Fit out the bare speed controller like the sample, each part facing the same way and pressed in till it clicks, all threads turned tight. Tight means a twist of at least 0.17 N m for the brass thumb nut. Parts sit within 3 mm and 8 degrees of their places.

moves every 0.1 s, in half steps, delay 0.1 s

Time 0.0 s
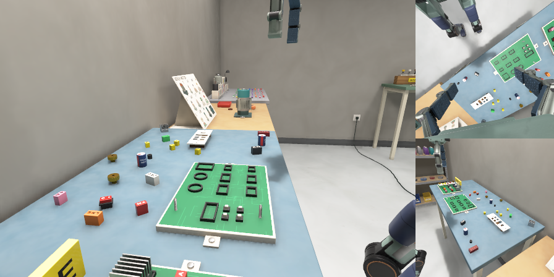C517 R544489393501600500449501414138e626393376

hold
B503502500
B510508500
B519516500
B528523499
B535528499
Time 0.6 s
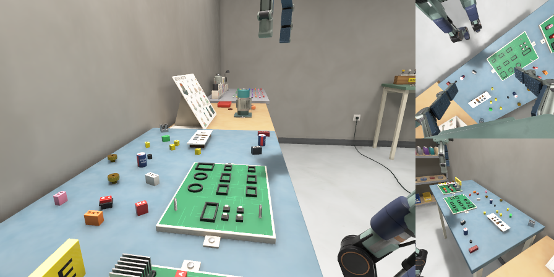C517 R535489391500600500449500414138e617393374

B538531499
B538531499
B536529499
B530524500
B523518500
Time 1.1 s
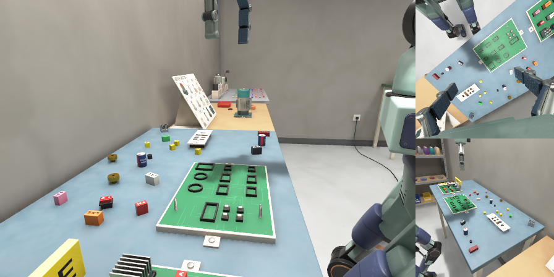C517 R509490388501600500448501414138e591393371

B514511500
hold
hold
hold
hold
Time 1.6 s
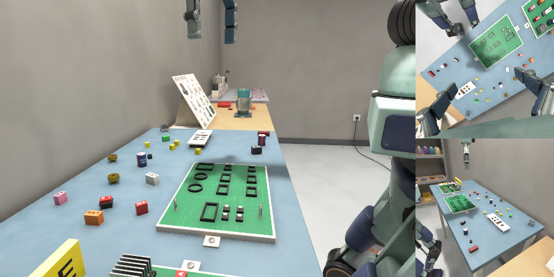C517 R506489388501600500448501414138e587393370

hold
hold
R495494512500502500462
R486494527502506502460
R471512556504512504460
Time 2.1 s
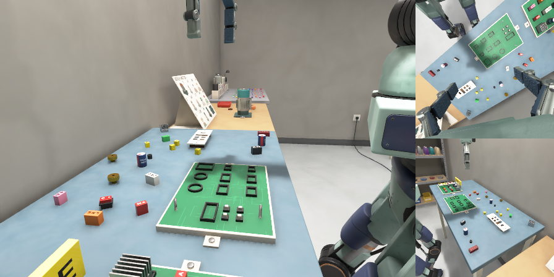C517 R504489390500600501447501415128e586393371

R459534583505516506460
R449550600505518508460
R447556604507520511460
R449556602509520511460
R447558604509520509500
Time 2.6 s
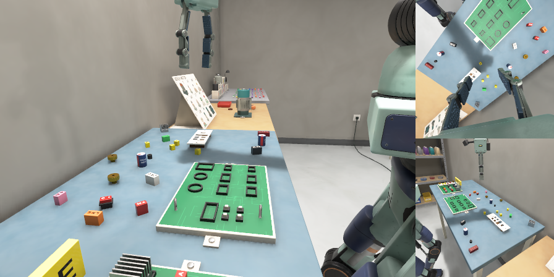C517 R491501416494600507433501426057e569398376

R447558602509520509500
R447560604509520509500
R449560604509520509500
R449560602509520509500
R447560602511520509500
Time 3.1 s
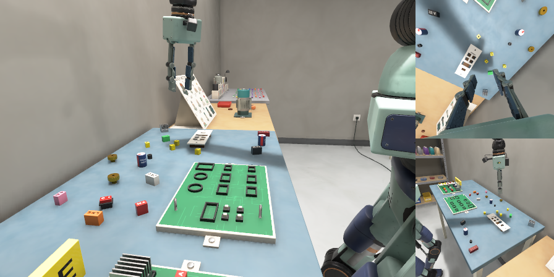C517 R477518444490598515420501440046e549412386

R447560600511520509500
R447560600511520509500
R449562602511520507500
R447564602511520507500
R448564598511520507500
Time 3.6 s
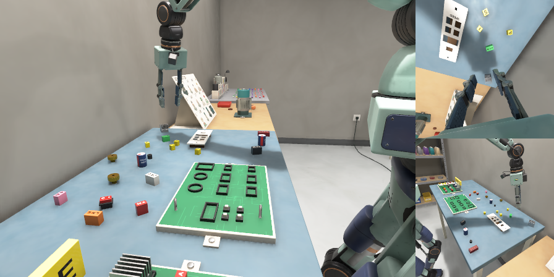C517 R463535472489596526410501457046e532435399

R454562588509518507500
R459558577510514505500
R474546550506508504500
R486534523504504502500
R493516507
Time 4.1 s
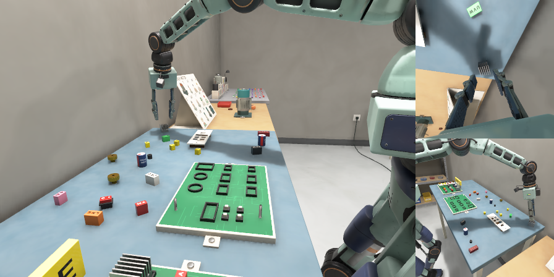C517 R455549489490594533405501468046e526460410

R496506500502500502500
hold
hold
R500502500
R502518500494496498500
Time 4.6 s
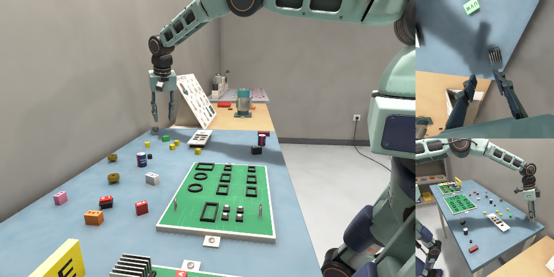C517 R454550489489593534405500468046e526460410

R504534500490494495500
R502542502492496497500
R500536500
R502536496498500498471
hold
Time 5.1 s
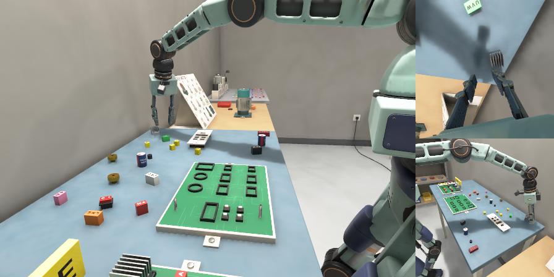C517 R453554489487595529407498464045e527466414

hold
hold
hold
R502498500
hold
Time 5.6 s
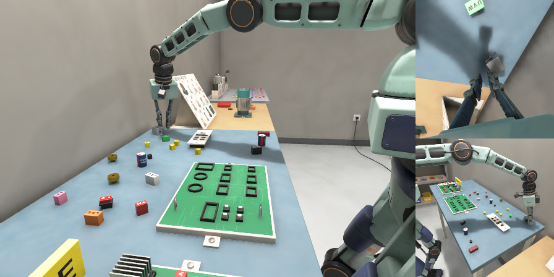C517 R455558489490595529406501465017e527468414

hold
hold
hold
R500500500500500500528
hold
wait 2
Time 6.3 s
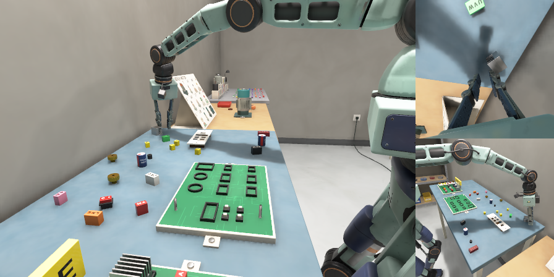C517 R455558489490595529406501465037e527468414

hold
hold
R500496500
R500474500
R500450500
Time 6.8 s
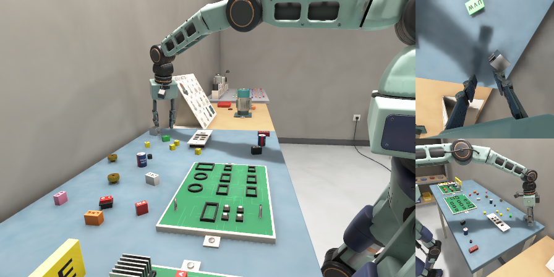C517 R455556489490595529406501465045e527467414

R500436500
R500440498
R500464500
hold
hold
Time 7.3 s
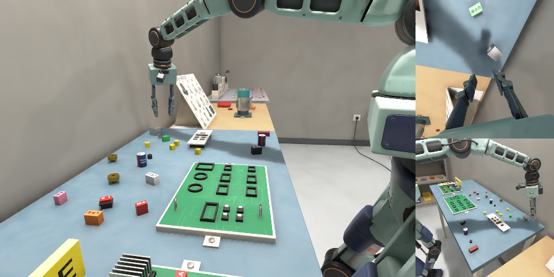C517 R455544489490595529406501465045e528460413

hold
R508488495498496500500
R521478486498488500492
R545480470496474498500
R566490453494462496500
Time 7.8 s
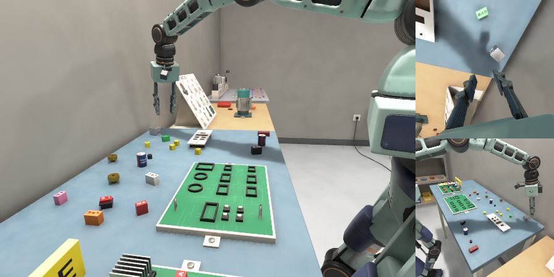C517 R460541485488596526411501455039e531448411

R581496443492452495500e550394482
R598500430491444493500
R607506425489440489500
R609508425491438487500
R609510425491438487500
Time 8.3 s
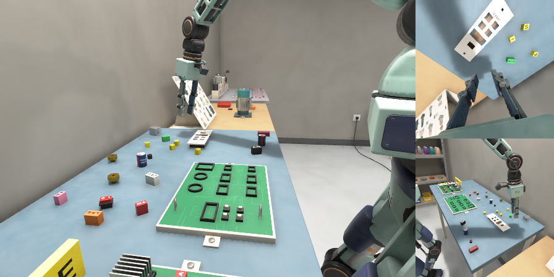C517 R485541467484598511445501416037e548422408

R611510423493436487500
R611510423493436487500
R611512423495436486500
R611512425497438484500
R609514427497438484500
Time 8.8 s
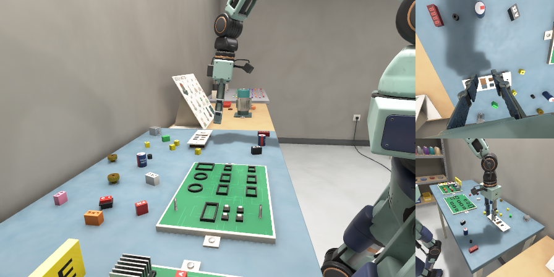C517 R515543446491600501502501400037e565409406

R606516429499440486500
R596520436501446488500
R572524450501458490500
R540526473501478494500
R517520489498490496500
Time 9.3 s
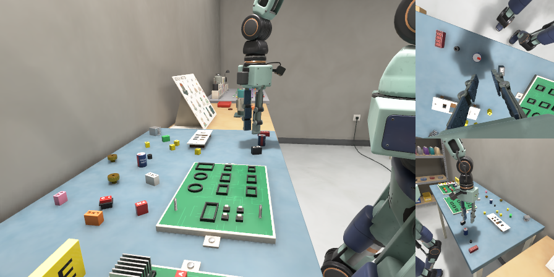C517 R536549431499600500544500410037e572404402

R506510497
hold
hold
hold
R503490506500504500500
R511480513500510500504
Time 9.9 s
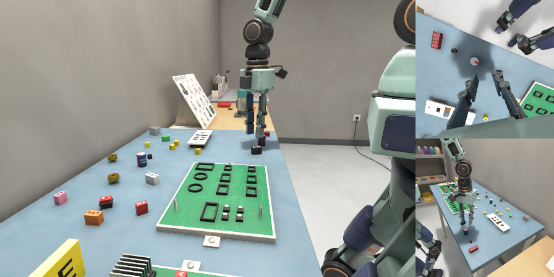C517 R537550431501600499545499411037e572404403

R528480530500522500500
R542488544500530500500
R533504535500524500500
R519514518500514500500
R505512506
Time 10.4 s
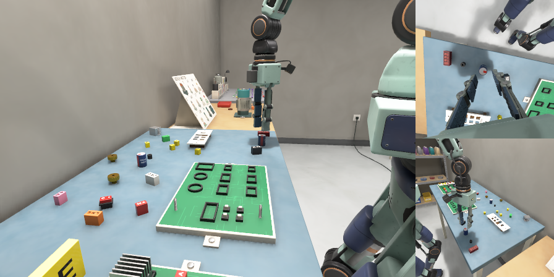C517 R545547439500600499527499404041e576403405

R502504502
hold
hold
R500516498
R500532498
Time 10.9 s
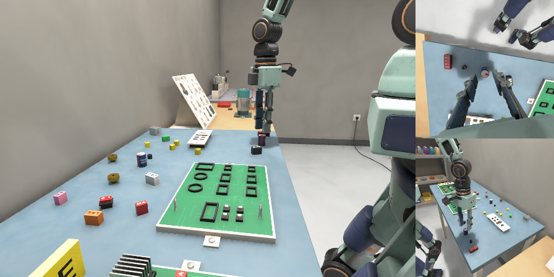C517 R545550439500600499526499403041e575404406

R500536500
R500530500
R500518500
hold
hold
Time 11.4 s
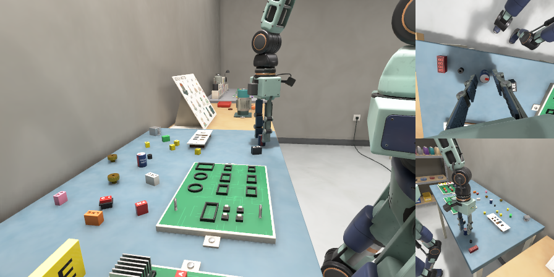C517 R545556439500600499526499403041e572408410

R500500500500500500472
R500500500
hold
hold
hold
hold
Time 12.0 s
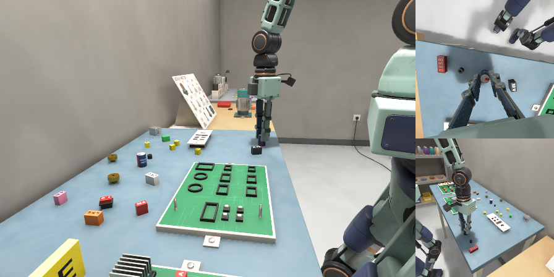C517 R545556439500600499526499403024e572408410

hold
hold
R496484498500498500500
R489468491500492500500
R465464465500476500500
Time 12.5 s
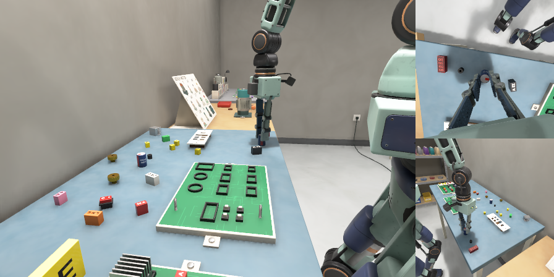C517 R544554439500600499527499404023e573406408

R439468441500458500500
R422478421500446498500
R419486411500442500500
R420490403500442502500
R420490399500440502500
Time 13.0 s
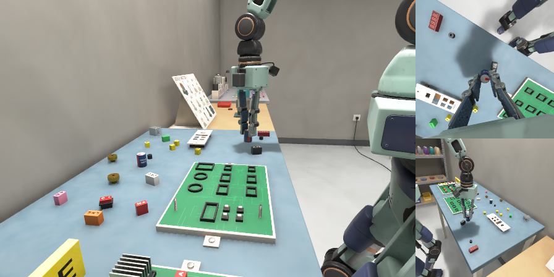C517 R527547420501600500566499425023e568403397

R426492397498440500500
R429494394498440500500
R435496392498442500500
R437498388498440502500e463512469
R441498391498438502500
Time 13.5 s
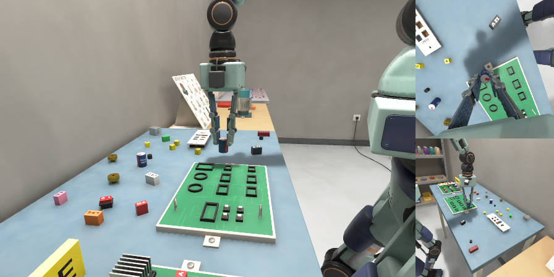C517 R507545391502600500596499472023e559406389

R445500387498436502500
R453504396500440500500
R461510410500448500500
R475516440498466502500
R488520471498484502500
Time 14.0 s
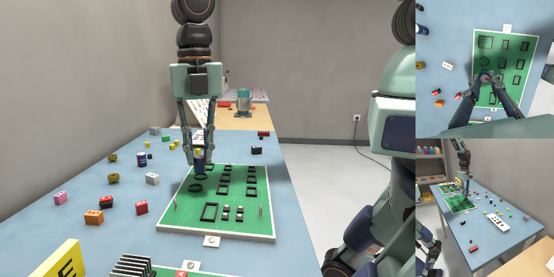C517 R494547363502600500596498526023e548412382

R497514492
hold
R502500502500500500500
hold
hold
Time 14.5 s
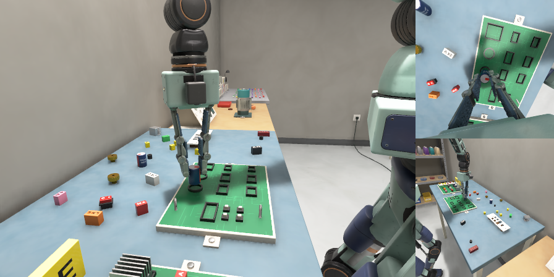C517 R494549361501600500595499531023e547413382

R500502502500504500500
R500506502500508500500
R500510502
R500510500
R500510500
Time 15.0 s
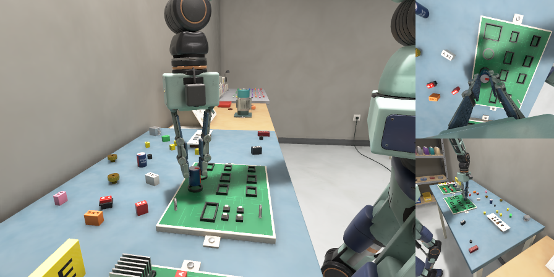C517 R494551362501600500596499527023e546413382

R500510500
R500512500
R500512500
R500510500
R500514500
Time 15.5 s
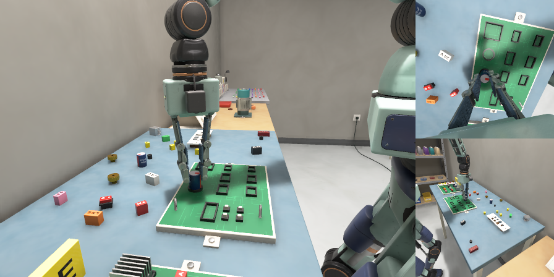C517 R494553362501600500596499527023e545415382

R500520500
R500524500
R500528500
R498532500
R498536500
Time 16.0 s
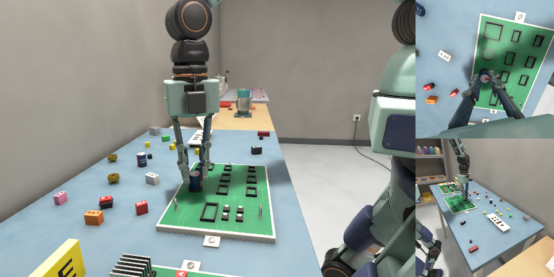C517 R494553362501600500596499527023e544415382

R496504500
R498504500
hold
hold
hold
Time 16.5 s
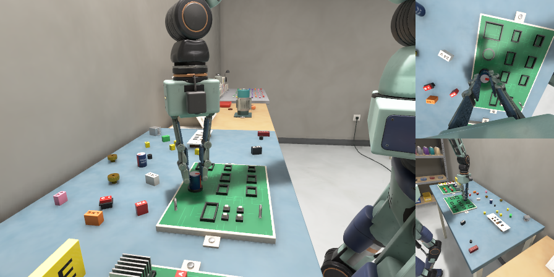C517 R494553362501600500596499527023e545415382

hold
R500500500
hold
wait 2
R500500500500500500510
hold
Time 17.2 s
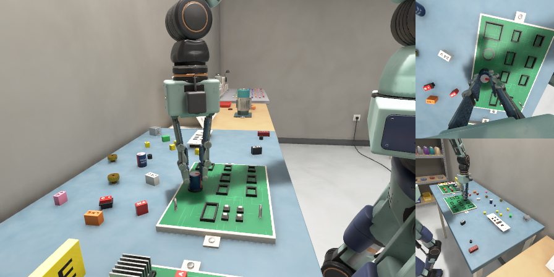C517 R494553362501600500596499527023e545414382

hold
hold
hold
hold
R500486500
R498468504500502498500
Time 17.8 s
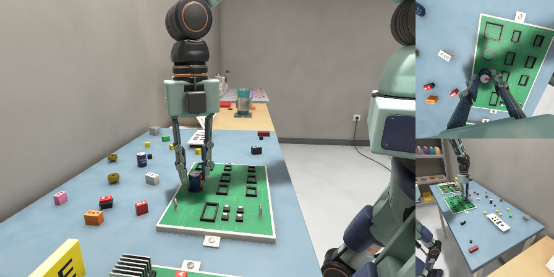C517 R494553362501600500596499527033e545414382

R493444517498510500500
R485430539496524500513
R474442570494542499500
R464466595492558499500
R456484613490568499500
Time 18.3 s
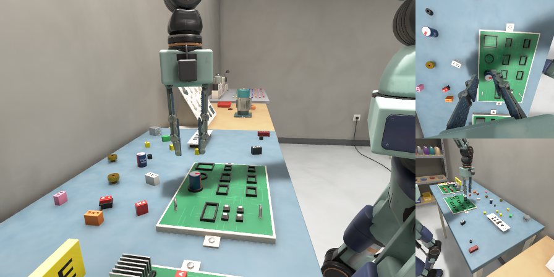C517 R489538373500600497600500503046e553409389

R456496615490570501500
R454502615492570503500
R454504615492570505500
R456508613492568505500
R456510617493570507500
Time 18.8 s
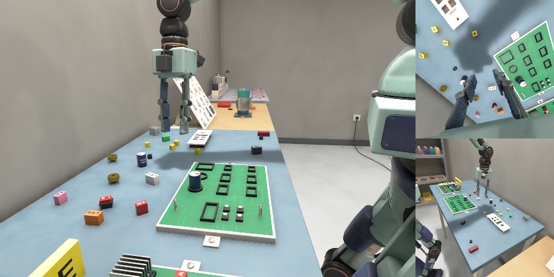C517 R477538404493599489580498441046e550416402

R454512615495570510500
R454510615497570510500
R456512613499568510500
R454514617499570510500
R454514615499570510500
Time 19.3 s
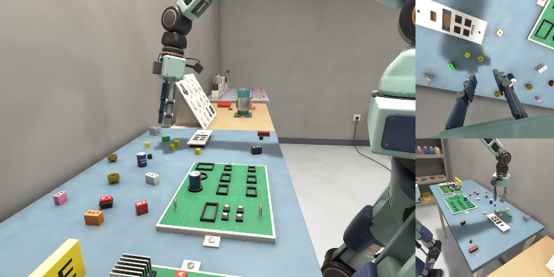C517 R465541436480598493526499403046e545426410

R456516613501570510500
R456516613503568510500
R454518613505568510500
R457522601507562511500
R465524583507552509500
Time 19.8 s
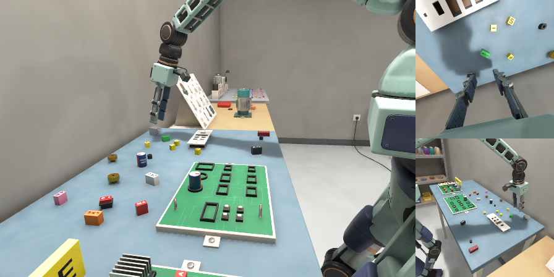C517 R453546468473596511461499408046e535443414

R478524552504534504500
R488524527504516502500
R495514510504506502500
R498504500
hold
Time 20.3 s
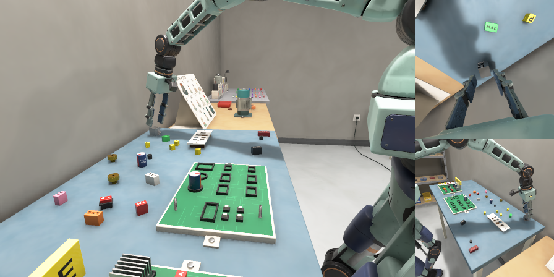C517 R448551478473594520442500419046e532452414

hold
R498518500
R498534500
R498542500
R498534500
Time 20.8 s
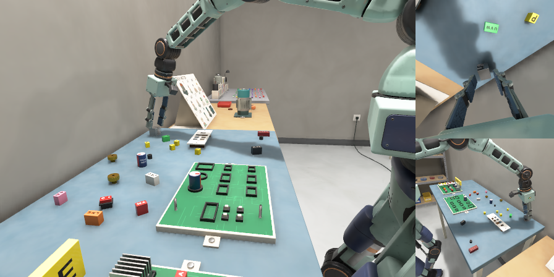C517 R448556478473594520442500419046e531455415

R500520498
R500506500
hold
R500500500500500500472
hold
hold
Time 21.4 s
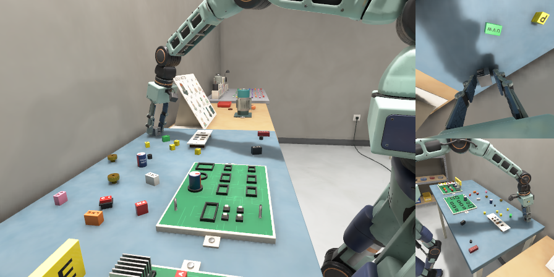C517 R448559478473594520442500419044e530457415

hold
hold
hold
hold
hold
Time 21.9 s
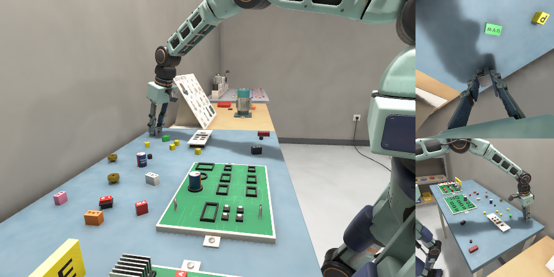C517 R448560478473594520442500419028e530457415

R500482500
R503464492
R515450467
R527454436
R538462409
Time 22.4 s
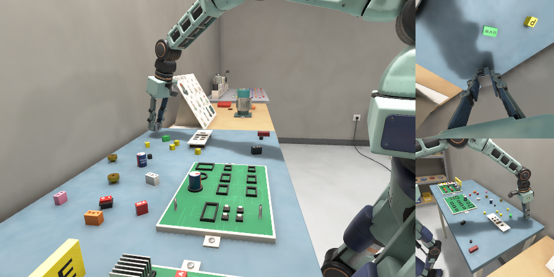C517 R450552473472594520442500419028e533444410

R543476391
R548486384
R550494382
R550498386
R548502384
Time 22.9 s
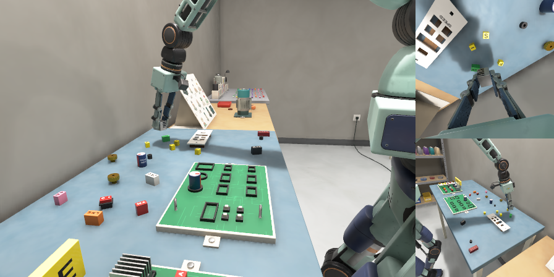C517 R463546443472594520442500418028e539422391

R548506384
R546514387
R538530409
R528544432
R515544465
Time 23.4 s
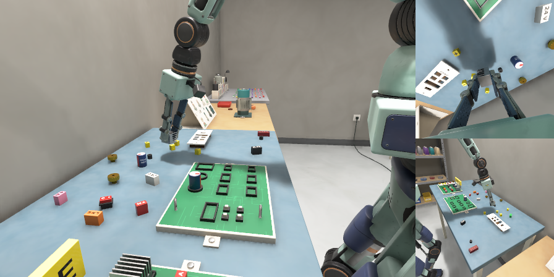C517 R474551414473594520442501418028e541416374

R505536486
R500520498498500500500
hold
hold
hold
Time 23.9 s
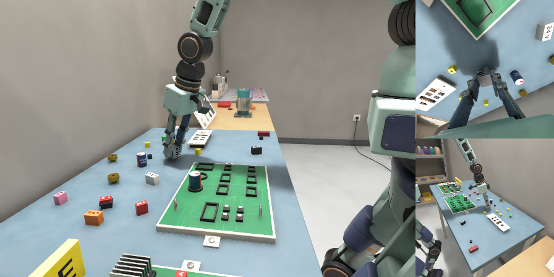C517 R476557411473594520442500418028e539419374

hold
R500502500
R500506500
R500508500
R500506500
R500506500
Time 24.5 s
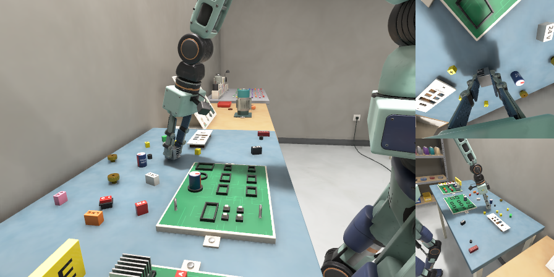C517 R476558411473594520442500418028e538420375

R500506500
R500506500
R500506500
R500500500
hold
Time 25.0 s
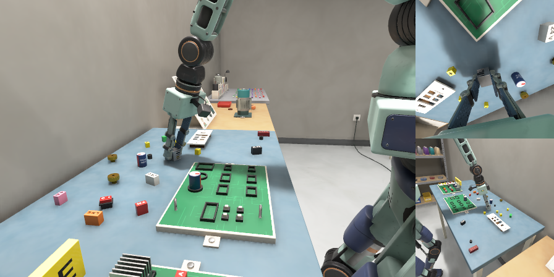C517 R476559411473594520442500418028e538420375

hold
hold
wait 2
R500500500500500500513
hold
hold
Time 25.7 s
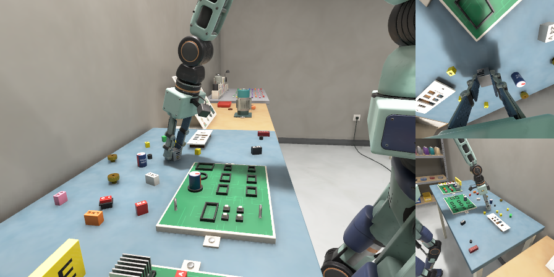C517 R476559411473594520442500418032e538420375

hold
hold
hold
R500486500
R500468500500498500500
R500446502502488502500
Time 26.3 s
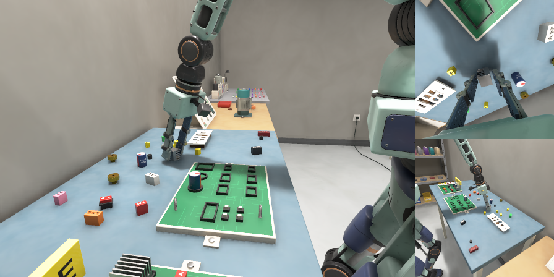C517 R476557411473594520442500418042e540418375

R502436502503476506500
R500448504503462510500
R500468504505452510500
R499478508505448512500
R500484504503452514500
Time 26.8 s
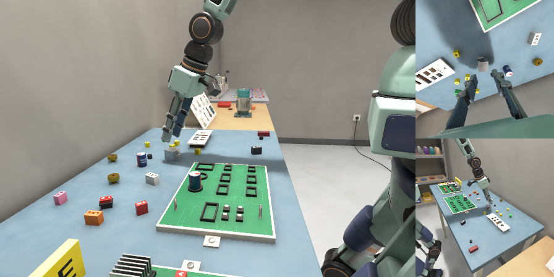C517 R475545412461591512471500404042e554409390

R500488504499454514500
R500494502499454512500
R500494504499456512510
R502496504497450514500e568550626
R500498504493442515500
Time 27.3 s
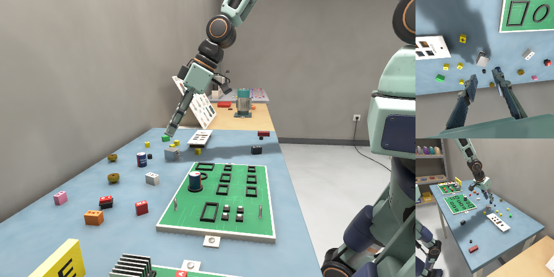C517 R475542412449585493515500401045e569416420

R499498506491438517500e577596635
R501502506488432519500
R502508502486424519500
R501524506487434517500
R502542504489450511500
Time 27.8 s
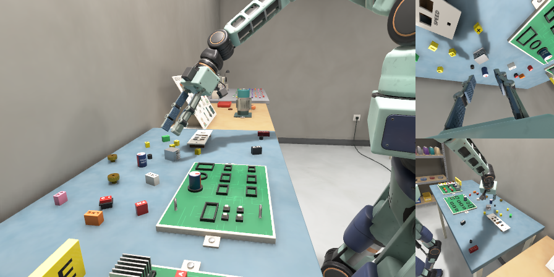C517 R475542414453575453570500429052e584448451

R502546498494472505500
R502538498498490502500
R502524498
hold
hold
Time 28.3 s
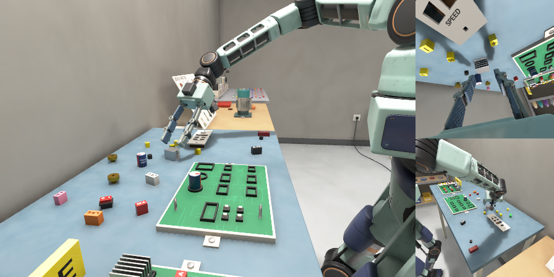C517 R476551414460571442582500443052e581460454

hold
R500516502
R500534502
R500540500
R500534500
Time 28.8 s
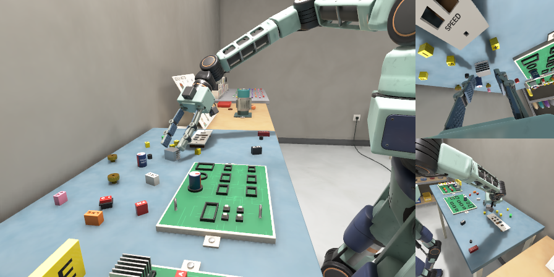C517 R476555414460571442582500443052e580463454

R500520502
hold
hold
R500500500500500500472
hold
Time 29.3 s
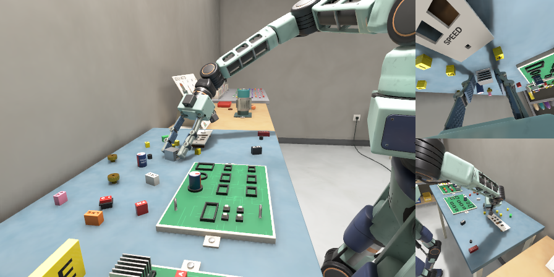C517 R476559414460571442582500443051e580465455

hold
hold
hold
hold
hold
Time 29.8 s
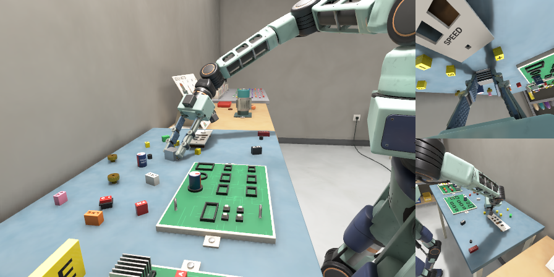C517 R476559414460571442582500443035e580465455

hold
R500484500
R500466500504500498500
R498456498515500491500
R497456494526500480500
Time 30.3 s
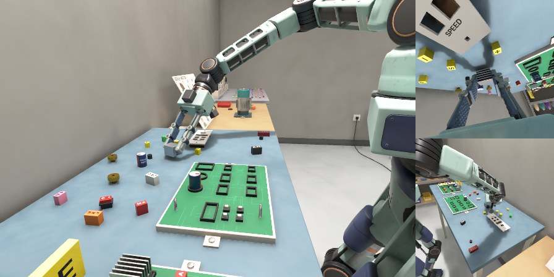C517 R476553415461574446582501442035e579457452

R497468492539500469500
R497480492551500462500
R495488492556498461500
R493490493558498459500
R493494493560500459500
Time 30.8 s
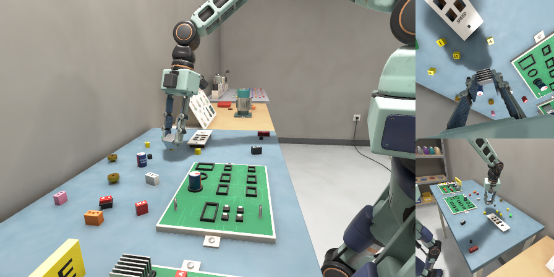C517 R475548412491599485582498443035e553430423

R495496494560500459500
R495498494560500459500
R495504494560500459500
R495508494558500461500
R497516492555498463500
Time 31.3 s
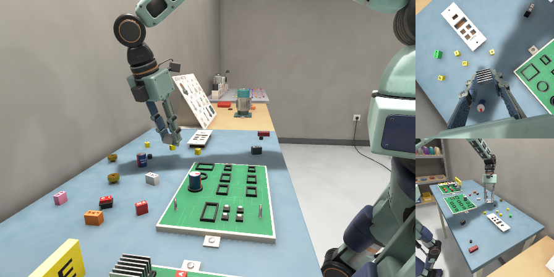C517 R473548411528588537581499442035e528439391

R497530494545498470500
R498544496532500479500
R500544500517500487500
R502534500
R502518500
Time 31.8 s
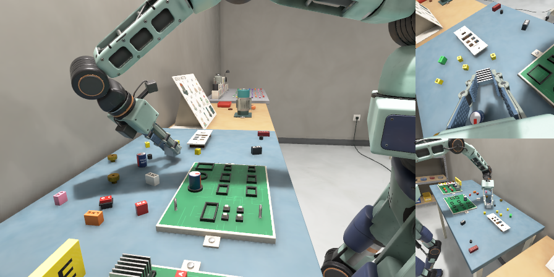C517 R472557410542570558582499442035e517460378

hold
hold
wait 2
R500502500
R500506500
R500506500
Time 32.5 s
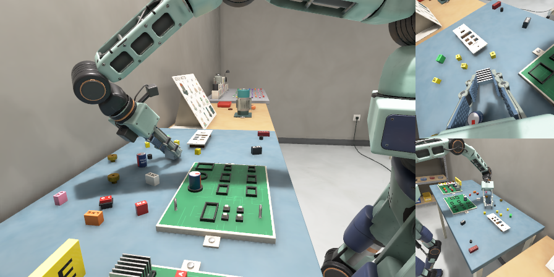C517 R473558410541571558582499442035e517460378

R500506500
R500504500
R500506500
R500506500
R500500500
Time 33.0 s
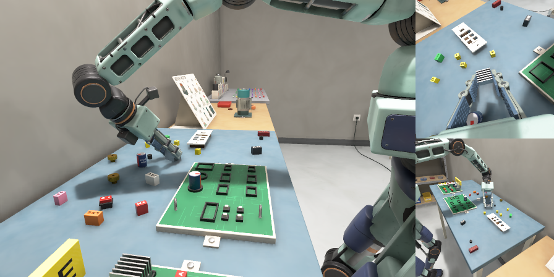C517 R473559410541570558582500442035e516461378

hold
hold
hold
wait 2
R500500500500500500513
hold
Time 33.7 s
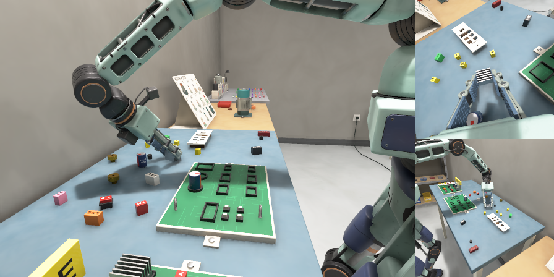C517 R473559410541570558582499442037e516461378

hold
hold
hold
hold
R500486500
R500470502498500502500
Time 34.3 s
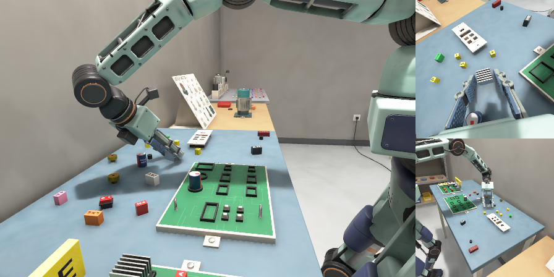C517 R473558410541570558582499442048e517460378

R502456502491500507500
R504454502483500513500
R504464504470500522500
R503480506457500529504
R505490508449502534500
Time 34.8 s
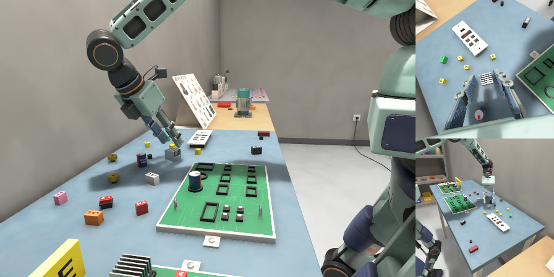C517 R473549411528587541582500443048e527439389

R505498506449502534500
R504502504453500532500
R504504504459500529500
R504506502472502520500
R502508502483502511500
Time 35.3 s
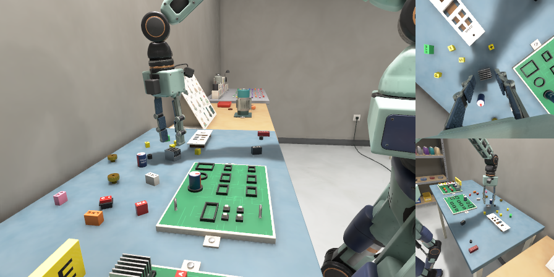C517 R475549412503600503581500442052e544428410

R498504500492500505500
R500502500
hold
hold
R500516500
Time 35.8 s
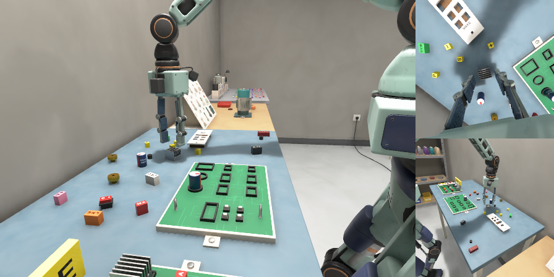C517 R475550412500600500582500442052e546428412

R500530502
R500536502
R500530500
R500516500
hold
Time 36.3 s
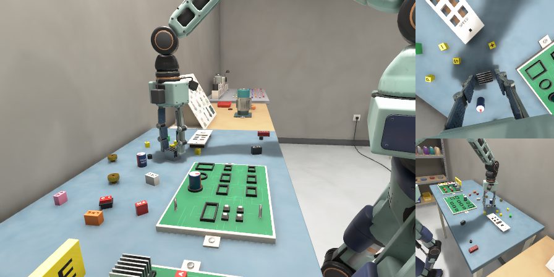C517 R475557412500600500581499442052e543432413

R500500500
R500500500500498500472
hold
hold
hold
hold
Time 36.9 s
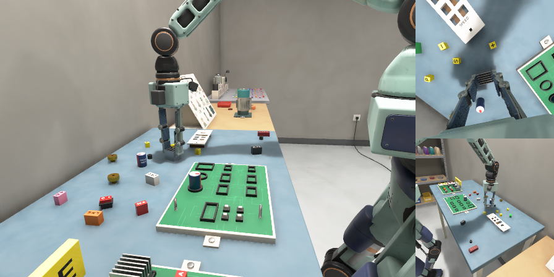C517 R475557412500600500582500443035e543432413

hold
hold
hold
R504486496
R511472489500496500500
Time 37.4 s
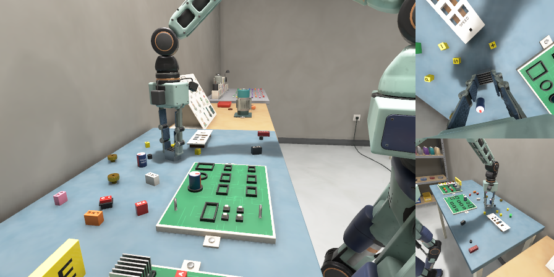C517 R475557412500600500582499443034e543431413

R531466468500482500500
R555468446500470500500e537454489
R572472428500462500500e544446484
R577478422500460498500e540450479
R570488430498462498500e532462481
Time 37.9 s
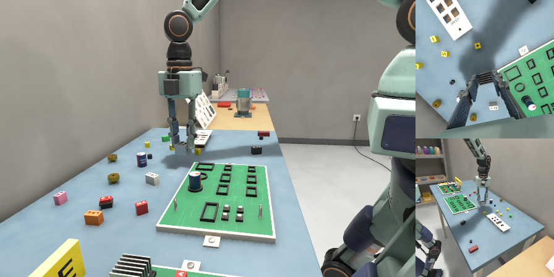C517 R488548399499600500593501464034e553418408

R559500443498468498500e521474484
R535512467498480498500
R513520485
R502516494
R500506498500500500500
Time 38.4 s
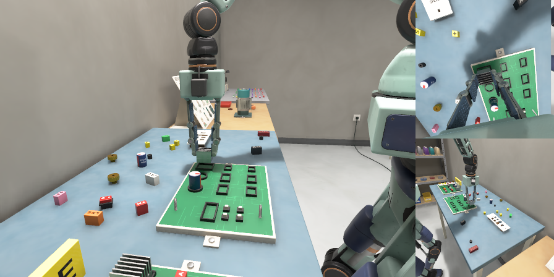C517 R499550389501600499599499483034e555415406

hold
hold
R500502502
R500504502
R500506502
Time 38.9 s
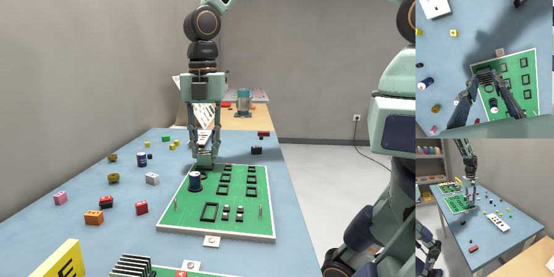C517 R499551389501600499599499483034e554416406

R500510500
R500512500
R500510500
R500510500
R500512500
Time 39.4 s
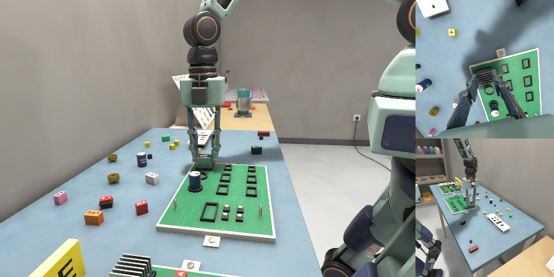C517 R499554389500600500599499483034e553417406

R500514500
R500520500
R500524500
R500530500
R500534500
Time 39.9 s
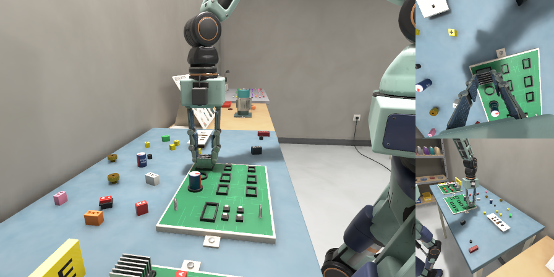C517 R499554389500600500599500483034e552417407

R500538500
R496502500
R498502500
hold
hold
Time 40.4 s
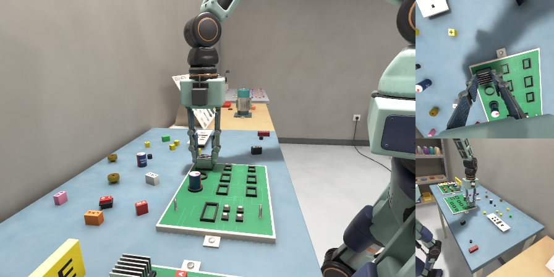C517 R499554389500600500599500483034e553417406

hold
hold
R500500500500500500500
hold
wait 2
R500500500500500500510
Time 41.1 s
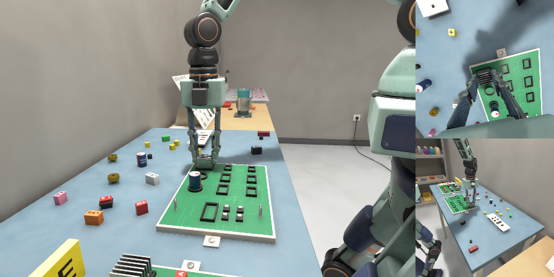C517 R499554389500600500599500483034e553417406

R500500500500500500509
hold
hold
hold
hold
R500482500
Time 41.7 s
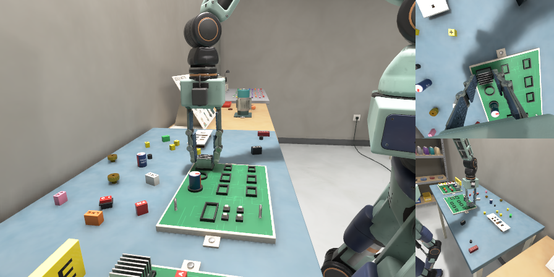C517 R499554389500600500599500483044e553417406

R498458500
R494424501500506500500
R483404507500520498497
R459420513500548498500
R430450518498574500500
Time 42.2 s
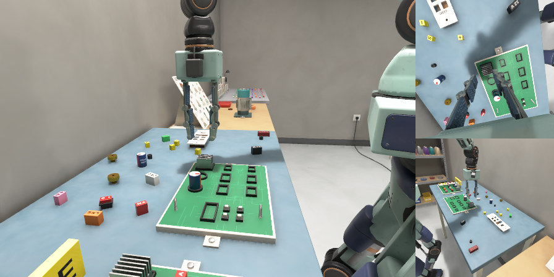C517 R494535390500600500594500466041e561410403

R410488522498596500500
R403516526500608498500
R397532527502614500500
R397540527502612500500
R405546526502606502500
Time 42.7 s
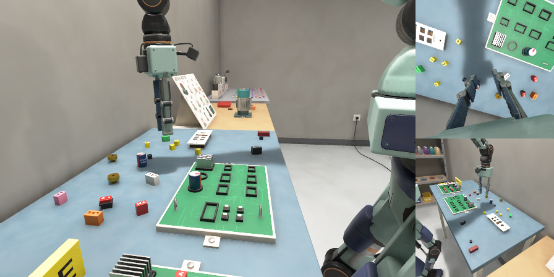C517 R468539397502600499522499402041e542423398

R418550521502592502500
R445546513502562502500
R475536508502528502500
R492520503
hold
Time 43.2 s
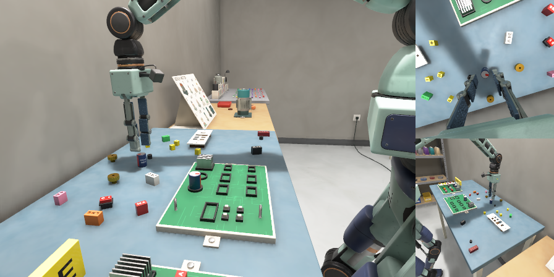C517 R455549400502600500473500404041e530436395

R500500500500500502500
hold
R502502502
R500516500
R500530500
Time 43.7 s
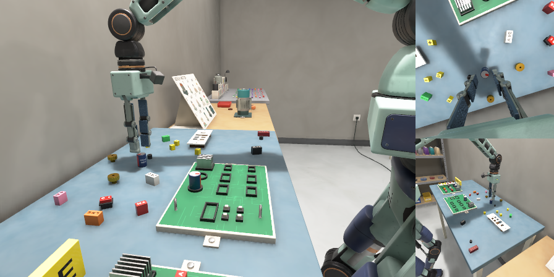C517 R455550400501600500473500404041e530436395

R500534500
R500530500e495516510
R500516500
hold
hold
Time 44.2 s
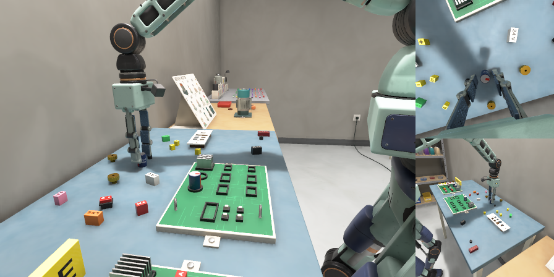C517 R455556400501600500473500404041e529439397

R500500500500500500472
hold
hold
hold
hold
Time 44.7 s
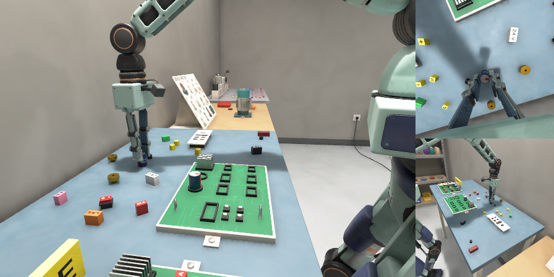C517 R455556400501600500473500404024e529439397

hold
hold
hold
R506486497500490500500
R515472491500476500500
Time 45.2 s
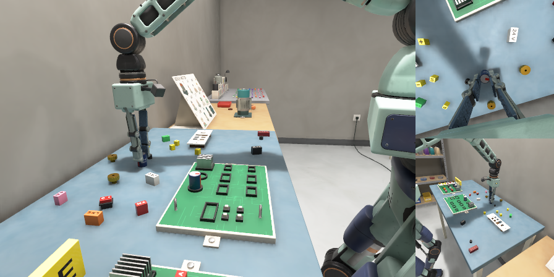C517 R456555400501600500476500403023e530438397

R536470479500448500500
R555476465500416500500
R568480458500400500500
R574482454500390498500
R574486456500390498500
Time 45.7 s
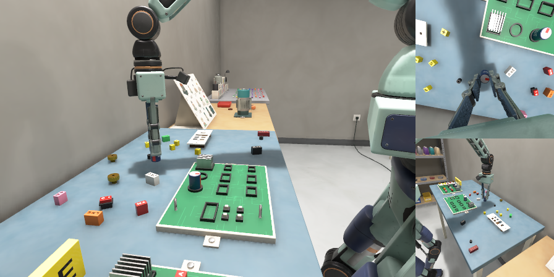C517 R471549391500600501550501414023e540425399

R574488454498388498500
R574490454498388498500
R572492456500390498500e536480523
R568498458500398498500
R559504463500410498500
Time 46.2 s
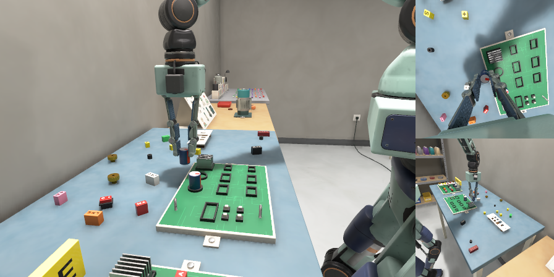C517 R490546379500600501600500499023e551417404

R538514475498438498500
R519522488498470498500
R506518495498488500500
hold
R500498500
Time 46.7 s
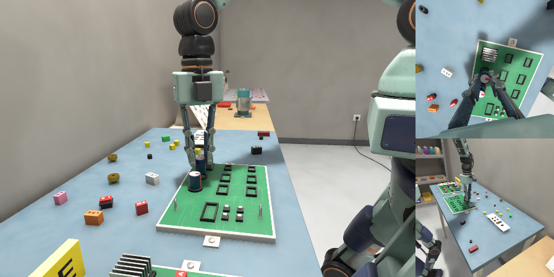C517 R496550375500600500595500530023e551418405

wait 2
R500500500
R500500500500502500500
R500502502500504500500
R500504502500506500500
R500504502500508500500
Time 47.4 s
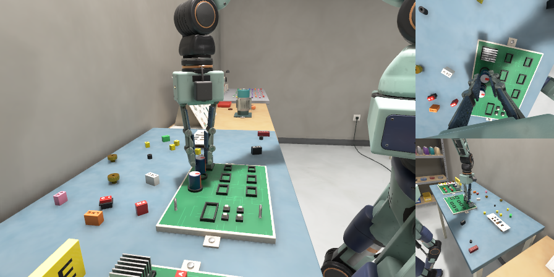C517 R496550375500600500596500528023e551418405

R500506500
R500508500
R500510500
R500510500
R500512500
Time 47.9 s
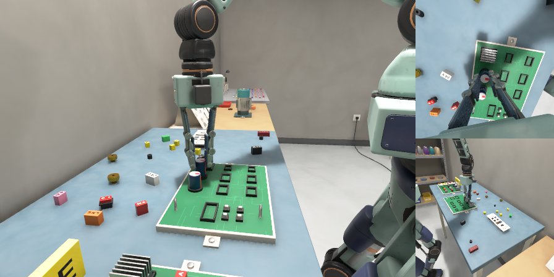C517 R496552375500600500597500525023e550419405

R500512500
R500512500
R500518500
R500522500
R500528502500502498500
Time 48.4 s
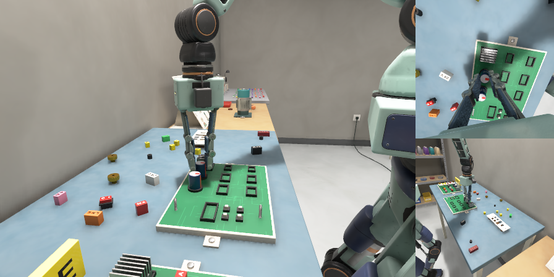C517 R496553375500600500597500525023e549419405

R500532502
R500536502
R496504500
R498502502
hold
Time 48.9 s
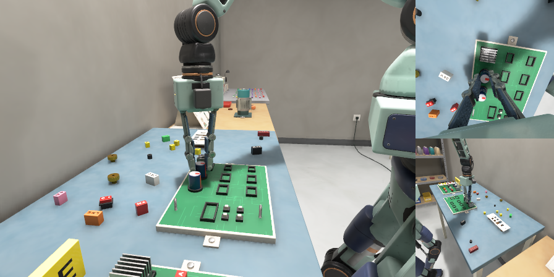C517 R496553375500600500597500525023e549419405

hold
hold
hold
R500500500
hold
hold
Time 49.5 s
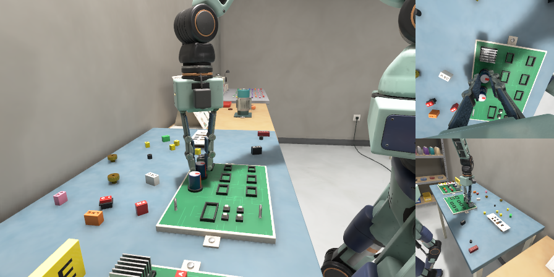C517 R496553375500600500597500525023e549419405

hold
hold
R500500500500500500510
hold
hold
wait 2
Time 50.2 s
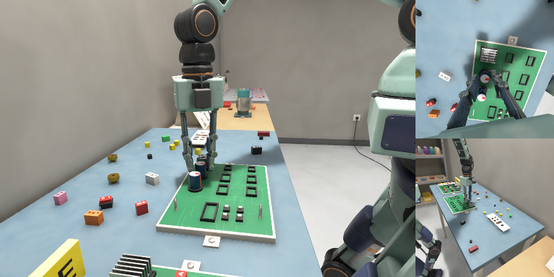C517 R496553375500600500597500525033e549419405

hold
R500484502
R498464502
R492434499500506500500
R480414498500518500512
R448428498500544500500
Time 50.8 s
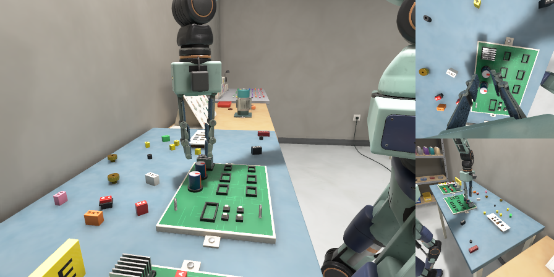C517 R494540375500600500598500518034e555413403

R416460497500572498500
R396500495498588498500
R398532495500588500500
R426562498502564502500
R460578499502536502500
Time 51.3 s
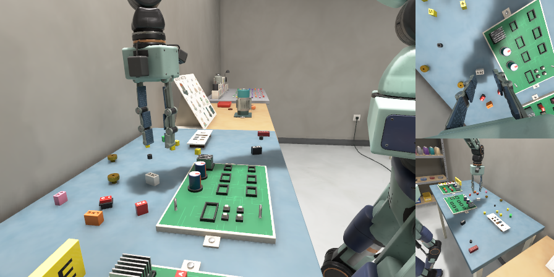C517 R470542374501600500587499451045e540424396

R484566501500516502500
R496542502
R500520500
hold
hold
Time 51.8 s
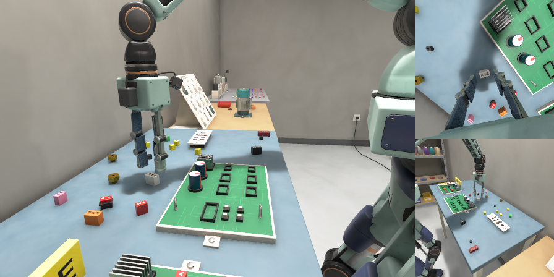C517 R468552374501600500583499444045e535429395

hold
R500514500
R500528500
R500530500
R500524500
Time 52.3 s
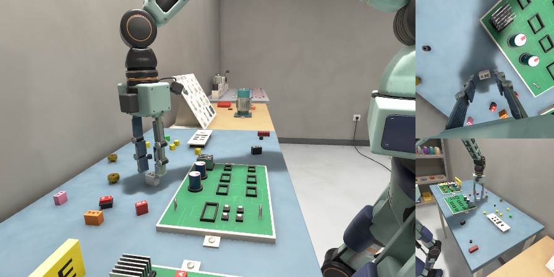C517 R468556374501600500583499445045e533432395

R500514500
hold
hold
R500500500500500500472
hold
hold
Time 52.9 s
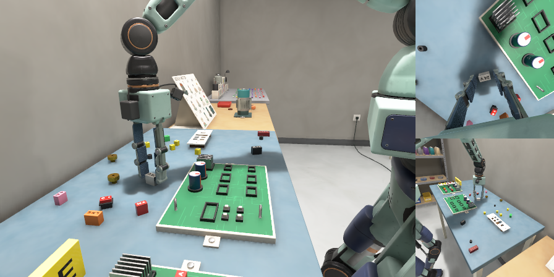C517 R468558374501600500583499445041e533433395

hold
hold
hold
hold
hold
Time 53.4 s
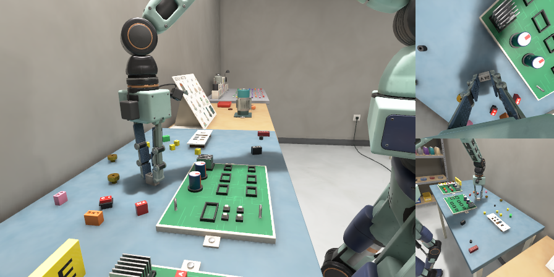C517 R468558374501600500583499445028e533433395

R504482500500502500500
R512462501500510500500
R544446498500536500500e545442496
R583440495500564500500e566418483
R609444495500582500500
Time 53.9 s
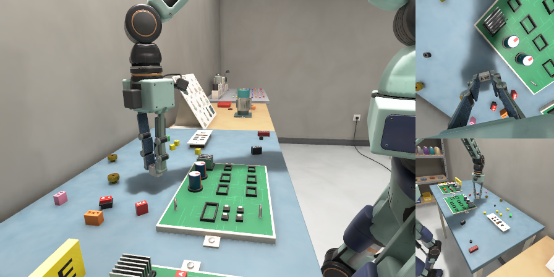C517 R475550374500600500571500430027e542421393

R621454494500594498500
R621472496498594496500
R615490496498590496500
R587522497498568498500
R550550498500540498500
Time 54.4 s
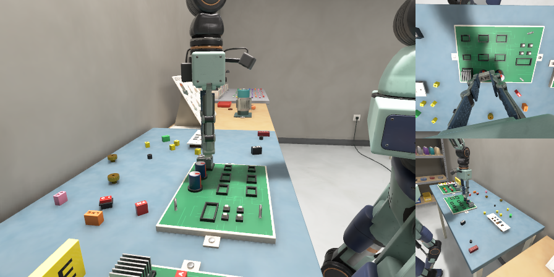C517 R506542373499600500496500400027e561403383

R522556500500520498500
R506540499
R500520500
R500506500500500500500
hold
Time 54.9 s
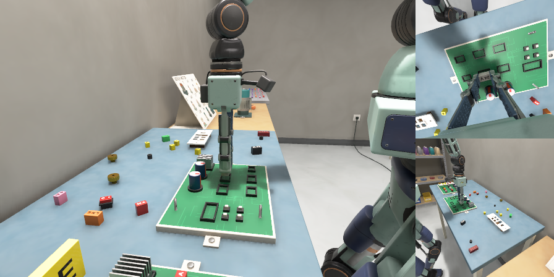C517 R511552373500600500483500401027e555407382

hold
R500500500
R500504500
R500508500
R500510500
R500510500
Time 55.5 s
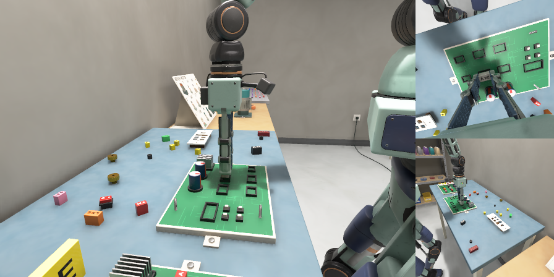C517 R511553373500600500483500401027e554407382

R500512500
R500512500
R500512500
R500514500
R500518500
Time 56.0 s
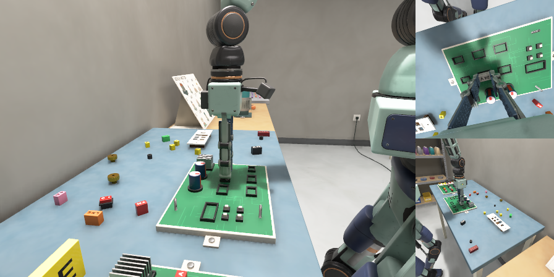C517 R511555373500600500483500401027e552408382

R500524500
R500528500
R500534500
R502538500
R498500502
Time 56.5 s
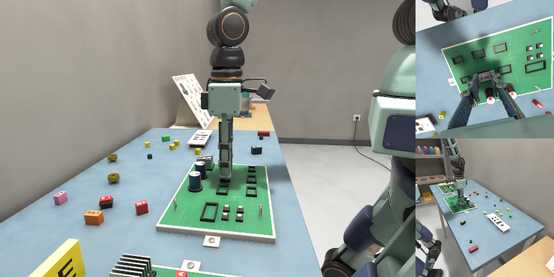C517 R511555373500600500483500401028e552409382

hold
hold
hold
hold
hold
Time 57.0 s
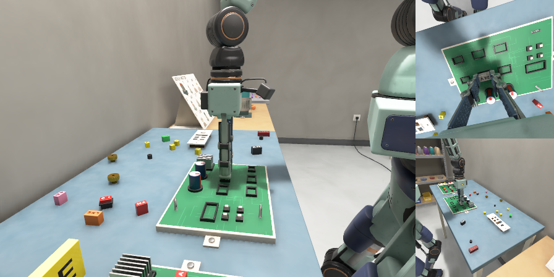C517 R511555373500600500483500401027e553408382

R500502502500500500510
R502502502500500500509
hold
R500500500
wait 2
R500482500
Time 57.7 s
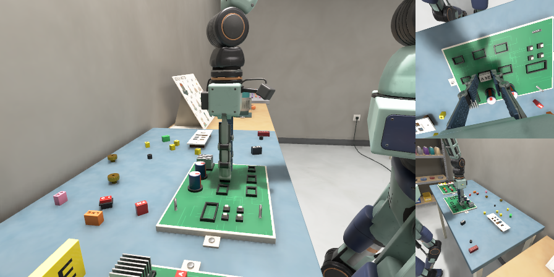C517 R511555373500600500483500401037e553408382

R500462500
R505436510500498500500
R514426527500494498495
R527440557500488498500
R543470586500482500500
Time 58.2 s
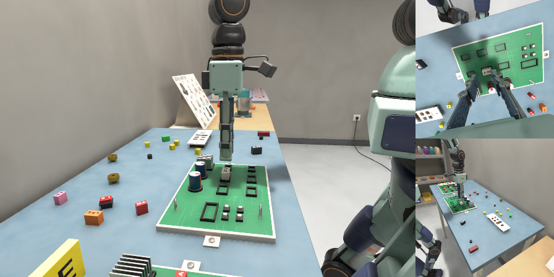C517 R513541377500600500486500401032e567400384

R554500603498478500500
R559516611500476498500
R561524610502476498500
R563530604502478500500
R558534593500480500500
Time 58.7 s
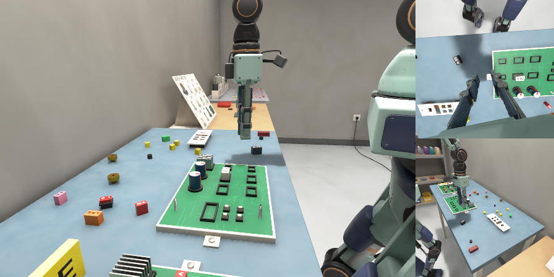C517 R528543405500600499507499400032e576400396

R552536577502482498500
R530534549502488498500
R514530521
R503518506
R500504500502500500500
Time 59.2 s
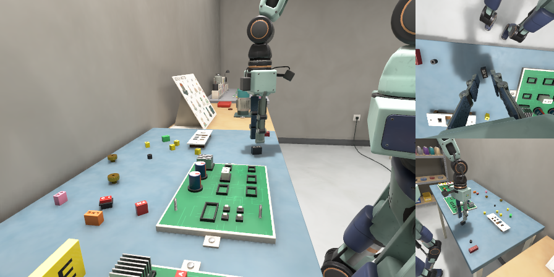C517 R537552419501600499518499402032e575404405

hold
hold
R498514500
R498528500
R498532500
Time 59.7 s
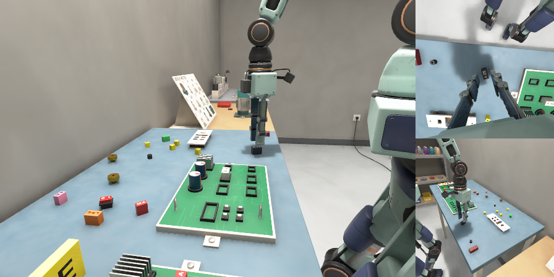C517 R537554419501600499518499402032e572406406

R500526500
R502516498
hold
R500500500
R498500500500500500475
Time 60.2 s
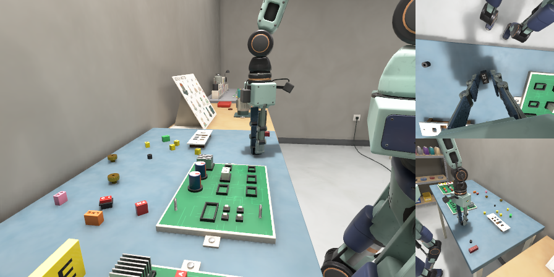C517 R537558419501600499518499402032e569408408

R500500500
R500500500
hold
hold
hold
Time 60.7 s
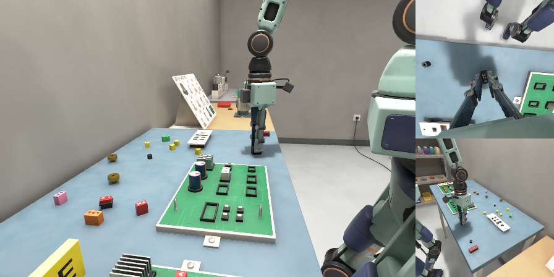C517 R537558419501600499518499402015e569408408

hold
hold
R496486496500506500500
R489474485500514500500
R473468460500538500500
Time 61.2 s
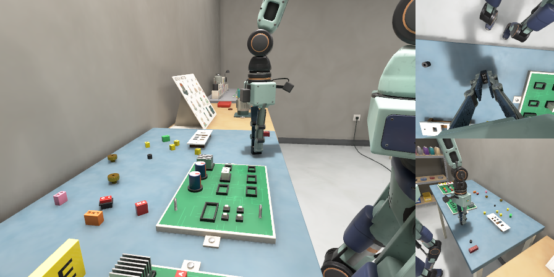C517 R536556418500600499515499401015e570406405

R457468434500564500500
R447470413500582500500
R444474403500590500500
R446478399500592500500
R448480397498592500500
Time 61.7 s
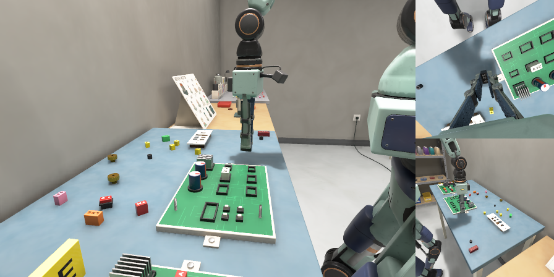C517 R524548398501600500449501414015e565402385

R451482393498594502500
R453484394500594502500
R459490392500594500500
R463498396498590500500
R473518419498572502500e474514456
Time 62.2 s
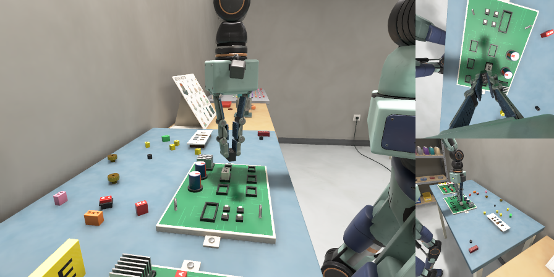C517 R512545369501600501401501486015e560403365

R482534446500550502500
R492536475500526502500
R499528492
R502516500
R500506502498500500500
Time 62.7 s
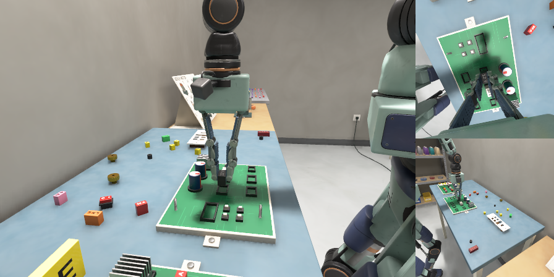C517 R508552359500600501401500517015e554407360

hold
hold
hold
R500502500
R500506500
R500510500
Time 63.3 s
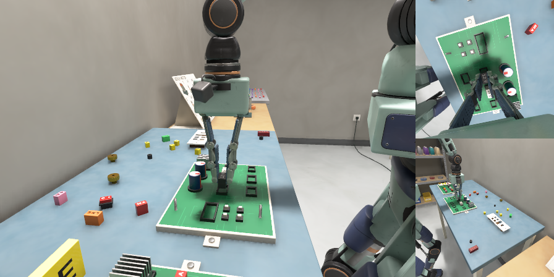C517 R508553359500600500402501517015e553407360

R500510500
R500510500
R500510500
R500512500
R500512500
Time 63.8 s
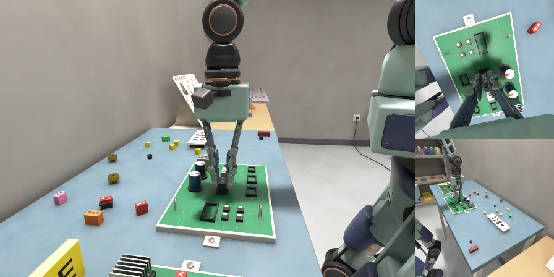C517 R508555359501600500401501517015e551409360

R500516500
R500522500
R500526500
R500530500
R500536500
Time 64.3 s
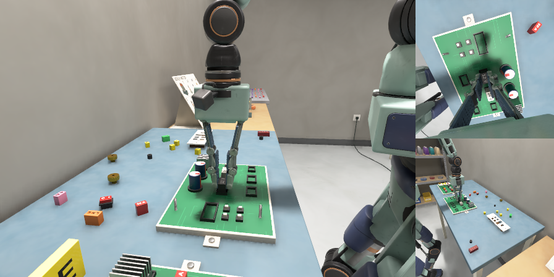C517 R508555359500600500401500517015e550409360

R496502500
R498502500
hold
hold
hold
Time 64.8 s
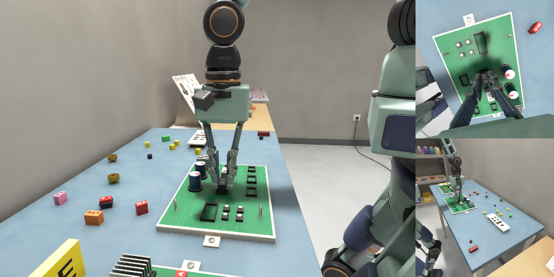C517 R508556359500600500401500517015e551409360

hold
R500500500
hold
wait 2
R500500500500500500510
R500500500500500500509
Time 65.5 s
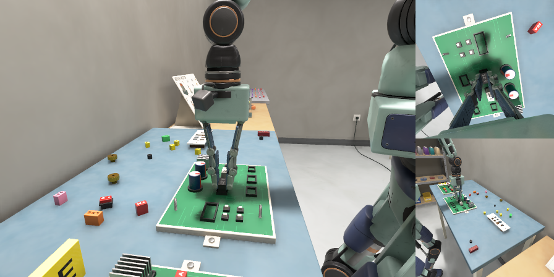C517 R508556359500600500401500517018e551409360

hold
hold
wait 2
R500484500
R498462500
R488434497500494500500
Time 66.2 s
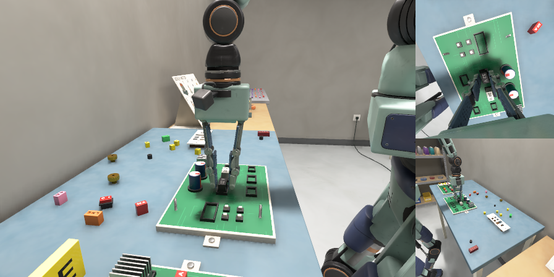C517 R508553359500600500401500517024e554406360

R475424492500486500512
R444446479500470498500
R409478466500454498500
R387510460500442498500
R385528460500440500500
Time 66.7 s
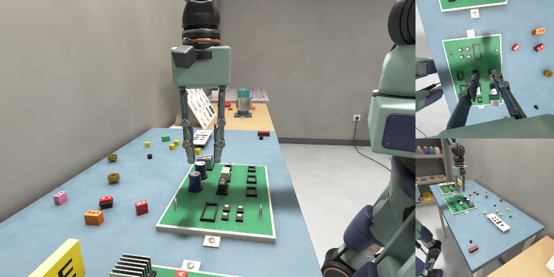C517 R493540354501600500401501490036e550409360

R395540461500444502500
R409546466500452502500
R444542479500470502500
R477534492500488502500
R494520498498496504500
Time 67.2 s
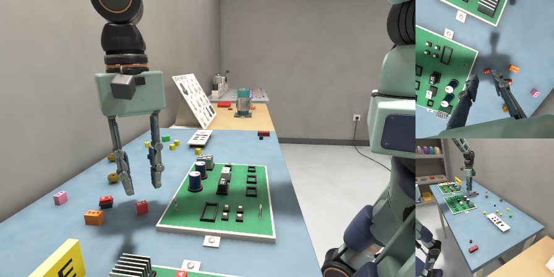C517 R470551346502600501413502451036e535424358

hold
R500500500
hold
R500502500
R500514500
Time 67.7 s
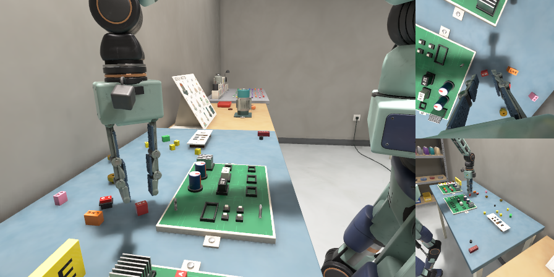C517 R470552345501600500413500450036e534424359

R502526500
R500530500
R500526500
R500514500
hold
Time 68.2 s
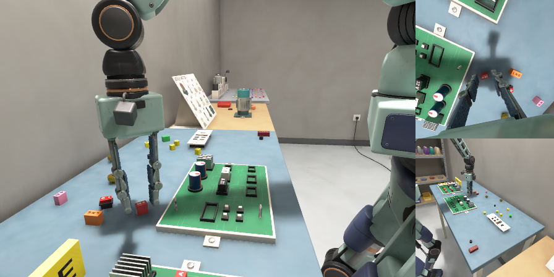C517 R470559345501600500413500450036e532428358

hold
R500500500500500500473
hold
hold
hold
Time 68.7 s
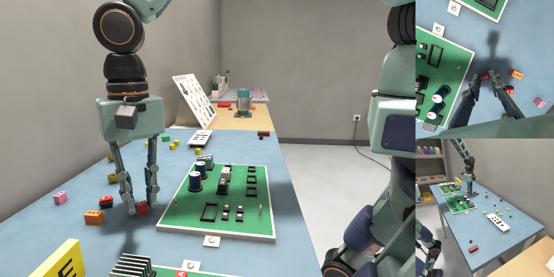C517 R470559345501600500413500450020e532428358

hold
hold
hold
hold
R500480500
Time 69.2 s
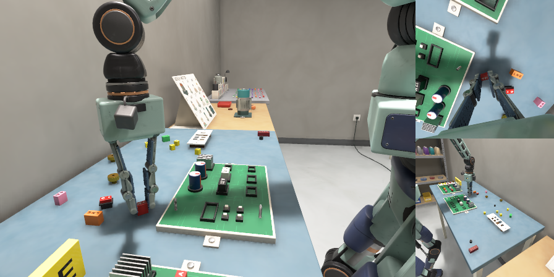C517 R470559345501600500413500450019e532428358

R504458502500498500500
R520438520500488500500
R541432540500476500500
R567446566500462500500
R587464584500450498500
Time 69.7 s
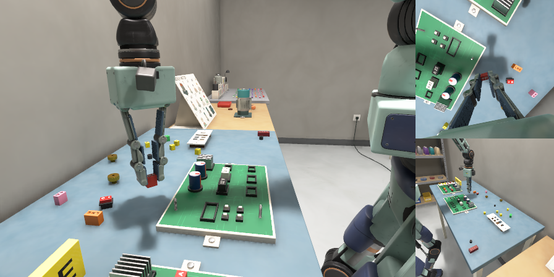C517 R481543356499600500427499432019e543415365

R595482590500444498500
R597492592500444498500
R597502590500444498500
R593510588500444498500
R580528577502452498500
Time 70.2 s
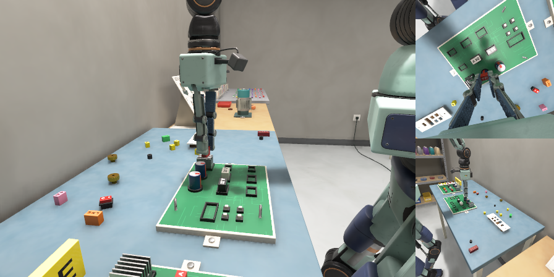C517 R505543378500600499466499406019e559403380

R559544557502466498500
R530546529502482498500
R509538509500492498500
R502522500
hold
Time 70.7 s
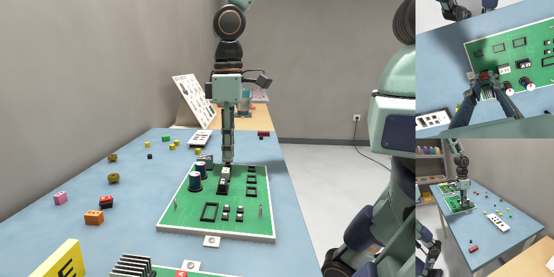C517 R513552386501600499483499401019e556406386

hold
hold
R500500502
R500502502
R502506502
R500510500
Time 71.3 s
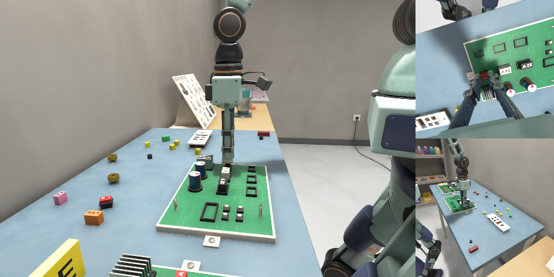C517 R513553386501600499483499401019e556406386

R500510500
R500510500
R500512500
R500512500
R502512500
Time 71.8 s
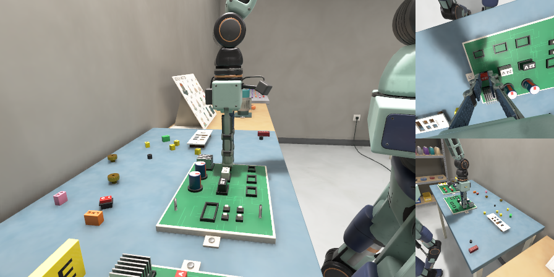C517 R513555386501600499483500401019e554408386

R502514500
R502520500
R502524500
R502530500
R502534500
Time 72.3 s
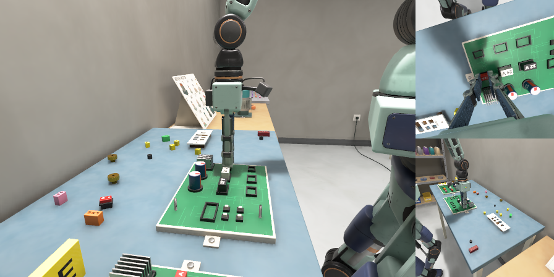C517 R513556386500600500483500401019e553408386

R498502502
R500502500
R500502500
hold
hold
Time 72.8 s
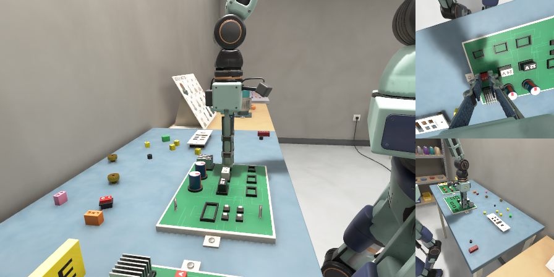C517 R513556386500600499483500401019e554408386

hold
R500502500500502500510
R502502500500502500509
hold
R500500500
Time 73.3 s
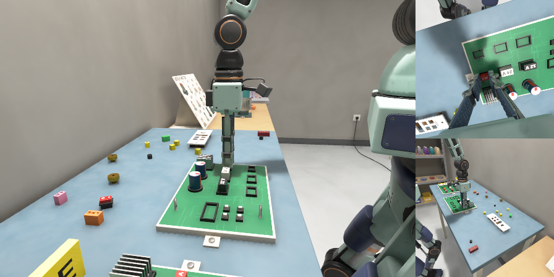C517 R513556386500600499483499402028e554408386

hold
hold
R500480500
R496458498
R481436492
R457426484500500500508
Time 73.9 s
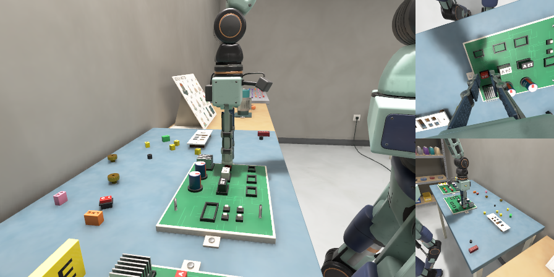C517 R513550386500600499483500402028e560404385

R420444473500502502500
R389468461502502504500
R377492456502502504500
R373502453502504504500
R373510453499504506500
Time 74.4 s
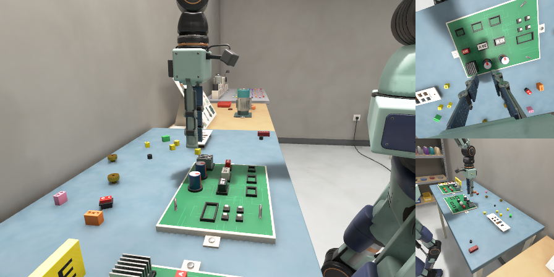C517 R487539377498600501481500402036e549410380

R375514453499502506500
R375516455501502506500
R375518455501502506500
R375522455501502508500
R379524458501504508500
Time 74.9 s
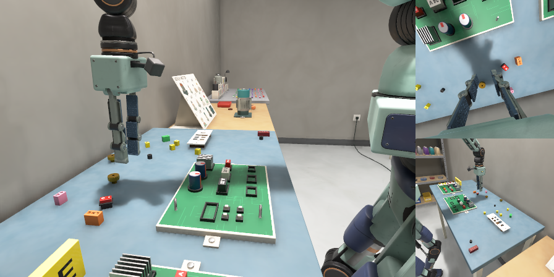C517 R452543364495600502478500402036e529431373

R387526458
R399530463501502506500
R434532478
R467528489
R486516499500500504500
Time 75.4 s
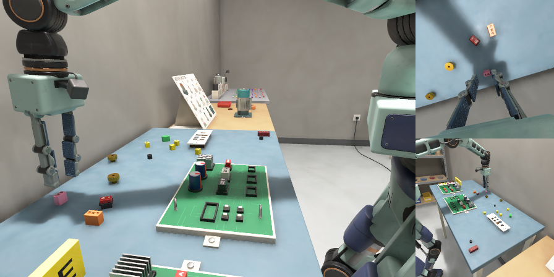C517 R428551355492600503476501403036e517457365

hold
hold
hold
R500516500
R500530500
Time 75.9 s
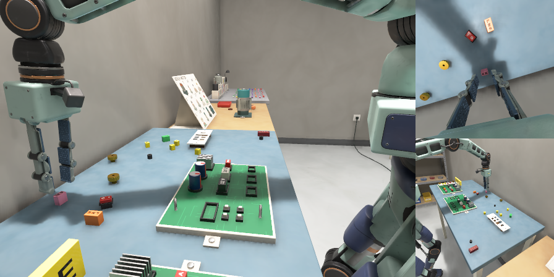C517 R427552355490600503476500403036e517458365

R500536500
R498528502
R500516500
R500504500
hold
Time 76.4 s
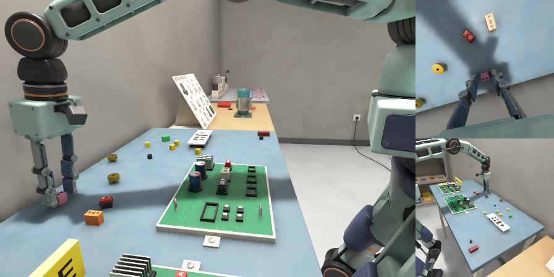C517 R427559355491600503476500403036e516461365

R500500500500500500473
hold
hold
hold
hold
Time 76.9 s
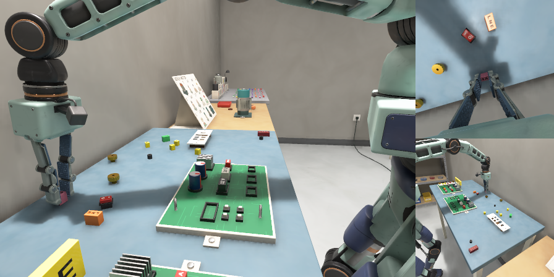C517 R427559355491600503476500403019e516461365

hold
hold
hold
R510486503500510500500
R523474508500522500500
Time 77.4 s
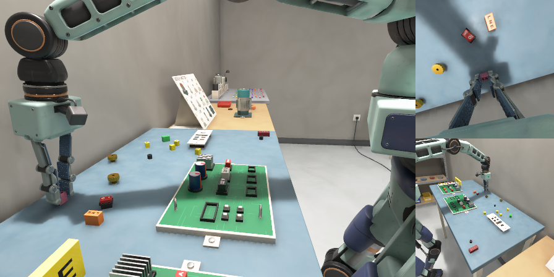C517 R428558355491600503473500404019e516459365

R557466517500550500500
R592468526500580500500
R614468532500598500500
R622472534500606498500
R623478537500608496500
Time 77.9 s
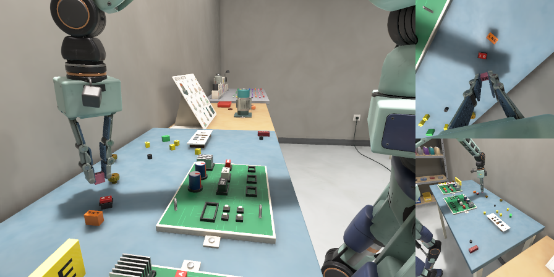C517 R452550362493599509415499447019e529431362

R624480535498608496500
R626482535498610496500
R624482535500608496500
R624482535500608496500
R626484535500610496500
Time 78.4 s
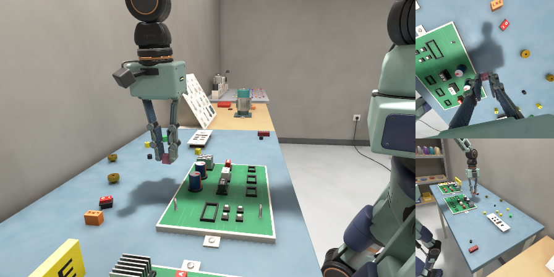C517 R485544372504599509410499545019e545413357

R626488535500610496500
R624490535500610496500
R624498533498610498500
R614508532500600498500
R590530526500580496500
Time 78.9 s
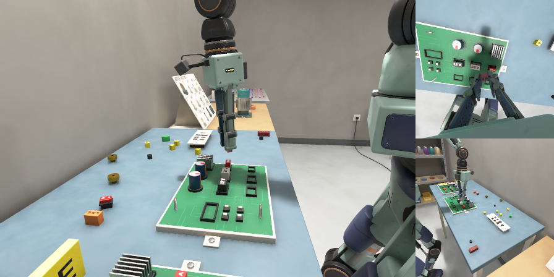C517 R519542382510600501492500600019e560403358

R559548517500554496500
R531550509500528498500
R512538503
R500520500500500500500
R498506500500500500500
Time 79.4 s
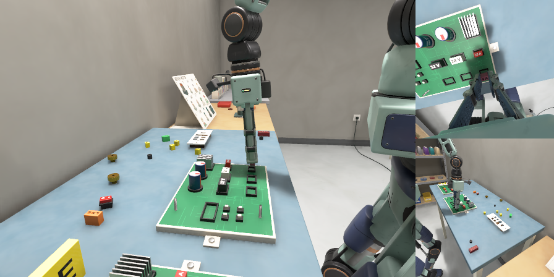C517 R527553384511599498517500599019e554406360

hold
hold
R500502500
R500504500
R500506500
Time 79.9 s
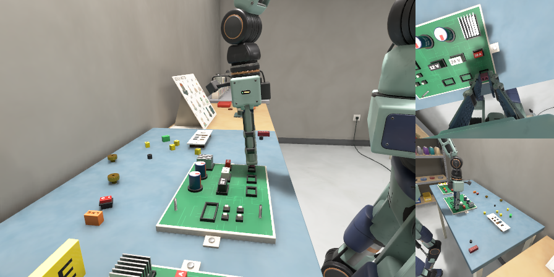C517 R527553384511599498517500598019e554407360

R500508500
R498510502
R498510502
R500512500e491504509
R500512500
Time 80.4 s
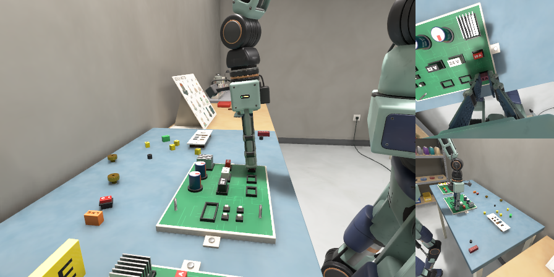C517 R527556384511599498517500598019e552408361

R500512500
R500516500
R500520500
R500524500
R500528502
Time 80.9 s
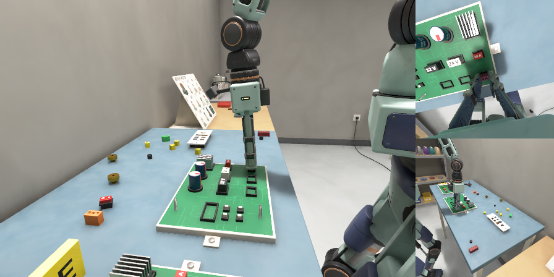C517 R527556384511599498517500598019e551408361

R500534502
R498502500
hold
hold
hold
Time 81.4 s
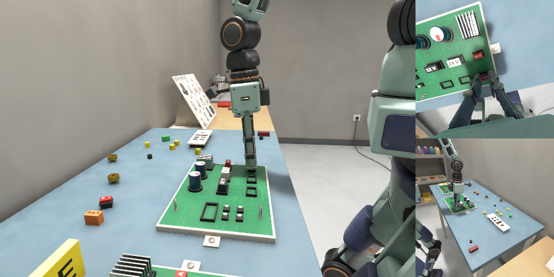C517 R527556384511599498517500598019e551408361

hold
hold
R500502502500500500510
R500502502500500500509
hold
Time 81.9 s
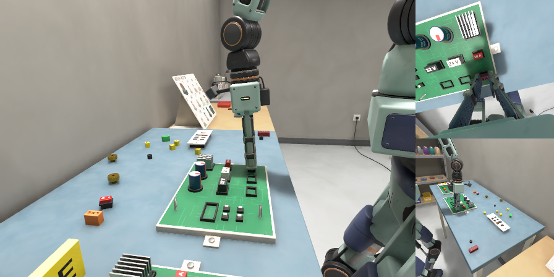C517 R527556384511599498517500598025e551408361

hold
hold
hold
R500484500
R498464498500496500500
R487438491500484500500
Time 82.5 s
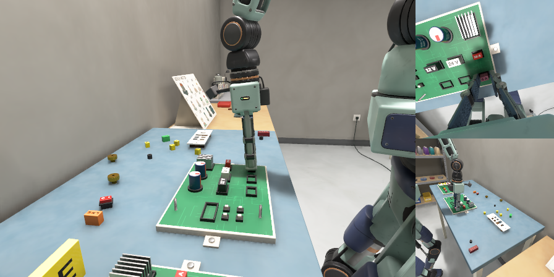C517 R527554384511599498517500599028e554406360

R471424482500466500503
R447436467500438502500
R425460458500412504500
R412478450500396502500
R412488446500394502500
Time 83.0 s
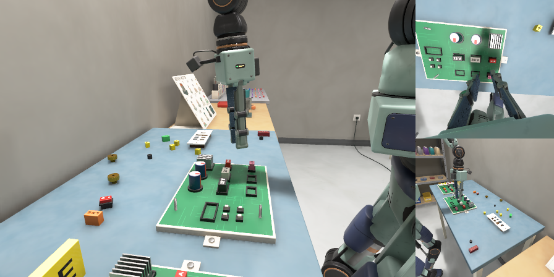C517 R513539376509600503463500593031e561402357

R414496447498394504500
R414500449496398504500
R412502448496396502500
R412506446496396502500
R412508446494394501500
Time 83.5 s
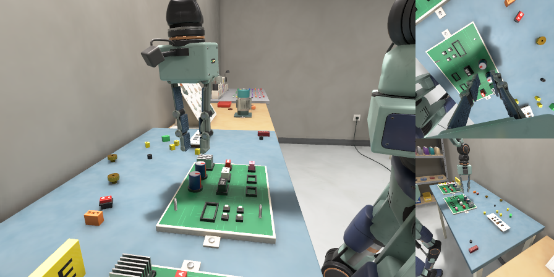C517 R489538362503600506402501519031e551409357

R416508449494396501500
R414510449496396502500
R414514449496396500500
R416518449496396498500
R418524453496400500500
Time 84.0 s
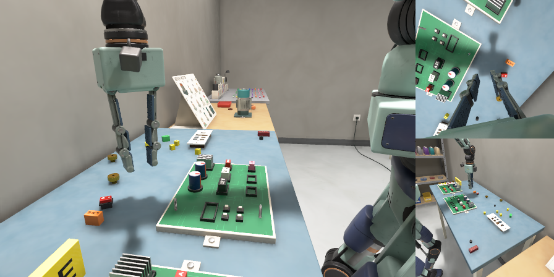C517 R466541347500600502431502428031e535423360

R427536458498412500500
R443548465498432500500
R469546481498462500500
R490534495500486502500
R500518498
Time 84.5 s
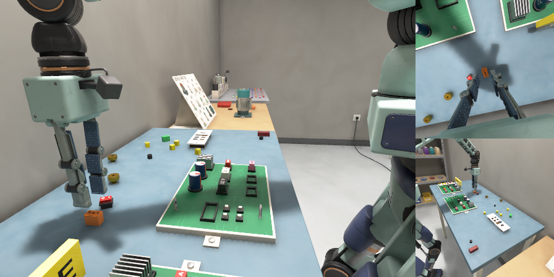C517 R451551339502600500485501401031e524440360

hold
hold
R500498502
hold
hold
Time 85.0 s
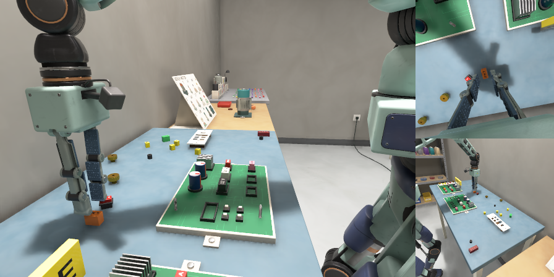C517 R451553339500600501486501401031e524440360

R500514500
R500526500
R500530500
R500524500
R500516502
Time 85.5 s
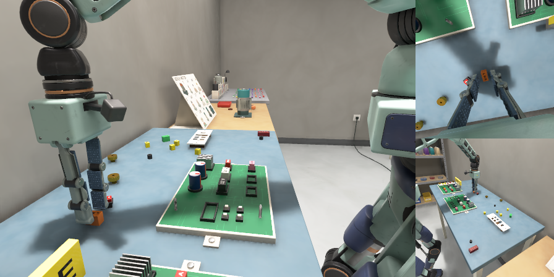C517 R451558339501600501485501401031e523443360

hold
hold
R500498500498500500476
hold
hold
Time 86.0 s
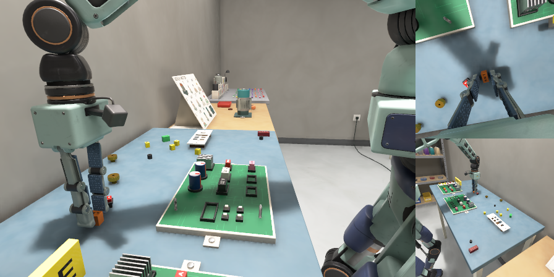C517 R451559339501600500485500401020e523443360

hold
hold
hold
hold
hold
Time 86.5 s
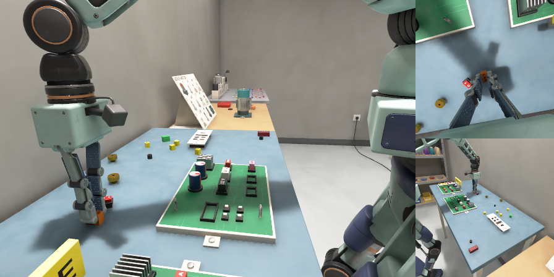C517 R451559339501600500485500401014e523443360

R502486500500502500500
R506468502500504500500
R529452512500518500500
R558450525500536498500
R583458535500552498500
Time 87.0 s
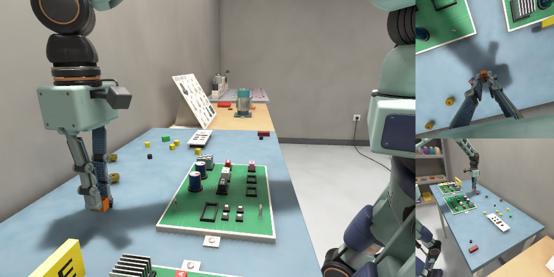C517 R457550342500600500471500404014e529432361

R601470543500562498500
R609480545500566498500
R610484547500568498500
R608488547502568498500
R609490545500566496500
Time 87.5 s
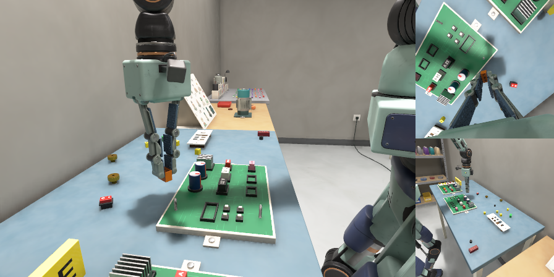C517 R486544354499600500421499439014e548411363

R612494548500568498500
R610496547500568498500
R610502547500568498500
R605510545500566498500
R585526535500554498500
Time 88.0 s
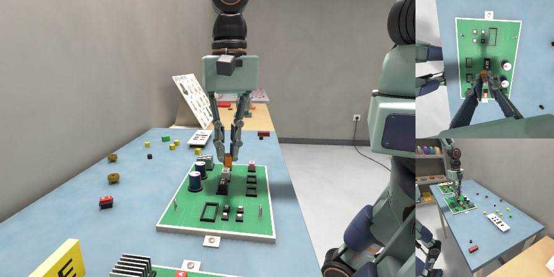C517 R517544367499600499400499499014e565400364

R560538525502538496500
R529540514502518496500
R510534505
R502518500500500500500
hold
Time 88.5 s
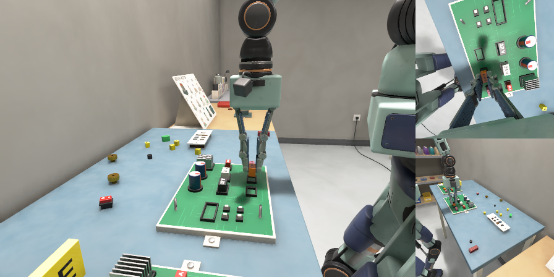C517 R525552370501600500401501517014e560402364

hold
hold
hold
R500504500
R500506500
R500508500
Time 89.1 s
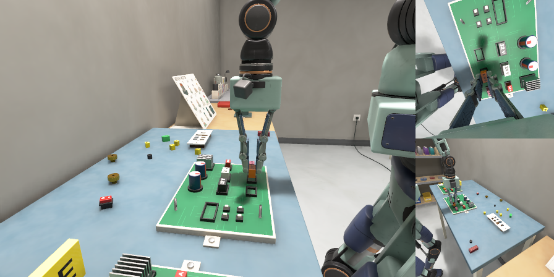C517 R525553370501600500401501517014e560402365

R500510500
R500512500
R500512500
R500510500
R500510500
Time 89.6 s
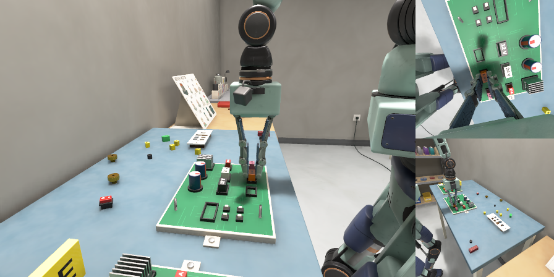C517 R525555370501600500401501517014e557404365

R500516500
R500520500
R500526500
R500528500
R500534500
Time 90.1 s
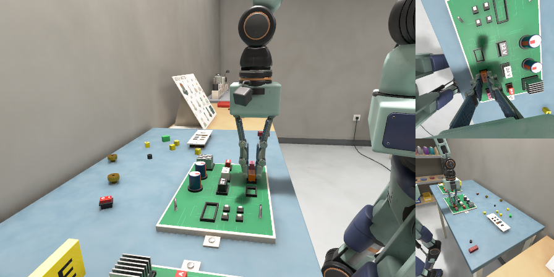C517 R525556370500600500401500517014e556404365

R498502500
hold
hold
hold
hold
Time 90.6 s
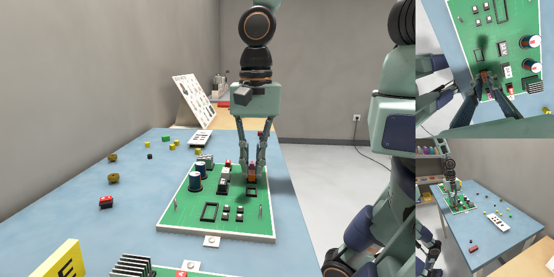C517 R525556370501600500401501517014e557404365

hold
R500500500
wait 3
R500500500500500500510
R500500500500500500509
hold
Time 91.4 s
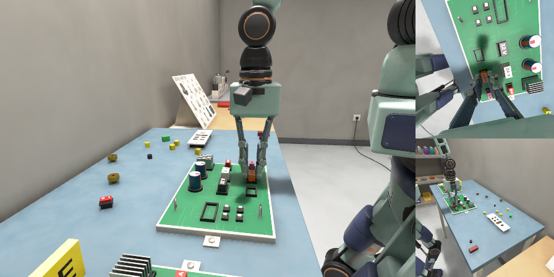C517 R525556370501600500401501517024e557404365

hold
hold
hold
hold
hold
R500484500
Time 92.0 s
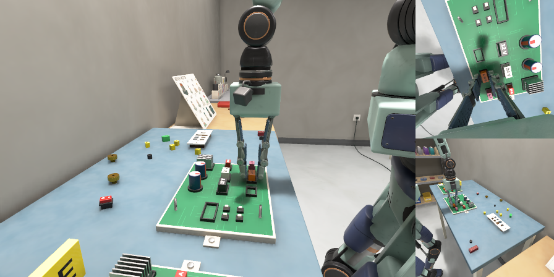C517 R525556370501600500401501517023e557404365

R500464502
R495434508500494500500
R486414519500484500508
R466422545500466500500
R448444574500446500500
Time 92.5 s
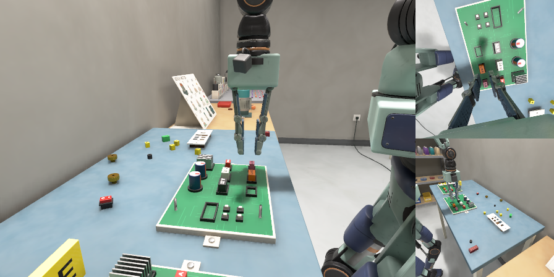C517 R521538375500600500400500504031e572397367

R432472591500432498500
R427492600500426498500
R425504602500424500500
R427510600500424502500
R427514600502424502500
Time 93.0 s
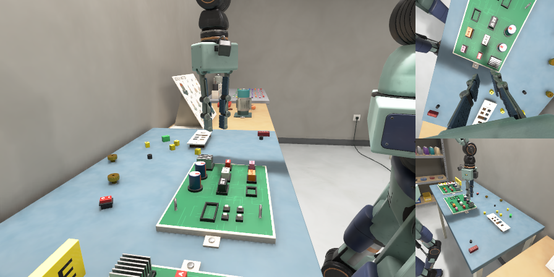C517 R502536401501600499420500439031e559403381

R427518600502424502500
R427522600502424502500
R429522600500424502500
R427524598500424502500
R428524596502426502500
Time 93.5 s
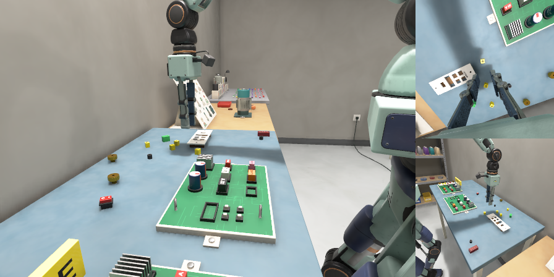C517 R482541429501600499480499402031e546420401

R428526596502426502500
R430528596502426502500
R434532589502432502500
R444532574502444502500
R462530547502464502500
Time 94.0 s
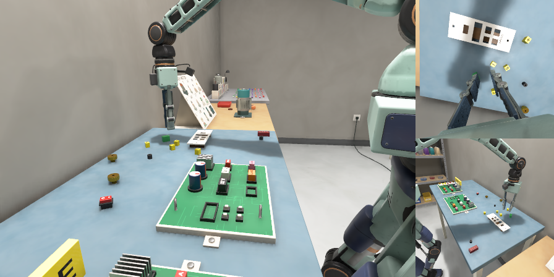C517 R464549453502600499542498409031e536446417

R480526522502482502500
R492514505
R498504500502498502500
hold
hold
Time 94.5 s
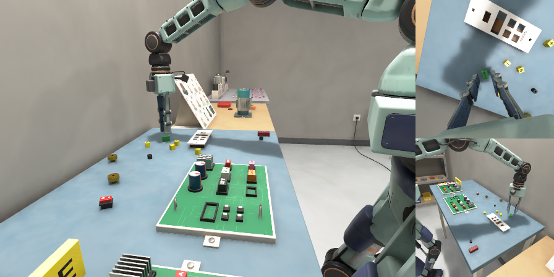C517 R462553456501600500550499413031e534452419

R498514498
R498526498
R498530498
R498524500
R500516500
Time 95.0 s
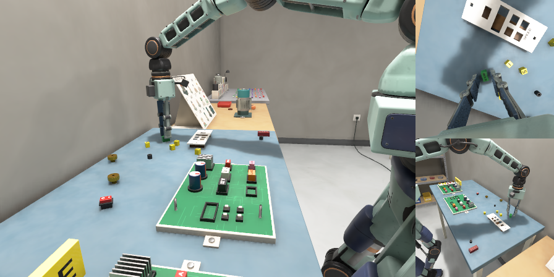C517 R461558456501600500550499413031e533455419

hold
hold
R500498500500500500476
hold
hold
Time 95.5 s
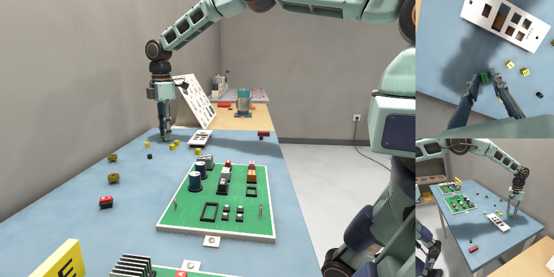C517 R461559456501600500550499413022e533455419

hold
hold
hold
hold
hold
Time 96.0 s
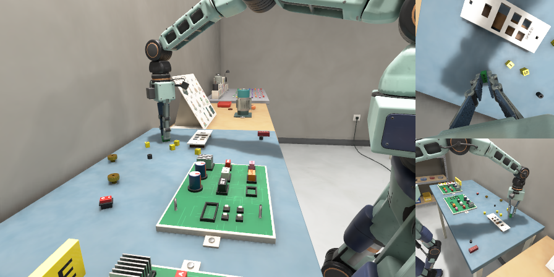C517 R461559456501600500550499413014e533455419

R502486496500498500500
R507470487500496500500
R526462458500490500500
R544464427500482500500
R558470407500476500500
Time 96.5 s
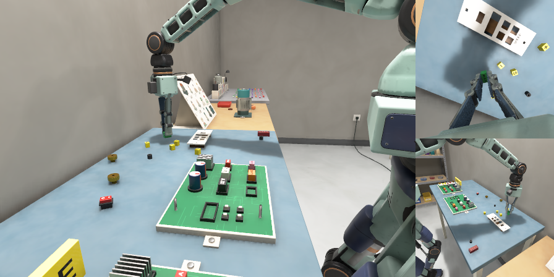C517 R467552447500600500556500417014e538441416

R563478397498474498500
R565484393498474498500
R565486393498474498500
R567488393498474498500
R565490393498474498500
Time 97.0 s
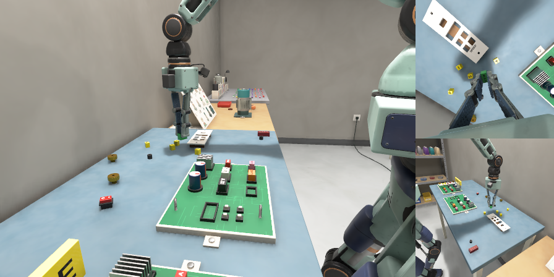C517 R484547419499600501575501434014e549419404

R565490391498472498500
R565490393498472498500
R565492393498474498500
R567494391498472498500
R565494391500472498500
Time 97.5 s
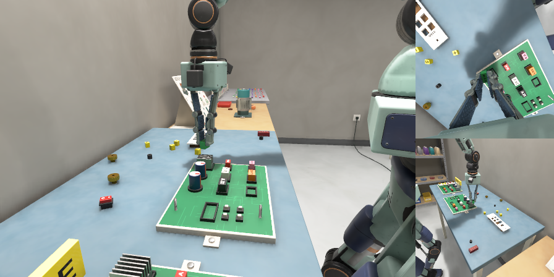C517 R503544389500600500590501456014e558406392

R565496393500474498500
R565500393498474498500
R563506397498474498500
R554522412498478498500
R540534433498482498500
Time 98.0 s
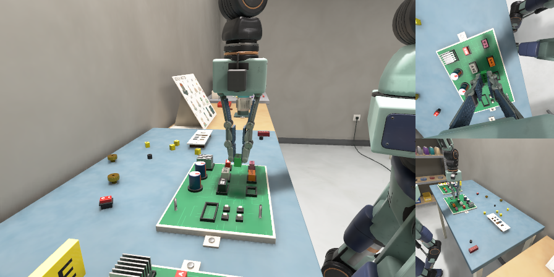C517 R520546362500600501598500478014e563401379

R523538462498490500500
R507532487
R502520498500500500500
hold
hold
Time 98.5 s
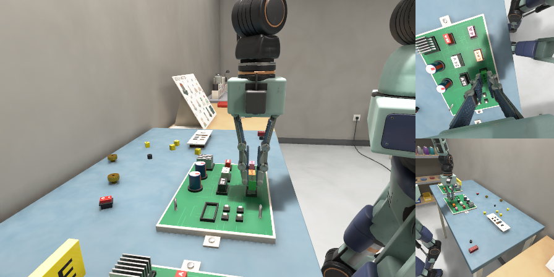C517 R523552357500600500599500483014e557404375

hold
R500502500
R500504502
R500508502
R500510500
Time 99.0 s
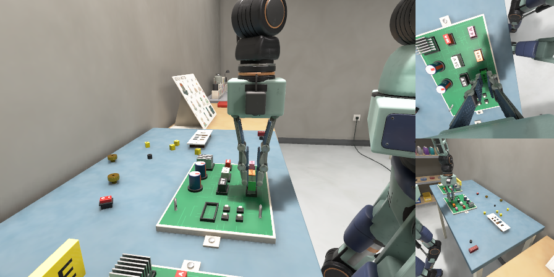C517 R523553357500600500599500483014e556404375

R500510500
R500510500
R500510500
R500512500
R500512502
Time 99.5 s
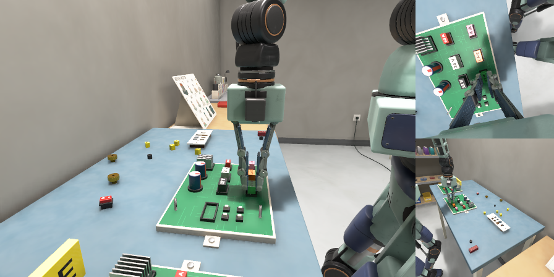C517 R523555357500600500599500483014e554406375

R500518502
R500522502
R500526500
R500530502
R500534502
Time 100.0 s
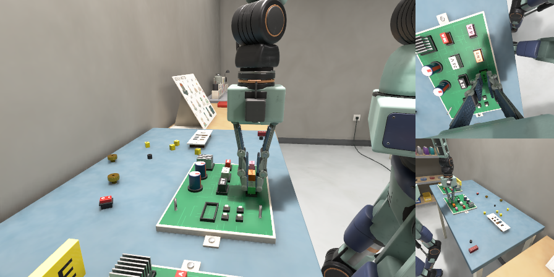C517 R523556357500600500599500483014e554406375

R498502500
hold
hold
hold
hold
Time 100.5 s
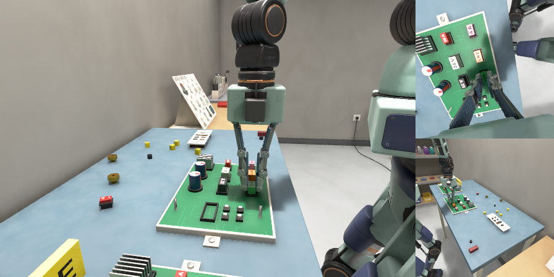C517 R523556357500600500599500483014e554406375

hold
R500500500
hold
hold
hold
R500500500500500500510
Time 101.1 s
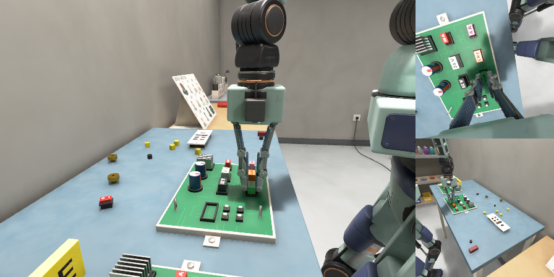C517 R523556357500600500599500483014e554406375

R500500500500500500509
hold
hold
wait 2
R500482500
R499462506500504500500
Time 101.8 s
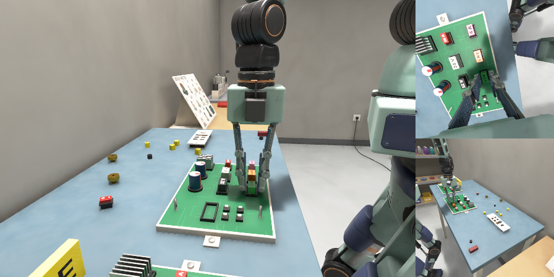C517 R523555357500600500599500483023e556405375

R500440524500518500500
R498430546500536498537
R497444580498564498500
R499468612498586500500
R503488627500594500500
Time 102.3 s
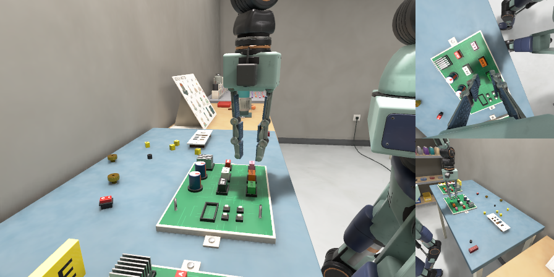C517 R522540370501600500586499449041e571398381

R509498631500594500500
R517504628500590500500
R523506630502590498500
R527508629502590498500
R532510625502590500500
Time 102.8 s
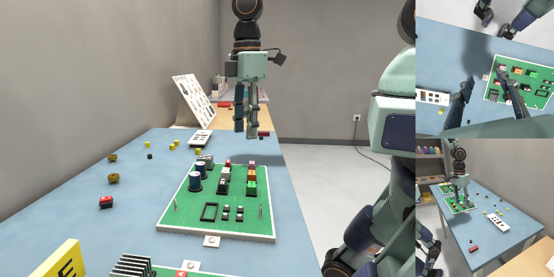C517 R526540405501600499515499401060e573399390

R540512624502590498500
R544514622502590498500
R546516618502594500500
R550516617502598500500
R556518617502602498500
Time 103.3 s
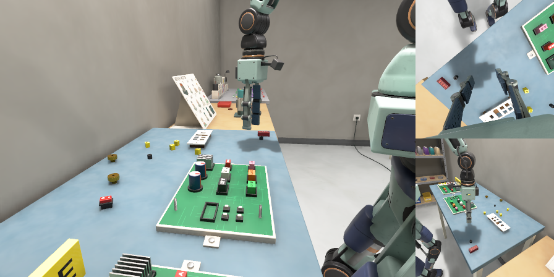C517 R538544439500600498432499427060e571404402

R557520611502602498500
R556524599502598500500
R549526582502586500500
R532528553502558498500
R516526525502528498500
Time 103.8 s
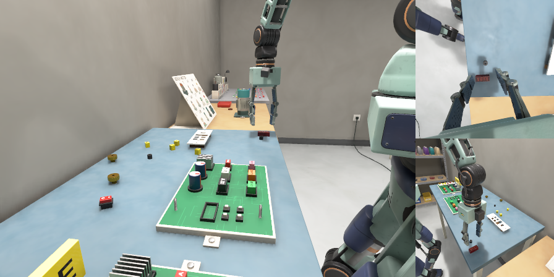C517 R552551465500600498400500506060e567412415

R505516506502510500500
hold
R498500500
hold
R498502500
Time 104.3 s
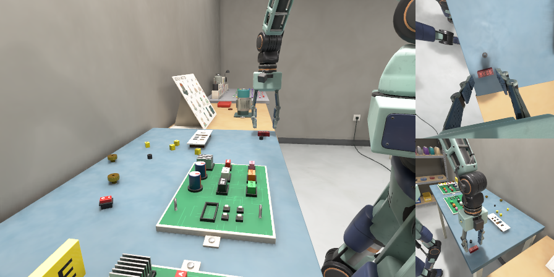C517 R553553467500600499401500514060e567413416

R498512498
R498522496
R498526498
R500522500
R500512500
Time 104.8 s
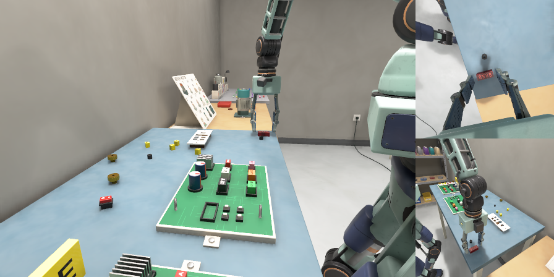C517 R553558467500600499401500514060e565416419

R500504500
hold
R500500500500500500472
hold
hold
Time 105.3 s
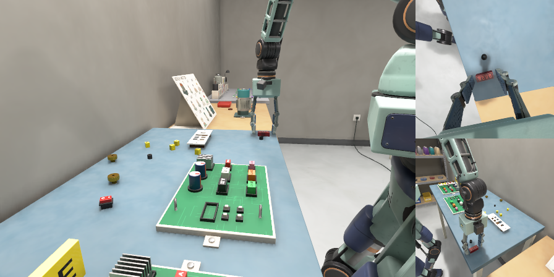C517 R553559467500600499401500514051e565417419

hold
hold
hold
hold
hold
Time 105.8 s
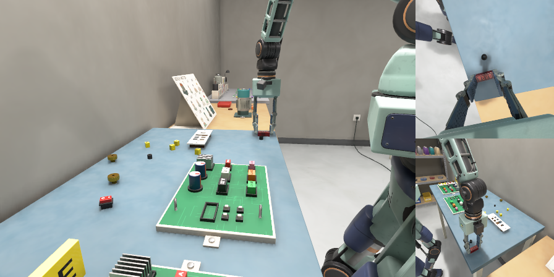C517 R553559467500600499401500514042e565416419

R498482500
R492464495500496500500
R466454475500482500500
R438454455500470500500
R417464435500462498500
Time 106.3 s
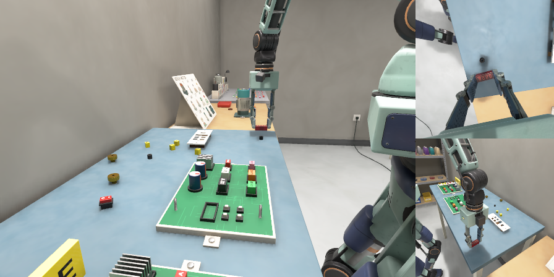C517 R546550462500600499400500502042e565411411

R408476422500458500500
R409486410500458500500
R416488405500462500500
R420490397498464500500
R425492395498464500500
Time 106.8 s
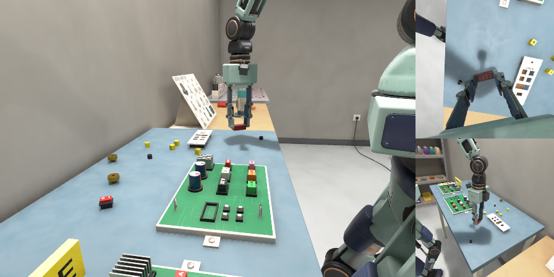C517 R522545437501600500406501465042e560407397

R433494392498466502500
R439496388498468502500
R445496385500466500500
R450494381500466500500
R458494378498466500500
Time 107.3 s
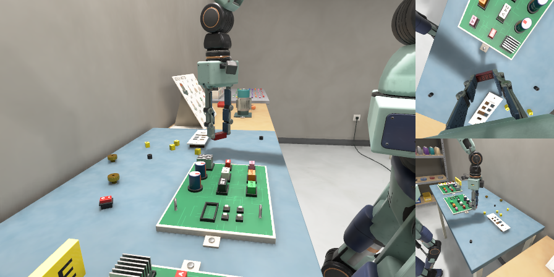C517 R506544406501600500423501436042e556406383

R466496379498468500500
R472498377498466502500
R477498374498464502500
R485500370498464500500
R493502373500464500500
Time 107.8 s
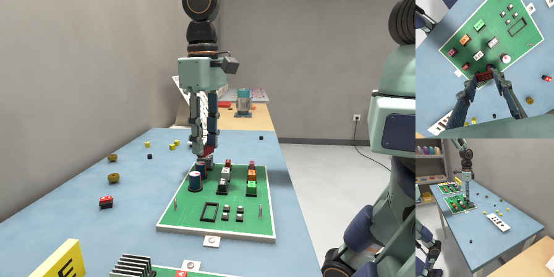C517 R499543372501600500448500415042e554406370

R503504374500460500500
R509508374498458500500
R513522395498464500500
R515536421498470500500
R510540457498482500500
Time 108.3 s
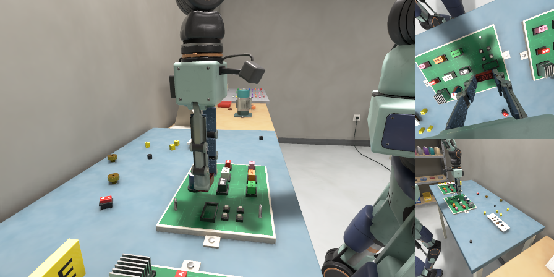C517 R501548342501600501480501402042e551408359

R503534486
R500520498
hold
hold
hold
R500500502
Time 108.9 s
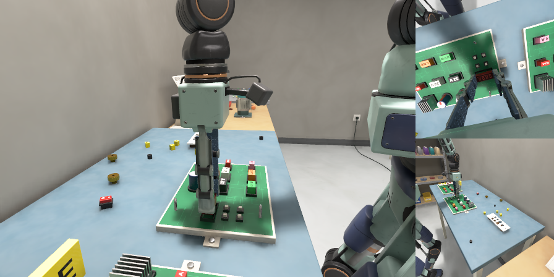C517 R502553340501600500483500402042e548411357

R502504502
R502508502
R500510500
R500510500
R500510500
R500510500
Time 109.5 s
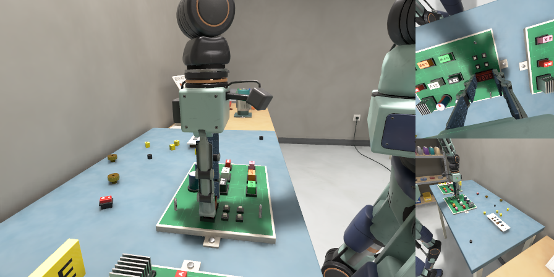C517 R502555340501600500483500402042e547412357

R500512500
R500514500
R500518500
R500522500
R500528500
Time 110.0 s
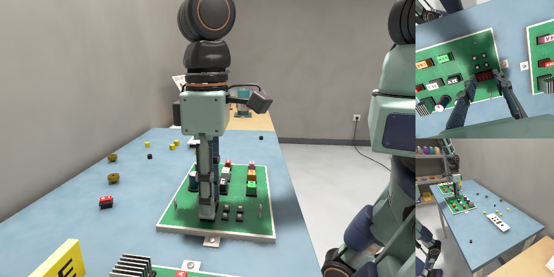C517 R502556340501600500483500402042e546413357

R500532500
R500536500
R496502500
R498502500
hold
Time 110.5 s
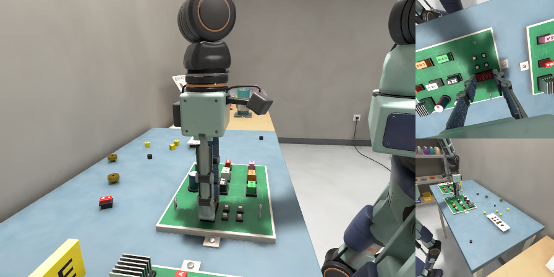C517 R502556340501600500483500402042e547412357

hold
hold
hold
R498502500500500500510
R500502500
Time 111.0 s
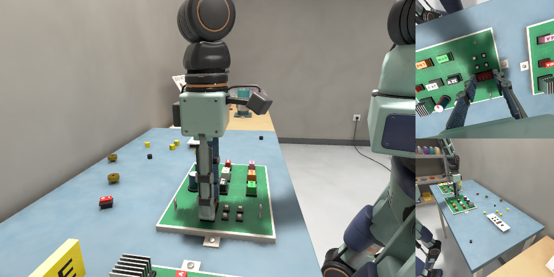C517 R502556340501600500482500402043e546412357

hold
hold
hold
hold
R500482502
R499462508
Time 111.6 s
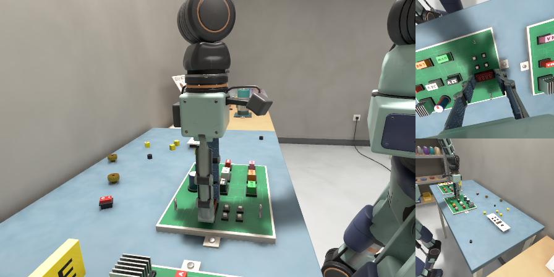C517 R502556340501600500483500402053e547412357

R493448532500502500500
R483446561500504500477
R474460594500508500500
R468480616500510500500
R465494624500510500500
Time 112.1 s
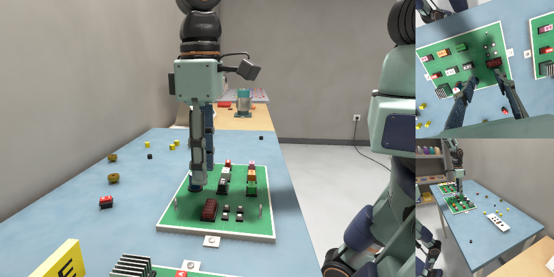C517 R498544356501600500478500402041e553407368

R465500628500512500500
R465504626500512500500
R465506628502510500500
R467508624502510500500
R465510626502512500500
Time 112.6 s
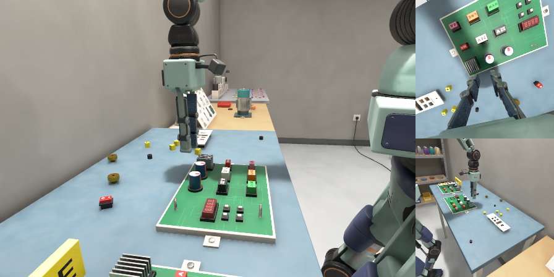C517 R488544390501600499468500405030e547412383

R465512624500512500500
R465512626500510502500
R465514626502510502500
R468516622502510500500
R468518614502510500500
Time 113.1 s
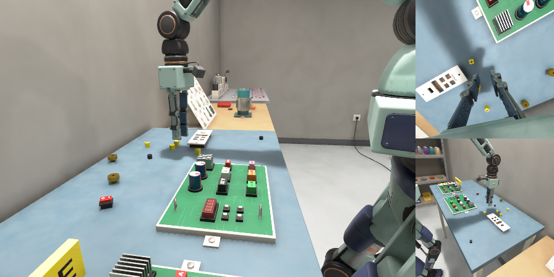C517 R478548425501600499459499409030e540425400

R473522600502510502500
R482524565
R491524529502502502500
R495514508
hold
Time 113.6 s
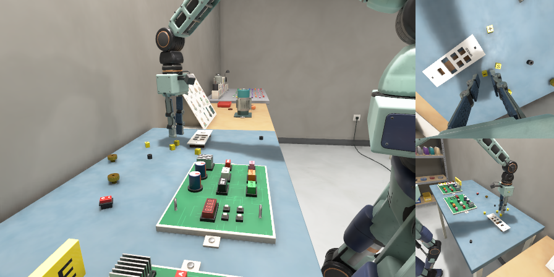C517 R473554443501600499453500411030e537435408

hold
hold
R500512498
R500524498
R500528500
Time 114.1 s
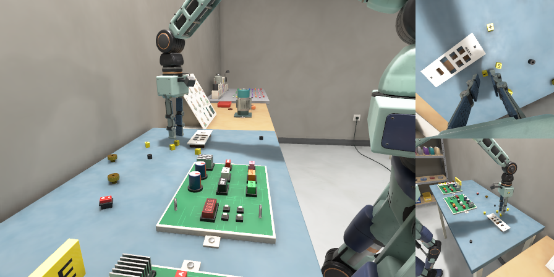C517 R473555443500600500453500411030e536436408

R500522500
R500512500
R500504500
hold
R500500500500500500470
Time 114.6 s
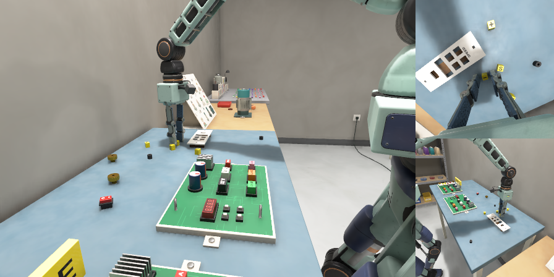C517 R473559443500600500454500411030e535438409

hold
hold
hold
hold
hold
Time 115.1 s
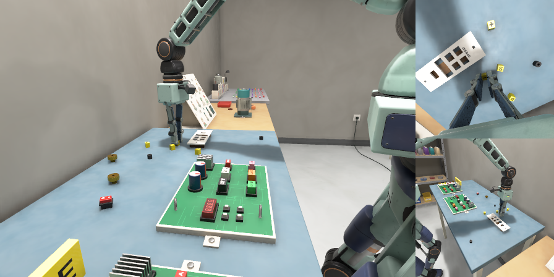C517 R473559443501600500454500411013e535438408

hold
hold
R500484498
R502466494
R510448475500498500500
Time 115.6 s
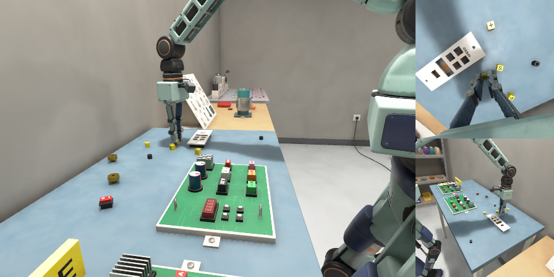C517 R473556443500600500453500411013e536435408

R520442450500496498500
R531448420500494498500
R541468399498492498500
R545482389498490500500
R546488387500490500500
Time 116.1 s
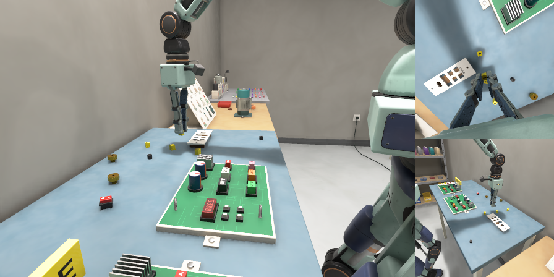C517 R482545420500600500459500409013e545418395

R545492389500490498500
R545494389498490498500
R546496387498490498500
R546498385498490498500
R544500385498490498500
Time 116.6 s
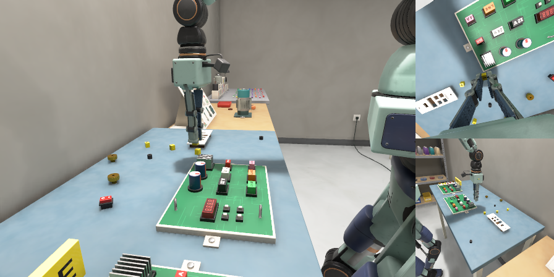C517 R495543389500600500469500405013e553407380

R543500389498490500500
R546502385498490500500
R546504385500490500500
R546506385500490500500
R545510391498490498500
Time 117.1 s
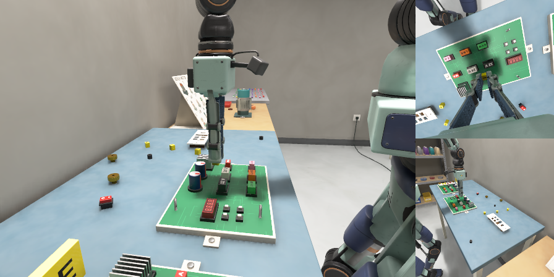C517 R508544359500600501478501403013e559403367

R540518401498492498500
R531526420498494500500
R518530451498496500500
R508528481
R500516496
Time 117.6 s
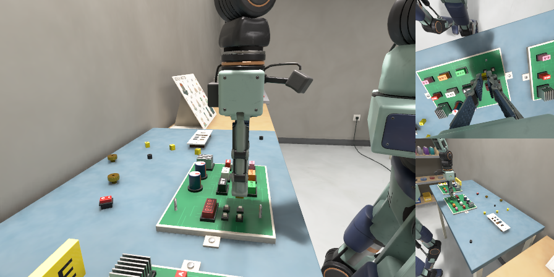C517 R515550341501600500483500402013e557405358

R500504500
hold
hold
hold
R500504500
R500506500
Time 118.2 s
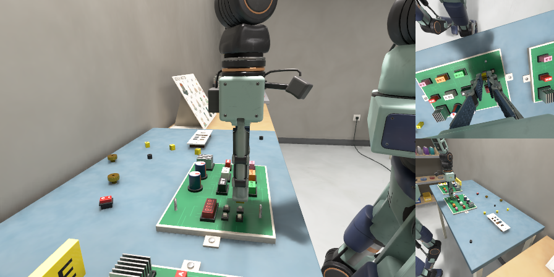C517 R515551341501600500483500402013e556405358

R500508500
R500510500
R500512500
R500510500
R500510500
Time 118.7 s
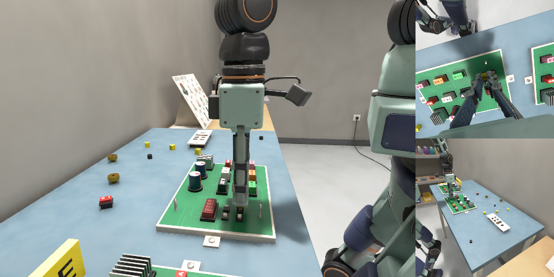C517 R515554341501600500483500402013e554407357

R500510500
R500512500
R500514500
R500516500
R500522500
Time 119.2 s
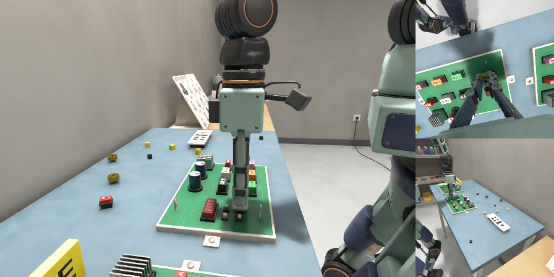C517 R515555341500600500483500402013e553407357

R500526502
R498502500
hold
hold
hold
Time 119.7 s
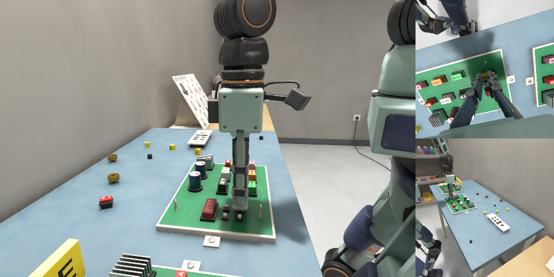C517 R515555341501600500483500402013e553408357

hold
hold
R500500500
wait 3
R500500500500500500510
R500500500500500500509
hold
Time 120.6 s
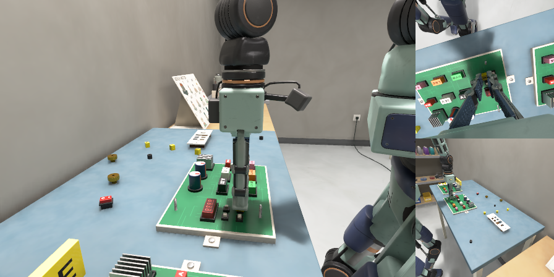C517 R515555341500600500483500402023e553407357

hold
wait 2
R500484500
R500464504500498500500
R492440519500494500500
R483428539500490500508
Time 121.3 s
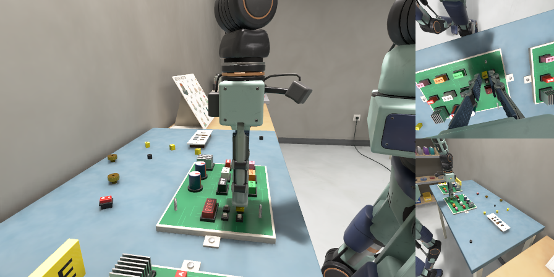C517 R515549342500600500484500401022e559403360

R466444571500482500500
R452470598500474498500
R444492614500472498500
R444502620500470500500
R446508616502470500500
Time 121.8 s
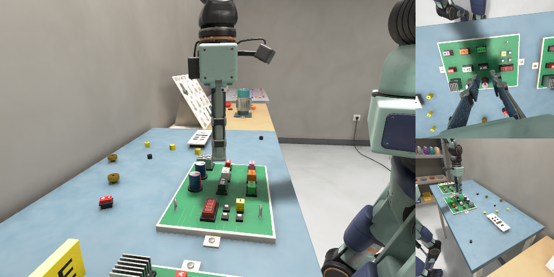C517 R503539365501600499504499400030e559403374

R446512616502470500500
R446514614502470502500
R446516616502470502500
R446518616502470500500
R444520612500470500500
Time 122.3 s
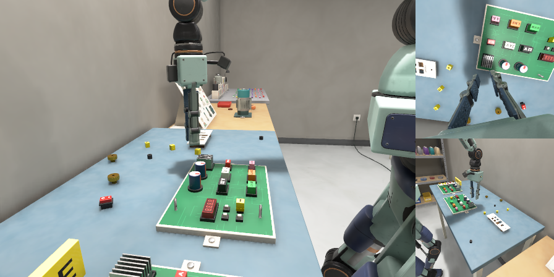C517 R488543397501600499533499406030e549413392

R446522612500470502500
R446524612502472502500
R449526604502474502500
R456528589502476502500
R473528558502484502500
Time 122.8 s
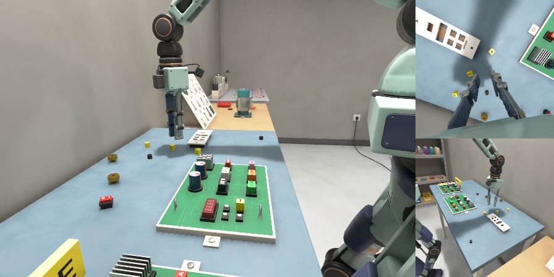C517 R474549427502600499556498417030e541430409

R488526525502492502500
R496516506
hold
hold
hold
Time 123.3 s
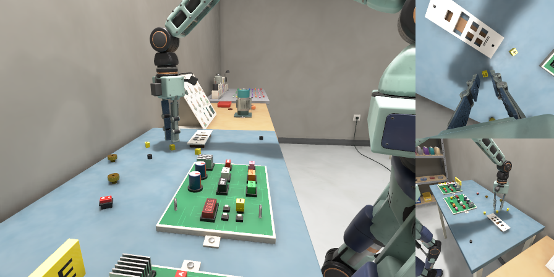C517 R471554432501600500561499421030e539434411

R500510500
R500522500
R500526500
R500520500
R500510500
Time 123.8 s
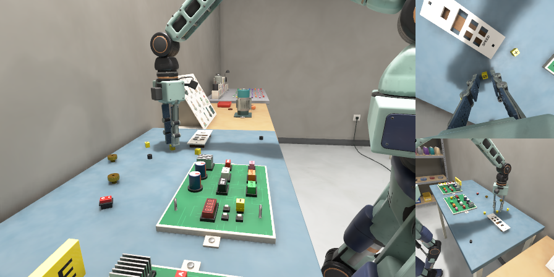C517 R471558432501600500561499421030e538436411

R500504500
hold
R500500500500500500470
hold
hold
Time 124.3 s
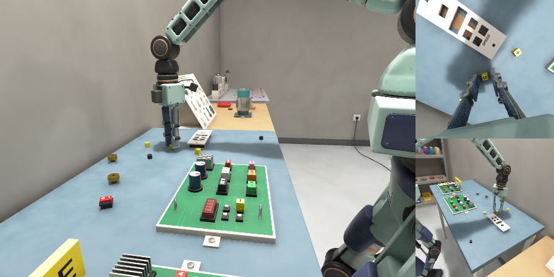C517 R471559432501600500561499421024e538436411

hold
hold
hold
hold
hold
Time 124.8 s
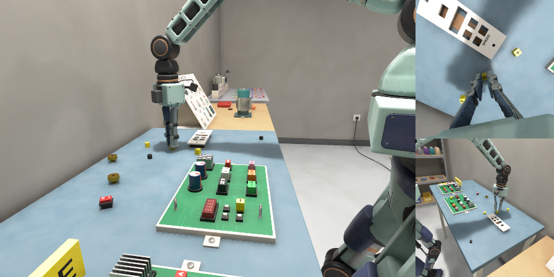C517 R471559432501600500561499421013e538436411

R505486490500508500500
R510474475500518500500
R525466442500540500500
R538466409500562500500
R547468392500574498500
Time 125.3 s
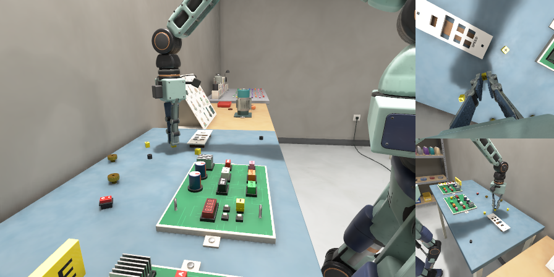C517 R475553423500600500542500409013e541425403

R550472384498580498500
R550474382498584498500
R552476380498586498500
R552478382500584498500
R552478382500584498500
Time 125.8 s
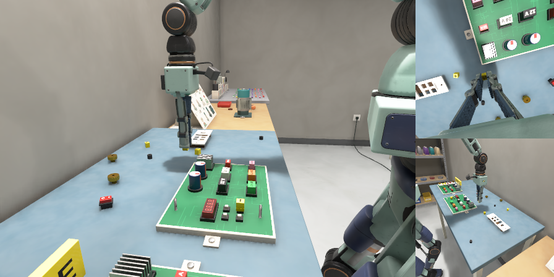C517 R489546392500600500467500406013e549410378

R550478382498584498500
R550480382498584498500
R552484382500584498500
R552488380500586500500
R550494380500586500500
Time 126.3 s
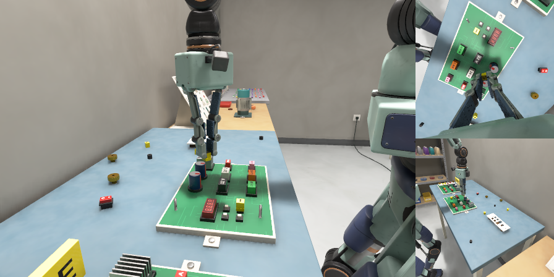C517 R503541360501600501409501458013e560403358

R550504386498582498500
R540528409498566498500
R527546438498544500500
R513548469498522500500
R505538488
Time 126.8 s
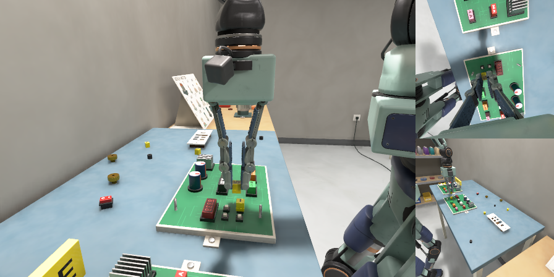C517 R514547336501600500401501515013e562405344

R500520498500502500500
hold
hold
hold
R500502500
R500504500
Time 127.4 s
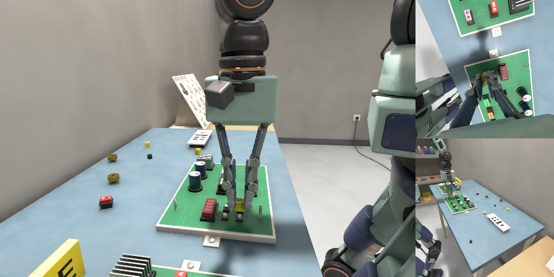C517 R514551335501600500401501517013e560407343

R500508502
R500510502
R500510500
R500510500
R500510500
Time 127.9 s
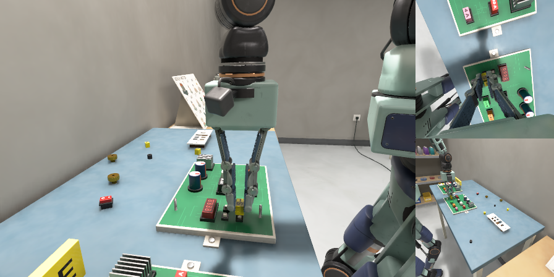C517 R514553335501600501401501517013e558408342

R500510500
R500516500
R500520500500500500500
R500516502
R500518502
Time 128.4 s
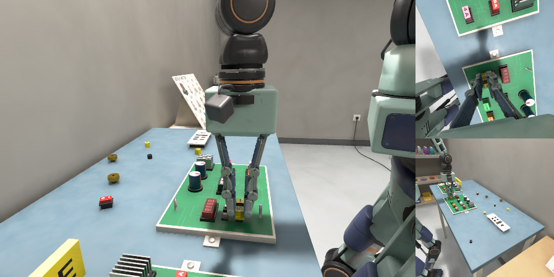C517 R514555335501600500401501517013e557409342

R500524502
R500528502
R498502500
hold
hold
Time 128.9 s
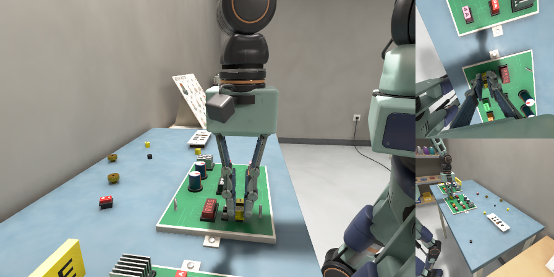C517 R514555335501600500401501517013e557409342

hold
hold
hold
R500500500
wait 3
R500500500500500500510
R500500500500500500509
hold
hold
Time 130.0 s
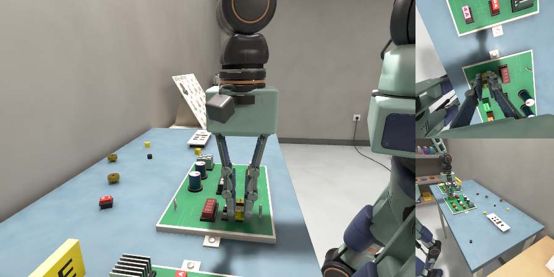C517 R514555335501600500401501517013e557409342

hold
hold
hold
hold
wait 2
R500484502
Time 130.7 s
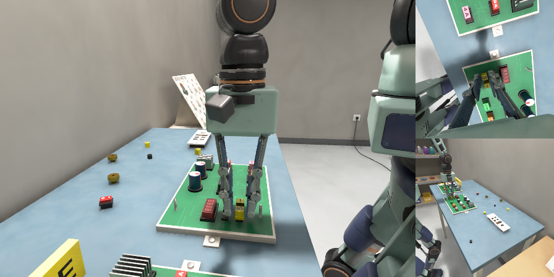C517 R514555335501600500401501517022e557409342

R498466504
R491444517500498500500
R479432534500494500508
R461444563500490500500
R446466590500486500500
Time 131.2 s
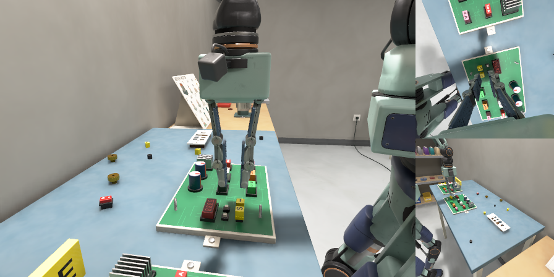C517 R509541343500600500401500513027e564403349

R437486601500484498500
R435496607500482500500
R435504605502482500500
R435506605502482500500
R435508605500482500500
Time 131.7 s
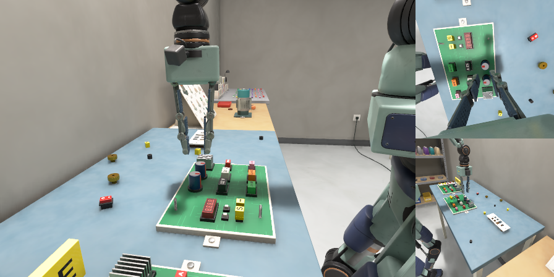C517 R492539371502600500400502496030e552407361

R437512607500484502500
R435514605502484502500
R435514605502482502500
R437514603500482502500
R437514605500484502500
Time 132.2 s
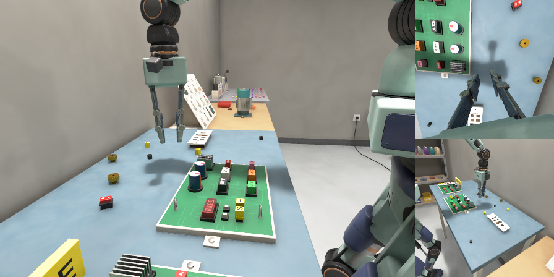C517 R474543400502600499402501480030e538419376

R435516605502484502500
R435518601502482502500
R437518601500484502500
R437520601500484502500
R442522593502484502500
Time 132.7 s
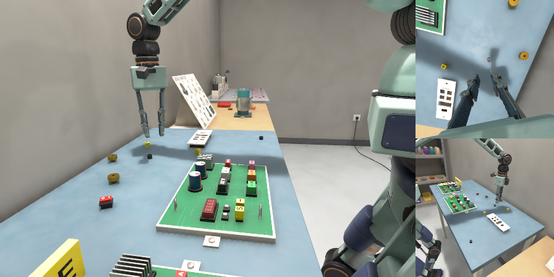C517 R457548428502600499406501465030e527441394

R449524580502486502500
R466524549
R482524525
R491514507502498504500
hold
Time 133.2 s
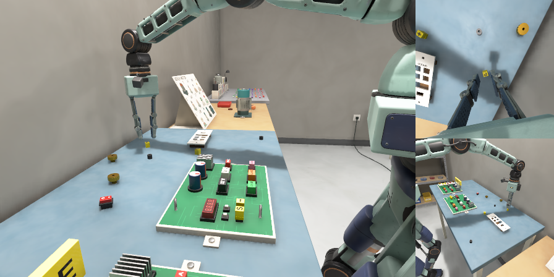C517 R449554441501600499409501458030e523459403

hold
hold
hold
hold
R500512500
R500524498
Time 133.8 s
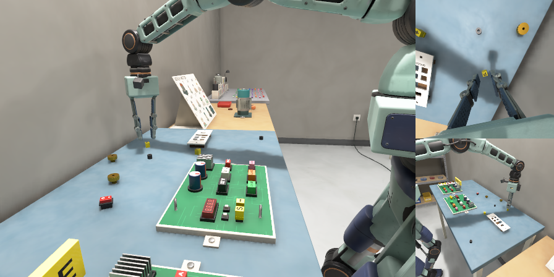C517 R449554441500600500409500458030e523458402

R500528500
R498520500
R500512500
hold
hold
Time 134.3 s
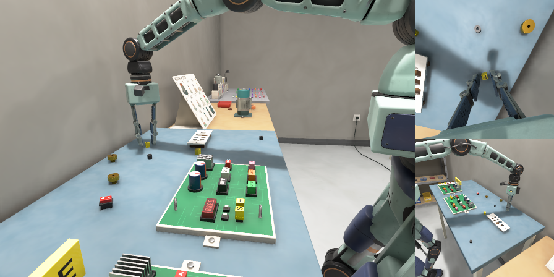C517 R449560440500600500409500458030e523461403

R500500500500500500470
hold
R500500500
hold
hold
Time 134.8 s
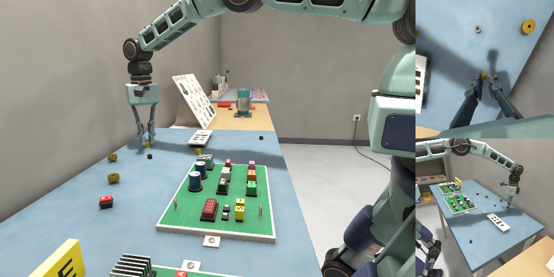C517 R449560440500600500409500458013e523461403

hold
hold
hold
R505488492500498500500
R512476477500494500500
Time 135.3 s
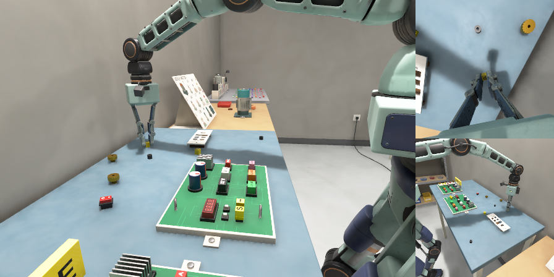C517 R449559440500600500409500458013e523459402

R529470446500486500500
R547472416500478498500
R557474400500474498500
R561478391500472498500
R564482389498472498500
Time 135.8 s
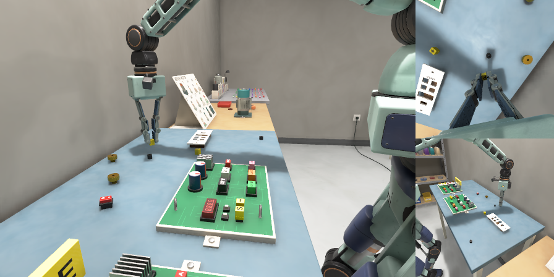C517 R459552421500600500418500443013e530433390

R566482389498470498500
R565482391498470498500
R564484389500472498500
R561486391500472498500
R564486389498470498500
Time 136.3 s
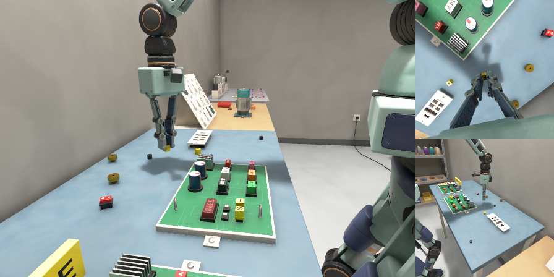C517 R477547391499600500437500422013e542416376

R563486391498470498500
R561488391500472498500
R562490389500472498500
R562492389498470498500
R561496393498470498500
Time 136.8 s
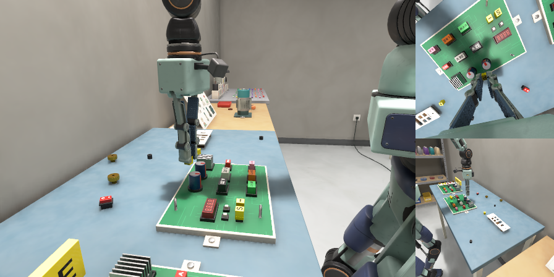C517 R494543360500600500461500408013e553407364

R559502395498472498500
R552516408500476500500
R540530433500482500500
R521534462498490498500
R505532486
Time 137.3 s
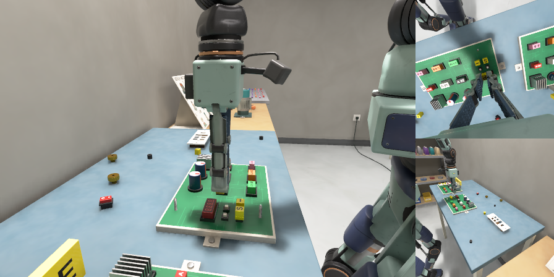C517 R508547337500600500482500402013e555406355

R500520498
hold
R500498500500500502500
hold
hold
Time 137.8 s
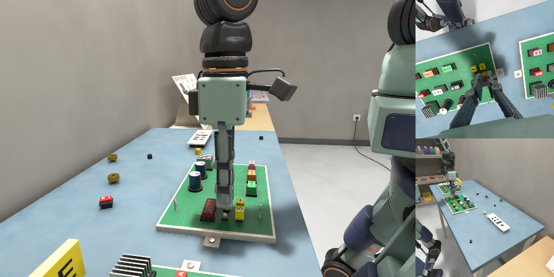C517 R508551336500600500483500401013e553408355

hold
R500504500
R502506500
R502508500
R500510500
R500512500
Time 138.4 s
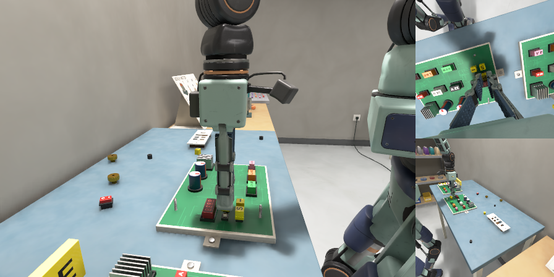C517 R508552336500600500483500401013e552408354

R500512500
R500510500
R500510500
R500512500
R500512500
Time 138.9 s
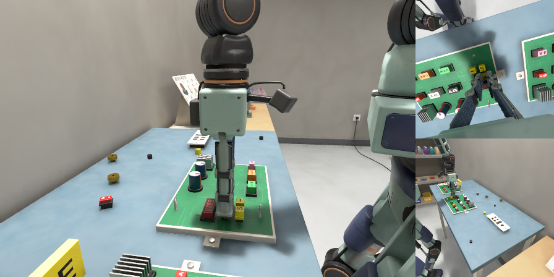C517 R508555336500600500483500401013e551410354

R500516500
R500520500
R502524500
R502528500
R498502500
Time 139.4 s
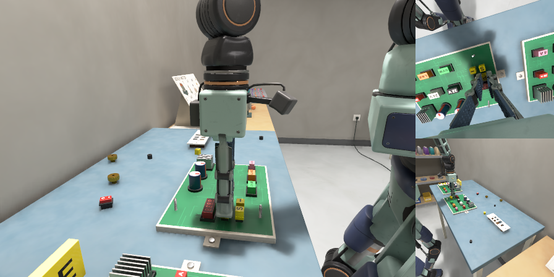C517 R508555336500600500483500401013e550410354

hold
R500502500
hold
hold
hold
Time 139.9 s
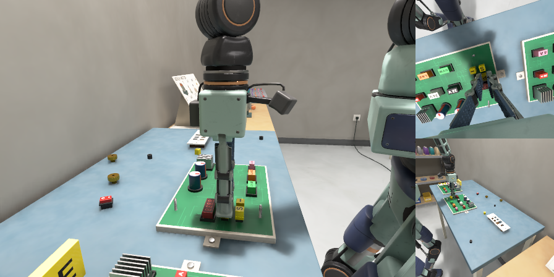C517 R508555336500600500483500401013e550410354

R500502500500500500510
R500502500500500500509
hold
hold
hold
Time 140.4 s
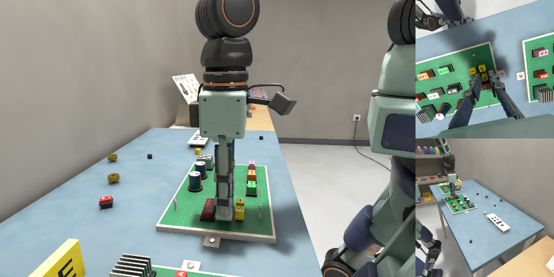C517 R508555336500600500483500401022e550410354

hold
R500484500
R500464502
R493442513
R482432529500500500508
R463442557
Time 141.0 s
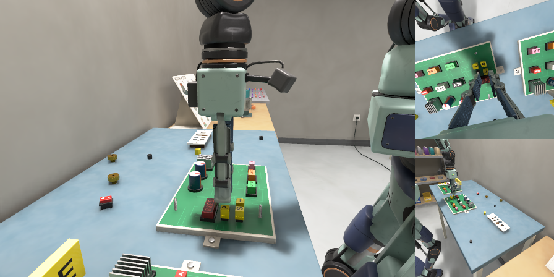C517 R506544339500600500483500401023e557405358

R447466582500500498500
R436488597
R433502601
R435510603
R435514601
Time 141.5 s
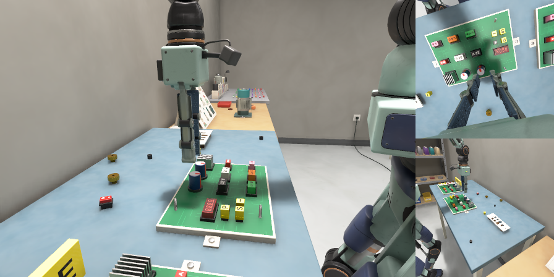C517 R490540364501600499483500401030e551408370

R433516603
R435518601
R435520601
R435522599
R433524601
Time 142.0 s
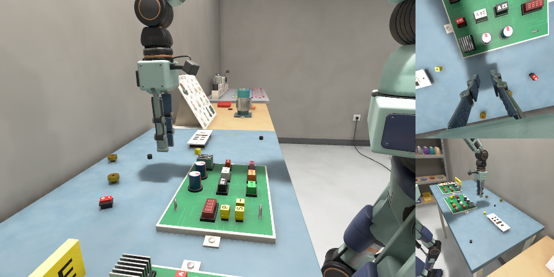C517 R471545392501600499483499401030e539420383

R436526597
R442528589
R452530574
R468530547
R486526519
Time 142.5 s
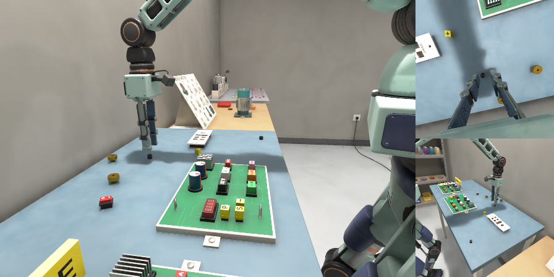C517 R458553414501600499483499402030e529437394

R496514504
hold
hold
hold
R500510500
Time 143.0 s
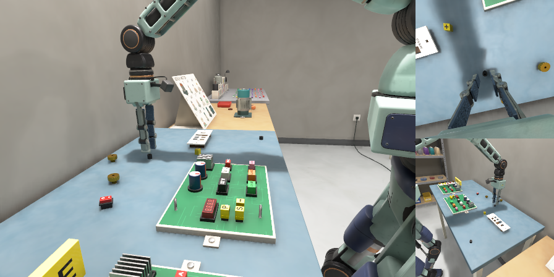C517 R457555414501600500483500402030e528438395

R500522500
R500528500
R500522500
R500512500
hold
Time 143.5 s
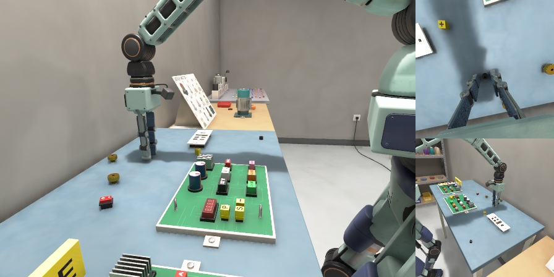C517 R457560414501600500483500402030e527441395

hold
R500500498500500500470
hold
R500500500
hold
hold
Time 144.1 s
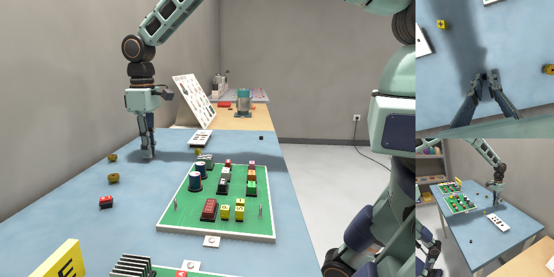C517 R457560414501600500483500402012e527441395

hold
hold
hold
R502488494
R508474481500498500500
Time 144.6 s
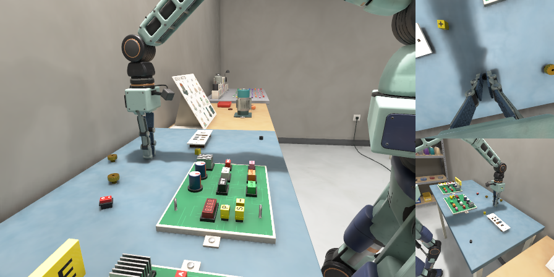C517 R457560414501600500483500402012e527441395

R520468450
R533470420500496500500
R540474401500494498500
R543478393500494498500
R543480389500494498500
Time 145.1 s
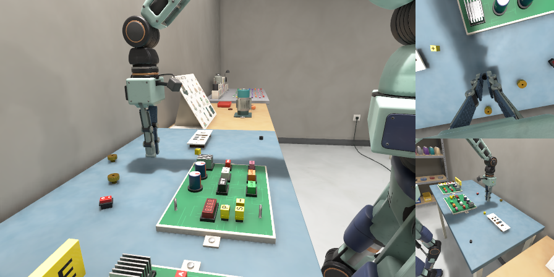C517 R466552392500600500487500401012e533426383

R545482391500494498500
R545482389498494498500
R545484389498494500500
R546486387498494500500
R543488391500494498500
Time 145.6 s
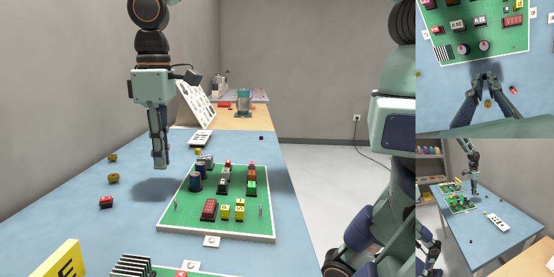C517 R479547362500600500493500400012e541416369

R539494399
R533502418498496500500
R522512448
R510518475
R503514492
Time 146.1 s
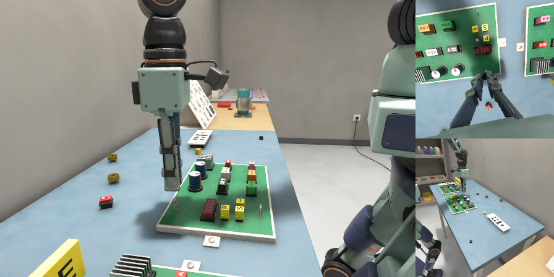C517 R486549343500600500496500400012e544414360

hold
hold
R500500500
R500504500
R500506500
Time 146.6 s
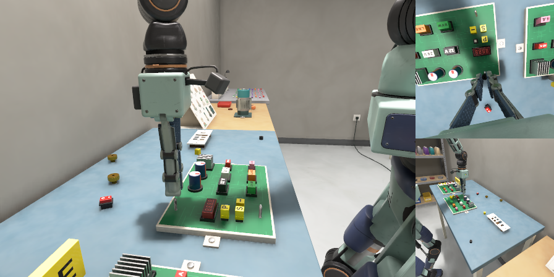C517 R486550343501600499496499400012e543415360

R500508500
R500510500
R500510500
R500510500
R500510500
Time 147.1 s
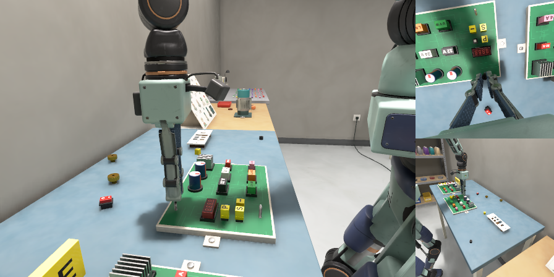C517 R486552343501600499496500400012e542416359

R500510500
R500510500
R500510500
R500510500
R500510500
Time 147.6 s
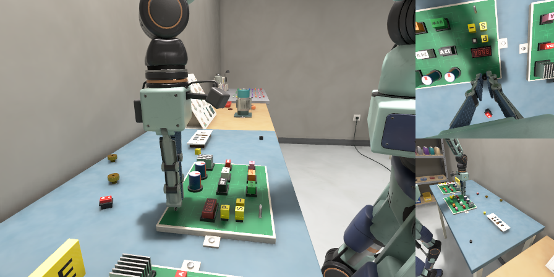C517 R486555343501600499496500400012e540418359

R500510500
R500510500
R500510500
R500510500
R500510500
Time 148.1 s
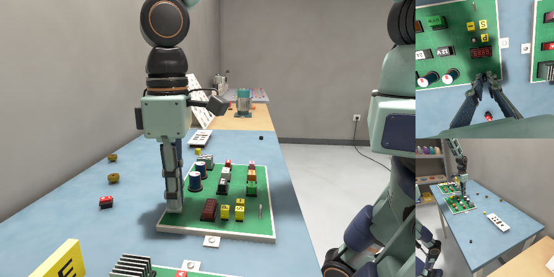C517 R486557343501600500496500400012e539419359

R500514500
R498502500
R500502500
hold
hold
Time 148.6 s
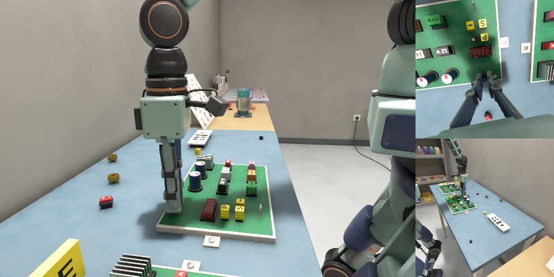C517 R486557343500600499496500400012e539419359

hold
hold
R500502500500500500510
hold
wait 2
R502498500
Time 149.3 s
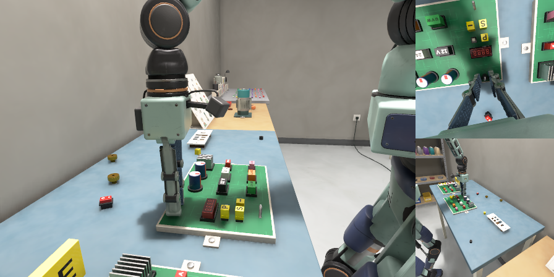C517 R486558343500600499496500400022e539419359

hold
hold
hold
R498482500
R498458502
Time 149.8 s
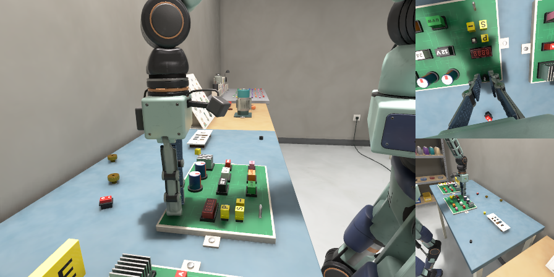C517 R486556343500600499496499400022e540418359

R499424506
R501400514500500500508
R505400539
R506414569
R512446597
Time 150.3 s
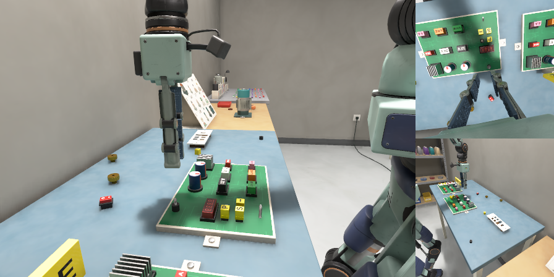C517 R487533351500600500496500400030e553406365

R520476618
R528500625
R531510627502500498500
R538516622
R544518622
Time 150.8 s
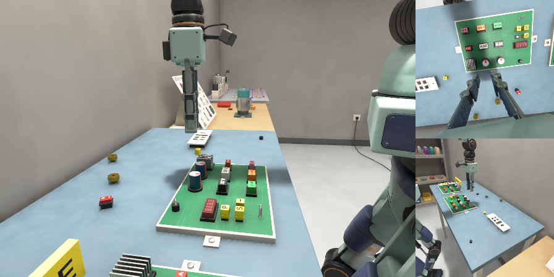C517 R494532384501600499496500400030e559403378

R550520619
R553520615
R557522611
R563524610
R571524606
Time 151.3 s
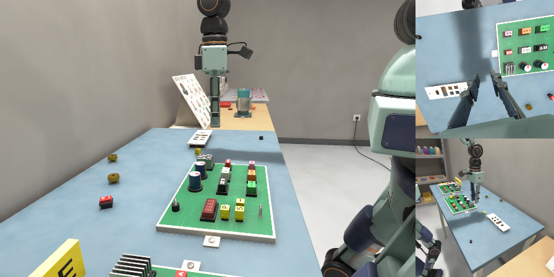C517 R510537415501600499496499400030e564403391

R575524605
R580526599
R580528593
R585532587
R591534586
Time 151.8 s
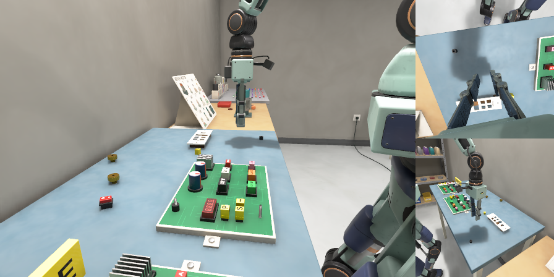C517 R531545442500600499496499400030e570405405

R586536574
R575536559
R547532536
R523528518
R508518505
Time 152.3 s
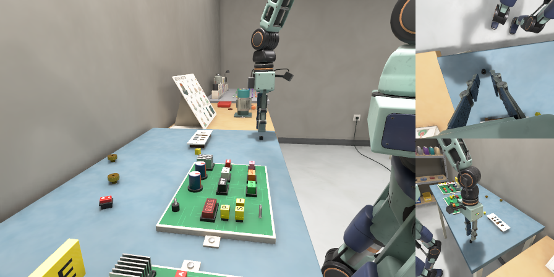C517 R548554455500600499496499400030e574410416

hold
hold
R500498500
hold
hold
hold
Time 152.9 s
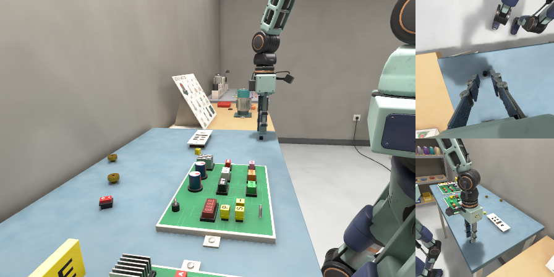C517 R548555455500600499496499400030e574410417

hold
R500510500
R500522500
R500526500
R500522500500498500500
R500512500
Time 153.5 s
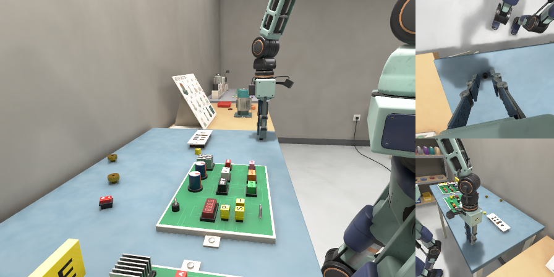C517 R548559455501600499496499400030e572413419

hold
hold
R500500500500500500470
hold
hold
hold
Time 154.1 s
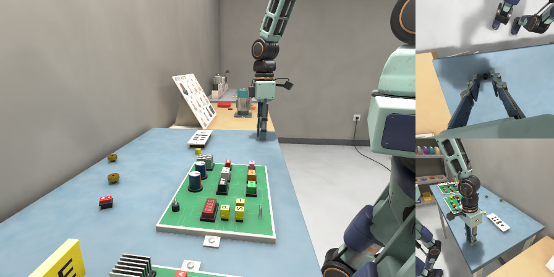C517 R548560455501600499497499400019e572413420

hold
hold
hold
hold
hold
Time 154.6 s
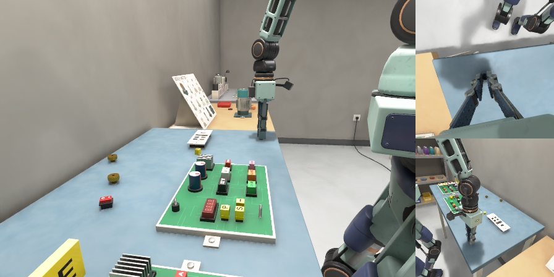C517 R548560455501600499497499400012e572413420

hold
R493486491
R482474480500502500500
R460470452
R438474425500502500500
R430480402500504500500
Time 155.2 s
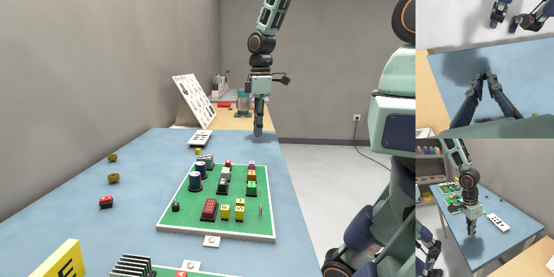C517 R540554446501600500495500400012e569409411

R431484392
R437486388498502500500
R443488385498502500500
R450488379498504500500
R458490376
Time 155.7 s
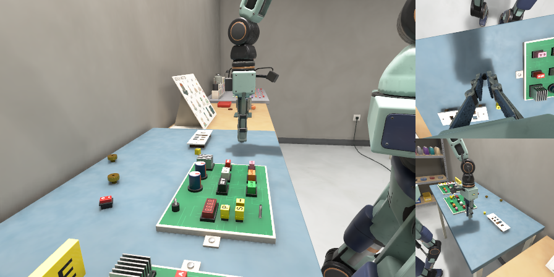C517 R524550415501600500492500400012e562405392

R464490377500502502500
R470492375
R479492374498502500500
R485492368
R493492369498504500500
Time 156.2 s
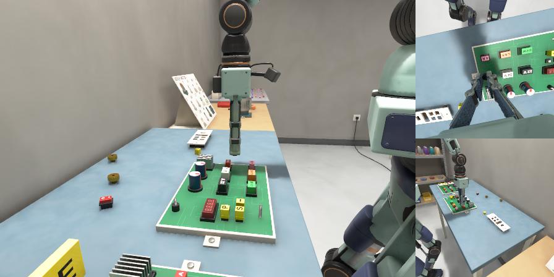C517 R517548380501600501491501400012e560402374

R503492374
R511492370
R517494375498502500500
R524498384498504500500e515498443
R527502400
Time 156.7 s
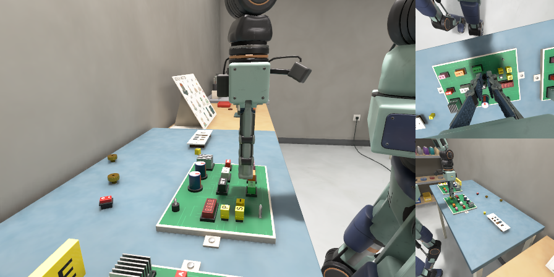C517 R520546346501600501488501401012e564401357

R520512433498502500500
R511518467
R503514490
hold
hold
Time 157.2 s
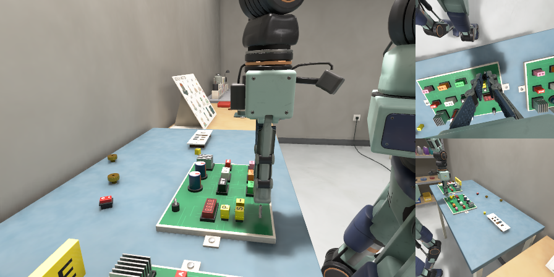C517 R523549337501600500487500401012e563402352

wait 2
R500502500
R500506500
R500510500
R500510500
R500510500
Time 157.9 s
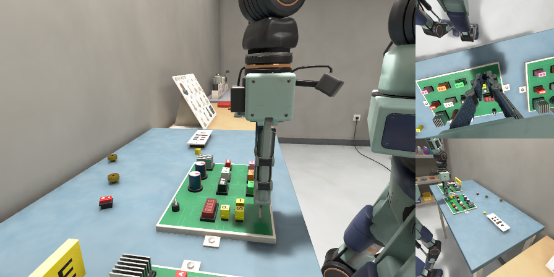C517 R523551337501600500487500401012e561403351

R500510500
R500510500
R500510500
R500510500
R500510500
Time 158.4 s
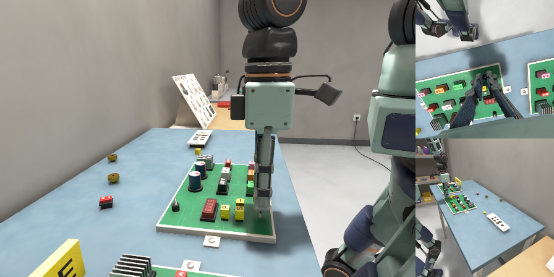C517 R523553337501600500487500401012e559405350

R500510500
R500510500
R500510500
R500510500
R500510500
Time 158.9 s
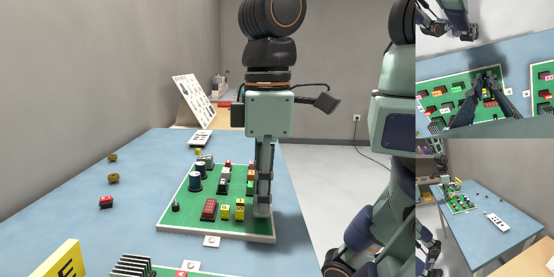C517 R523556337501600500487500401012e557406350

R500510500
R500510500
R500514500
R500500500
hold
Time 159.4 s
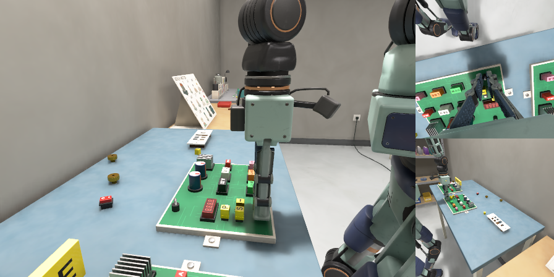C517 R523557337501600500487500401012e556407349

hold
hold
hold
hold
R500500500500500500510
R500500500500500500509
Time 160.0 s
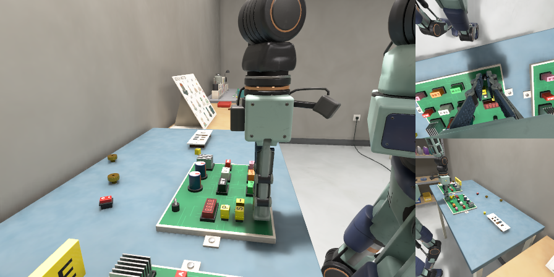C517 R523557337501600500487500401013e556407350

hold
hold
hold
hold
R500484500
R500462502
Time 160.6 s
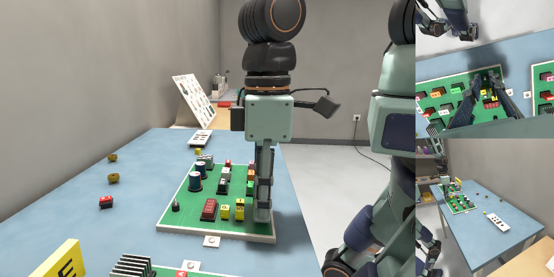C517 R523557337501600500487500401022e558406350

R500430504500502500500
R497406512500504500500
R491398533500514500500
R483406561500524498540
R472430588500534498540
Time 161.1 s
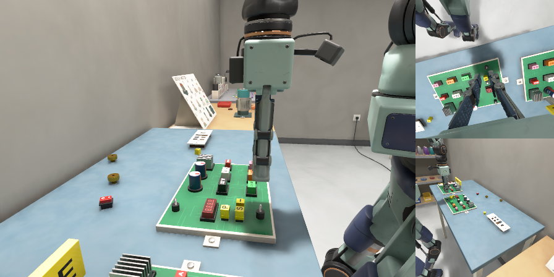C517 R522535342500600500480500402022e576396359

R467456608502542500540
R468480618502546500540
R468492620500546498535
R468500620500546498500
R468506622502548500500
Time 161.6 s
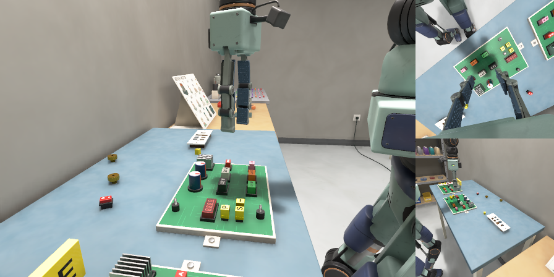C517 R513526371501600499443500418073e575396367

R470510620502546500500
R470512622502546500500
R470516622502546500500
R472518620502546502500
R474520620502546502500
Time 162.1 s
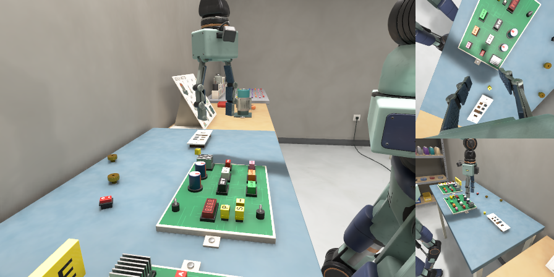C517 R505529404502600499413501450074e561402376

R474520620502548500500
R472524618502546500500
R472528616502546502500
R474536616502546502500e442558547
R477544606502542500500e446564548
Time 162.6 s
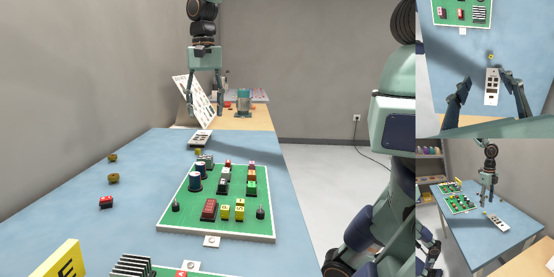C517 R498536437501600499400501493074e545415389

R481558585502534500500
R487566557502524502500
R494556528
R497540508
R498518498502500502500
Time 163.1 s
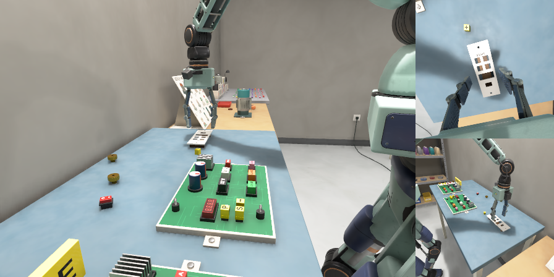C517 R494551454501600499401501516074e536429399

R500506498
hold
hold
hold
hold
hold
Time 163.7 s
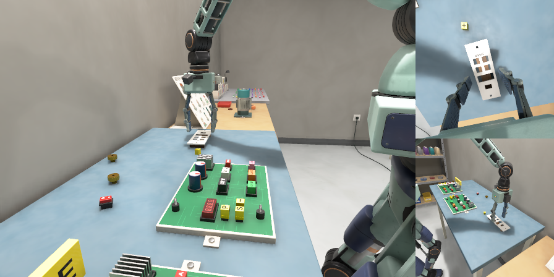C517 R494553453500600499401500516074e536429399

R500502498
hold
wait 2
R500512500
R498524500
R498528500
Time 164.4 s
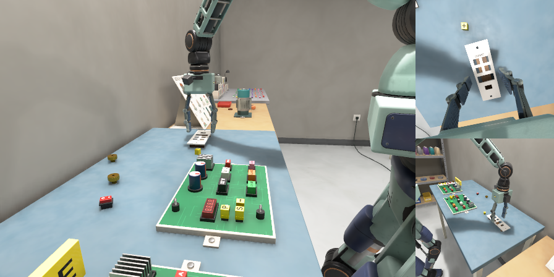C517 R494555453500600499401501516074e535430399

R500522500
R502514500
hold
R500500500
R500500500500500500472
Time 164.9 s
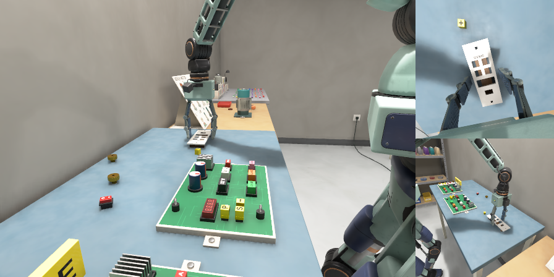C517 R494559453500600499401501516074e535432400

hold
hold
hold
hold
hold
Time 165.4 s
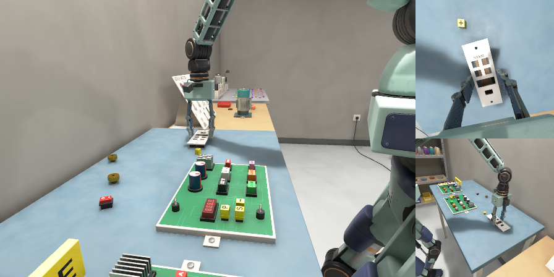C517 R494559453500600499401501516057e534432400

hold
hold
R498484496
R499470486500494500500
R502464454500480500500
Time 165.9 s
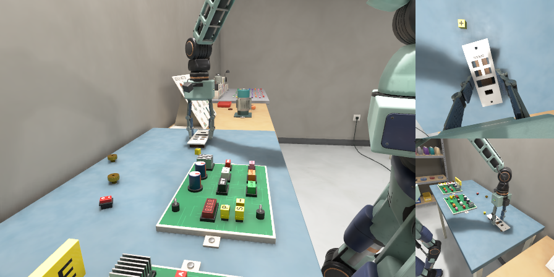C517 R494556453500600499401500516056e536430399

R503468418500466498500
R501472394500458498500
R502480382500454498500
R504486380500452500500
R506490380498452500500
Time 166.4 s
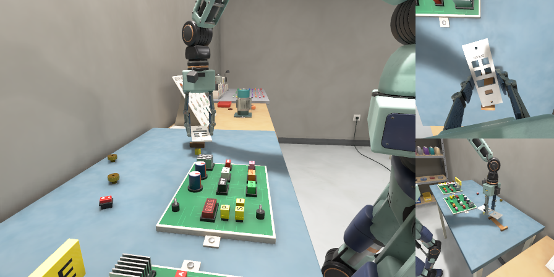C517 R494549427500600500402501480056e542416384

R506490380498452498500
R506492380498452498500
R508492378498454500500
R512492379498454500500
R512494379498454500500
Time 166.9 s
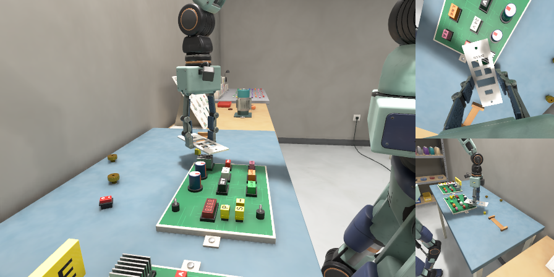C517 R497547394500600500421500439056e550409371

R512496379500454500500
R516496379500454498500
R518496379498454498500
R518500379498454500500
R520502383498454500500
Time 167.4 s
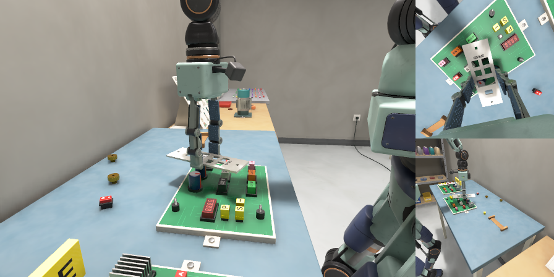C517 R501546361501600500455501411056e555406359

R519510397498460500500
R515520419498468500500
R510526451498480500500
R504526482498492500500
R500518496
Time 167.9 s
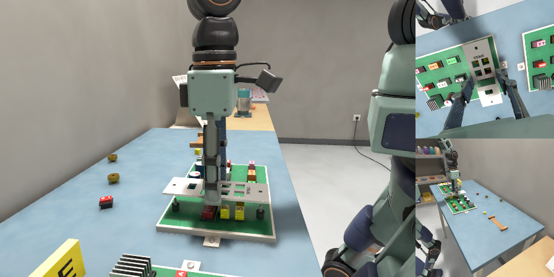C517 R505550340501600500483500401056e553408352

hold
hold
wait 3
R500500502
hold
hold
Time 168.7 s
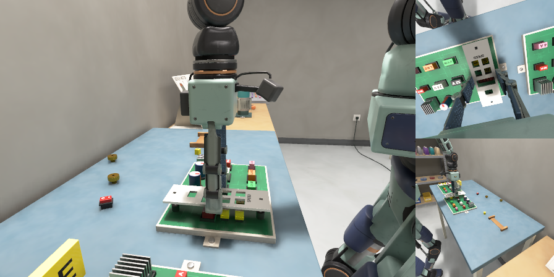C517 R505552340501600499483500401056e552409353

hold
R502502500
R502504500
R502506500
R500508500
R500510500
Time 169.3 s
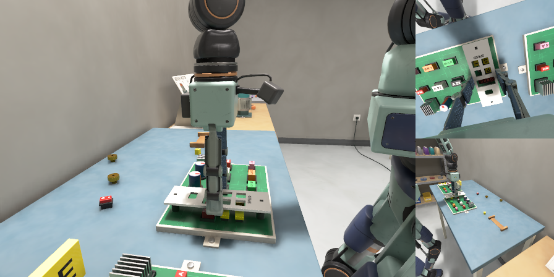C517 R505553340501600499483500401056e551409352

R498510500
R500512500
R500512500
R500510500
R500510500
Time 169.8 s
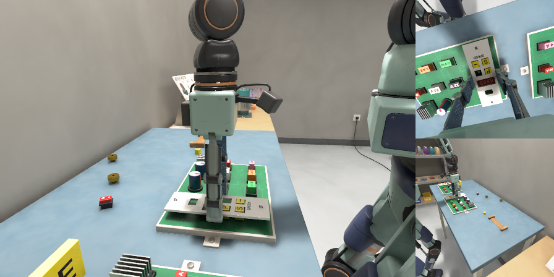C517 R505556340501600499483500401056e549411352

R500510500
R500512500
R500516500
R500500500
hold
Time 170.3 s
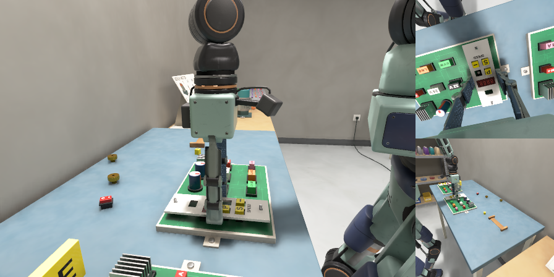C517 R505556340501600500483500401056e549411352

hold
hold
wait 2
R500500500502500500510
R500500500502500500509
R500500500500500500500
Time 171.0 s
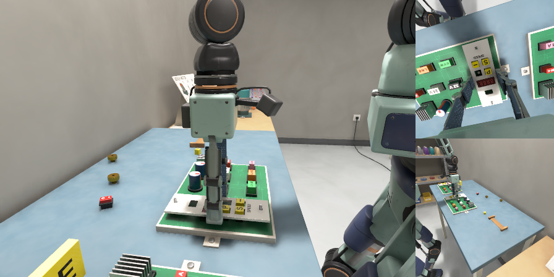C517 R505557340501600500483500401061e549411351

hold
hold
hold
R500484500
R500464504
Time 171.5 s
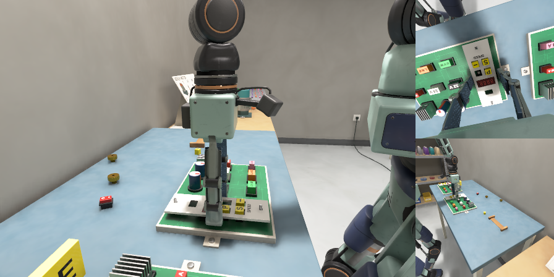C517 R505556340501600500483500401066e550411351

R497440516500502500500
R493428534500504500464
R484440569500508500500
R480466599500510498500
R474488616500512498500
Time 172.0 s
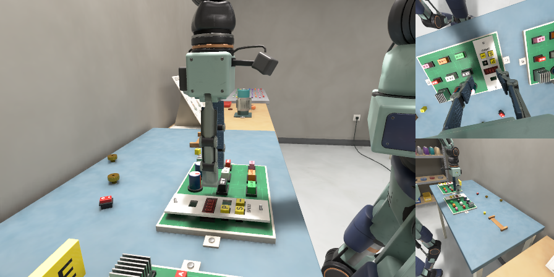C517 R503541351500600500479500402050e558404360

R476502622500514500500
R479510625500514500500
R482514623502514500500
R482516621502514500500
R484518621502514500500
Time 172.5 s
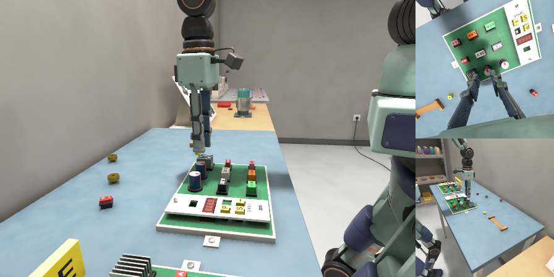C517 R497543384501600499466500406030e552407374

R486522621502512502500
R488524621502512502500
R489526607500512500500
R490528590500510500500
R493530560502508502500
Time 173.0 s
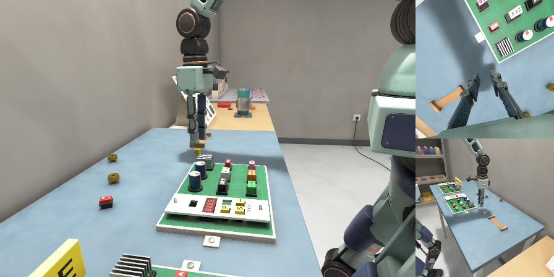C517 R493549415501600499456500410030e545416390

R498526526
R499516506
hold
hold
hold
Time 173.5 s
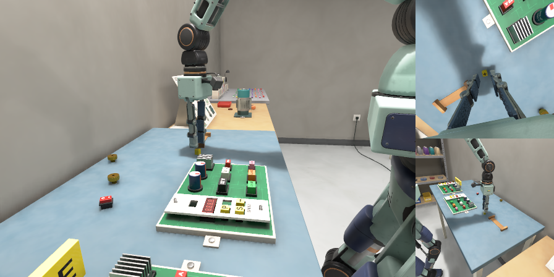C517 R492554421500600500453500412030e543418392

hold
R500510500
R500520500
R500522500
R500518500
R500512500
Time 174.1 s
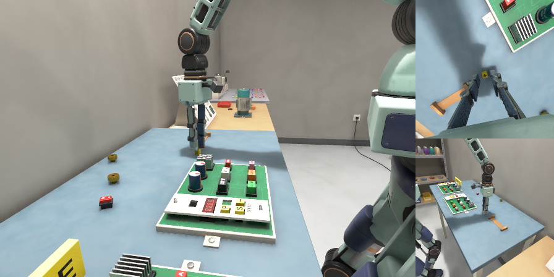C517 R492557421500600500453500411030e541420393

hold
hold
R500498500500500498470
hold
R500500500500500500500
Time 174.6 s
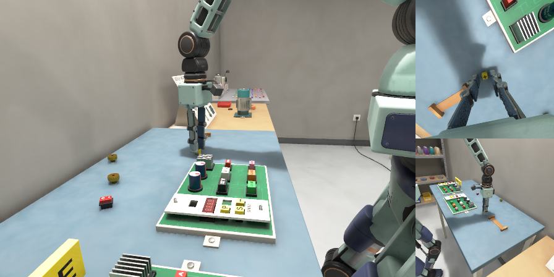C517 R492558421501600500453500412024e541421393

hold
hold
hold
hold
hold
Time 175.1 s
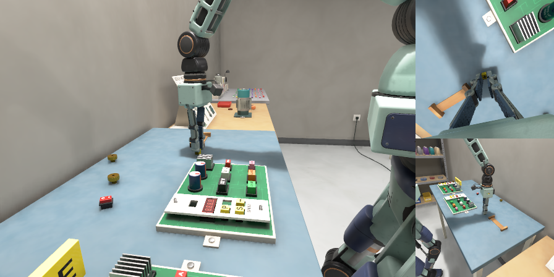C517 R493558421501600500453500412013e541421393

R500482498
R501460492
R507442468500496500500
R513438439500492500500
R518450403500490500500
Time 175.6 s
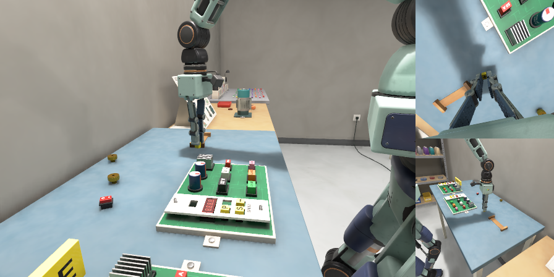C517 R493549416500600500455500411013e547413387

R522472379500488498500
R525488370500486498500
R525496370498484498500
R527498366498484498500
R527500370500486500500
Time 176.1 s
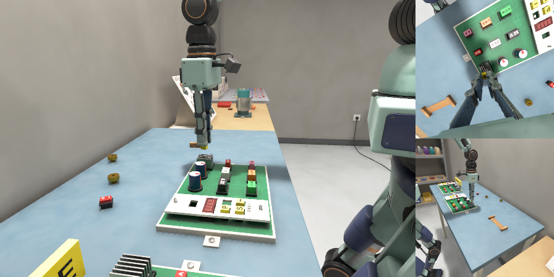C517 R500543383501600500467501406013e555405371

R527504370498486500500
R527506374498486500500
R526512380498486500500
R525516394498488500500
R516522429498492498500
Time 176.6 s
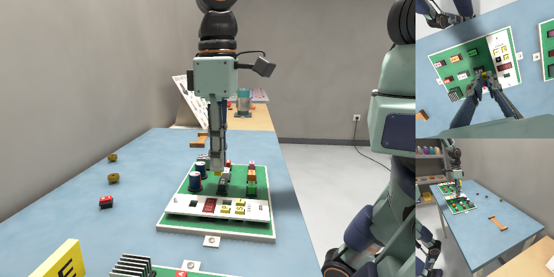C517 R508545349501600501480501402013e558404357

R507524468498496500500
R501516490498498500500
hold
hold
hold
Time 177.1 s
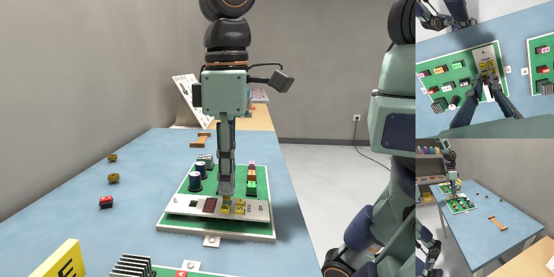C517 R509549342501600500483500401013e556406355

R500502500
R502504500
R502506500
R500508500
R500510500
R500510500
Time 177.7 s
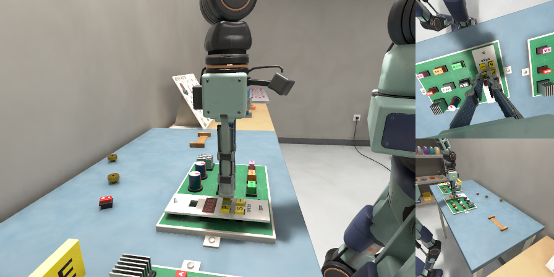C517 R509550342501600500483500401013e555407354

R500508500
R500508500
R500506500
hold
hold
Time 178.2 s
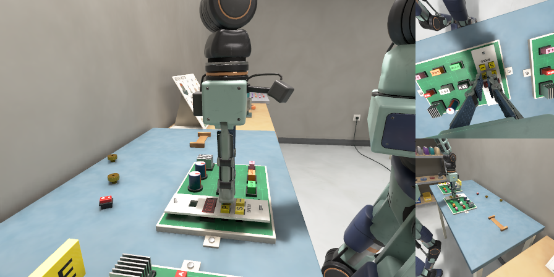C517 R509552342501600500483500401013e553408354

R500500500500500500510
R500500500500500500507
hold
hold
hold
R500494500
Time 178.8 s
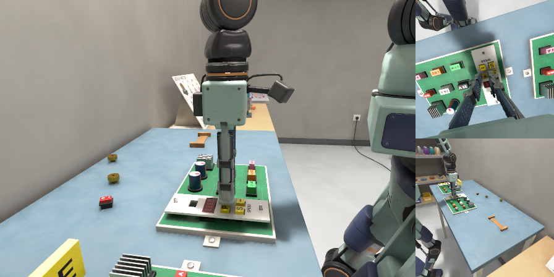C517 R509552342501600500483500401020e553408354

R498488500500500500480
hold
R500498500
hold
hold
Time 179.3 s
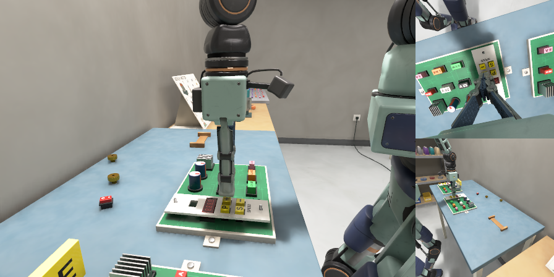C517 R509551342501600500483500401000e555407354

hold
R500502500
R500504500
R500508500
R500510500
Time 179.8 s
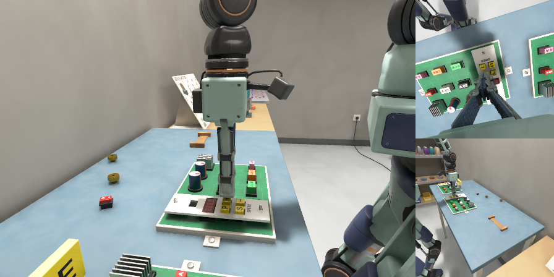C517 R509552342501600500483500401000e554407354

R500510500
R500510500
R500510500
R500512500
R500516500
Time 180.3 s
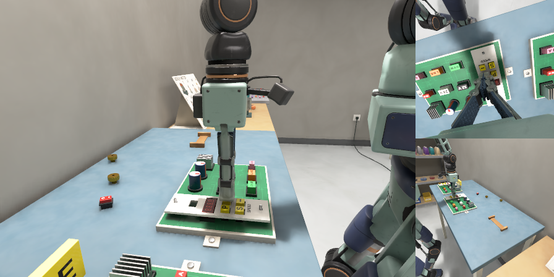C517 R509553342501600500483500401000e553408354

R500522500
R500524500
R500528500
R496502500
R498502500
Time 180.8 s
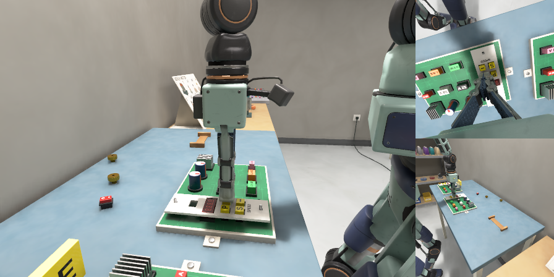C517 R509553342501600500483500401000e553408354

hold
hold
hold
hold
R496490502500498500500
R480478504500494500523
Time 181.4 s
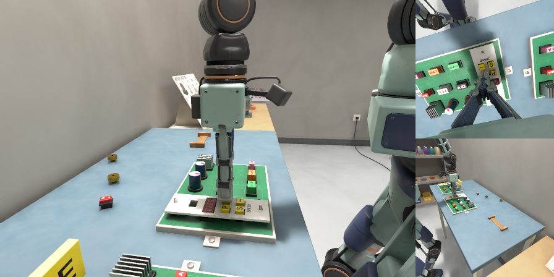C517 R508553342501600500483500401000e553408354

R439474511500484500500
R400482516500474500500
R376490520500468500500
R370494519500466500500
R366498521500466500500
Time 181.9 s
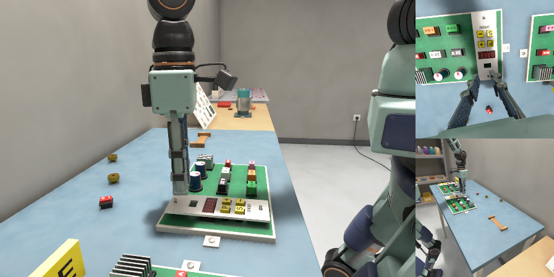C517 R482548346501600500507500400029e542416359

R368502521500466502500
R378508520500468502500
R394512515500472502500
R429520510500482504500
R466524503500492504500
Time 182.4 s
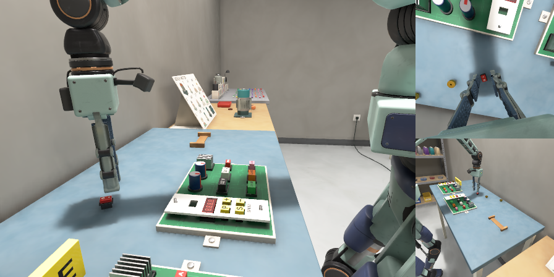C517 R453551351502600500533499406029e526436364

R488514499
hold
R500500500
hold
R500502500
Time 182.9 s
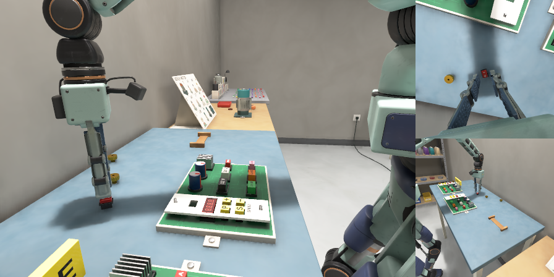C517 R451553351501600500534500406029e525437364

R500510500
R500520500
R500522500
R500520500
hold
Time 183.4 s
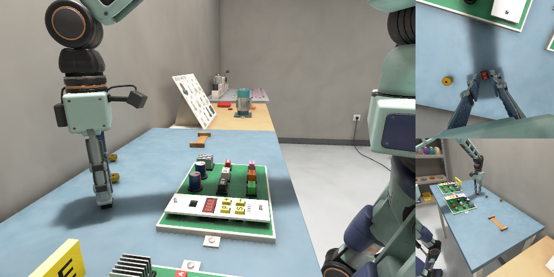C517 R451557351501600500534500406029e524440363

R500504500
hold
R500500500500500500471
hold
hold
hold
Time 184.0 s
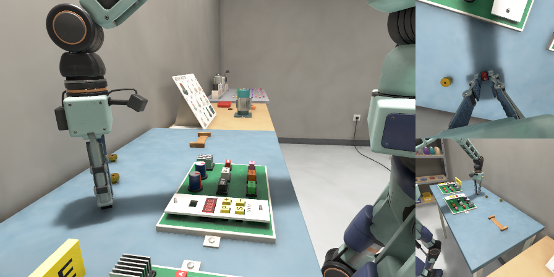C517 R451558351501600500534500406013e524440363

hold
hold
hold
hold
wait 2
R506486499500496500500
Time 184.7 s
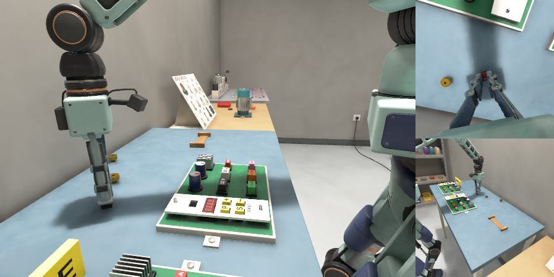C517 R451558351501600500534500406013e524440363

R516472497500490500500
R545462492500468500500
R578462484500446500500
R600462478500430500500
R612464475500422498500
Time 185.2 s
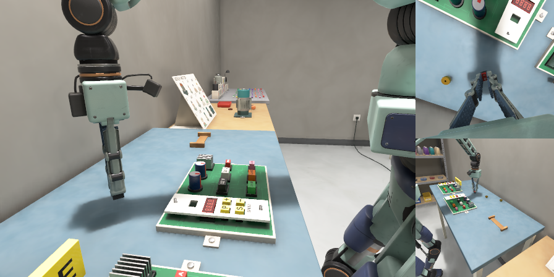C517 R464550348499600500560500420013e534424366

R612472475500420496500
R608480477500422498500
R588496481500438498500
R567512486500454498500
R537524491500474496500
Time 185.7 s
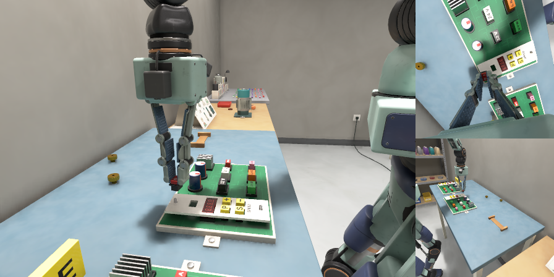C517 R491545343499600500597501475013e547411369

R514526497500490498500
R502518500
R500508500500500500500
hold
hold
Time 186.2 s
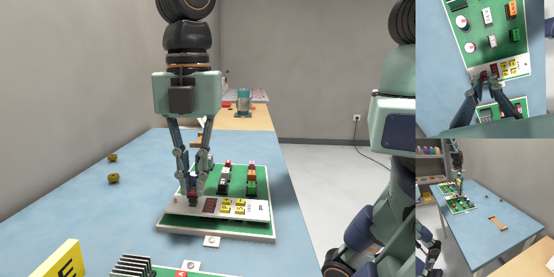C517 R494549342500600500599500483013e545413369

hold
R500502500
R498504500
R498508500
R500510500
R500510500
R500510500
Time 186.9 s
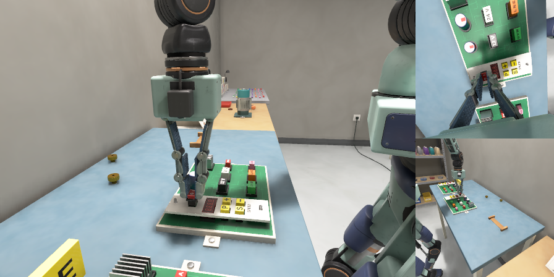C517 R494551342500600500599500483013e544414368

R500512502
R500514502
R500518502
R500522502
R502528502
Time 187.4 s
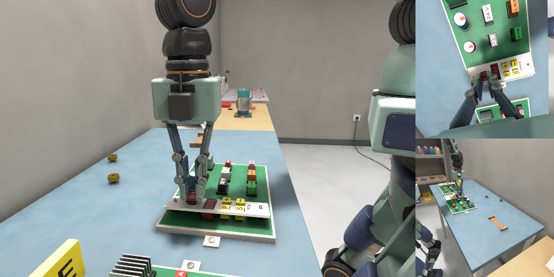C517 R494551342500600500599500483013e543414368

R502532502
R502536502
R498502500
R500500502
hold
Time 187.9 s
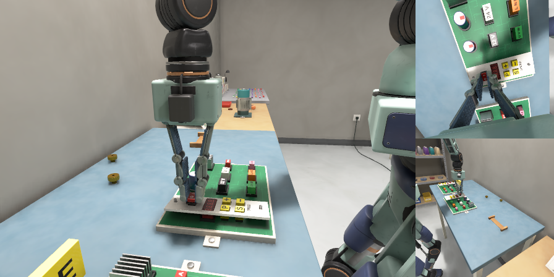C517 R494552341500600500599500483013e543414368

hold
hold
hold
R502500502
R502502502
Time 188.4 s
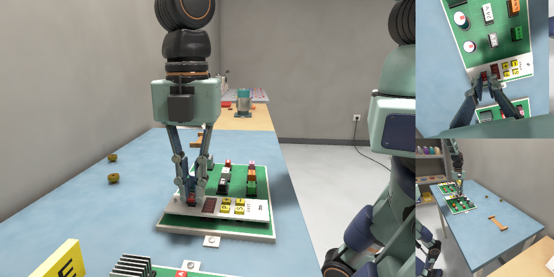C517 R494552342500600500599500483013e543414368

R502506502
R502508502
R500508502
R500506502
R500506502
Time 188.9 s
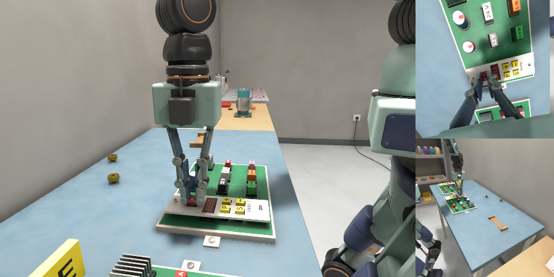C517 R494553342500600500599500483013e542415368

R500508502
hold
R500506502
hold
R502506502
hold
R502506500
R500506498
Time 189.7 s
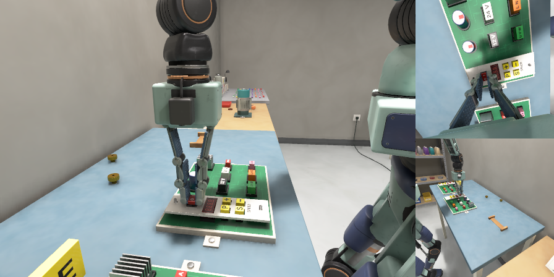C517 R494553342500600500599500483013e543415368

R500506500
R498506502
hold
hold
R500506504
R499506506
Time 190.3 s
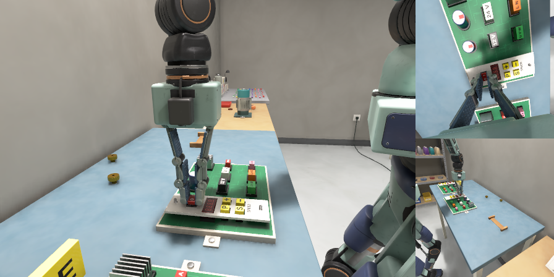C517 R494553342500600500599500483013e542415368

R502506504
R504506504
R503506506
R506506504
R506506502
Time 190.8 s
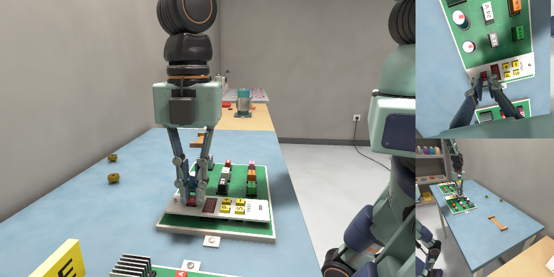C517 R494553342500600499599500483013e543414369

R508508503
hold
R506506501
R504506498
R504508498
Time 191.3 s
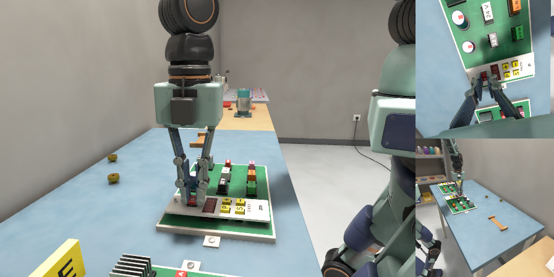C517 R494553342499600500599501483013e543414368

R502508498
R500508496
R500506496
R498506498
R496506498
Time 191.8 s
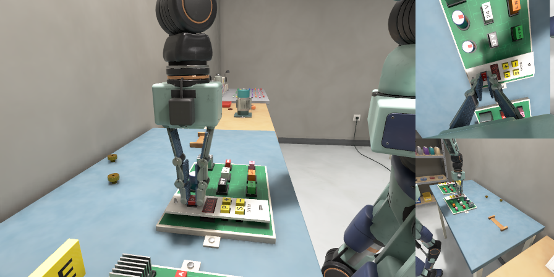C517 R494553341500600500599500483013e542415368

R494506498
R494506501
hold
R498506504
R498506506
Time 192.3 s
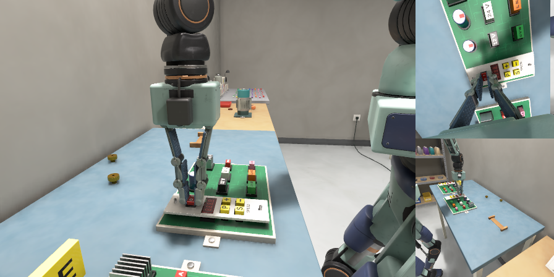C517 R494553341501600500599499483013e542415368

R497506508
R499506510
hold
R501506510
R503506510
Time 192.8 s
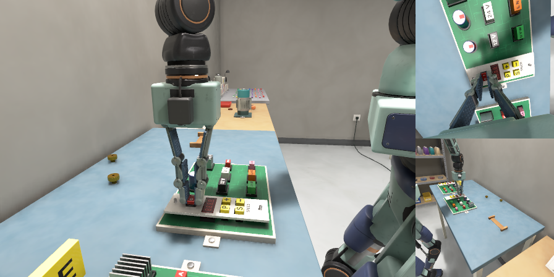C517 R494553342500600499599500483013e542415369

R503506512
R507506513
R509506513
R509508509
R507508507
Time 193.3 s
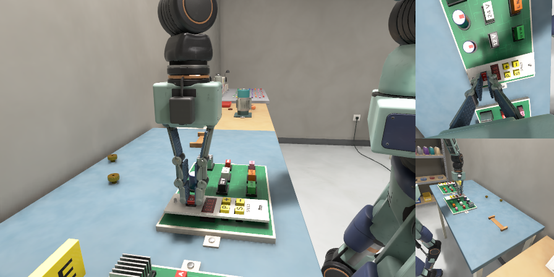C517 R494553342499600498599501483013e543414369

R506508502
R504508500502502496500
R502508498
R500508498
R500506498
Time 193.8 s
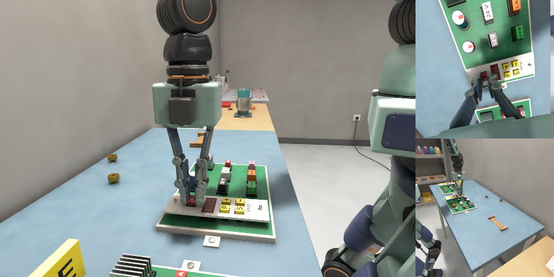C517 R494553342500600500598500482013e542415368

R500506498
hold
hold
R502506496
hold
R502508494
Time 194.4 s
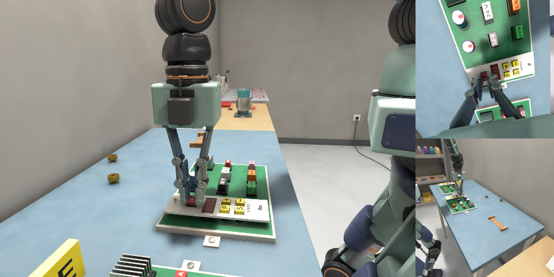C517 R494553341500600500598500482013e542415368

R504506494
hold
R503506492
hold
R501506490
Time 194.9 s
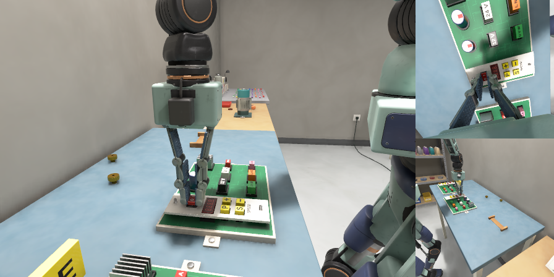C517 R494553341500600501598500482013e542415367

R501506488
R499506486
R497506484
R495506484
hold
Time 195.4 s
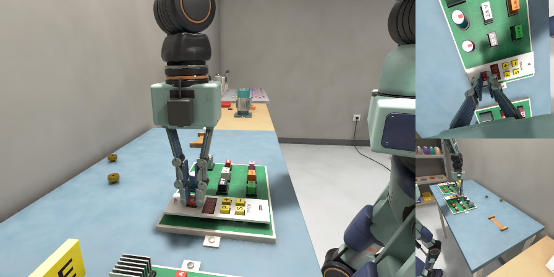C517 R494553341501600502598499483013e542415367

R495506490500500502500
R497508492
R496508496502498500500
R498510498
R498512498502498498500
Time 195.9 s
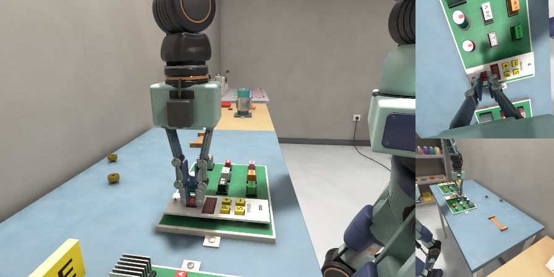C517 R494553341501600504599500483013e542415366

R500514498
R500514500502500498500
R502516500
R502520500
hold
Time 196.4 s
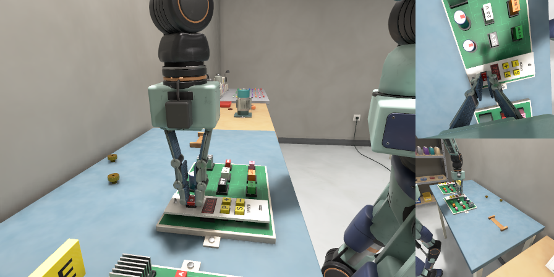C517 R494553341501600505599500484013e542416365

R502522502
R502526502
R498502500500500500500
hold
hold
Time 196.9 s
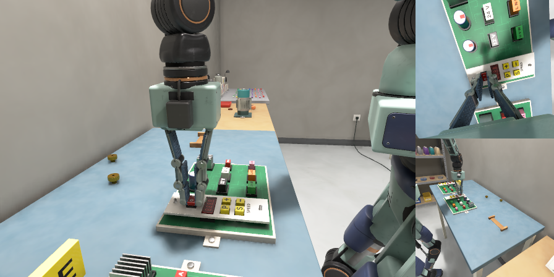C517 R494553341501600504599500484013e542415365

hold
hold
R498502500500500500510
R498502500500500500508
hold
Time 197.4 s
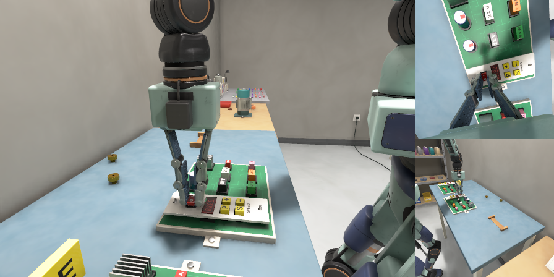C517 R494553341501600505599500484017e542415365

hold
hold
hold
R500484500
R494466503
R474456518500494500500
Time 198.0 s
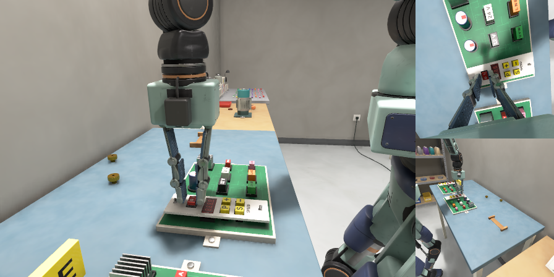C517 R493550341501600505599500484021e544414366

R451460536498486500520
R425476554498482500500
R406492568496478500500
R400504572496476500500
R399510574498474500500
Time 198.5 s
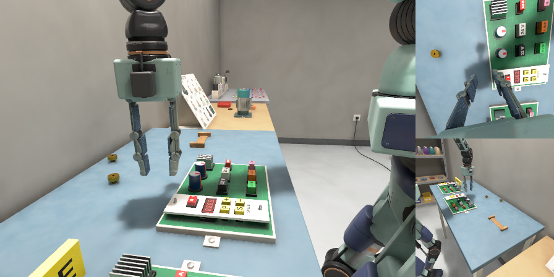C517 R472544356501600502600499501041e537420378

R402514572498474500500
R404518570498476502500
R410522565498478502500
R423524556498480502500
R451528534500488502500
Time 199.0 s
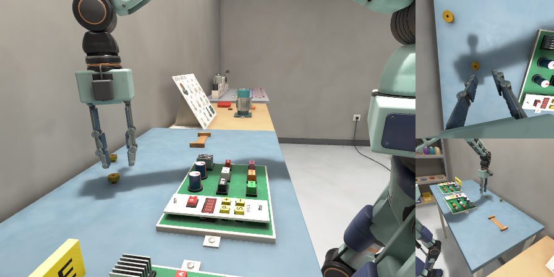C517 R448549374502600500597498523041e525442387

R479526512
R494514501
R498504500
hold
hold
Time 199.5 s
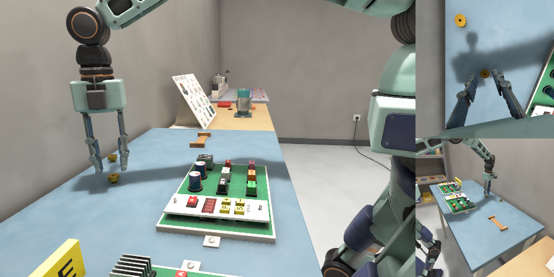C517 R445553376501600500597499525041e523446387

hold
hold
R500500498
hold
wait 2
R500512500
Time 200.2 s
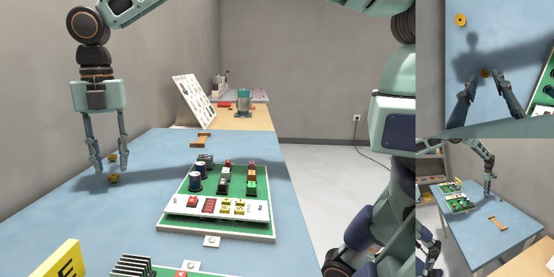C517 R445553376501600500597499525041e523445387

R502524502500498500500
R502526502
R500520502
R500512500
hold
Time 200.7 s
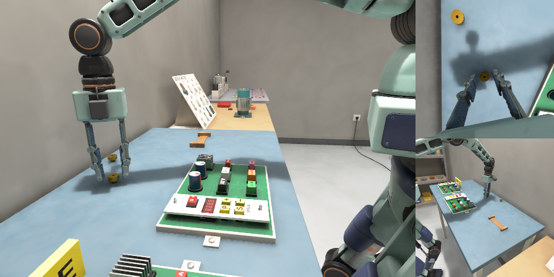C517 R445558376501600500597499526041e522448387

hold
R500500500500500500472
hold
hold
hold
hold
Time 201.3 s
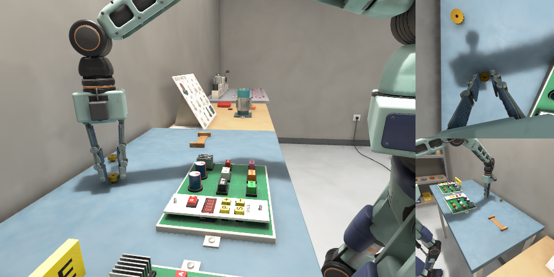C517 R445558376501600500597499526024e522448387

hold
hold
hold
R506486495500494500500
R517470485500480500500
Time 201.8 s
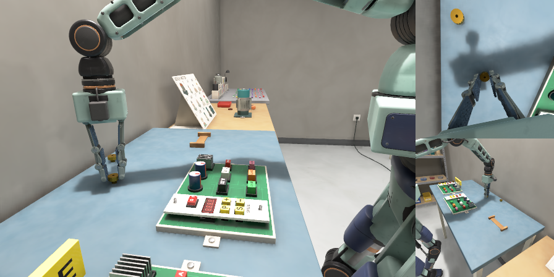C517 R445558376501600500596499526024e522447388

R545462464500448500500
R571464442498416500500
R588466431500398500500
R593470426500392498500
R595476422500390498500
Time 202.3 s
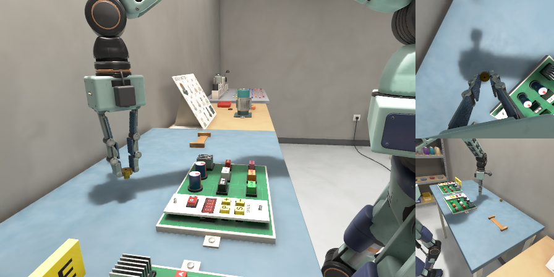C517 R462549363499600500559500581024e532430389

R595480424498390498500
R586486433498400498500
R573494442500414498500
R546508460500444498500
R522518480498474498500
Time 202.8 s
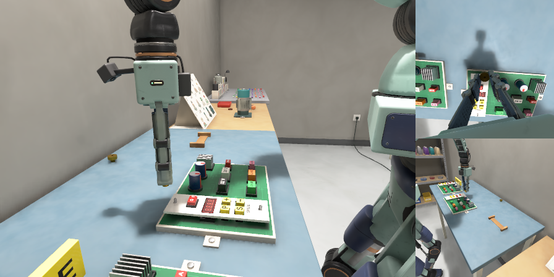C517 R485545344499600501471499596024e538422389

R509516493498490498500
hold
R500500500
hold
hold
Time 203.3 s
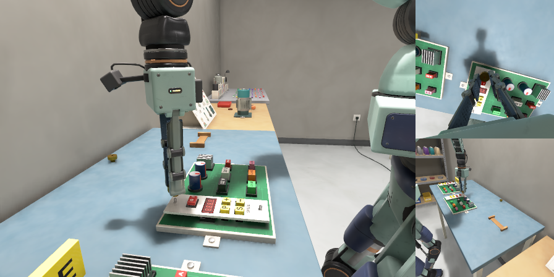C517 R486548343500600500464500593024e537424390

hold
R500502500
R498504500
R498506500
R500508500
R502510500
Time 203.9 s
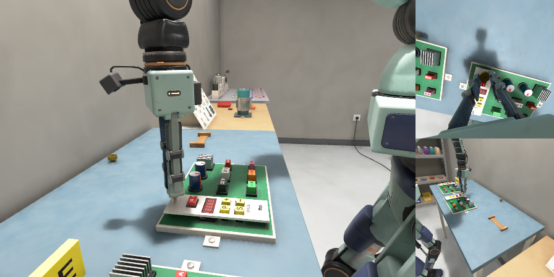C517 R486549343500600500464500593024e537424390

R500510500
R500508500
R500508500
R500510500
R500514500
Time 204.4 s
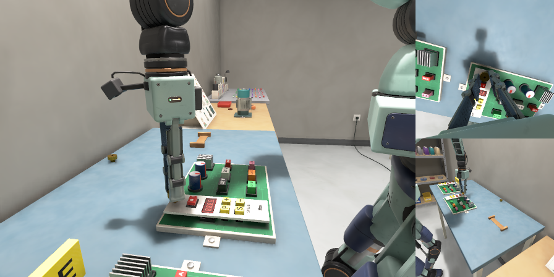C517 R486550343500600500464500593024e536425389

R500500500
hold
hold
hold
hold
hold
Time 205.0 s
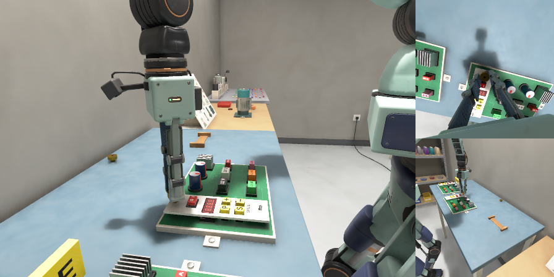C517 R486550343500600500464500593024e536425389

R500500500500500500504
hold
R500500500500518500500
R500502500500562500500
R500502500500598500500
R500502500500612500500
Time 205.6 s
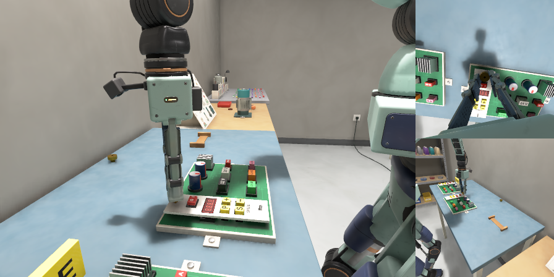C517 R486550343500600500494500600024e537423385

R500502500500614500500
R500502500500614500500
R500502500500614498500
R500500500500616498500
R500500500502616500500
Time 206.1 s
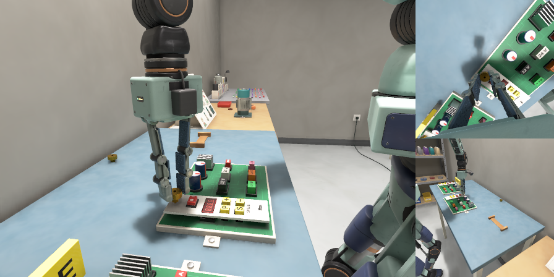C517 R486551343501600499585500552024e539418375

R500500500502614500500
R500500500502614498500
R500500500500612498500
R500500500500614500500
R500500500500612498500
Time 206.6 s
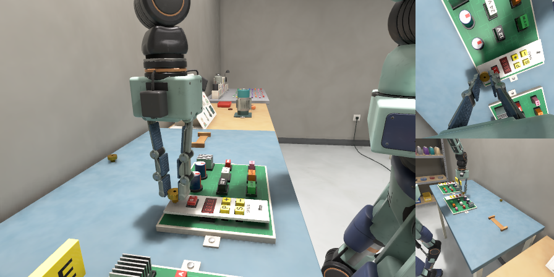C517 R486551343501600500586499449024e541416364

R500500500500614498500
R500500500502614500500
R500500500502614500500
R500500500500614500500
R502500500502614500500e510502453
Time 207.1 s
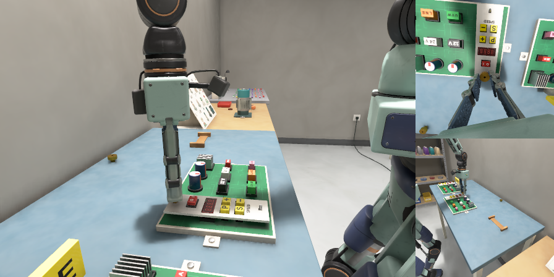C517 R486551343501600500495500400024e544415354

R500500500502612500500
R500500500502614500500
R500500500502614500500
R500500498502616500500
R500500498502612500500
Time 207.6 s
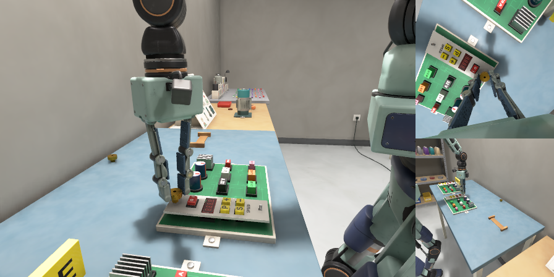C517 R486551343501600500409501458024e546417343

R500500498500614500500
R500500500500614500500
R500500500500614500500
R500500498500614500500
R500500498500614500500
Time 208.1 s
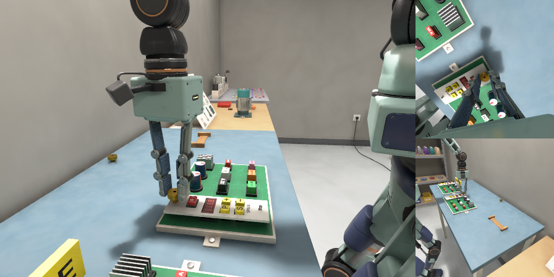C517 R486551343501600500420500561024e549420332

R500500498500612500500e508522455
R500500498500596498510
R500500498500552500500
R500500500500516500500
hold
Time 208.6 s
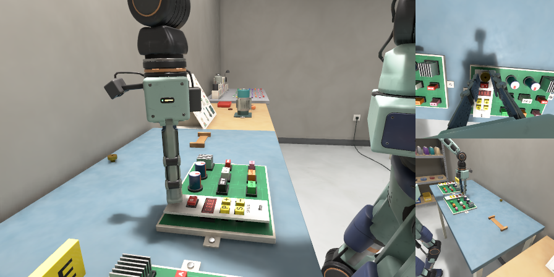C517 R486551343501600500485500599034e550423325

R500500502500482500500
R502502500500438500500
R502500500500400500500
R500500502500386500500
R500500500500386500500
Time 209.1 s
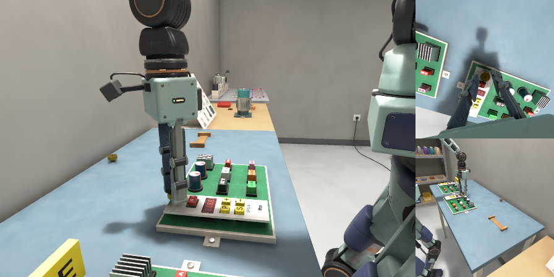C517 R486551343501600500438500578034e549420331

R500500500500384500500
R500498500498384500500
R500500500498386500500
R500500500500386500500
R500500500500386500500
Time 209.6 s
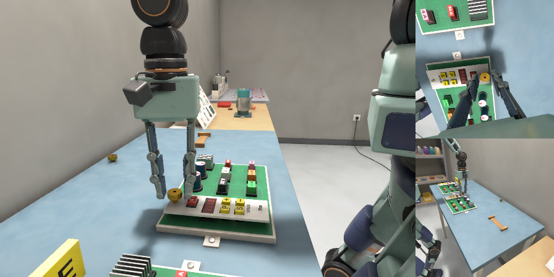C517 R487551343501600500402501482034e546417342

R498500500500386500500
R500500502500388500500
R502500500498384500500
R500500500498386500500
R498500500500388500500
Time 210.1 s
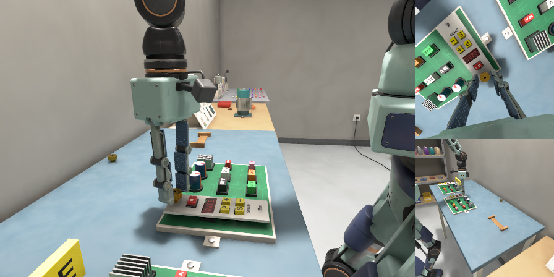C517 R487551343501600500471500404034e544415354

R500500500500388500500
R502500500500386500500
R500500500500388500500e493502532
R500500500500386500500
R500500500500384500500
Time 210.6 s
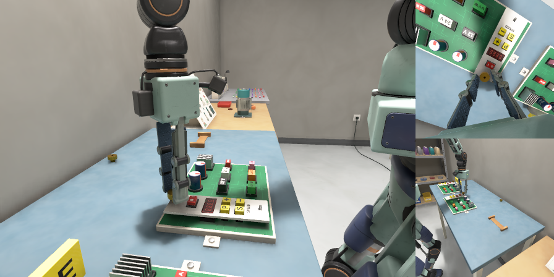C517 R486551343500600500571500429034e542416363

R500500502500386500500
R500500500500388500500
R500500500500388500500
R500500500500386500500
R500502500500388500500
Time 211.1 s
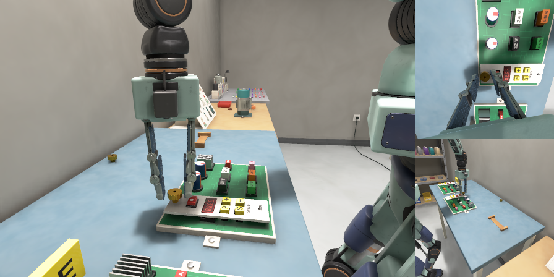C517 R486551343500600500596500529034e539418374

R500500500498386500500
R500500500500388498500
R500500500500386500500
R500502498500386500500
R500500500500386500500
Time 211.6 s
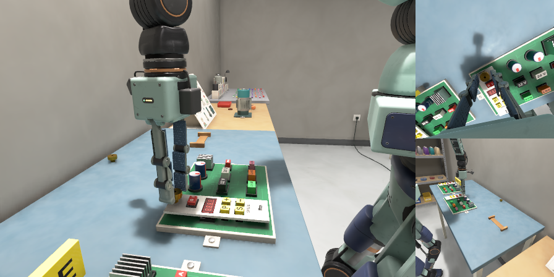C517 R486551343500600500519500598034e536423385

R500500500498404500500
R500500500498450500500
R500502500500484500500
hold
R500500500
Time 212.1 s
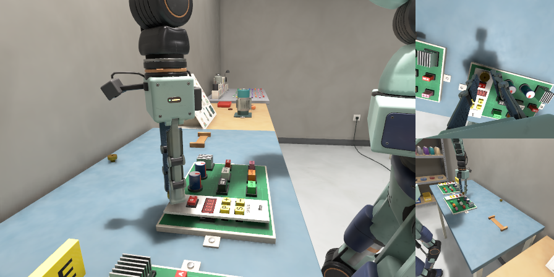C517 R486551342500600500464500593034e535426390

R500500500500502500484
hold
R500500500
hold
hold
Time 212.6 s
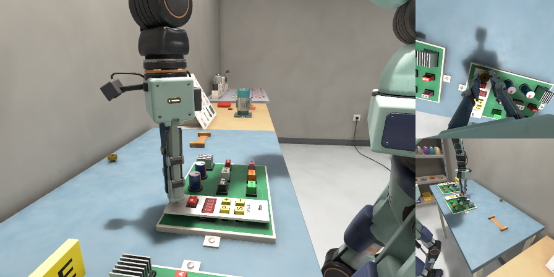C517 R486551343500600500464500593024e535426390

hold
R500500500500518500500
R502500500500562500500
R502500500500598500500
R502500500500612500500e512476455
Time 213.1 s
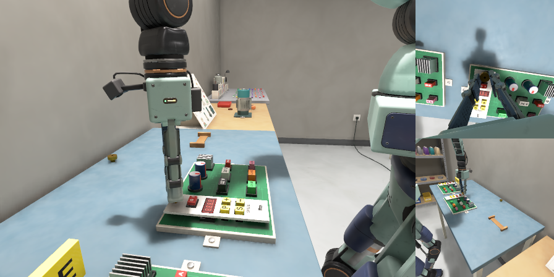C517 R486551343500600500506500600024e536423386

R502500500500614500500
R502498498500614500500
R502498498500612498500
R502498498500614498500
R502498498502614498500
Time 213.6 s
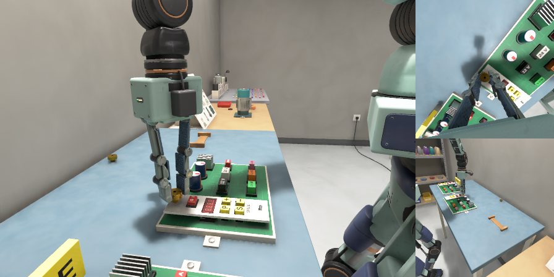C517 R486551343501600499585500552024e539418375

R502498498502616498500
R500498498500612500500
R500498498500614500500
R500498498500614500500
R500498498500614498500
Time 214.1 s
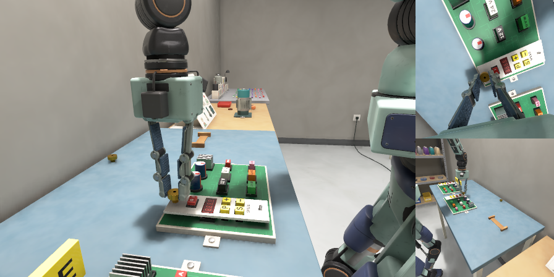C517 R486551343500600500586500449023e542416364

R500498498500614498500
R500498498500614500500
R500498498500614500500
R500498500500614500500
R500498500500614500500
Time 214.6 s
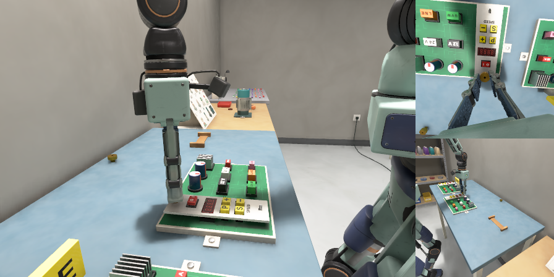C517 R486551343501600500495500400023e544416354

R500498500502614500500e510502453
R500498500502614500500
R500498500502616500500
R500498500500614500500
R500498500500612498500
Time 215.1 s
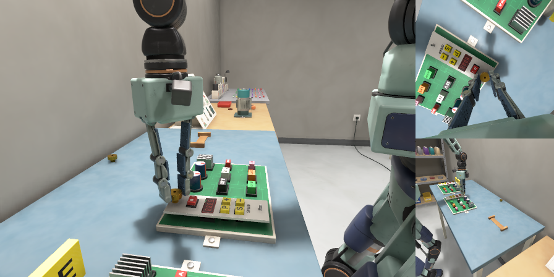C517 R486551343501600500409500458023e546417343

R500498500500612498500
R502498500502614498500
R502498500502614500500
R502498500502616500500
R502498500500614500500
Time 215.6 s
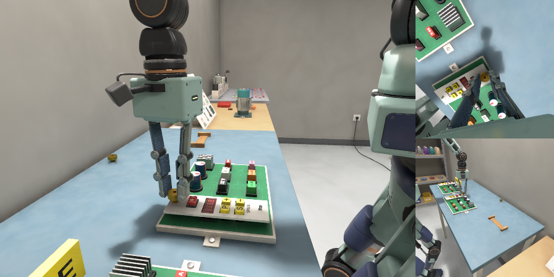C517 R486551343501600500420501560023e548420333

R502498500500614498500e510522453
R502498500500596498510
R502498498502552498500
R502500500502516500500
hold
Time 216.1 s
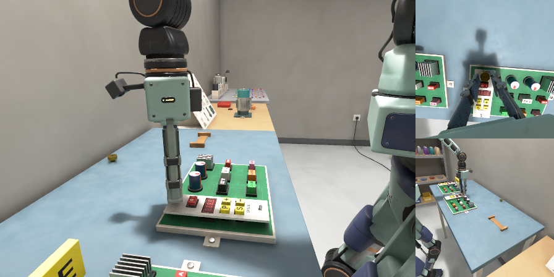C517 R487551343501600500485500599034e550423325

R500500500500482500500
R500500500500438500500
R500500502500400500500
R500500502500386500500
R500498500500384500500
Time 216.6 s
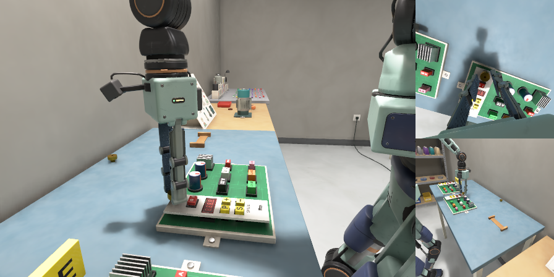C517 R486551343501600500438501578034e549420331

R500500500500386500500
R500500500500386500500
R500500500500386500500
R500498500498388500500
R500500500498386500500
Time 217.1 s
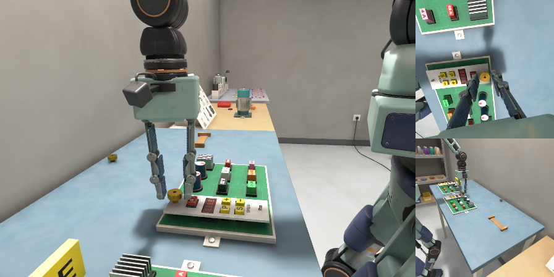C517 R486551343501600501402501482034e546417342

R500500500500386500500
R500500500500386500500
R500500500500386500500
R500500500500386500500
R500500500498388500500
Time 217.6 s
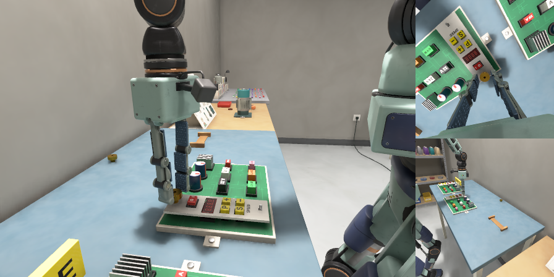C517 R486551343501600500471501404034e544415353

R500500500498386500500
R500500502500388500500
R500500500500386500500
R500500500500386500500
R500500500500388500500
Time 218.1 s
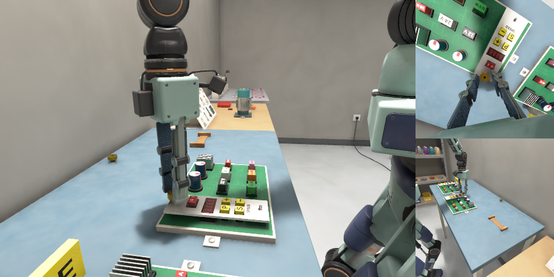C517 R486551343501600500570500429034e541416364

R502500500500384500500
R500500500500384500500
R500500500500388500500e493508534
R500500500500388500500
R500502500500386500500
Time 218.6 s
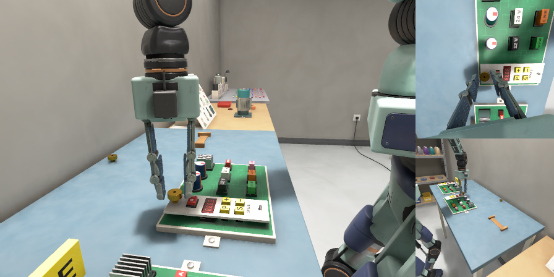C517 R486551343500600500596500529034e539418374

R500500500498386500500
R500500500500384500500
R500500500500386500500
R500500500500384500500
R500500500500386500500
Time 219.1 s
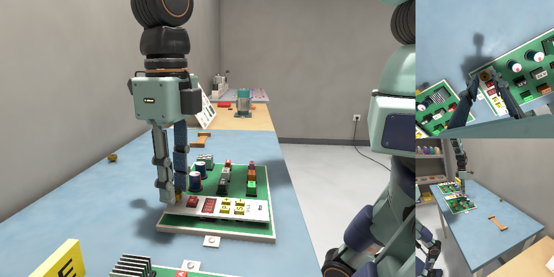C517 R486551343500600500520500598034e537423385

R500502500500402500500
R500502500500450500500
R500500500498486500500
hold
hold
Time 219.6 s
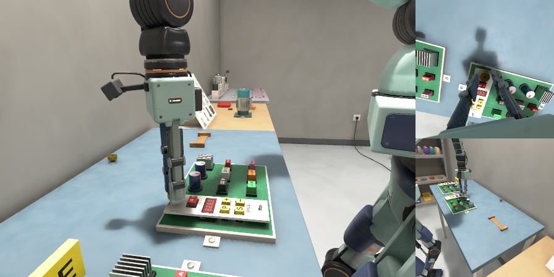C517 R486551343500600500464500593034e536426390

R500500500500500500484
hold
R500500500
hold
hold
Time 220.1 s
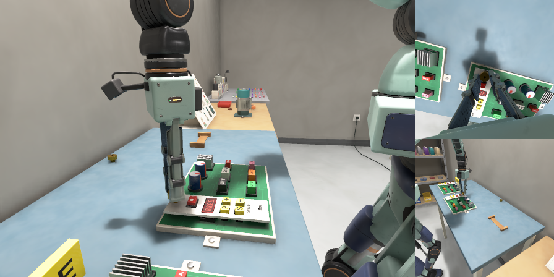C517 R486551343500600500464501593023e536426390

hold
R500500500500518500500
R500500500500562500500
R500500500500598500500
R500500500500614498500
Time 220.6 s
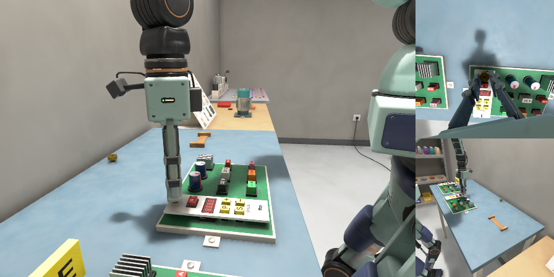C517 R486551343500600499505501600023e537423386

R500500500500614498500
R500500500502614500500
R500500500502612500500
R500500500502616498500
R500500500500614498500e510486453
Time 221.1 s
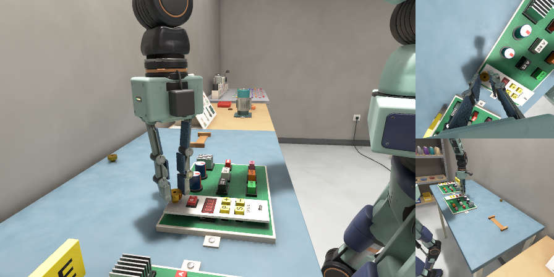C517 R486551343501600499591500542023e539419375

R502500500500614500500
R502500500502616500500
R502500500502614498500
R502500500502612498500
R502500500500614498500
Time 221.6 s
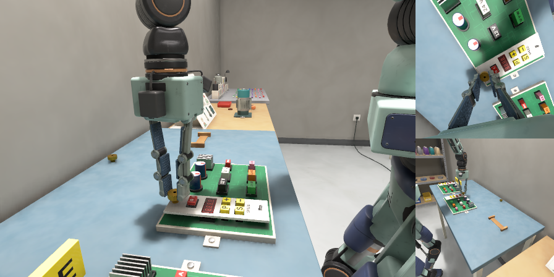C517 R486551343500600500580500440023e542416364

R502500500500614498500
R502500500500614498500
R502500500500614498500
R502500500500614500500
R502500500502614500500
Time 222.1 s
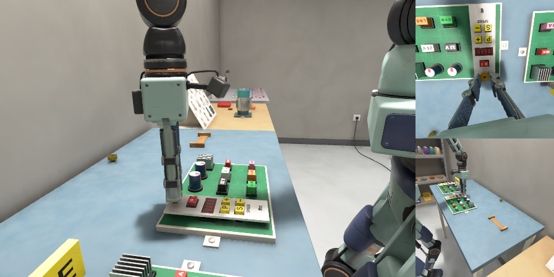C517 R486551343501600499484500401023e544415354

R502500500502614498500
R502500500500614498500
R502500500500612498500
R502500500502614498500
R502500498502616498500
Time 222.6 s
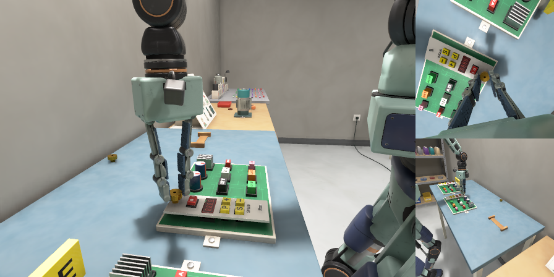C517 R486551343501600500405501468023e546417343

R502500498502614500500
R502500498500612500500
R502500500500614500500
R502500500500614498500e510518451
R502500498500616498500
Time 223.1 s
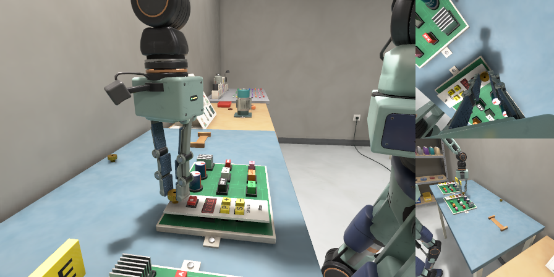C517 R486551343501600499427501568023e549420332

R502500498502616498500
R502500498502594498511
R502500498500550500500
R500500500500516500500
hold
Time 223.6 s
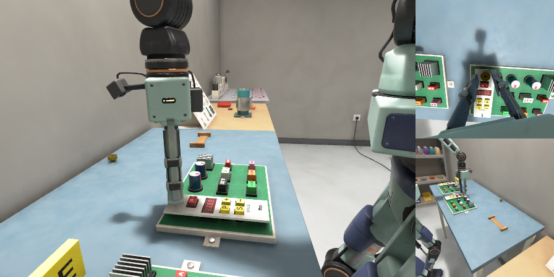C517 R487551343501600500486501599034e550423325

R498500502502480500500
R500500500500436500500
R500500500500400500500
R500500502500386500500
R500500500500384500500
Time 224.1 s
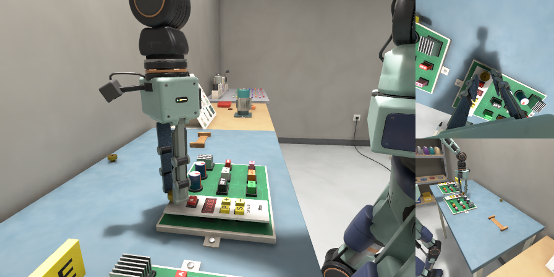C517 R487551343501600500430501571034e549420331

R500500500500386500500
R500500500498386500500
R500500500498386500500
R500498500500386500500
R502500500500388500500
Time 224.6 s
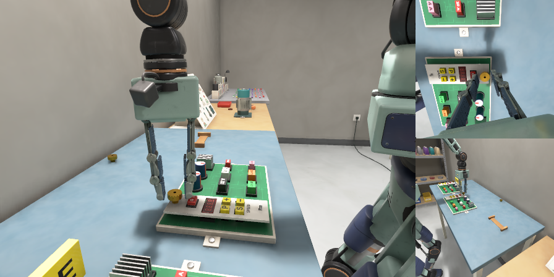C517 R487551343501600500404501471034e546417342

R500500500498386500500
R500500502498386500500
R500500500500386500500
R500500500500386500500
R500500500500388500500
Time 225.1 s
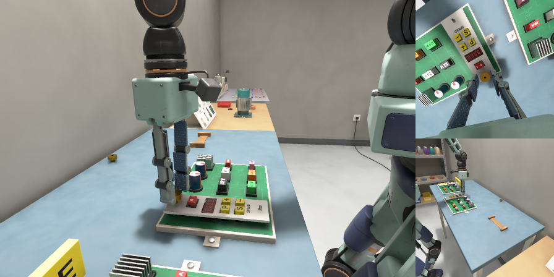C517 R487551343501600500482501402034e544415353

R500500500498388500500
R500500500498386500500
R500500500500388500500
R500500500500386500500
R500500500500384500500
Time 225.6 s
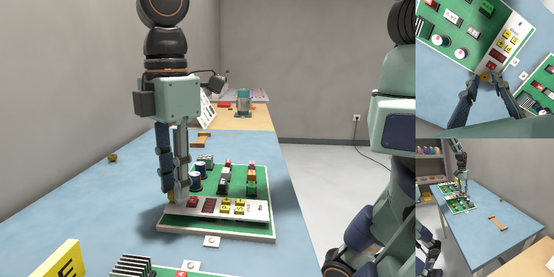C517 R486551343501600500578499437034e541416364

R500500502500386500500
R500500500500388500500e493506534
R500500500498386500500
R500500500498386500500
R500502500500388500500
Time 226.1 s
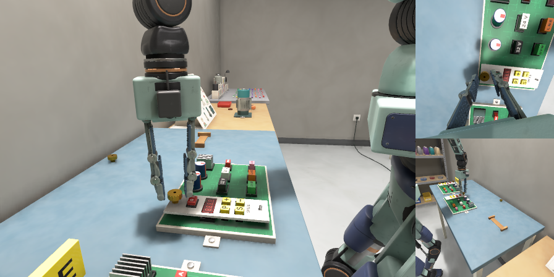C517 R486551343501600500592499540034e539418375

R500500498500388500500
R500500500500386500500
R500500500500386500500
R500500500500388500500
R500500500498388500500
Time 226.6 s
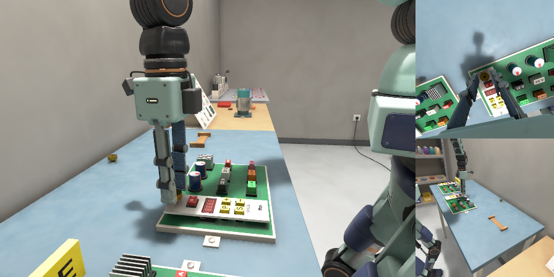C517 R486550343500600500509499600034e537423385

R500502500498404500500
R500502500500450500500
R500500498500484500500
hold
R500500502
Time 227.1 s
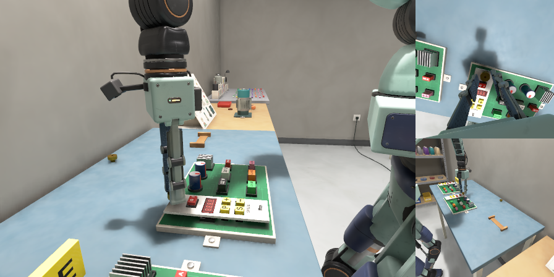C517 R486551342501600500464500593034e535426390

hold
hold
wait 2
R500500500500500500479
hold
hold
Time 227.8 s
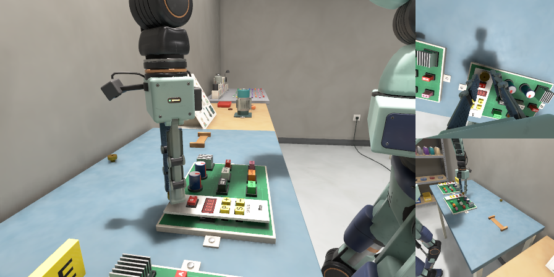C517 R486551343501600500465500594024e536426390

hold
hold
hold
R500500500500518500500
R500500500500562500500
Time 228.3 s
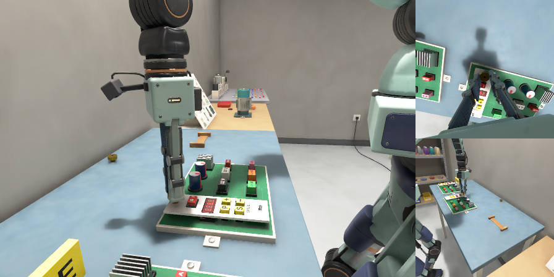C517 R486551343501600500470500595023e536425389

R500500500500598500500
R500500502500612500500
R502500502500616500500
R502500502500618500500
R502500502502616498500
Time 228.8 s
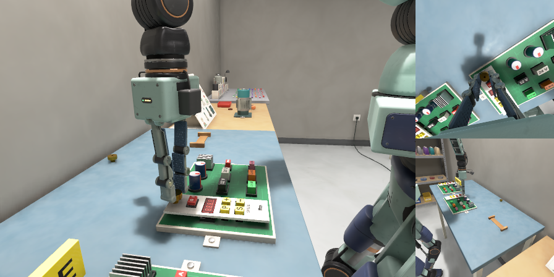C517 R486551343500600499565500576023e538420380

R502500502502616498500e510484451
R502500502502616498500
R502500502502616498500
R502500502502616498500
R502500502502616498500
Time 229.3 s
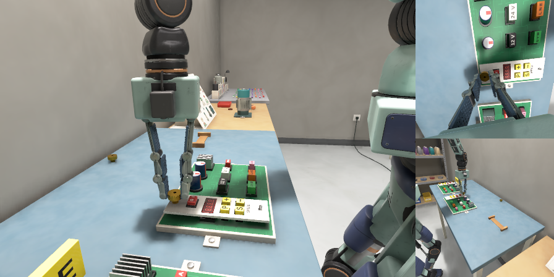C517 R486551343500600499597500475023e541416368

R502500502502614498500
R502500502500616498500
R502500502500616498500
R502500502500614498500
R502500502500616498500
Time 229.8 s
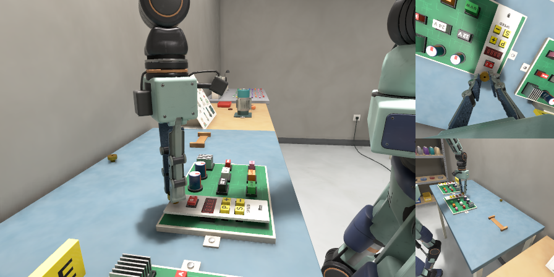C517 R486551343500600500523500403023e543415358

R502500502500616498500
R502500502500614498500
R502500502500616498500
R502500500500614498500
R502500500500616498500
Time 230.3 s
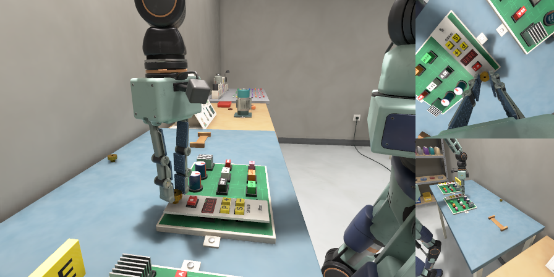C517 R486551343501600500424500435023e545416348

R502500500500604498500e510508455
R502500500502580498500
R502500500502560498500
R502500500502554498500
R502500500500552498500
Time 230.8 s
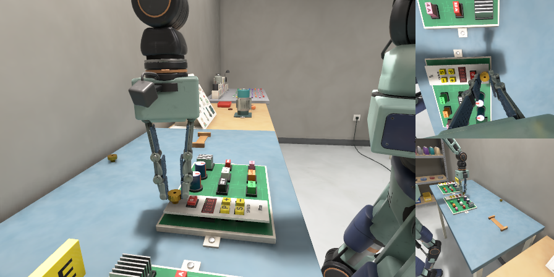C517 R486551343501600500400501504023e547418339

R502498500500552498500
R502498500500550498500
R502498500502552498500
R502498500502552498500
R502498500500554500500
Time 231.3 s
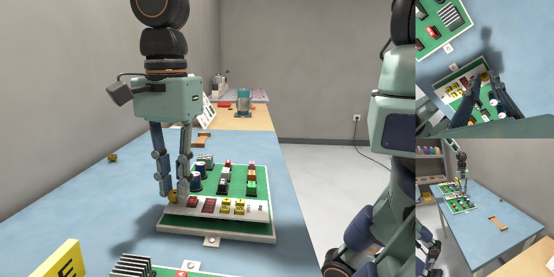C517 R486551343501600500414501551023e548419334

R502498500500548500500
R502498500500534500500
R502498500500522500500
R502498500500518500500
R500500500500494500500
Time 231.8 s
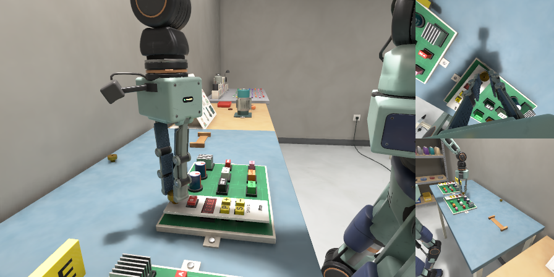C517 R486551343500600500433500574023e549420331

hold
hold
hold
hold
R500500500500498500513
hold
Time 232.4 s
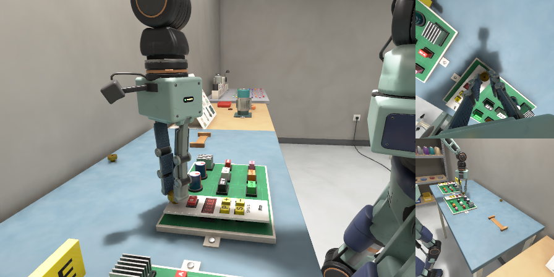C517 R486551343500600500429500571025e549420332

hold
hold
hold
hold
R500482500
R498464504500496500500
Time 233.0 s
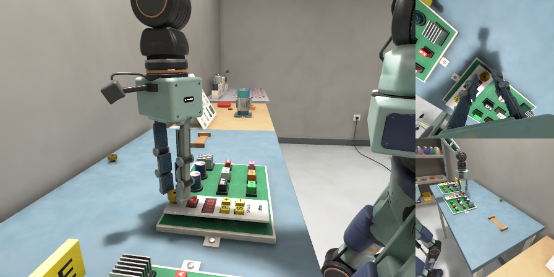C517 R486550343500600500429500570036e549419332

R486450519502480498500
R469448539504458496505
R446462566504430496500
R430482586506406497500
R424500596508398499500
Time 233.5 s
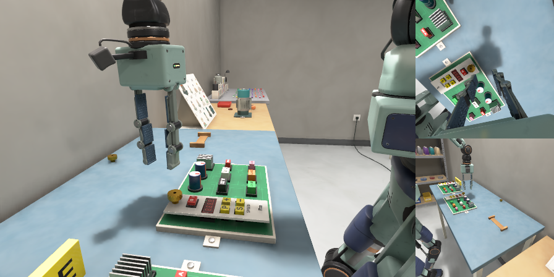C517 R475539357502600504403501526041e545418342

R422508596508396501500
R422512596508394503500
R422514596508394505500
R424516594507396507500
R422518596507394509500
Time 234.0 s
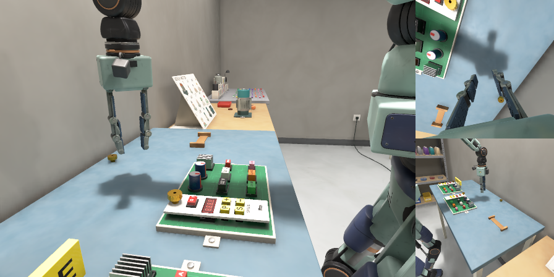C517 R454542383493599509425501434041e532427362

R420520594505396508500
R422522592503398510500
R429524584501404510500
R440526569501420510500
R462528543499448508500
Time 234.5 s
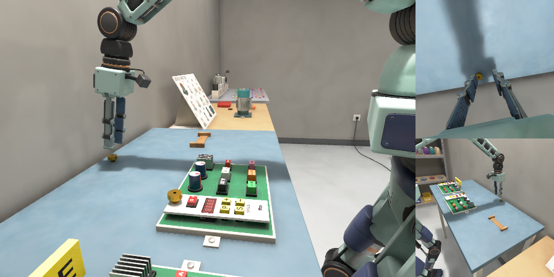C517 R434549406482598499505500400041e525442389

R482528519500476504500
R494516503500492502500
hold
hold
hold
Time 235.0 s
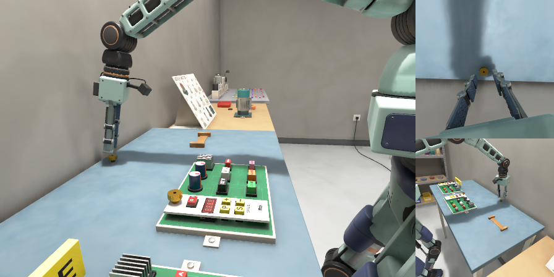C517 R432552409480598496516499401041e523447393

hold
hold
R500500498
hold
hold
hold
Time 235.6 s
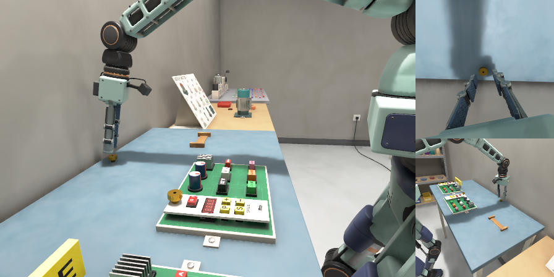C517 R432552408480598496516499401041e524447392

R502512502
R504526504
R504532504
R502528502
R500516500
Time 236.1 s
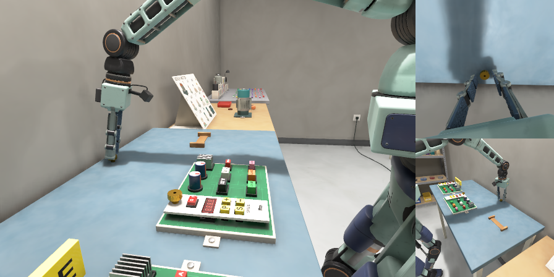C517 R433558409480598496516499401041e523450393

hold
hold
R500500498502500500472
hold
R500500500500500500500
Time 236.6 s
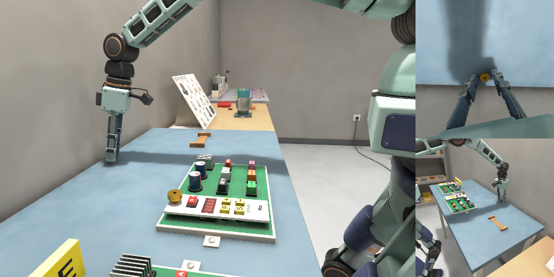C517 R432559409480598497516500401027e522450393

hold
hold
hold
hold
hold
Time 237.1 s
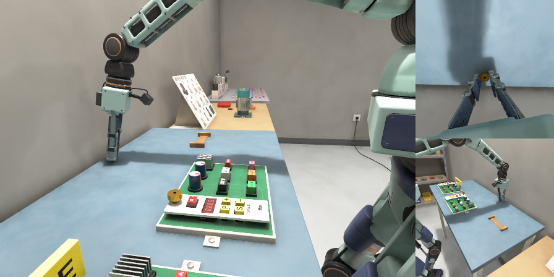C517 R433559409480598497516500401023e522450393

R506488495500492500500
R519474484500478500500
R545466462500450500500
R571470440500422498500
R586472429500404498500
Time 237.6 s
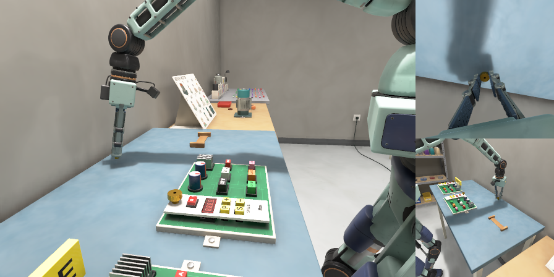C517 R442553401482598490550500413023e528439395

R593476424498396498500
R595478420498392498500e539454517
R597478420498392498500
R597480420498392498500
R595482424498396498500
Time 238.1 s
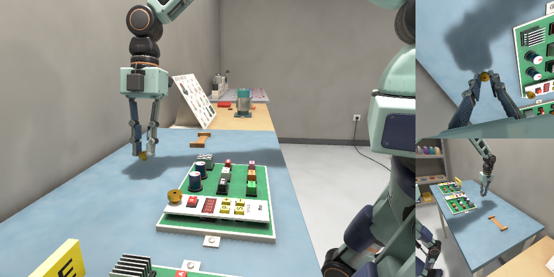C517 R468546380499598480600500496023e539426400

R595482424500394498500
R595482422500392498500
R595484420500392498500
R595484424500394498500
R595486424500396498500
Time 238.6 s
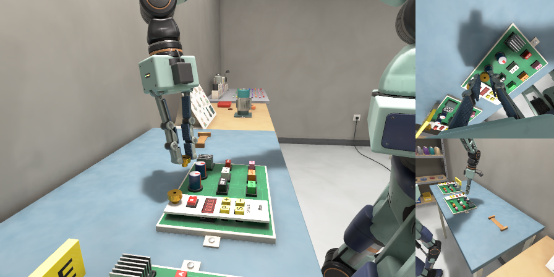C517 R493542359516598489557500582023e544418396

R593488424498396498500
R593492426498396498500
R588500427500398498500
R575514438500414498500
R556528453500436498500
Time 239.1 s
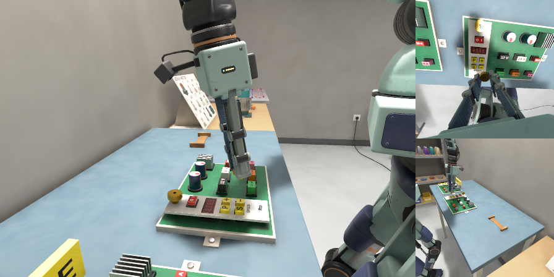C517 R517541340519598508467499594023e545415386

R532534473498464498500
R511530491498488500500
R502518500
hold
hold
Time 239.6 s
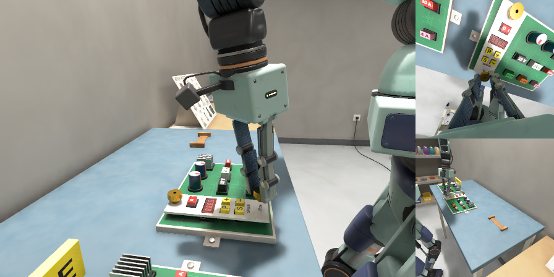C517 R522547336518598510451500587023e541418383

R500500500
R500502500
R498506498
R498508498
R500510500
R500510502
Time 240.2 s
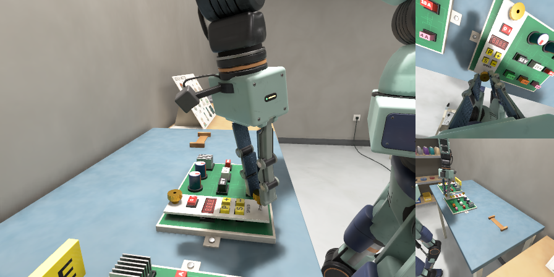C517 R522549336518598510452500588023e540419383

R500508500
R500508500
R500510500
R500510500
R500500500
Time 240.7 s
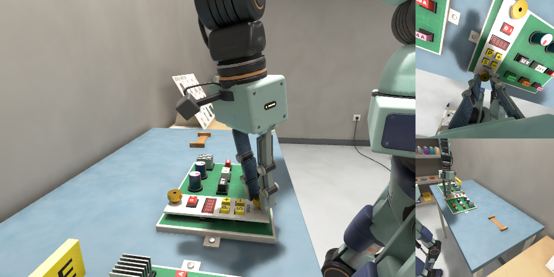C517 R522551336518598510452500588023e539420383

hold
hold
hold
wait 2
R500500500500500500511
hold
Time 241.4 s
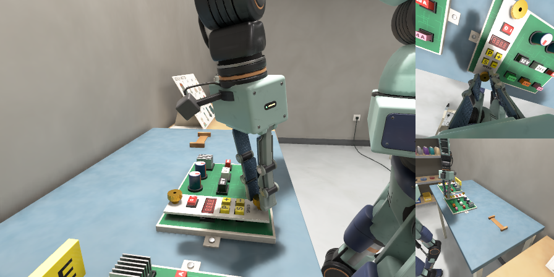C517 R522551336518598510452500588024e539420383

R498500498
hold
R500500500
R502500502493500515500
R504500504483500535500
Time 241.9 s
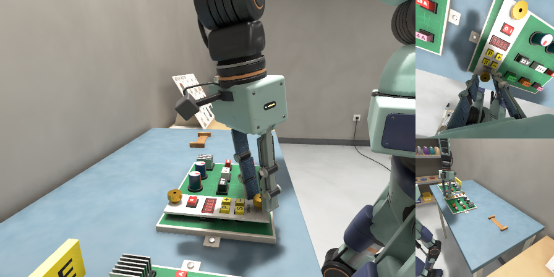C517 R521551336514599508452500588034e541418383

R508496505483500531500
hold
R498500500498500502500
hold
R502500500500500500484
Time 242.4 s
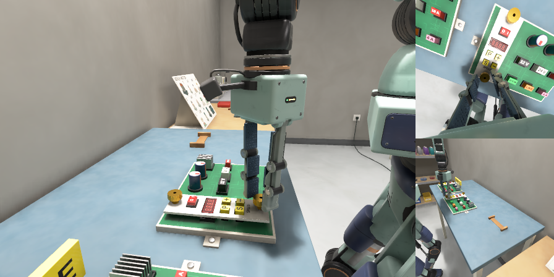C517 R522550336500600500452500588034e549411383

hold
hold
hold
hold
R500500500500534500500
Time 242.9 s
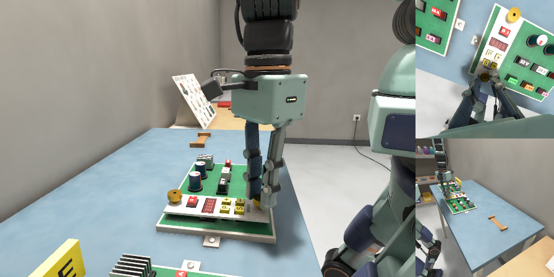C517 R522550336500600500452500588023e549411383

R502500500500580498500
R502500500500604498500
R502500500502612500500
R502500500502614500500
R502500500500614500500
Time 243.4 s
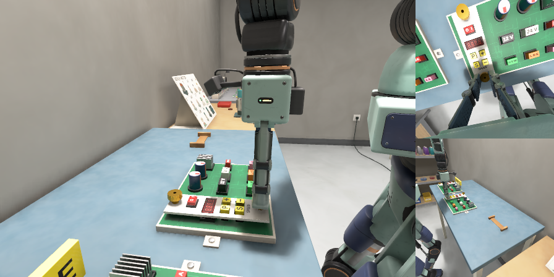C517 R522550337500600500541500591023e552407374

R502500498500616500500
R502500498500612500500
R502500498500612500500
R502500498500614498500
R500500498500614498500
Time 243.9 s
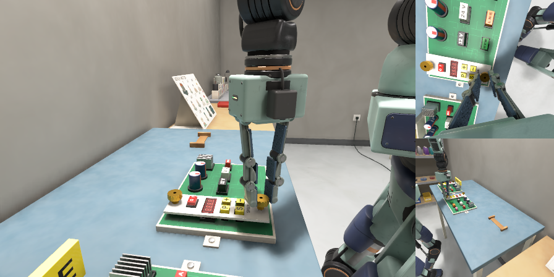C517 R523550337501600500600499507023e556404365

R500500498500614500500
R500500498500614500500
R500500498500616500500
R500500498500614500500
R498500498500612500500
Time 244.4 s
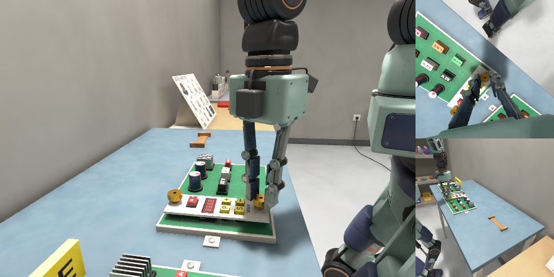C517 R523551337501600500553500415023e560403356

R498500498500614500500
R498500498500614500500
R498500500500614500500
R498500500500614500500e515502461
R498500500500614500500
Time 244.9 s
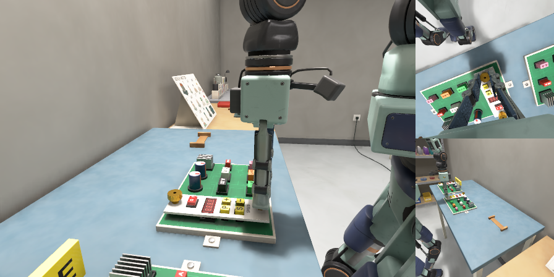C517 R523551337501600500450500413023e563403347

R498500500502612500500
R500500500502612500500
R500500500500614500500
R500498500500614500500
R500498500502614500500
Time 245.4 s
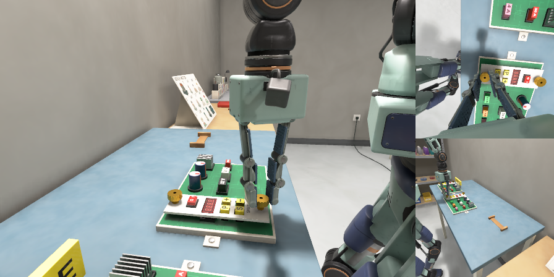C517 R523551337501600500400501503023e567405338

R500498500502614500500
R502498500500614500500
R502498500500612500500
R502498500500612498511
R502498500500580498500
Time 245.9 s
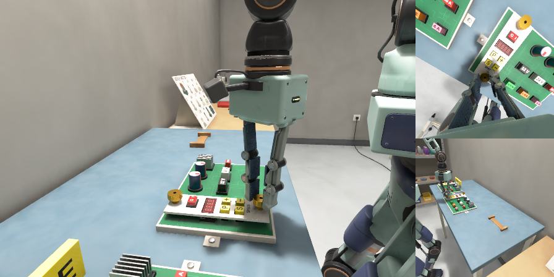C517 R523551337501600500455500589025e571407329

R502500500502532500500
R500502500502506500500
R500500500500498500500
R500500500500466500500
R500500502500420500500
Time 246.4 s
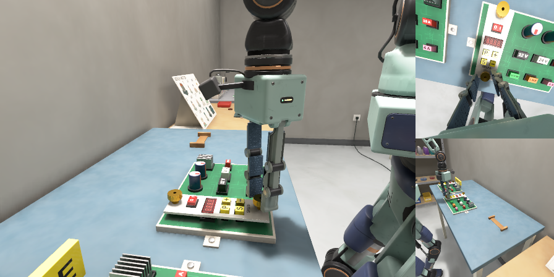C517 R523550337501600501459500591034e571408328

R500500502500392500500
R500500500500384500500
R500500500500384500500
R500500500500388500500
R500500500498388500500
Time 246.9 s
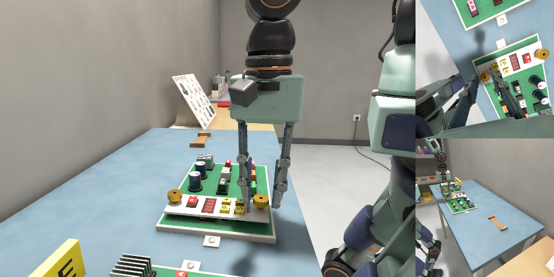C517 R523551337501600501400500509034e567405338

R500500500498388498500
R500498500500388500500
R500500500500386500500
R500500500500388500500
R498500500500390500500
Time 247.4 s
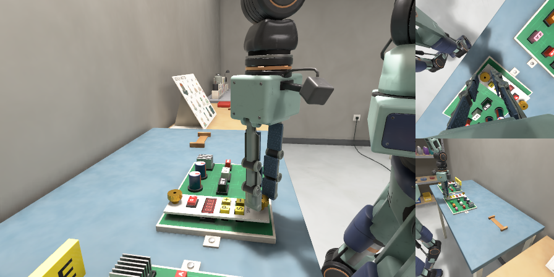C517 R523551337501600501444501417034e563403347

R500500500500386500500
R500500500500386500500
R500500500500386498500
R502500500500386498500
R500500502498388500500
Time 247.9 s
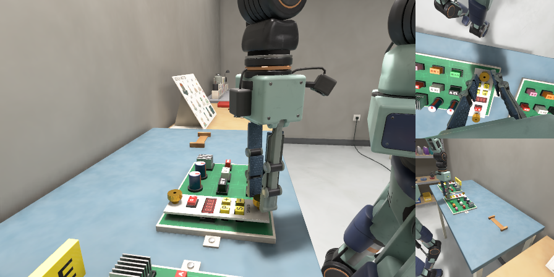C517 R523550336501600501547500412034e560403355

R500500502498386500500
R500500500500388500500
R500500498500388500500e490504523
R500500500500388500500
R500500502500388500500
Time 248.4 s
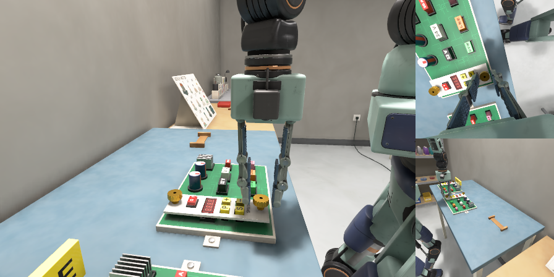C517 R523550336500600500600500500034e557404363

R500502500500388500500
R500502500500386500500
R500500500500388500500
R500500500500386500500
R500500500500390500500
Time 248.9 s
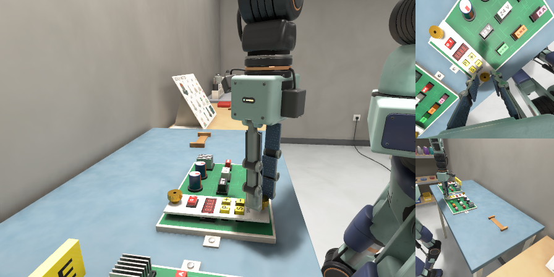C517 R523550336500600500547500588034e553407373

R500500500500390498500
R500500500500386498500
R500500500498390500500
R500500498498422500500
R500500500500466500500
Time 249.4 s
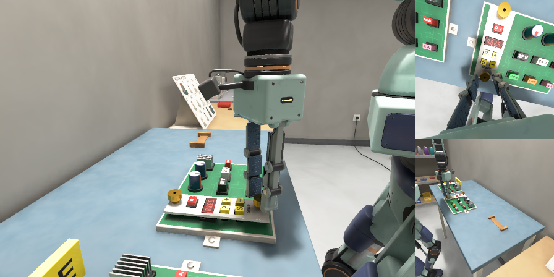C517 R523550336501600500454500589034e548411384

hold
hold
R500500500500500500484
hold
hold
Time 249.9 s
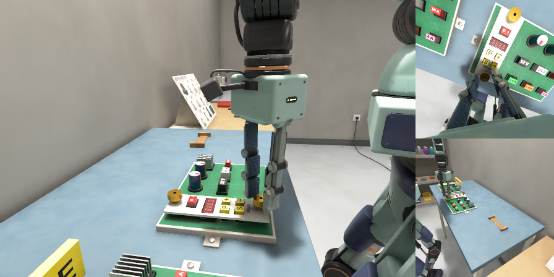C517 R523550336501600500451500587028e548411384

hold
hold
hold
R500500500500502500500
R500500500500534500500
R500500500500580500500
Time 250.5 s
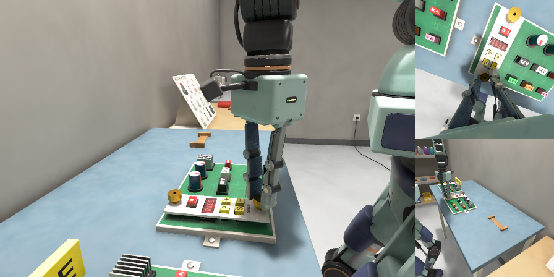C517 R523550336501600500461500592023e549411383

R502500500500606500500
R502500500500614500500e520480452
R502500500500616500500
R502500498502614500500
R502500498502614500500
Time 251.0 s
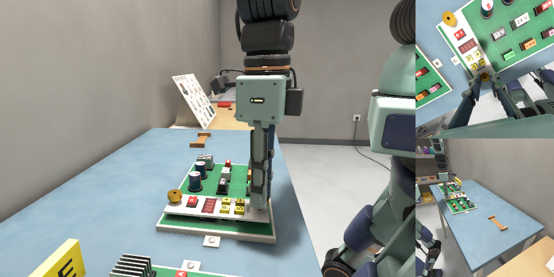C517 R523550337501600500560500580023e553406372

R502500498500614500500
R500500498500614500500
R500500498500614500500
R500500498500612500500
R500500498500612500500
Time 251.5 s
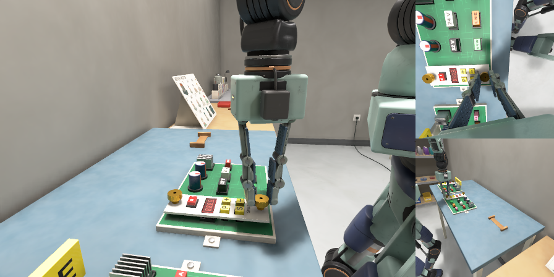C517 R523551337501600500599499486023e557404362

R500500498500614500500
R500500498500614500500
R500500498500612500500
R500500498500612500500
R498500498500614500500
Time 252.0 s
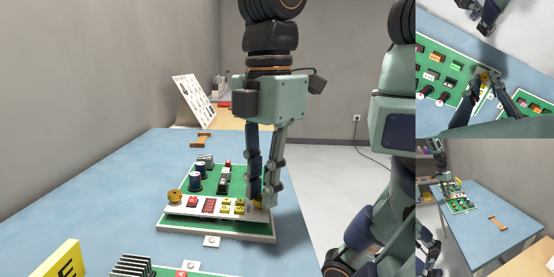C517 R523551337500600500533500406023e561403354

R498500498500612500500
R498498498500612500500
R498498500500612500500
R500498500500614500500
R500498500500614500500
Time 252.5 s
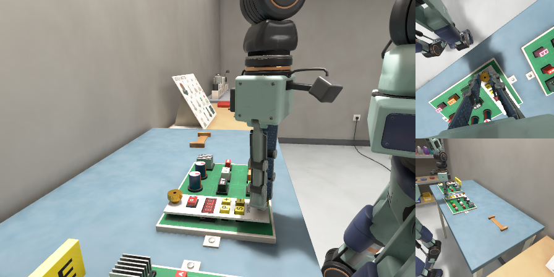C517 R523551337501600500433500426023e564403346

R500498500502614500500
R500498500502612500500
R500498500500612500500
R500498500500614500500e515508459
R500498500500612500500
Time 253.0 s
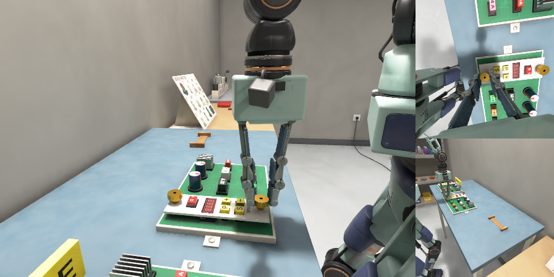C517 R523551337501600500403501524023e567405337

R500498500502612500500
R502498500502612500500
R502498500500614500511
R502498500500580500500
R502498500502534500500
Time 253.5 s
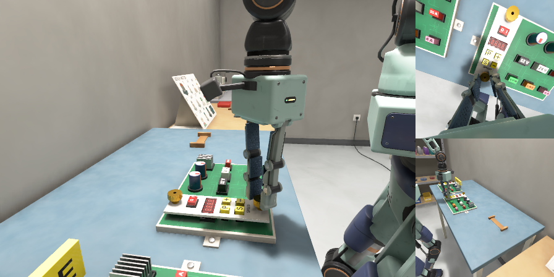C517 R523550337501600500466500594032e571408327

hold
R500502500500498500500
R500502500500464500500
R500500500500418500500
R500500500500392500500
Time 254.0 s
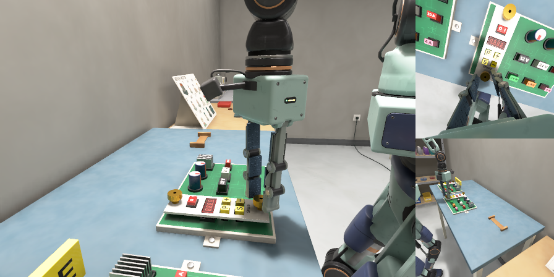C517 R523551337501600501443500582034e570407330

R500500502500386500500
R500500500500386500500
R500498500500388500500
R500498500500386498500
R500500500500388498500
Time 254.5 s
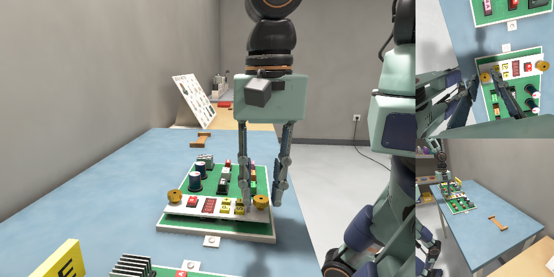C517 R523550337501600501401501489034e566404339

R498500500498386500500
R500500500498388500500
R500500502500386500500
R500500500500386500500
R500500500500386500500
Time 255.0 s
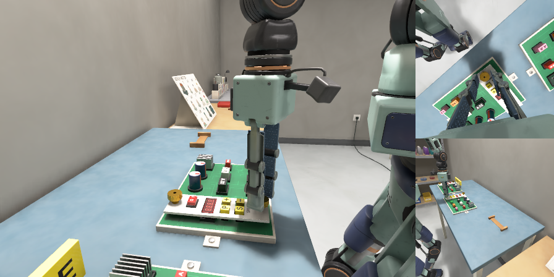C517 R523550337501600501464501407034e563403348

R500500500500388500500
R500500500500386498500
R500500500500388498500
R500500500498388500500
R500500500498390500500
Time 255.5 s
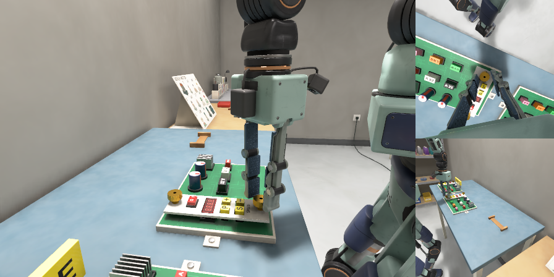C517 R523550336501600500566500424034e559403357

R500500500500390500500
R500500500500386500500
R500500500500386500500e490504525
R500502502500386500500
R500502500500386500500
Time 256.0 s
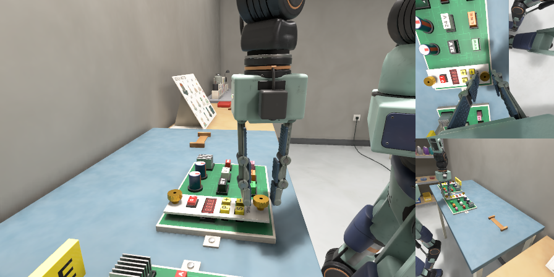C517 R523550336501600500598499520034e556404365

R500500500500386500500
R500500500500386500500
R502500500500386500500
R500500500500386498500
R500500500500388498500
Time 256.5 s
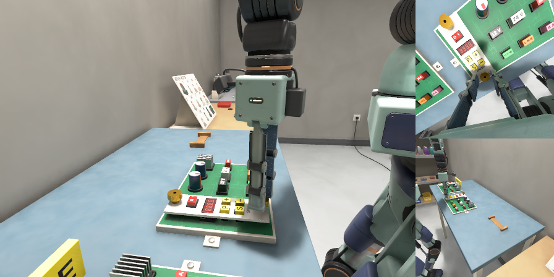C517 R523550336501600501527499596034e552407375

R498500498498390500500
R500500500498388500500
R500502500500420500500
R500502500500468500500
hold
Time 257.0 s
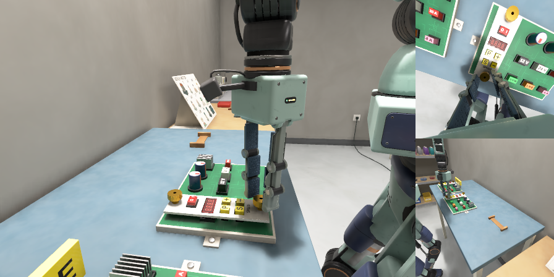C517 R522551336501600500451500587034e548411384

hold
R500498500500500500484
R500500500500500500500
R500500500
hold
hold
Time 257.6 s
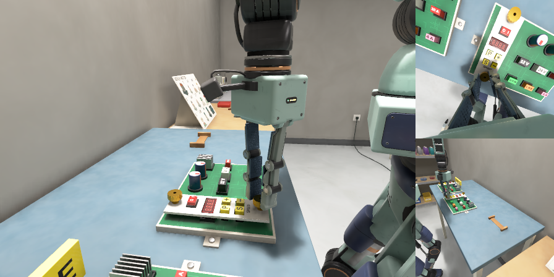C517 R523550336501600500451500587023e548411384

hold
R500500500500514500500
R500500500500558500500
R500500500500596500500
R500500500500612500500
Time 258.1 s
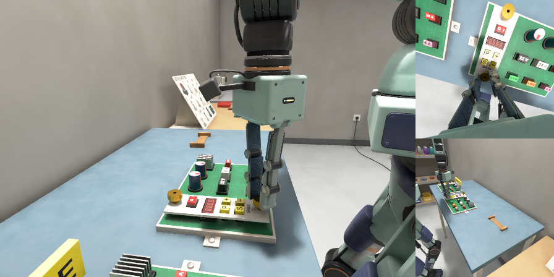C517 R523550336501600500478500598023e550409380

R500500498500614500500
R500500498500612500500e520484454
R500500498502614500500
R500498498502612500500
R500498498500612500500
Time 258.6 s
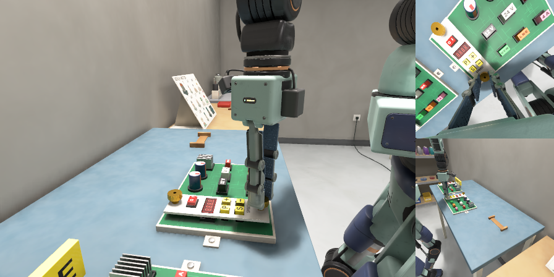C517 R523551337501600500576499565023e555405369

R500498498500612500500
R500498498500614500500
R500498498500612500500
R500498498500614500500
R500498498500614500500
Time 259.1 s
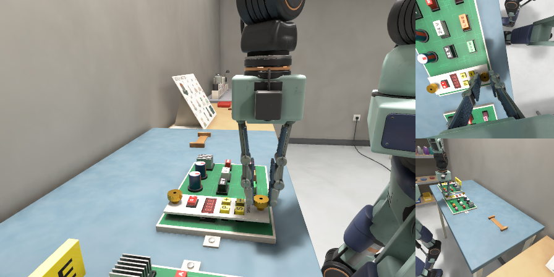C517 R523551337501600500593499464023e558404360

R500498498500612500500
R500498498500614500500
R500498498500612500500
R498498498500612500500
R498498498500614498500
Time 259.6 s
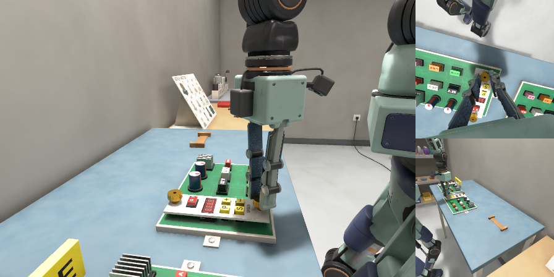C517 R523551337500600500513500401023e561403352

R498498498500612500500
R500498498502614500500
R500498498502616500500
R500498500500612500500
R500498500500612500500
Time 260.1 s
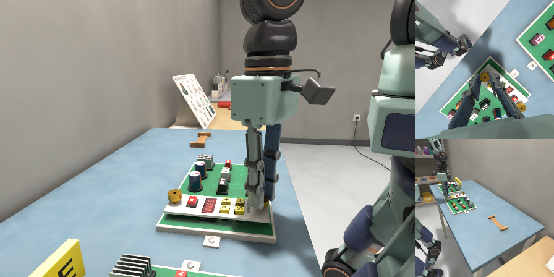C517 R523551337501600500419501442023e565404343

R500498500500614500500
R500498500502612500500e518506457
R500498500502614500500
R500498500500614500500
R500498500500614500500
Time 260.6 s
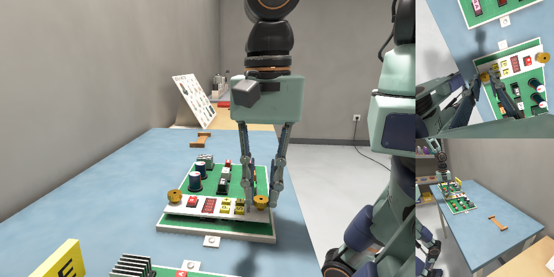C517 R523551337501600500410501544023e568406334

R500498498502614500500
R500498498502598500511
R502498498500556500500
R502498500
hold
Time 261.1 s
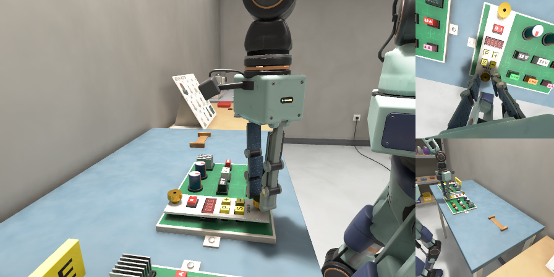C517 R523550337501600500469500595034e571408327

R500500500500484500500
R500500500500442500500
R500500502500404500500
R500500502500388500500
R500500500500388500500
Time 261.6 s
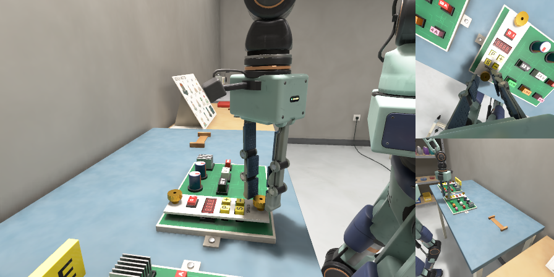C517 R523550337501600500427501568034e569406333

R500500500500386500500
R500500500500388500500
R500500500500386500500
R500500500500388500500
R500500500498386500500
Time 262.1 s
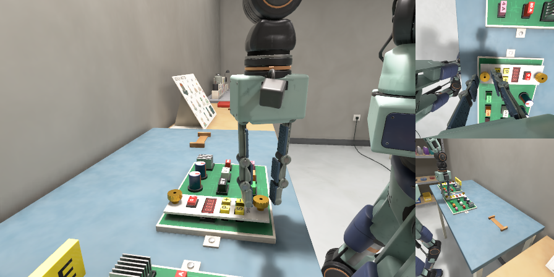C517 R523551337501600501405501467034e565404342

R500500500498386500500
R500500500500388500500
R502500500500388500500
R500500500500386500500
R500500502500388500500
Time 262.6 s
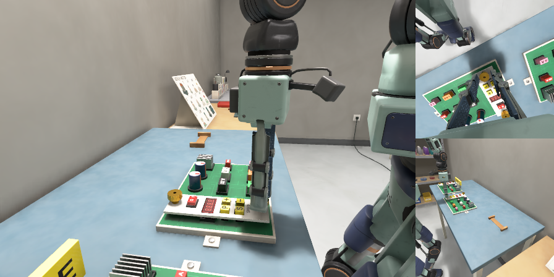C517 R523551337500600500485500401034e562403351

R500500500500388498500
R500500500500388498500
R500500500500386500500
R500500500500388500500e492502523
R500500500500388500500
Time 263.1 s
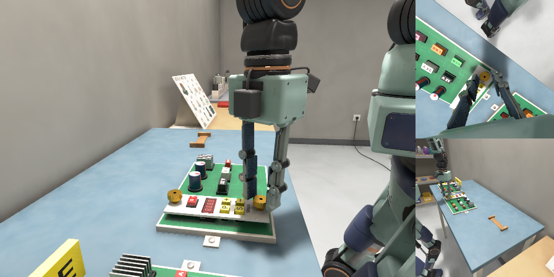C517 R523550337501600501580500440034e558404359

R500500500498390500500
R500500500500388500500
R500500500500388500500
R500500500500388500500
R500500500500388500500
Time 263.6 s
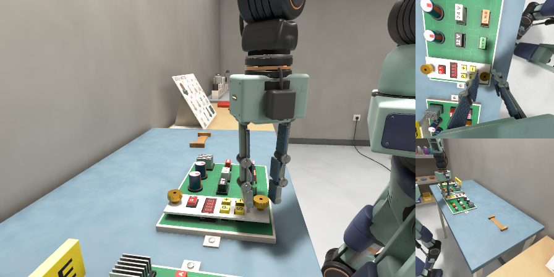C517 R523550336500600500591500541034e555405368

R500502500500386498500
R500502500500388500500
R500500500500388500500
R500500500500386500500
R500500500500388498500
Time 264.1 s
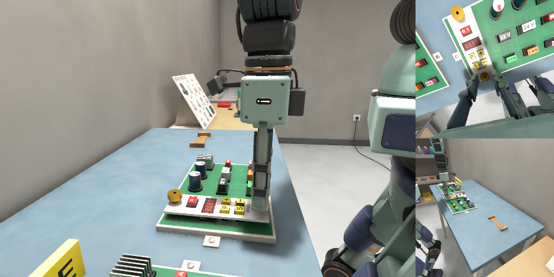C517 R523550336500600501506499600034e550409379

R500500500498402498500e487516533
R500500500498444500500
R500500500500482502500
hold
hold
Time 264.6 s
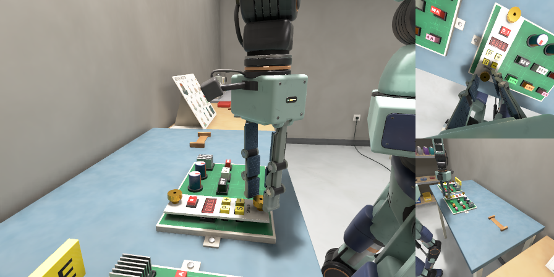C517 R522550336500600500451500587034e549411383

R500500500500502498479
hold
R500500500500500500500
hold
hold
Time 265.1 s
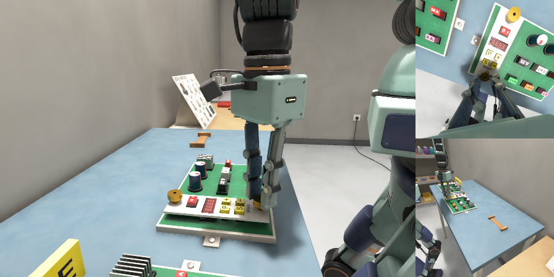C517 R523550336501600500452500587023e549411383

hold
R500500498500514500500
R500500500500554500500
R500500500500590500500
R500500498500604500500
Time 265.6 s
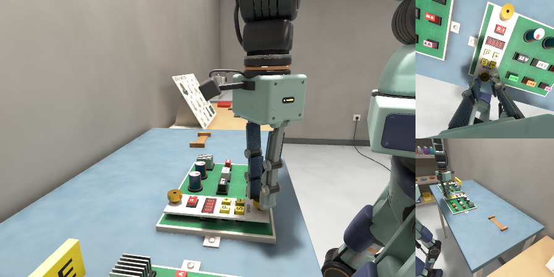C517 R523550336501600500477500597023e550409379

R500500498500608500500
R500500498500608500500
R500500498500608500500
R500500498500608500500
R500500498500606500500
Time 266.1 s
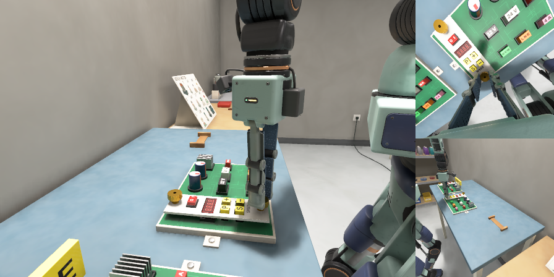C517 R523550337501600500571499570023e554406370

R500500498502608500500
R500500498502606500500
R500500498500608500500
R500500498500608500500
R500500498500608500500
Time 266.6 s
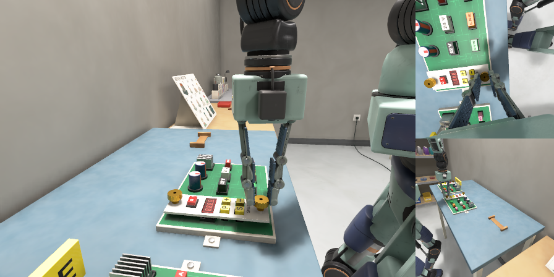C517 R523551337501600500597499476023e558404361

R500500498500608500500
R498500498500610500500
R498500498500608500500
R498498498500606500500
R498498498500606500500
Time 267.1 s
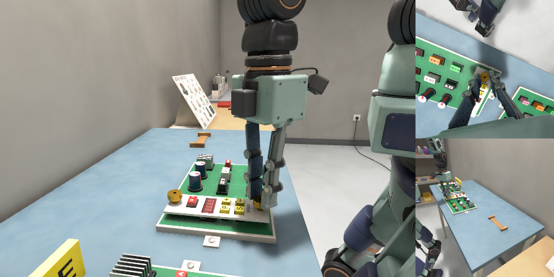C517 R523551337501600500530500405023e561403353

R498498498500606500500
R498498498500608500500
R498498498502608500500
R498498498502608500500
R498498500500606500500
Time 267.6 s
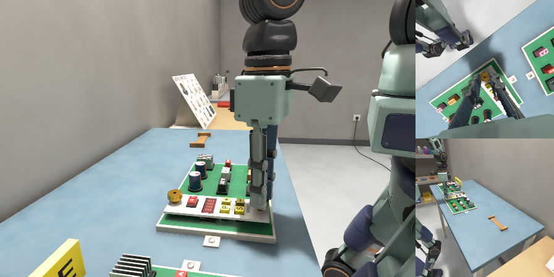C517 R523551337501600500434501425023e564404345

R498498500500600500500e515504465
R500498500502580500500
R500498500502562500500
R500498500500554500500
R500498500500554500500
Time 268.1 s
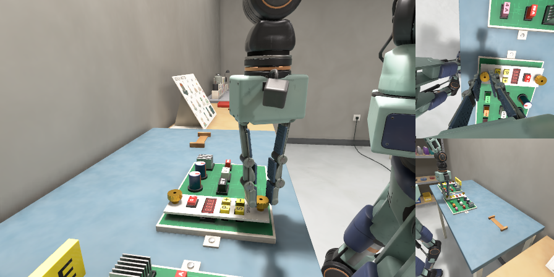C517 R523551337501600500400501494023e567405338

R500498500500554500500
R500498500500554500500
R500498500500554500500
R500498500500554500500
R500498500502554500500
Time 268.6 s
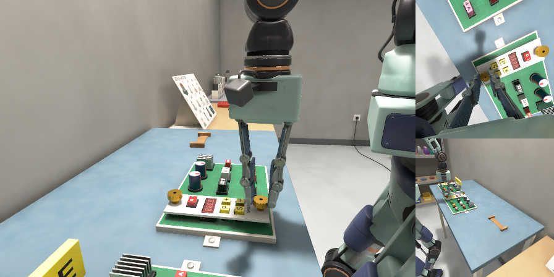C517 R523551337501600500410501544023e568406334

R500498500502550500500
R500498500500536500500
R500498500500524500500
R500498500500520500500
R502498500500520500500
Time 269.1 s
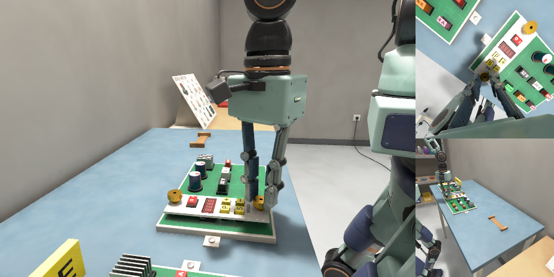C517 R523551337501600501431500572023e569407331

R502498500500520500500
R502498500500520500500
R500500500500494500500
hold
hold
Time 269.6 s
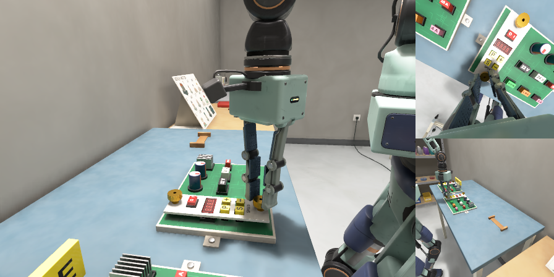C517 R523551337501600500436500577023e570407331

hold
hold
R500500500500498500513
hold
hold
hold
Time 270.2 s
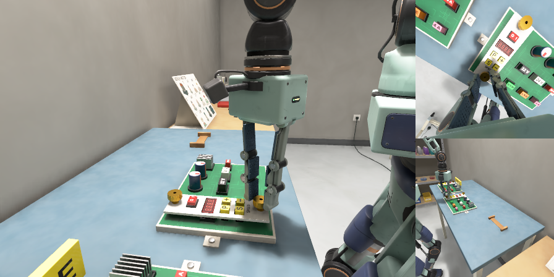C517 R523551337501600501435500576036e570407331

hold
hold
R498486500
R494470498
R486446495
R477424490
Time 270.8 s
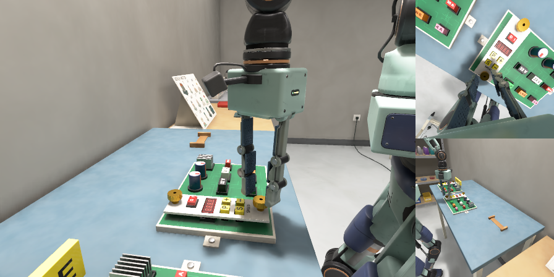C517 R522546337501600500435500576036e574404332

R469408487
R467406487
R481442492
R492482497e500492520
R498500498500500500524e492494523
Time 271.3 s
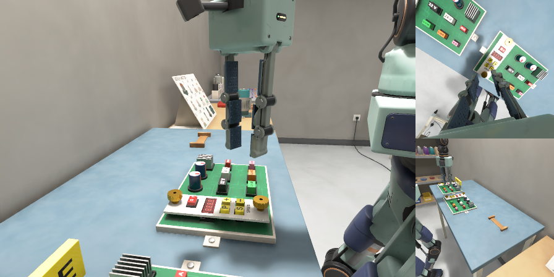C517 R515527334501600500435500576036e581399339

R492478497e500492524
R483450493e508488529
R481452492e504492520
R484476495e500500502
hold
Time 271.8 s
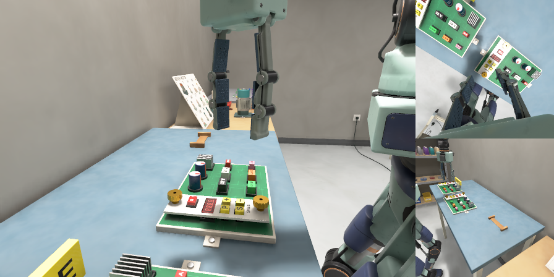C517 R512518333500600500435500576060e582397344

R498500498
hold
hold
hold
hold
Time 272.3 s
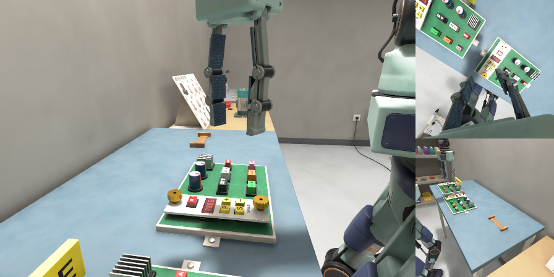C517 R511518332501600500435500576060e582397344

hold
hold
hold
hold
hold
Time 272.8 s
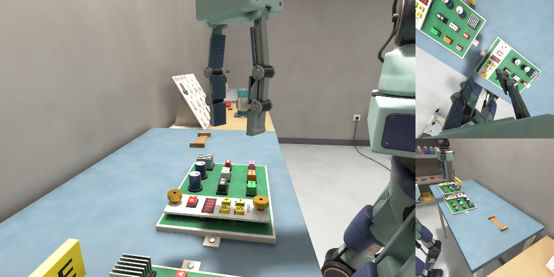C517 R511518332501600500435500576060e582397344

done
